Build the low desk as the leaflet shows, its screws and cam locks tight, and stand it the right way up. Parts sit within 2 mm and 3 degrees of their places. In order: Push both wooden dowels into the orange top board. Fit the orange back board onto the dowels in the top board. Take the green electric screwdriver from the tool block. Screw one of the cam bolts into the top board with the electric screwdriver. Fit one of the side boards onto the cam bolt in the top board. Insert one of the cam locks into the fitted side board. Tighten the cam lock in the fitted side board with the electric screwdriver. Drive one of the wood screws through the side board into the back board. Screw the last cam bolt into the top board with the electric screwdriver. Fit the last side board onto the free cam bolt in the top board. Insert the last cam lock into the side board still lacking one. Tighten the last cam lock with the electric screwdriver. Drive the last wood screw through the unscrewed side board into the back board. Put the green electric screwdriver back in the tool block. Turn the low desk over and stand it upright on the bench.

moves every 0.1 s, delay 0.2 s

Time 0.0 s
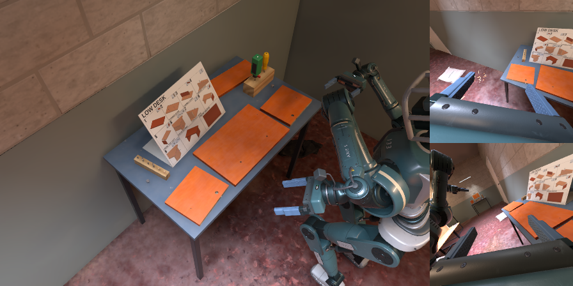C553 R629760512420506441443522579110e718799500 L546722364415549517534529589110e595692430

hold
B501501501
B505504505
B510509511
B514514516
B518519520
B523522525
B527526529
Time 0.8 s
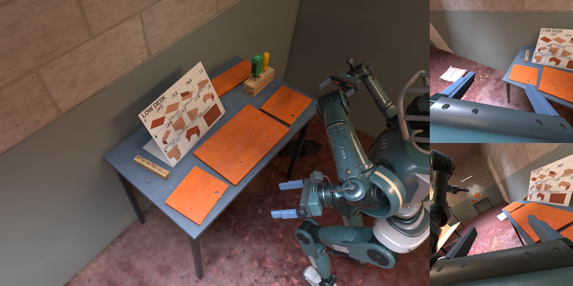C553 R621760511422506438441522577110e710799502 L543722361414549514532529590110e589692428

B529529532
B532533536
B534534539
B536536541
B537538542
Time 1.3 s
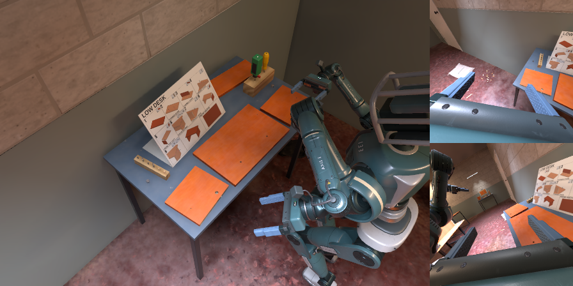C553 R588760504429506430432522570110e678799506 L528722347413549504521529593110e566692418

B538539543
B538539543
B538538543
B537537542
B536536541
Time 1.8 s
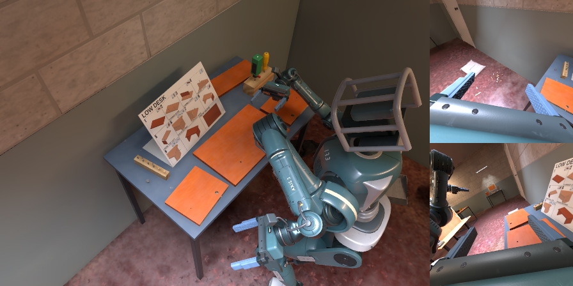C553 R544760490442506419422522558110e632799505 L509722324414549490506529595110e536692401

B533534537
B531531534
B528528532
B525524528
B521520523
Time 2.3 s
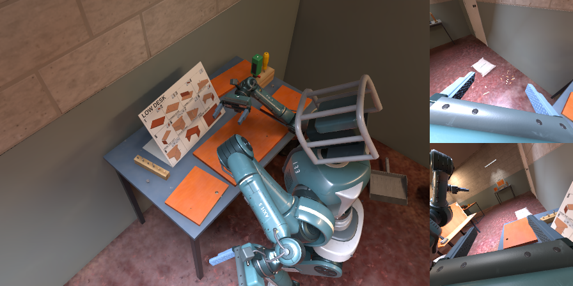C553 R506760470454506411414522546110e590799498 L496722301416549477492529595110e511692381

B516516518
B512512514
B508508509
hold
hold
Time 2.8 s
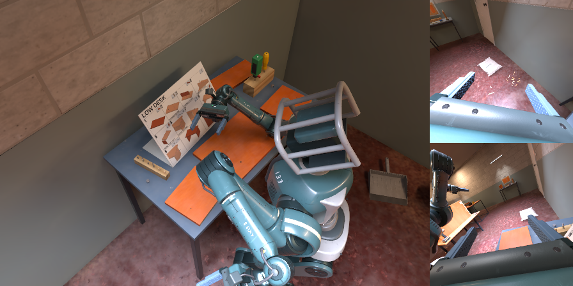C553 R486760456462506408410522539110e568799492 L490722287418549470484529594110e499692368

hold
hold
hold
hold
R500499498500499499500
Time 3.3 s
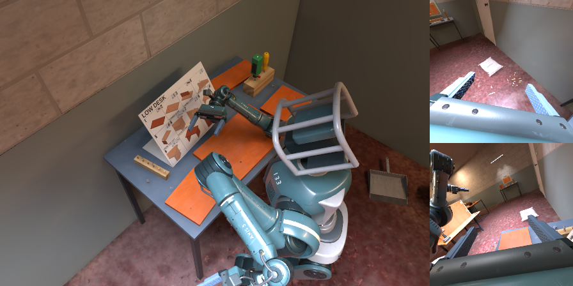C553 R485760455462506408410522538110e566799491 L490722286418549470483529594110e498692367

R500496495500498498500
R500493492500497497500
R501490489501496496500
R502488486501495495500
R502486483502495494500
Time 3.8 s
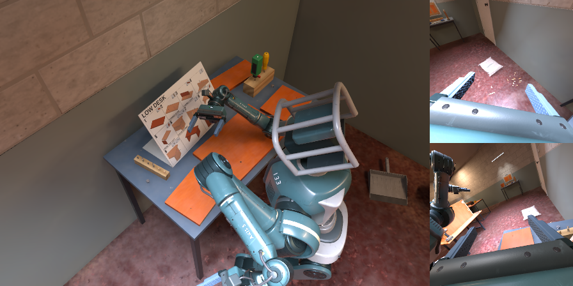C553 R484758453465507407410525536110e564798491 L490722286418549470483529594110e498692367

R503484479503494492500
R505483477504493490500
R507483476505493488500e481480509
R509483475506493487500e481477510
R511484474508494486500e480475509
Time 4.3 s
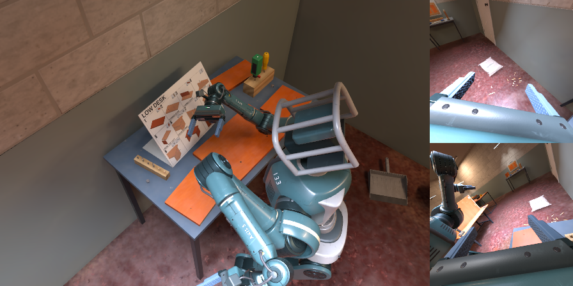C553 R486750443477516404411536527110e556792494 L490722286418549470483529594110e498692367

R513485474510495485500e479472509
R514487475512496484500e479468509
R516490476514498483500e480465508
R517493479516500482500e482463507
R518495482518503481500e484460507
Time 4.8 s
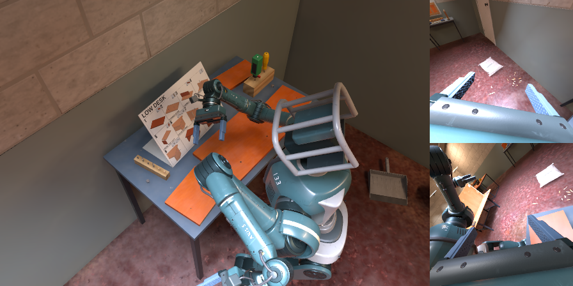C553 R493742429495536407421555526110e544777499 L490722286418549470483529594110e498692367

R518498485520506482500e487458507
R517500489521510482500e489457505
R516502494522513483500e492455504
R516504498523516484500e497453506
R515505503523519485500e500452504 Le501503501
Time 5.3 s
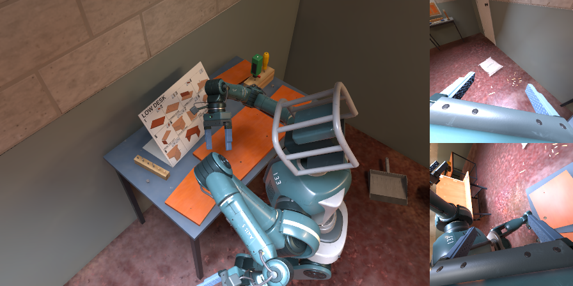C553 R502740419506567426446565554110e536755503 L490722286418549470483529594110e498692367

R513505507523522486500e503453502
R511504511523525488500e506454501
R510504515522527491500e510455500
R510502518521529493500e513457499
R509501521520531494500e515460498
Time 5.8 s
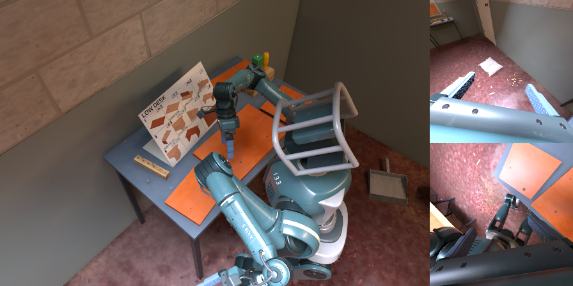C553 R510743421506589455484545588110e537729504 L490722286418549470483529594110e498692367

R508499523519532496500e518461497
R508498524518531498500e520463496
R509496524516531500500e521466496
R508494524515532502500e522469496
R508494524513530503500e522473495
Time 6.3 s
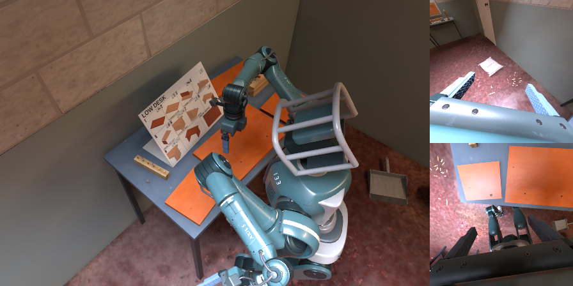C553 R514744432501600491542508591110e546707503 L490722286418549470483529594110e498692367

R509493523512529503500e523476495
R509492522511528504500e522479495
R509492520509526504500e521482496
R509493518508523505500e520484496
R508494516507521505500e518487496
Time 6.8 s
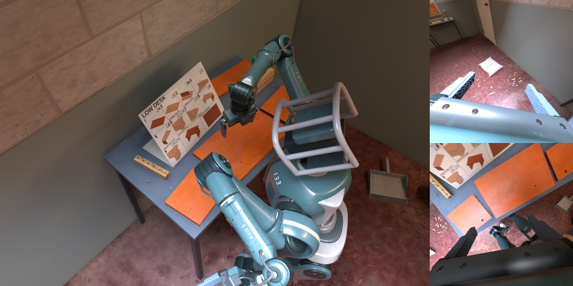C553 R519740446498598519587492548110e558693501 L490722286418549470483529594110e498692367

R507494514506518504500e516490496
R507494512505516504500e514491497
R506495509504513503500e512493497
R505497507503510502500e509495498
R503498505502507502500e507497499
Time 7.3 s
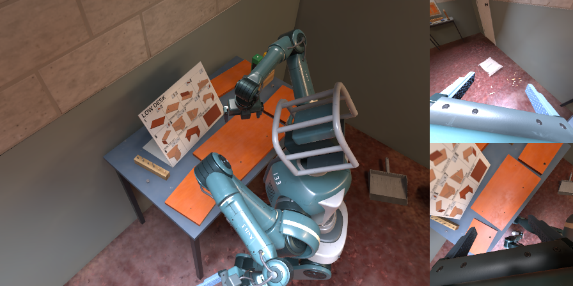C553 R524737455499595531599497510110e568686499 L490722286418549470483529594110e498692367

R502498503501504501500e505497500
R501499501
hold
hold
hold
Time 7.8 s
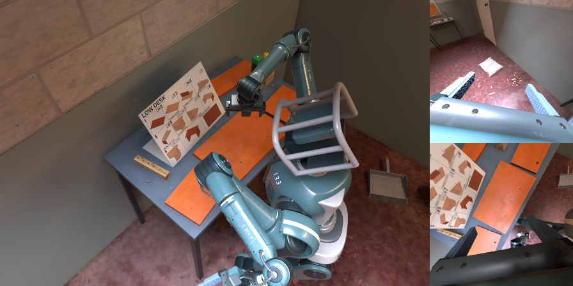C553 R525736457501594534600500498110e571684498 L490722286418549470483529594110e498692367

L501500499500500499500
L503501497500499498500
L506502495500497496500e493506496
L508502494499496493500e489510494
L511503492499495491500e487512492
L514503490499494489500e485513490
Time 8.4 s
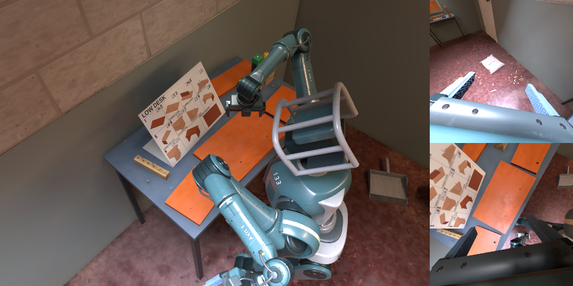C553 R525736457501594534600500499110e571684498 L492723284422553468482530594110e497693366

L518502489499492487500e484516488
L521500489499490485500e482520486
L524499490499488483500e481524483
L527496491498486482500e481526481
L531492493497484480500e481529479
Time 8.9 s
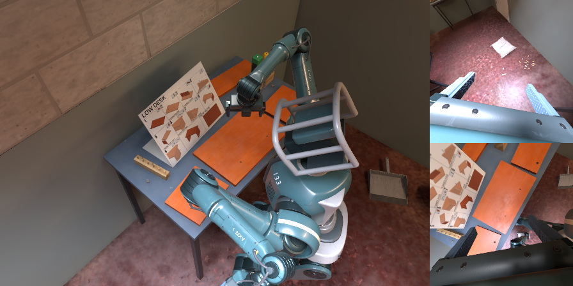C553 R525736457501594534600500499110e571684498 L501723279442569456476537590110e488701360

L533487497497482478500e481533476
L533482502496479477500e483536473
L533476508494475475500e484541471
L530471517491473475500e488542470
L524467527489470475500e492544467
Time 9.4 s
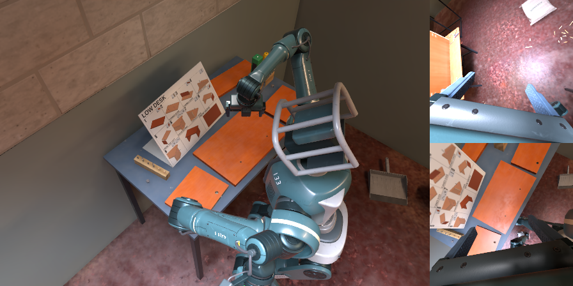C553 R525736457501594534600500499110e571684498 L519716278492579439465555576110e478718348

L516465537487467475500e496546464
L506466547483465476500e501545461
L494470557478463476500e506546460
L481479566473463477500e512544457
L467493573468462478500e518541454
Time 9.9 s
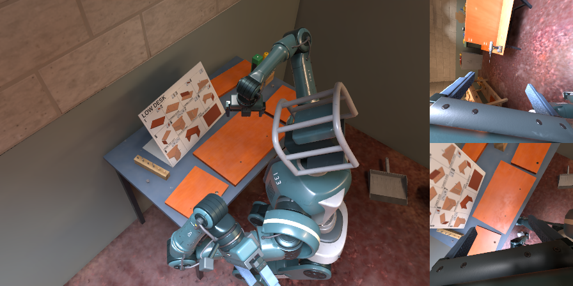C553 R525736457501594534600500499110e571684498 L527698298563549440463587532110e474742330

L458512577463463480500e522536456
L456531578458466484500e523528461
L465545581454469489500e519518470
L483552582455474497500e511509483
L499552580459479505500e502501496
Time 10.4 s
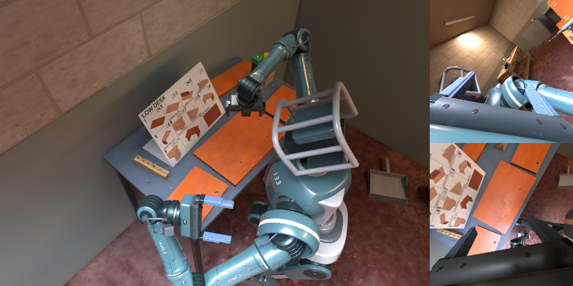C553 R525736457501594534600500499110e571684498 L507704339599491487502588452110e484762307

L508552575464482510500e497496504
L511556570468483514500e494495509
L510561563471483517500e493494510
L508563556474483518500e494493507
L505565548477484519500e494492508
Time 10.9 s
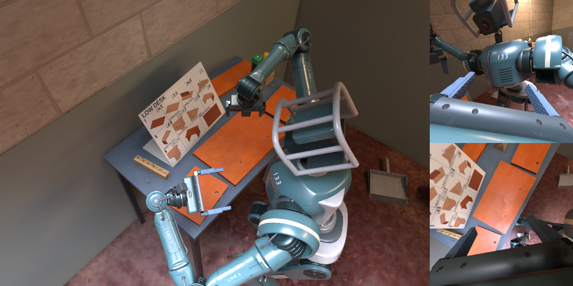C553 R525736457501594534600500499110e571684498 L508735380596509526521537409110e486764305

L501564540481485521500e494492508
L497563534484486522500e494492508
L494559527486487522500e495493507
L489555521487487522500e495491506
L480550514487484521500e496488502
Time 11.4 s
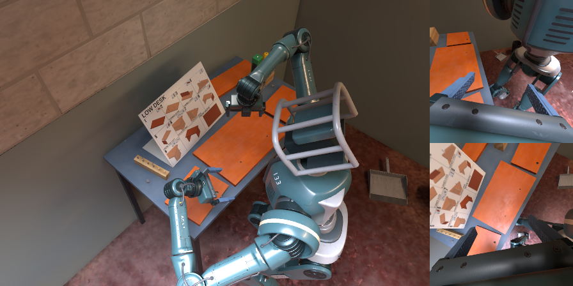C553 R525736457501594534600500499110e571684498 L509771402575554537538510408110e482761310

L470542504486479518500e498486495
L462532495485474513500e500484489
L459522488486471509500e502485487
L460514484488471506500e504486484
L463509482491473504500e505488485
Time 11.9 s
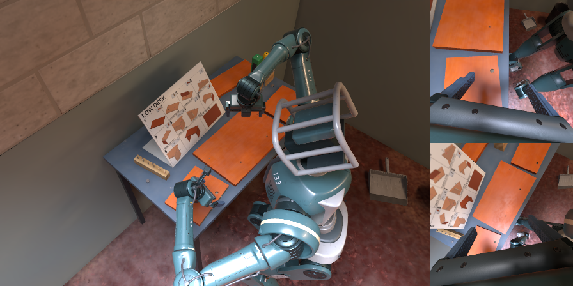C553 R525736457501594534600500499110e571684498 L494795404539584539568502427110e481755309

L466505482492474503500e505489486
L470503482493476502500e505490487
L473502483495479502500e505491488
L476502485496481502500e505494489
L480501486497483501500e504493492
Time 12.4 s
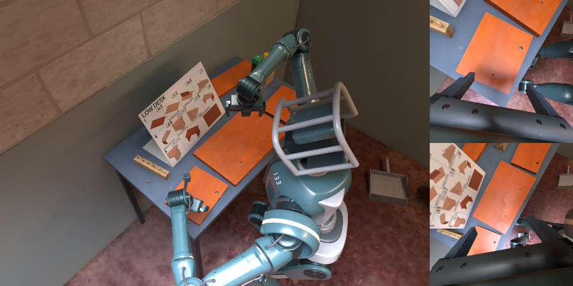C553 R525736457501594534600500499110e571684498 L475799395515592537595498467110e484748301

L484500488497486501500
L486500490498489501500
L490500492499492501500
L493500494499494501500
hold
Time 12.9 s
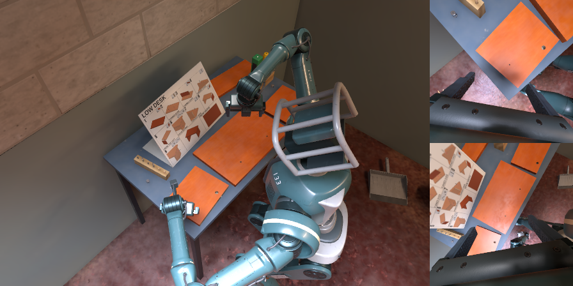C553 R525736457501594534600500499110e571684498 L466799388503594535600499494110e486745297

L499500500500499500500
hold
hold
R499501501500500500460 L500500501500500500460
R496505501500500501460 L498500505500500500460
R492512501500500500460 L495500510500500500460
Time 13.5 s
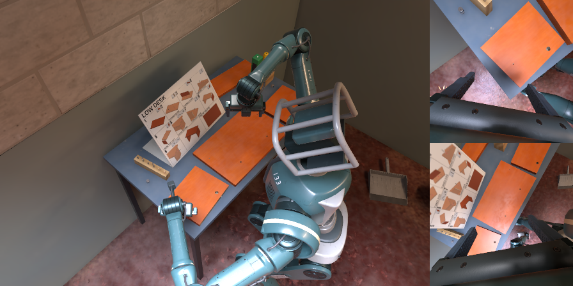C553 R525736457501594534600500499110e571684498 L464799387500594534600500499110e486745296

R484523503500500500460 L490500520
R477532504500500500460 L485500530
R473538505500500500460 L482500537
R471540504500500500460 L481500540500500500460
R471541504500500501460 L480500541500500500460
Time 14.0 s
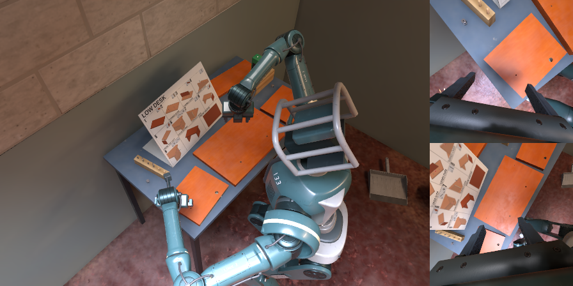C553 R517747459501594534600500499065e565687499 L459799397501594534600500499104e482746304

R470542505500500501467 L479500542500500500460
R470541505e472514494 L479499542500500500460
R470541505 L480499542501500501460
R471541505 L480500542501500501460
R471542505 L479500542500500501465
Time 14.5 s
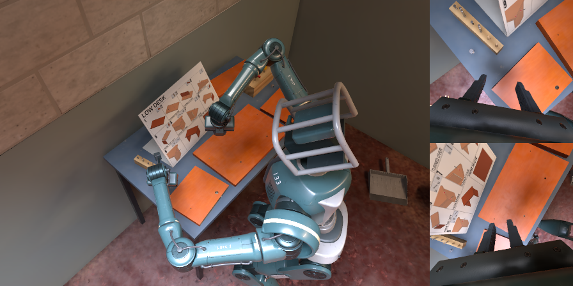C553 R501770461501594534600500499020e549694497 L448799420501594534600499498059e475746329

R472539504 L481501538
R475534504 L485504532
R482525503 L491507520
R488515502 L496509509
R494507500 L499506502
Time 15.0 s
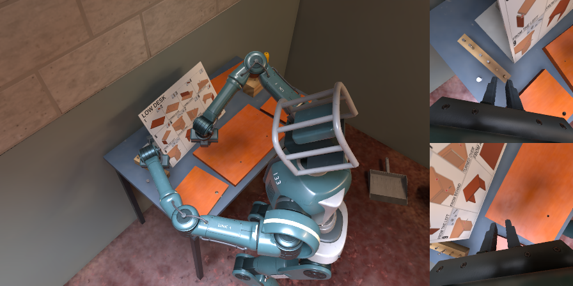C553 R486790464500594534600500499019e535706493 L439800440501594534600500498019e477747355

hold
L500500500
hold
hold
Re500510506
Re501521513
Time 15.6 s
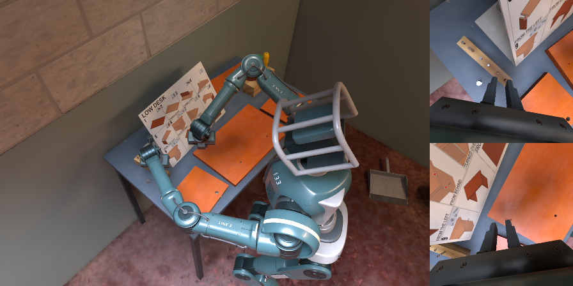C553 R484793464500594534600501499019e533709492 L438802441500594534600500498019e477748358

R501500501e501529515
Re501531514
R500500501501501500500e500532512
Re500533510
Re501532508
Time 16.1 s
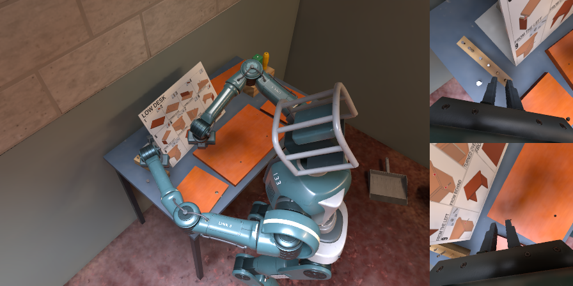C553 R484793464500594534600501499019e533720498 L438802441500594534600500498019e477748358

Re501530505
R500500501e500522502
hold
R500500500
hold
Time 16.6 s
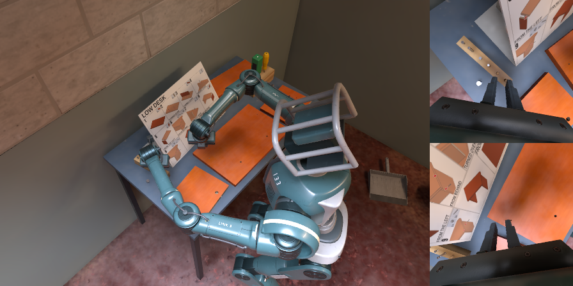C553 R484793464500594534600501498019e533736502 L438802441500594534600500498019e477748358

hold
L498504503500500499500
L496509507
L495514509500500499500
L494516509
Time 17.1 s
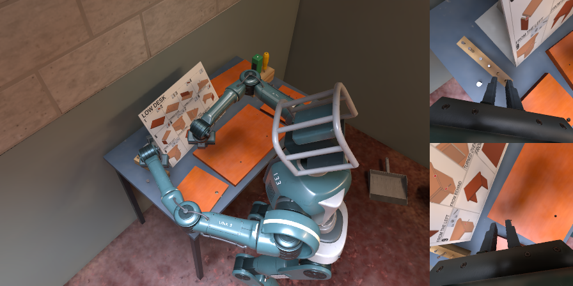C553 R484793464500594534600501498019e533736502 L438803442501594534600500498019e478748359

L496515506
L499513503
L499511500
L500508500500500500481
L500505500
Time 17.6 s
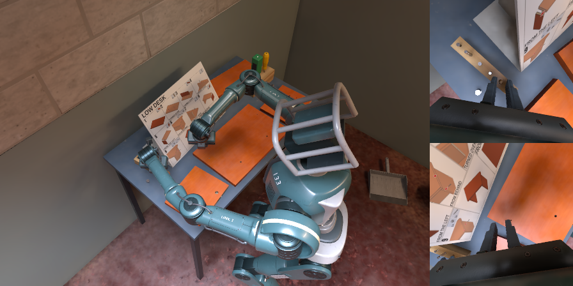C553 R484793464500594534600501498019e533736502 L436811445502594534600499498019e481751368

L500503500
hold
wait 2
L500495500
L500488500
L501479499500499500500
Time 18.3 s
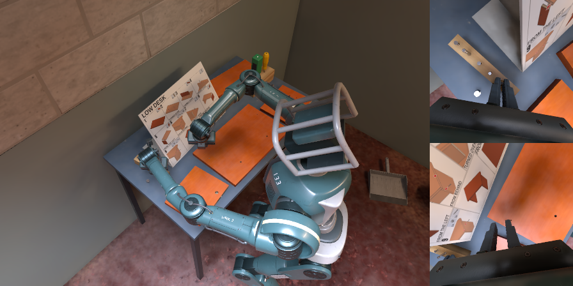C553 R484793464500594534600501498019e533736502 L436813445502594534600499498006e482753368

R501500500 L502473497500497500500
R502500502 L506474492500492500500
R505500506 L511478487500487500500
R511500515 L514482484500484499500
R517501523 L516482482500483499500
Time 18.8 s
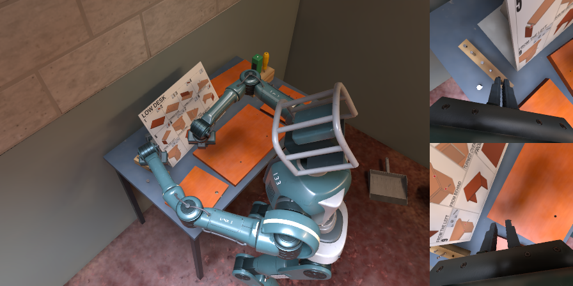C553 R484793464500594534600501498019e534736502 L436803444500594534600499502006e478747362

R519502527 L518486481500483500500e494486468
R516502525 L520490479500483500500
R502503514 L522495477499484499500
R487504500 L524499475499485499500
R472505486 L527505472500485499500
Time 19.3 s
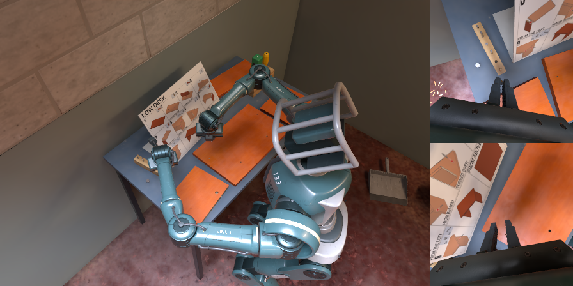C553 R492794476500594534600501498019e545736511 L446794433488594532593500536006e474741343

R463505477 L529509470500486499500
R460505473 L531513470500487499500
R459505472 L532515469499487500500
R460504471 L533516468499487500500
R461504470 L533516468500488499500
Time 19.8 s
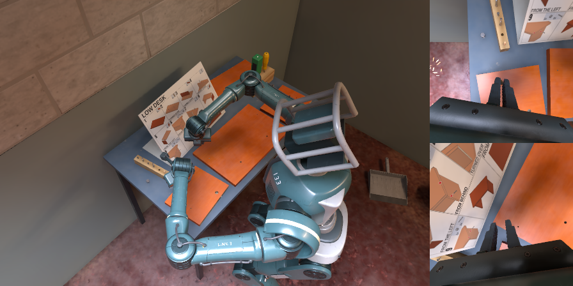C553 R480796470500594534600500498019e532738501 L459796420481594528582499557006e475740328

R462503468 L531515470500488499500e505506481
R463503466 L527513473500489500500e504503484
R464502466 L520510481500492500500
R465501466500499501500 L512506488499495499500
R467501468 L505502495
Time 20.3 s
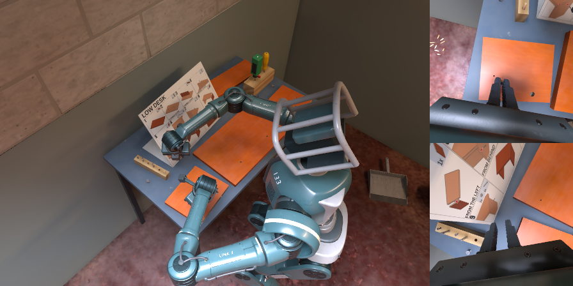C553 R456798451500594534600500498019e516740478 L478805401474594522565500576006e477743316

R472505473 L502501499500500500500
R483507485
R494509497 L500500500
R498507503
hold
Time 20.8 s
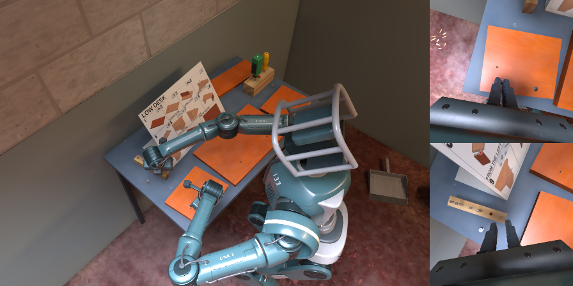C553 R441800436500594534600501499019e510743450 L481806398474594521562500579006e478744314

hold
hold
R500504503
R500508506
R500512509
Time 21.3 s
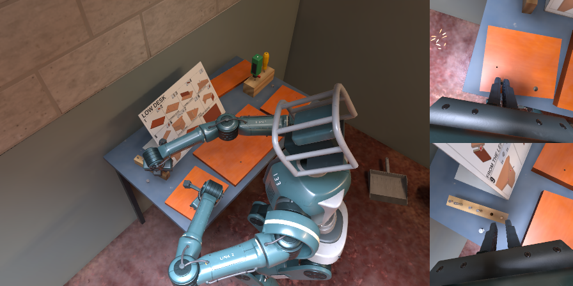C553 R441802437499594535600501499019e510744449 L481806398474594521562500579006e478744314

R500514508
R500514505
R500511502
R500509500
R500507500500500500481
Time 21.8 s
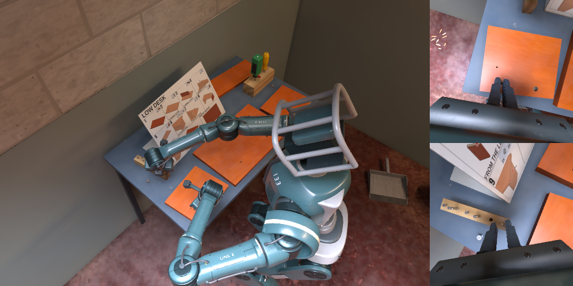C553 R441808440499594534600501499019e510748451 L481806398474594521562500579006e478744314

R500504500
R500502500
hold
hold
hold
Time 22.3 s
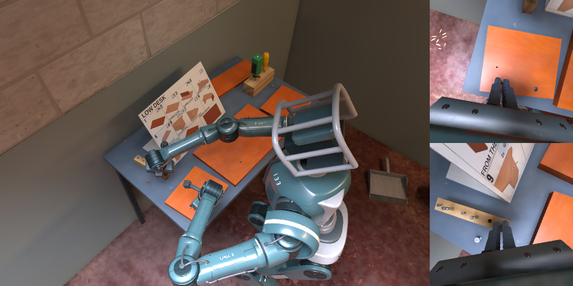C553 R441811441499594534600501499006e510749451 L481806398474594521562500579006e478744314

R500495500
R500488500
R501479501500499500500
R504476501500497500500
R510483502500491500500
R517494503500486499500
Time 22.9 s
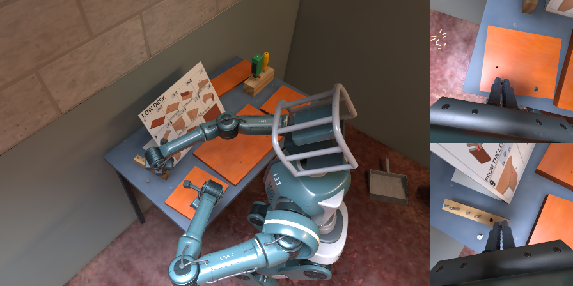C553 R441805441498594535600502500006e510746453 L481806398474594521562500579006e478744314

R521500504500483499500
R522502503500482500500
R522502503500482500500
R521502503500481499500
R522502503500481499500
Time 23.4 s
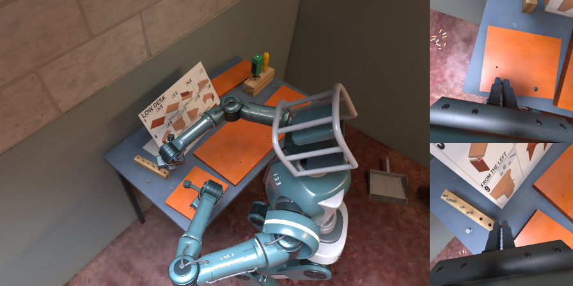C553 R451802442488594533596502529006e514742472 L481806398474594521562500579006e478744314

R522502502500482500500
R521502502500482500500
R521502502500482499500
R518502502499485499500
R514502502499488500500
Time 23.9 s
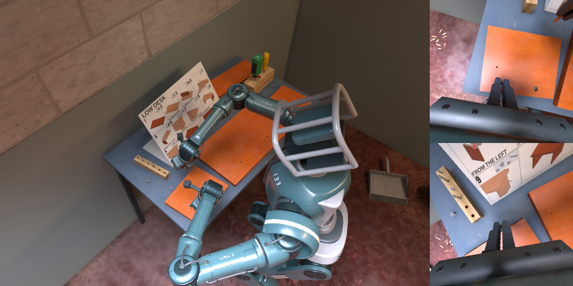C553 R463803444478593528580501561006e521741486 L481806398474594521562500579006e478744314

R508501501500493500500
hold
hold
hold
hold
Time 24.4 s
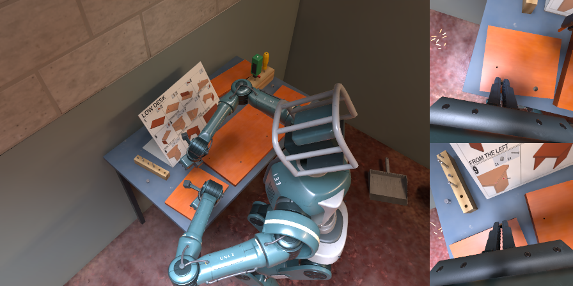C553 R468804445474594524570501572006e525741493 L481806398474594521562500579006e478744314

R500495500e500494500 L500495500e500495500
R500487500e500486500 L500487500e500487500
R500479500e500480500 L500479500e500480500
R500475500e500477500 L500475500e500477500
R500475500e500477500 L500475500e500477500
R500478500e500479500 L500478500e500479500
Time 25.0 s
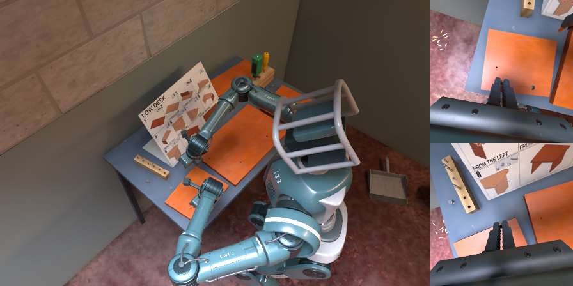C553 R468800445474594524570501572006e525735493 L481802398474594521562500579006e478739314

R500482500e500480500 L500481500e500480500
R500488500e500484499 L500488500e500484501
hold
hold
hold
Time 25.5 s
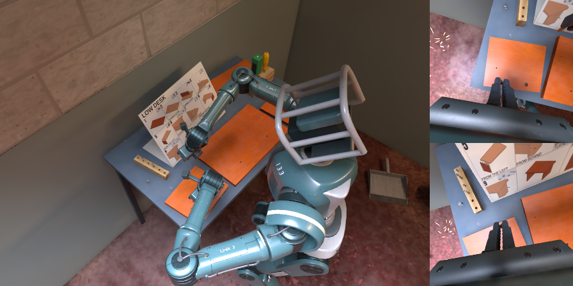C553 R468788445474594524570501572006e525724493 L481790398474594521562500579006e478728314

hold
hold
B499499498
B496495491
B492488479
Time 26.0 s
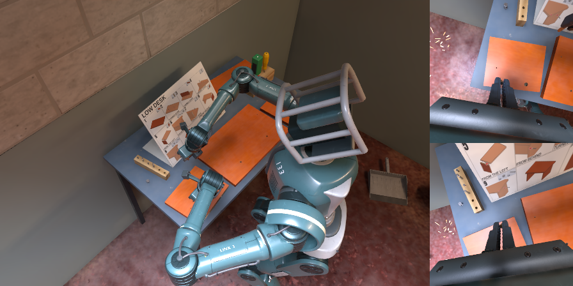C553 R468788444474594524570501572006e525724493 L481790398474594521562500579006e478728314

B488481467
B484476458
B480472450
B478469445
B477468442
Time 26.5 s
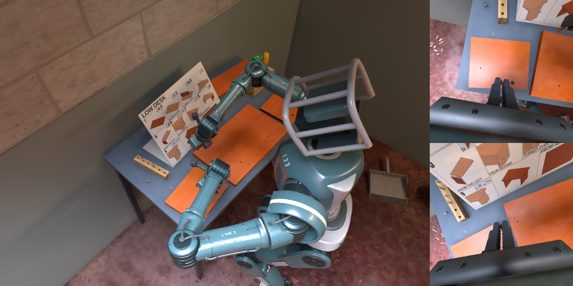C553 R481788460477594526576501565006e542724503 L490790413476594523569500573006e478728330

B478469443
L499500499 B479470445
B481473452
R500500500 B484478460
B488483469
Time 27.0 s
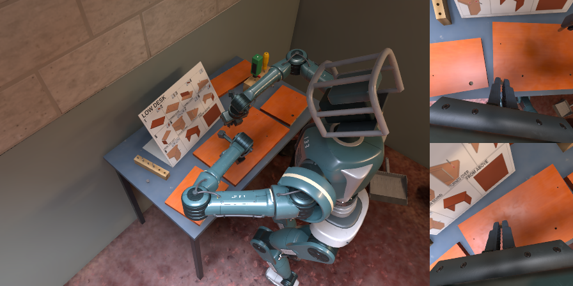C553 R517788491483594530588501547006e585724520 L515790444481594528583500556006e486728365

B493490481
hold
hold
hold
hold
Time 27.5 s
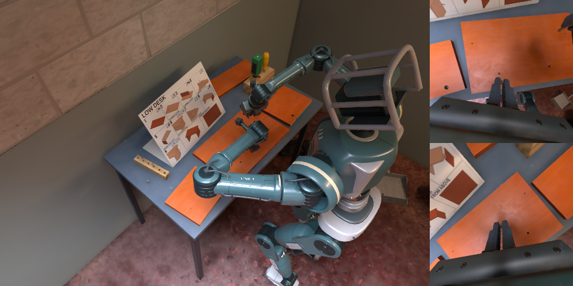C553 R535788503486594532592501538006e606724525 L529790456484594529588500548006e492728380

hold
hold
L500501500
R504503499500497500500 L500505500
R509506497500492500500 L500511500
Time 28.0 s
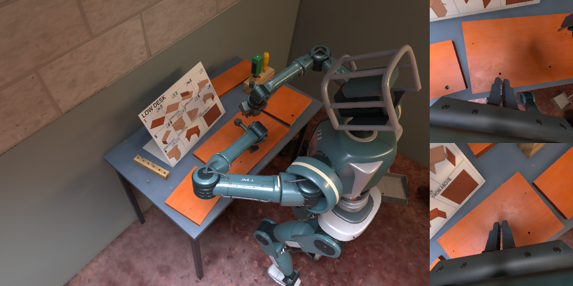C553 R534788503486594532592501538006e606724525 L528790455484594530588500548006e492728379

R514509495500488500500 L501522500
R518511494500485500500 L501531500
R520513494500483500500 L501534500
R521513494500483499500 L502532499
R521513494500483499500 L501523499e502510502
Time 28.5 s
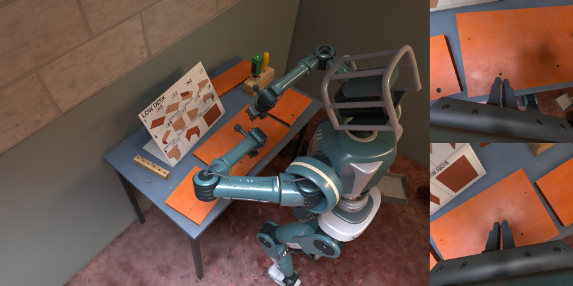C553 R541792501480594529583501556006e612725528 L528801455484594529588500548006e492733380

R520513493500483500500 L500513500
R520512493499483500500 L500506500
R520512493499484500500
R520512493500484500500
R521513493500483500500e519502503
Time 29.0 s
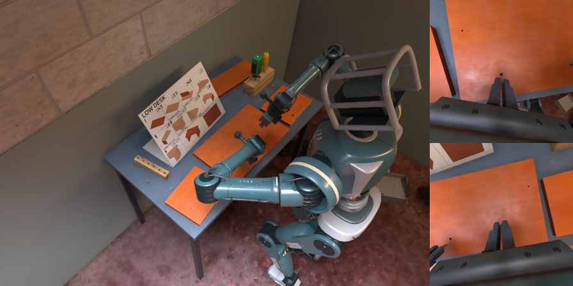C553 R553799497472594520560501580006e623728532 L529810455484594530588500548006e493738381

R518513494500485500500e517500503
R515514495500487500500
R509513497
R504511499500498500500
R501507500
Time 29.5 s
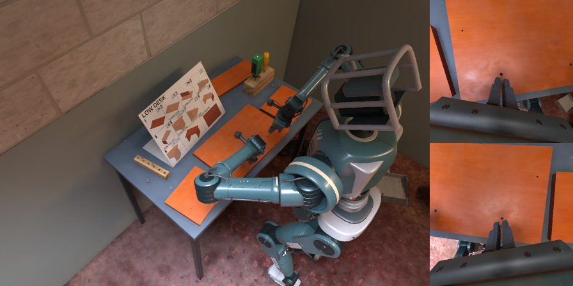C553 R562806494467594512537500593006e633729534 L529810455484594530588500548006e493738381

hold
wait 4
R499499501
hold
R499500500
hold
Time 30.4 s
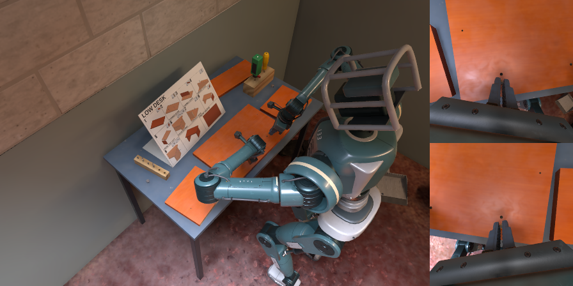C553 R563809494467594512536500593006e634731534 L529810455484594530588500548006e493738381

hold
R496501502 L497501505
R491502503 L495503509
R490504503 L495505508
R493505502 L497505506
R497505502 L498506504
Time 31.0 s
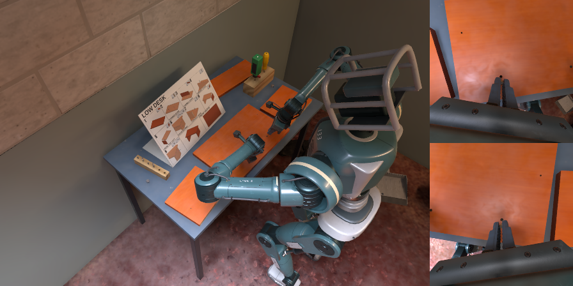C553 R561809494467594513536500593006e632731534 L528810456484594530588500548006e493739382

R499506501 L499507502
R500506500 L500506500
R500506500 L500505499
L500504500
L499503500500499500500
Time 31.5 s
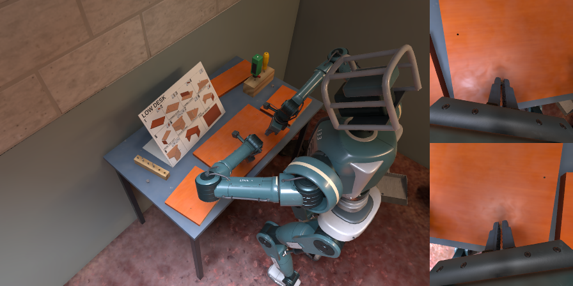C553 R559812495467594512536500593006e631733533 L527814458484594530588500548006e494740383

hold
hold
R500500500 L500500500
hold
hold
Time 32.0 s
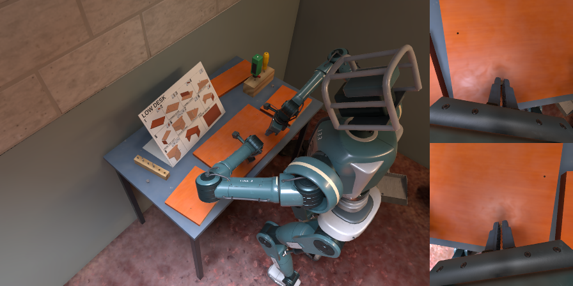C553 R559813495467594513537500593006e631734533 L527814458484594530587500548006e494741383

hold
R499500500500500500514 L500501500500500500514
hold
hold
hold
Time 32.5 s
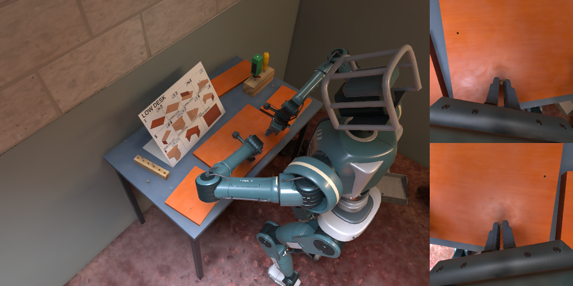C553 R559813495467594512536500593012e631734533 L527814458484594530587500549016e494741383

hold
L499500500
R500500499500500499500 L499500500499500499500
R500498499498499496500 L500497500496500498500
R500494499497499492500 L500494500493500496500
R500492500497500491500 L500492499492500496500
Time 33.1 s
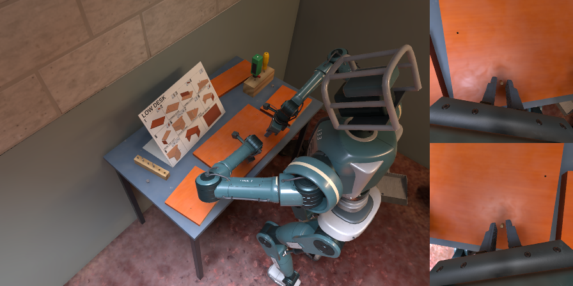C553 R559813495469594512536500593020e631734533 L527814458485595528587500549020e494741383

R500492500497500491500 L500492499492500496500
R501495499497500494500 L501495499495500497500
hold
L500500500
R500500501500500500480 L500500500499500500480
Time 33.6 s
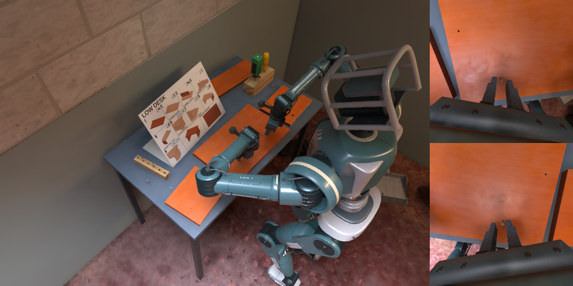C553 R559809495482598507536500593020e627730533 L527811458491598517587500549020e494738386

hold
R500500500
L500500500
hold
hold
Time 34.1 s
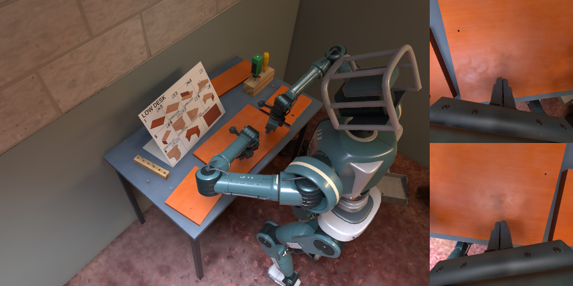C553 R559809495482598507536501593000e627730533 L527811458491598516587500549000e494737387

R500501500 L500501500
R500504500 L500504500
R500506500 L500506500
R500504500 L500504500
hold
hold
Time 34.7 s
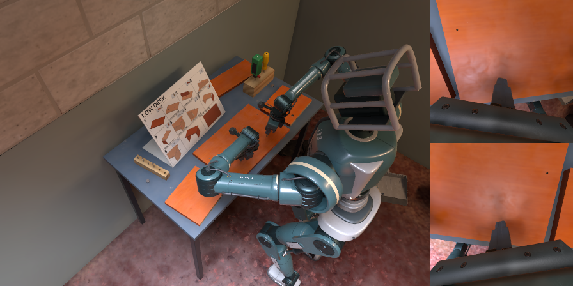C553 R559811495482598507536500593000e627731533 L527812458491598516587500549000e494738387

hold
hold
R501501500
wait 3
R500504500 L500503500
R500507500 L500506500
R500509500 L500509500
R500510500 L500510500
R501512500 L500512500
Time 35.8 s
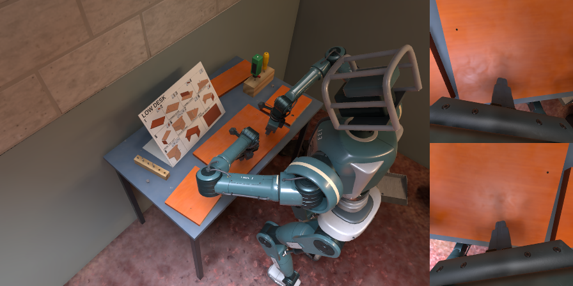C553 R559811495481598507536500593000e627731533 L527813458491598517587500549000e494739387

R501513500 L500514500
R501514500500500499500 L500514500
R501514500 L500515500
R501515501 L500515500
R501516501 L499517500
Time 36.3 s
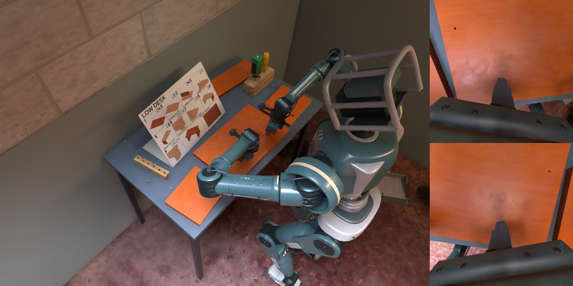C553 R559813495480598508536500593000e626732532 L527814458490598517587500549000e495740387

R501517501
hold
L499518500
R501518501
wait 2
R501512501 L499512500
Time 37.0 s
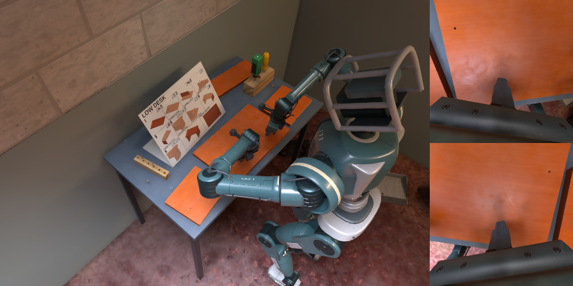C553 R559813494480598508536500593000e626733532 L527814458490598518587500549000e495740387

R502506501 L499504499
R502495502 L497494499499501500500
R502485504501499499500 L494483500498502502500
R500482510504494500500 L486483504496505505500
R500490517507490500500 L477493508494509509500
R498498521509488500500 L471500510492511511500
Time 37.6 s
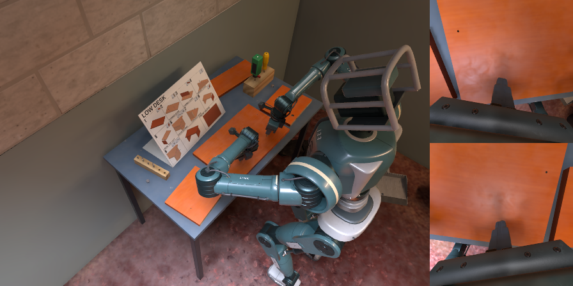C553 R560810495481598508535499594000e627731533 L526811458490598516588502547000e494738386

R498501524510487500500 L469502511491511512500
R499501525510486501500 L468502511491511512500
R498501525510486501500e505493501 L468501511492511512500
R498501524510487500500 L469501512492511512500e506492519
R498500524511486500500 L469502511492511512500
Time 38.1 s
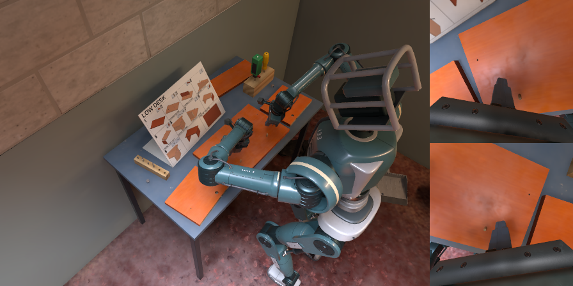C553 R559807505479596518516485598000e631727534 L512809462475597506593523530000e496733395

R499501524511486500500 L475501509493509510500
R498501523510487500500 L483501506495506507500
R497501519508489501500 L492500503
R499501514506492501500 L498501501500501501500
R500500508504495500500
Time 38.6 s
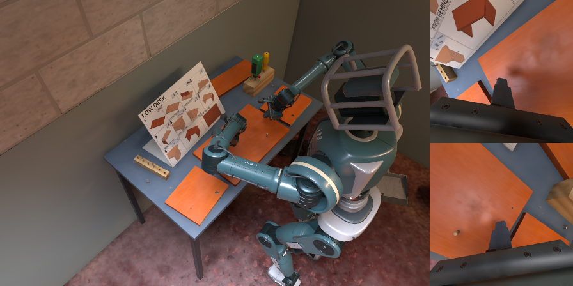C553 R558808520471590531489464593000e634724534 L496810468455589499589545507000e498730403

hold
R500501500500500500500 L500500500
R500501499
hold
B503497498
B507491493
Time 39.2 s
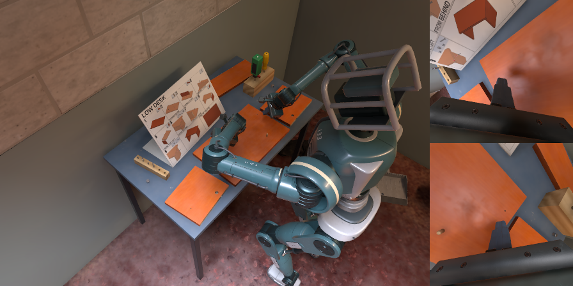C553 R557808524468588534481459589000e635724534 L495810468455589499589545506000e498730403

B512484488
B517478484
B521474481
B524470478
B526467476
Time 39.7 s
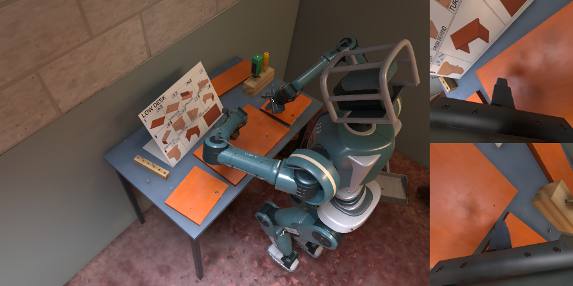C553 R562808533469588535484459590000e640724542 L498810480455589501589545503000e499730415

B527465475
B527465475
B527465475
B525468476
B522471478
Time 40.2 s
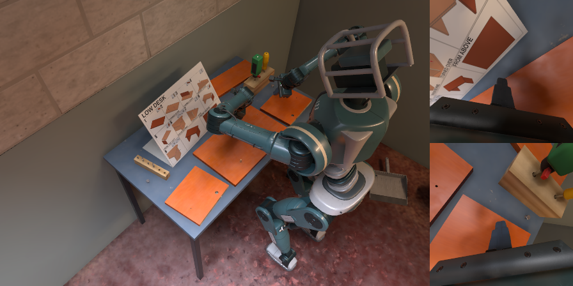C553 R575808561472588538493459591000e654724562 L507810514455589505589545495000e502730449

B519475482
B516480486
B511486490
B506493494
hold
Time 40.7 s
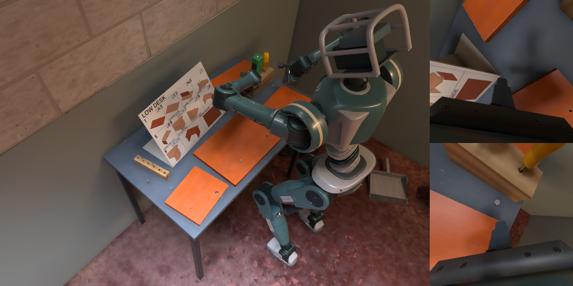C553 R589808583475588540499459591000e667724577 L517810541455589508588545488000e507730476

hold
hold
hold
hold
hold
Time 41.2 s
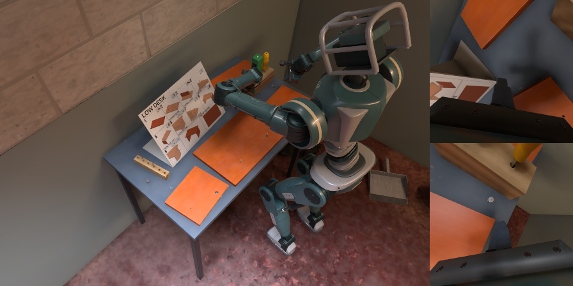C553 R591808585475588540500459591000e669724579 L518810544455589508588545487000e508730480

R500493500 L496500503499502502500
R500485500501498500500 L491500507498504505500
R500472501502497500500 L484500513497507508500
R500461501503496499500 L478501517496509510500
R499454502503495499500e511476497 L476501519495510511500
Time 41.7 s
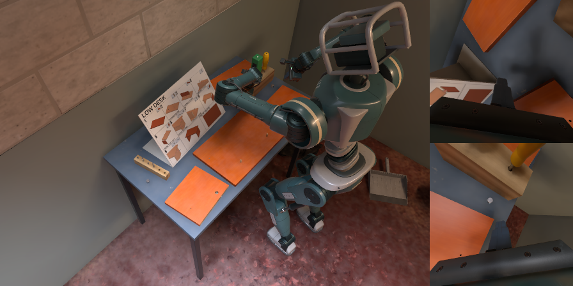C553 R591803585475588541499458591000e670723579 L516810546451587509585549482000e509730481

R498454505504495499500e510475496 L475501519495510512500
R497460511505494499500e509481496 L476500519496510512500
R495467518505493499500e508486496 L475500520495511512500
R492476527505493499500e505491498 L476500520495511512500
R490484535505492499500e501495499 L477501519496510512500
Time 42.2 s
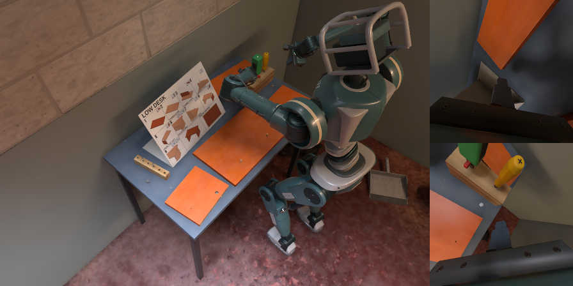C553 R590780589472585545489451586000e676712577 L502810556436576512568564462000e515731487

R489491542506492499500e498497500 L478502517496508510500
R488497546507491499500e495500501 L480504514497507508500
R487499550507490499500 L484505509
R486500549507490499500 L490506504500501501500
R487502547507491500500
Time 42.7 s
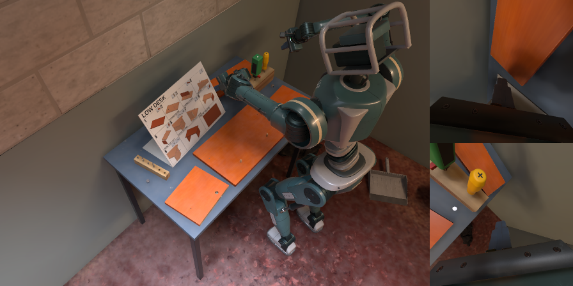C553 R584774610466580549475442577000e675709577 L490811566425564518548571448000e521735493

R488506543506491500500 L499502500
R490513536506492499500
R492521529506492499500
R494530520505493499500e487514502 L500500500
R496538513505494500500e487517502
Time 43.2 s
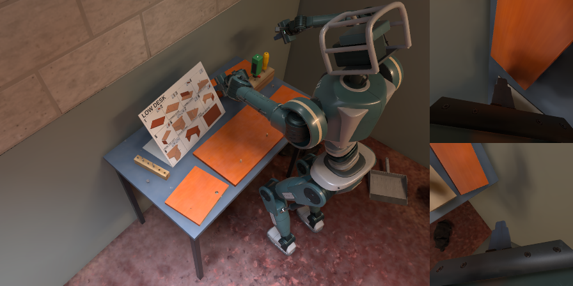C553 R577776632459575552463435566000e668713579 L488813566425564518548571448000e522737493

R497545507504494500500
R499549502503495499500
R499548501503496499500
R498542501503496500500
R497529504
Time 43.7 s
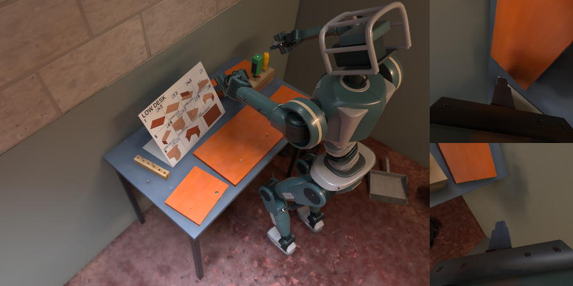C553 R575800639454572552454430555000e661724580 L488813566425564518548571448000e522737493

R495516505
R496506503
hold
hold
hold
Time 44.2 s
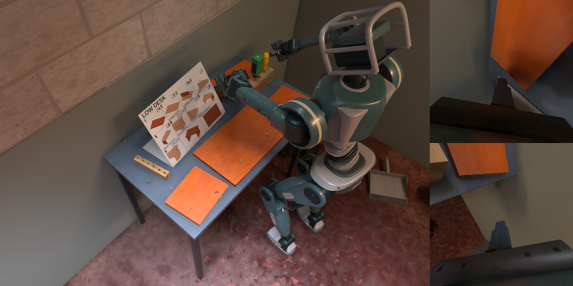C553 R573811640452570552453429552000e655734579 L488812566425564518548571448000e522737493

hold
hold
R500499500
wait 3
R498502502 L495503501
R496505504 L491506502
R495507505 L487510503499501500500
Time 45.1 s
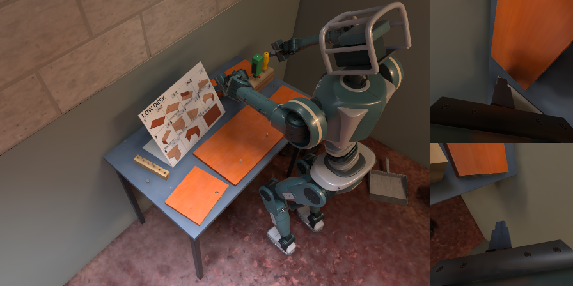C553 R573811640452570552453429552000e655734579 L488813566425564518548571448000e522737493

R495507505 L484512504
R495507506 L486511505
R495507506501500500500 L491509505
R495507505 L497505505501501500500
R495507505 L503502506502502499500
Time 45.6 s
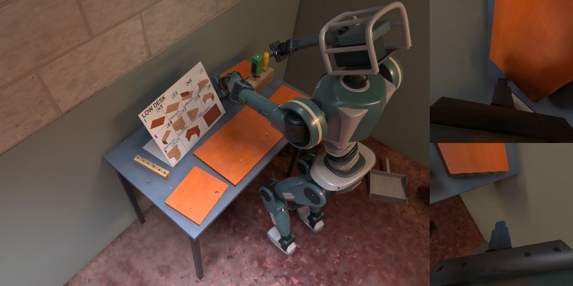C553 R570814643452570553453429552000e650736578 L481818568425564518547570447000e525743494

R495506505 L509501509502503498500
R495505504 L512501510503505496500
R496505503 L515501512505507494500
R496505503 L517501513506509493500
R496505502 L521501516507510492500
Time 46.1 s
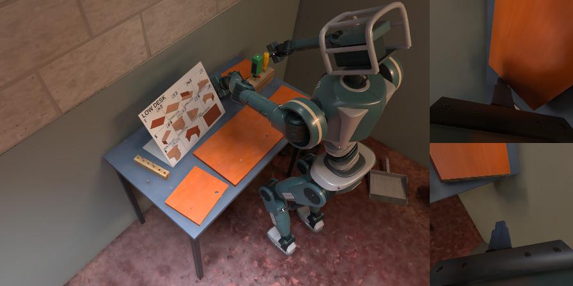C553 R567818646452570553453429552000e644740576 L484819572429566525547571447000e526744495

R497504502 L521502516507510492500
L520502515507511492500
R499501501 L520502515506510492500
L517501513506508493500
L514500510505507495500
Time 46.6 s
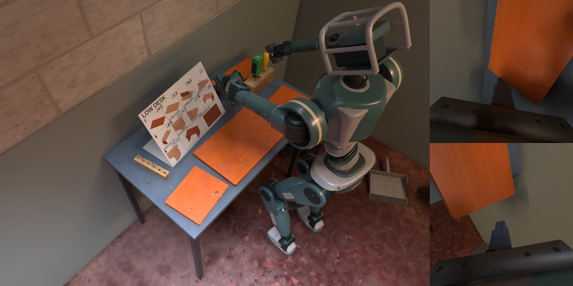C553 R566819647452570553453428552000e641743574 L493820580445570545547571447000e521741491

L508500505
hold
hold
hold
R498498498499499500500 L500501501500499499500
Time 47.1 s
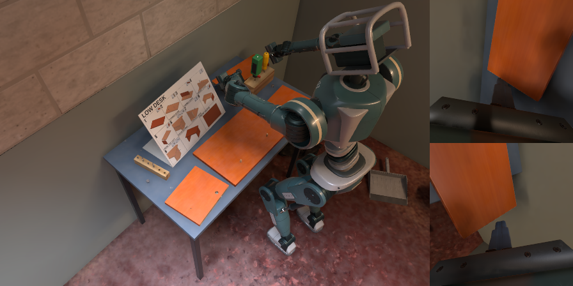C553 R566819647452570553453428552000e641743574 L498820583452571552547571447000e520741490

R495497496 L499502501
R493497495500499500500
R493499494 L501501500
R495499495 L501500500
R496500496
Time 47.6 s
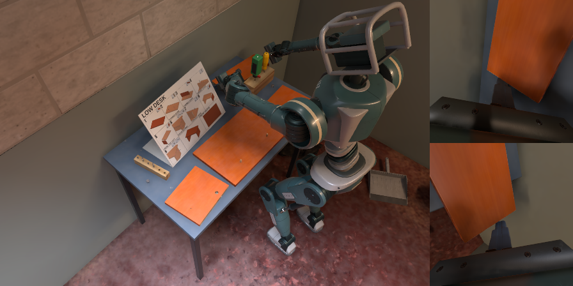C553 R564818645451570552452429551000e641743574 L498820583453571552548570448000e520742490

R496500497
L501500501
R497500497499499500500 L501500501501500500500
L502500501
hold
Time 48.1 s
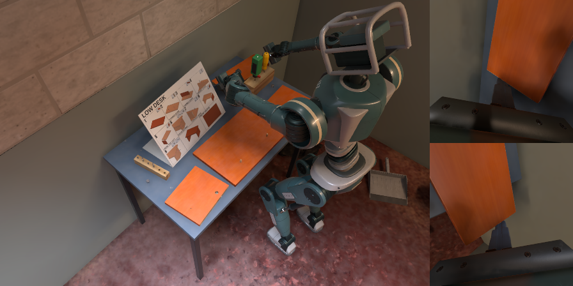C553 R563818644452570552452429551000e640742574 L498820583452571552548570448000e520742491

R497500497
R495500495 L504500503
R493500493 L506500505
R490500492 L508500507
R488500490 L511500508
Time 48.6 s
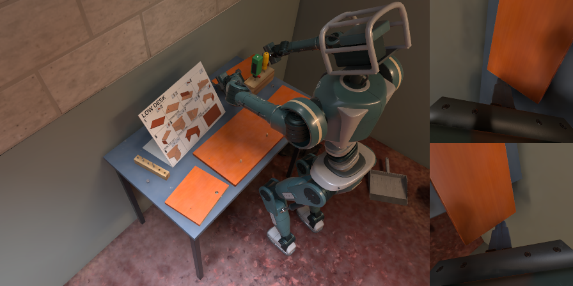C553 R563818644452571552452429552000e640742574 L498820583451571552548571448000e521742491

R485500488 L514500509
R484500486 L516500511501502498500
R483500485 L517500511
R482501485 L518500511
L519500511
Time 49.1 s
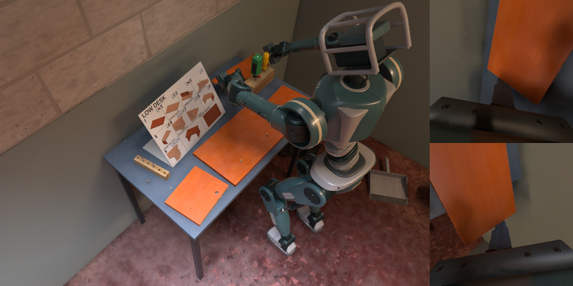C553 R563818644455571554452430552000e639741574 L497820584449570549548571449000e523743492

R482501484
hold
hold
R482500484 L519499511
R481495484 L519494512
R481488483 L520487512
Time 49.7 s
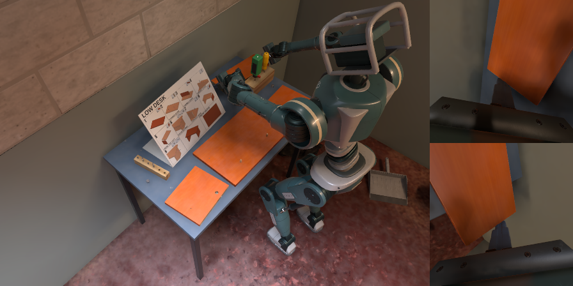C553 R563818644455571555452430552000e639741574 L497820584448570549549571449000e523743492

R480478483 L520477512
R481471482 L521469512502505496500
R480460482497496503500 L521459512501505496500
R480452482495496502500 L521451512501505495500
R480448482495495502500 L521447512501505495500
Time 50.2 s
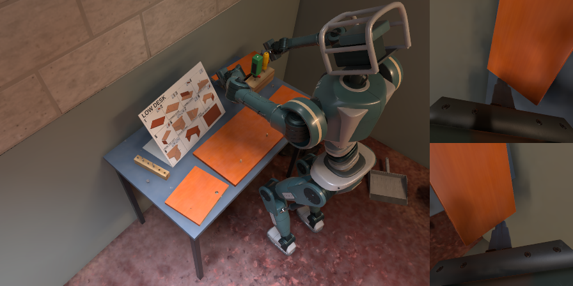C553 R563811644456571555451430552000e642735576 L497813584449571548549570448000e520738492

R480447482495495502500 L520446512501505495500
R480447482 L521446511501505495500
R481447482496495503500 L521446511501505495500
R481447482495495502500 L521446511501505495500
R481448482495495502500 L521447510501505495500
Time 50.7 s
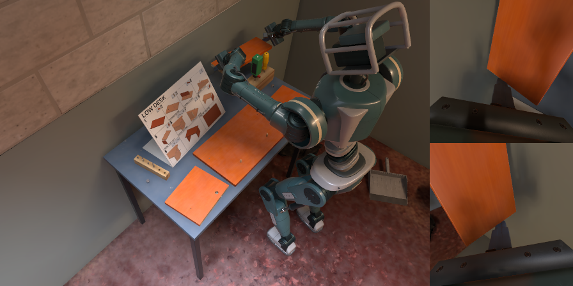C553 R564785644459575553450433555000e648720578 L497787584451575545551567446000e515722488

R483452479495495502500 L522451506500506495500
R486455475494495502500 L524456502500505494500
R489461470494495501500 L527461497500505494500
R492467465494495500500 L529467492499505494500
R495473459493496500500 L531473486498505493500
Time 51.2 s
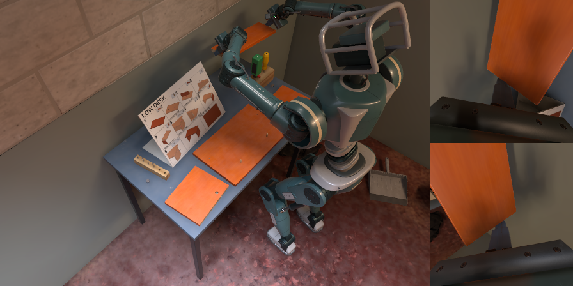C553 R565762642462578550448438558000e651709577 L498764583454578542553562443000e514709485

R498478454492496500500 L533479481498505492500
R501484448491496499500 L537484475497505491500
R504490444491496499500 L539489470497505491500
R507494441491496499500 L540494466497505491500
R509496439490496498500 L540497464496504491500
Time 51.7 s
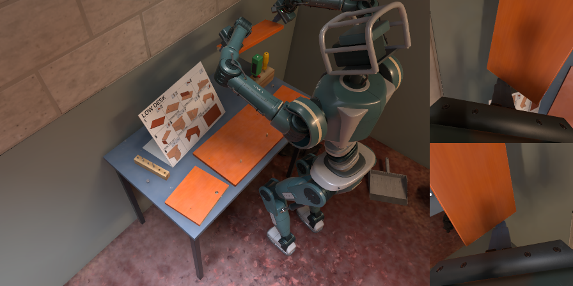C553 R572749630468585543445447564000e660700576 L504751570460585535558553438000e509701476

R510497439489496498500 L539498463496504491500
R510499440489496498500 L538498463496504490500
R510500443489496497500 L535500464495504489500
R509503445488497497500 L532503466494504489500
R507506449487498496500 L529507469493504489500
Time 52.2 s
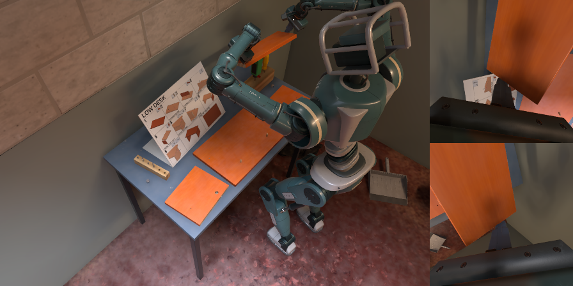C553 R585749606478592532441462571000e673697574 L517750546470592524562538432000e503698463

R506509453487498495500 L526510472493503488500
R504513457485498495500 L522513475492502487500
R501516460484499494500 L518516478491502486500
R499520464484499493500 L515520482490502486500
R497522467484499492500 L512523484489502485500
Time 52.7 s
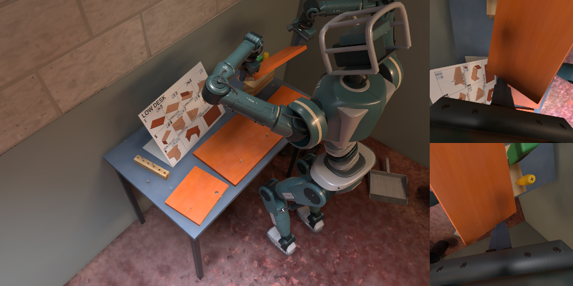C553 R596754583493599512437486576000e675697574 L527755524487599506565513425000e499701454

R496524470483500492500 L511525486489502485500
R495525472482501491500 L510527487488502485500
R495526473482501491500 L508527488487501485500
R495525473483501491500 L508527488487501485500
R495525473483501491500 L508527487488501485500
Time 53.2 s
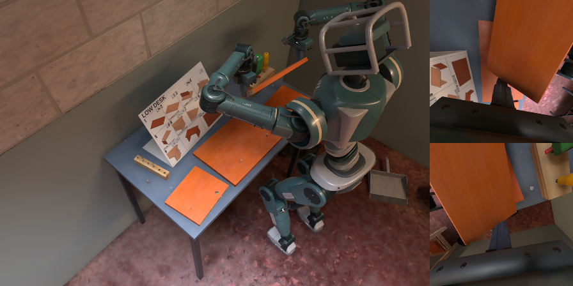C553 R599768570514598486439520577000e666702576 L530769512509598481563479425000e496710453

R495525472482501491500 L509528486488500485500
R495526473482502491500 L508528486487500485500
R495525473483502491500 L508527487487500485500
R495524475484502491500 L508526489488500486500
R494522478486502493500 L508524491490500488500
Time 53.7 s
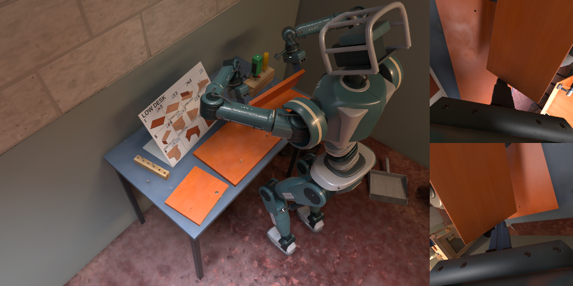C553 R601783559535585459449553568000e654714579 L530785502531584455553446435000e495722455

R493518484491502497500 L508519496495500492500
R492513489 L509513502499499496500
R492506491 L509506505
hold
hold
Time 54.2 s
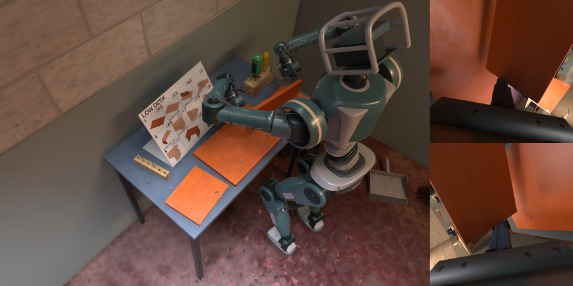C553 R602794552545571446459570558000e646725578 L531797496541570441543429445000e497732458

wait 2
B499502501
B498503503
B498504504
B498506505
L508498507 B497507506
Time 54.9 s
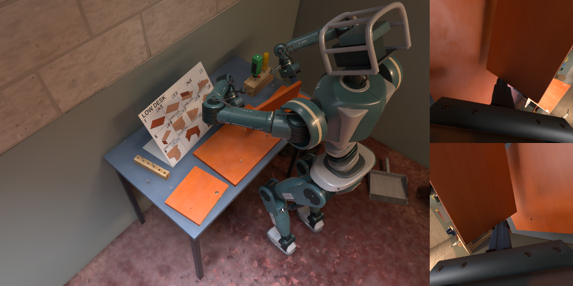C553 R601795551546571446458570558000e645725577 L530798495541570442544429445000e497732457

B496508508
B496508508
B496509508
B496509508
B496509509
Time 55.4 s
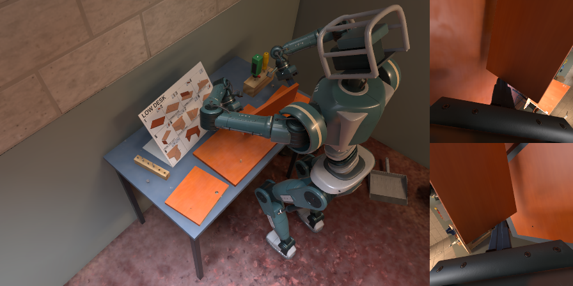C553 R597795547547571448457570557000e640725574 L527798489542570443545429446000e495732450

B496509509
B496508508
B496507507
B497507506
B497506505
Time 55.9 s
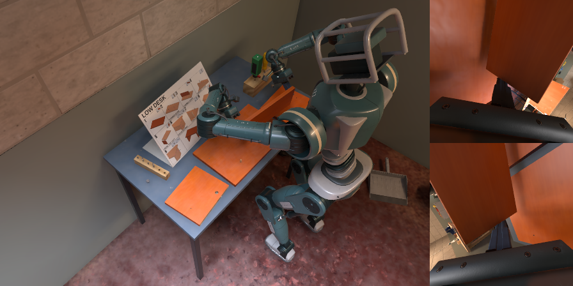C553 R591795541549571449455570555000e633725570 L524798481544570444547429448000e492732441

B498504504
B499502503
R492498493
B499501500
B499502501
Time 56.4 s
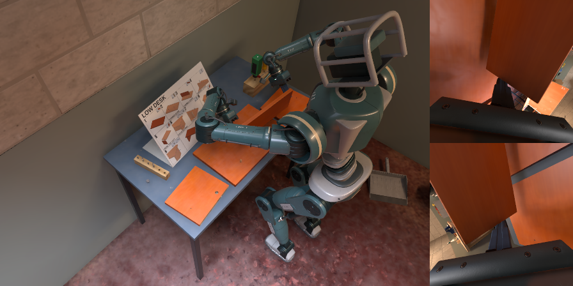C553 R588795538550571450454570554000e630725567 L522798476545570445548429449000e491732436

B499502502
B499503503
B498504504
B498505505
B497506505
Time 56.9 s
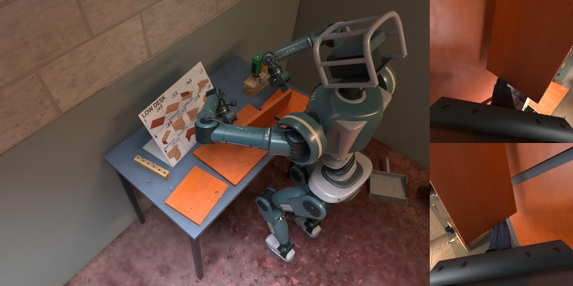C553 R587795537550571450454570554000e629725566 L522798475546570445548429449000e491732435

B497507506
B497507507
B496508507
B496508508
B496509508
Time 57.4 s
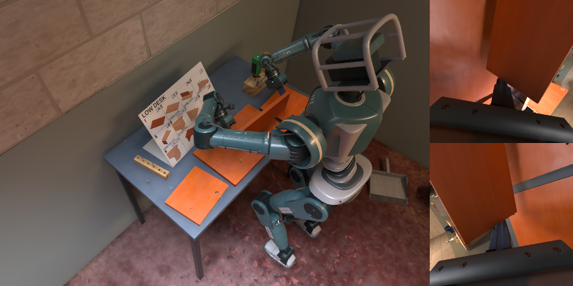C553 R584795533551571452453570553000e625725563 L520798469547570446549429450000e490732429

B496509508
B495509509
B495509509
B495510509
B496510509
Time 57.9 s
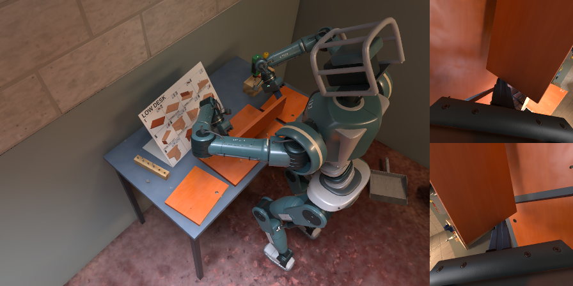C553 R579795527552571453451570552000e619725558 L517798461548570448551429452000e488732420

B496509509
B496509509
B496508508
B496508507
B496508507
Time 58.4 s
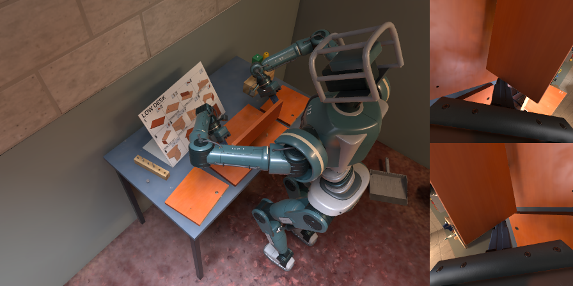C553 R574795520554571455449570550000e613725553 L514798453550570449552429453000e487732410

B497507506
B497506506
B498505505
B498504504
B498503503
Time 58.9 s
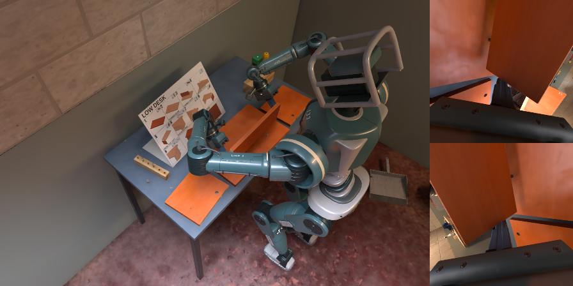C553 R571795515555571456448570549000e608725549 L512798446552570451554429455000e486732402

B499503502
B500502501
hold
hold
hold
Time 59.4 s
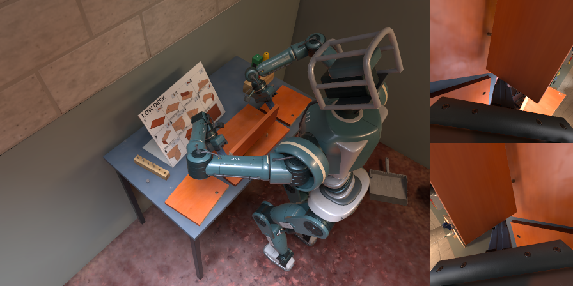C553 R569795513556571457447570548000e606725547 L511798443552570451554429455000e486732399

hold
R493498491496502502500 L506497508502499497500
R494499492494503500500 L506496511500500496500
R495500492493504499500 L505496514498501495500
R494502492494503499500 L506499514498500495500
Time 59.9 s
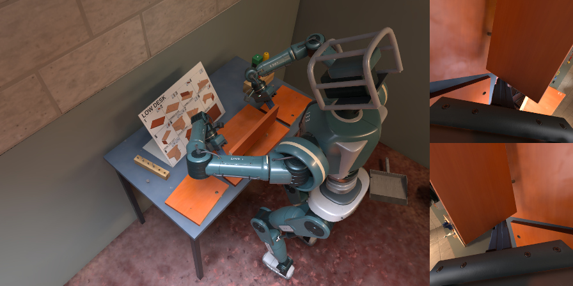C553 R569795513556570456448571547000e606725547 L511798443552569450553428455000e486732400

R493503491 L508502511
L508502509
R492499489497503503500
hold
hold
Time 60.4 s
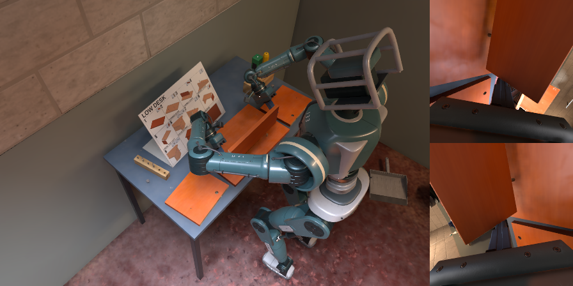C553 R570797513558566453452575546000e606728547 L511799445553565446550424458000e487734405

R495500487 L512499506
R498502485496502502500 L515501504
R497503485 L514502505
R494503487 L512503508
R492504489 L510504509
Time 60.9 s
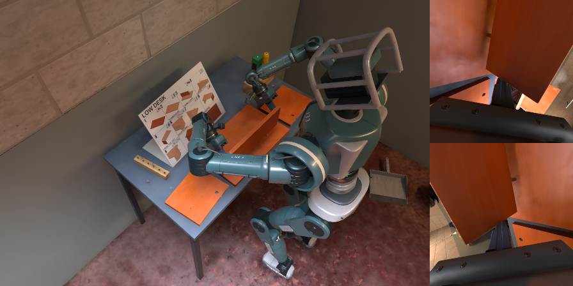C553 R572798512558566452452575545000e607729547 L513800443553565446550424458000e487734404

R491504489 L509505510
R491503489 L509504510
R491503489 L509503510
hold
hold
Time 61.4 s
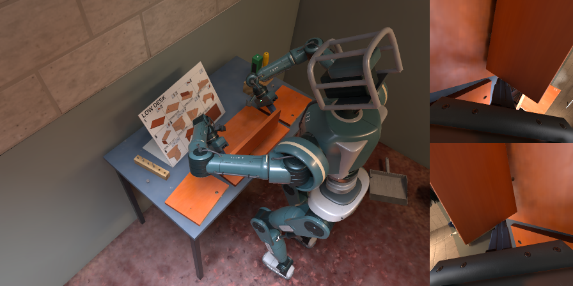C553 R572802511558566452452575545000e607730547 L513803443553565446550424458000e487736404

L508499510
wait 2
R490501489 L508501510
R491503490 L508503509
R495502494 L504502505
R499500499498503504500 L500500500
R503497504499503506500 L496497495504498500500
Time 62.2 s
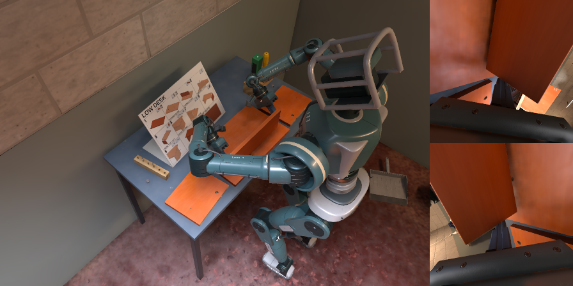C553 R572802511558565452452576545000e606731547 L513804443553565446550424458000e487737404

R507492507502502508500 L493492491507498503500
R506487505505502512500 L494486493511498506500
R503483503507502515500 L497483496514497508500
R502482502507502516500 L499482498516497509500
R501482501507502516500 L500482498516498509500
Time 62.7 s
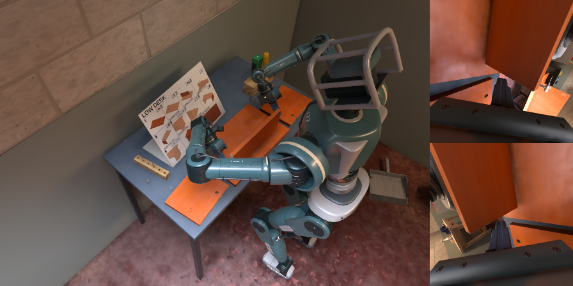C553 R574799513548574452444567548000e616727551 L511800441552573455554431451000e486733395

R501482500508502516500e533480504 L499481499516498509500
R501481501508502516500 L499481499515497509500
R501481501507502516500 L499481499515497509500
R500482500507503516500 L500482500515498509500
R494486494507502515500 L506485507514498508500e506490479
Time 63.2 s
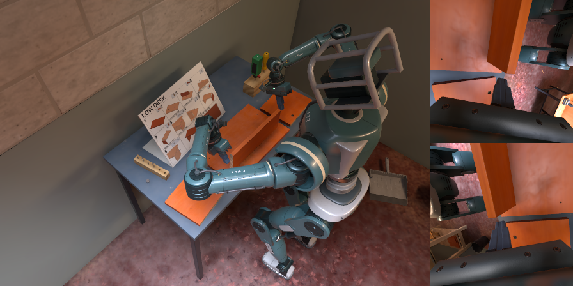C553 R575789514520591463429540558000e634717553 L511790440539590482566459437000e486726376

R486490486507502514500 L513490514513498507500e502495490
R480495479506502512500 L518496521512499506500e499500501
R477498474505501512500 L522499525511499506500e496499510
R479501476504501510500 L522501524509498505500e495499514
R483502481503501508500 L518502519508499504500
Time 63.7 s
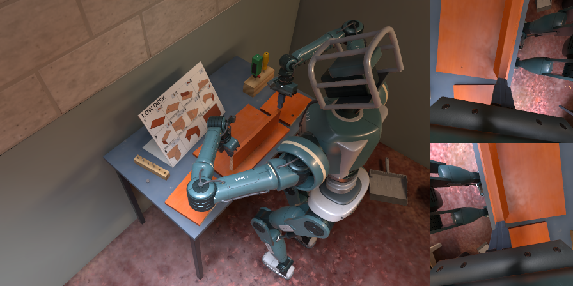C553 R570782508493596475424511564000e641713553 L516783445525596508573487432000e489722367

R490505489 L510506511
R496507497501500501500 L503508504501500501500
L500506501
R500504501500500500500
L500505500500500499500
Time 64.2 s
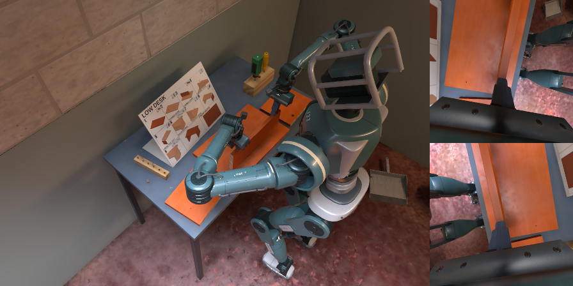C553 R563783500481596479424499565000e633712553 L523785454519596519574499433000e487723373

hold
R500504501
R500506501 L500508500
R500509501 L500511500
R500511501 L500512501
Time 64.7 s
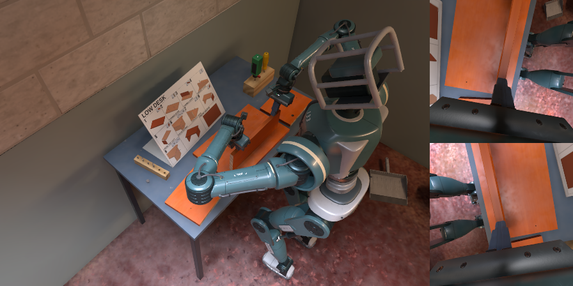C553 R563784500480596480424498565000e633712553 L523785454518596520574500433000e487723372

R500513501 L500514501
R500514501 L500514500
R500514501 L500514500
R500515501 L500515500
R500516501 L500516501
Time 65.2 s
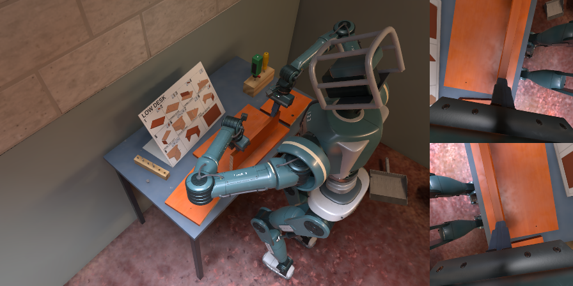C553 R563785500480596480424498565000e633713553 L523787453518596520574501433000e487724373

R500516501 L500516501
R500516501 L500516500
R500517501 L500517500
R500517501
R500517501 L500517501
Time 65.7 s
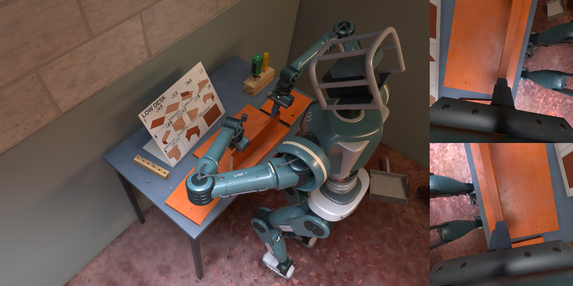C553 R563786500480596480424497565000e633714553 L523787453517596520574501433000e487724373

hold
R500518501 L500518501
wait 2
R500512501 L500511500
R501504501 L499504499
R501492502499501499500 L498491497
R502480505499503499540 L494479492501500498540
R501477509498508498540 L485478480505499495540
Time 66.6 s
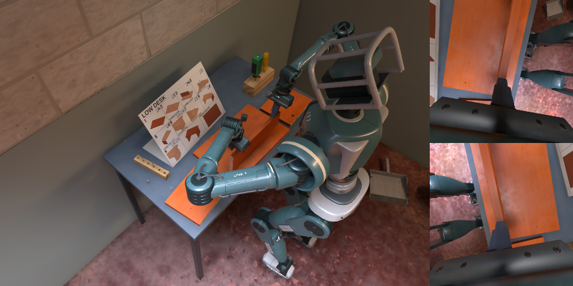C553 R563786500480596480424498565000e633714553 L523788453518596520574500433000e487725373

R500483513496513497540 L476486469508499492540
R498487516495516496540 L471491464509500491540
R499489518494518496540 L470492463509500491540
R499490518494518496540 L472493464509500491540
R499489518495517496537 L475494468508500492540
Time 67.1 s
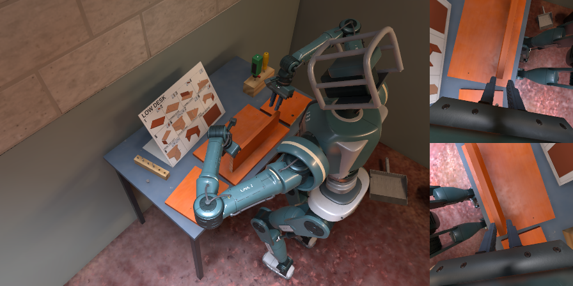C553 R563777505481596478437505578026e639711553 L514779441528591530575499434028e496724350

R498489519495517496500 L480495476506500494540
R498490518495517496500 L488497486503500496540
R499490518495517496500 L495500494501500498540
R499489518495518496500 L499501498500500500537
R499489518495518496500e507496498 L500501500500500500500
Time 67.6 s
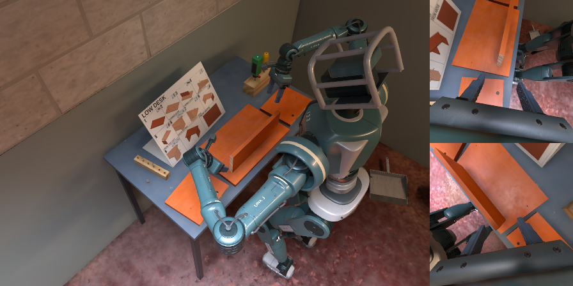C553 R562771514480595475464517592067e645711553 L502775427539582541575498434069e509723334

R498489518495517496500e505494498
R498489518495517496500
R498489518495518496500
R499489518495518496500
R499489518495517496500
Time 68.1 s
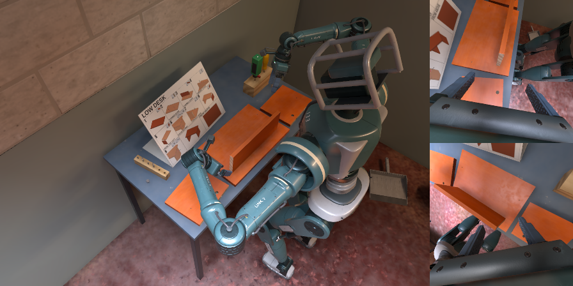C553 R561764525478593472501529596072e648709552 L501775426540582542575497434110e509724334

R498490518495517496500
R498491518495517496500
R498492518495517496500
R498492518495517496500
R499494518495517495500
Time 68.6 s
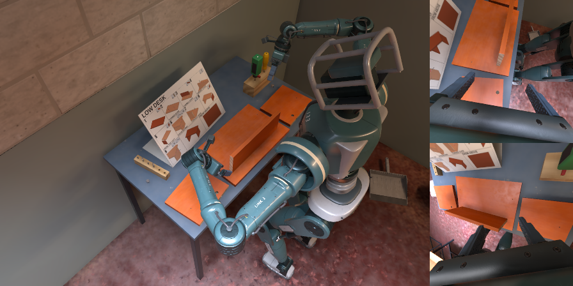C553 R560758534476592471532536588072e649708551 L501775426540582542575497434110e509724334

R499496518494517495500
R498497518494517495500
R498498518495517495500e497495499
R498499517495517495500
R499500518494517495500
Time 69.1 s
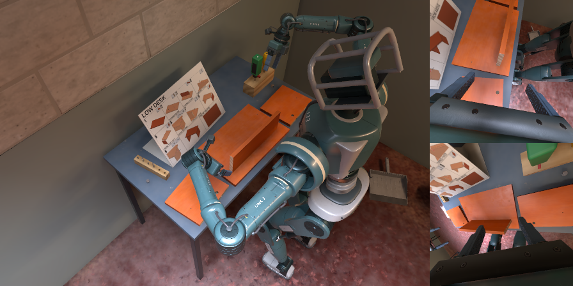C553 R560755544474591469561541568072e649707551 L501775426540582542575497434110e509724334

R499502518494517495500
R499503518494517495500
R498504518494517494500
R498504518494516494500
R499505518494516495500
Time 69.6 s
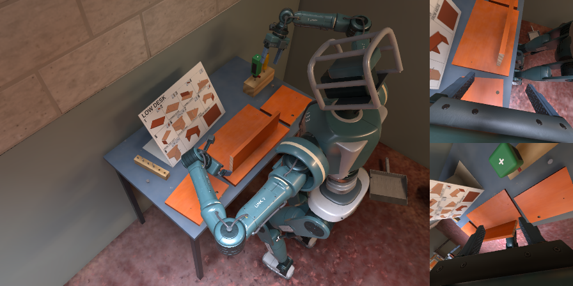C553 R559755555472590468584539536072e646706552 L501775426540582542575497434110e509724334

R499504518494517495500
R499504518494517494500
R498504518494516494500
R498504518494517494500
R498504518494517495500
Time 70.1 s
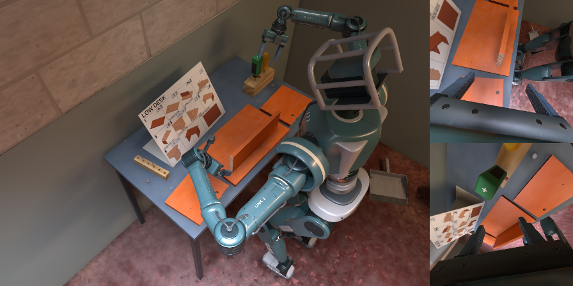C553 R558757565471589466595532503072e642707552 L501775426540582542575497434110e509724334

R499504518494517495500
R499505518494516495500
R498504518494516494500
R498504518493517494500
R498504518494517495500
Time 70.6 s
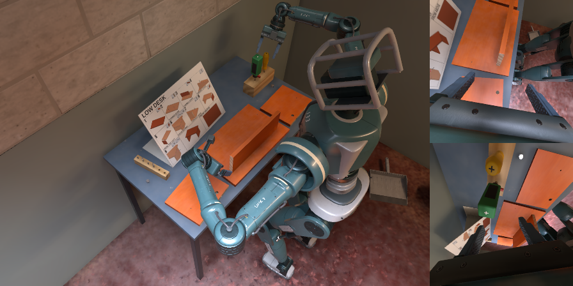C553 R557759574469588465594522473072e636709552 L501775426540582542575497434110e509724334

R499504518494516495500
R498506516495515495500
R497507512495513495500
R497509505497508497500
R496509499
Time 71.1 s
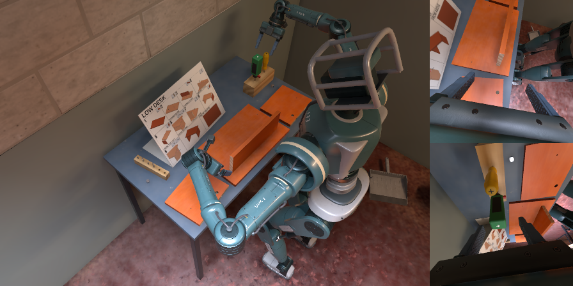C553 R556761585467587464580506441072e628711552 L501775426540582542575497434110e509724334

R498506498
hold
hold
R500500500
R500501500
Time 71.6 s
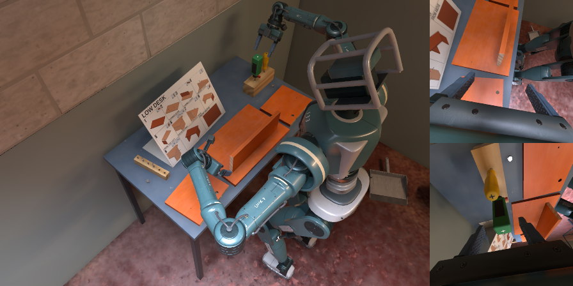C553 R554765586467587464576502435072e626713552 L501775426540582542575497434110e509724334

R497506498
R494512495e497501500
R491519491499499500500
R489523489499498500500
R488525489
R489522490500499500500
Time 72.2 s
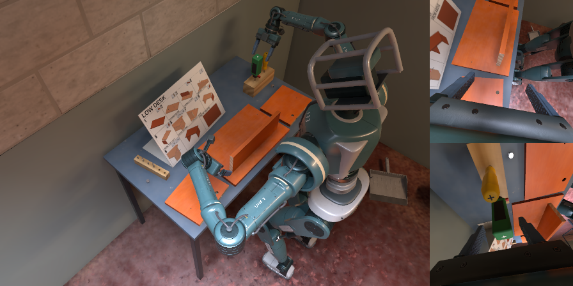C553 R551771583467587463577502436072e624714552 L501775426540582542575497434110e509724334

R493517492
R496511495500500500460
R498506497500500500460
R499502499500500500460
R499500500500500500460
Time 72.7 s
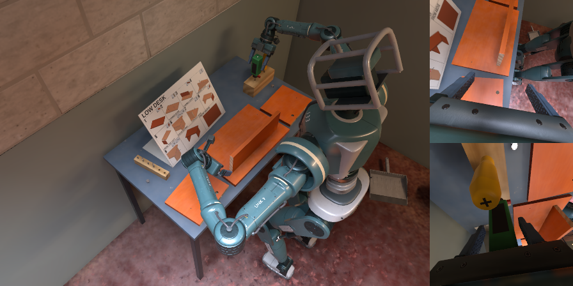C553 R547781579468587462578501437066e622719552 L501775426540582542575497434110e509724334

R500500500500500500460
R500500500500500500460
R500500500500500500490
R500500500500500500490
R500500500500500500490
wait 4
R500494500
R500487500
R500476500
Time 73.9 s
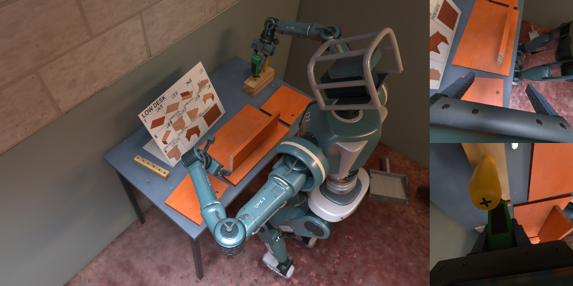C553 R547781579468587462578501437042e622719552 L501775426540582542575497434110e509724334

R501468500
R501462500
R499465498
R493475486
R487487472
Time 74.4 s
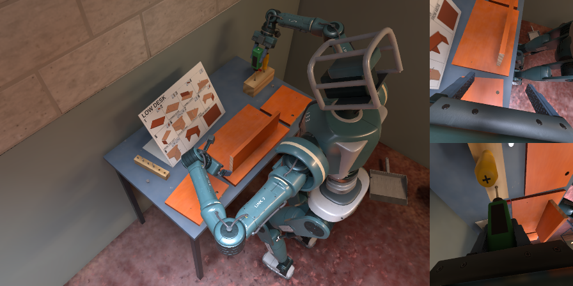C553 R547768579468587462578501437042e623713552 L501775426540582542575497434110e509724334

R483493462e507488499
R482497458e504487498
R481499456
R480499456
R480498456
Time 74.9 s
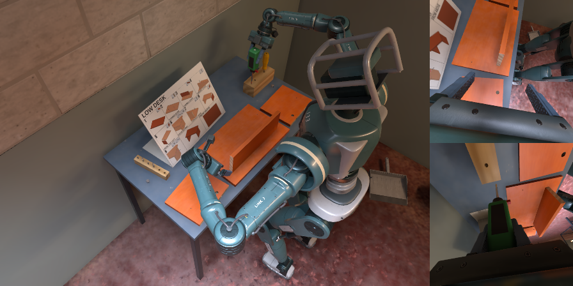C553 R541761563468587463578502437042e626706551 L501775426540582542575497434110e509724334

R481498457
R482498460
R484498464
R489499474
R493499485
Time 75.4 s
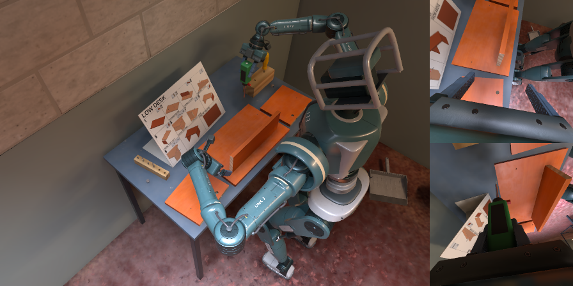C553 R530761539468587462577502437042e622702549 L501775426540582542575497434110e509724334

R497499493
hold
hold
hold
hold
hold
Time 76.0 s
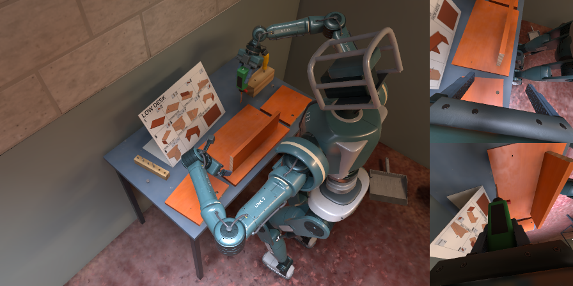C553 R527761531468587462578501437042e619701548 L501775426540582542575497434110e509724334

B501501501
B502505503
B504511507
B506517510
B508522513
B509526516
B510530519
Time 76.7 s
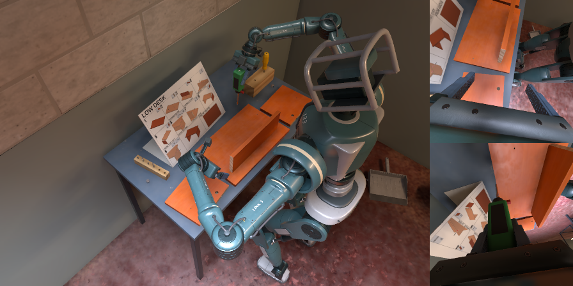C553 R521761528468587461579501438042e613701546 L497775422539582542576497435110e507724330

L500500499 B511533521
B512535522
B513535522
B513535522
B512535522
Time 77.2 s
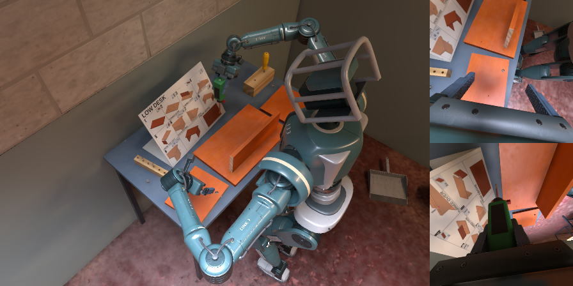C553 R498761512471587459583501444042e588701537 L483775404536582545581497441110e499724313

B511533520
B511530519
B510527517
B508522514
B506517511
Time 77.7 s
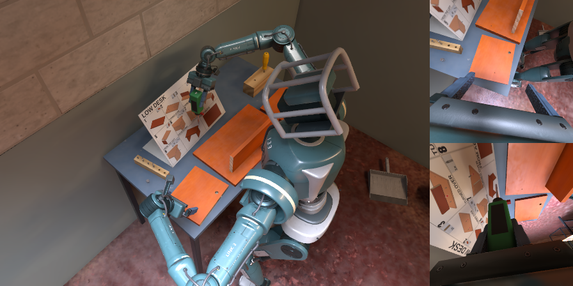C553 R474761492475587457587501451042e562701525 L468775384532582548585497448110e491724295

B504512508
B502507504
hold
hold
hold
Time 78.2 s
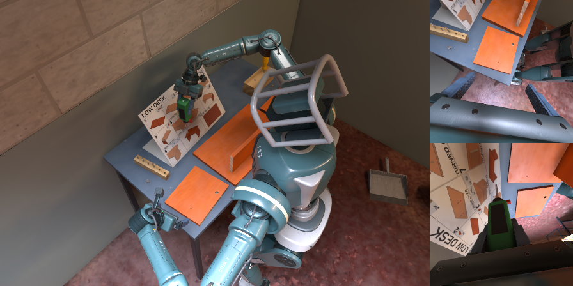C553 R464761483476587456589501455042e551701518 L461775374530582549587497451110e488724286

hold
hold
R498499494
R495499486
R491499472
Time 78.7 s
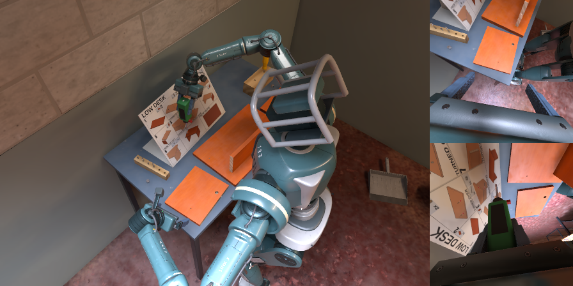C553 R464761483476587456589501454042e551701518 L461775375530582549587497451110e488724286

R487498461
R482498457
R477498458
R472499462
R466499467
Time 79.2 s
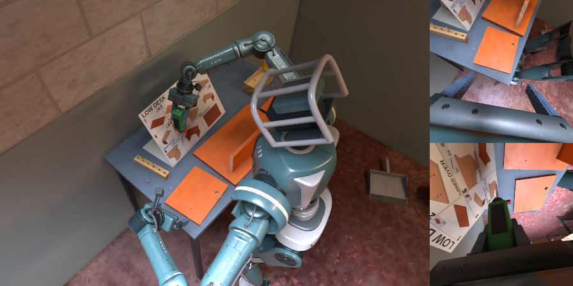C553 R458761467476587456589501455042e542698512 L461775375530582549587497451110e488724286

R460499475
R456499480500500500500
R457500484
R462502487
R477506492
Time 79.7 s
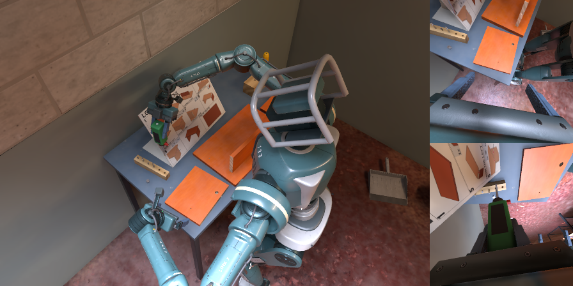C553 R438760450477587456589501455042e523703495 L461775375530582549587497451110e488724286

R492509497
R499506502
R500501501
hold
R500499500
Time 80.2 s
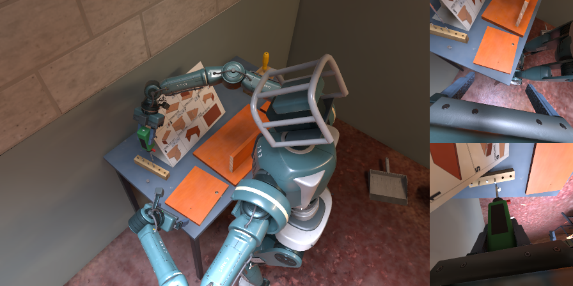C553 R428764446477587456589501455042e515710483 L461775375530582549587497451110e488724286

hold
R500503500499499500500
R500507500
R500507500
R500506501
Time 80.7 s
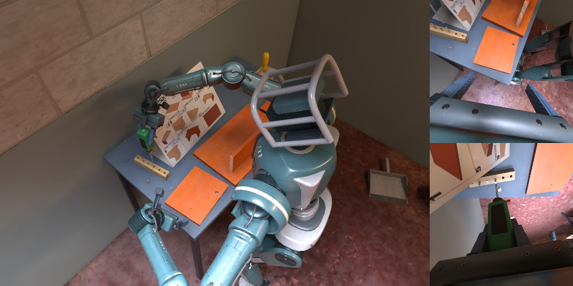C553 R428764446477587456589501455042e514711483 L461775375530582549587497451110e488724286

R500505501
R500504500
R500504500
R501503500500500500500
hold
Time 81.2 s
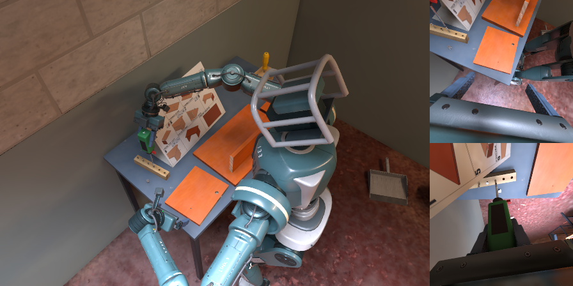C553 R427767446477586455589501455042e514713483 L461775375530582549587497451110e488724286

hold
hold
hold
hold
hold
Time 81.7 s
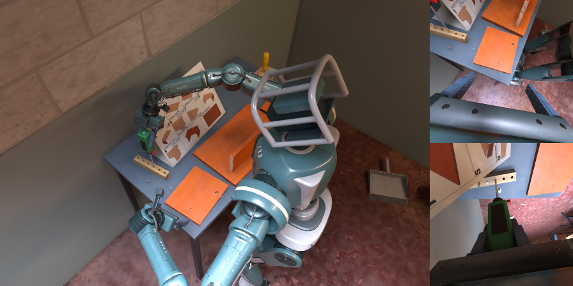C553 R428767446476586455589501455042e514713483 L461775375530582549587497451110e488724286

hold
hold
hold
hold
hold
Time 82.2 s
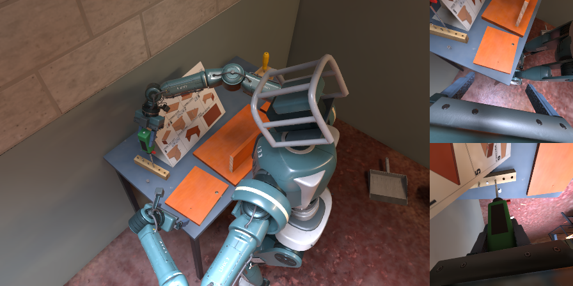C553 R427767446476586455589501455042e514713483 L461775374530582549587497451110e488724286

hold
R500499500 L500502504501499500500
R500493499 L500505509501497500500
R500483499 L501510517502494499500
R502475500 L502514525504491499500
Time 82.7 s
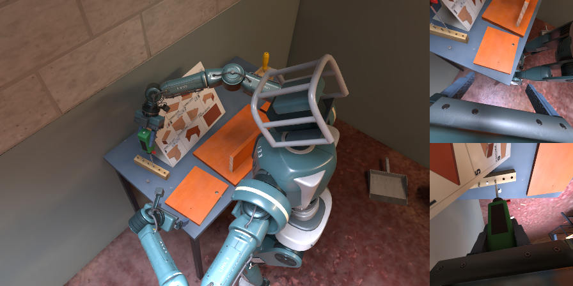C553 R428767446477586455589501455042e514713483 L461775375530581550588498452110e488724286

R509475502 L503517531505488499500
R518478504 L502519535506487500500
R526482507500501500500 L503518533505488500500
R532487508500502500500 L503515528505490499500
R527492506 L501510519504493499500
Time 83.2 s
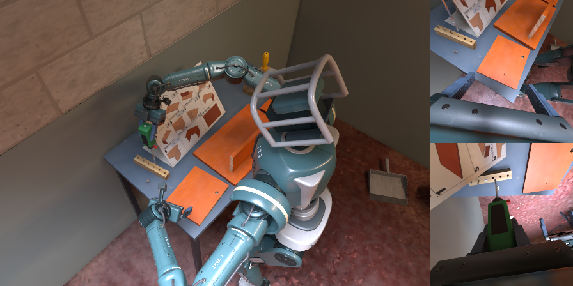C553 R431757447477586456589501455042e518705487 L462784389521577560595499468110e483726290

R517495503 L500506512502495500500
R507497501 L500503505
R502498500
hold
hold
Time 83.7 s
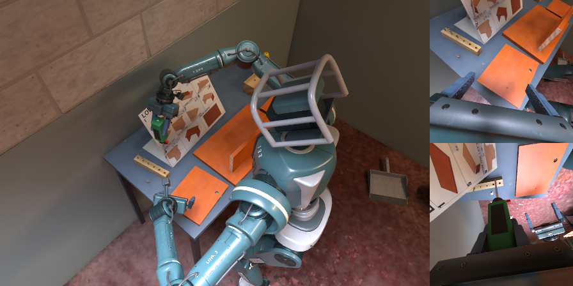C553 R443753450476587456588501453042e527698498 L463789399514574566598500480110e478728294

B499500499
B492500489
B480502472
B468504455
B461505446
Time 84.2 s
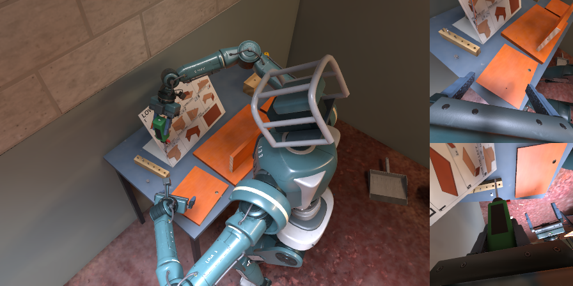C553 R445754451475587457587501452042e529698497 L464789400516574566597500477110e478728294

B461505446
B469504456
B481502472
hold
hold
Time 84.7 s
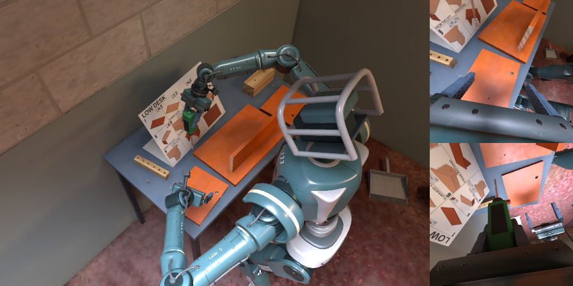C553 R473753460467586462577501436042e563698491 L482789407527574562592500460110e475728300

hold
hold
hold
hold
hold
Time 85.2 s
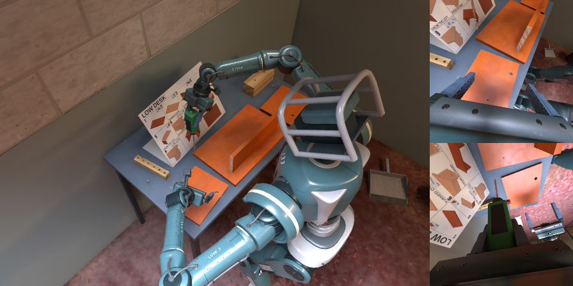C553 R473753461467587462577501436042e566698490 L482789407527574562591500460110e475728301

R505502500 L502503506501498500500
R511505500 L504507513502495499500
R521511500500501500500 L507515524504490498500
R528517500500502500500 L509520533505487498500
R529519500500502500500 L511521537506486498500
R525518500 L510520535506486498500e491530526
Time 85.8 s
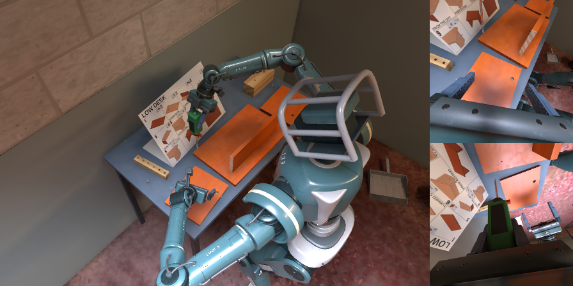C553 R478756461467587462576501436042e570697493 L484793413523572566594500467110e473730305

R516515500500501500500 L508515527505489498500e499535517
R507512500 L505510518503492499500
R502507500 L501505509502495500500
hold
hold
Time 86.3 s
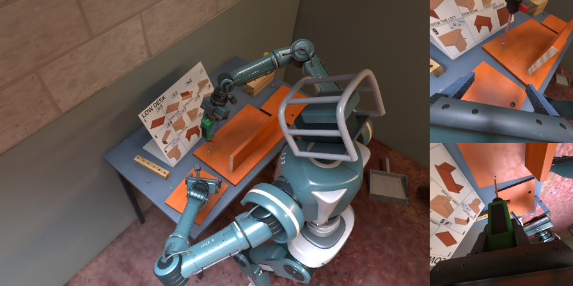C553 R489765461465586463575502434042e578697498 L489802429510565575599499488110e469744317

L500500500
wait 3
R499499500
hold
R500499500
hold
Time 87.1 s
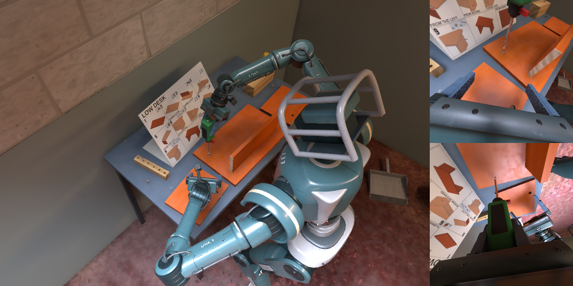C553 R489766461466586463575502434042e578698498 L489802430509564576599499490110e469745317

hold
R502501500
R503503500
R502504500
R501504500
hold
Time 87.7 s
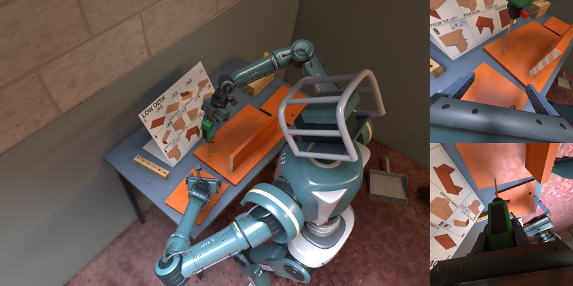C553 R489767461465586463575502434042e578698499 L489802430509564576599499489110e469745317

hold
hold
R500501499
R500503499
R500503499
R500502500
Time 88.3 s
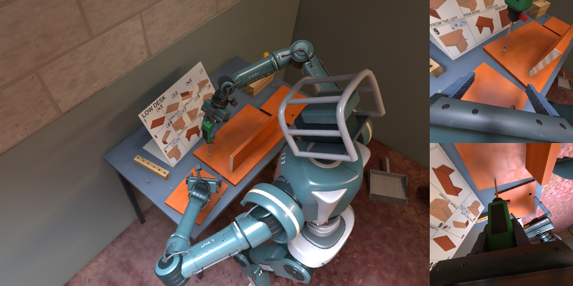C553 R489768461466586463575502434042e578698499 L489802430509564576599499489110e469745317

hold
hold
hold
R501500500
R501503501
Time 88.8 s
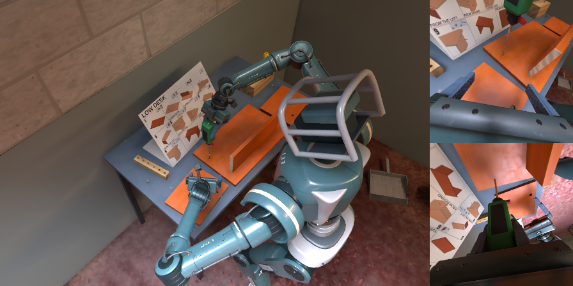C553 R489770460466586463575501434042e577699499 L489802430509564576599499489110e469745317

R502505501
R502506502
hold
hold
R501505500
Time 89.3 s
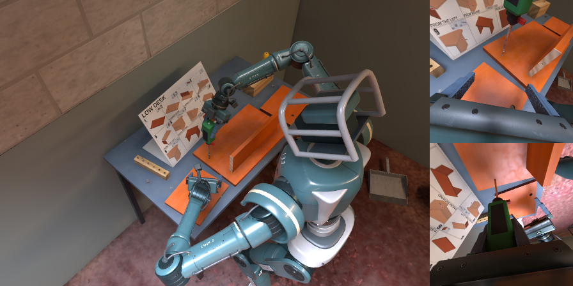C553 R489770461465586463575502434042e578699499 L489802430509564576599499489110e469745317

hold
hold
hold
hold
R501505500
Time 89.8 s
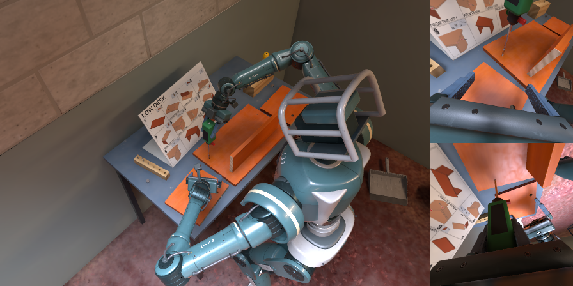C553 R490770461465586463575502434042e578700499 L489802430509564576599499489110e469745317

hold
hold
hold
hold
hold
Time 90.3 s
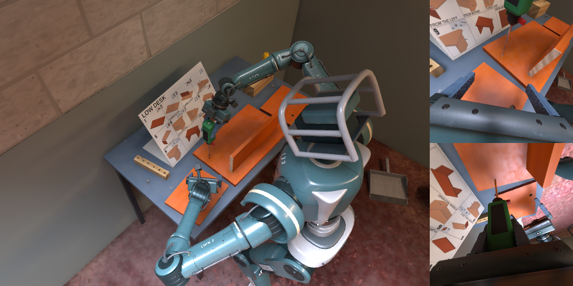C553 R490770461465586463575502434042e578700499 L489802430509564576599499489110e469745317

hold
hold
R501506501
R501509501
R501512500
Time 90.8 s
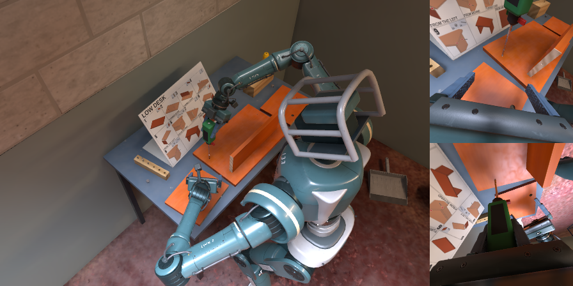C553 R490770461465586463575502434042e578700499 L489802430509564576599499489110e469745317

R501515500
R501517500
R501519500
R501520500
hold
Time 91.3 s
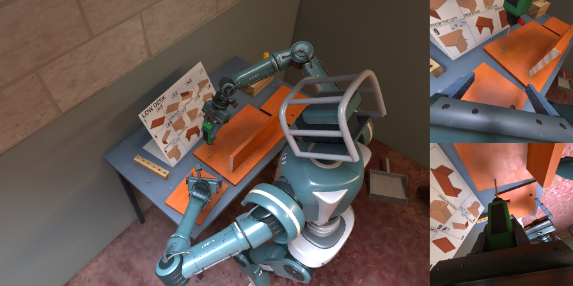C553 R490770461465586463575502434042e578700499 L489802429509564576599499489110e469745317

R501521501
hold
hold
R500520500
R500520500
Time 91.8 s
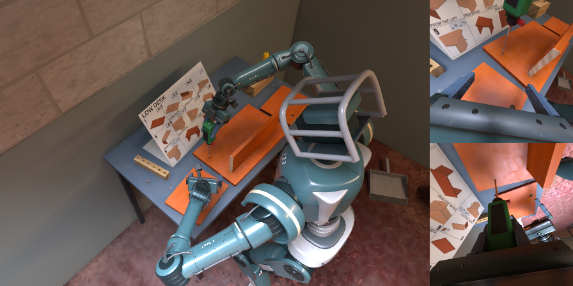C553 R490771461465586462575502434042e578701499 L489802429509564576599499489110e469745317

R501520500
R501520500
R501520500
R500520501
R500521501
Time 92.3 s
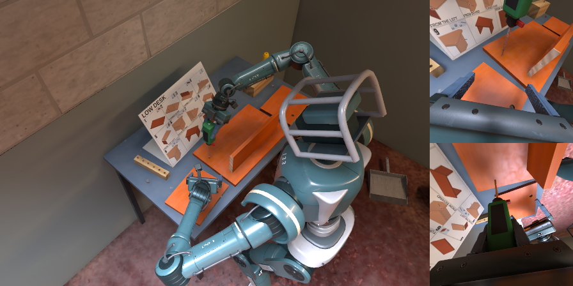C553 R490771461465586462575502434042e578701499 L489802429509564576599499489110e469745317

hold
R501520500
R501520500
R500521501
R500521501
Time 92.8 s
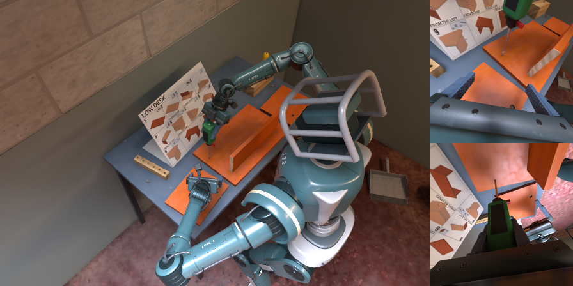C553 R490772461465586462576502435042e578701500 L489802429509564576599499489110e469745317

hold
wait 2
R501515501 L497503498494503502500
R501507501 L496504496489506504500
R502494502501502499500 L495504495487507504500
R504482503502500500500 L496504493486508505500
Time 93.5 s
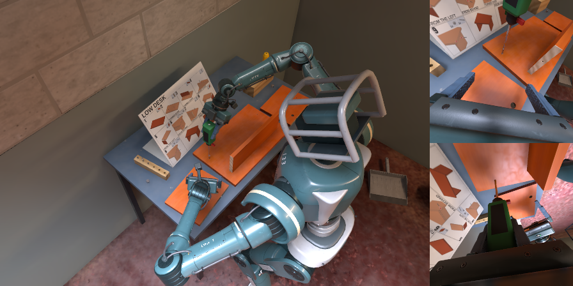C553 R490772461465586462576502435042e578701500 L488803429509569572599501486110e468744318

R508483508505495503500 L496503492485508505500
R511493513507490507500 L496503492485508505500
R513503517508488509500 L496504492485508506500
R513506517508487510500 L496503492486508506500
R514506516509487510500 L495503491486507505500
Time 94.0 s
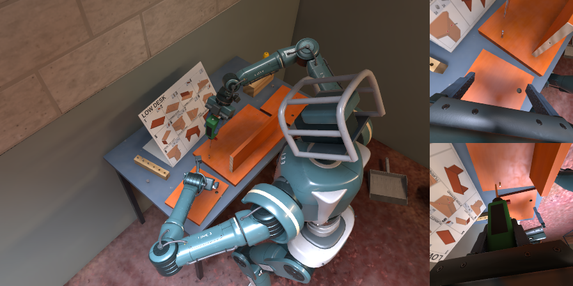C553 R494767465463586466581512443042e583698501 L486805425512586549596504471110e464740325

R514505517509487510500 L495503491486507505500
R514505517509487510500 L495503492486508505500
R514506517509486510500 L495503492485508506500
R514506517509486510500 L495502492485508506500
R514505517508487510500 L495502492486507505500e496492521
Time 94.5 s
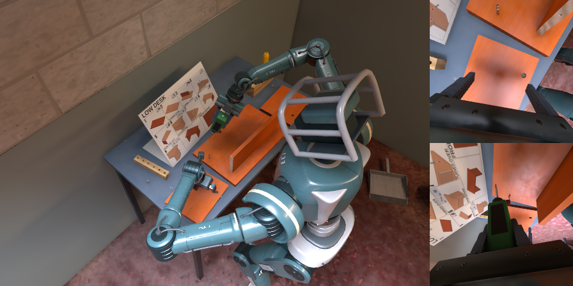C553 R501770475454584470588537469042e595702506 L483806420508597523590503456110e462737334

R514505516508487510500 L495504492488506505500
R514506516509487510500 L496506494490505504500
R514505516509487510500 L498509497494503502500
R514505516509487510500 L500510499
R514505517509487510500 L500507499
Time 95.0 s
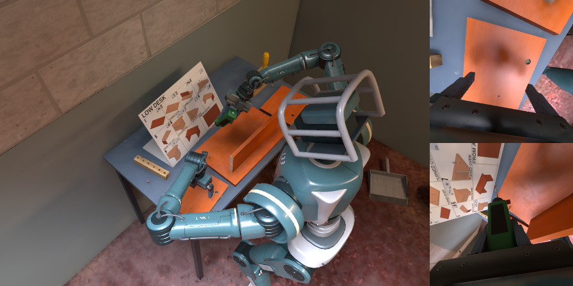C553 R508773483447579470584554495042e609710510 L481807416501600501584500446110e460734345

R513505516509487510500
R513505516509487510500
R514506516509487510500
R515505516509487510500
R514505516509487510500
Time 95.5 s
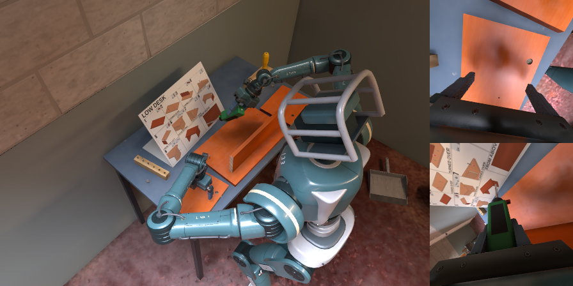C553 R516777493439573469568568528042e621718511 L481810416500600499584499445110e460736346

R514505516509486510500
R514505515509486510500
R514505516509487510500
R515505516509487510500
R515505515509486510500
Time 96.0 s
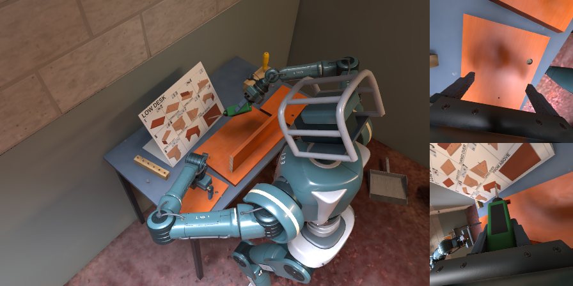C553 R523780501435567465547572552042e631725509 L481810416501600499584499445110e460736346

R515505515509486511500
R514505516510487511500
R515505516510487510500
R515505515509486510500
R514505515509487510500
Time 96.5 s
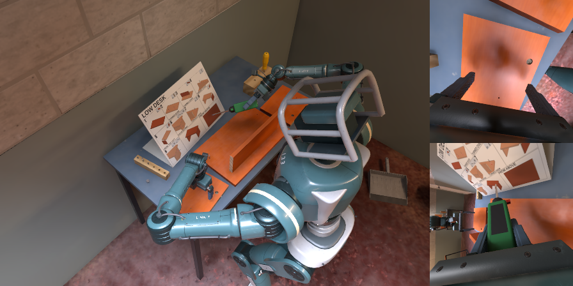C553 R531783510432561459517568572042e637730507 L481810416501600499584499445110e460736346

R514505515509487510500
R515505515509486510500
R515505515509486511500
R515505515509487511500
R515505515509487510500
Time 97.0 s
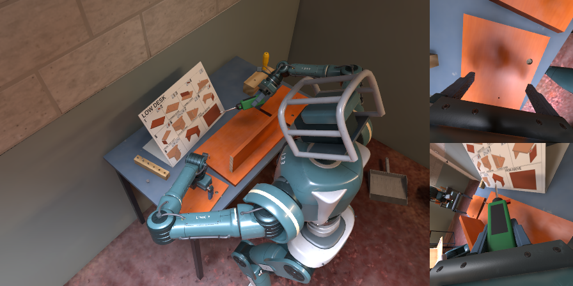C553 R539786519433555451483553583042e637733507 L481810416501600499584499445110e460736346

R515506515509487510500
R515506515509487510500
R515505515509487510500e488504503
R515505515509487510500
R515505515509487510500
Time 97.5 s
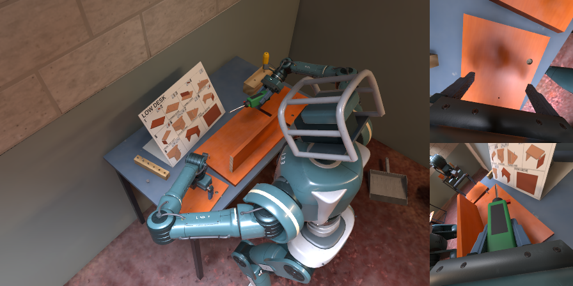C553 R548790528436551443453532582042e634737507 L481810416500600499584499445110e460736346

R515506515509487510500
R515506514509487510500
R513505512507489509500
R510503510505491507500
R505502506
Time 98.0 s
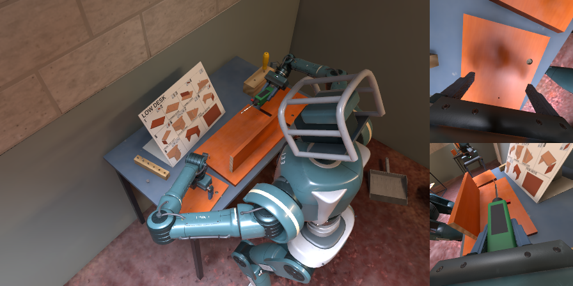C553 R555793535441550437432510572042e625741509 L481810416500600499584499445110e460736346

R501500502502499501500
R500499500501500500500
hold
hold
L500504500
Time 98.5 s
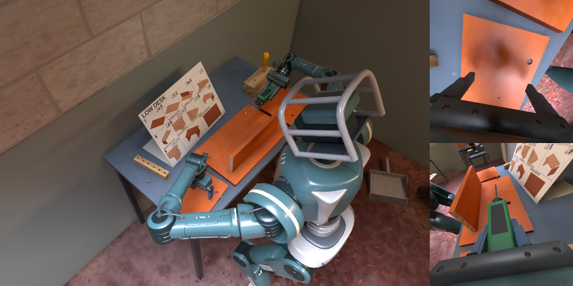C553 R558794538443550435426502567042e620743509 L481810416500600499584499445110e460736346

L500508500
L500511500
L499513500
L499513499
L500513499
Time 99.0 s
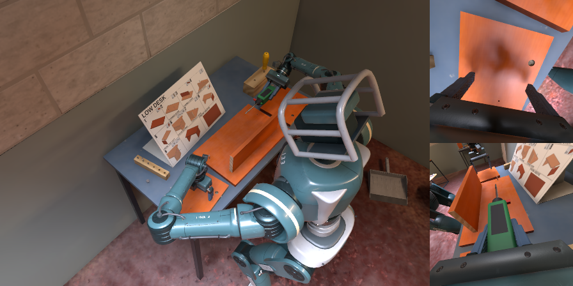C553 R558794538443550435426502567042e619743509 L481814416501600499584499445110e460737347

L500511500
L500509500
L500505500
hold
hold
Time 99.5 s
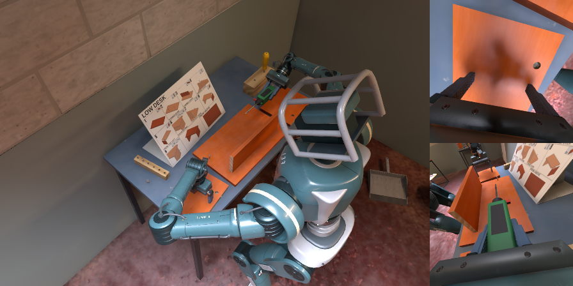C553 R558794538443550435426502567042e619743509 L480819416500600499583499445110e461740347

L500506499
R500499500 L500508499500499500500
L498510497500495500500
L496512494500488500500
L495512491500483500500
L495513487500480500500
L495513486500480500500
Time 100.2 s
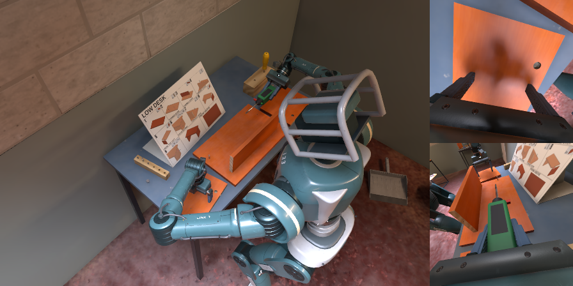C553 R558794538443550435426502567042e620743509 L479819416500600500588500453109e461740347

L492513488500480500500
L492513489500480500500
L493513488499480500500
L494513487499480500500
L495514487500480500500
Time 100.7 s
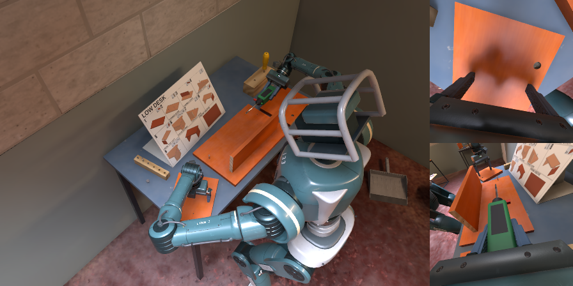C553 R558794538443550435426502567042e619743509 L476819411500600500599500487109e461741341

L493513488500481500500
L493514487499481500500
L492513487499480499500
L494514485499480499500
L495514484499480499500
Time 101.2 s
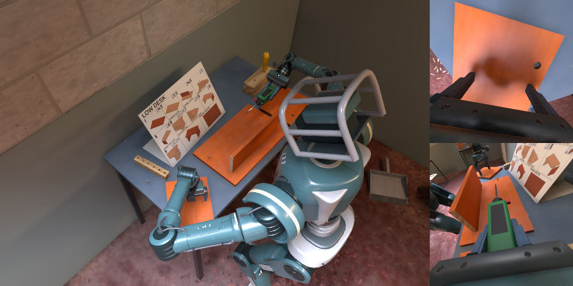C553 R558794538443550435426502567042e620743509 L472819407500600501597500523109e462741336

L495514484498480499500
L494514486499481499500
L493514489499480499500
L493513489499479499500
L493513488500479499500
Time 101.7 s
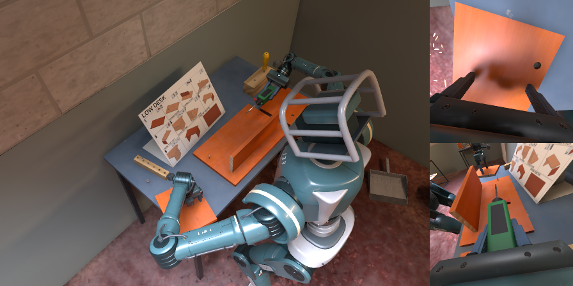C553 R558794538443550435426502567042e619743509 L469819402500600500586500552109e463741330

L494513488500480499500
L494514489500482499500
L495514491500487499500
hold
hold
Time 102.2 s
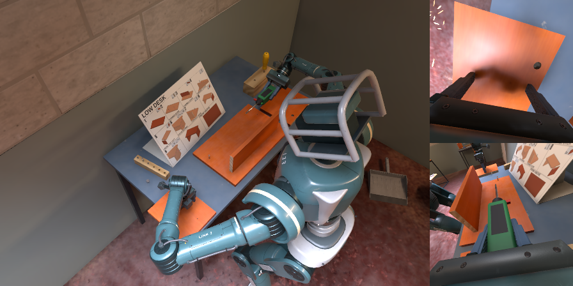C553 R558794538443550435426502567042e620743509 L466819398500600499563501578109e464741326

L500514497500498500500
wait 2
L499500498
L500497496501498499460
L503488494505497498460
L508479490508497497460
L511476487512497495460
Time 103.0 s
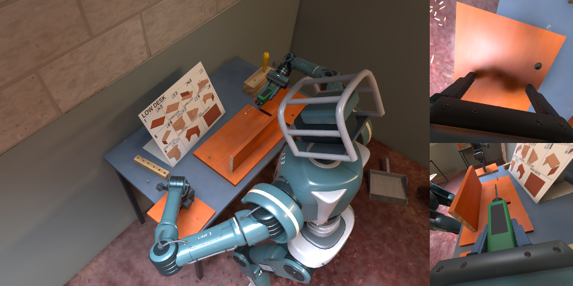C553 R558794538443550435426502567042e620743509 L465819396501600499558500581107e465740325

L513479484516496494463
L513482482517495493500
L511485482517496492500
L507490483517496492500
L503494483516496493500
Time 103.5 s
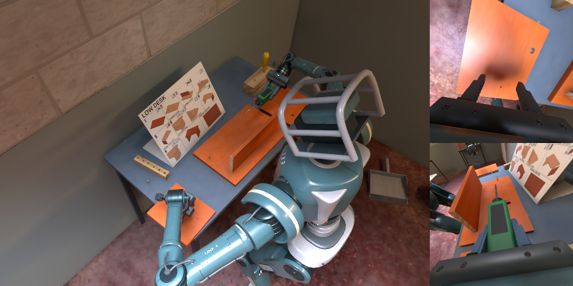C553 R558794538443550435426502567042e620743509 L471807389509597523551475582062e473732304

L499499482516496493500
L495502482517495493500
L492504482517495493500
L491505481517496493500
L491506481517496493500
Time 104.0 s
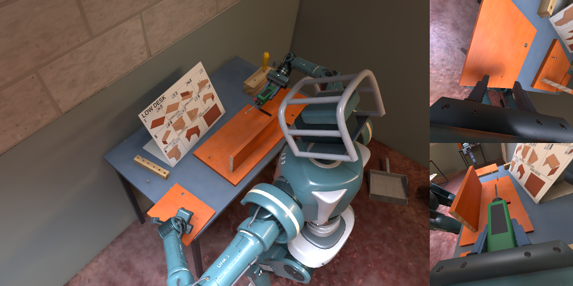C553 R558794538443550435426502567042e620743509 L472805379518582554538444573052e487723289

L491505482517496493500
L491504482517496493500
L490504483517496493500
L489506486517496493500
L488509489518496493500
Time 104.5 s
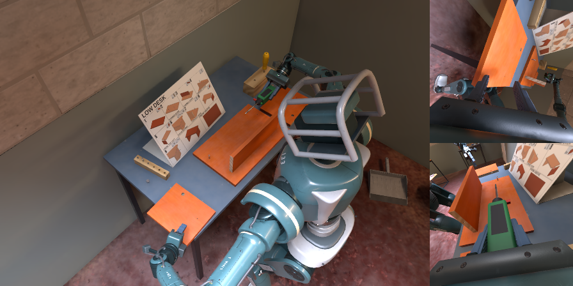C553 R558794538443550435426502567042e620743509 L467808368522559578523419554052e490722286

L486511494517495494500
L483513498517495493500
L481516503517495493500
L480518507517495494500
L481518509515495494500
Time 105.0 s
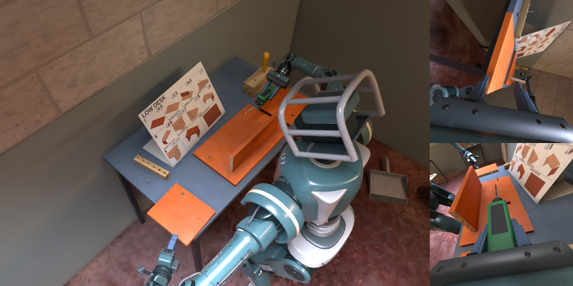C553 R558794538443550435426502567042e620743509 L459813363521528594508404527052e481731295

L484517510514496494500
L491511511509497496500
L497504511
L500500507
L500500503500500500500
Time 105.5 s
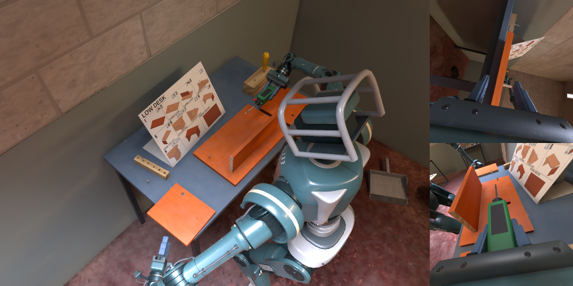C553 R558794538443550435426502567042e620743509 L451821368515501599498400501052e474752312

hold
hold
L501500506
L501499512
L502499519501500501500
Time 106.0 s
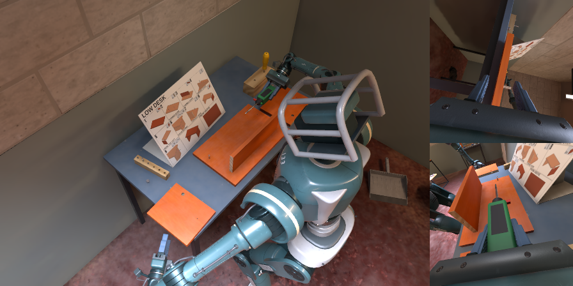C553 R558794538443550435426502567042e620743509 L451821370515500599497400501052e474753313

L503499523
L503499525
L503500523
L503500518
L502500512
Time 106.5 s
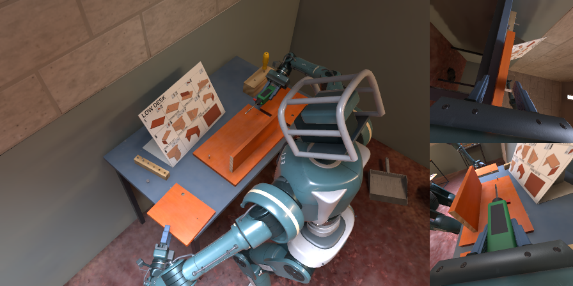C553 R558794538443550435426502567042e620743509 L452821380514500599498400500052e473752315

L501500506
hold
hold
L500500499500500500460
L500500499500500500460
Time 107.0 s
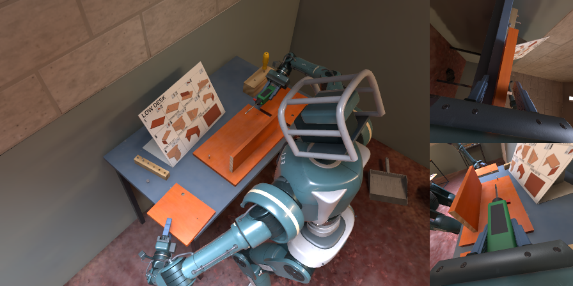C553 R558794538443550435426502567042e620743509 L453821386515500599498400500052e472753316

L500500500500500500460
L500500500500500500460
L500500500500500500465
hold
hold
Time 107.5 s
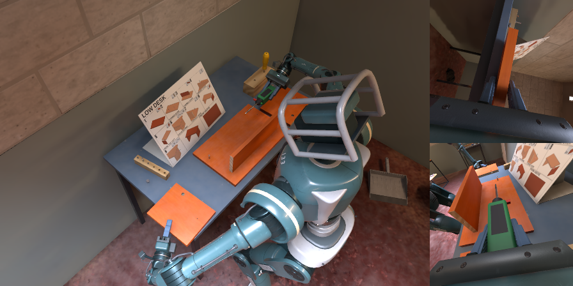C553 R558794538443550435426502567042e620743509 L453821386515500599498400500026e472753316

hold
hold
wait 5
L500493500
L500487500500501500500
L501479501499501501500
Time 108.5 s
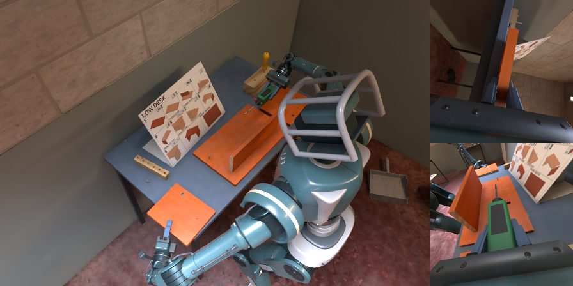C553 R558794538443550435426502567042e620743509 L453821386515501599499400501018e472752316

L503474501496502503500
L506470500492503506500
L507468500489504509500
L508468501488505510500
L508468501488505510500
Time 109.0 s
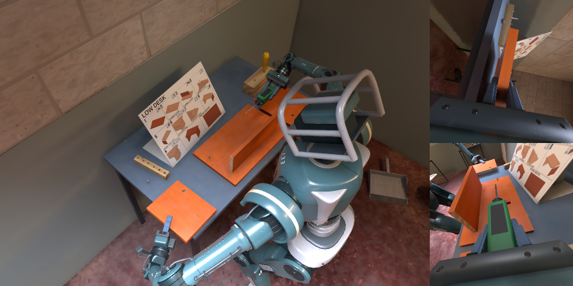C553 R558794538443550435426502567042e620743509 L454811386517512598505401511018e473740306

L508469502488504510500
L509471503488504510500
L510473506488504509500
L510474509488503510500
L511476512488503511500
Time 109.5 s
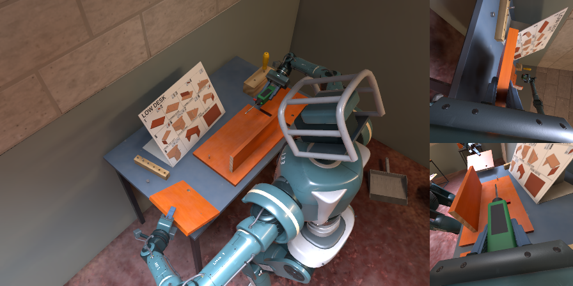C553 R558794538443550435426502567042e620743509 L458795387520541589528411535018e484726291

L513478514489503510500
L514480518489503510500
L515481521489503511500
L515482524489502511500
L516484526489502512500
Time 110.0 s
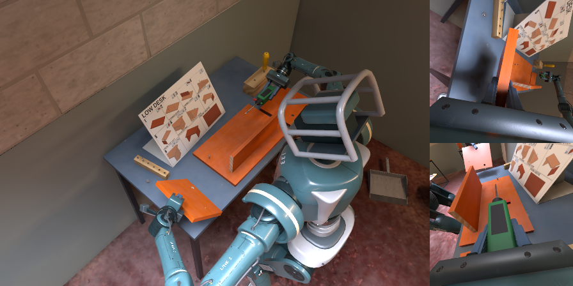C553 R558794538443550435426502567042e620743509 L464783395514565575548430553018e487724288

L516485527489502512500e470504531
L516485528489502512500e467499541
L516485529490501512500
L517486531491501512500
L518488533492500510500
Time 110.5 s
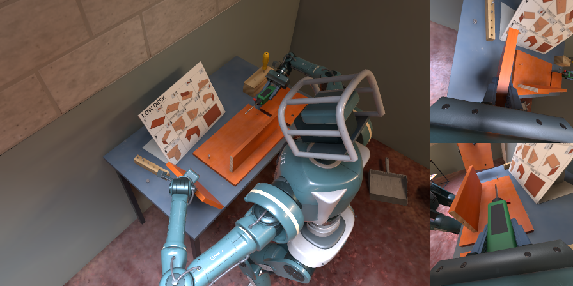C553 R558794538443550435426502567042e620743509 L473775409498583556565458563018e474725303

L519490535493499509500
L520492537495499508500
L521493539496499508500
L522496541496497507500
L523497543497497506500
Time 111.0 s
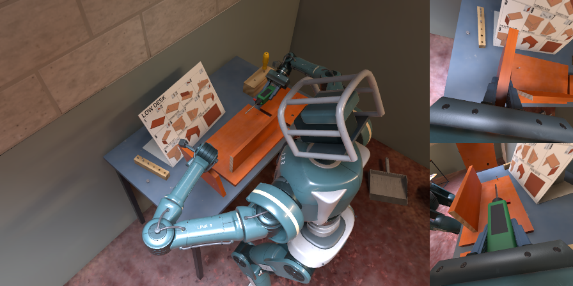C553 R558794538443550435426502567042e620743509 L482769428480588542571483569018e460721337

R500499500499500501500 L522498542498497506500e513491566
L520499538499497505500e517493558
L517502530500498503500e517498545
L513506520500500502500e513500529
L509508512e510503519
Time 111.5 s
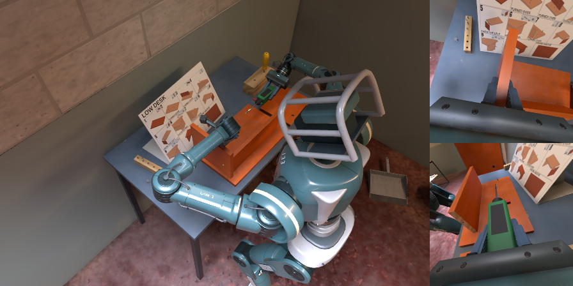C553 R558794538443549434425502567042e619743509 L494768451466587535568497574018e464717373

L506506506500500500500
R501498500500500500500 L503503502
hold
hold
hold
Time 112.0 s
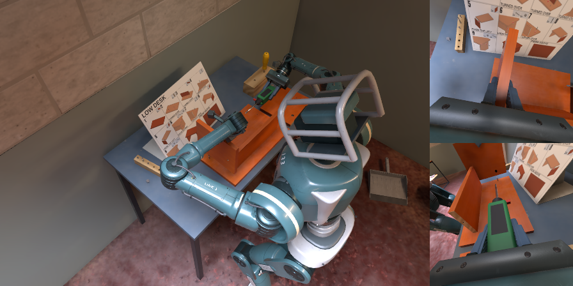C553 R558794538443550435425502567042e619743509 L498772457464587534567499574018e468719382

L501499500
L501501499
L501503498
L501504497
L501504498
L501504498
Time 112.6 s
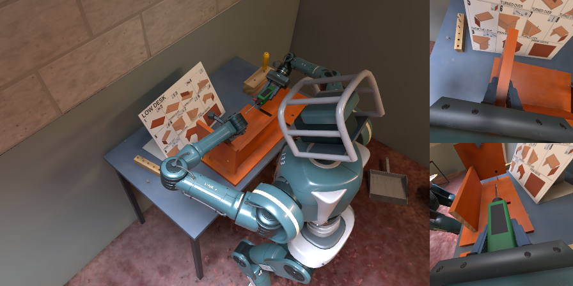C553 R558794538443550435426502567042e619743509 L498773457464587534567499574018e467719382

L500503499
L500503499
L500505500
L499507500
L499498500501500499500
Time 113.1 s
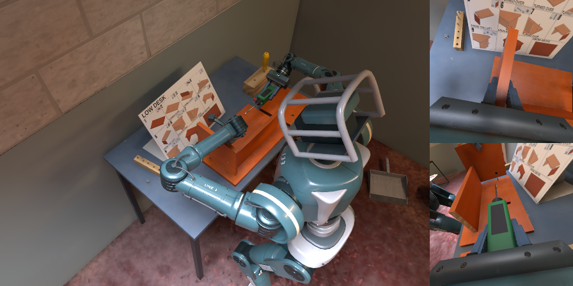C553 R558794538443550435425502567042e619743509 L498776456464586535567498574018e467721382

hold
L499498500500500499500
hold
L501499500
hold
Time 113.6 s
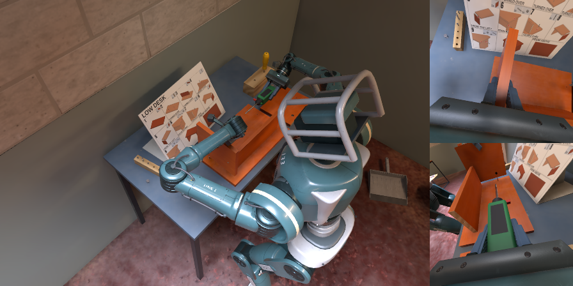C553 R558794538443550435425502567042e619743509 L498775456465587535567497574018e467721381

L500498500500500500500
L500496500499500501500
L500494500
L500493500499500501500
L500494500499500501500
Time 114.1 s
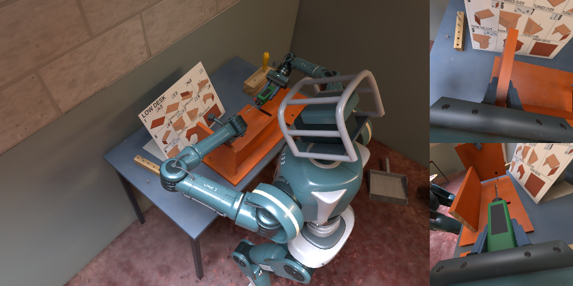C553 R558794538443550435426502567042e619743509 L498775456464587534567499574018e467720382

hold
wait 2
L501499499
L502501499499500501500
L502503498
L501504499
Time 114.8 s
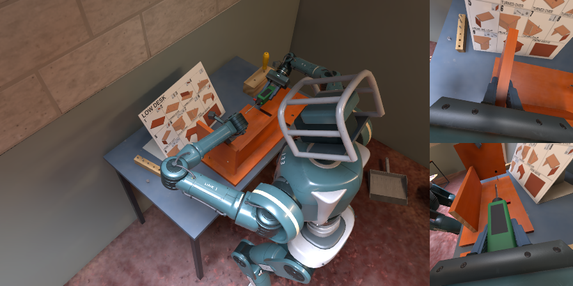C553 R558794538443550435425502567042e619743509 L498774456463587533567500574018e468719383

L500504499
L500504499
L501504499
L500504499
L500504499499499501500
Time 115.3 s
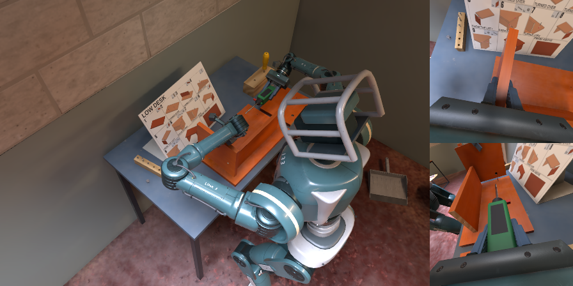C553 R558794538443550435425502567042e619743509 L498776456463587533568501574018e468721383

L500504499
L500504499
L500504499499499500500
L500504500499498500500
L500504500
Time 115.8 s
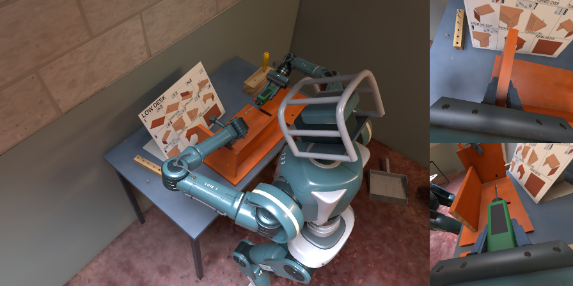C553 R558794538443550435425502567042e619743509 L499779456463587533567501574018e468722384

L500504499499499501500
L500504499
L500503499
hold
hold
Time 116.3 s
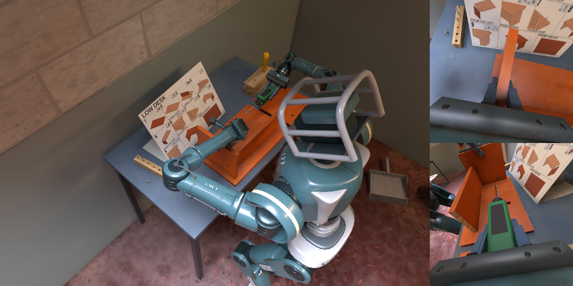C553 R558794538443550435425502567042e619743509 L499782457462587532566501575018e468724384

L500498500500500500500
hold
hold
hold
L500500500500500500528
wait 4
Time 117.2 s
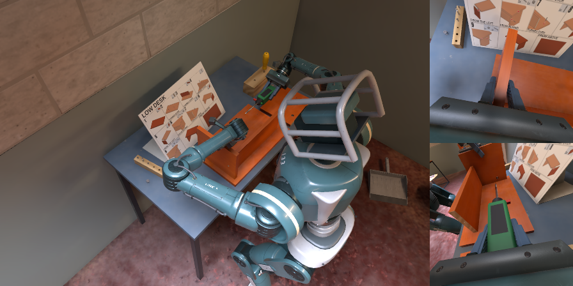C553 R558794538443550435425502567042e619743509 L498782457462587532566501575028e468724384

hold
L501500499
L501499498500499500500
L502497497499499501500
L505490495
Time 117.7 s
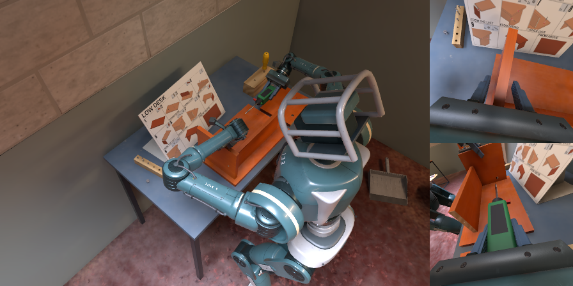C553 R558794538443550435426502567042e619743509 L499782456462587532566501575046e468724384

L508482493
L508477491
L502477488501500500484
L485482483501500501500
L468489479502500502500
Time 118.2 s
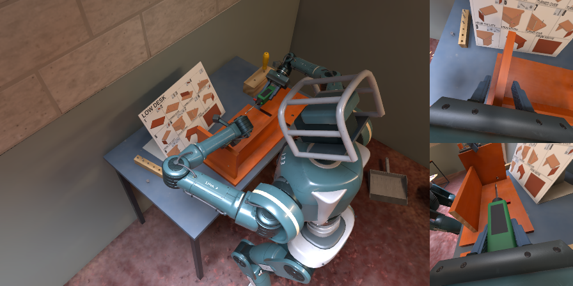C553 R558794538443550435425502567042e619743509 L502774453461587531565502576045e468721385

L461494478502500502500
L459497477502500503500e487497455
L459502478502500503500
L461508478503499502500
L462514478503499502500
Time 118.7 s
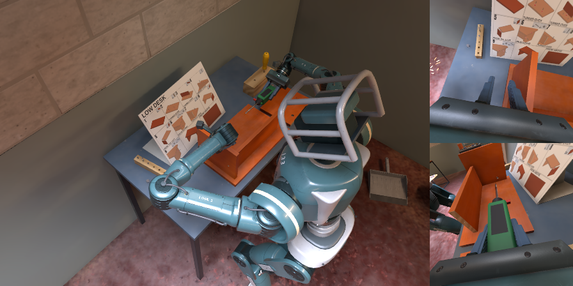C553 R558794538443550435425502567042e619743509 L484769441458584534565502576030e461718365

L462518479502500503500
L466519481502500503500
L471517484e502506471
L480513489501500501500
L488507493
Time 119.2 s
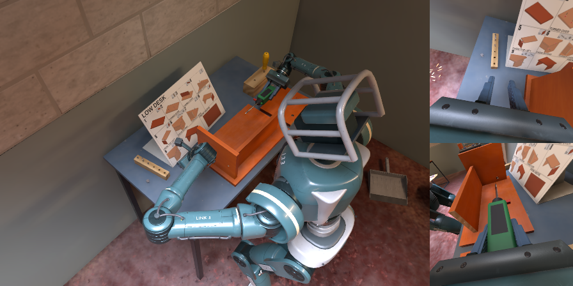C553 R558794538443550435425502567042e619743509 L464778430455581538565501576030e459723342

L494503497
hold
L501500500
hold
hold
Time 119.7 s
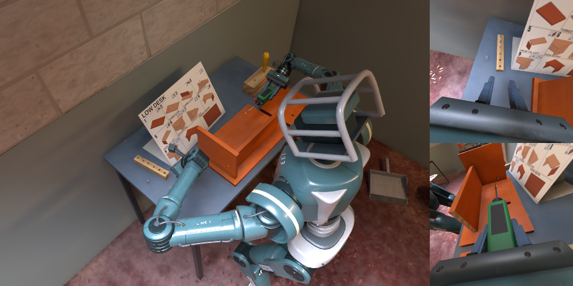C553 R558794538443550435425502567042e619743509 L459781428454580538565501576030e460724336

hold
B500497500
B501492500
B502484500
B503477500
B504472501
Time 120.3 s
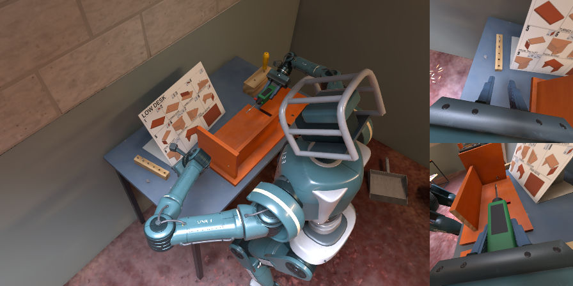C553 R559794540443550435425502567042e620743510 L460781429454580538565501576030e461724337

B504469501
B504468501
B504469500
B504472500
B503476500
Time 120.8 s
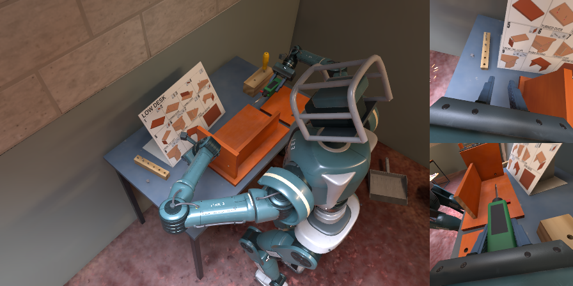C553 R568794553443550434425502566042e628743523 L469781443454580538565501576030e470724350

B502482501
B501490501
hold
hold
hold
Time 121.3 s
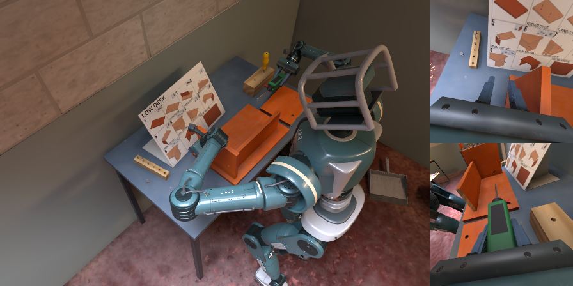C553 R573794562443550434425502566042e635743533 L475781451454580538565501576030e476724359

hold
hold
hold
L495503497
L488506493501500501500
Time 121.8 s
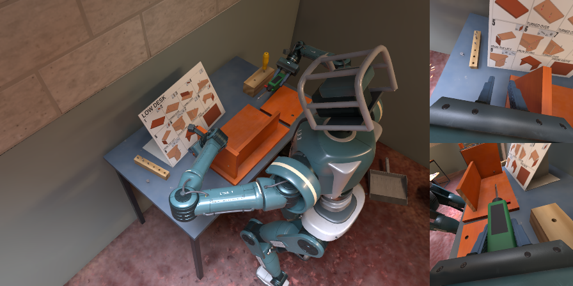C553 R573794561443550434425502566042e635743532 L475781450454580538565501576030e476724359

L477512488502500502500
L468517483502501502500
L462520479502501502500
L459521478503500503500
L459522478503500503500e508504477
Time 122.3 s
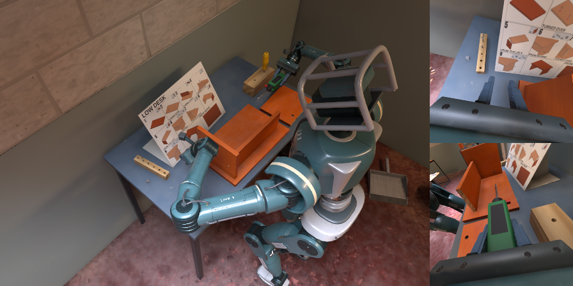C553 R573794561443550434425502566042e635743532 L464787444452578540565501576030e478727351

L460522478503501503500e507502483
L459521478503501503500
L460522478503500502500
L464522481502500502500
L472520487502500502500
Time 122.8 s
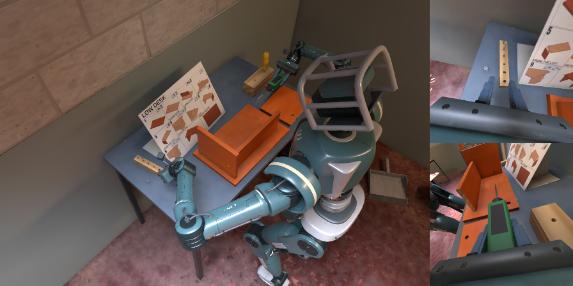C553 R573794561443550434425502566042e635743532 L441799432449573545566500575030e482730340

L483516494
L492512500
L498507502
hold
L500500500
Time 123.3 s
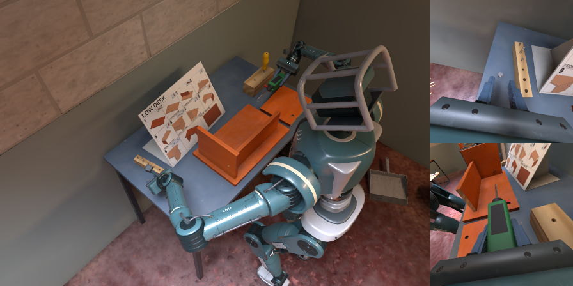C553 R573794561443550434425502566042e635743532 L430809428447571546566499575030e482733340

hold
L499500501
L497503503
L493508506500501500500
L489513509
L487516511
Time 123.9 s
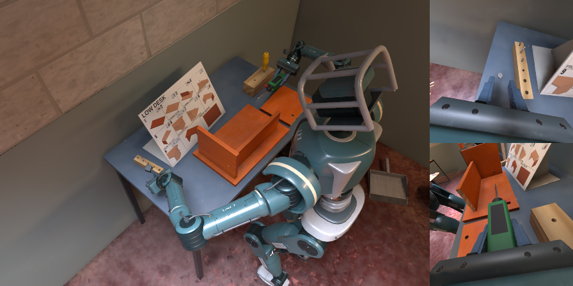C553 R573794561443550434425502566042e635743532 L429810429447571546566499575030e482734341

L488515511e494507521
L490513509e496503516
L492510506
L494508505
hold
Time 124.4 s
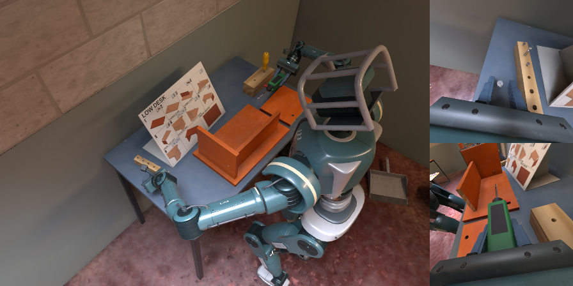C553 R573794561443550434425502566042e635743532 L423817434448571547566500575030e479737350

L500501501
hold
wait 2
L499502500
L499504499
L500505500
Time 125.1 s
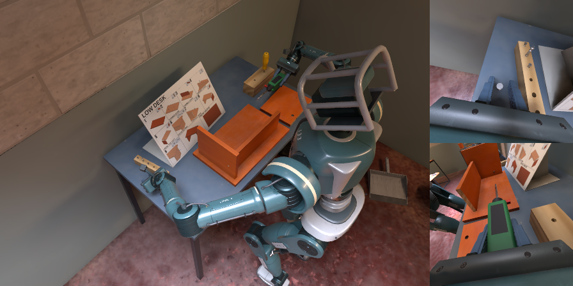C553 R573794561443550434425502566042e635743532 L422819435448571547566500575030e479738353

L500505500
L500505500
L500505500
L500505500
L500506500
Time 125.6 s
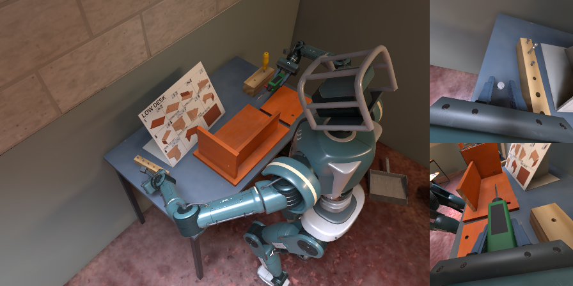C553 R573794561443550434425502566042e635743532 L422822435448571547566500575030e479740354

L500500500
hold
hold
hold
hold
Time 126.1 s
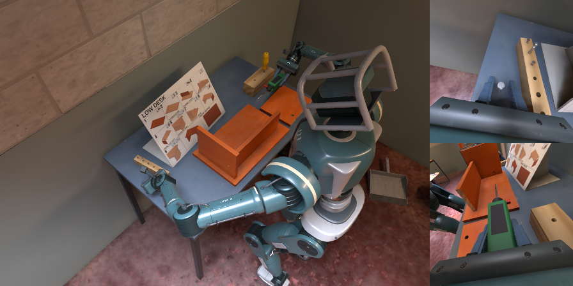C553 R573794561443550434425502566042e635743532 L422822435448571547566500575030e479740354

hold
L500497500
L500494500500500500470
hold
hold
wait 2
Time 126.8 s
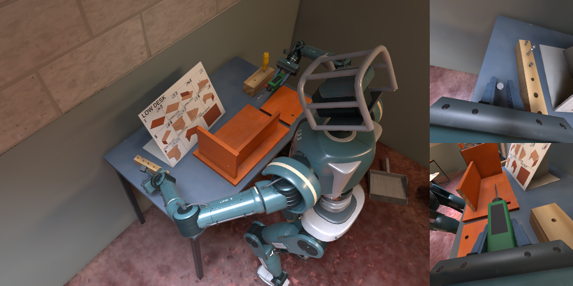C553 R573794561443550434425502566042e635743532 L422820435448571547566500575023e479740353

hold
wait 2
L500495499
L500488499
L500480500
L500475501
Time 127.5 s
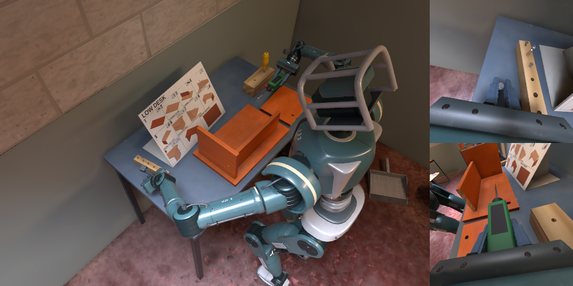C553 R573794561443550434425502566042e635743532 L422819435448571547566500575012e479739353

L500472500
L500473500e500484493
L500483500
hold
hold
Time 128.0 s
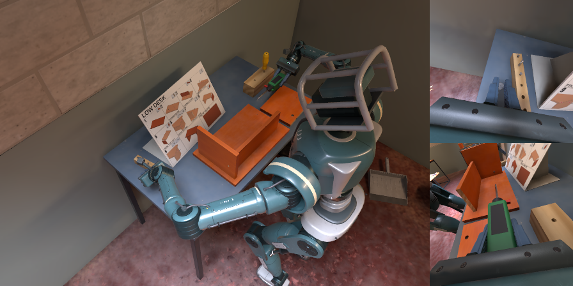C553 R573794561443550434425502566042e635743532 L422805435447571547566500575012e479732349

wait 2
B498498500
B493492499
B488486499
B488486499
B493492499
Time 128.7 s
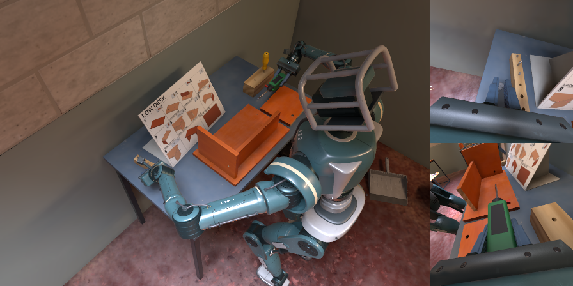C553 R575794562443550434425503566042e637743533 L423806435448571547566499575012e481731349

hold
hold
hold
hold
hold
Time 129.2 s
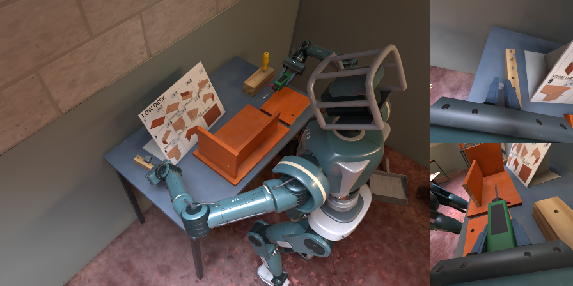C553 R580794562443550435425502567042e642743533 L429805437448571547567500575012e486731350

hold
L500494500499501500500
L500486500497502500500
L500474499494504500500
L501463499491505500500
L502456498490506500500
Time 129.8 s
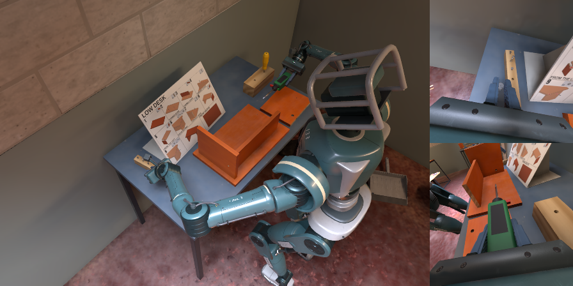C553 R580794562443550435425502567042e642743533 L428802437448572546568501574012e485730350

L502454498489507500500
L503456500488508500500e500477504
L506459503488508501500
L511465505488508501500
L516471507487508500500
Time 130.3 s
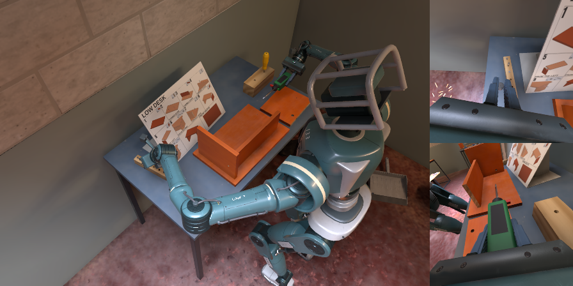C553 R580794562443550435425502567042e642743533 L429779436454580538576515563012e486718349

L520478510487508500500
L525484513486509501500
L530491515486509501500
L533495518485509500500
L536499520485509500500e499486533
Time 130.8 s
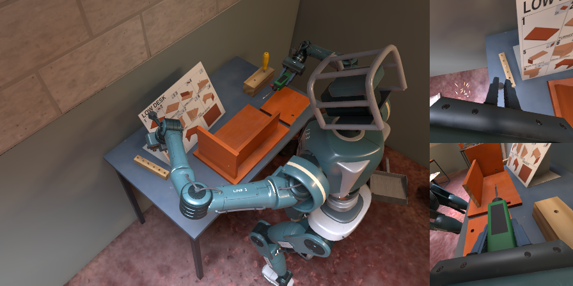C553 R581794562443550435425502567042e642743533 L439765441457587524585529545012e485710356

L538500521485510501500e501485535
L539500520485510500500e503486537
L539500520484510500500
L538500520485510500500
L538500520485510500500
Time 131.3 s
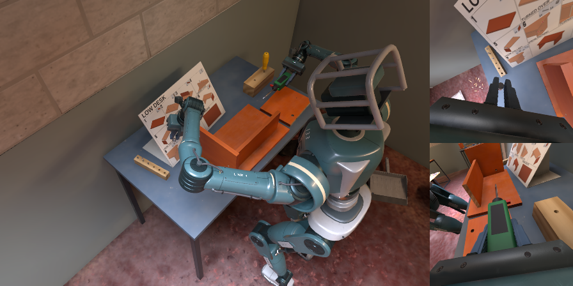C553 R580794562443550435425502567042e642743533 L459763452459591506590539519012e485702374

L537500520485510501500
L537500520485510501500
L537501520485509500500
L536503519485509500500
L532507517485509500500
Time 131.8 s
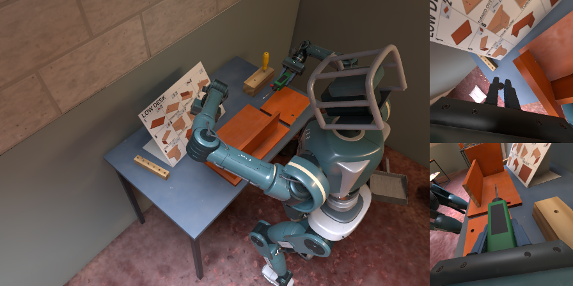C553 R580794562443550435425502567042e642743533 L479763463458590487591541489012e491698397

L527512514486509501500
L522518512487509501500
L518524509488509500500
L514530507489508500500
L509536504489507501500
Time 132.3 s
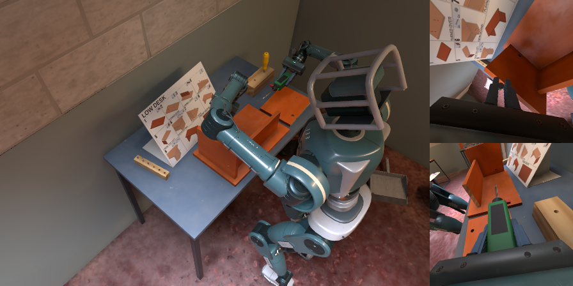C553 R581794562443550435425502567042e642743533 L496768472453583470586535463012e501702418

L504542502489507501500
L501546500490507500500
L500548499490507500500
L500547498490507500500
L498540498492506500500
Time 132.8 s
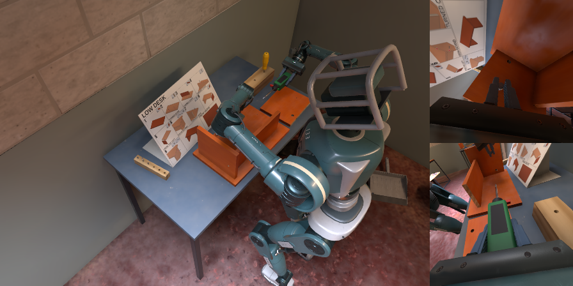C553 R581794562443550435425502567042e642743533 L500786474448576461580527447012e509716430

L496532496494504500500
L494519494497502500500
L494509493
hold
hold
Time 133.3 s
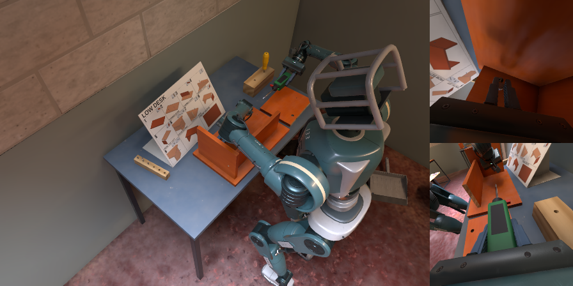C553 R580794562443550435425502567042e642743533 L499808472444569455574517435012e514730435

hold
hold
hold
L498503498
L496507496
L495510495
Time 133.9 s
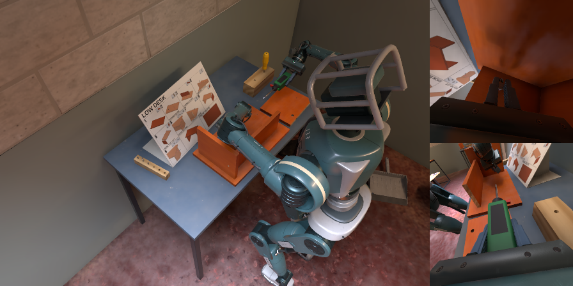C553 R580794562443550435425502567042e642743533 L498809471444570455574517435012e513730434

L494511495
L494508494
L495504495
L496501496
L497500496
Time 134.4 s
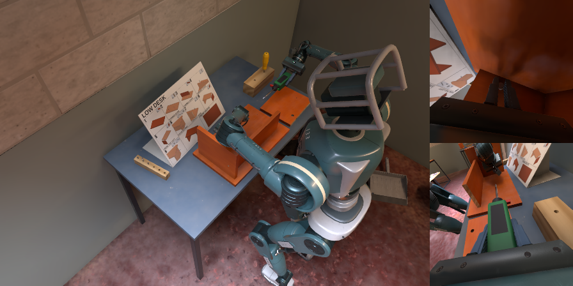C553 R580794562443550435425502567042e642743533 L495814468444570455574517435012e511733433

L496500496
L496500496
hold
hold
hold
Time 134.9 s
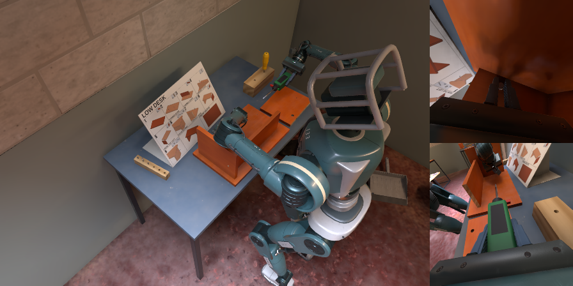C553 R581794562443550435425502567042e642743533 L493814467444570455574517435012e509732431

L500500500500500500500
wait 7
R496500496 L500500500500500500520
R491501491
R484503482501500501500 L500499500
R477504475502500501500 L501496501500500501500
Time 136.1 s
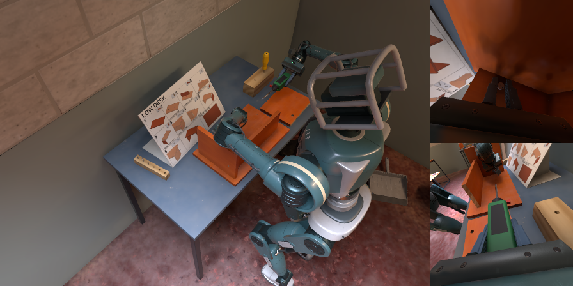C553 R579794561443550435425502567042e642743533 L493814467444570455574517435021e510732431

R472505470502500501500 L506491506
R469506467502499501500 L510486511500500500537
R468506466502499501500 L509476510502501497500
R467506466502500501500 L507467507505501495500
R468506466502500501500 L503459502507500493500
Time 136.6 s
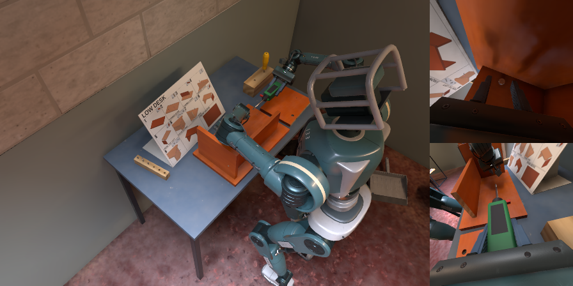C553 R567797548443551436425499566042e648743532 L496810469444570455574518435041e511731433

R468506466e490502501 L500453499508501491500
R468506467502500501500 L499451498509501490500
R468506467503500501500 L499453498509501490500
R468507466 L499456497510501490500
R468506466502499501500 L498461495510501489500
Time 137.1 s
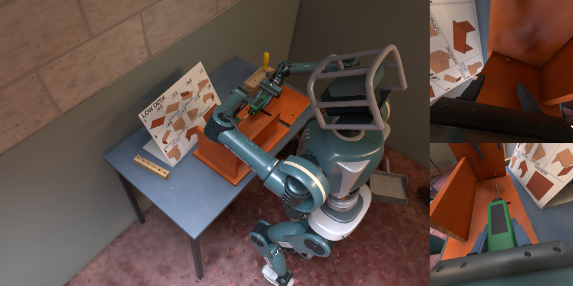C553 R547801527442554438425495566042e645745533 L497785471455584468575516436069e502713423

R468506466 L496468494510501489500
R469506467502500501500 L496474493511501489500
R469507467502500501500e474502499 L495480492511501488500
R471507469502500501500e473502498 L494486490512501487500
R477507477e479505496 L493494489512501487500
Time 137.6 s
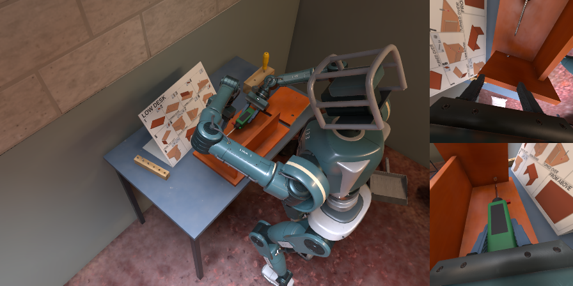C553 R532805510442555440425492565042e634749532 L496768468472595485577513437069e492702404

R484509483 L493498488512501487500
R491509490500500500500 L493500487513502487500
R496508494 L492500487513502487500
R498504498 L492501486513501486500
L492502487513501486500
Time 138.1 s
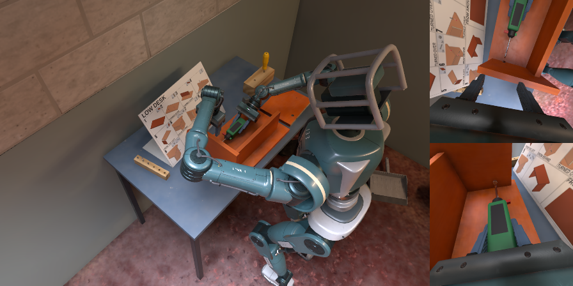C553 R520810498442556441425490565042e623751530 L492764461498599511578509438069e485706382

L493505488513502487500
L494509489512502487500
L495516491512501488500
L495522492512501488500
L496528493511501489500
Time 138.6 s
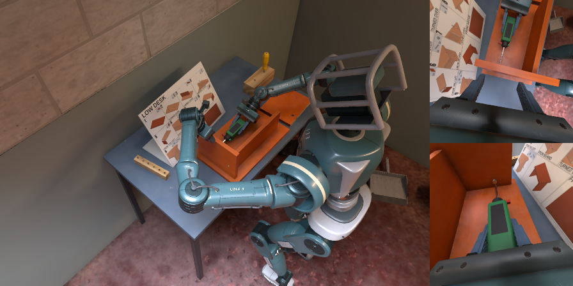C553 R520811498442556441425490565042e622752529 L488768455523591534578504437069e483717362

L497533494510501489500
L499540496510501490500e503521491
L499545497510501490500
L499547498509501490500
L499548498509501491500
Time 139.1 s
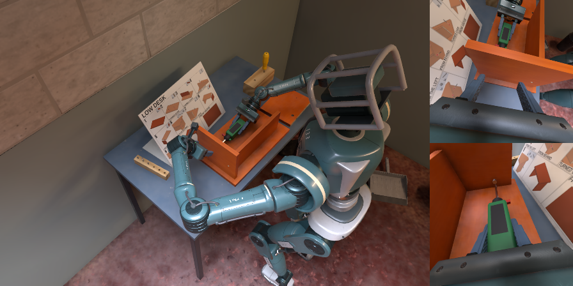C553 R520811498442556441424490565042e622752530 L487786452542575551577501436069e485729352

L501544499509501492500
L502538501508501493500
L505523504505501496500
L507508507
L504500505500500500500
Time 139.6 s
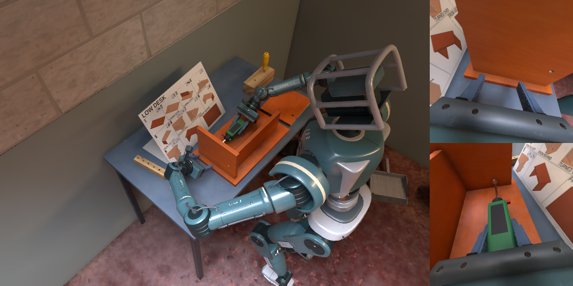C553 R520811498442556441424490565042e622752530 L487809451553559561576499435069e487745355

L502500501
hold
hold
R499499498 L502500503
R498498495 L504500505
R497498495 L506500506
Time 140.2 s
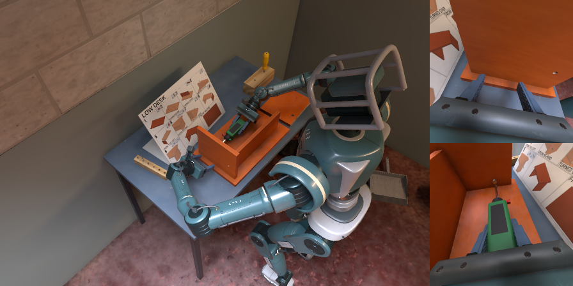C553 R520811498442556441425490565042e622752530 L489810453554558561576499435069e487747356

R497499496 L506500506
L505500506501501499500
L505499506
R500499500 L503500504500500500500
L501500501
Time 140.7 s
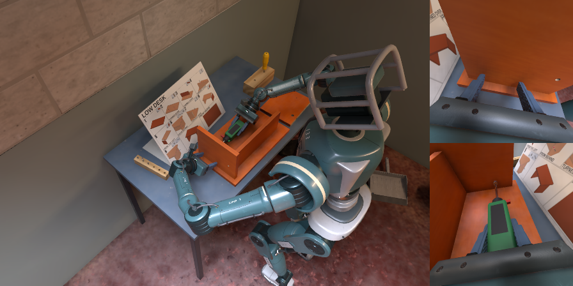C553 R519811496442556441424490565042e621752529 L491810456555558561575499434069e487748358

hold
hold
R499499499 L501500501
R493499492 L505500506
R487499484 L509500511
R485499481 L511499513
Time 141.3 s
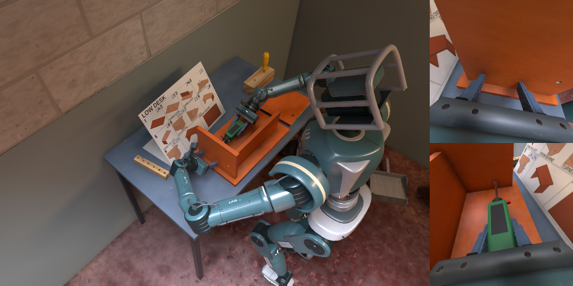C553 R519811496442556441424490565042e621752529 L492810457554558561575499434069e487748359

L513498513
R487500481
hold
hold
R489500484
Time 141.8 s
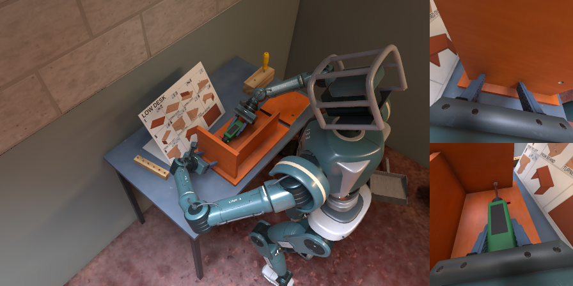C553 R517810495442557441424490564042e619752529 L492810457553560560576499435069e487748359

R490500484 L514499513
R501502498499499498490 L500500500500500500500
R502498508500500500490
R502499506500501499490
R500499499499500499500
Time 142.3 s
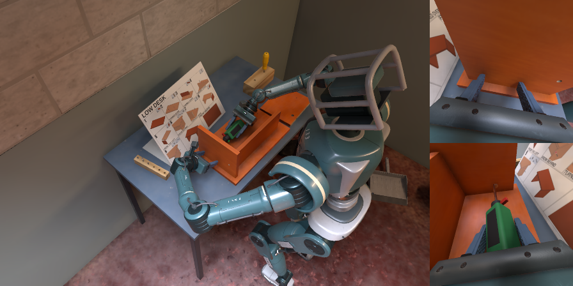C553 R516810495441557443425486564055e619752529 L491811457553560560576499434069e487748360

hold
R501499501 L499500499
R505499505 L495500495
R509498510 L491500490500500501503
R511495512498502498500 L488498486503502504500
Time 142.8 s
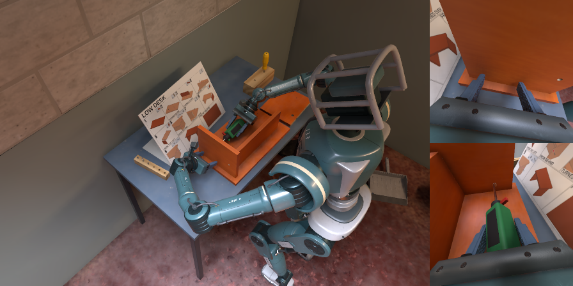C553 R517810495441557442424487564055e619752529 L491811457553560560576499435069e487748359

R510491511496505495500 L486496484506504508500
R506488507493507491500 L486495484508506512500
R502486502491508488500 L487494485509507514500
R499485500490510488500 L488494486510507514500
R499485499490510488500 L488494486510507514500
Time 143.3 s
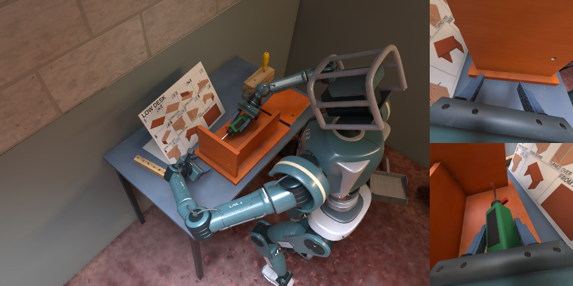C553 R521806500442558443429500571055e624749531 L484809450549561563570515430072e488747353

R499485499490510488500 L489493487510507515500
R499485499490510488500 L489491488510507515500
R500485499490510488500 L492491490509507515500
R500485499490509488500 L494490492509507515500
R500485499490509488500e495484502 L496488494508507515500
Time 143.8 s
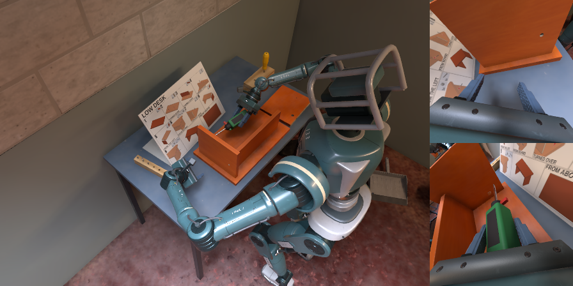C553 R521799500445561442448529580055e622741533 L478805442541561568552546428072e490745344

R499485499490510488500 L498487495507507515500
R499485499490510488500 L500485498508507515500
R500485499490510488500 L502484499507507515500
R500485500491510488500 L505483502506507516500
R500485500491510488500 L507481504506507517500
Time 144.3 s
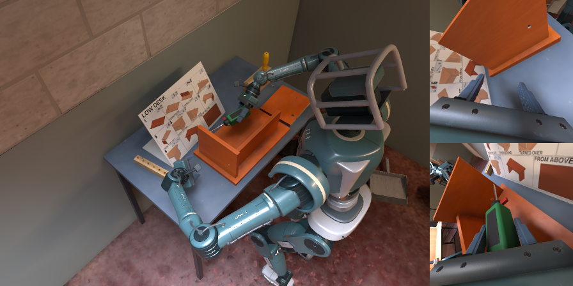C553 R520792499449562440470552580055e620733534 L477799440533561572528566431072e492741337

R499485499490510488500 L509480506506507517500
R499485499490510488500 L510479507505507516500
R500485499490510488500 L511479508505507516500
R500485499490510488500 L511478508505507517500
R500485499490509488500 L511479508505507517500
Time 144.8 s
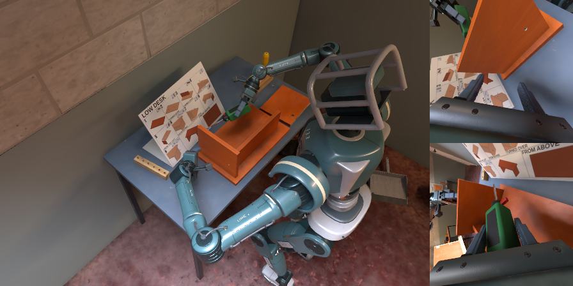C553 R520783499452563439502571571055e619727534 L481787443523562575493578438072e494737333

R499484499490509488500 L511478508505506517500
R499485499490510488500e496487499 L512478508505506517500
R499485499490510488500e496485498 L512478508505507517500
R500485499491510488500e498489498 L512479508505507517500e500495499
R500485499491510488500e499491499 L511479508504507516500e498492502
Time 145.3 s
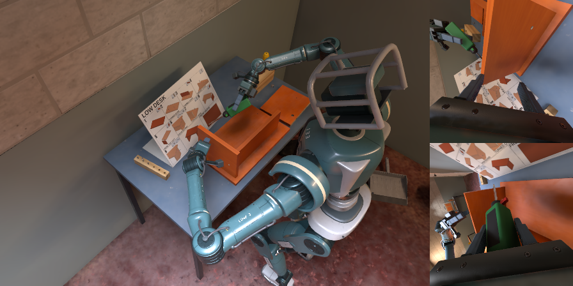C553 R520775498455562435532579553055e617720534 L487775447512560579459575448072e495733331

R499483499490510488500e498489498 L511476509505507517500e499493502
R499485499490510488500e497489498 L512479509505507517500
R499485499490510488500 L512479509504507517500
R500485499490509488500 L513479509504507517500
R500485500490509488500 L514481511504506517500
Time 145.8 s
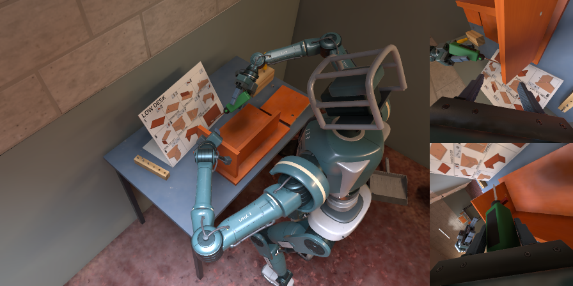C553 R520768498457560433556576532055e616714533 L493764452505557582433563461072e494731331

R499484500490510488500 L514482512504506517500
R499484499490510488500 L514483513503506517500
R499485498491510488500 L515485513502506517500
R499485499491510488500 L516487515502506517500
R499484499490509488500 L516488516501505518500
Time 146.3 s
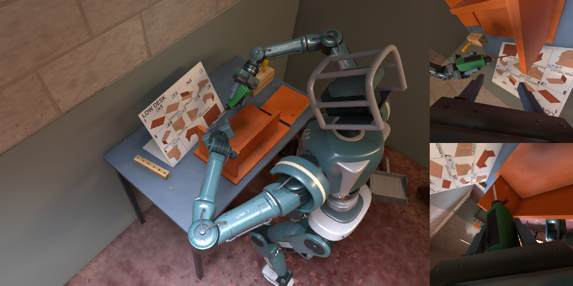C553 R519759497458557430578562503055e615709532 L501753459497551586410537475072e491731336

R499484499490510488500 L517489517501505518500
R499485499490510488500 L517490518501505518500
R499485499490510488500 L518492519500505519500
R499485500490510488500 L518493519500504519500
R499485500490510488500 L518493519500504518500
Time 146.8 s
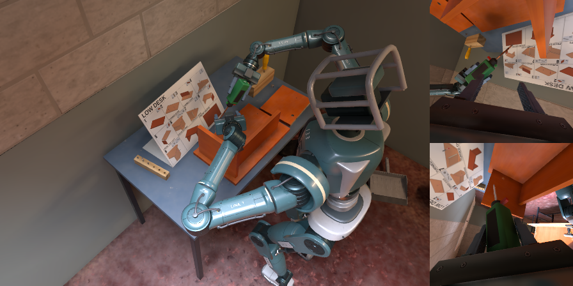C553 R519751496457554428589540478055e615704531 L510747468489547588401504485072e485733351

R499484499490509488500 L519493520500504518500e494494538
R499485499491509489500 L517493520500504517500e498493539
R499488499493508491500 L514495519500503515500
R500493499496505495500 L508499516500502509500
R500497500498501498500 L502503513500501503500
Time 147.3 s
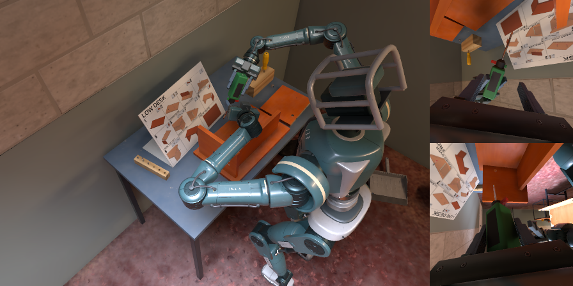C553 R518744496455551426589515456055e616700529 L520743479481542589405471493072e482731372

L499503507
hold
L500500500
hold
hold
hold
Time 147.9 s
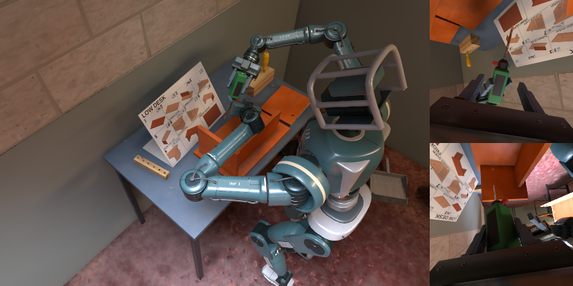C553 R518743496455550426588510454055e616699529 L521744484479541589406466494072e483732379

hold
R501499499
hold
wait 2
L499502506
L497505512500500501500
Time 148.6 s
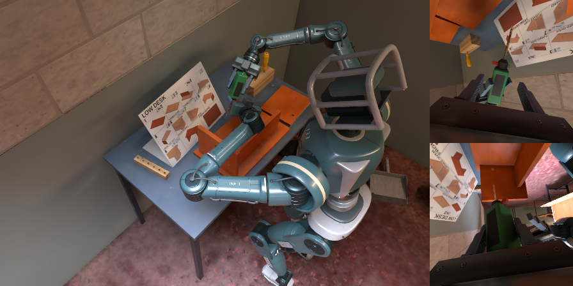C553 R518743496456550426588510454055e616698529 L521744484480541589406466494072e483732379

L496508520
L495510525500499501500
L495510525500499501500
L495509522
L496507516
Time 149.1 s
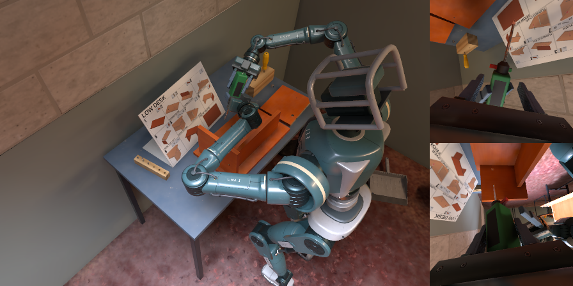C553 R518743496456550426588510454055e616698529 L519748493478541589407464494072e484734385

L498504510500500500460
L499502505500500500460
L500501502500500500460
L500501501500500500460
L500500500500500500460
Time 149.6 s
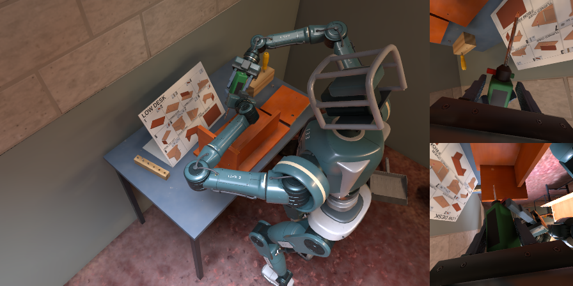C553 R518743496456550426588510454055e616698529 L517751500478541589407464493059e485736391

L500500500500500500460
L499499500500500500490
L499499500500500500490
L500499500501499500490
hold
hold
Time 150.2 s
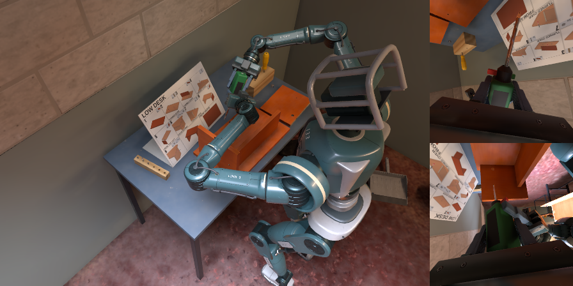C553 R518742496455550426588510454055e616699529 L517751500478541589407464494042e485736391

L499499500500500500500
hold
hold
R501501500500500500523
hold
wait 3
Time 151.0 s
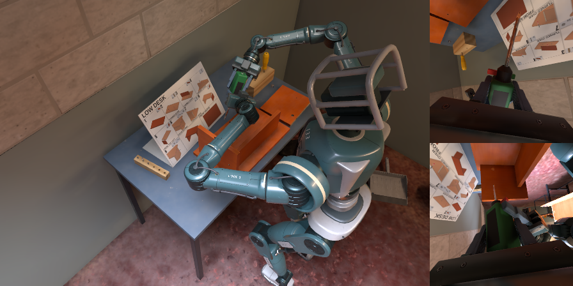C553 R518743496455550426588511454055e616699529 L517751500478541589407464494042e485736391

hold
R500500500 L501499500
hold
hold
R501498502
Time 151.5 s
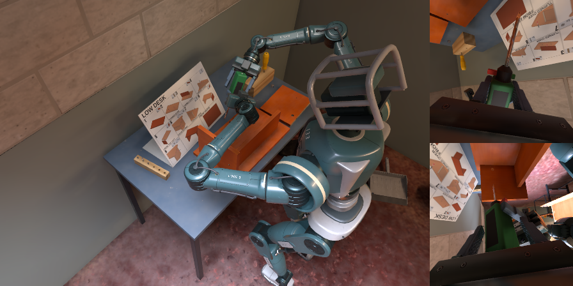C553 R518743496455550426588511454078e616699529 L517751500478541589407464493042e485736391

R503497505
R506494510
R509491514
R512487518e510494500
R513485521
R510487518502496502500
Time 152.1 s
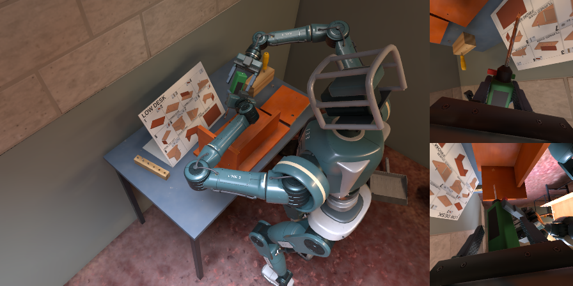C553 R520740500455550426588511454078e618698529 L517751500478541589407464493042e485736391

R505490513504492504500
R501493507506488505500
R499495504507486506500
R499495503507485507500
R499495503507485507500
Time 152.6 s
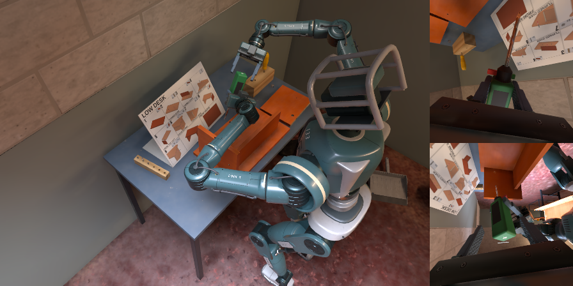C553 R525734508461552424592517464078e618697529 L517751500478541589407464493042e485736391

R498495503507485507500
R498495503507486507500
R498495503506487506500
R499496503506488505500
R499498502503492504500
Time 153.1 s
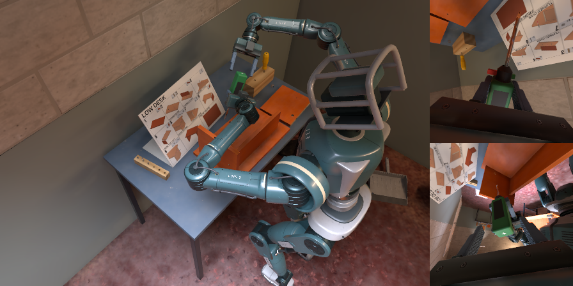C553 R524731510475558423594533494078e608698526 L517751500478541589407464493042e485736391

hold
R501500500500500500500
hold
R500500499
R498503495
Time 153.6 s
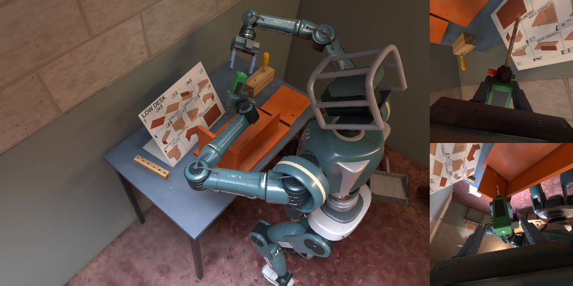C553 R523730511481561423592538508078e603699524 L517751500478541589407464493042e485736391

R497507490
R496512484500501499500
R495516479
R495516479501500499500e500498499
R496514482e499497498
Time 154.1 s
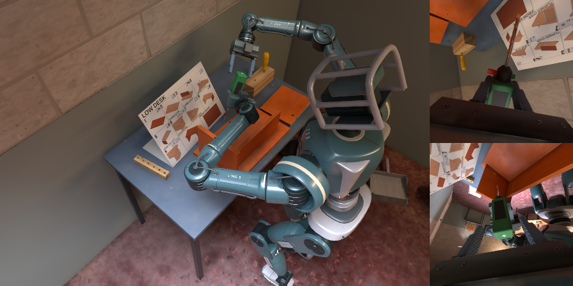C553 R522733507481561423593537507078e604699525 L517751500478541589407464493042e485736391

R497509487
R498507491500501500460
R499504495500501500460
R500501498500500500460
R500500499500500500460
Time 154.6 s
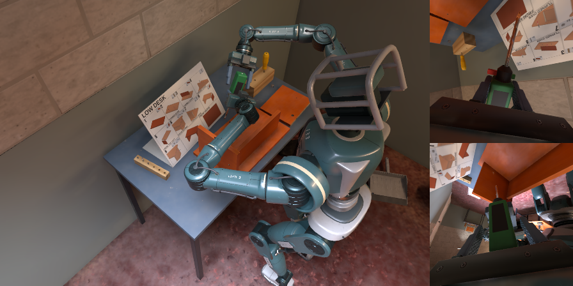C553 R520740498482562424593536507075e604698524 L517751500478541589407464493042e485736391

R499500500500500500460
R500500500500500500460
R500500500500500500460
R500499500500500500490
R500499500500500500490
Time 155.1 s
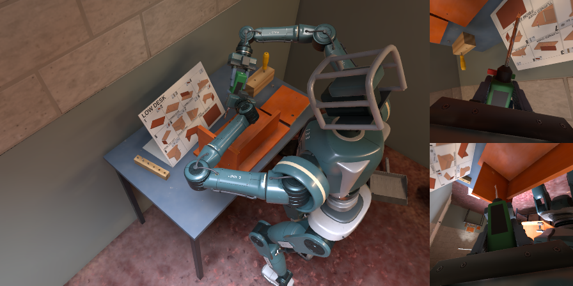C553 R520740498482562424593536507042e604699524 L517751500478541589407464493042e485736391

R500500500500500500490
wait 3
L500499499500500501530
hold
R500499500
L500501500
hold
hold
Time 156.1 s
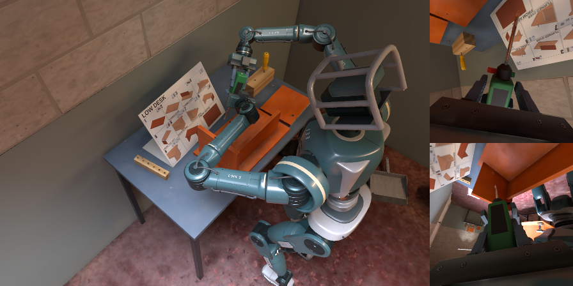C553 R520741498482562424593535507042e604699524 L517751500477541589407463493063e485736391

L500499498
L501498496
L502496491
L504493484
L506489477
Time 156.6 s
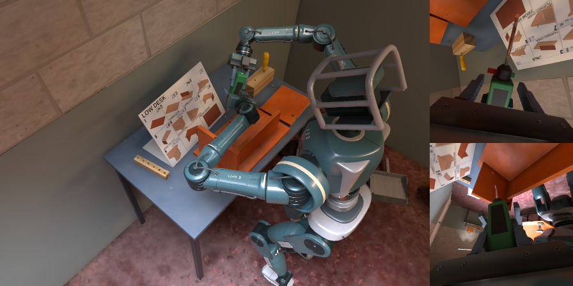C553 R520740498482562424593535507042e604699524 L517750499477541588407463493072e485736391

L507487472
R500499500 L507487476497499499500
R500499500499501500500 L506489487492497499500
R500499500 L504489497487495499500
L504490502484494498500
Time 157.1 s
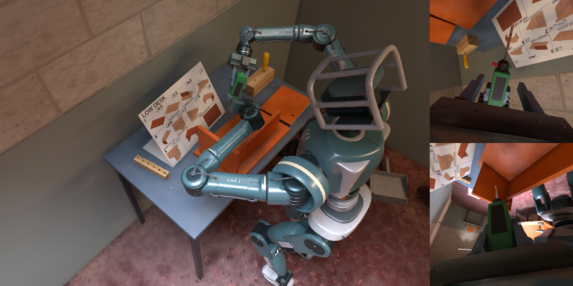C553 R520740498482562424593536507042e604699524 L520745488477542588407464493072e483732384

L504490503483494498500
L504490503483494499500
L504489503483494499500
L504489503483494498500
L504491503484494498500
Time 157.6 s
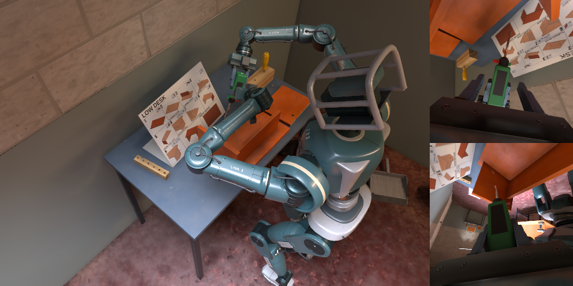C553 R520740498481562424593535506042e604699525 L522739488470566569407464494072e486717397

L503494503486495499500
L500498504490496499500
L498505505
L497507504
hold
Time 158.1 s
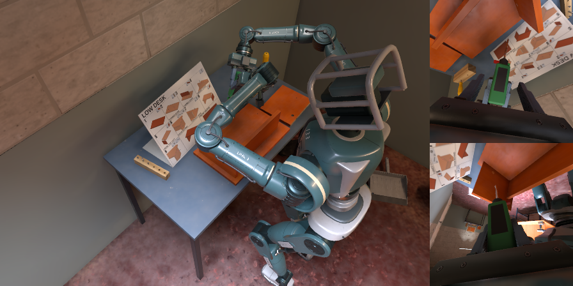C553 R520740498481562424593535506042e604699525 L524735490466582546406465494072e494707410

hold
hold
hold
L498505503499500501500
L495511507
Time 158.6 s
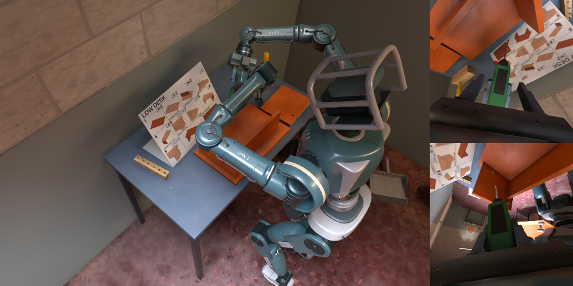C553 R520740498481562424593535506042e604699525 L523737491466583545406465494072e494708410

L492517511
L489521514500499501500
L489521514499499501500
L491519512
L494514508
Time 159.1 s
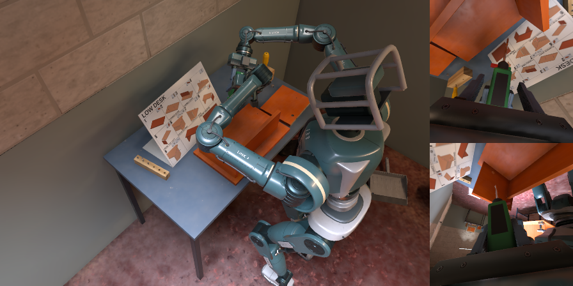C553 R520740498481562424593535506042e604699525 L519745496464583544407464494072e494712412

L496510505500500500460
L498505503500500500460
L499502502500500500460
hold
hold
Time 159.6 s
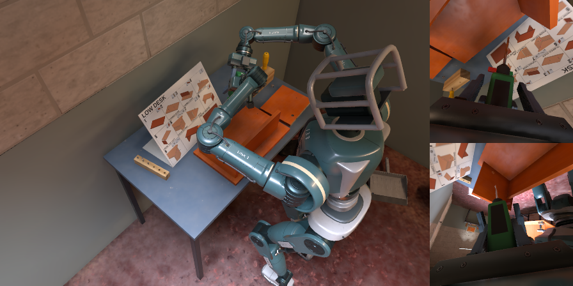C553 R520740498481562424593535506042e604699525 L516751499464583543407463494072e494715413

L500500499501500500460
L500500499501500500460
L500500500500500500460
L499499500499500500490
R501499500 L499499500500500500490
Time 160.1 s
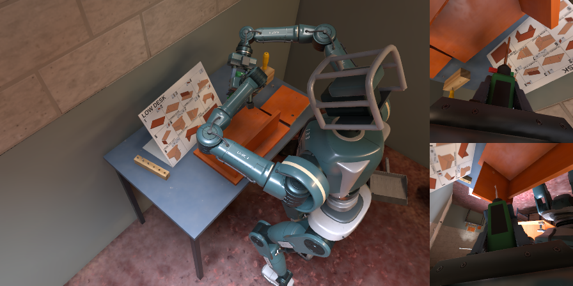C553 R520740498481562424593536505042e604699525 L516751499465583544407464493042e494715413

L500499500500500500490
hold
hold
R501500500500500500530 L499500500
hold
R500500500
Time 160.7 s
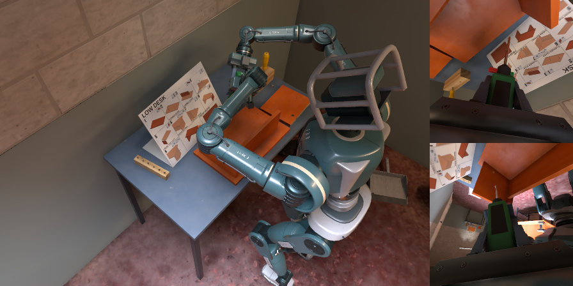C553 R520740498481561423593536505042e604699525 L516751499465583544407464494042e494715413

hold
hold
hold
R500500500
R501498503
R502495506
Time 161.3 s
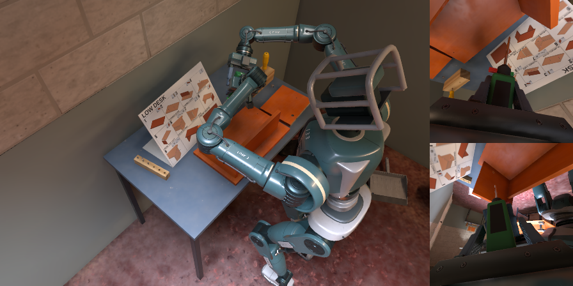C553 R520740498481561423593536505072e604699525 L516751500465583543407464494042e494715413

R503489513
R505484519
R507483523500499500500 L497497498501498500500
R509485524501498502460 L491495495502496500500
R512496519503496507460 L479491490503493500500
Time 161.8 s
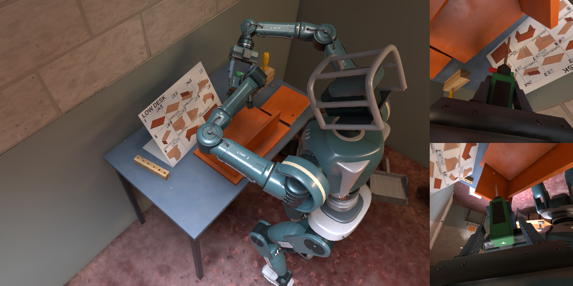C553 R521736503481561423593536505072e604698525 L516751500465583543407464494042e494715413

R517509512505493512460 L468486485505488500500
R525519514506491513460 L450481478509480498490
R529525513506490513460 L441477476512476496490
R524524509506490514461 L446479476512478495460e486502468
R520520506507490515500 L454482477510480495490e489503472
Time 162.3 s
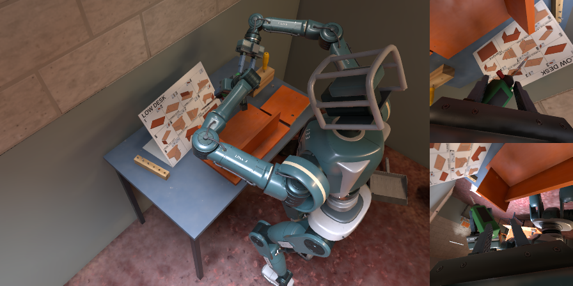C553 R529737513478563425584551518034e611699528 L501745492454578542411461475053e491713406

R519519506506490515500 L455484478509481497490e492501476
R519519506506490515500 L455488479508482499490
R519520506506491515500 L456495479508483499500
R520519506506491515500 L458500479507484499500
R520519506505491515500e524509503 L460508479507484500500
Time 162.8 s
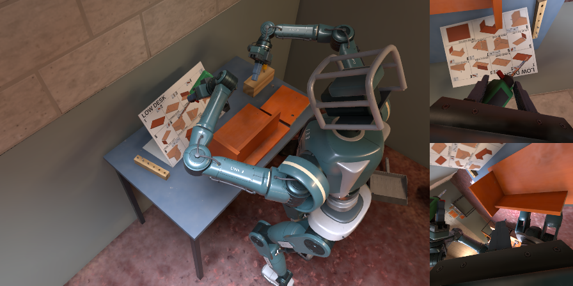C553 R540748516473564428561569539000e625705533 L475737480444574537425473440053e485714391

R519519506506491516500e521510503 L460514480507485500500
R518519505506491515500 L462521481506486500500
R518519505506491515500 L463526481506486500500
R517519504507490515500 L464530482506486500500
R516518503507490514500 L464531482506486500500
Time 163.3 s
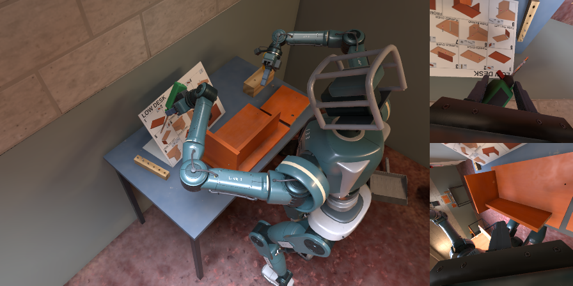C553 R550758520467563430531578555000e639712535 L454745469435571528445482418053e482719381

R516519502507491514500 L464532481507486500500
R515519502507491514500 L465532481507486500500
R515519501508491514500 L465532481506486500500
R514519500508491514500 L465532482506487500500
R513519499508491514500 L468530483506488500500
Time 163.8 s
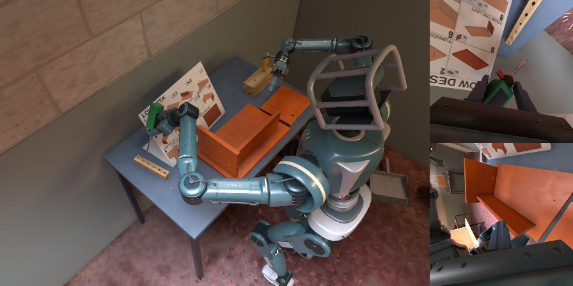C553 R559769521462562432499574568000e649719534 L434764459429568518469493405053e482728374

R511519498508491514500 L474528486505490500500
R511519497509491514500 L485522492503494500500
R511519497509491514500 L495514497
R511519497509491514500 L500505500500499500500
R511519497509491514500
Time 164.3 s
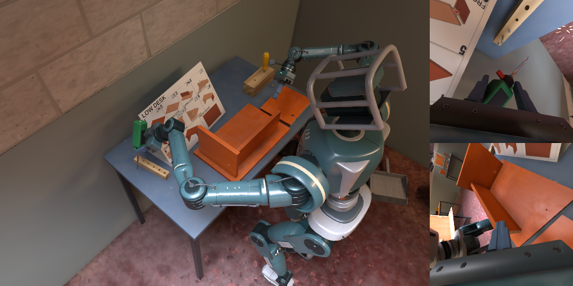C553 R565779520457562435468557576000e657724533 L420779451427568510487501401053e483735374

R511519496509491514500 L501499501
R510518496509491513500 L501499500500501501500
R510518497509491514500
R511519497509491514500 L500499500
R511519496509491514500
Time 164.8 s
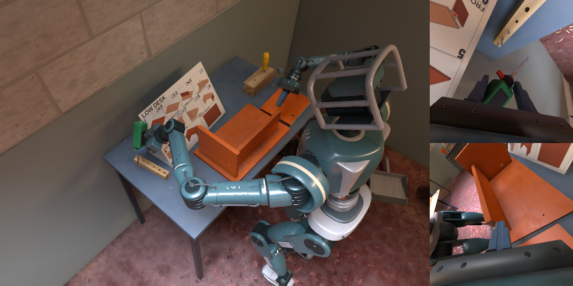C553 R571790518452561437443533575000e664728530 L420780451427567510487500401053e483736374

R510518496509491513500
R508517495508492512500
R506514494507493511500
R500508493505496507500
R495503493e496499502
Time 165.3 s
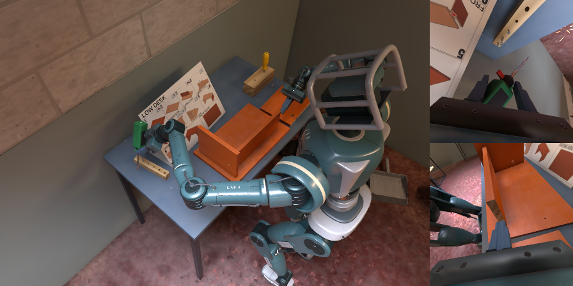C553 R576800516447558438427505568000e668731528 L420780452427567510487500401053e483736374

R496501495
hold
hold
hold
R499494503498502497540 L500492500
R499487506495505494540 L501485500
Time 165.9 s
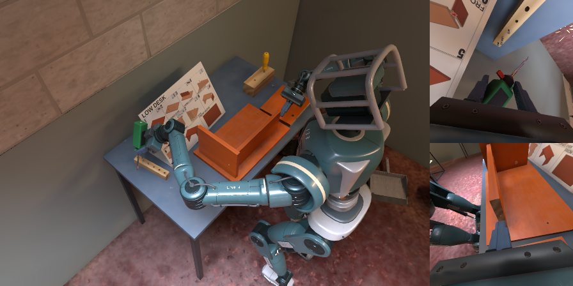C553 R575801514446558439425499566000e667731529 L420780452427567510486500401053e483736374

R498480509493507491540 L507478503500502501500
R498476511492509489540 L515477508500504501500
R497473513491510488540 L526480514500506501500
R498474513490510488540 L533485517500508501500
R497473513490510488538 L536487519500510501500
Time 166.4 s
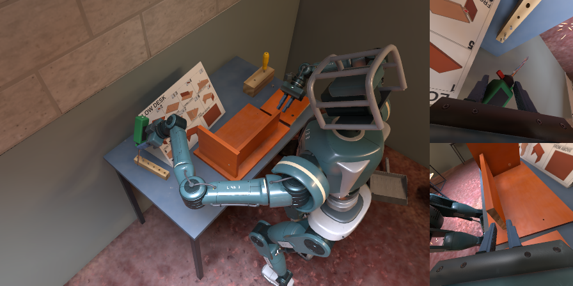C553 R574793517447559439433515573026e668729528 L423772453427567512483500401053e482733373

R497473512490511487500 L537487519500510501500
R497473512491511487500 L537487519500509502500
R498474513491510488500 L537487519501509502500
R498474512490510488500 L536487519500509501500
R496474511490510487500e493490503 L537487519500510501500e500497507
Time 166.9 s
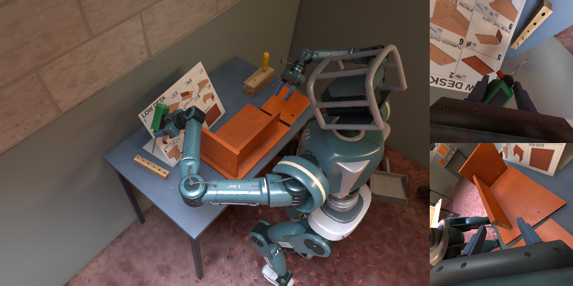C553 R573780524449560439453540579066e668726529 L440765462428566523468499405053e482731374

R495474510491510487500 L537487519500510501500e501499512
R493474508491511488500 L537487519500509501500e501498514
R492474506491511488500 L537487519500509501500e501494515
R490473504491511487500 L537487519500510501500e502493517
R487473501491510487500e486486504 L537488518500510501500
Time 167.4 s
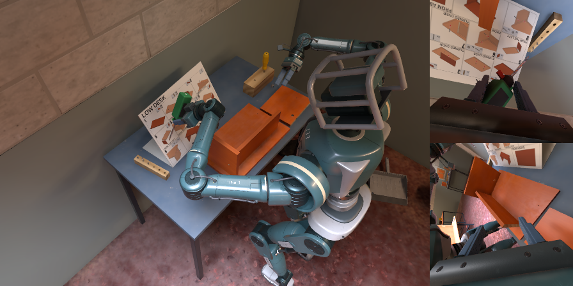C553 R570764530451561438484564575073e664721530 L462758474433564537451498413053e483730380

R485473499491510488500 L537487519501509501500
R484474497491511488500 L537487519501509501500
R482475495491511487500 L537487519500510501500
R479474493492511487500 L537487518500510501500
R477473490492511487500 L538487518500510501500
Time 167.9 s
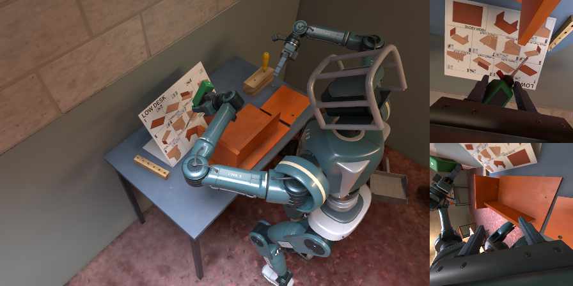C553 R564751531453562437512575565073e657715532 L481752483438563548437497422053e484726390

R477473489492511488500 L537487518500509501500
R476473489491511488500 L537487519500509501500
R476474489491511487500 L536488518501509501500
R476474488492511487500 L534488516501509501500e511496522
R476473488492511488500 L527491512500507501500
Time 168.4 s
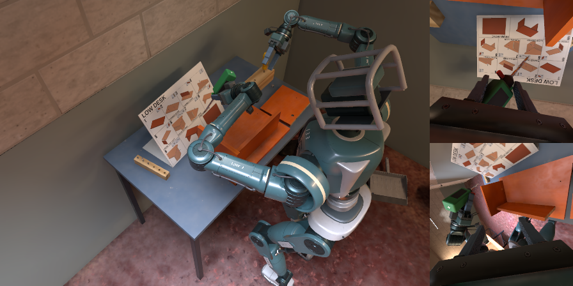C553 R551735525455563436546577545073e646708533 L503745495448562559423495436053e488722402

R476473488492511488500 L517494508500505500500
R475474488492511487500 L507497504
R476474488492511487500 L502498501
R478477488492510488500
R480482488493508490500e478486490
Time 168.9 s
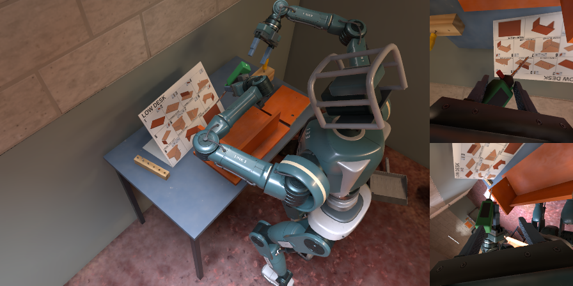C553 R538720519458564436571568521073e632698531 L515741501454561564417494445053e492720410

R486493490496505495500
R492502491499502498500
R497504495
hold
hold
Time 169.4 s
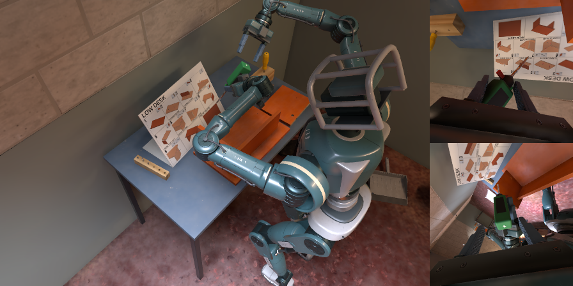C553 R529713513459564435581558506073e622692528 L515741501454561564417494445053e492720410

hold
R498504496
R495508490
R492513484500501500500
R490517481
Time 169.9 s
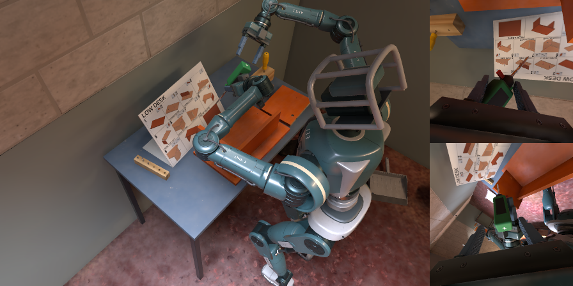C553 R528715512459564435582558506073e622692528 L515741501454561564417494445053e492720410

R491518481501501500500
R492515483
R493511487
R495508492500500500460
R497505496500500500460
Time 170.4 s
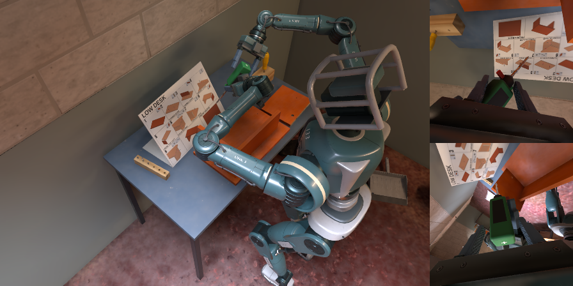C553 R523724502458565436582557505073e621694528 L515741501454561564417494445053e492720410

R499502498500500500460
R500500499500500500460
R500500500500500500460
R500499500500500501460
R500499500500500501490
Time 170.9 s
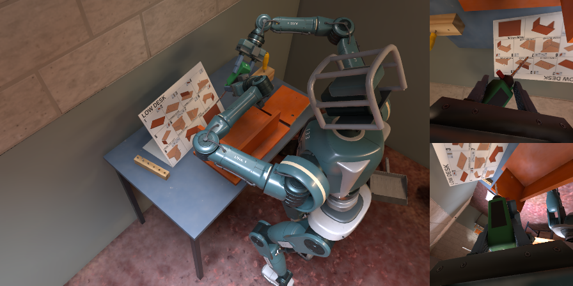C553 R522726500459565436582557505042e620694528 L515741501454561564417494445053e492720410

R500499500500500500490
R500499500500500500490
hold
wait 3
L500500500500500500537
hold
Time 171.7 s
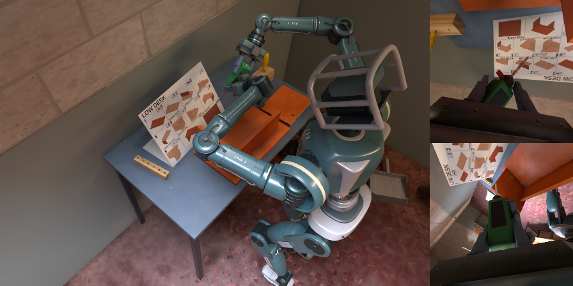C553 R522726500459565436582557505042e620694528 L515741501454561564417495445053e492720410

hold
hold
hold
hold
hold
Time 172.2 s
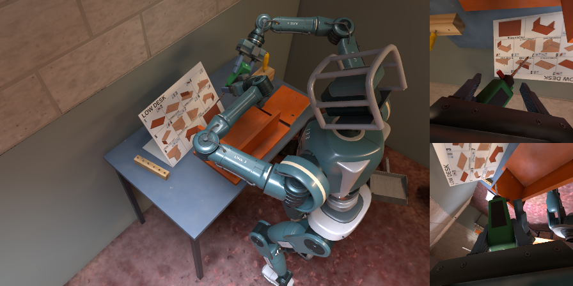C553 R522726500458565436582557505042e620694528 L515741501454561564417495445088e492720410

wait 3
L501499499
L502498497
L505494494
L507491490
L510487486
L513483482
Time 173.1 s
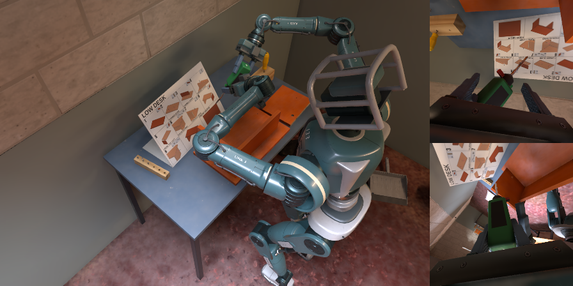C553 R522726500458565436582557505042e620694528 L517739499454561564417494445090e492719410

L513483482499501502500
L511485486497503504500
L507490492495505506482
L503494497493508508500
L501497500491510510500
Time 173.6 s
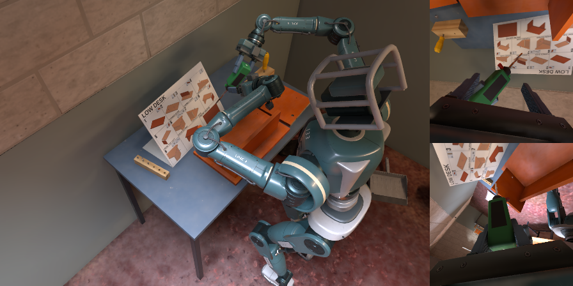C553 R522726500458565436582557505042e620694528 L523731491453561564415490448088e492713408

L500497501491511511500
L501496501491511511500
L501496501491511511500
L501497501491510511500
L500497501491510511500
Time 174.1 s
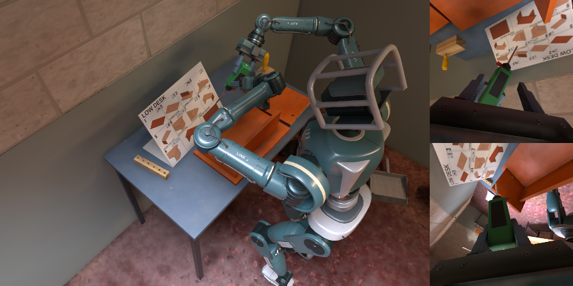C553 R522726500458565436582557505042e620694528 L523728491454562563411466469072e492708408

L500496502491511511500
L500496501491510511500
L501498500493507508500
L501499500497504504500
hold
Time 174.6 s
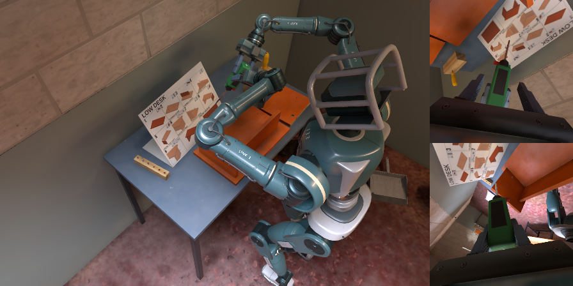C553 R522726500458565436582557505042e620694528 L523727492453564561417445493072e494702407

hold
hold
L497504504
L493508509500499500500
L489513515499499500500e501510507
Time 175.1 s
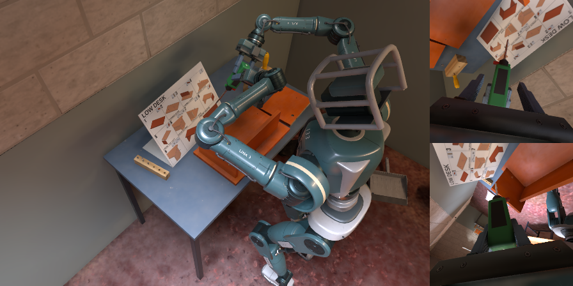C553 R522726500458565436582557505042e620694528 L523727492453563561418443496072e494701407

L486515518499499500500e500513507
L486516518
L488514516500499500500
L491511512
L494507507500500500460
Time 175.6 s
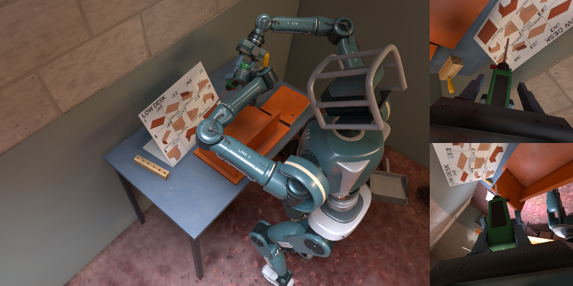C553 R522726500458565436582557505042e620694528 L517734500452564560418443495072e494706410

L497504504500500500460
L498502501500500500460
L500500500500500500460
L500500500500500500460
L500499500500500500460
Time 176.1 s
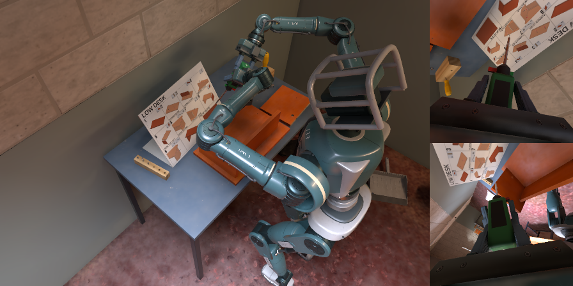C553 R522726500458565436582557505042e620694528 L514737503452564559418443495049e494708411

L500499500500500500490
L500499500500500500490
L500499500500500500490
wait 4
R500500500500500500534
hold
hold
hold
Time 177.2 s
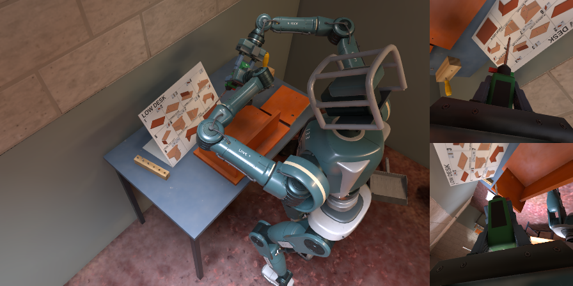C553 R522725500458565436582558505042e620694528 L514737503452565559418443495042e494708412

hold
hold
hold
hold
R502498501
R504496504
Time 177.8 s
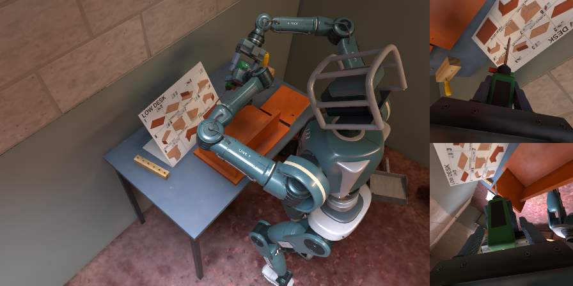C553 R522725500458565436582558505076e620694528 L514737503452565559418443495042e494708412

R507490509
R510483516
R514477522
R517474526e508493498
R518478525501499501500e509494498
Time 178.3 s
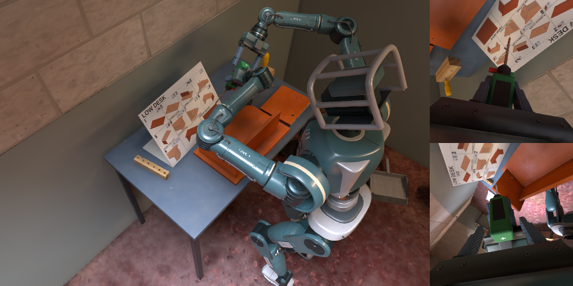C553 R525720506458565436582558505076e622694528 L514737503452565559418443495042e494708412

R518488520502497503500e510499501 L500499499
R516501513504494507460 L490503493502496499500
R514516506507491510460 L473508484504491497500
R513526501509490511460 L460513477506488496500
R513528499510489512460 L456514473507486496500
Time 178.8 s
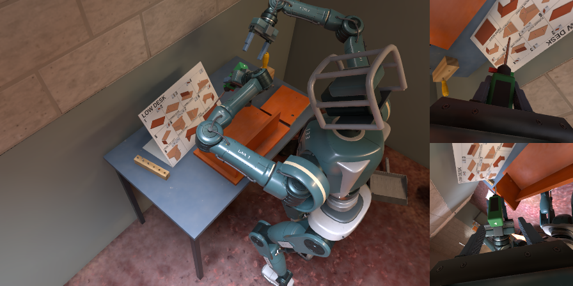C553 R535714516457564437576563513066e628693529 L511739501450564558418444491042e494709410

R514527499509489513460 L457514473506486496500
R514527500509489513460 L457514473506486496500
R513527501509489512465 L457514473506485496500
R513527500509489512500 L456513473506485496500
R514528500509489512500 L456514473506486496500
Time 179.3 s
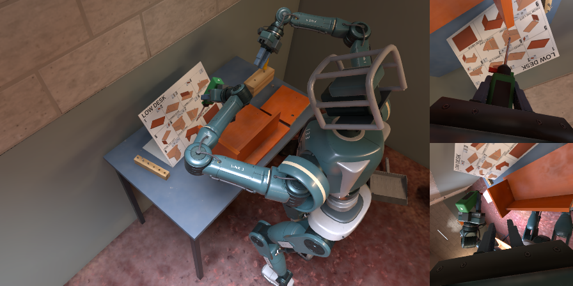C553 R542729516455565439554574539021e639701532 L487747487441562552420453463042e485716393

R514528500509489512500 L457514474507486496500
R514527500509488512500e516512500 L458515475507485496500
R514527500509489512500 L460515477507485496500
R514527500509489512500 L461515478507484495500
R514527500509489513500 L462515479507484495500
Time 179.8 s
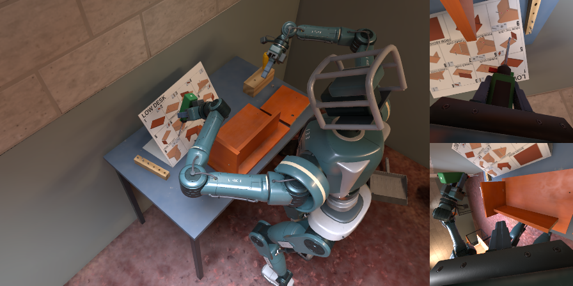C553 R549744516453565440526575561000e648710533 L464755473432561541430466437042e482723378

R513527500509489513500 L463515482507484496500
R514527500509489512500 L464517483507484496500
R514527500510489512500 L464517484507484495500
R513526500509489512500 L465516484507484495500
R514527500509489512500 L466517484508483496500
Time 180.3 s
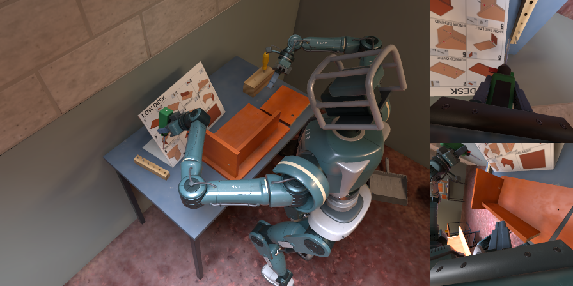C553 R556758516450563441497567574000e657718533 L445764463427562529449479417042e482728371

R514527500509489512500 L467517485508483496500
R514527499509488512500 L468517486507484495500
R513527500509489512500 L471516488506486496500
R514527500509489513500 L479516490504490497500
R514527500509489513500 L491514496503495499500
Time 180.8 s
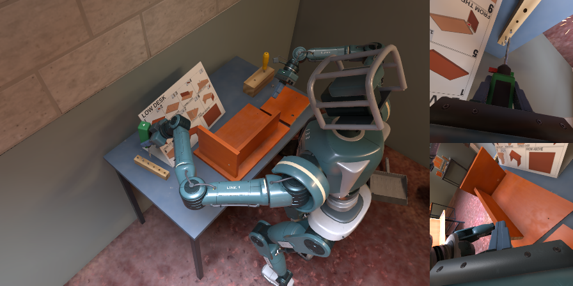C553 R564774516448562441464547580000e663724531 L424775454427567513479497402042e482733373

R514527500510489512500 L499509499
R514527500510489512500 L501503500
R514527500509488512500 L500499500
R515527499509488512500
R513525498509489512500e502503499
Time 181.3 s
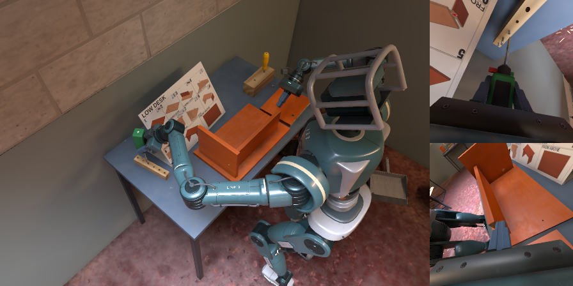C553 R571789516446559440439522576000e668728529 L420780452427567511486501401042e483736374

R510523498508491511500
R504516496506493508500
R498508493503496504500
R496502494
R498500497
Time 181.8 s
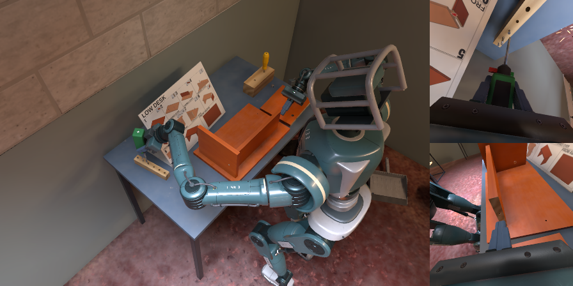C553 R576801515446557439425500566000e668731528 L420780452427567511486501401042e483736374

R500500499
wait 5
L501498500
hold
hold
hold
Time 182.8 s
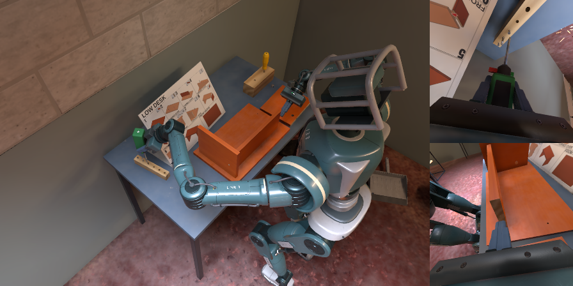C553 R575801514446557439425499566000e668732528 L420780452427567511486501401042e483736374

L500502501
L501505503499500499500
L501506503
L501506501
L501505500
L500504500
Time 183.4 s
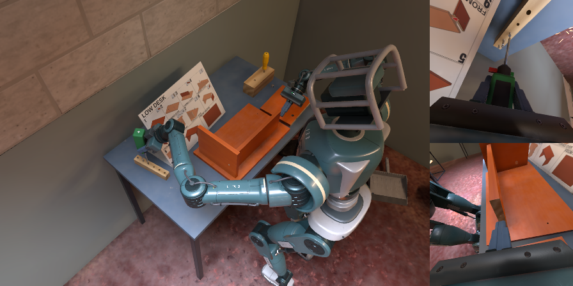C553 R575801514446557439425499566000e668732528 L420782453428568510486500401042e483736376

L500503500
L500503499
L500504499
hold
hold
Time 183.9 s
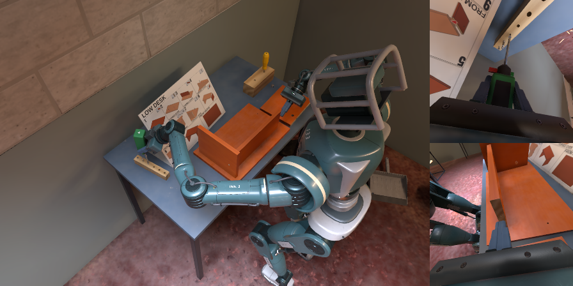C553 R575801514446557439425499566000e668732528 L420783453427568510486500401042e483737376

hold
hold
hold
hold
hold
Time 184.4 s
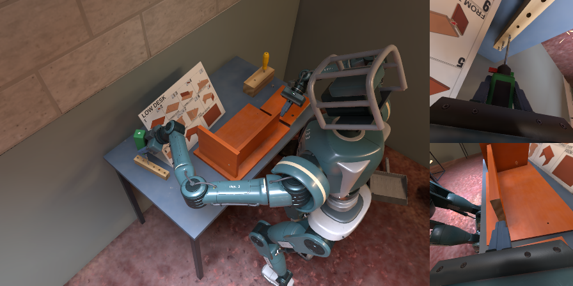C553 R575801514446557439425499566000e668732528 L420783453427568510486500401042e483737376

hold
hold
hold
hold
hold
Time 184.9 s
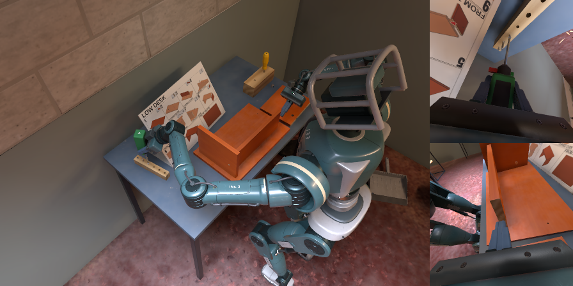C553 R575801514446557439425499566000e668732528 L420783453428568510486500401042e483737376

hold
L500496500
L500489500
L499477500
L501472499501500500500
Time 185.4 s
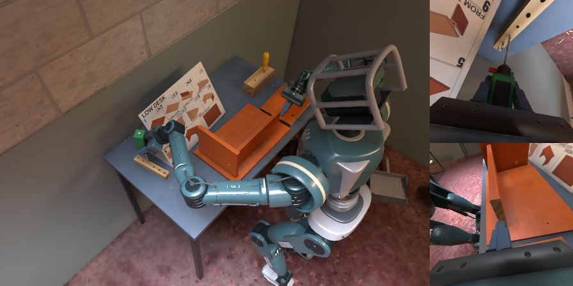C553 R575801514446557439425499566000e668732528 L420783453428568510486500401042e483737376

L508478494503498496500
L514487489505496491500
L519493485507495487500
L522496483507494485500
L523498483507494485500
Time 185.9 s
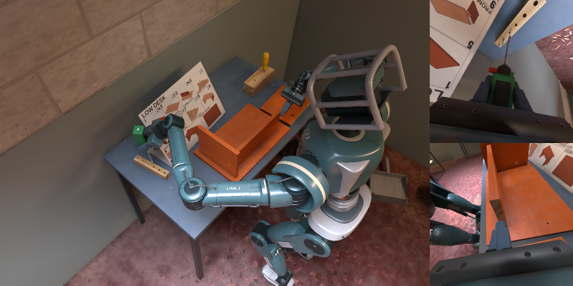C553 R575801514446557439425499566000e668732528 L424773449434574511490507401042e482733372

L523498483508494485500
L523498483508494485500
L523499483508493484500
L523501483508493484500
L524502483507494484500
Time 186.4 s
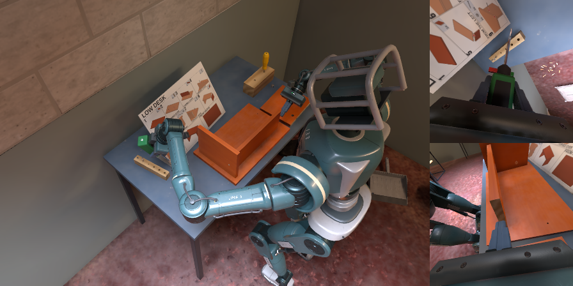C553 R575801514446557439425499566000e668732528 L437772440456588517506522403042e483732360

L524504484508494484500
L523506484508494485500
L523508484508494485500
L523510484507494485500
L524513484507494485500
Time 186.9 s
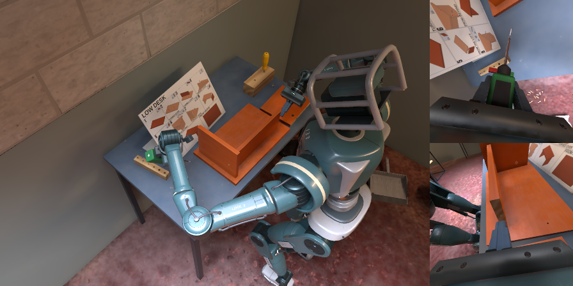C553 R575801514446557439425499566000e668732528 L450775431480594527526531409042e486732348

L523515484508494485500
L523517484508494485500
L523519484508494485500
L523520483507494485500
L523522483507494484500
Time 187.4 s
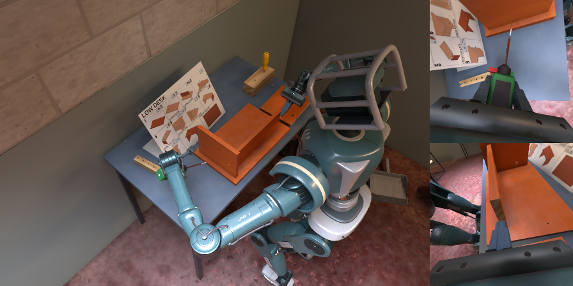C553 R575801514446557439425499566000e668732528 L463783422504592540546534418042e493733334

L522523484508494484500
L521522484508494485500
L522522484508494486500
L522521485507494486500
L520517490505496488500
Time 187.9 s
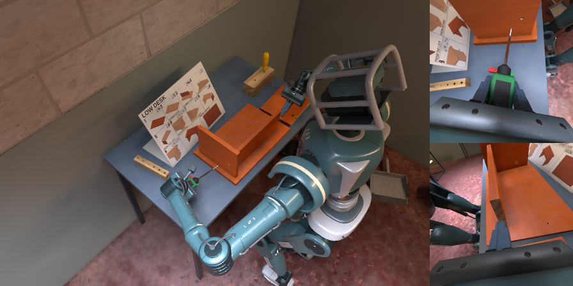C553 R575801514446557439425499566000e668732528 L474794414522582553563530428042e500731323

L516513495504497491500
L512508501
L508504505
L505501505500500500500
hold
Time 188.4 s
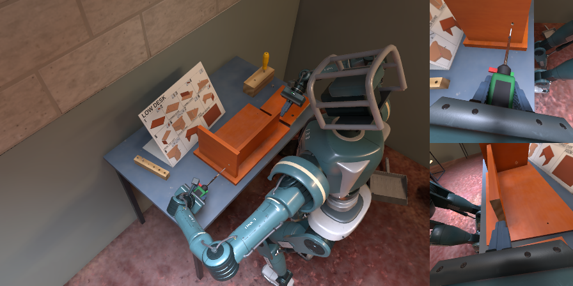C553 R575801514446557439425499566000e668732528 L483803410532571563574523436042e503730319

hold
hold
R499500499 L501498501
R497500498 L502498502
R496500497 L503498503
R496500497 L504499503
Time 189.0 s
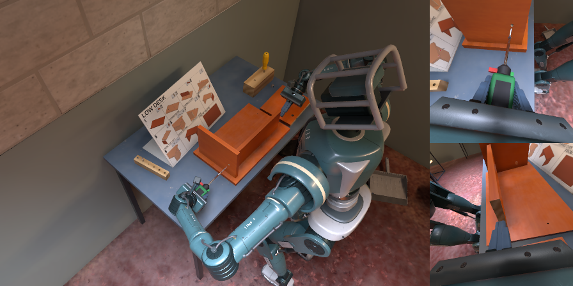C553 R575801513446557439425499566000e668732528 L485803412532571563574523436042e503730320

R496500497 L504499503
R496500496 L504499504
L504499504
L504499504
R500500500 L504499504
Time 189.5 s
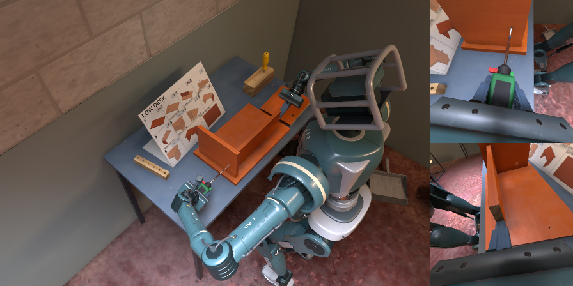C553 R573801511446557439425499566000e666732529 L487803414532571563574523436042e502731320

L504499504
L503499504
L503499504
L504499504
L504500503
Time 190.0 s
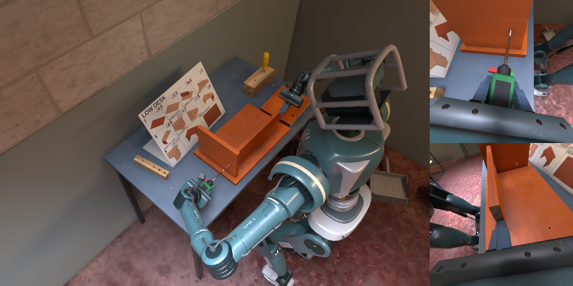C553 R573801511446557439425499566000e666732529 L489803416532571563574523436042e502731321

L502500502
hold
hold
L500499500
hold
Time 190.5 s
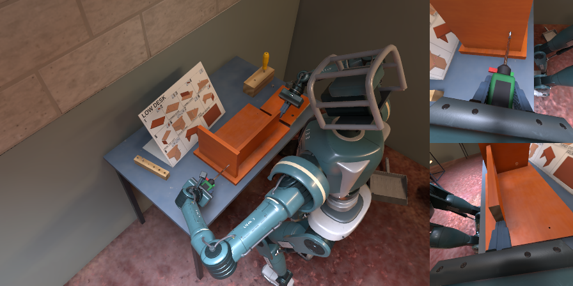C553 R573801511446557439425499566000e666732529 L490803417532571563574523436042e502732321

R499500499 L502499502
R496500496 L505499505
R494500493 L507499507
R493499490 L509499510
R492499488 L511499512
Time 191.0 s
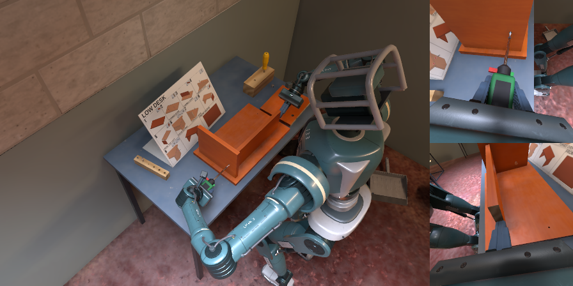C553 R572801512446558440425499566000e666732529 L490803418531572562574523436042e502732321

R491499486 L513499513
R490499485 L515499514
hold
R490499484 L515500515
L516499515
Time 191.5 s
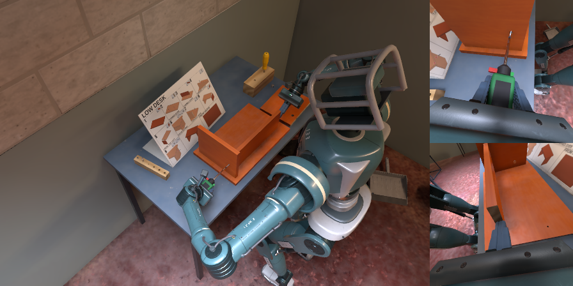C553 R572801512445559441426499567000e666732529 L490803418529573561574523437042e502732321

hold
hold
L516500515
hold
hold
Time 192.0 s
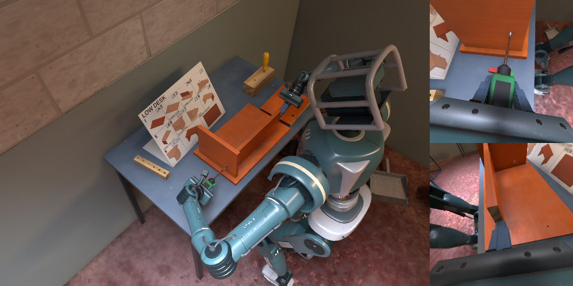C553 R572802512445560441426499567000e666732529 L490803418530573561574523437042e502732321

hold
L515500515
hold
hold
L514501515
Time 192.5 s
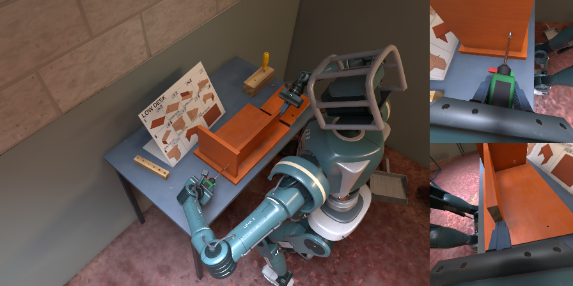C553 R572802512445560441426499567000e666732529 L491803418530573561574523436042e501732321

L514501515
hold
L515500515
hold
hold
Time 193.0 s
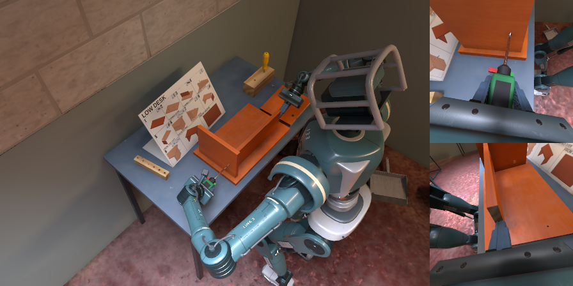C553 R572802512445560441426499567000e666732529 L491803419530573561574523436042e501732322

hold
hold
L514500514
R490499483 L514500515
hold
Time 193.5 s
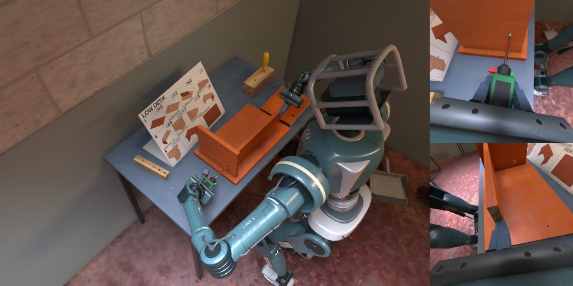C553 R572802512445560441426499567000e666732529 L492803419530573561574523436042e501732322

hold
L514500514
L514500514
L514500514
L514501514
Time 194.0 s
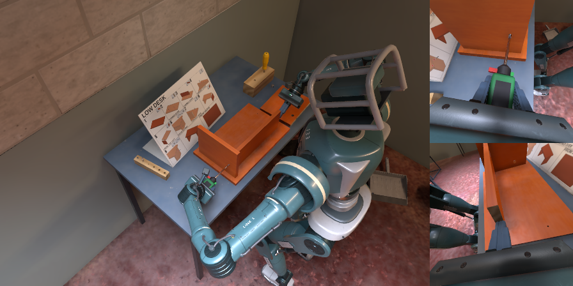C553 R572802512445560441426499567000e666732529 L492803419530573561574523436042e501732322

L514501514
L514500514
L514500514
hold
L514500514
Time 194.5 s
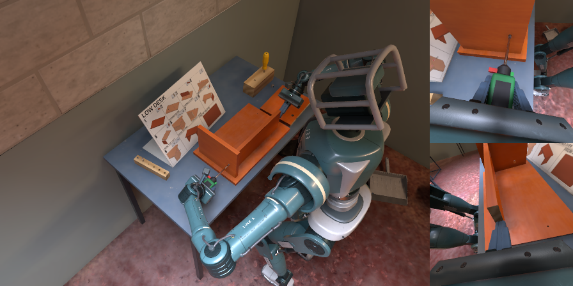C553 R572802512445560441426499567000e666732529 L492803420530573561574523437042e501732322

R489499483 L514500514
hold
L514500514
hold
L514500514
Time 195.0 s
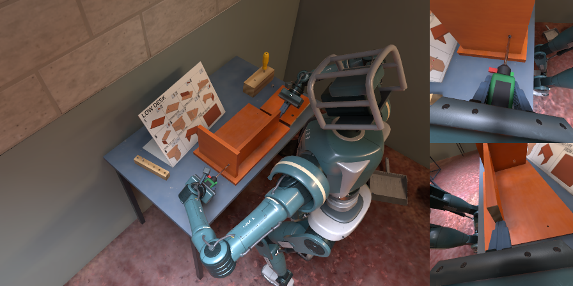C553 R572802512445560441426499568000e666732529 L493803420530573561574522437042e501733322

hold
hold
L514500514
hold
L514500514
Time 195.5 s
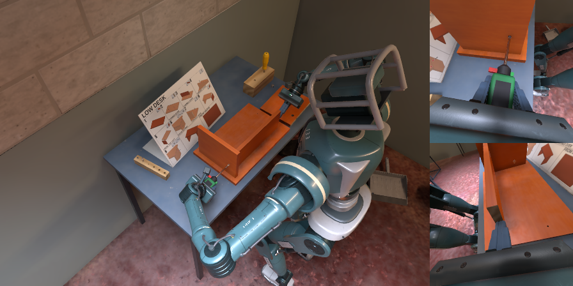C553 R572802512445560441426499568000e666732529 L493803420530573561574522437042e501733322

hold
L513500514
L513500514
L514500514
hold
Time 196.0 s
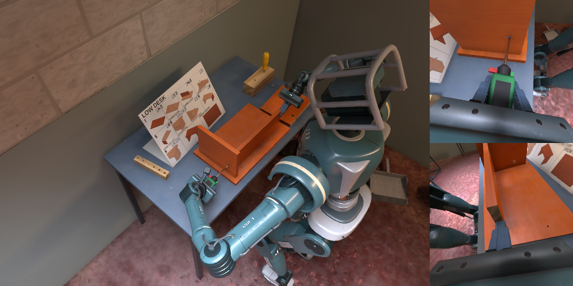C553 R572802512445560441426499568000e666732529 L493803421530573561574522437042e501733322

R490499482 L514500514
hold
hold
L513500514
L513500515
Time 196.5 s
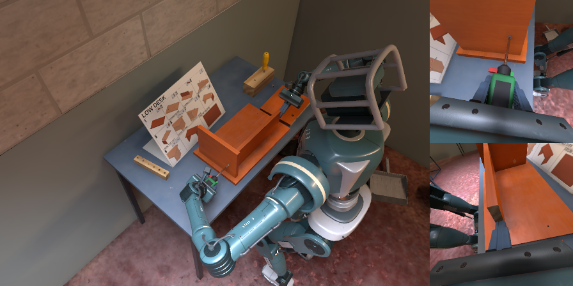C553 R572802512445560441426499568000e666732529 L493803421531573561575521437042e501733322

hold
hold
R492498486 L510500510
R496498490 L505500505
R502499497 L497500496
R508500504 L488497488
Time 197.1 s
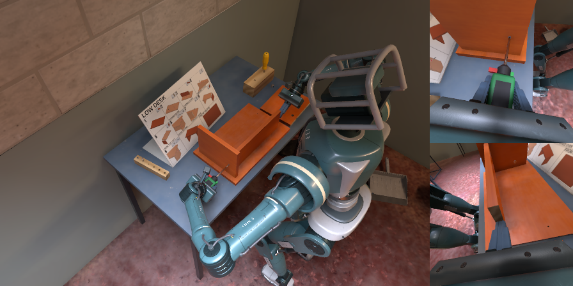C553 R572801512445559441426499567000e667732529 L493803421531573561574521437042e501733322

R511500509 L477486491499502504500
R509500509 L468475499495502507500
L465469506494503509500
L464467508494503510500
L465467509494503510500
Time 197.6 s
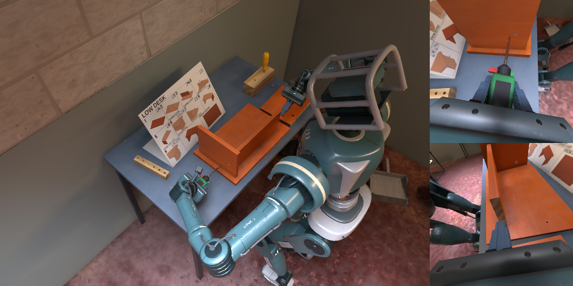C553 R576801514446558439425499566000e668732528 L484798418529575560571525434042e501732322

L465466509493503510500
L466465508493503510500
L467465506494503510500
L469464504494503510500
L471462501493503511500
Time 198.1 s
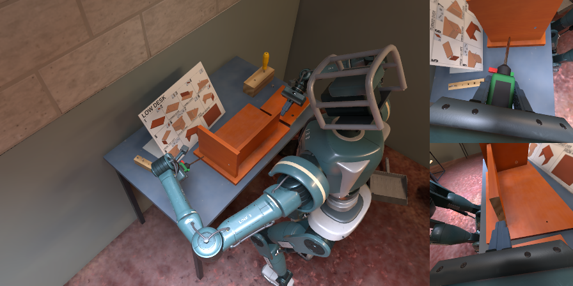C553 R576801515446557439425499566000e668732528 L463778423517587547561528426042e494734332

L473460498492503512500e489486520
L475459496492503512500
L476457493492504512500
L478458491492504512500
L480459491493504511500
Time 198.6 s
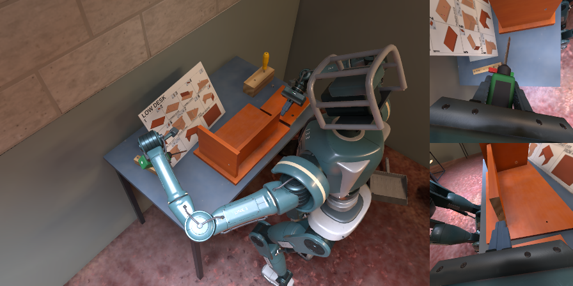C553 R576801515446557439425499566000e668732528 L448757422501594534550529418042e488729343

L482463492494503510500
L487473494495502508500
L493483496497501505500
L497492498498501502500
L499496500
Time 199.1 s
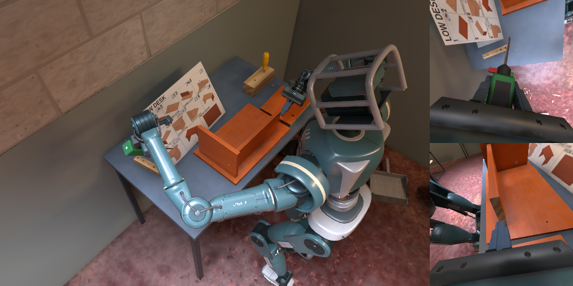C553 R576801515446557439425499566000e668732528 L438738418485596523540527412042e485721351

hold
hold
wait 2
L500500500
L500501500
hold
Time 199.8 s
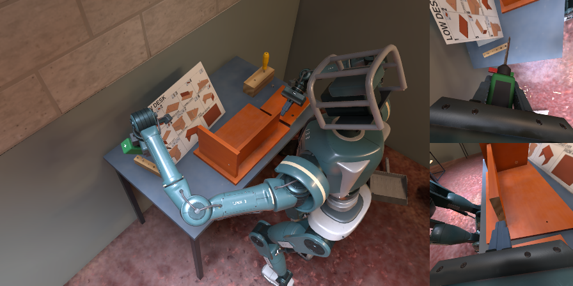C553 R576801515446557439425499566000e668732528 L438737418485596522539526412042e485720352

L500499500500500501500
hold
hold
B500499500
B500495500
L501499500 B501489500
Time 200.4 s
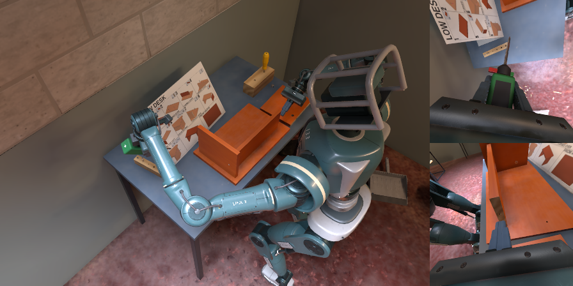C553 R576801515446557439425499566000e668732528 L438737418484596522539526412042e485720352

R501500501 B501483500
B501478500
B501473500
B502469500
B502467500
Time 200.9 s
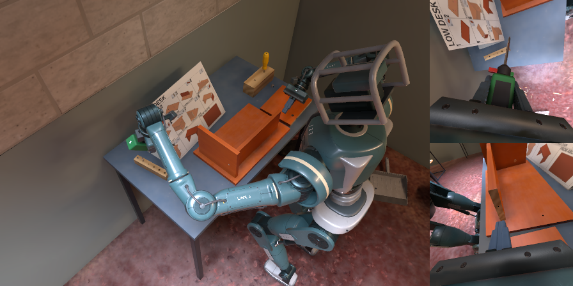C553 R580801520446558439425499566000e672732533 L442737424484596522539527412042e489720357

B502466500
B502465499
B502465499
B502466500
B502469500
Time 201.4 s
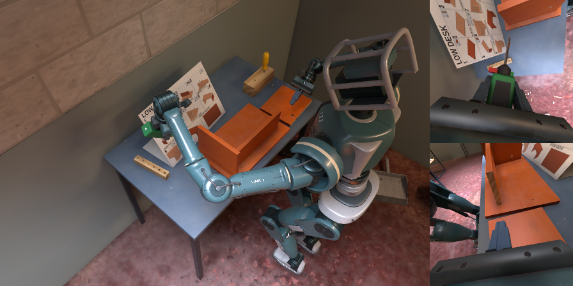C553 R592801534446558439425499566000e684732548 L453737438484596522539527412042e500720372

B502472500
B502475500
B501480500
B501486500
B500492500
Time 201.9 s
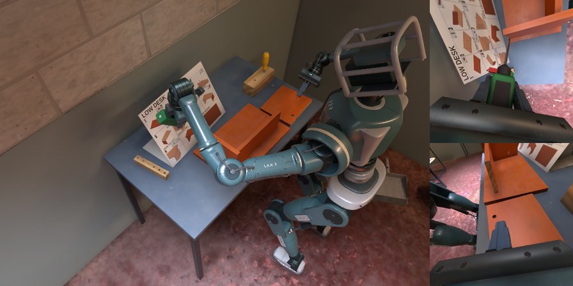C553 R602801548446557439425499566000e694732561 L464737451484596522539526412042e510720385

hold
hold
hold
hold
hold
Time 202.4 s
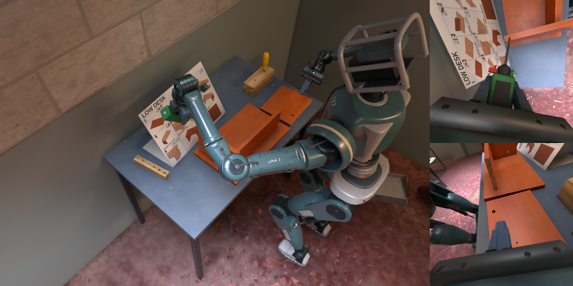C553 R605801551446557439425499566000e697732564 L466737455484596522539527412042e513720388

hold
R500500500501500499540 L499499500
R497499498504503497540 L495502500499501502500
R494497497508506494540 L489507500497501505500
R492496496511507492540 L479514500494502508500
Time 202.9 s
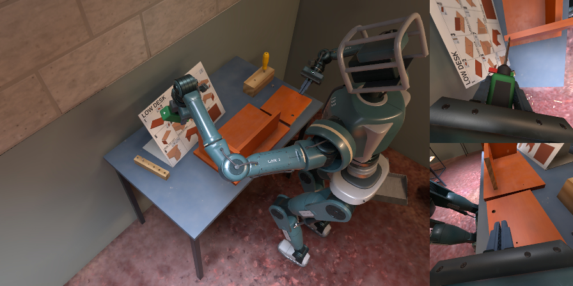C553 R604801551446559440425499567008e697732564 L466737455484596522538527412042e513720388

R491496496513508491540 L469520501492503512500
R491496496514509491540 L463524502491503514500
R490494496513509491540 L461525501491504515500
R490495496511509492540 L460525501491504515500
R490497496509510494540 L460525501491504516500
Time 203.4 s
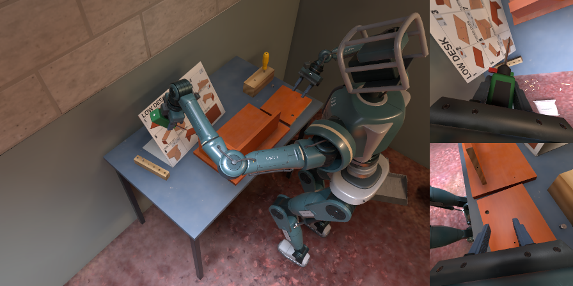C553 R600799548449578463435494576053e698728564 L451748455467594511529521407042e512722392

R490498495506510497540 L460526502490504516500
R489499494504510499535 L460525502490504516500
R488501493500510501500 L460524502490504516500
R488503492497510504500 L461523502491504515500
R487504492495510507500 L465523502492503514500
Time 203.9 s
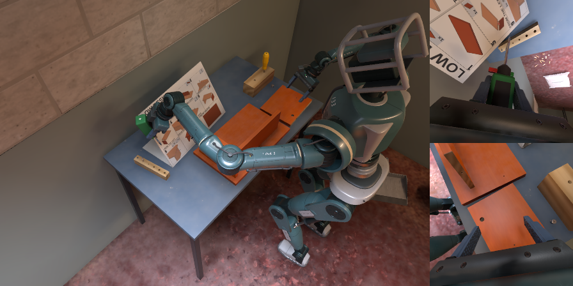C553 R594797545450585482449488585098e693727566 L429763456442581498517510402042e511727400

R487505492492510510500 L471521501493503512500
R487505491490510512500 L483517501496502507500
R487506491490510512500 L494512500
R488505492492508511500 L500505500500500501500
R490504494493507509500
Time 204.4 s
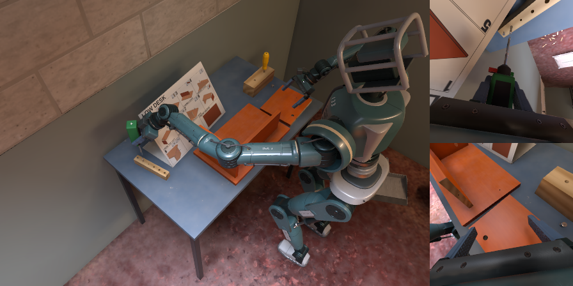C553 R586800540434573482468494595110e691730567 L414774456428569492511500401042e511733411

R495502496495504505500
L500499500
hold
hold
hold
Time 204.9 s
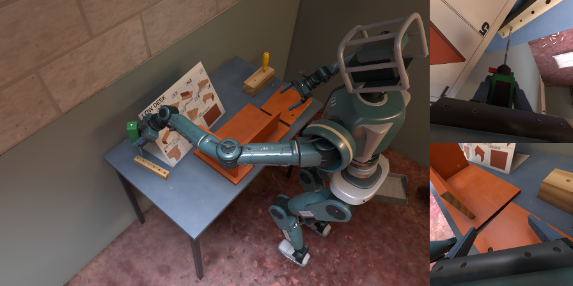C553 R583801538425564481476500597110e691735566 L414775456427568492511500401042e511733411

hold
hold
L500498500
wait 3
L501500499499500501500
L501502497
L501504497
R500500500 L500504500
L500504501
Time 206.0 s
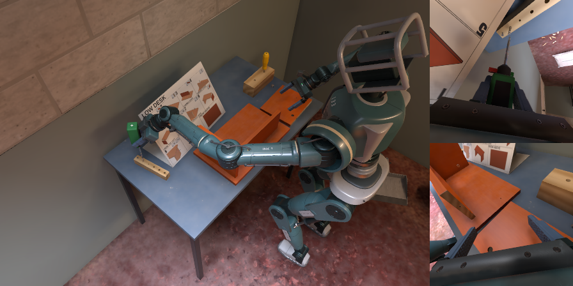C553 R583801538425564481476500597110e691735566 L414776455427568492511500401042e511734410

L501503501
hold
L500500499
hold
hold
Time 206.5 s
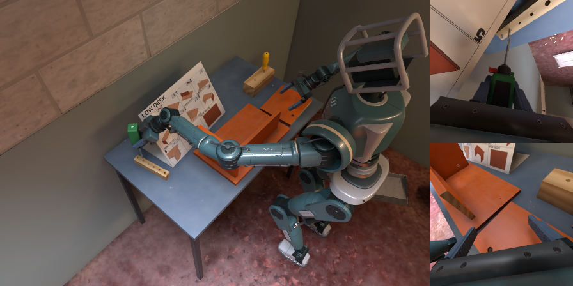C553 R583801538425564481476500597110e691735566 L414778456427568492511500401042e511734410

hold
hold
L501493500
L501486500
L500477501
L503471501
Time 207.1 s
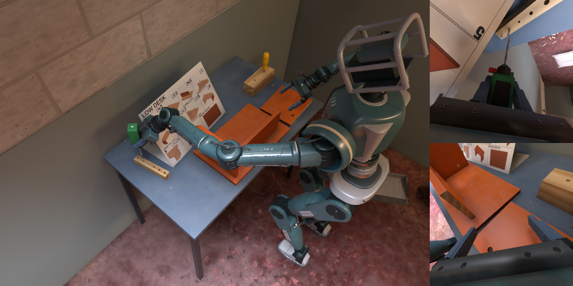C553 R583801538425564481476500597110e691735566 L414776455427568492511500401042e511734410

L516471501500502501500
L531474501500504501500
L541476500500505500500
L546477501500506499500
L547478502500506500500
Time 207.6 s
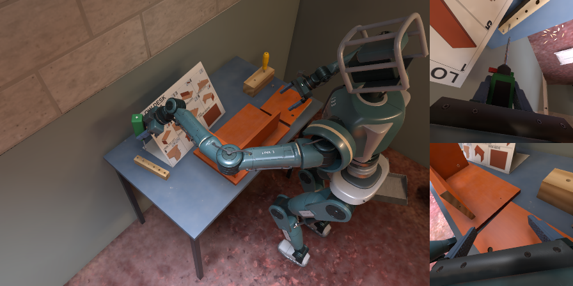C553 R583801538425564481476500597110e691735566 L423763456426567495507500400042e511729402

L547479503500506500500
L546481504500506500500
L544483505500507499500
L541488509500507499500
L537494514499507500500
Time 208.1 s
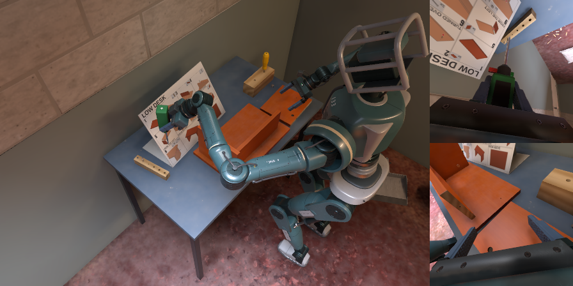C553 R583801538425564481476500597110e691735566 L448752458426567504495500400042e513726386

L533502520499507500500
L530507524500507500500
L526514529500507500500
L522520533500507500500
L518525537501508500500
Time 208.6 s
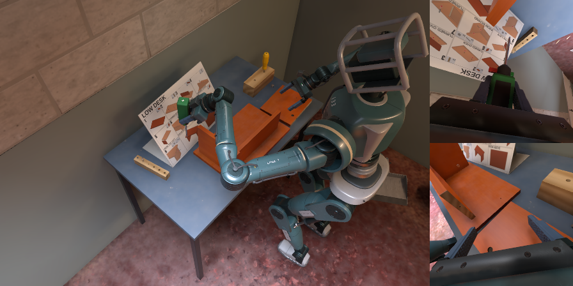C553 R583801538425564481476500597110e691735566 L465751466427568512483499401042e514726385

L517528539501508500500
L515527537500507500500
L514525533500507500500
L510518524500505500500
L507510515500503500500
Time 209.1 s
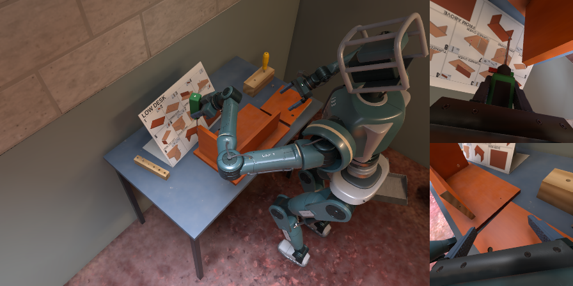C553 R583801538425564481476500597110e691735566 L476766487430568523468499405042e511731398

L503504507
hold
hold
hold
hold
hold
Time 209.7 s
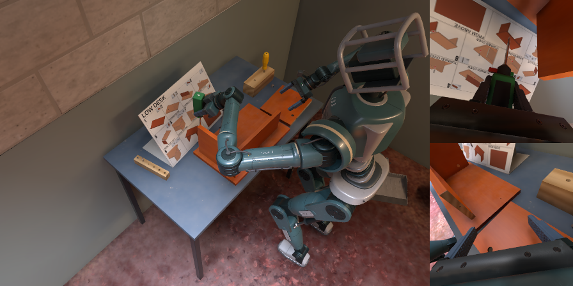C553 R583801538425564481476500597110e691735566 L478771493431568526465500406042e511734404

B499495500
B497488499
B495483499
B495485499
B497492500
hold
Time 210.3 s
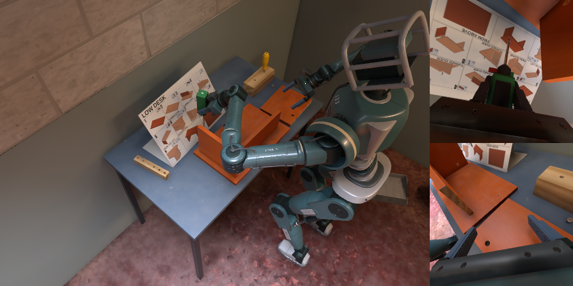C553 R588801541425564481476500597110e695735569 L483771497431568526464499407042e515734406

hold
hold
hold
L501499500
hold
hold
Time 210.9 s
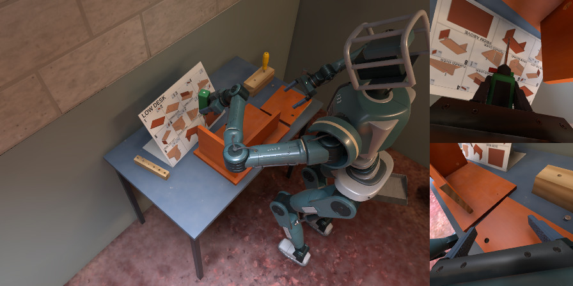C553 R589801541425564481476500597110e696735570 L484771497431568526464500407042e516734407

L506499503500501500500
L512500507500503500500
L523500513500505500500
L532501518500507500500
L539501521500508500500
L542501523500509500500
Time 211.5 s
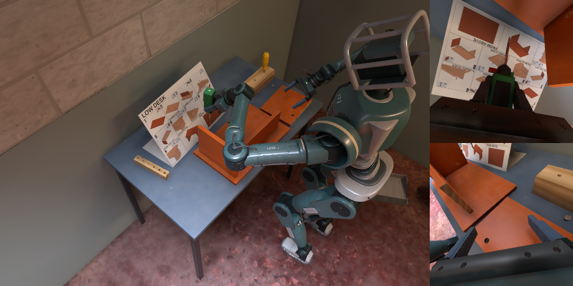C553 R589801541425564481476500597110e697735570 L491771501433568530459500409042e516734409

L543501524500509500500
L543502525500509500500
L544502525500509500500
L544501524500509500500
L543501523501510500500
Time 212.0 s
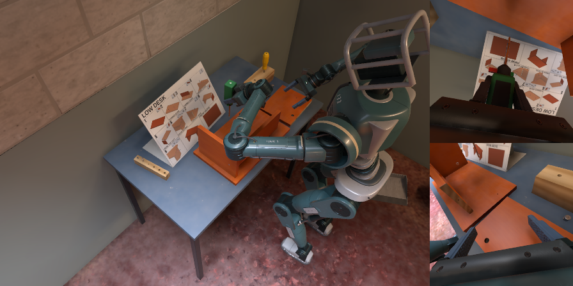C553 R589801541425564481476500597110e697735570 L515772514439568540444499417042e517736422

L543501524501510500500
L544502524500509500500
L543502524500509500500
L538503521500508500500
L531505517500507500500
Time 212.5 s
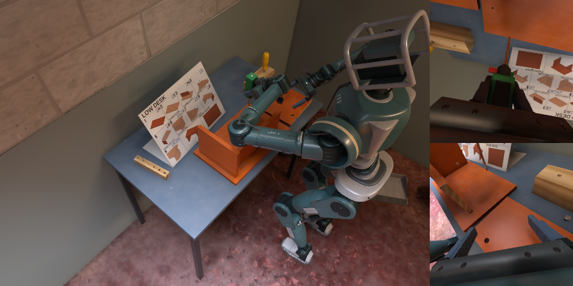C553 R589801542425564481476500597110e696735570 L539773528447568551431500428042e521738438

L518507510
L507508503
L501506499
hold
L500499500
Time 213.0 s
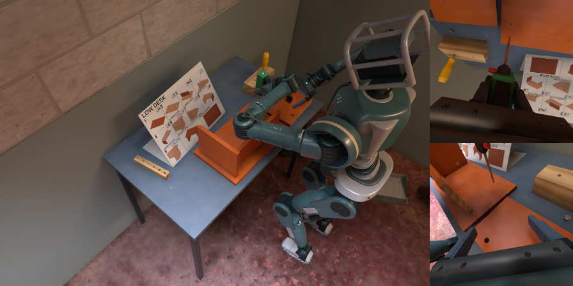C553 R589801541425564481476500597110e697735570 L550777534451568555425500434042e526740447

hold
L500497500
L499490499e499498499
L495482495e497494496
L483480485500497500500e491492485
L470480476500494500500
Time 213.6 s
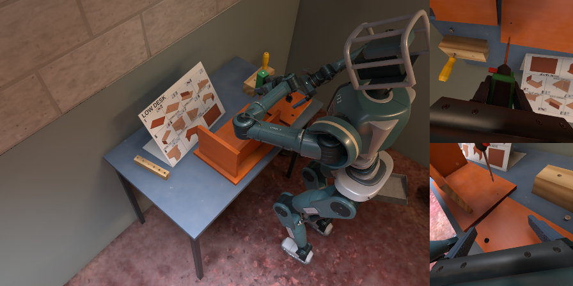C553 R589801542425564481476500597110e697735570 L549775534451568555425500434042e526740447

L463481471500493500500
L461482469500492500500
L460484469500492500500
L459487470500493500500
L457490471500494501500
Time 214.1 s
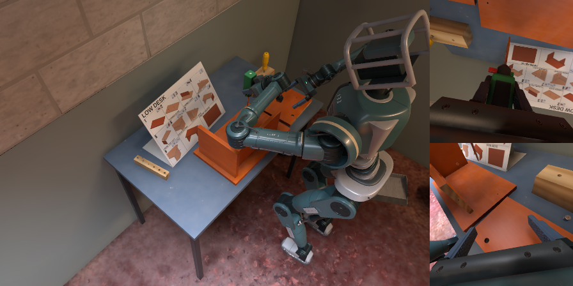C553 R589801541425564481476500597110e696735570 L532765520446568549433500426042e519735433

L457493472500494501500
L457496473500494500500
L456498473500495500500
L455499473500495500500
L455499473500495500500
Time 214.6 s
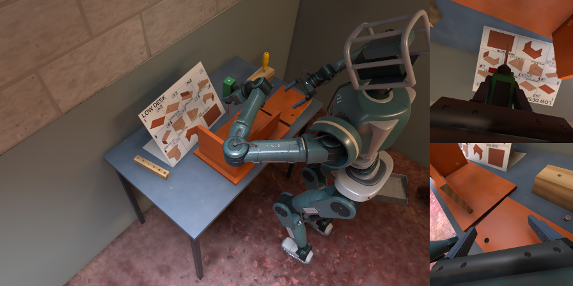C553 R589801541425564481476500597110e697735570 L508761504440568542442500418042e516731412

L456499473500495501500
L455498472500495501500
L456499473500496500500
L455499473500496500500
L456499473501495501500
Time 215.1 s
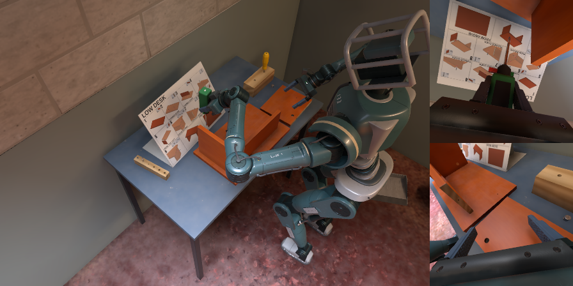C553 R589801541425564481476500597110e697735570 L483761489437568537450500414042e518730395

L456498473500495501500
L455498473500495500500
L455498473500495500500
L456498473500495501500
L457498473500496501500
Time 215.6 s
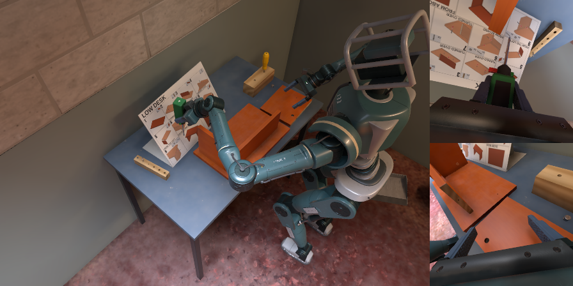C553 R589801541425564481476500597110e697735570 L458761474434568531458500409042e520729387

L456499473500495500500
L456500474500495500500
L459505478500493501500
L465513484500490501500
L472524492500488500500
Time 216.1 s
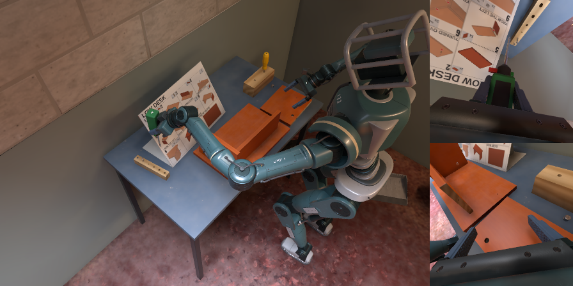C553 R589801541425564481476500597110e697735570 L434762459431568525466500406042e520729387

L480531499500487500500
L490526502500491501500
L497516502
L501508501
L501502501
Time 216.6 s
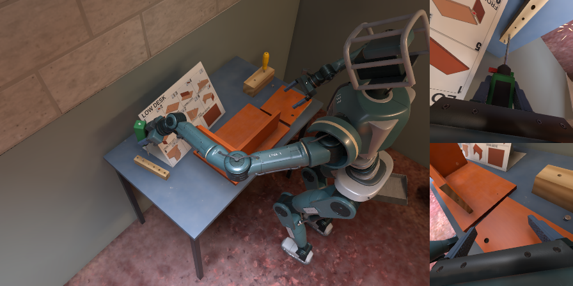C553 R589801542425564481476500597110e697735570 L422774456427568512484500401042e517733398

hold
hold
L495498501
L490499501
L485499502
L483499502
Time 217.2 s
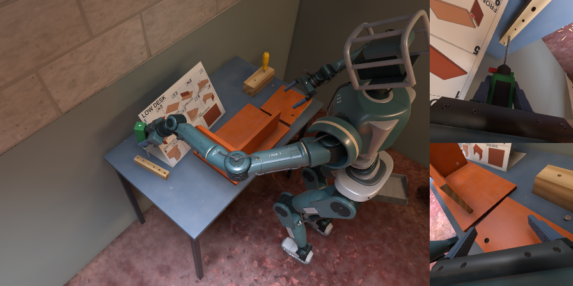C553 R589801541425564481476500597110e696735570 L421776456427568512484500401042e517734400

L487501502
L493504501
L497506500
L499506500
L501505500
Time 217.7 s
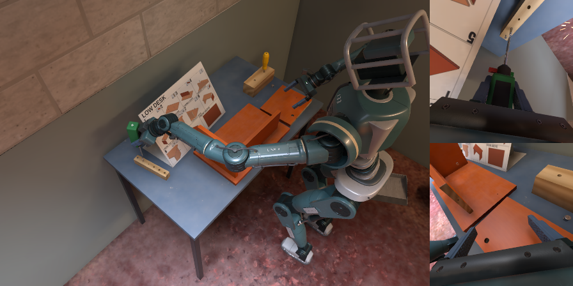C553 R589801542425564481476500597110e696735570 L414777457427568512484500401042e516735408

L501503500
L500503499500500499500
L500503500
hold
hold
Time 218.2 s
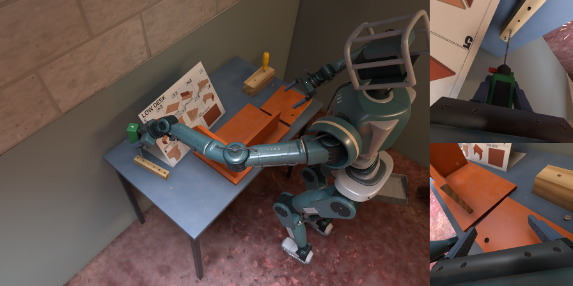C553 R589801541425564481476500597110e696735570 L414779457427568512484500401042e517736409

hold
hold
hold
hold
hold
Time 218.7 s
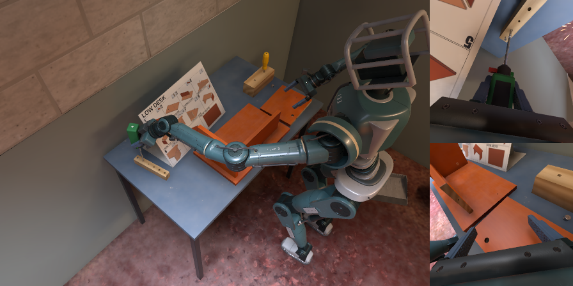C553 R589801541425564481476500597110e696735570 L414779457427568512484500401042e517736409

hold
hold
hold
hold
hold
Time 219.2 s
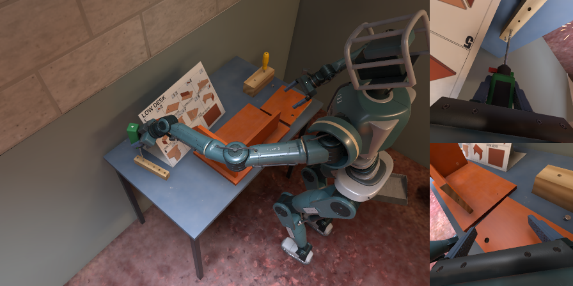C553 R589801541425564481476500597110e696735570 L414779457427568512484500401042e517736409

hold
hold
hold
hold
hold
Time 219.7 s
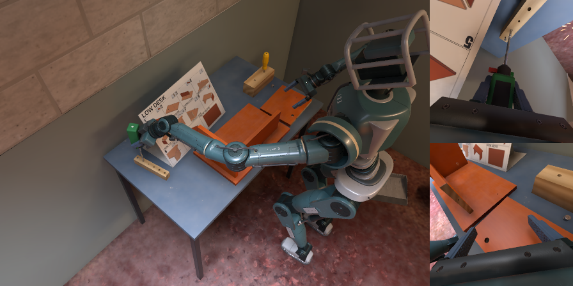C553 R589801541425564481476500597110e696735570 L414779457427568512484500401042e517736409

hold
hold
hold
hold
hold
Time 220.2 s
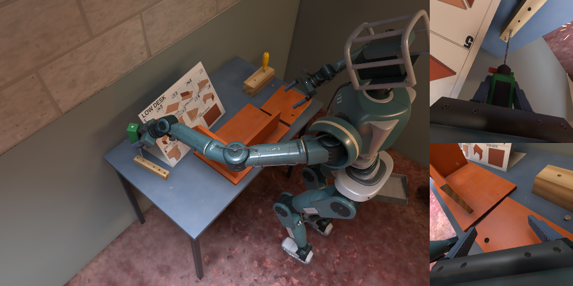C553 R589801541425564481476500597110e696735570 L414779457427568512484500401042e517736409

hold
hold
hold
hold
hold
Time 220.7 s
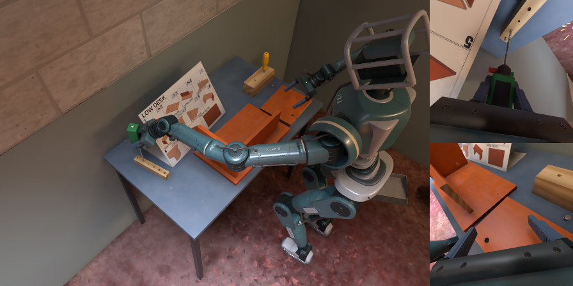C553 R589801541425564481476500597110e696735570 L414779457427568512484500401042e517736409

hold
hold
hold
hold
hold
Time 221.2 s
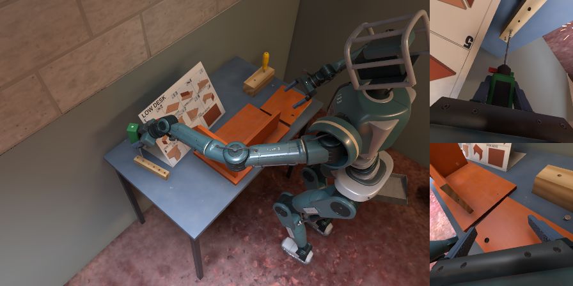C553 R589801541425564481476500597110e696735570 L414779457427568512484500401042e517736409

hold
hold
hold
hold
hold
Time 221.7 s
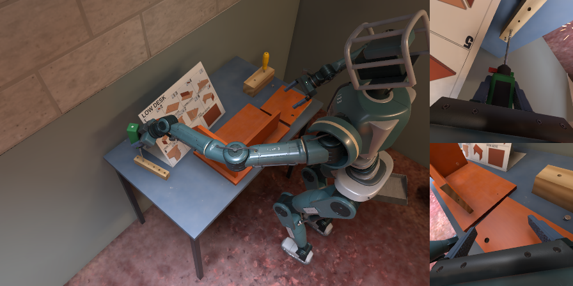C553 R589801541425564481476500597110e696735570 L414779457427568512484500401042e517736409

hold
hold
hold
L500497500
L500489500
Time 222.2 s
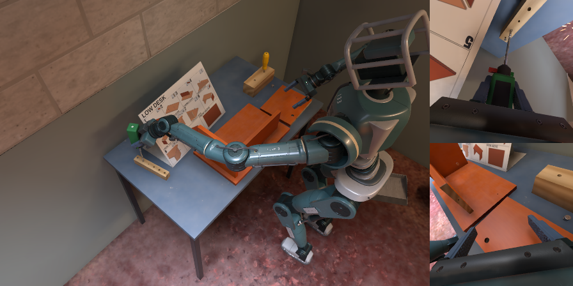C553 R589801541425564481476500597110e696735570 L414779457427568512484500401042e517736409

L499478500
L501469500
L506461503500501501500
L511456507500503501500
L514453508500505500500
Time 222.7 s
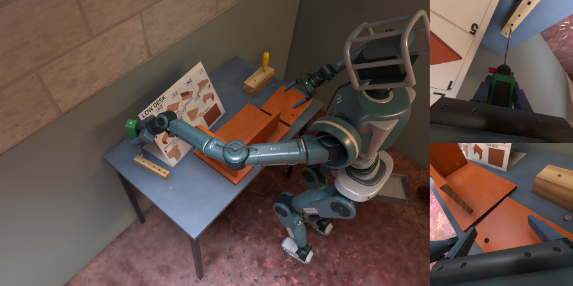C553 R589801541425564481476500597110e696735570 L414771457428568512484500401042e516732408

L516452509500505500500
L517452510500505500500
L518453511500505500500
L519456511500505500500
L522461512501505500500
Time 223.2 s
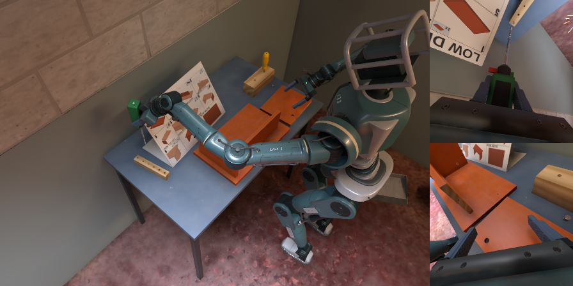C553 R589801541425564481476500597110e697735570 L421746462429568517476500403042e516723403

L525467514500505500500
L529472516500505500500
L532479519500505500500
L535486520500504500500
L539492522500504500500
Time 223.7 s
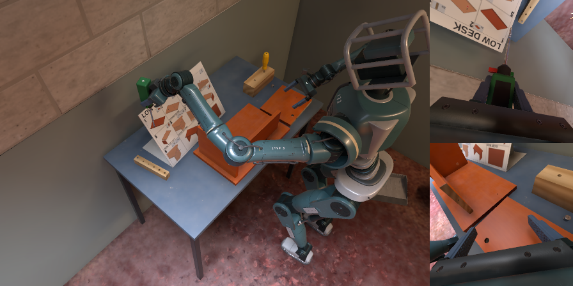C553 R589801541425564481476500597110e696735570 L434726469431568524467500406042e517717402

L542496523500505500500
L543499524500505500500
L545501525500504500500
L545503525500504500500
L545503525500504500500
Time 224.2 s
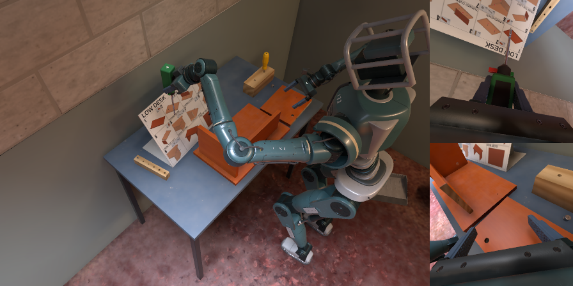C553 R589801541425564481476500597110e696735570 L456722481433568530459500409042e517716400

L545502525500505499500
L545501525500505499500e499495514
L545501525500504500500e500493517
L545502525500504500500
L545501525500505500500
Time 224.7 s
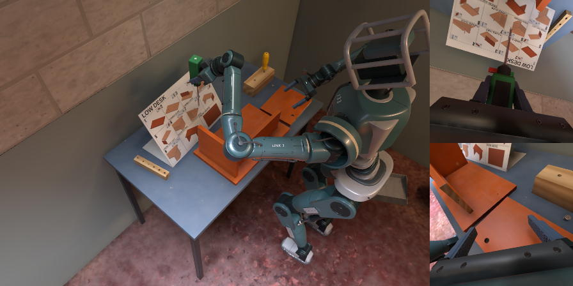C553 R589801541425564481476500597110e696735570 L478723494436568535452500412042e516715406

L545501525500505500500
L545501525500504500500
L544502525500504500500
L543503524500505500500
L543505523501505500500
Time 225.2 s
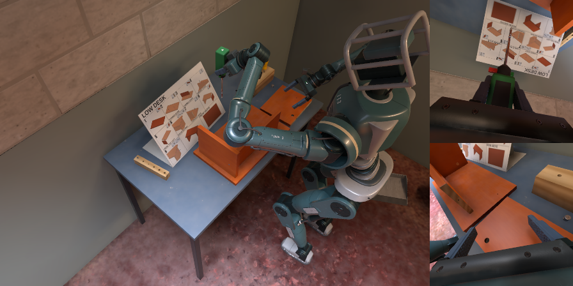C553 R589801541425564481476500597110e697735570 L505725509439568540445500417042e517712419

L540510521501504500500
L536515519500504500500
L532521518500505500500
L529526516500505500500
L525532513500505500500
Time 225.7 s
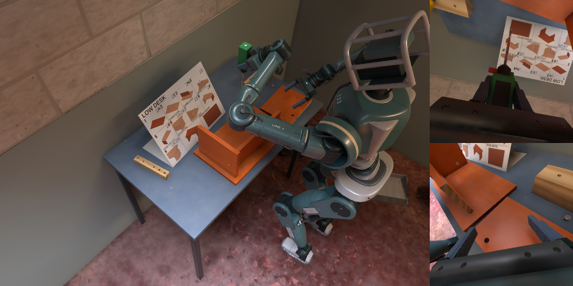C553 R589801542425564481476500597110e697735570 L527730521442568545438500421042e520711434

L522537512500505500500
L519542511500505500500
L518545509500505500500
L518546509500505499500
L516545509500505500500e504527508
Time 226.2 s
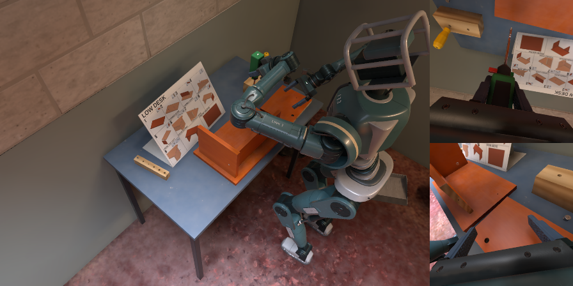C553 R589801541425564481476500597110e697735570 L541748529446568550431499427042e522719443

L515544508500505500500
L513539506500504500500
L508528504
L503516501
L501506499
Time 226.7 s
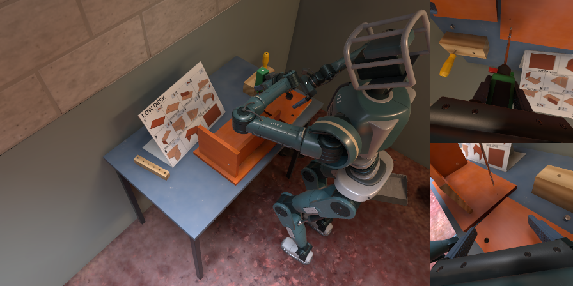C553 R589801542425564481476500597110e696735570 L549773533451568555425500434042e525732448

L500501499
hold
hold
L499500502
L499501503
L499503502
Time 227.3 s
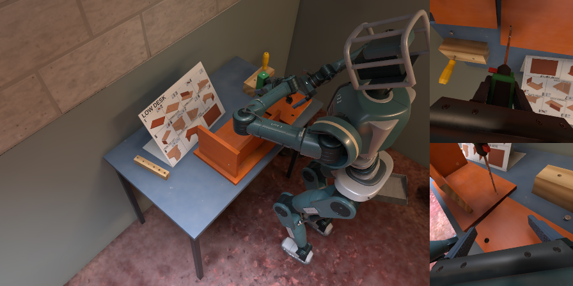C553 R589801541425564481476500597110e696735570 L550778534452568555425500434042e525735448

L500503501
hold
L501500500
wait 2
L501500499
L501502499
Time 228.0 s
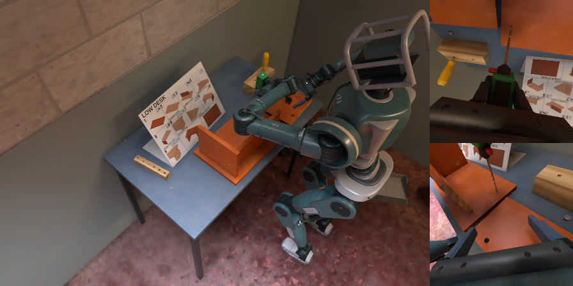C553 R589801541425564481476500597110e696735570 L550779535451568555425499434042e526735449

L501503500
L500502500
hold
hold
hold
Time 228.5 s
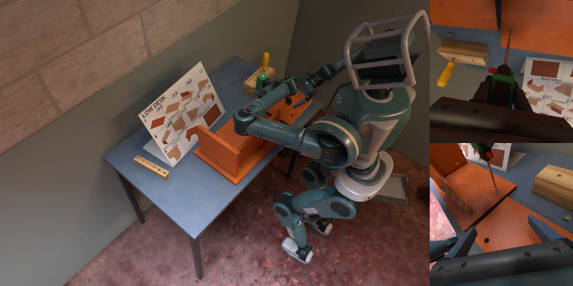C553 R589801542425564481476500597110e696735570 L550781534451568555425499434042e526736449

L501500500
L501502499
L501504499
L501505499
L501506499
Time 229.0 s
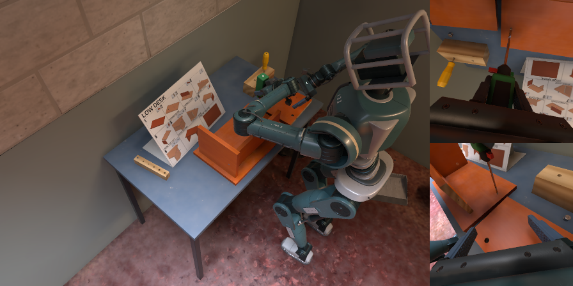C553 R589801541425564481476500597110e696735570 L550781534451568555425500434042e526736449

hold
L500505499
L500505499499501499500
hold
hold
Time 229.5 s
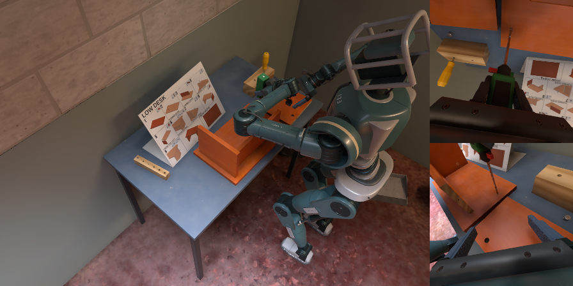C553 R589801541425564481476500597110e696735570 L550781534451567556425500434042e526737449

hold
hold
hold
hold
hold
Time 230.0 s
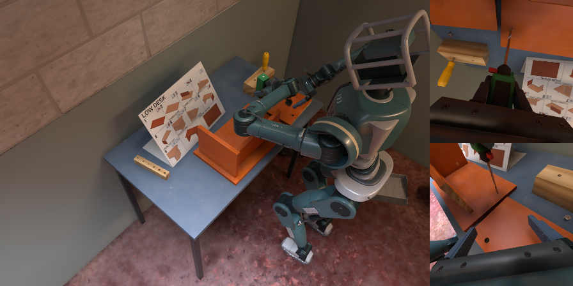C553 R589801541425564481476500597110e696735570 L550781534451567556425500434042e526737448

hold
hold
hold
hold
hold
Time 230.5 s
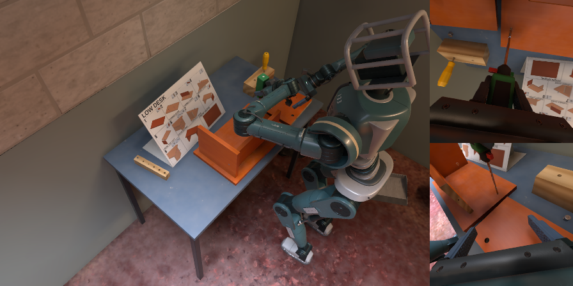C553 R589801541425564481476500597110e696735570 L550781534451567556425500434042e526737448

L501507500
L501510500
L501513499
L500515499
L500517500
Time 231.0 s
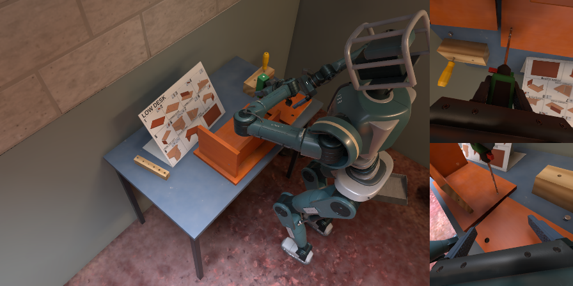C553 R589801541425564482476500597110e696735570 L550781534451567556425500434042e526737449

L500519500
hold
L499519500
L499520500
hold
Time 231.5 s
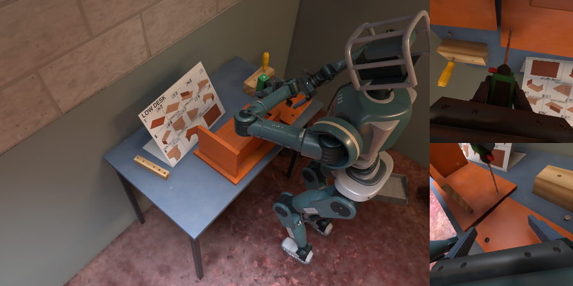C553 R589801541425564482476500597110e696735570 L550781534450566556425499434042e526737449

hold
hold
hold
L500519501
hold
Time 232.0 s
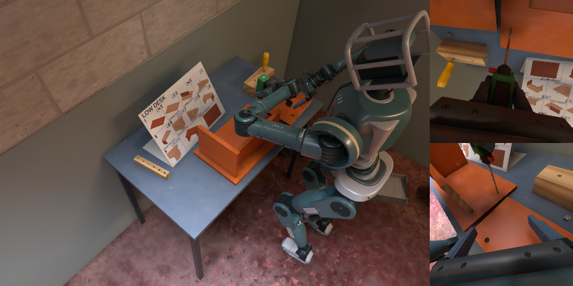C553 R589801541425564482476500597110e696735570 L550782534450566556425499434042e526737449

L500519501
hold
L499519500
hold
L499519500
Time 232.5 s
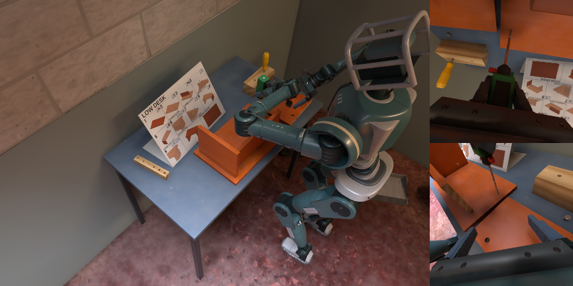C553 R589801541425564482476500597110e696735570 L550783534449566556425499433042e527738449

L500519501
hold
L500520501
hold
hold
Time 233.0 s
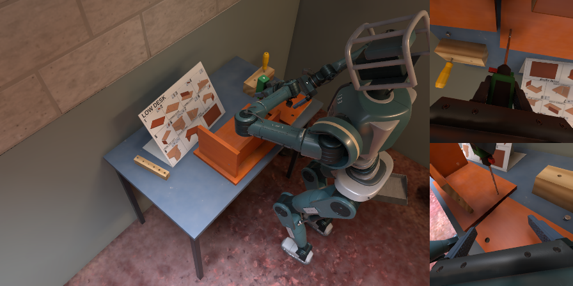C553 R589801541425564482476500597110e696735570 L550783534449566555426499432042e527738449

R499503502503496495500 L499513500
R499504503506492490500 L499506499
R499503503508490487500 L499492498498503497500
R501503502508489487500 L498479494499501497500
R502502502508489487500 L492476485500497492500
R502503502508490487500 L484483479503494488500
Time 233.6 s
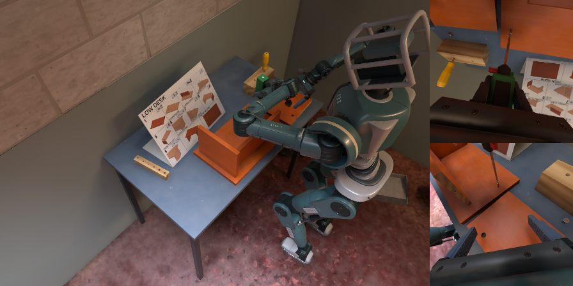C553 R589802542438576480464495593110e691732572 L550781533452568556425501434042e526737448

R501503502508490487500 L478488476504492485500
R501503503508489487500e474489505 L477490474504492484500
R501503504508489487500 L478491474504492484500
R501503504508490487500 L478491474504492484500
R502502503508490488500 L478491475504492484500
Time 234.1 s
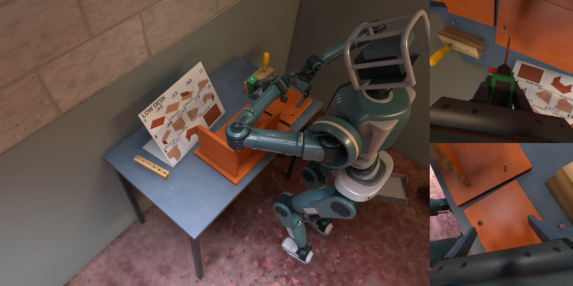C553 R590804544462591483444492583110e679727575 L540772521464576554437523426042e519734431

R502502504508490488500 L477490474505491484500
R501502504508490487500 L478490474504492485500
R501502504508490487500 L478491475504492485500
R501503504507490489500 L478491476504492484500
R502505503506492491500 L479491475503492484500
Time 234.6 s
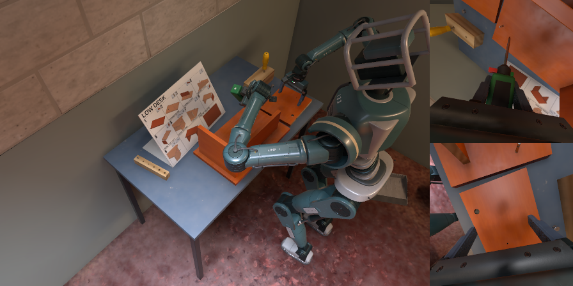C553 R590805546487599493428496569110e665723575 L528767507479580556459545420042e516733407

R501508502504496494500 L480492476503492484500
R500511500 L480493477502491484500
R501508500 L481494478501491485500
L483496480501491485500
R500500500 L484497480500491485500
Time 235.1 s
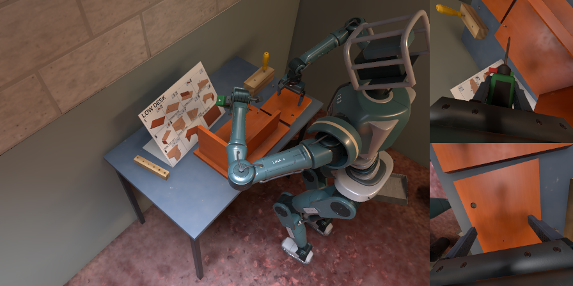C553 R591809547500600500422500562110e655723574 L517763494495581558490558419042e520732389

L484497481499491485500
R500500500500499500500 L485499482498491485500
R500500500 L485500483497491484500
L487502484496491484500
L488503485496492485500
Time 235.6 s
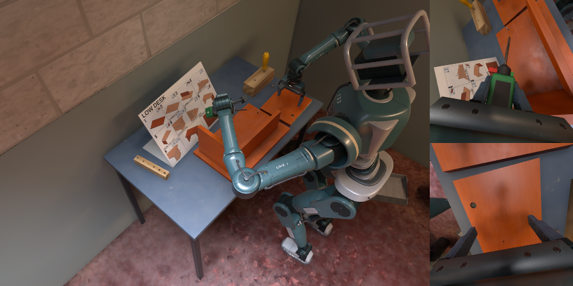C553 R591809547500600500421500561110e655723574 L508762483509581558521555419042e523731380

L488502485496492485500
L488502485496491485500
L489502486496491485500
L489502486495491485500
L488502486495491485500
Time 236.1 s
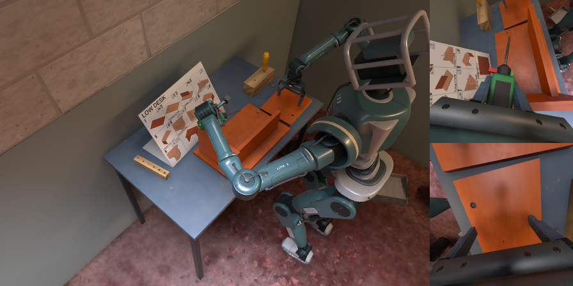C553 R591809547500600500421500561110e655723574 L501764475524580554549539422042e523731379

L488503485496491484500
L489502485496491484500
L489502486495492485500
L490502489496493487500
L492501491497494490500
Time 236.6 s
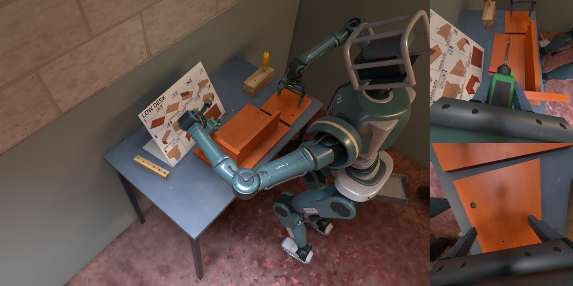C553 R591809547500600500421500561110e655723574 L495765468537576554568517429042e523732381

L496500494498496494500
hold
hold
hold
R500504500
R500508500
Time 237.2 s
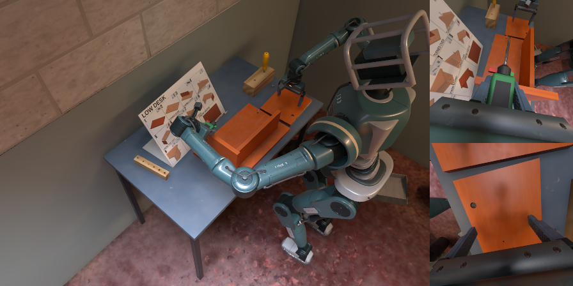C553 R591809547500600500421500562110e655723574 L492766464544572554576502435042e522733382

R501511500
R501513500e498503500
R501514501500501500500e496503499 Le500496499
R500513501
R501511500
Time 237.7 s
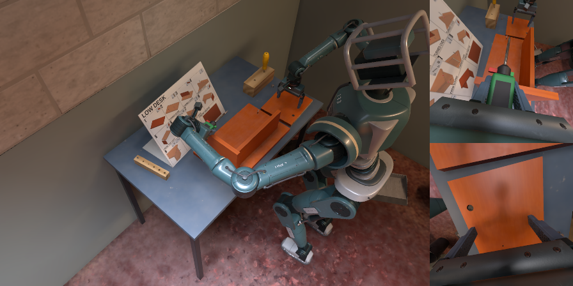C553 R591813547500600500421500561110e654725574 L492766464544572554576502435042e522733382

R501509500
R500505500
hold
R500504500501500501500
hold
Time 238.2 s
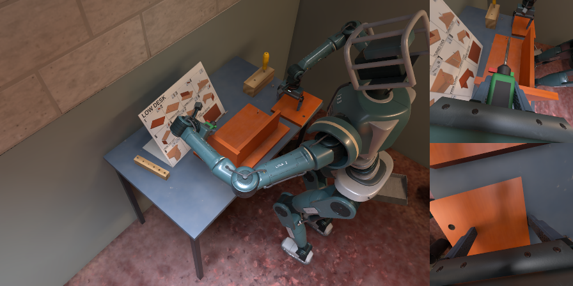C553 R591818548500600500422500562110e653727573 L492766464544572554576502435042e522732382

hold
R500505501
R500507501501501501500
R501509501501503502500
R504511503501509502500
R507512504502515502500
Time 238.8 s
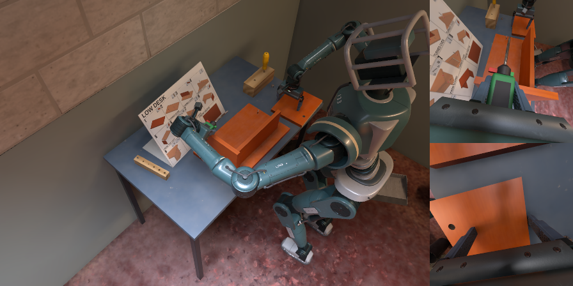C553 R591818548501600499422501562110e652727573 L492766464544572554576502435042e522732382

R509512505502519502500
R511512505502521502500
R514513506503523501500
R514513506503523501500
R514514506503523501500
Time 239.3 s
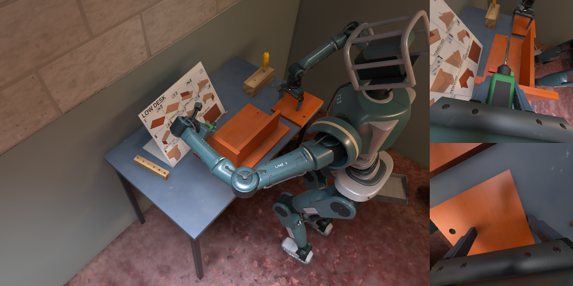C553 R593818549500600498438502579110e656728574 L492766464544572554576502435042e522732382

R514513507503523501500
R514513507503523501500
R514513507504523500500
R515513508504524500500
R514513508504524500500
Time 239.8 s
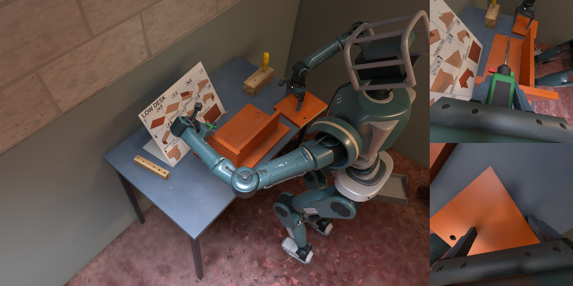C553 R598818552499600497469503595110e662729575 L492766464544572554576502435042e522732382

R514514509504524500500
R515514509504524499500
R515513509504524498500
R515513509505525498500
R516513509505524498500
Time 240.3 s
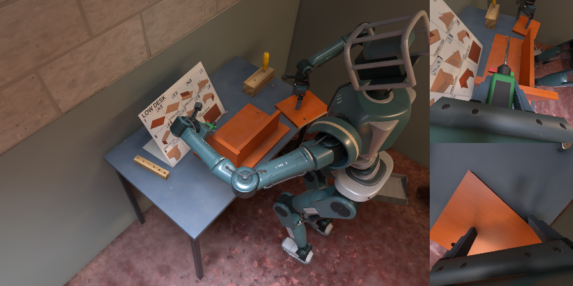C553 R603818555498600496505504600110e669730575 L492766464544572554576502435042e522732382

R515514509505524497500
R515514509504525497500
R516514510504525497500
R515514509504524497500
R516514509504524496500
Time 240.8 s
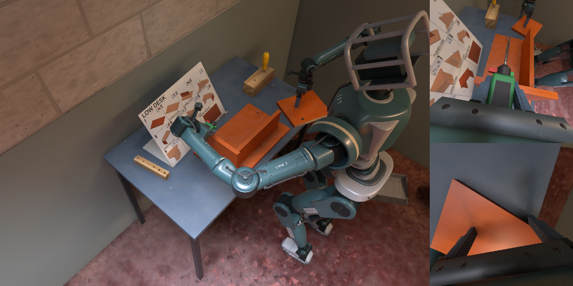C553 R607818558497600497541504591110e675731575 L492766463544572554576502435042e522732382

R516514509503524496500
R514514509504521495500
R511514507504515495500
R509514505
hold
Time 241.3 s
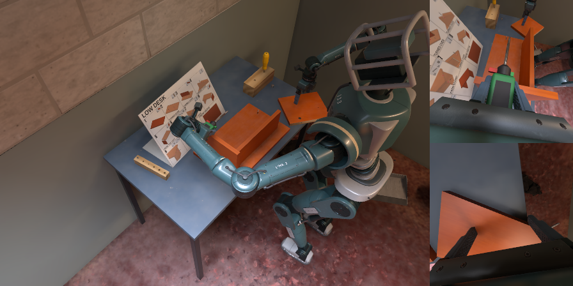C553 R611818561495600496568506573110e682731574 L492765464544572554576502435042e522732382

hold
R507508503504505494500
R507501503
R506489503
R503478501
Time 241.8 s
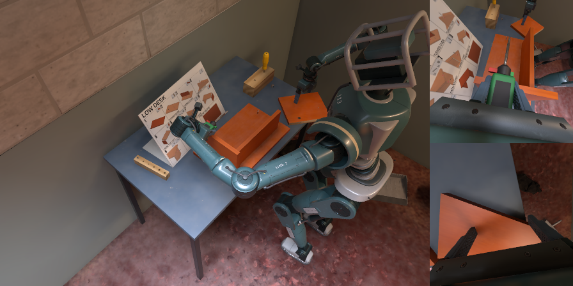C553 R612818561495600497571506570110e682731574 L492766464544572554576502435042e522732382

R500476500
R500483500
R500492500
hold
hold
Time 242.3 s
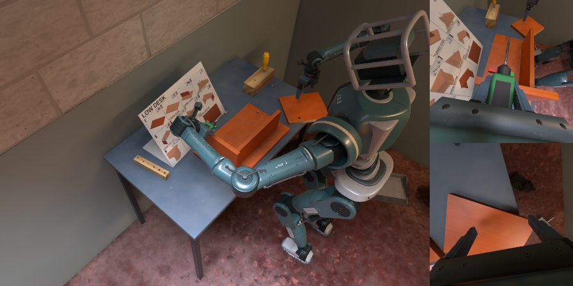C553 R613809562499600500574501567110e684728574 L492765464544572554576502435042e522732382

hold
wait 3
R500501501
hold
R500500500
hold
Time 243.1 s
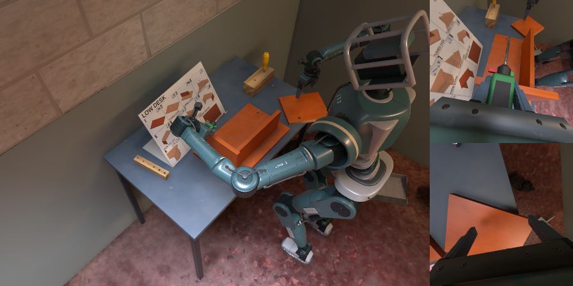C553 R613809562500600500574500567110e684728574 L492766464544572554576502435042e522732382

R500500499500499500500
R500500496500494500500 L500501501498501500500
R500499492500489500500 L500502502496502500500
R499498489500485500500e498497501
R499498488500483500500e496497501
R499498487500483500500e496498501
R499498487500483500500e496498501 L500499500
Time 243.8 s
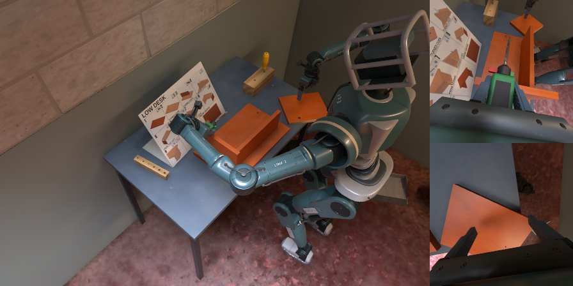C553 R613809559500600500563500578110e683728574 L492766465545574550575500433042e521732384

R499498487500482500500e497499501
R499498487500482500500e496499501
R499498487499483500500e495498501
R498497487499483500500
R498497487500482500500
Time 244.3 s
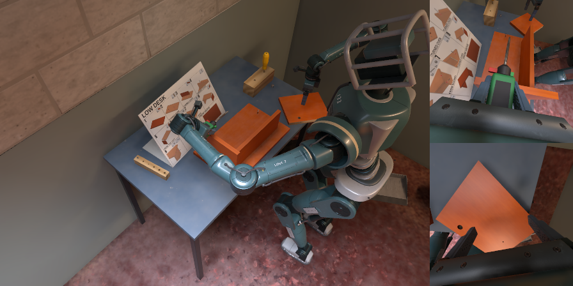C553 R613807552499600501534500594110e680727574 L492766465545574550575500434042e521732384

R499498487500482500500
R499498487500483500500
R499498488500483500500
R499500489500485501500
R500503491500488500500
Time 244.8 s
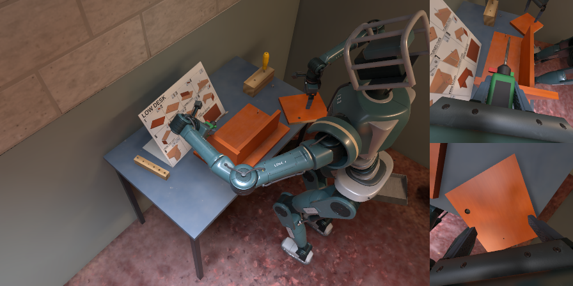C553 R612806544500600500501500600110e677726575 L492766465545574550575500434042e521732384

R500507494500492500500
R500510498
R500507500
hold
hold
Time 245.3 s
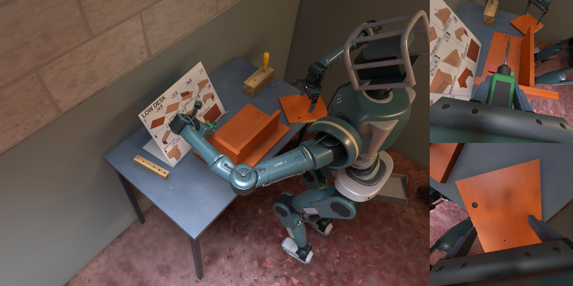C553 R612808541499600500482499598110e674728575 L492766465545574550575500434042e521732384

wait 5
R500503500
R500507501
R501511501
R501512500e496502500
R501513500
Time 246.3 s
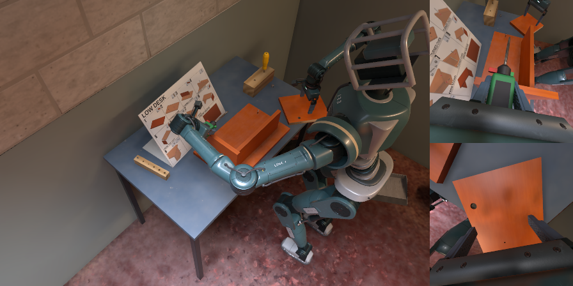C553 R612810541499600500482500598110e674729575 L492766465545574550575500434042e521732384

R501513501
R501512500
R500509501
R500505500500500499500
hold
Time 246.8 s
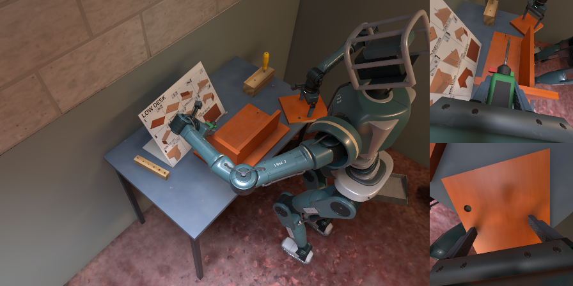C553 R612817541499600500482500598110e672731575 L492766465545574550575500434042e521732384

hold
hold
R500507501
R500509501
R501511501500501500500
R501512502500502500500
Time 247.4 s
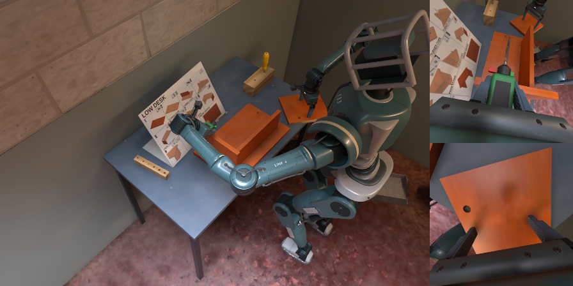C553 R612818541500600500482500598110e672731575 L492766464545574550575500434042e521732384

R501513504500505500500
R502513506500509500500
R504513508500512499500
R505513508500513499500
R507513508500514499500
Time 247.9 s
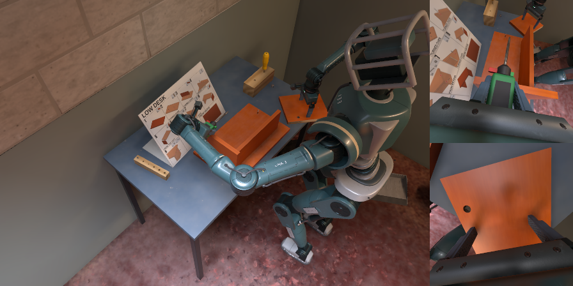C553 R612818542499600500485500599110e673731575 L492766464545574551575500434042e521732384

R508514508500515499500
R509514508500515499500
R509514508500515499500
R510515508500514499500
R510515508500514498500
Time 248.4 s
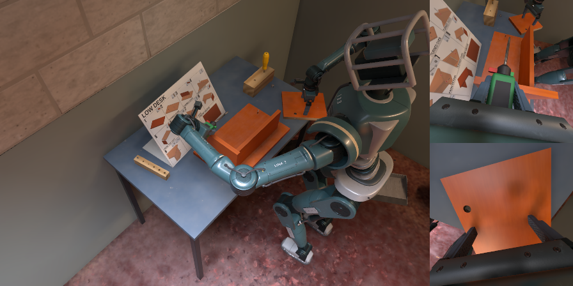C553 R612818546498600500508500600110e676732575 L492766464545574551575500434042e521732384

R510515509499515498500
R510515509499515498500
R509515509500514499500
R509515509500514499500
R509515510499514499500
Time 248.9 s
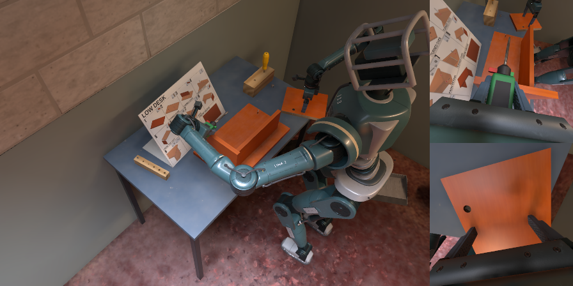C553 R613818549498600500531500595110e679732574 L492766464545574551575500434042e521732384

R508515510499514499500
R507515511500514499500
R507515511500514500500
R506514512500513500500
R505514512500513500500
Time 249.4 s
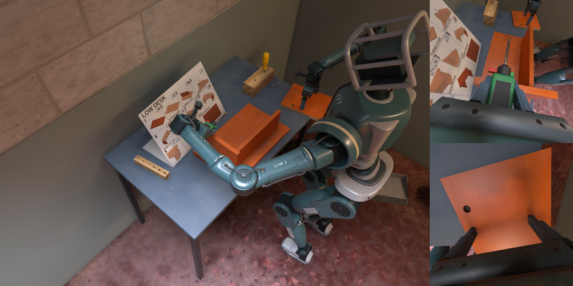C553 R615818553499600500552500585110e682733574 L492766464545574551575500434042e521732384

R505514512500512500500
R506515509500510500500
R505515506500507500500
R504515504
hold
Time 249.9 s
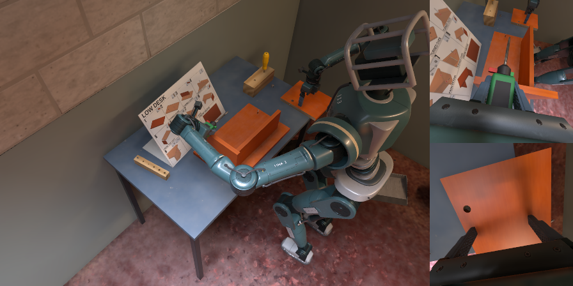C553 R617818557499600500569501572110e685733573 L492766464545574551575500434042e521732384

hold
R502501502
R503498502
R502488500498502504500
R502475498496502507460
R501470500494503511460
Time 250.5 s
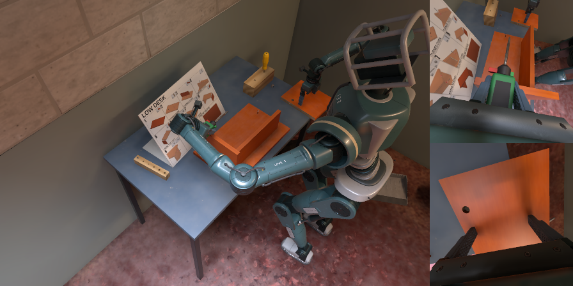C553 R617817558499600499571501571110e686733573 L492766465545574550575500434042e521732384

R502472502492504514460
R504475503491505516460
R505478504491505516463
R507484505491505515500
R509490507490504515500
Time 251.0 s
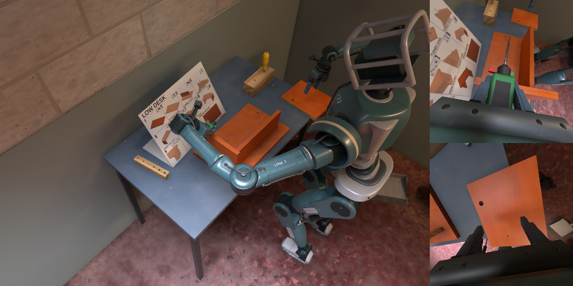C553 R619803558477597488572525564080e704728567 L492766465545574550575500434042e521732384

R512496509490504516500
R514501510491505516500
R516504511491505516500
R517506511491504516500
R517506512491504516500
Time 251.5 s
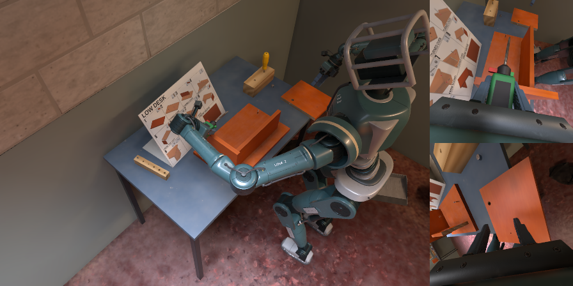C553 R625798563446580474564559549052e720725557 L492766465545574550575500434042e521732384

R517505512491505515500
R516505512491505516500
R515505511491504516500
R515507511491504516500
R514510511491504516500
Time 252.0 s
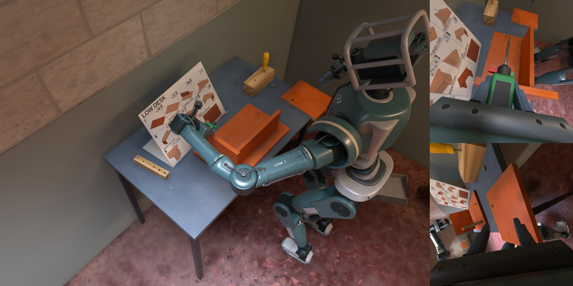C553 R635802570424556468547582532052e725725552 L492766465545574550575500434042e521732384

R512514510491505516500
R509518509491505516500
R507522508491505516500e466527522
R505525507491505516500e467539516
R504527504491505516500e466546510
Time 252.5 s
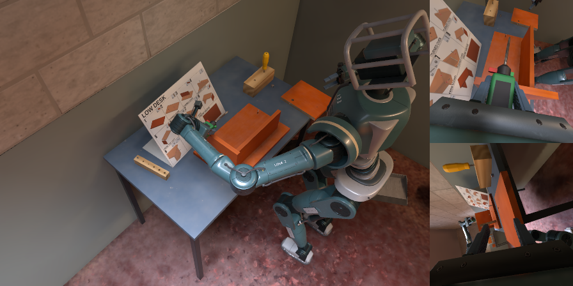C553 R641809575409526467523596513052e716729560 L492766465545574550575500434042e521732384

R502524503493505514500e470545503
R496515501495503508500
R492505498498501503500
R494501498
hold
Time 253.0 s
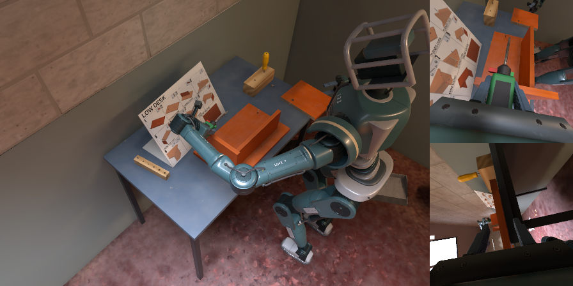C553 R641820577404501472501600499052e700750564 L492766465545574550575500434042e521732384

hold
hold
R492500497500502500500
R483501495501503500500
R479501494
R479500494
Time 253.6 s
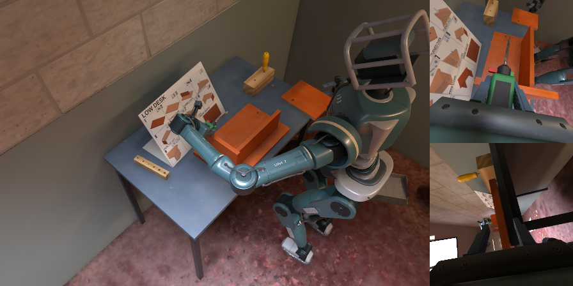C553 R639821576404500473501600499052e700750564 L492766465545574550575500434042e521732384

R483500495
R489500497
R495500499
R498500500
hold
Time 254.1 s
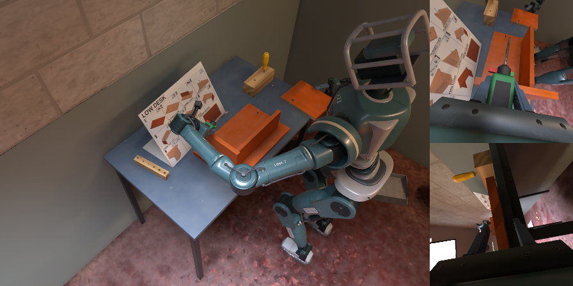C553 R629821573403501475501600500052e698750565 L492766465545574550575500434042e521732384

R500500500500500500460
R500500500500500500460
R500500500500500500460
R501500500500500500460
R501500500500500500467
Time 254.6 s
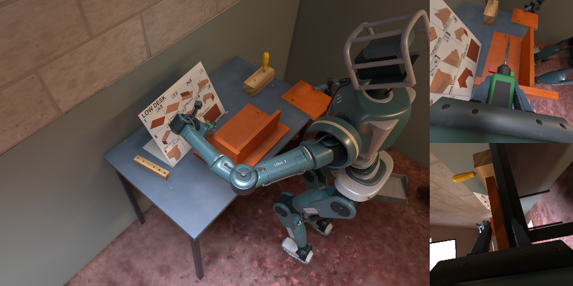C553 R629821573403500475501600500037e698750565 L492766465545574550575500434042e521732384

hold
hold
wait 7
R500496500
R500490499
R499482498502499498500
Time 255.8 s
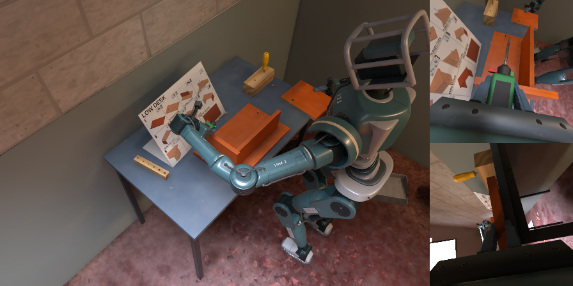C553 R629820573403500475500600500018e698750565 L492766464545574550575500434042e521732384

R497477497504498498500
R495477495508496496500
R493478493511494493500
R493478492512494492500
R493479492512494492500
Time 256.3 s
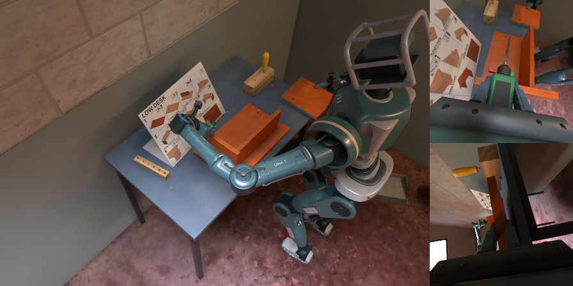C553 R628812572405510472508599509018e706739564 L492766465545574550575500434042e521732384

R493479492512494492500
R493479492512493492500
R493480493512493492500
R493480493512494492500
R493479493513494492500
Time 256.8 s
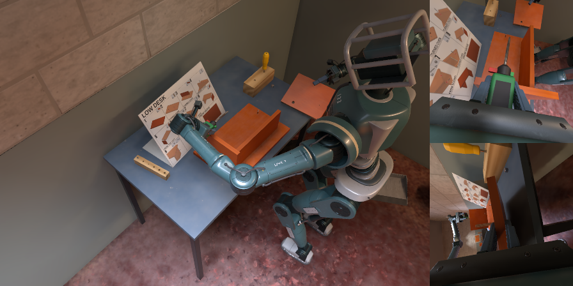C553 R624802568413536467523590537018e717728558 L492766465545574550575500434042e521732384

R493479493513494491500
R492480493513495491500
R491481492512496492500
R489480491513496492500
R488481492513496492500
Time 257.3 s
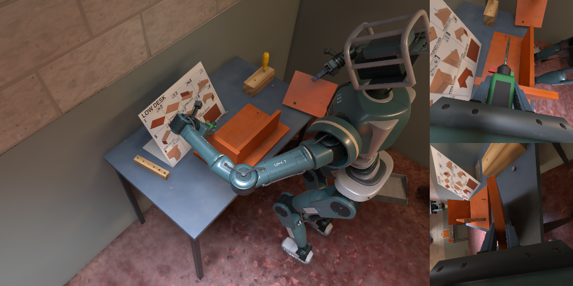C553 R620791564425560471532571563018e723724554 L492766465545574550575500434042e521732384

R487481492513496492500
R485481491514497492500
R484481491515498492500
R483481490514498493500
R482482490514498493500
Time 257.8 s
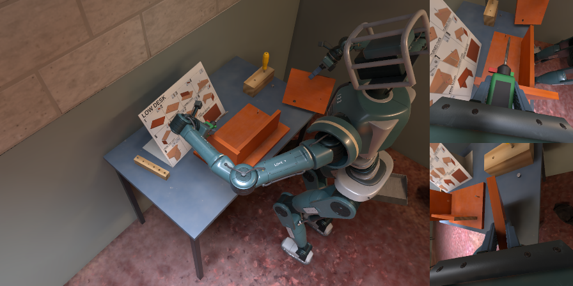C553 R613781559439578485537544582018e720724557 L492766465545574550575500434042e521732384

R480482490515498493500e464501523 Le500501500
R479481489516498493500e457497524
R479481489515498493500e453496522
R478483488514499494500e447495520
R476484487513501495500e444492516
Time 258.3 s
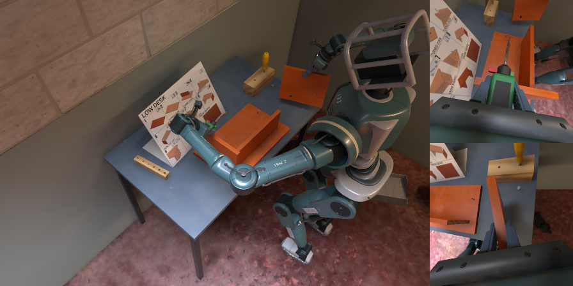C553 R603771554452587509538511592018e702725568 L492766465545574550575500434042e521732384

R473488485509503497500e443494511
R470491483506504498500e440494505
R466495481503506500500e440495500
R463498480501508502500e443497496
R461502478498509503500e445500491
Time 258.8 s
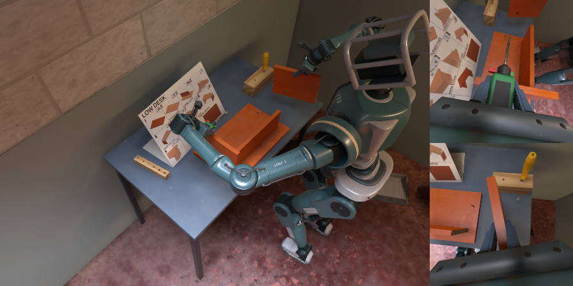C553 R589765546461587529541488590018e671722575 L492766465545574550575500434042e521732384

R458504476496511504500e448504489
R459505476495511505500e453506486
R462506477495510505500e459507485
R471507482496507504500e468506486
R480508486498504502500
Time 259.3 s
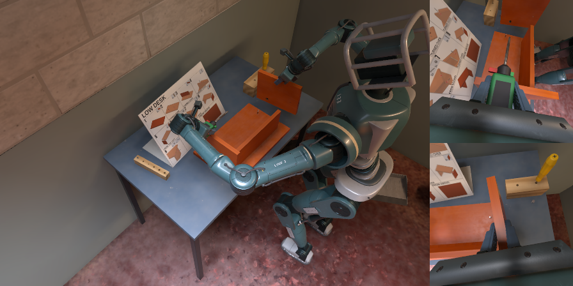C553 R567766534462586533558495581018e641723570 L492766465545574550575500434042e521732384

R488507491499502501500
R494506494
R498503497
hold
hold
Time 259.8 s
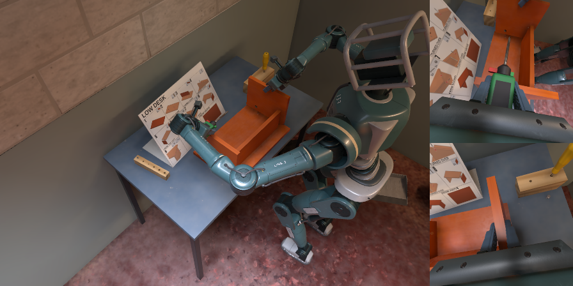C553 R556771527461586532564500576018e630726564 L492766465545574550575500434042e521733384

R502500499
R504498498
R505497497
R504496497500499500500
R503495498
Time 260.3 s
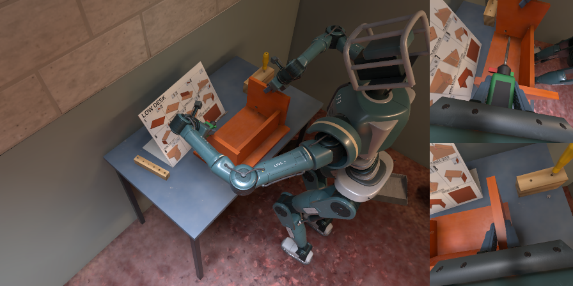C553 R557771526461586533564500577018e629726564 L492766465545574550575500434042e521733384

R503496498
R503497499
hold
hold
hold
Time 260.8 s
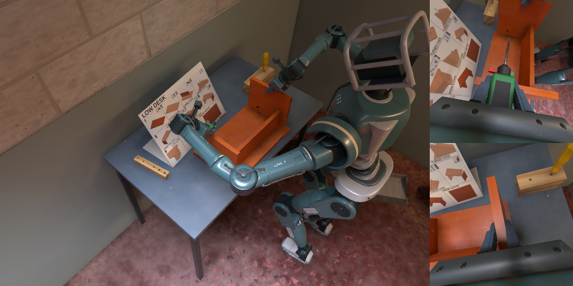C553 R558770525460586532564500577018e630726565 L492766465545574550575500434042e521733384

R499499500
hold
R499501500
R500503500
R500504500
R500504500
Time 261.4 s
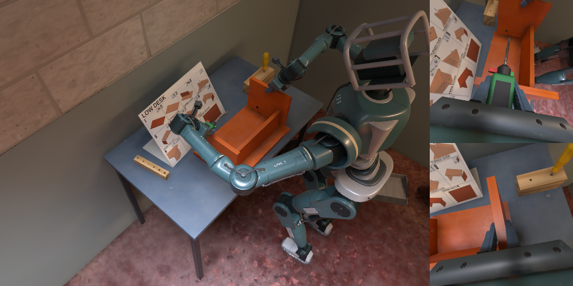C553 R558771526460586532564500577018e630726565 L492766465545574550575500434042e521733384

R500504500
R500504500
R500504500
R500503500
R500503500501501501500
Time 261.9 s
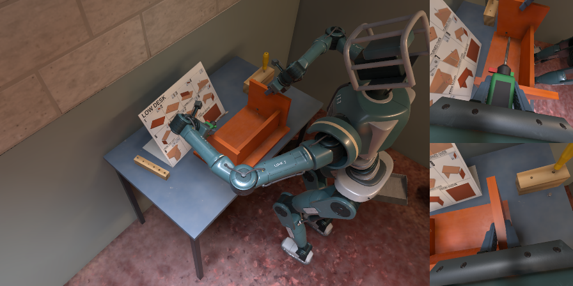C553 R558774526461586532564500577018e630728565 L492766465545574550575500434042e521733384

R500504499
R500504499501502501500
R501503499
R501503500501501501500
R500504500
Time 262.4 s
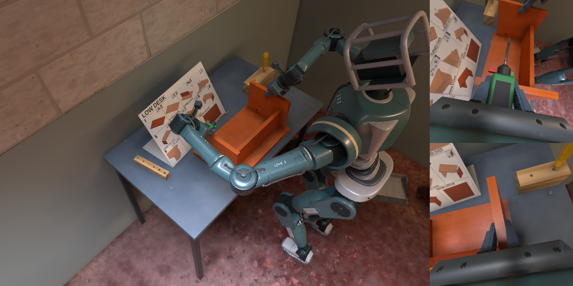C553 R558777525461586533565500576018e629729564 L492766465545574550575500434042e521733384

R500503500
R500501500500500501500
hold
hold
R500498500500500500500
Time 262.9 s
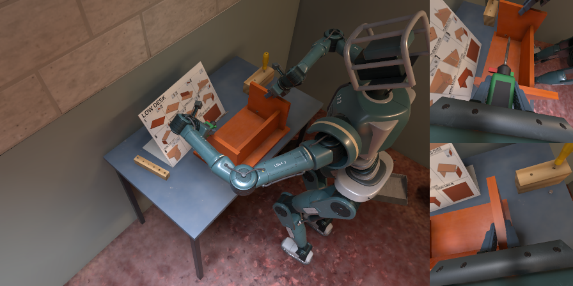C553 R558778525460585534566500575018e629730564 L492766465545574550575500434042e521732384

hold
hold
hold
R501499500500500500528 L500491500
R500500500 L500484500
R501500499 L500482500
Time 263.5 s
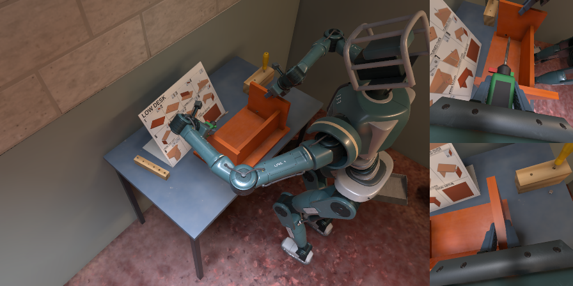C553 R558778525461585534566500575019e629730564 L492766465545574550575500434042e521733384

R502498498 L500484500
R506490495 L500489500
R509482493
R512477495500500501500
R514477501501500501484
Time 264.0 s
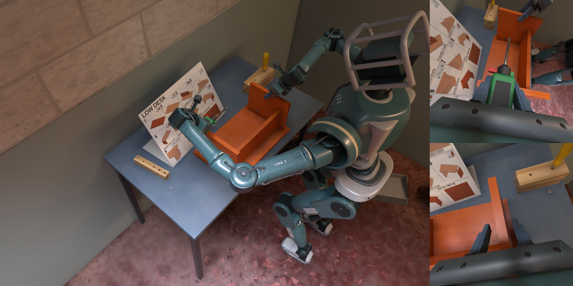C553 R560775524460585534566500576046e629729564 L492759465545574550575500434042e521731385

R517483519501500501500
R520490537502500502500
R522492546502501503500
R521493546502500503500
R521493546503500502500e552496512 L500499499
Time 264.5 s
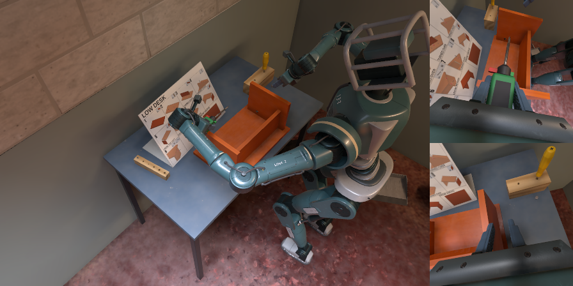C553 R569765534458583536566501575030e639725569 L492759465545574550575500434042e521731385

R521493546503500502500e551496508
R520493544502500503500e550498504
R518494540502500503500
R514495529
R508497517501501500500
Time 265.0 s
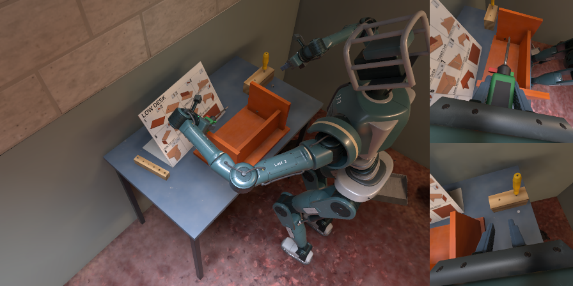C553 R580761558453579539566501575030e668724575 L492759465545574550575500434042e521731385

R503499508501501500500
hold
R501500500
hold
hold
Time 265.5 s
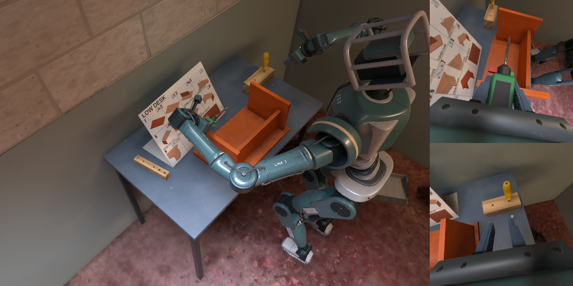C553 R583760565453578541566501575030e677724575 L492759465545574550575500434042e521731385

hold
B500502500
B499506500
B497513500
B496520501
B495525501
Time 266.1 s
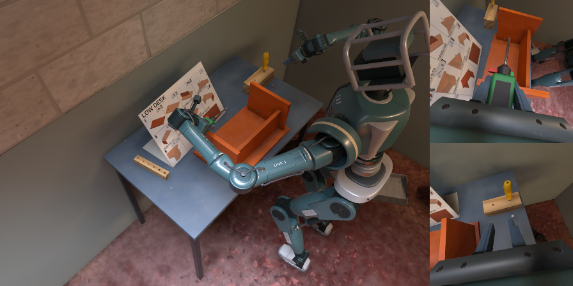C553 R582760564453578541566501575030e676724574 L491759464545574550575500434042e520730384

B495529501
B494532501
B493534501
B493533501
B494532501
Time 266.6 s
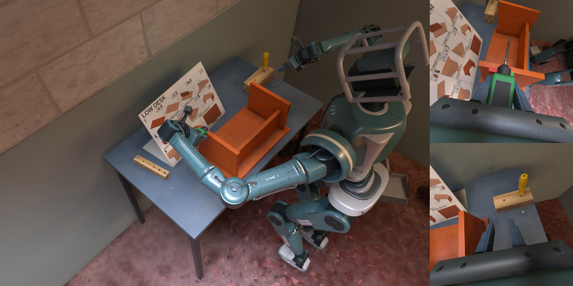C553 R573760550453578541566501575030e668724562 L483759449545574551575500434042e513730371

B495528501
B496524501
B496519501
B497513501
B499506500
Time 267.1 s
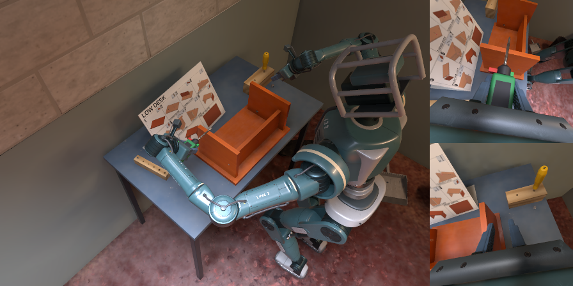C553 R565760536453578540566500575030e659724547 L475759435545574551575500434042e505730356

hold
hold
hold
hold
hold
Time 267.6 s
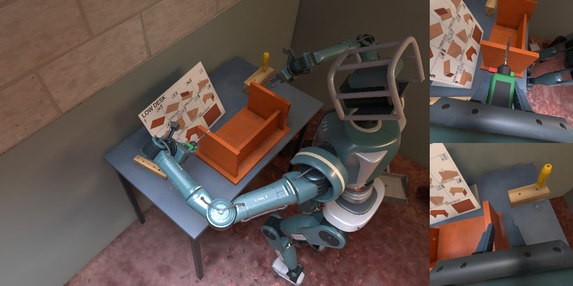C553 R564760534453578540566501575030e657724544 L474759433545574551575500434042e503731353

hold
R502504504
R505510510501500501500
R509518519
R513525527501500501500
R515530533502500502500
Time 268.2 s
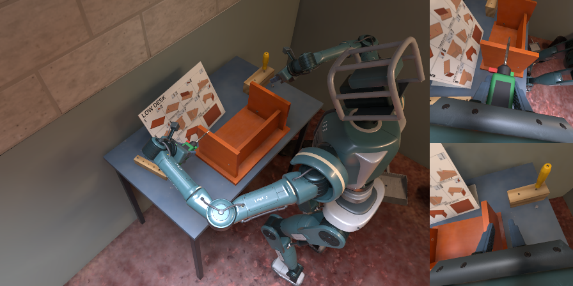C553 R564762536452578541566501576030e659725544 L474759433545574551575500434042e503730353

R516532535502500502500
R517534535502500502500
R517534535502500502500
R516533535502500502500
R516533535502500502500
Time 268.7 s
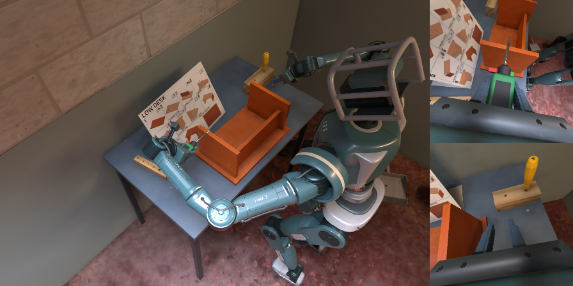C553 R572779553450575543566501576030e674730541 L474759433545574551575500434042e503730353

R517533535502500503500
R516532534502500503500
R513530529502500502500e501504499
R509527524e497503501
R503520515
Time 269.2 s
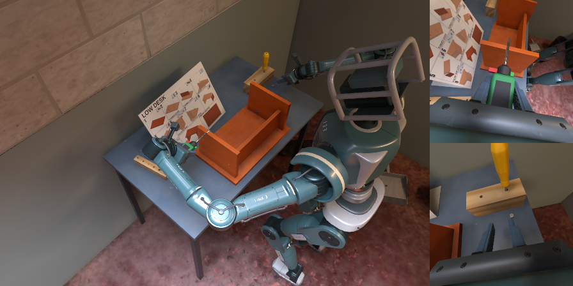C553 R580797572447571545565501576030e681734538 L474759433545574551575500434042e503730353

R498514506
R498507502
hold
hold
hold
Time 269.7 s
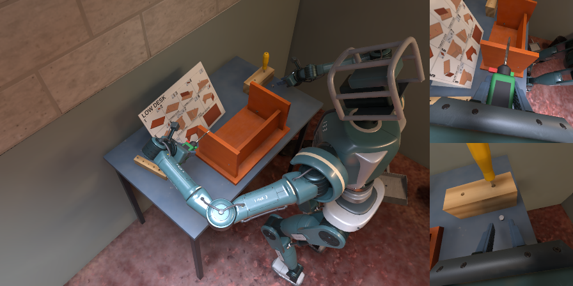C553 R582807580446571546565501576030e678736539 L474759433545574551575500434042e503731353

R496503502
R492508505
R488513508501500500500
R486516510
R487515510
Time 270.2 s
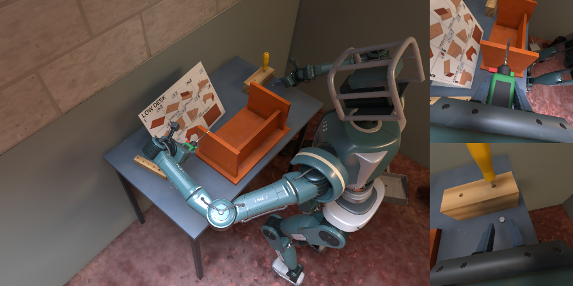C553 R579809581446570546565501576030e676737539 L474759433545574551575500434042e503731353

R490512509
R493510507
R495508505
R497504502
hold
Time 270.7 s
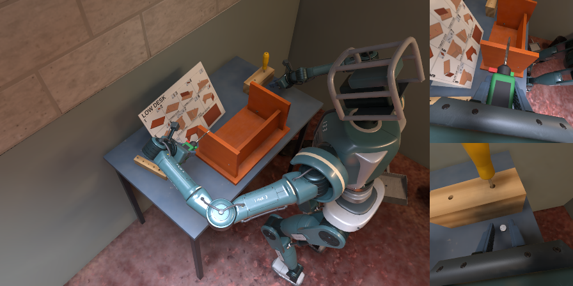C553 R573816586446570547565500576030e668742541 L474759433545574551575500434042e503731353

hold
hold
hold
R501500501
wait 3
R500501500
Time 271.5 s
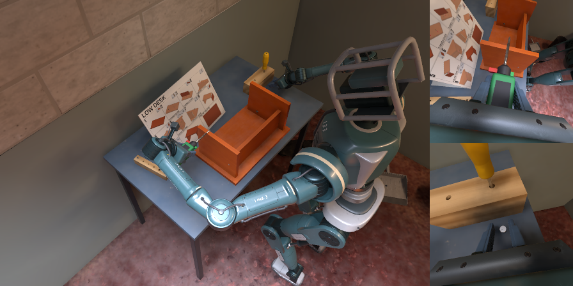C553 R573817586446570547565500576030e666743541 L474759433545574551575500434042e503731353

R500503500
R500505500
R500505500
R500505500
R500505500
R500505499
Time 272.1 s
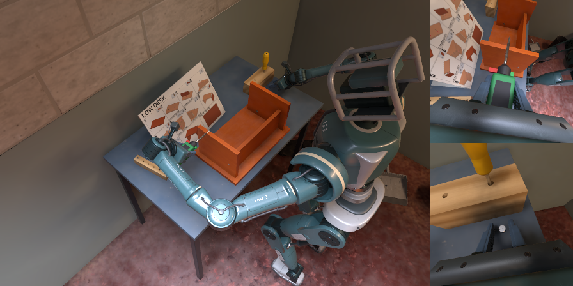C553 R573819586446570547565500576030e666744541 L474759433545574551575500434042e503731353

R500505500
R500500500
hold
hold
hold
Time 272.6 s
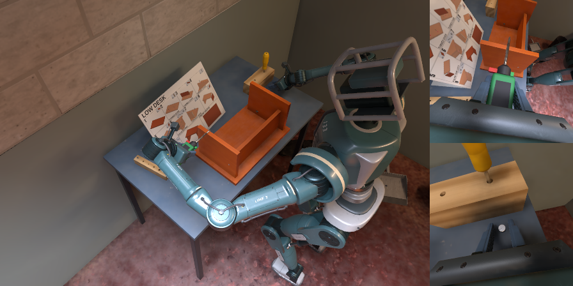C553 R573820586446570547565500576030e666745541 L474759433544574551575500434042e503731353

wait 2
R500497500
R500494500500500501470
hold
R500499500500500500500
hold
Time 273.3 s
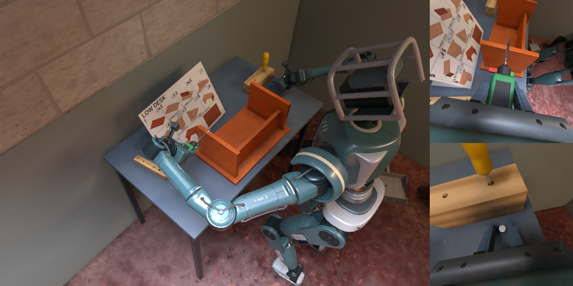C553 R573818586446570547565500576021e666744541 L474759433545574551575500434042e503731353

R500500500
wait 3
R500493500
R500486500
R500477500500499499500
R501469500500498497500
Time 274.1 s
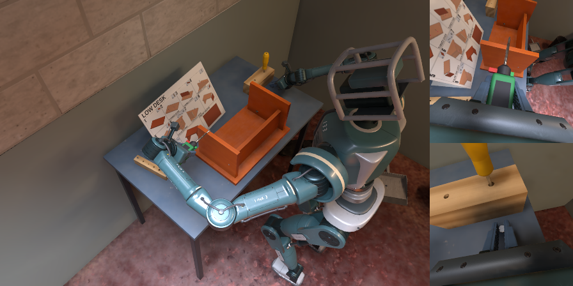C553 R573818586446570547565500576012e667743541 L474759433545574551575500434042e503731353

R501459500501497494500
R501453500501495492500
R501450499501494491500e504476502
R501450499501494490500e501477502
R500452498501493490500
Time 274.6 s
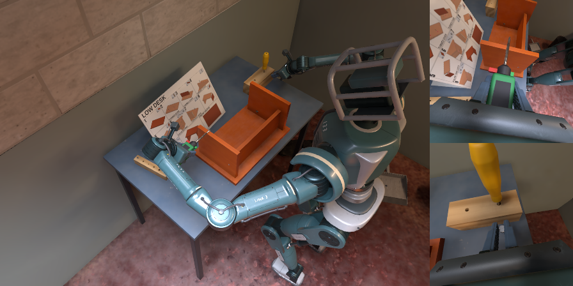C553 R573801586449573546562495578012e670735542 L474759433545574551575500434042e503731353

R499454497501493490500
R498460494502493489500
R495464489502493488500
R492472484502492488500
R490478481502492487500
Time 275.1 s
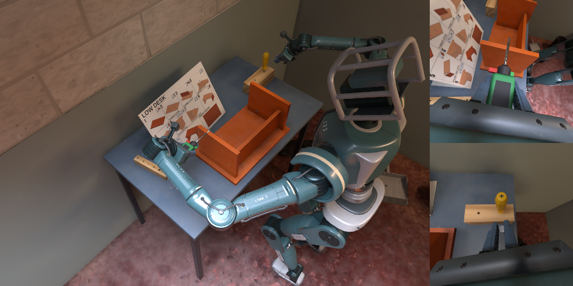C553 R573773585459581542548481585012e669725542 L474759433545574551575500434042e503730353

R487485476502492486500
R485490472502491486500e472485502
R483495468502490485500e469485501
R481498466502490484500
R481501464502490484500
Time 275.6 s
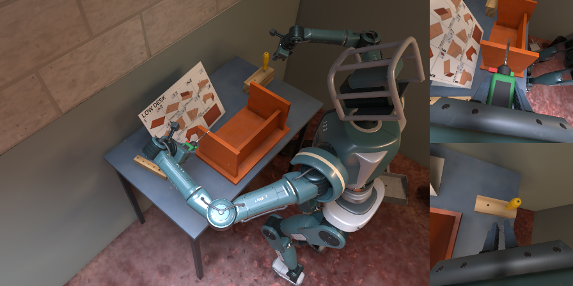C553 R567762573474588540528467590012e657718544 L474759433544574551575500434042e503731353

R481501465502490485500
R481500464502490485500
R481500464502490484500
R481500465502490484500
R481500465502490485500
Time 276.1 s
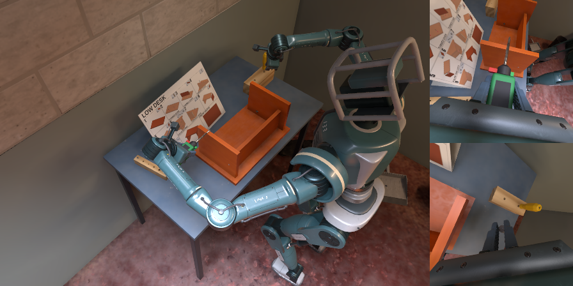C553 R557762553493591541499459591012e636713542 L474759433544574551575500434042e503731353

R481500466502490485500
R481501466502490485500e457489476
R483505468502491485500e461485473
R485509472502491486500e463487471
R488516478502491487500e467498474
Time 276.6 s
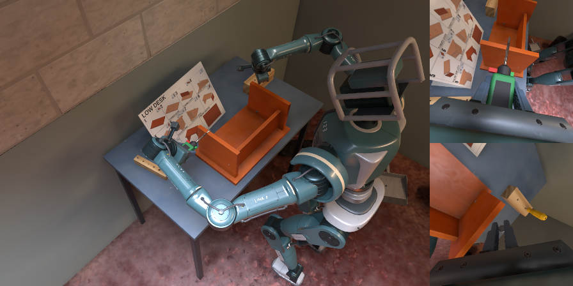C553 R547762534512588546469459586012e612709533 L474759433544574551575500434042e503731353

R490522482502491487500
R493529486501492488500
R495535490501492488500
R498542495502492489500
R500546498502492489500
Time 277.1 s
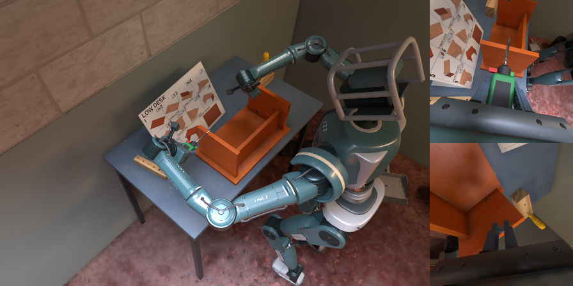C553 R541772522526581552446467578012e595710519 L474759433544574551575500434042e503731353

R501549500501493489500
R501548501501493490500
R502543503502494492500
R504535504501495494500
R506521506500497497500
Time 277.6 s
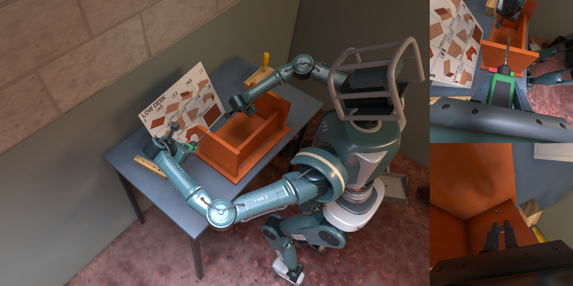C553 R540797521535573559430478568012e586726511 L474759433544574551575500434042e503731353

R507509507500499499500
R505503505
hold
hold
hold
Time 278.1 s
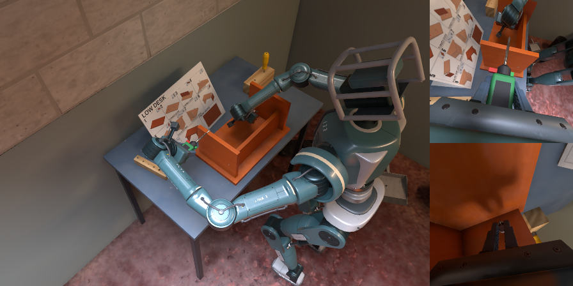C553 R543808524536570562426482564012e586733509 L474759433545574551575500434042e503731353

hold
hold
R499499500
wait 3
R502504502
R504508503
R505510505
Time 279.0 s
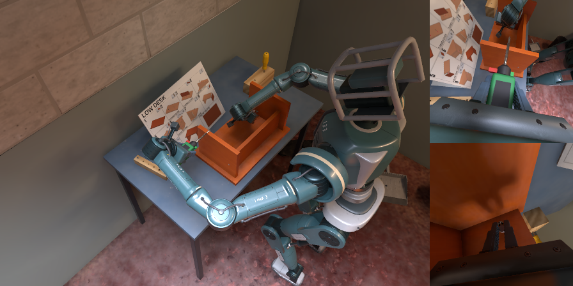C553 R543807524536570562426482565012e586733509 L474759433545574551575500434042e503731353

R506511505
R506509505
R505505505
R504502505
R504501504
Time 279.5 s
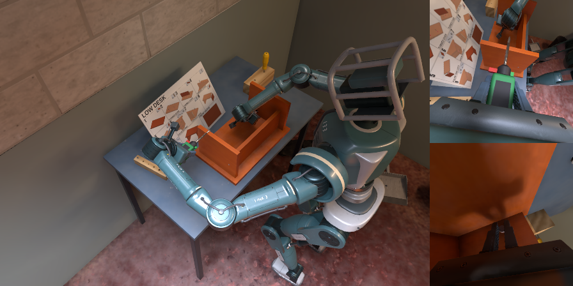C553 R545813527537570561426482565012e587736511 L474759433545574551575500434042e503731353

R504500504e505502506
R503499504
R502500502
hold
hold
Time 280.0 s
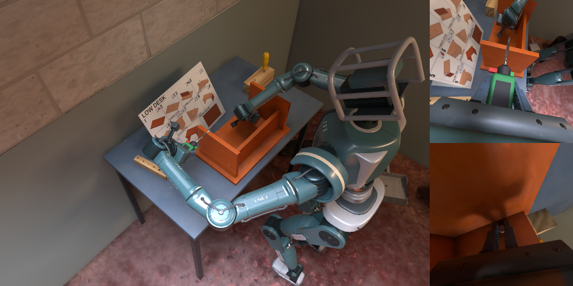C553 R547813529536570561426482565012e589736513 L474759433545574551575500434042e503731353

hold
Le500492498
Le500489498
Le500490498
Le500488498
Re499498499 Le500488498
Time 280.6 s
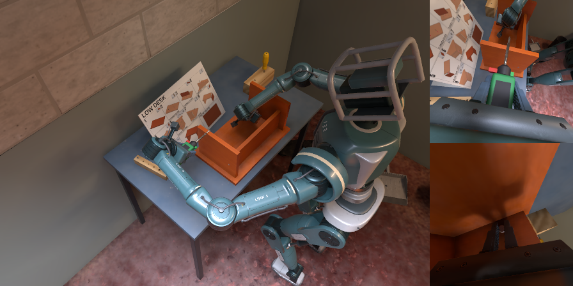C553 R547813529536570561426482565012e589736513 L474759433545574551575500434042e503728353

hold
hold
hold
R500499501501500500520 L501498500
L501493502
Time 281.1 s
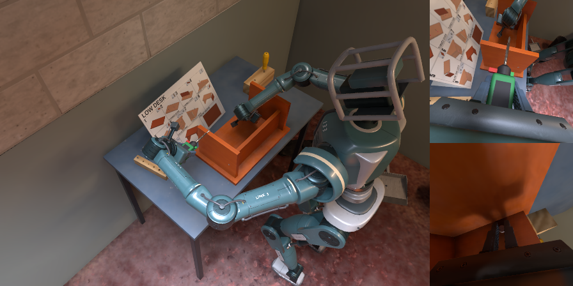C553 R547813529536570561426482565012e589736513 L474759432544574551575500434042e503724352

L502485503
R499499498 L504473505
R498497496 L506462507499500500500
R494492492 L507454509
R490486488499500500538 L508452511499500501500e497481513
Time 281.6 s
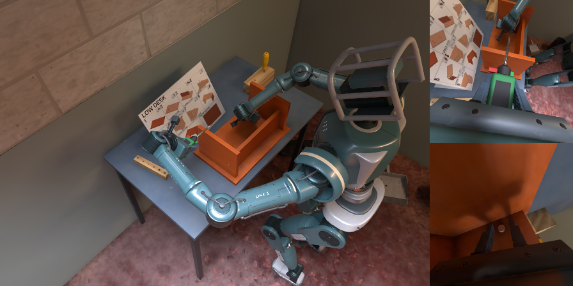C553 R547812529537569562426481564032e589735513 L475750434544574551575500434042e503722353

R490476489497500502500 L509457512e497481514
R494467493494500504500 L511463514499500500500e498484514
R498458497492499506500 L514472518499500500500
R501454500490499508500 L516482521499500501500
R502452501489499508500 L518492524
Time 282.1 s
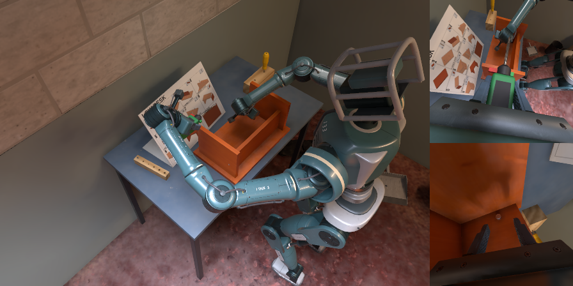C553 R543800524533575558426483565057e588729513 L480727441544575549576499434042e502714360

R502453501489499508500 L520500527499500500500
R502455502489499509500 L523510531
R504461503488499509500 L525518534499500501500
R505468504487499509500 L526523535499500501500
R506474505487499509500 L526523535e497501518
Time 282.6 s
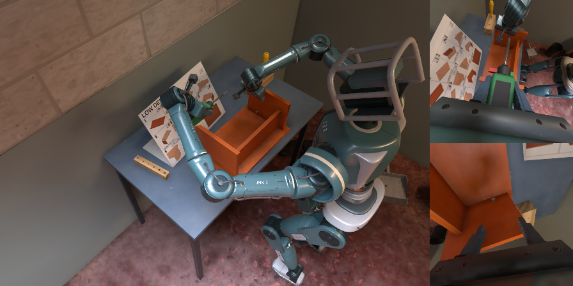C553 R544777524520588543427484566070e602711526 L489726454543576548575498434042e500712367

R508481506487499510500 L526524535499500500500
R509487506487499510500 L526523535499500501500
R510493508486498510500 L526524535499500501500
R511498509485498511500 L525525534
R512501509485499511500 L523527531499500500500
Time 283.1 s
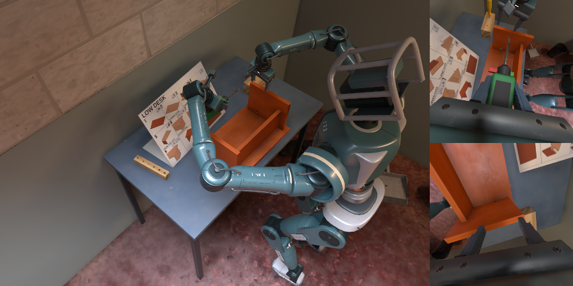C553 R548763527500598518428488568070e619707536 L505741476542578546575498434042e499714377

R513501509485499511500 L522529529
R512501509485498511500 L518532525499500501500
R512502509485498512500 L516536522499500501500
R511505508485499511500 L514538518e502513517
R511510507486499511500 L512542515499500500500e502515516
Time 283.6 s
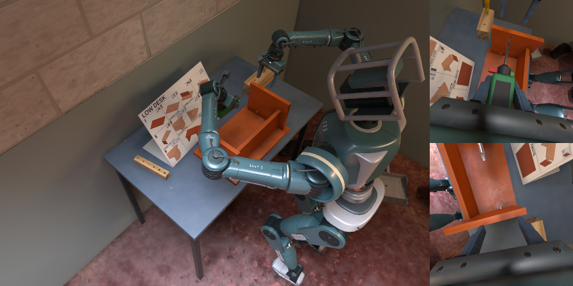C553 R554763532481598492428492569070e640715543 L516756491542579544575497434042e499719392

R509516506487499510500 L508545512e503516513
R508522506487498510500 L506548510e503519511
R506528505487499510500e517521499 L506548508499499501500e504521511
R505533504488499509500 L506548507
R504539502489499509500 L506547507
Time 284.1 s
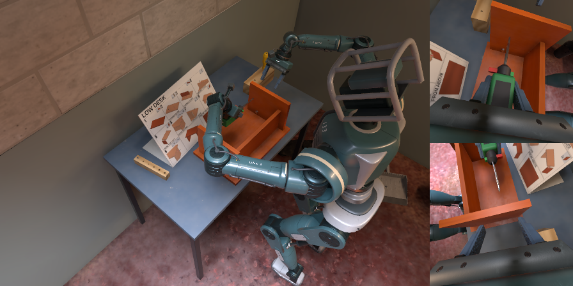C553 R560772536462585464427496568070e655726545 L523783499542580543575496434042e500728400

R503546501489499508500 L505548507499500500500
R503548501489499508500 L505539508
R502547501490499508500 L505529507
R502545499491499508500 L505519505500500501500
R500538498492499507500 L504511504
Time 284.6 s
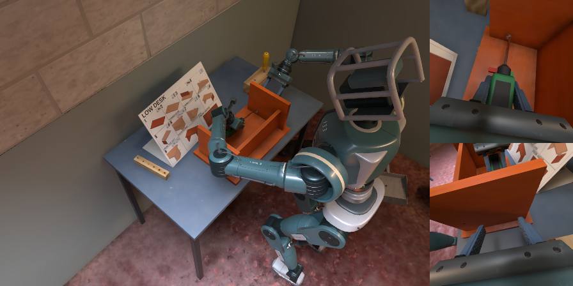C553 R561792537451570448426499567070e659739543 L526806503541581542575496434042e504741407

R496523495495499504500 L502504503
R494508492
R495501494
hold
hold
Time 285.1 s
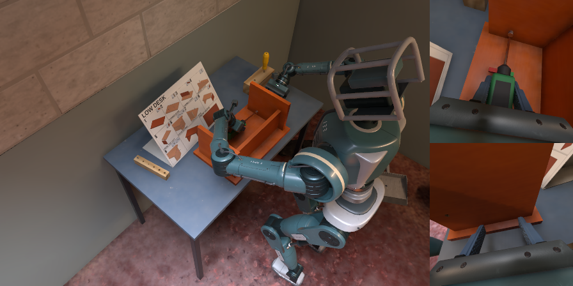C553 R560808535446558439425500566070e655750540 L528812505541581542575496434042e506745410

hold
R499499498 L502499501
R497499496 L503499502
R495500495500500501500 L504499503
R495500494 L503499503
R495500494 L502499502
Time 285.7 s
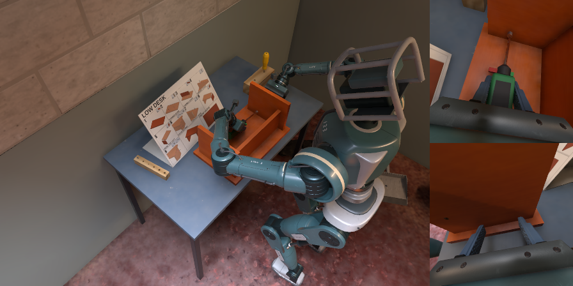C553 R559808534446558439425500566070e654750540 L528812506541581542575496434042e507745410

R496499495 L501499501
R498499497
hold
R500500500
hold
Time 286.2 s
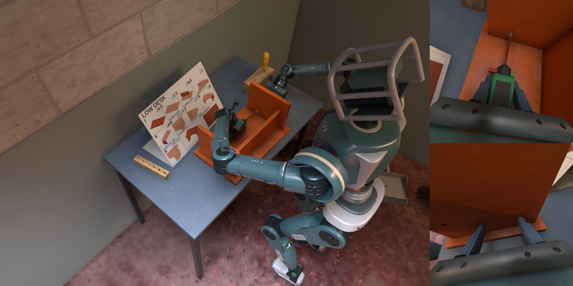C553 R557808532446558439425499566070e653751540 L529812506540581542575496434042e507745411

hold
L501498501
L502498501
L503498502
hold
L500499500500500500500
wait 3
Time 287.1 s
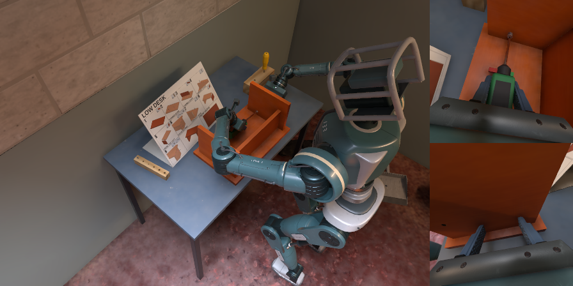C553 R557808532446558439425499566070e653751540 L529812506540582541575496435042e507744412

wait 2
R499500499 L502499502501500499500
R498500497 L503499503
R498500497
L504498503
hold
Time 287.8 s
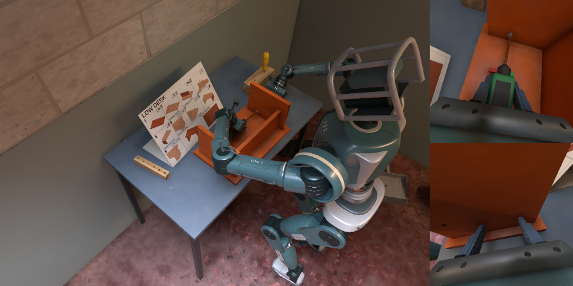C553 R556808532446558439425499566070e653751540 L529812507541581542575496434042e507745412

hold
hold
R498499497
hold
hold
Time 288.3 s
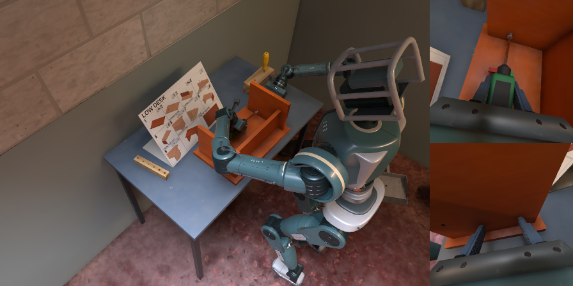C553 R556808532446558439425499566070e653751540 L529812507540582542576496435042e507745412

hold
hold
hold
hold
hold
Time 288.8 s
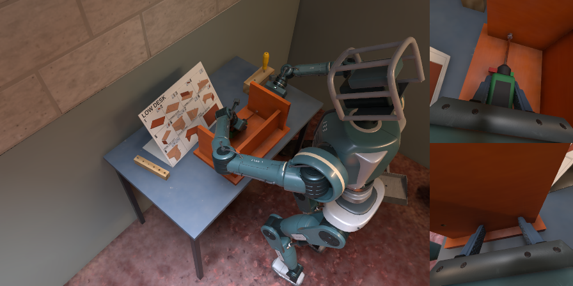C553 R556808532446558439425499566070e653751540 L529812507540582542576496435042e507745412

hold
hold
L499499499
R499500498 L498500498
hold
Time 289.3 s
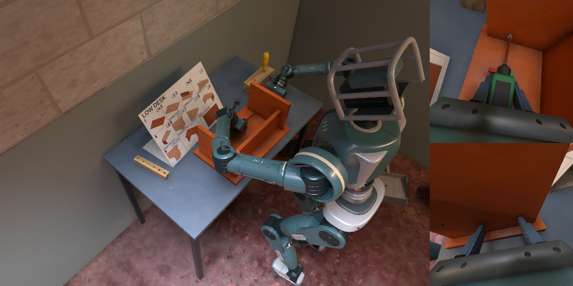C553 R556808532446558439425499566070e653751540 L530812507540581542576496435042e507745412

L499499498
hold
hold
L500499500
R498499497 L502499502
R497500496 L505499505
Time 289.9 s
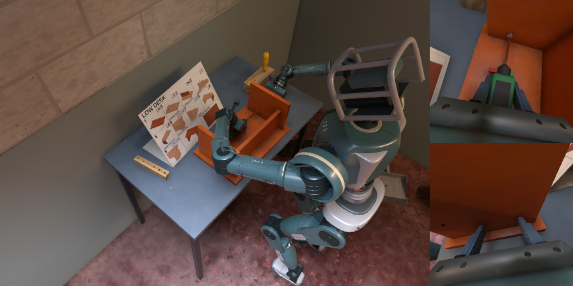C553 R556808532446558439425499566070e653751540 L529813507541581542576496435042e507745412

R496500495 L504499504
L502499502
R496499494
hold
L502499501
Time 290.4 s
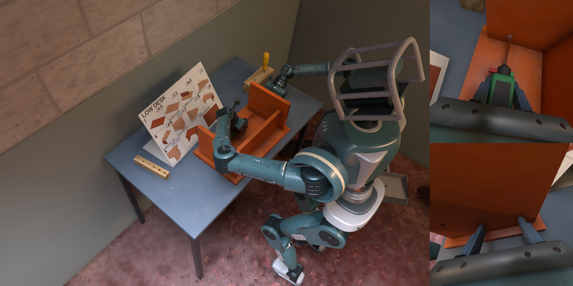C553 R556808532446558440425499566070e653751540 L530813508541581542575496434042e508745413

hold
hold
hold
hold
hold
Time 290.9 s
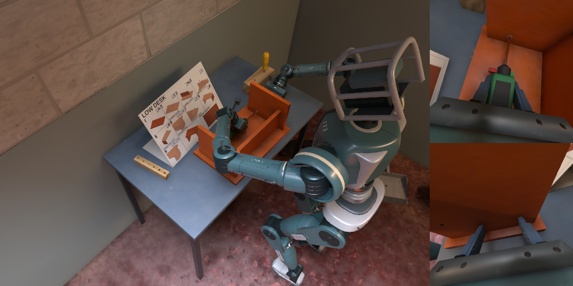C553 R556808532446558440425499566070e653751540 L530813508541581542576496435042e508745413

hold
hold
hold
hold
R493500491 L505499505
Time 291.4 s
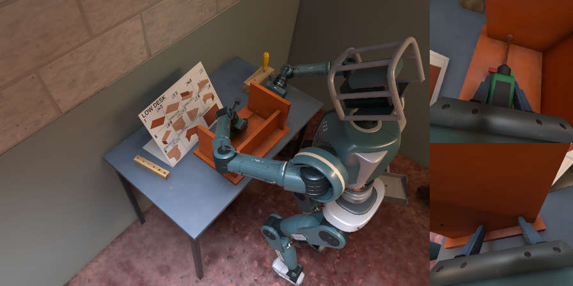C553 R556808532446558440425499566070e653751540 L530813508541581542575496435042e508745413

R489500487 L510499510
R486499484 L513499512
R486499483 L514499512
R486499482 L515499513
hold
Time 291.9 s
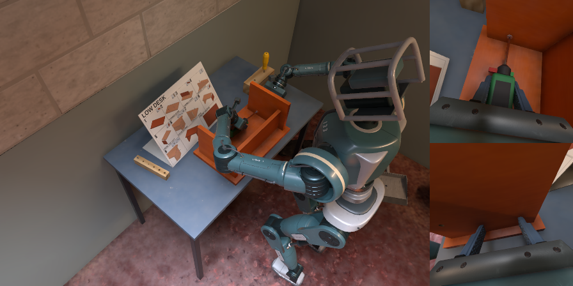C553 R556809532446560441425499566070e653751540 L530812508541582541575496434042e508745414

hold
hold
R486498481
hold
hold
R486498482
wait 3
R491499486 L510500509
R496498492 L505499503
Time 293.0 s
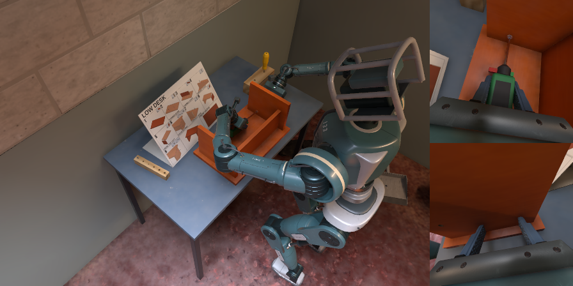C553 R556809532447560441425499566070e652751540 L530812508541582539575494435042e508745414

R502496499499499502500 L498496494
R507491506502499503500 L490493486502499500500
R507476506507498505500 L490486487497495496500
R502461500513496507500 L494483493492490494500
R498453497516495509500 L499479499491487493500
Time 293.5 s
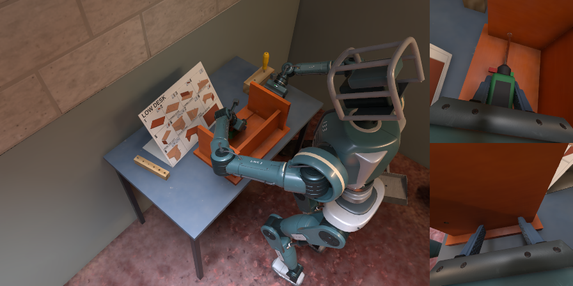C553 R557807533446559440425497566070e654750540 L529811505540581542576496435042e506744410

R497453496516495509500 L499480500490486493500
R496452496516495508500 L499479501490485493500
R496453495516495508500 L500479501490486494500
R495454491515494508500e506480502 L500479500490486494500
R493455488515493508503 L500479500490486493500
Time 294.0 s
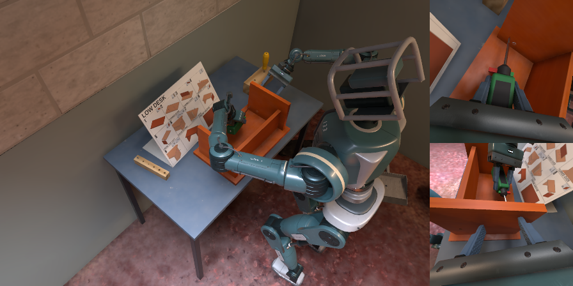C553 R557780533440566455423465553070e664739542 L527800504541583538588475461042e504737410

R494458492516494507500 L500478501490486493500
R495460491516494506500 L501478502491486493500
R495464490517494505500 L501479501491486493500
R494467488517494504500 L500479500490486493500
R494470486517494502500 L500478501490486493500
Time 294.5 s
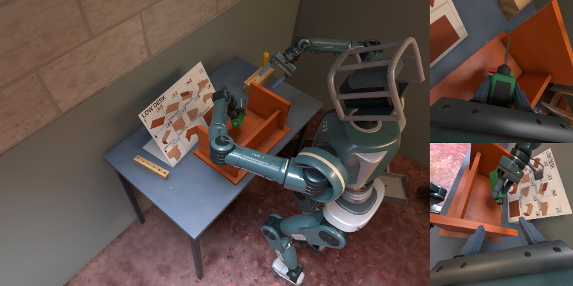C553 R555759528435569467424444533073e666730543 L527789505542584534591460488042e504729412

R494473485517494501500 L500479501490486493500
R493475484517494501500 L500479501490486493500
R492477482517494500500e480480501 L500478501490486493500
R492478482517494500500 L501479501491486493500
R492478482518494500500 L501479500491486493500
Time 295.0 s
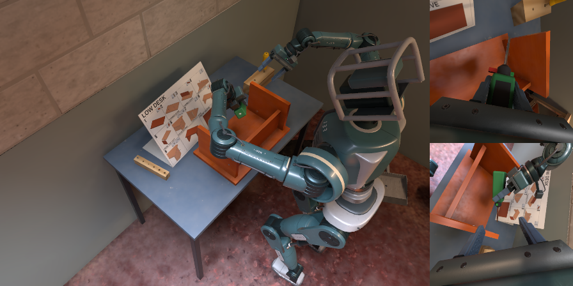C553 R551742519435574485425434500073e659722544 L527777505544585530582448524042e505722414

R492478482518494500500 L500479501490485493500
R492477482518494499500 L500478501490485493500e504484505
R493477482518494499500 L501479501490486493500
R493478482517494500500 L501479501491487493500
R492478482517494500500 L501481501492488494500
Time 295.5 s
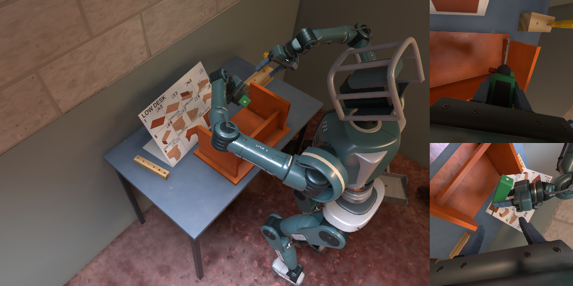C553 R547729509436577504426440470073e646711543 L528765506548584527564446555042e507715416

R492477482518494500500 L500485500494490495500
R492476482518494500500 L500491500496495497500
R492477482518493499500 L500497500
R492479483517494499500 L501499500500500500500
R492482484517494499500 L500500500
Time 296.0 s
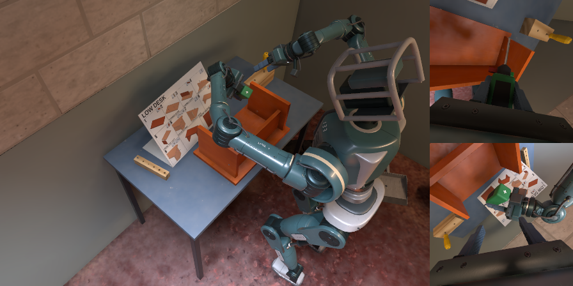C553 R543717499435572522431455443073e633698538 L528758506550583526549448570042e508711417

R493487484518494498500
R494492486517495498500
R495498487517495497500
R495503488517495496500
R495508490517496495500
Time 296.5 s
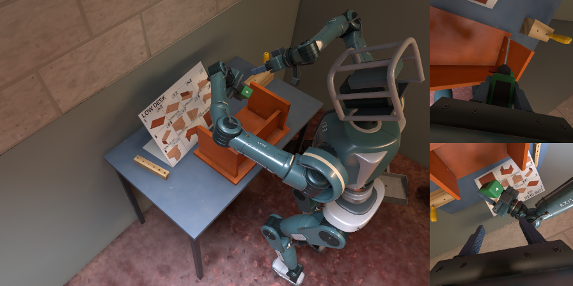C553 R539710491434564538437480425073e623687529 L528758507550583526549448570042e508711417

R496513491517496494500e485489484
R497519492517496493500e485491484
R498524493516497493500
R499529494516498492500
R498531495516498492500
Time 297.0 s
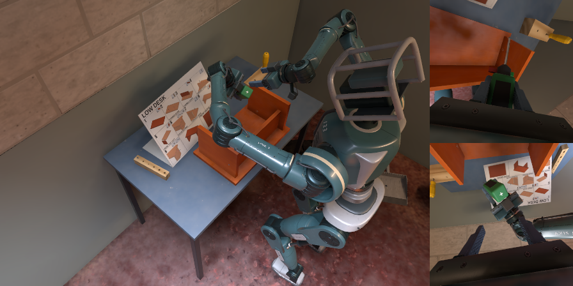C553 R537717486437557553443512419073e615681520 L528758507550583526549448570042e508711417

R498532495516498492500
R499532495516498492500
R498530497515498492500
R497527499513498493500e482501479
R495518503508498496500e491496484
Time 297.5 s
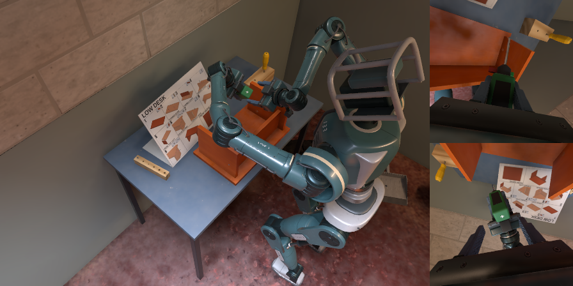C553 R536734483442547567450545426073e602681510 L528758507550583526549448570042e508711417

R494509506e499495493
R496503505
hold
hold
hold
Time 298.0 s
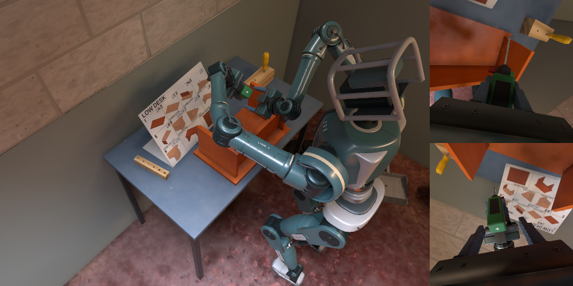C553 R533741485443543571454554430073e598681503 L528758507550583526549448570042e508711417

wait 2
R498503505
R495506512501500501500
R491509519501500502500
R489510524501500503500
R489511524501499503500
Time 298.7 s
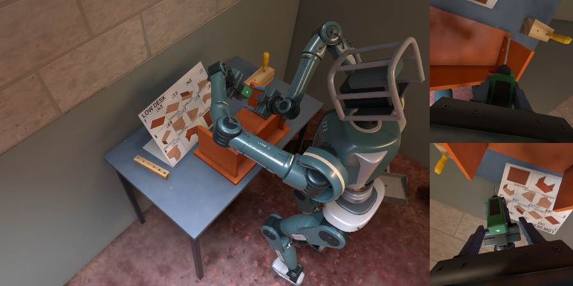C553 R532742488443542571453554430073e598682504 L528758507550583526549448570042e508711417

R490510521501499502500
R492507515
R494504509500500501460
R496502505500500501460
R498501502500500500460
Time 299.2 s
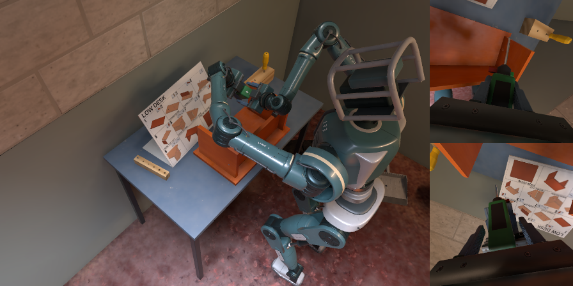C553 R527747499441539571452553431073e599685509 L528758507550583526549448570042e508711417

R500501501500500500460
R500500500500500500460
R500500500500500500460
R500500499500500500490
R500500499500500500490
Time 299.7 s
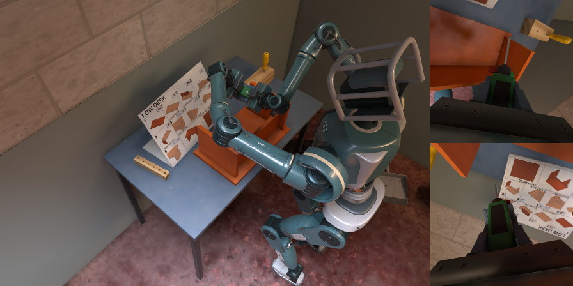C553 R525748501441538571451553430042e599686510 L528758507550583526549448570042e508711417

R500500499500500500490
hold
hold
hold
hold
L500499500500499500534
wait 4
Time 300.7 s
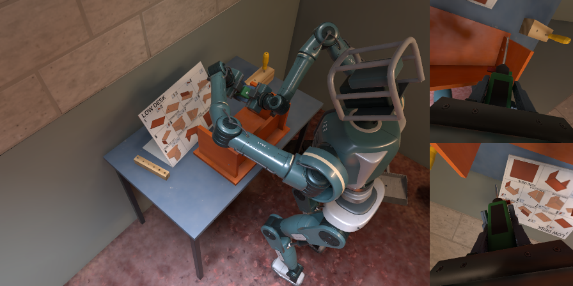C553 R525749500441539571452553430042e599686510 L528758507550582527549448570050e508711417

hold
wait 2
L499499499
L497495498
L493487496
L487478493
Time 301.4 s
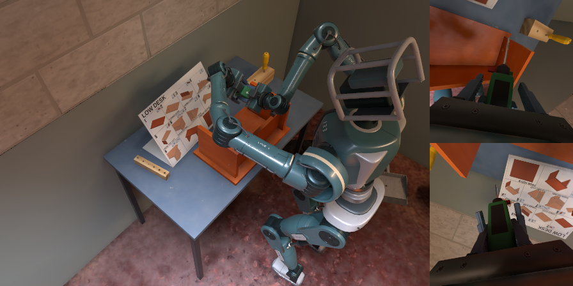C553 R525748500441539571451553430042e599686510 L528758506550583526549448570076e508711417

L482472490
L478468489
L472473486
L464485483
R500499500 L465495483
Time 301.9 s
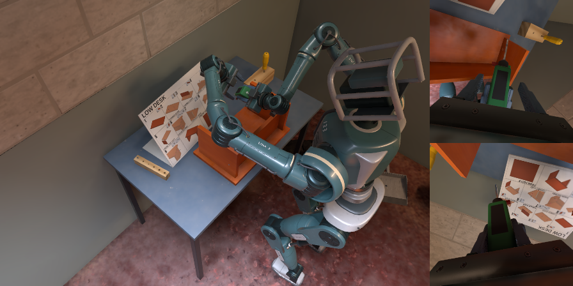C553 R525748500441539571451553430042e599686510 L520746502550582527548448570076e508706414

L473499487
L485500493
L494500497
hold
hold
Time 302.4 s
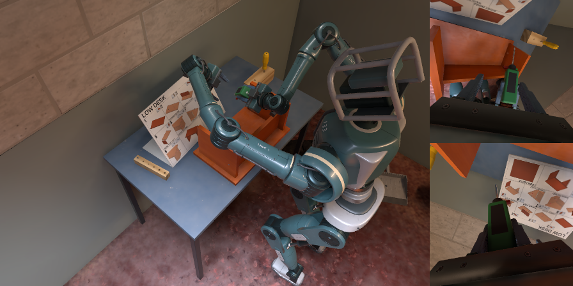C553 R525748500441539571451553430042e599686510 L504742495550582527548448570076e507706412

hold
B501502502
B505506509
B510512518
B514518527
B518525535
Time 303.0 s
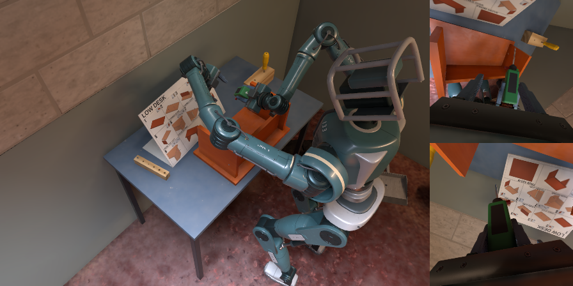C553 R524748499440539570452553430042e596686509 L502742493549583527548448571076e505706410

B521529541
B524533546
B526535549
B526536551
B525535550
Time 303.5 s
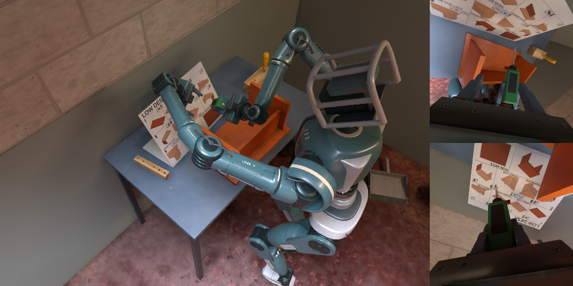C553 R496748481431539561462553424042e567686501 L476742472545583534538448577076e491706390

B524534549
B522530544
B520526538
B516521531
B512516523
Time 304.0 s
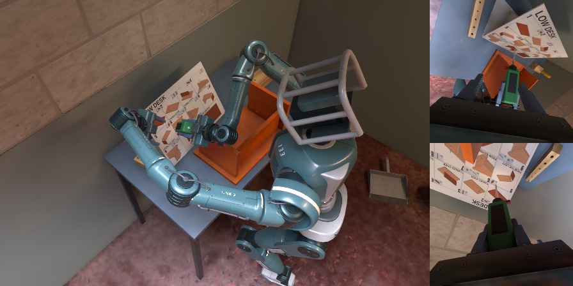C553 R466748452422539549476553419042e530686483 L448742440539582541524448582076e475706359

B507510514
hold
hold
hold
L500500500
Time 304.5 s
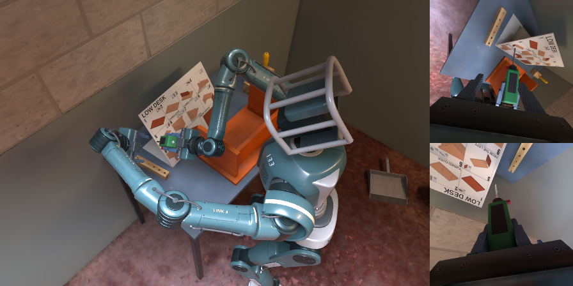C553 R452748435418539541483553417042e516686473 L435742421535582545516448584076e471706346

hold
hold
hold
R500494500499500500500
R499487501499500499500
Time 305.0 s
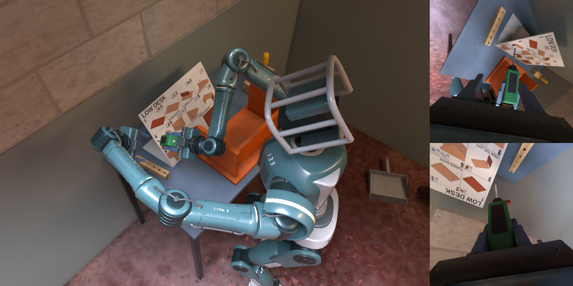C553 R453748436418539541483553417042e516686474 L435742422535582544516448584076e471706347

R497474502498500498500
R496463502497500498500
R495456502496501498500
R495453503495501497500
R494454504495500496500
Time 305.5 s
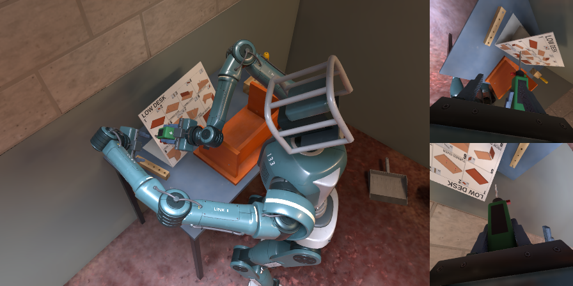C553 R451736436419543540485550415042e520681477 L435742422535582544516448584076e471706347

R492457505495500497500
R488464506495501497500
R485470508494501496500
R480478511493501495500
R476486514493501495500
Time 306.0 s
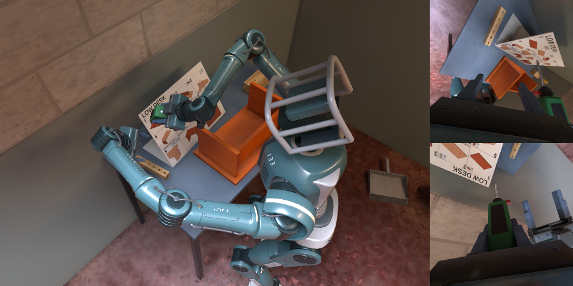C553 R446713439423553536487542410042e528675482 L435742422535582544516448584076e471706347

R471494517492501494500
R468501518491501494500
R465508520491501494500
R464514520491501494500
R467520518491501494500
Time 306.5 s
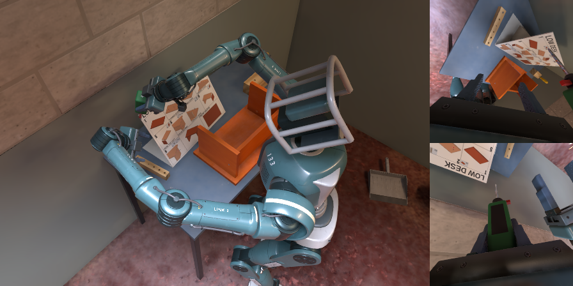C553 R431709447431567528489529405042e524680484 L435742422535582544516448584076e471706347

R472523515492501494500
R477528512493501495500
R481532511493501496500
R485537508494501496500
R489541506495501496500
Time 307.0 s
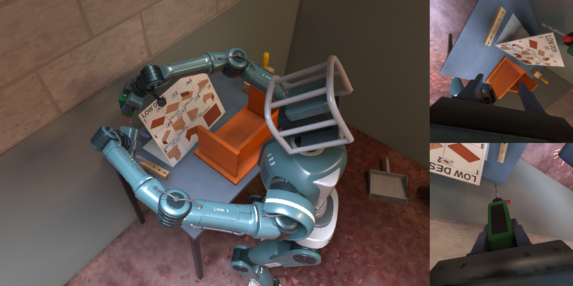C553 R415722456440578518490515402042e515692480 L435742422535583544516448584076e471706347

R492545503495501497500
R495546503495501497500
R496548503496500497500
R496546502496500497500
R496544502496500497500
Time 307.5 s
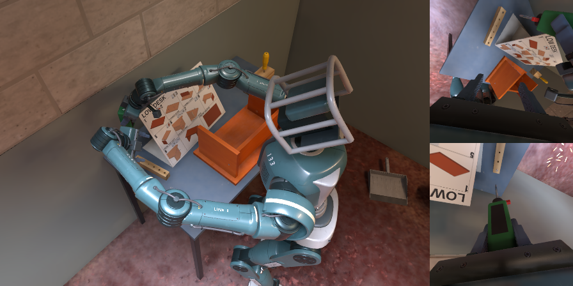C553 R409747459446584510489505401042e510705479 L435742422535582544516448584076e471706347

R497539501497501498500
R499527501
R500515500500500500500
R501505500
hold
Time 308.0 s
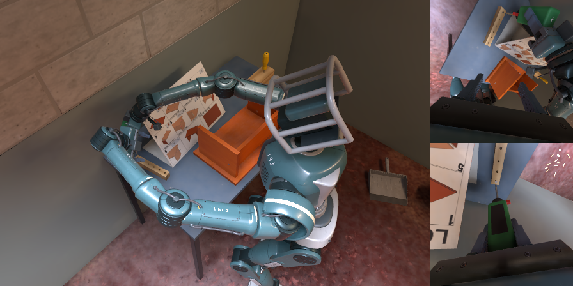C553 R407766460449586506489501401042e507717479 L435742422535582544516448584076e471706347

hold
R500499500
hold
R500501499
R499504498499500499500
R498507499
R499507499
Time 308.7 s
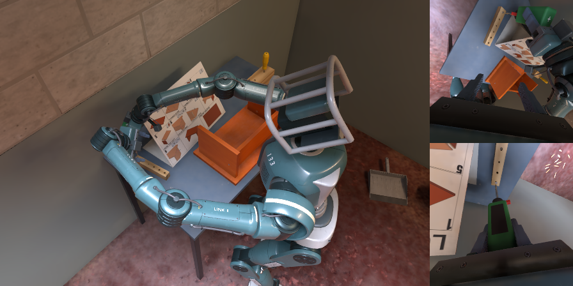C553 R407769459449586506489501401042e507718479 L435742422535582544516448584076e471706347

R500505500
R501504500
R500504500
R500505500500499500500
hold
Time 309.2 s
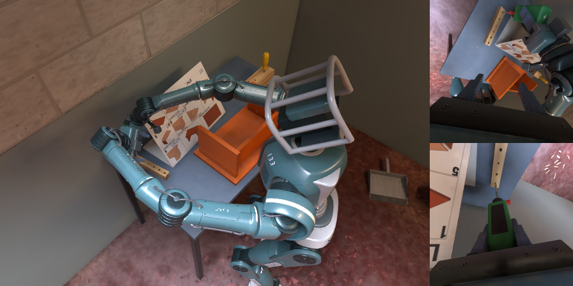C553 R407771459450586506489500401042e507720477 L436742422535582544516448584076e471706347

hold
hold
hold
hold
hold
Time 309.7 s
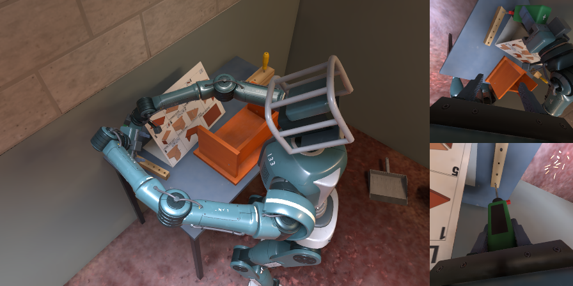C553 R407772459449586505490500401042e507720478 L436742422535582544516448584076e471706347

hold
hold
hold
hold
hold
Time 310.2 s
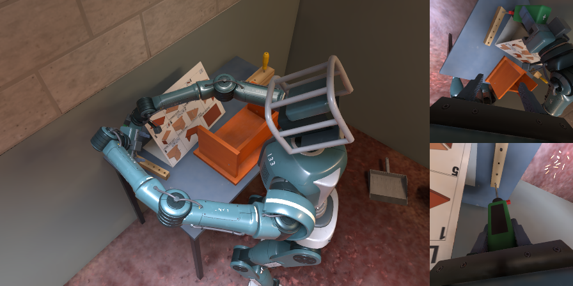C553 R407772459449586505490500401042e507720478 L436742422535582544516448584076e471706347

hold
hold
hold
hold
hold
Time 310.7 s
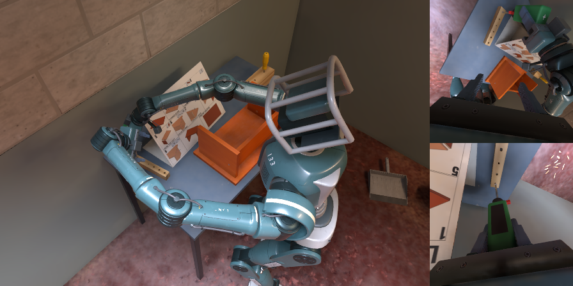C553 R407772459449586505490500401042e507720478 L436742422535582544516448584076e471706347

hold
hold
R500497500
R500490500
R500479500
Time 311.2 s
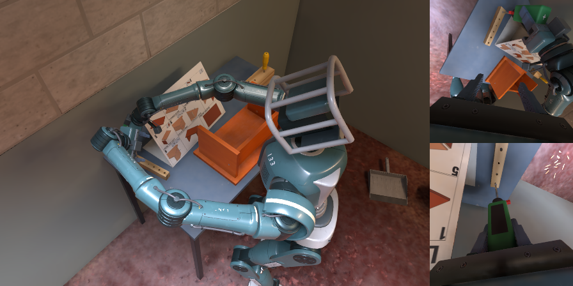C553 R407772459449586505490500401042e507720478 L436742422535582544516448584076e471706347

R502471500499501500500
R507466501496504498500
R513464501492506496500
R518462502489508495500
R521462503487510494500
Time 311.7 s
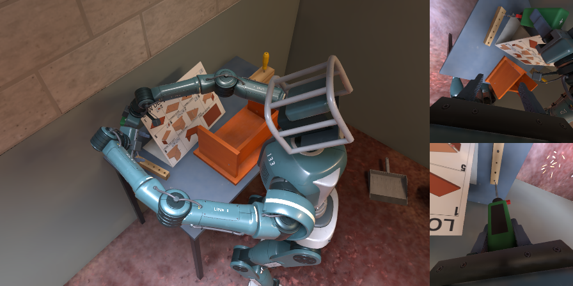C553 R409759459452588503486496401042e507715478 L435742422535582544516448584076e471706347

R523464504486511494500
R524466504486510494500
R526470507487510494500
R528474510487510493500
R531480514487510493500
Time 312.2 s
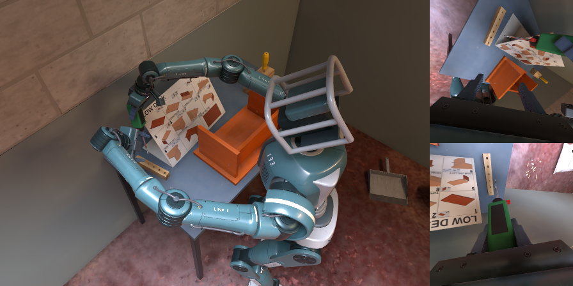C553 R421740462461592489467475409042e513706487 L435742422535582544516448584076e471706347

R533484518487510494500e524494533
R537489521487510494500
R539493523488509494500
R540496525488509494500
R540498526487509494500
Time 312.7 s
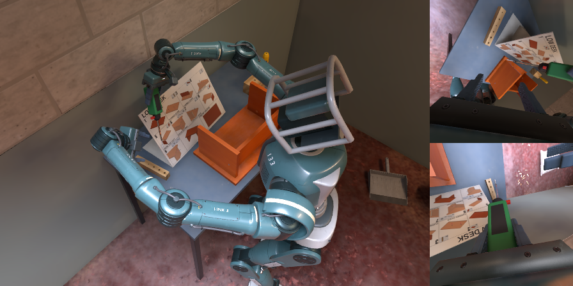C553 R439731471469591473447460425042e524702503 L435742422535582544516448584076e471706347

R538499525488509494500
R534499523490508495500
R525499516492505496500
R515499509495503497500
R507499504
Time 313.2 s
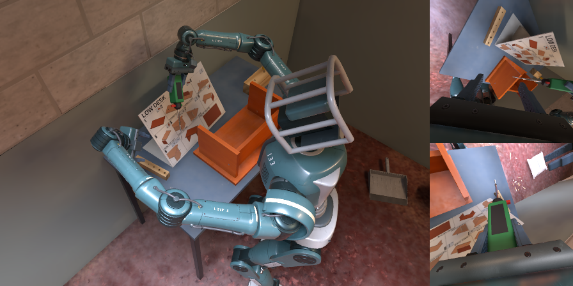C553 R458731483472588460433453443042e543707520 L435742422535582544516448584076e471706347

hold
hold
hold
B499498498
B497495494
B494489487
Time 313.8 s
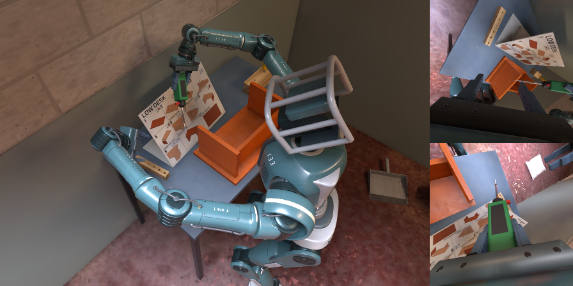C553 R462730486474587457430452447042e546708523 L435742422535582544516448584076e471706347

B491484480
B488478474
B485474469
B483471465
R501499500499500500500 B481468461
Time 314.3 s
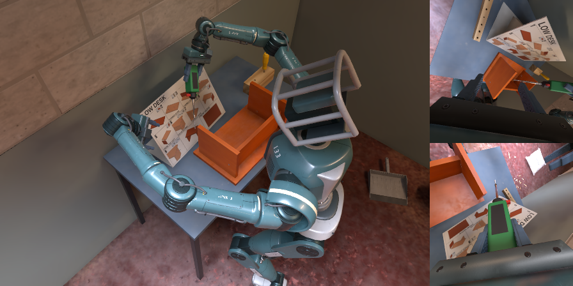C553 R475730500471587459427452452042e559708529 L444742438538582542522448582076e474706358

B480466458
B480465457
B480466458
B480466458
B482468461
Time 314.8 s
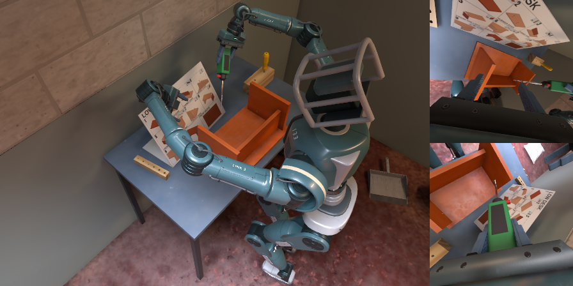C553 R508731528465586464420452464042e595709543 L469742471544582535535448578076e485706387

B483470464
B485474468
B488479473
B491484480
B493488486
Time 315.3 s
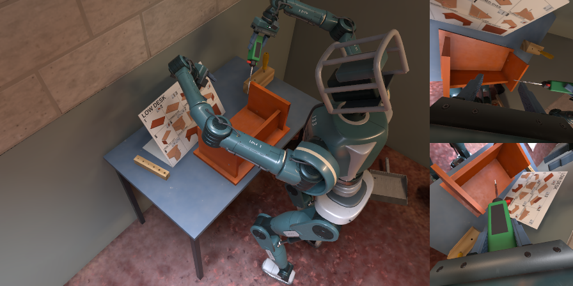C553 R542730548460586469416452475042e631709552 L495742498549583529545448573076e500706413

B496493492
hold
hold
hold
hold
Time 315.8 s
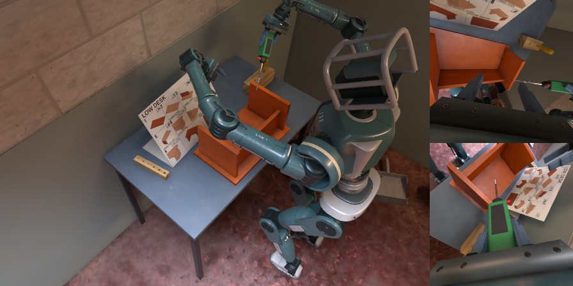C553 R551730553459586471415452478042e643709553 L502742504550583527548448571076e505706421

hold
hold
hold
R500499499494504500500 L498503494502502501460
R502499498488509500500 L496507487504504502460
R510501499486510499500 L492513477507506504460
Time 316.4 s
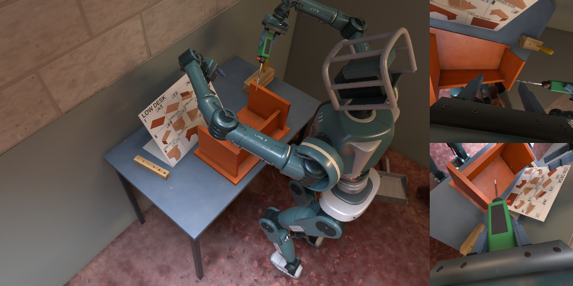C553 R551730552459586471415452478042e643709553 L502742504550582527548448571076e505706421

R521503500486509499500 L490518467510509506460
R533507501487509500500 L488521461512511506460
R541510501489508500500 L487522459513512507460
R545512502489507499500 L488522459513512507462
R547512503489508499500 L488523459513512507500
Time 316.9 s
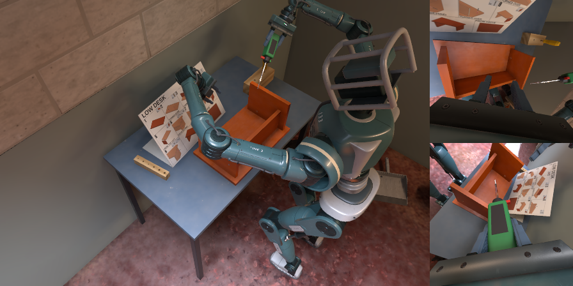C553 R557732552455579459413451502042e653714554 L498748492547582532559444558042e499711402

R547512503489508500500 L487523459512512507500
R547512503489507500500 L488523459512512507500
R546512503489507499500 L489523461513512507500
R543513502489507499500 L492522464513513507500
R540517502489507499500 L495523468512513507500
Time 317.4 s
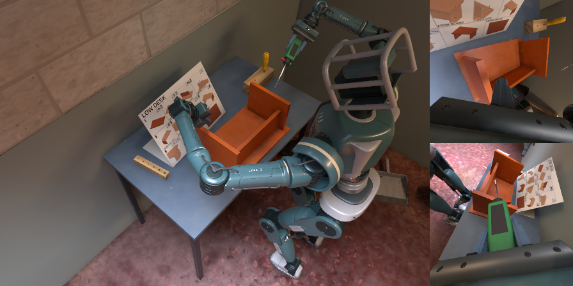C553 R584740554447569450415455528042e679721549 L491762467545579542578443525000e498720376

R535520503490507500500 L499523472512512507500
R529524502491506500500 L502522476513512507500
R525529501492505499500 L505522478513512507500
R519534501493505499500 L509523482513512507500
R513537502494504500500 L512523486513512507500
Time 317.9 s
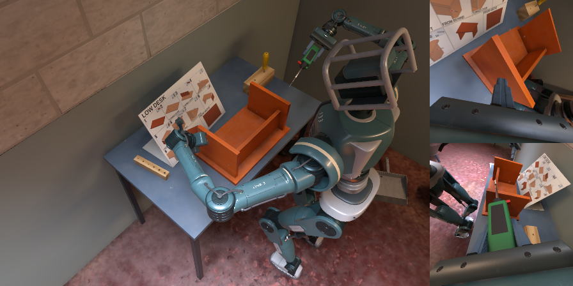C553 R603749556441560446419462545042e696724539 L489774452545574549587450495000e503727359

R508542501495504500500 L514523488513512507500
R503545500495504499500 L515522489513512508500
R501546500495503499500 L516522489512513507500
R500547500496503500500 L516522489512513507500
R500549500496503500500 L516523490513512507500
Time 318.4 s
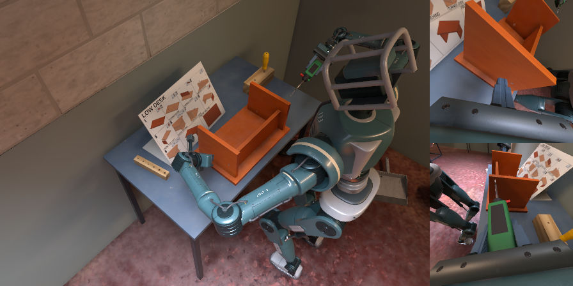C553 R611772556437553444424470557042e699725536 L496787443548566557587470462000e509731349

R500546499496503500500 L516522490513512507500
R498538498497502500500 L516520491512511507500e503502496
R496527496498502500500 L514517494510509506500e501501499
R494514493 L512510500506506503500
R494505492 L510504505502503501500
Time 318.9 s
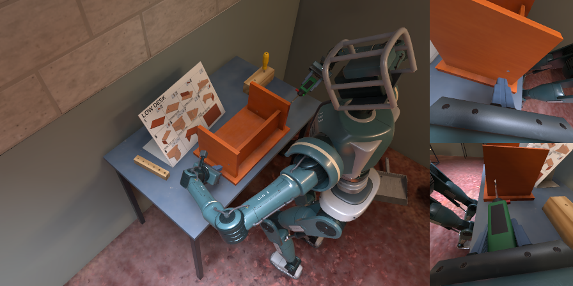C553 R611797556434549443427475563042e692729542 L505799437553559561579493439000e511734346

R496500495 L505500505
hold
L500500500
R500499500
hold
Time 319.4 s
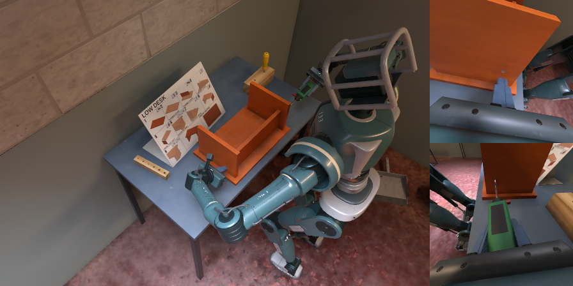C553 R608802553434549444427475564042e690730543 L509802438555557561575498434000e511734347

hold
hold
L499501499
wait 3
R499499499 L501500501
R498499497 L502500502
R497499496 L503500503
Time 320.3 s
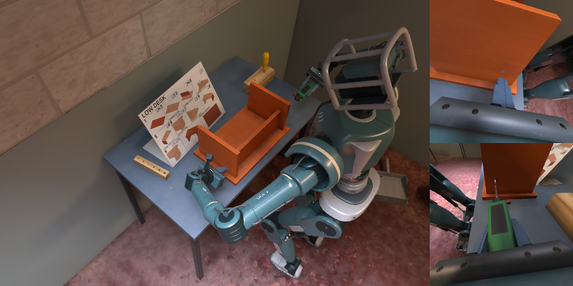C553 R608802553434549443427475564042e690730543 L509802438555558561575498434000e511734347

R497499496 L503500503
R496499496 L503500503
R496499496 L503500504
R496499496 L503500504
R496499496 L502500503
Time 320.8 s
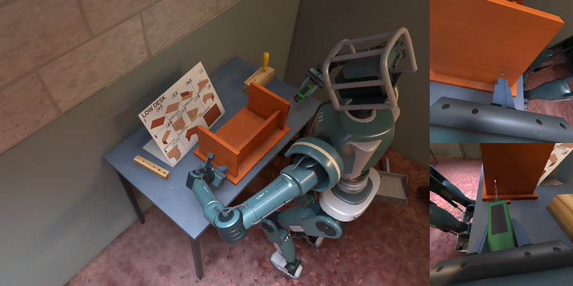C553 R607802551434549444427475564042e690730543 L510802439555558561575498434000e511735347

R496499496 L502500503
R496499496 L503500503501500500500
R497499496 L502500503
R497500495 L501500501
R496500496
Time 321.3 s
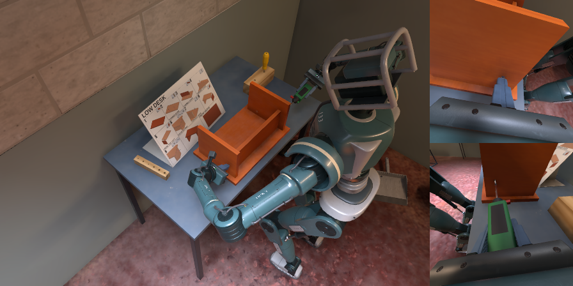C553 R605801549434549444427475564042e690730543 L511802441555557561575499434000e510735348

R496500496
R498499497
hold
R500499500
hold
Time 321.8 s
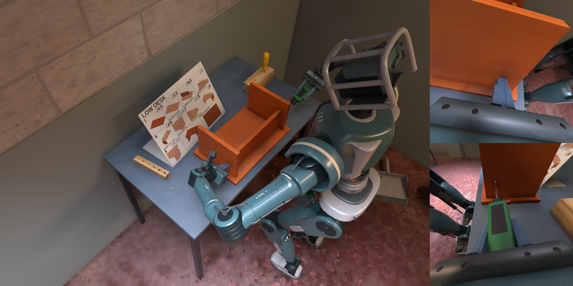C553 R603802547434549443427475564042e690731543 L512802442555557561575499434000e510735348

hold
R498499498 L501500501
R495499494 L504500504
R493499492 L505500506
R491499490 L506500507500500500500
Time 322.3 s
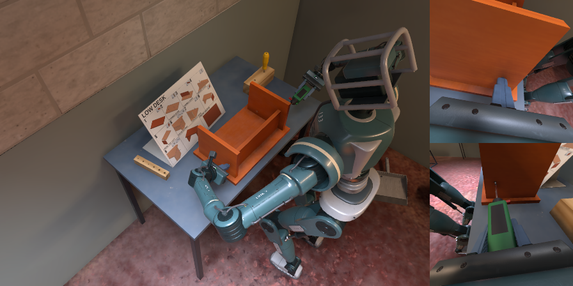C553 R603802547434549444427475564042e690731543 L512802442555557561575499434000e510735348

R489500488 L508500509
R488500486 L510500511
R486500484 L511500512
R486499483 L511500512
R485500483 L511500513
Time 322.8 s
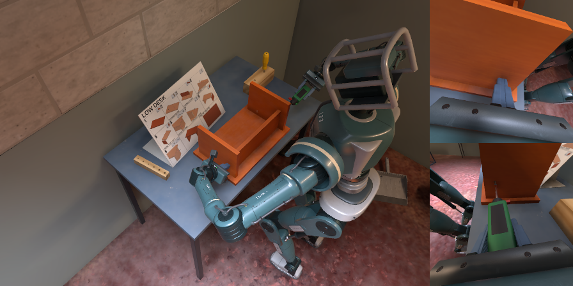C553 R602802547433550445428474564042e690730543 L512802442553559561576499435000e510735348

R485500483 L512500513
hold
R485499482
R485499482
hold
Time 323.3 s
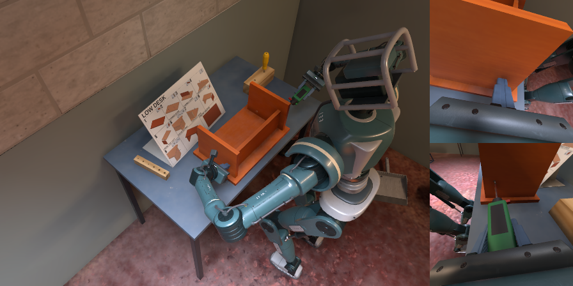C553 R602802546433551446428474564042e691730543 L512802442553559561576499435000e510735348

hold
R485500483
hold
R485500483
hold
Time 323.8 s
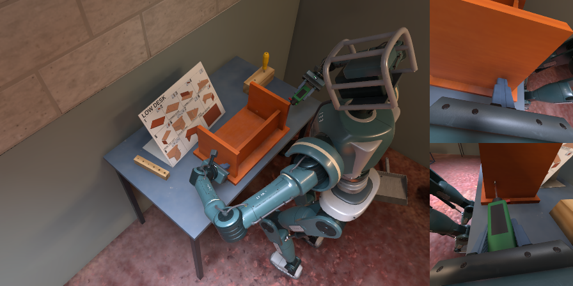C553 R602801546433550445428474564042e690730543 L512802442553559561576499435000e510735348

R485500483
hold
hold
R485500484
R485500484
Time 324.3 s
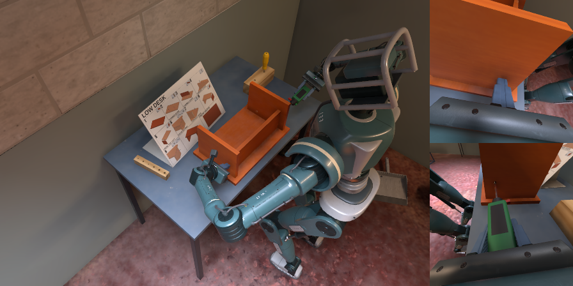C553 R602801546433550445428474564042e690730543 L512802442553559561576499435000e510735348

R485500483 L512500514
hold
hold
R485501484
hold
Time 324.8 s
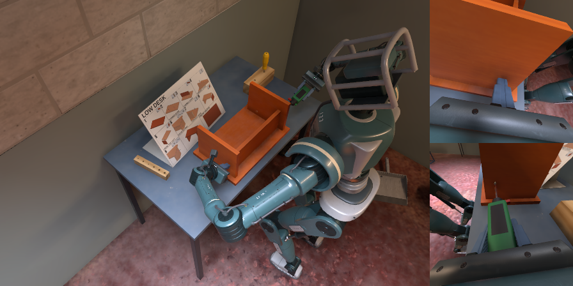C553 R601801545433550445428474564042e690730543 L512802442553559561576499435000e510735348

R485500484
hold
R485500484
hold
hold
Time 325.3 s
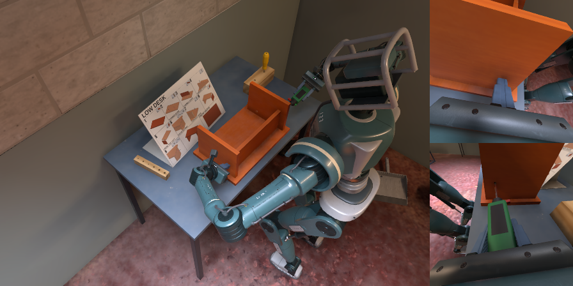C553 R601801545433550445427474564042e690730543 L512802442553559561576499435000e510735348

R486500484
R486500484
R486500484
R485500484
hold
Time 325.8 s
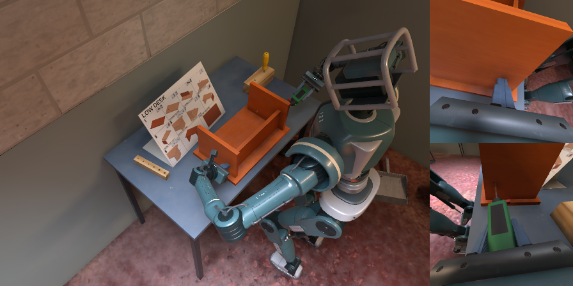C553 R601801545433550445427474564042e690730543 L512802442553559561576499435000e510735348

R485500484
hold
R486500484
R486501484
R486501484
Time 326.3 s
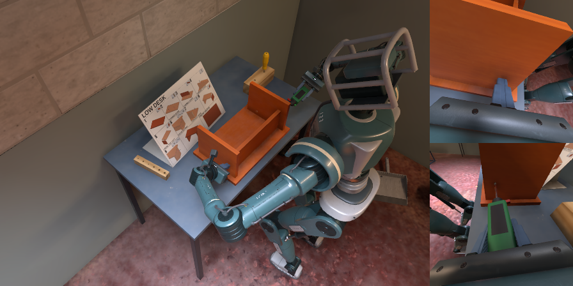C553 R600801544433550445427474563042e690730543 L512802442553559561576499435000e510735348

R485500484
hold
R485500484
hold
hold
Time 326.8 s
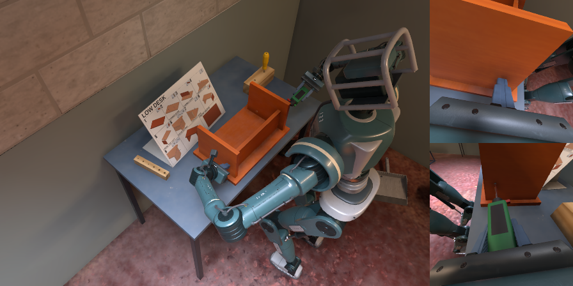C553 R600801544433550445427473563042e690731543 L512802442553559561576499435000e510735348

R486500484
R486500484
R486500484 L512500515
R486501484
R486501484
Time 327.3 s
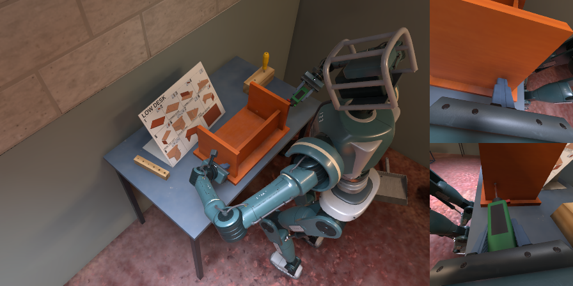C553 R600801544433550445427473563042e690731543 L512802442553559561576499435000e510735348

hold
R486500484
L512500514
R485500484
hold
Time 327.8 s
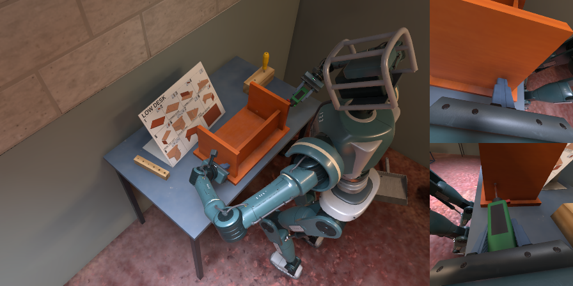C553 R600801543433550445428473564042e690731543 L512802442553559560576499435000e510735348

hold
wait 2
R490501488 L509500511
R495501493 L506500507
R503500501 L501500500
R508499510498499498500 L495499493
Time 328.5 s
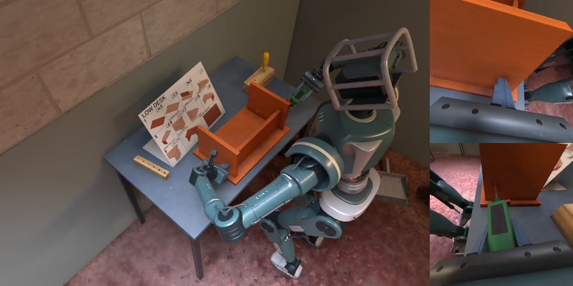C553 R599801543433550445428472563042e690731543 L512802442553559561576499434000e510735348

R503494515504497498500 L492499489
R493490516511495497500 L493500490
R485487514514493496500 L496500495
R482486514515493496500
R482486513516493496500 L500500500
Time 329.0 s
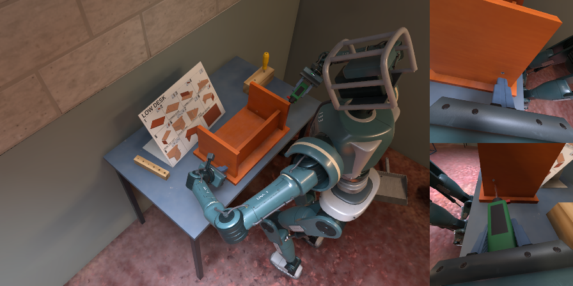C553 R599799550439558446423471557042e689730544 L509802438554557561575499434000e511735347

R482485513516493497500
R482485513515493497500
R481485513515493496500
R481485513515493496500
R481485514515493496500
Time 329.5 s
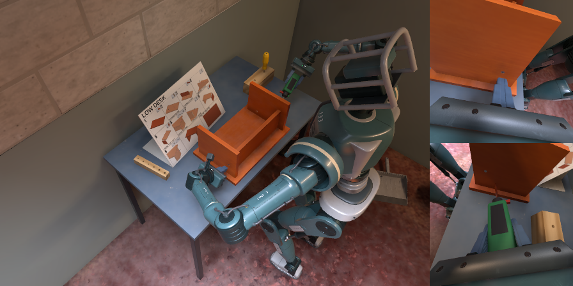C553 R589791557450576459414463535042e683729547 L509802438554557561575499434000e511735346

R482485514515493496500e479491509
R482485513515493496500
R486487511512494497500
R490491508508496498500
R495495504504498499500
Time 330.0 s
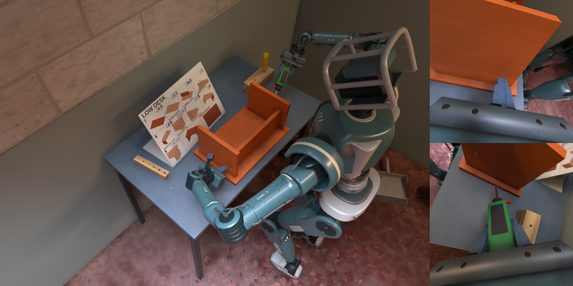C553 R579783564462589477408463512042e672726552 L509802438554557561575499434000e511735346

hold
R500499500
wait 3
B500503499
B499509497
B499515495
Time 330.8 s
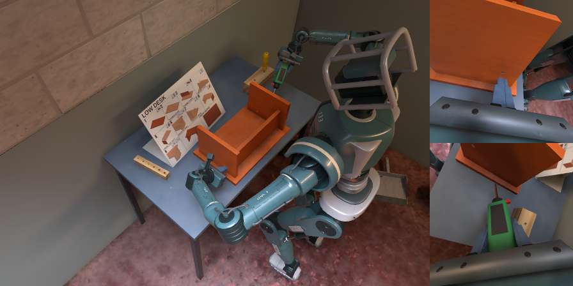C553 R577782566463591481407464508042e668725553 L509802438554557561575499434000e511735346

B499517494
B499513496
L500500500
hold
hold
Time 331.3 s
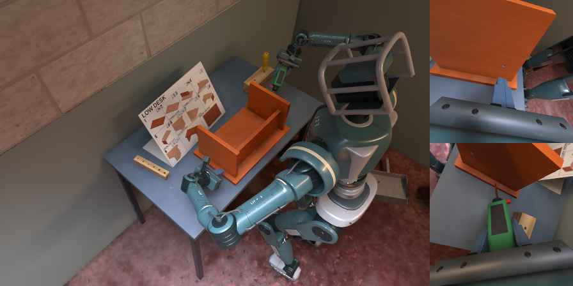C553 R575782561463591482407464509042e666725546 L505802435555557560574499433000e506735343

hold
hold
hold
R497494503503499499500
R492488506506497498500
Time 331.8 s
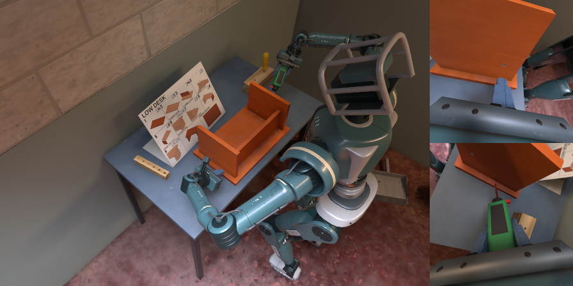C553 R575782561463591482407464509042e666725546 L505802435555557560574499433000e506735343

R487480510510494497500
R483474515514493497500
R481471516516492496500
R480472516517492496500
R480476517517492496500
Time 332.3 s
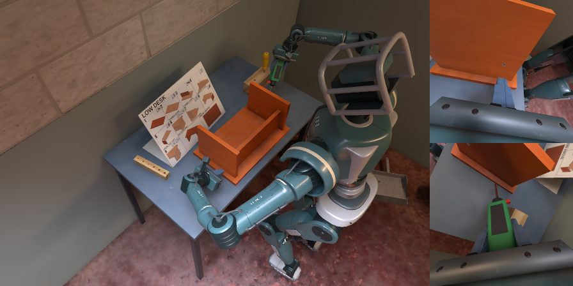C553 R570774565468594493405468497042e660722548 L505802435555557560574499433000e506735343

R480480517517492496500
R480483517517492496500
R480486516516492496500
R480490516516492496500
R480493516517492496500e478491498
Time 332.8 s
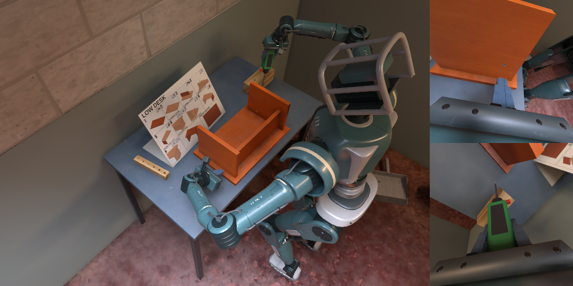C553 R558762575475595520406481473042e646716549 L505802435555557560574499433000e506735343

R481496515515493496500
R484498512513493497500
R491504507508496498500
R497508503
R499505501501500500500
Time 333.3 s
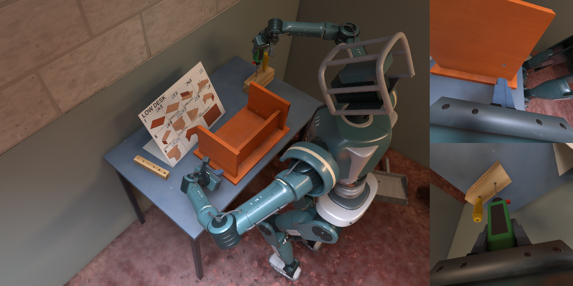C553 R548759583477587543410498457042e635712548 L505802435555557560574499433000e506735343

R500501499
hold
hold
R502502498500500501500
R503506496
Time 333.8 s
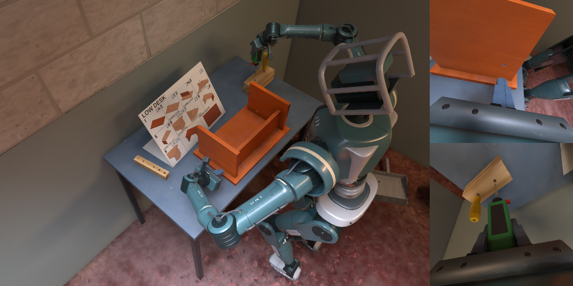C553 R547762583477586546410500456042e634713548 L505802435555557560574499433000e506735343

R502508497
R501510499501500500500
R500513499
R500516499
R500520500
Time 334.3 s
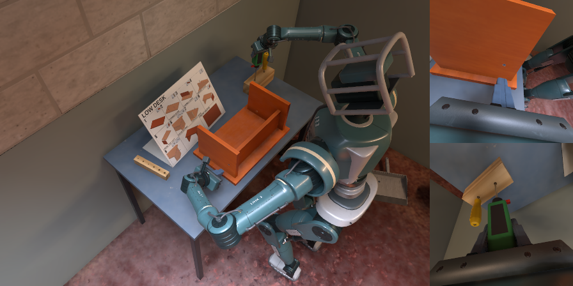C553 R548765583477586546410499456042e636715548 L505802435555557560574499433000e506735343

R500523500
R500520500
R501515500
R501511499
R501508499
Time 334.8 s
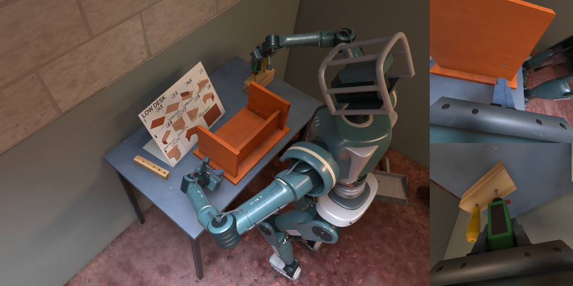C553 R548777582476586546410499456042e635719548 L505802435555557560574499433000e506735343

R500503500
hold
hold
R500499500500500500518 L497501503504500496540
L493503507508500493540
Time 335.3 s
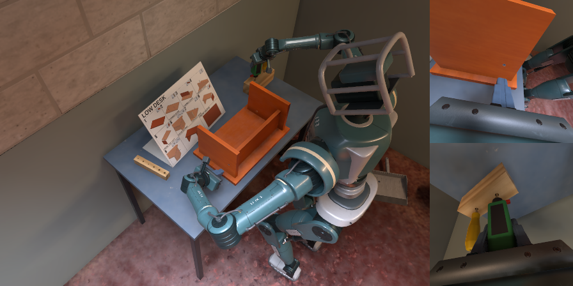C553 R548780582476586546410499456042e635721549 L505802435555557560574499433000e506735343

R501497498 L491505510511499490540
R502493495 L490505511513499488540
R504485492 L489504511514500488540
R506478488 L489504511514500488540
R508474485499501500500 L489505511514499488540
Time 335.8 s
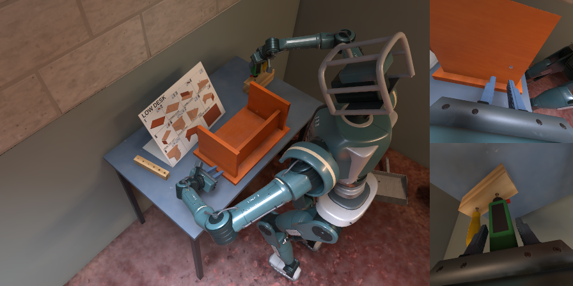C553 R548779581476586546410499456060e635720549 L502804438562539568575498433030e504741349

R508474484498501500540 L489505510513499488540
R507487484493502501500 L492503510511500489540
R507502485487504502500 L496503511509500492534
R507511486483505502500 L501502511505500495500
R506514487482506502500 L505500509
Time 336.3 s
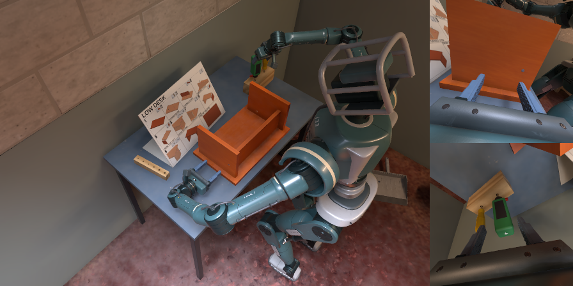C553 R552767574476587542410496457072e641716549 L496806444567506574575499433075e503756363

R506514487482506502500 L504500505
R506514486482506503500e505505501
R505514486482506503500
R506514486482506503500
R506514486481505503500
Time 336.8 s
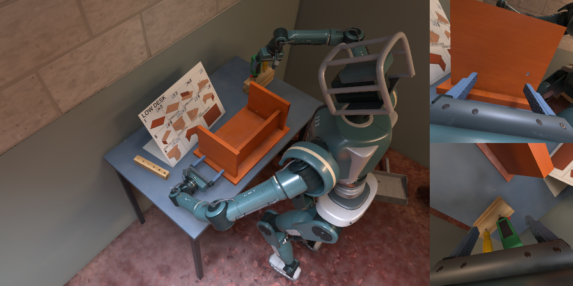C553 R555773567476596517406482469100e644719549 L497807448567500575575498433100e503759367

R506513486481505502500
R505512486482506502500
R505513486482506502500
R505512486482505503500
R506512487482506503500
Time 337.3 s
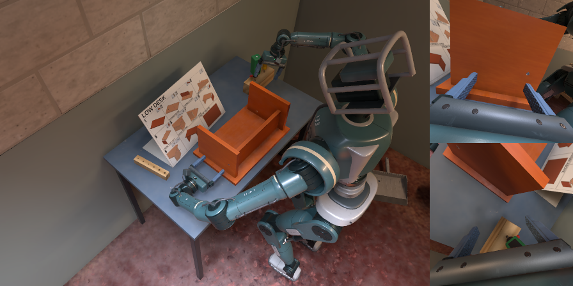C553 R559782558471594483405469491100e648725549 L497807448567500575575498433100e503759367

R506511487482506503500
R505511487482506503500
R505511487482505502500
R505511487482505502500
R505511487482506503500
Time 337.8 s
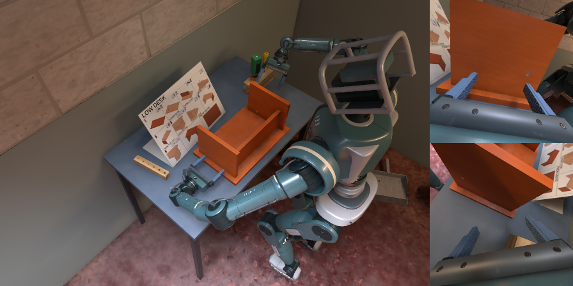C553 R561788551463582456407465513100e652732549 L497807448567500575575498433100e503759367

R505510487482506503500
R505510488482506503500
R505510488482506502500
R505510488482505502500
R504510488482505503500
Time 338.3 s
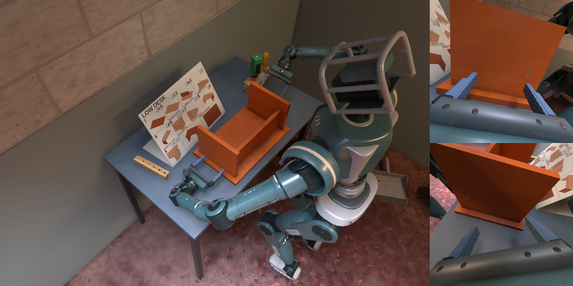C553 R564794544454561435411469534100e655740547 L497807448567500575575498433100e503759367

R505510488482506503500
R505509489482506503500
R505509490482505503500e501515496
R505510490482505502500
R505510490482506502500
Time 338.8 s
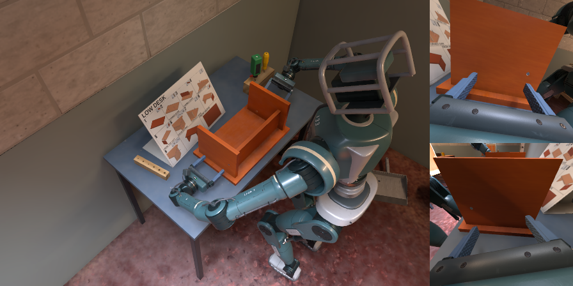C553 R567799538445537425417479551100e657749544 L497807448567500575575498433100e503759367

R505509490483506502500
R503508489485505502500
R500506490487504502500
R496504490492502501500
R494501491
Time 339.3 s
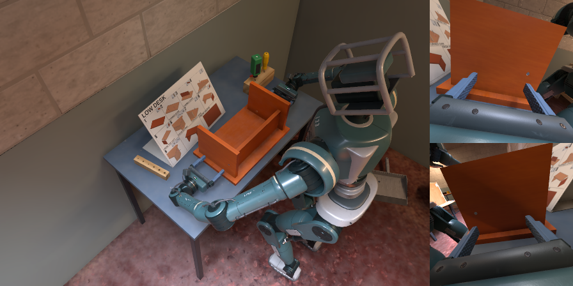C553 R569804532435506424424496565100e658758541 L497807448567500575575498433100e503759366

R495500494
hold
hold
hold
R498500496 L504500503
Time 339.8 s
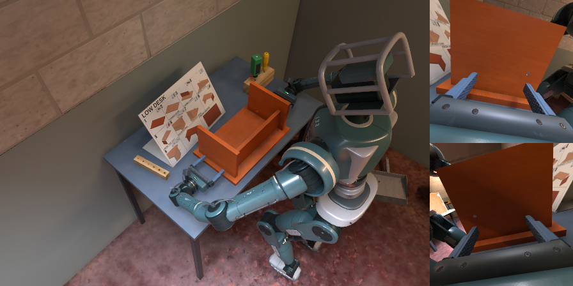C553 R567805528434500425425500566100e657761539 L497807448567500575575498433100e503759366

R494500492 L507500507
R492500489500500501500 L509500509
R491500489 L510500510
R493500491 L508500508
R495500493 L506500506
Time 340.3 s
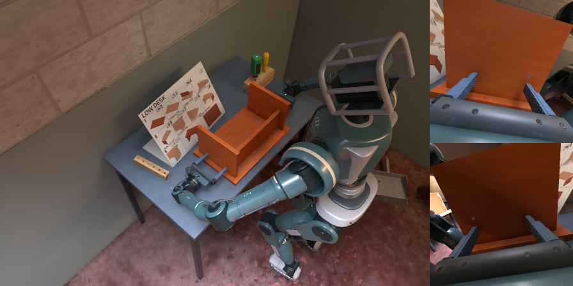C553 R565805525434500425425500566100e657761539 L500807451567500575575498433100e503760366

R496500494 L505500505500499501500
R494500494 L506500506
R494500493
hold
hold
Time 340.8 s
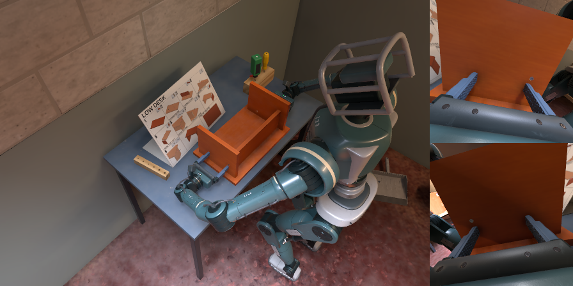C553 R563805523434500425425499566100e656762539 L502807453566501575575499434100e503759366

R493500492 L507500507
R491500490 L509500509
R489500488 L511500512
R488500486 L513500514
R486500484 L514500515
L515500516
R485500483
L515500517
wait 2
R485497482 L516496517
R485491482 L516490516
R486481481 L517481516501500499500
R487470481498500500500 L518469515501500497500
R488462479496500499500 L519463515500500495500
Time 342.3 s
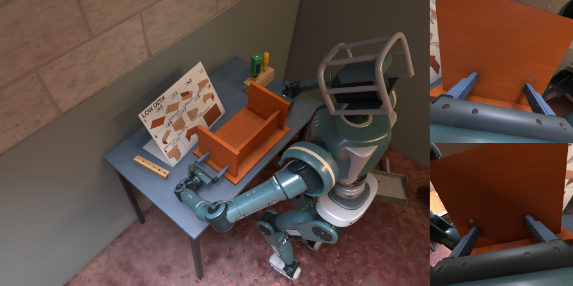C553 R563805523434502425425500566100e657761539 L502806452566503575575498434100e503759365

R488464478493500496500 L520465514497500493500
R489466478490500493500 L520467513495500490500
R490468477488501491500 L521469513493500487500
R491469477486501490500 L522470512491500486500
R490470477486501489500 L522471512491500485500
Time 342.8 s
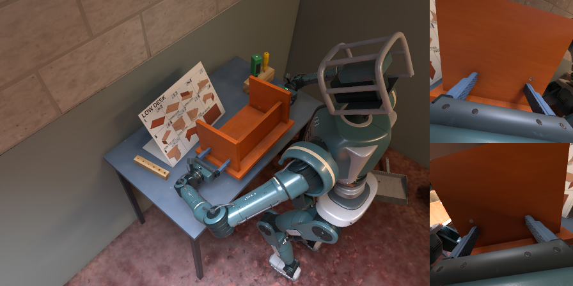C553 R565792521434503425426516565100e663754541 L503793451566503575574483435100e503751357

R490471478487501488500 L521472512491500485500
R490473478487501488500 L521474512490500486500
R491476479487501488500 L521476512490500486500
R491479479487502488500 L520478512490500486500
R490481480487502488500 L519481512490500486500
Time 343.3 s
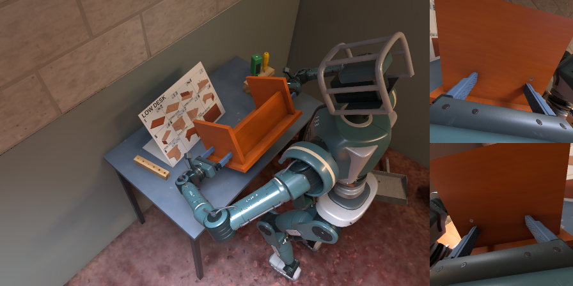C553 R568781519435502424434548558099e669747542 L506783449566502575565450443099e503745351

R490483480488501487500 L519482513490500487500
R490484481488501487500 L519483513490500487500
R490485481488501487500 L518484513490500487500
R490486481488501487500 L518486513490500487500
R489487481488501486500 L517487513489500486500
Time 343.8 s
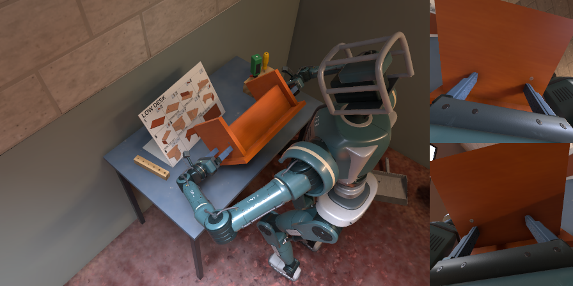C553 R570776518434500425450575544099e672743542 L507777447566501575549424458099e504741348

R489488482488501486500 L517487513489500487500
R488488483488501486500 L516488514489500487500
R488490483489500486500 L516489515489500487500
R487491483489500486500 L515490515489501487500
R487492483489500486500 L515491515489501487500
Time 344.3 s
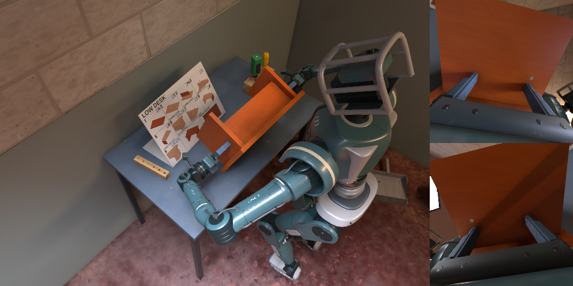C553 R570773517434500425473593524099e673741542 L508775447566501575526406478099e504739347

R487492484488500486500 L515491515489501487500
R488492484488500486500 L515491515489501487500
R487492484489500486500 L515491515489501487500
R487492483489499486500 L516491515489501487500
R487492483488499486500 L516491515489501487500
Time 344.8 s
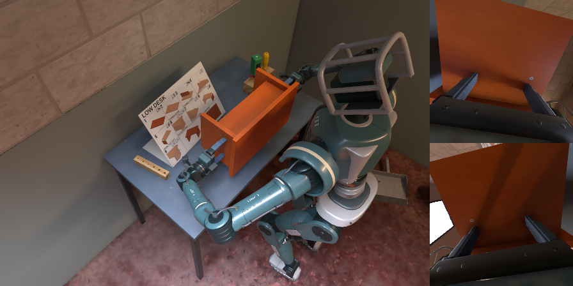C553 R570773518433500425495600504099e673740543 L507774447566501575503400498099e504738347

R488492483488499486500 L515490515489501487500
R487491483488499486500 L515490516489501486500
R487491483488499487500 L515491516490501486500
R487491483488499487500 L515491515490502486500
R487491483488498487500 L515489515490502486500
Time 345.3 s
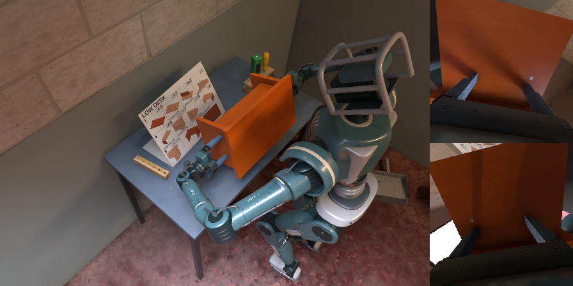C553 R569773518433500426521596481099e672739543 L507774448565501576478405521099e503738348

R488490483488498487500 L516489516490502486500
R488491482487498487500 L516490516490502486500
R488491482487498487500 L515491516490502486500
R486492483487498488500 L514491516490501486500
R485492484487498488500 L513491517490501486500
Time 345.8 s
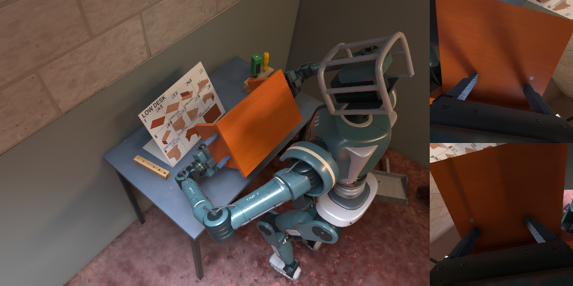C553 R568773519432502426547578459099e672738543 L506774449565502576453423543099e503737349

R484493485487498488500 L512492519490502485500
R483494486486498488500 L511494520491502485500
R482495487486498489500 L510495520491501485500
R481495488486498489500 L509495521491501486500
R480496489487498489500 L508497522491501486500
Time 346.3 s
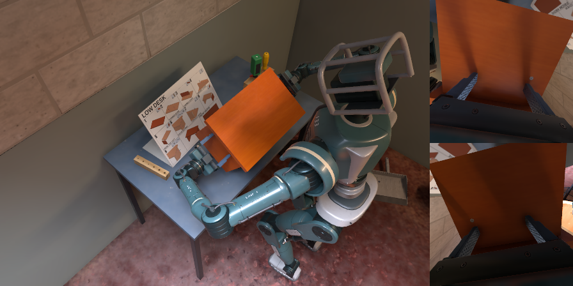C553 R566774521433503426564552443099e669738544 L504776451566503575436449558099e501737351

R479498489486499489500 L508499523491501485500
R479501489486499489500 L508501523491501485500
R479503489486499489500 L508503523491500485500
R479505489487499490500 L508505523492500486500
R479506489488500491500 L508507523493500488500
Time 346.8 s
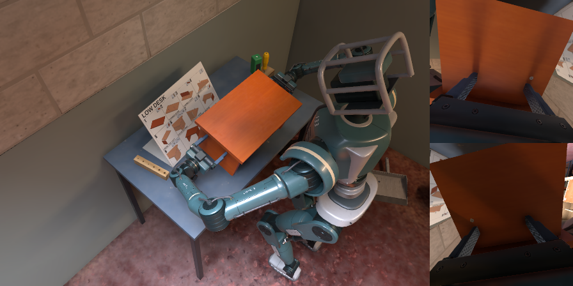C553 R562778525433503426573523436099e662740546 L500780454566503575427478565099e499739358

R481506487491500494500 L510507521495500491500
R484503484 L513504519499500495500
R486498482 L515499517
R486493482
hold
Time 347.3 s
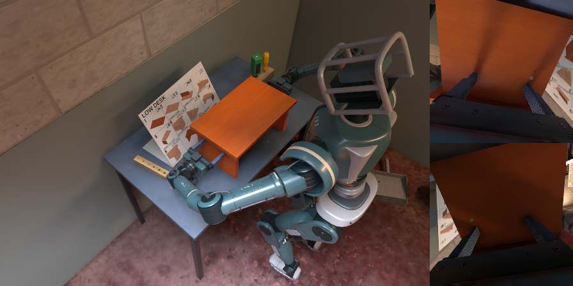C553 R559787528434503425575500434099e655743546 L497788457567503575425502567099e497744365

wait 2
R486490482 L515491516
R486492482 L515493516
R486493482 L516495517
R487495483498500502500 L516495517
R487497483 L516496517
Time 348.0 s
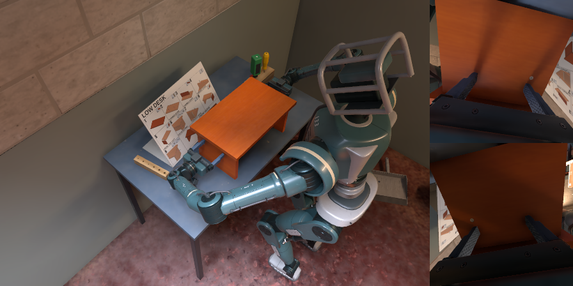C553 R558788527434503425575500434099e654744546 L497789457567503575425502567099e497744366

R486499483 L515497517
R500500500500500500500 L500499500500500500500
hold
L500499502
hold
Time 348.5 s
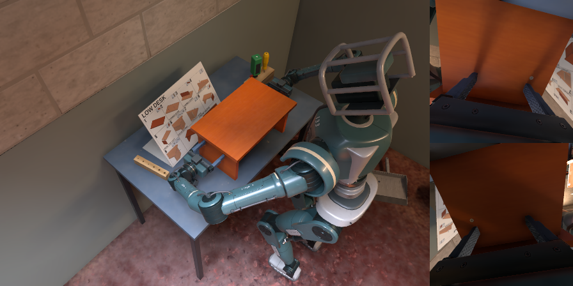C553 R559789527434501425575502434100e653746546 L497790456567502574426500567100e497746367

hold
hold
R503499503 L499500498
R506499507 L496500495
R511500512 L489500488
R514500516 L484499483
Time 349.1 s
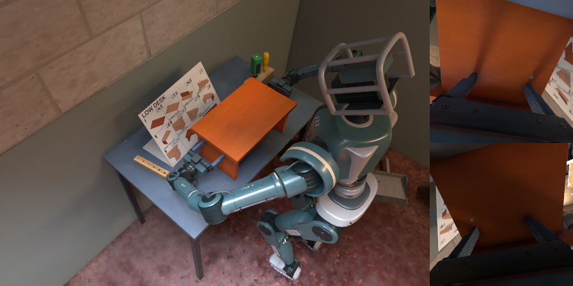C553 R559788527434502425575501434100e654745546 L497790456567502574426500567100e497746366

R517500519 L483500480
R516499518 L484500482
R513499514 L487500486
R508499509 L492499491
R504500505 L496500496
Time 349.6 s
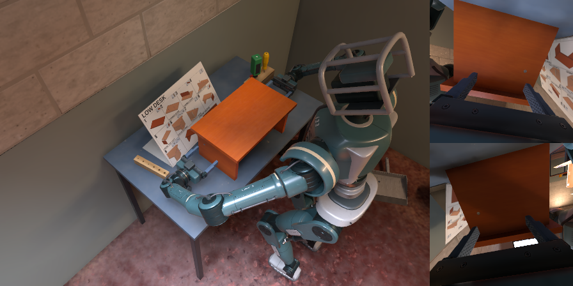C553 R566788536434502425575501434100e657745546 L489790448566502575425500566100e498745365

hold
L500500500
hold
hold
hold
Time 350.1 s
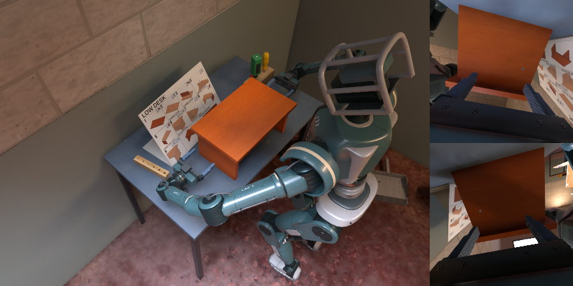C553 R569788539434502425575501434100e657745546 L487790445567502575425501567100e498746365

hold
hold
hold
hold
hold
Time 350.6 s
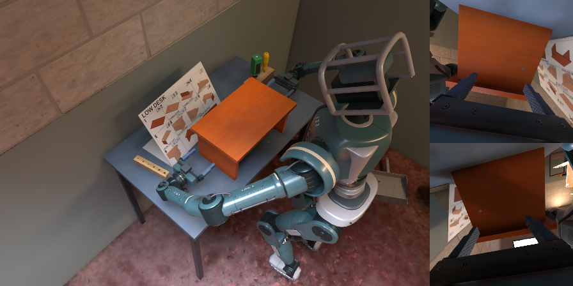C553 R569788539434502425575501434100e657745546 L487790445567502575425501567100e498746365

done
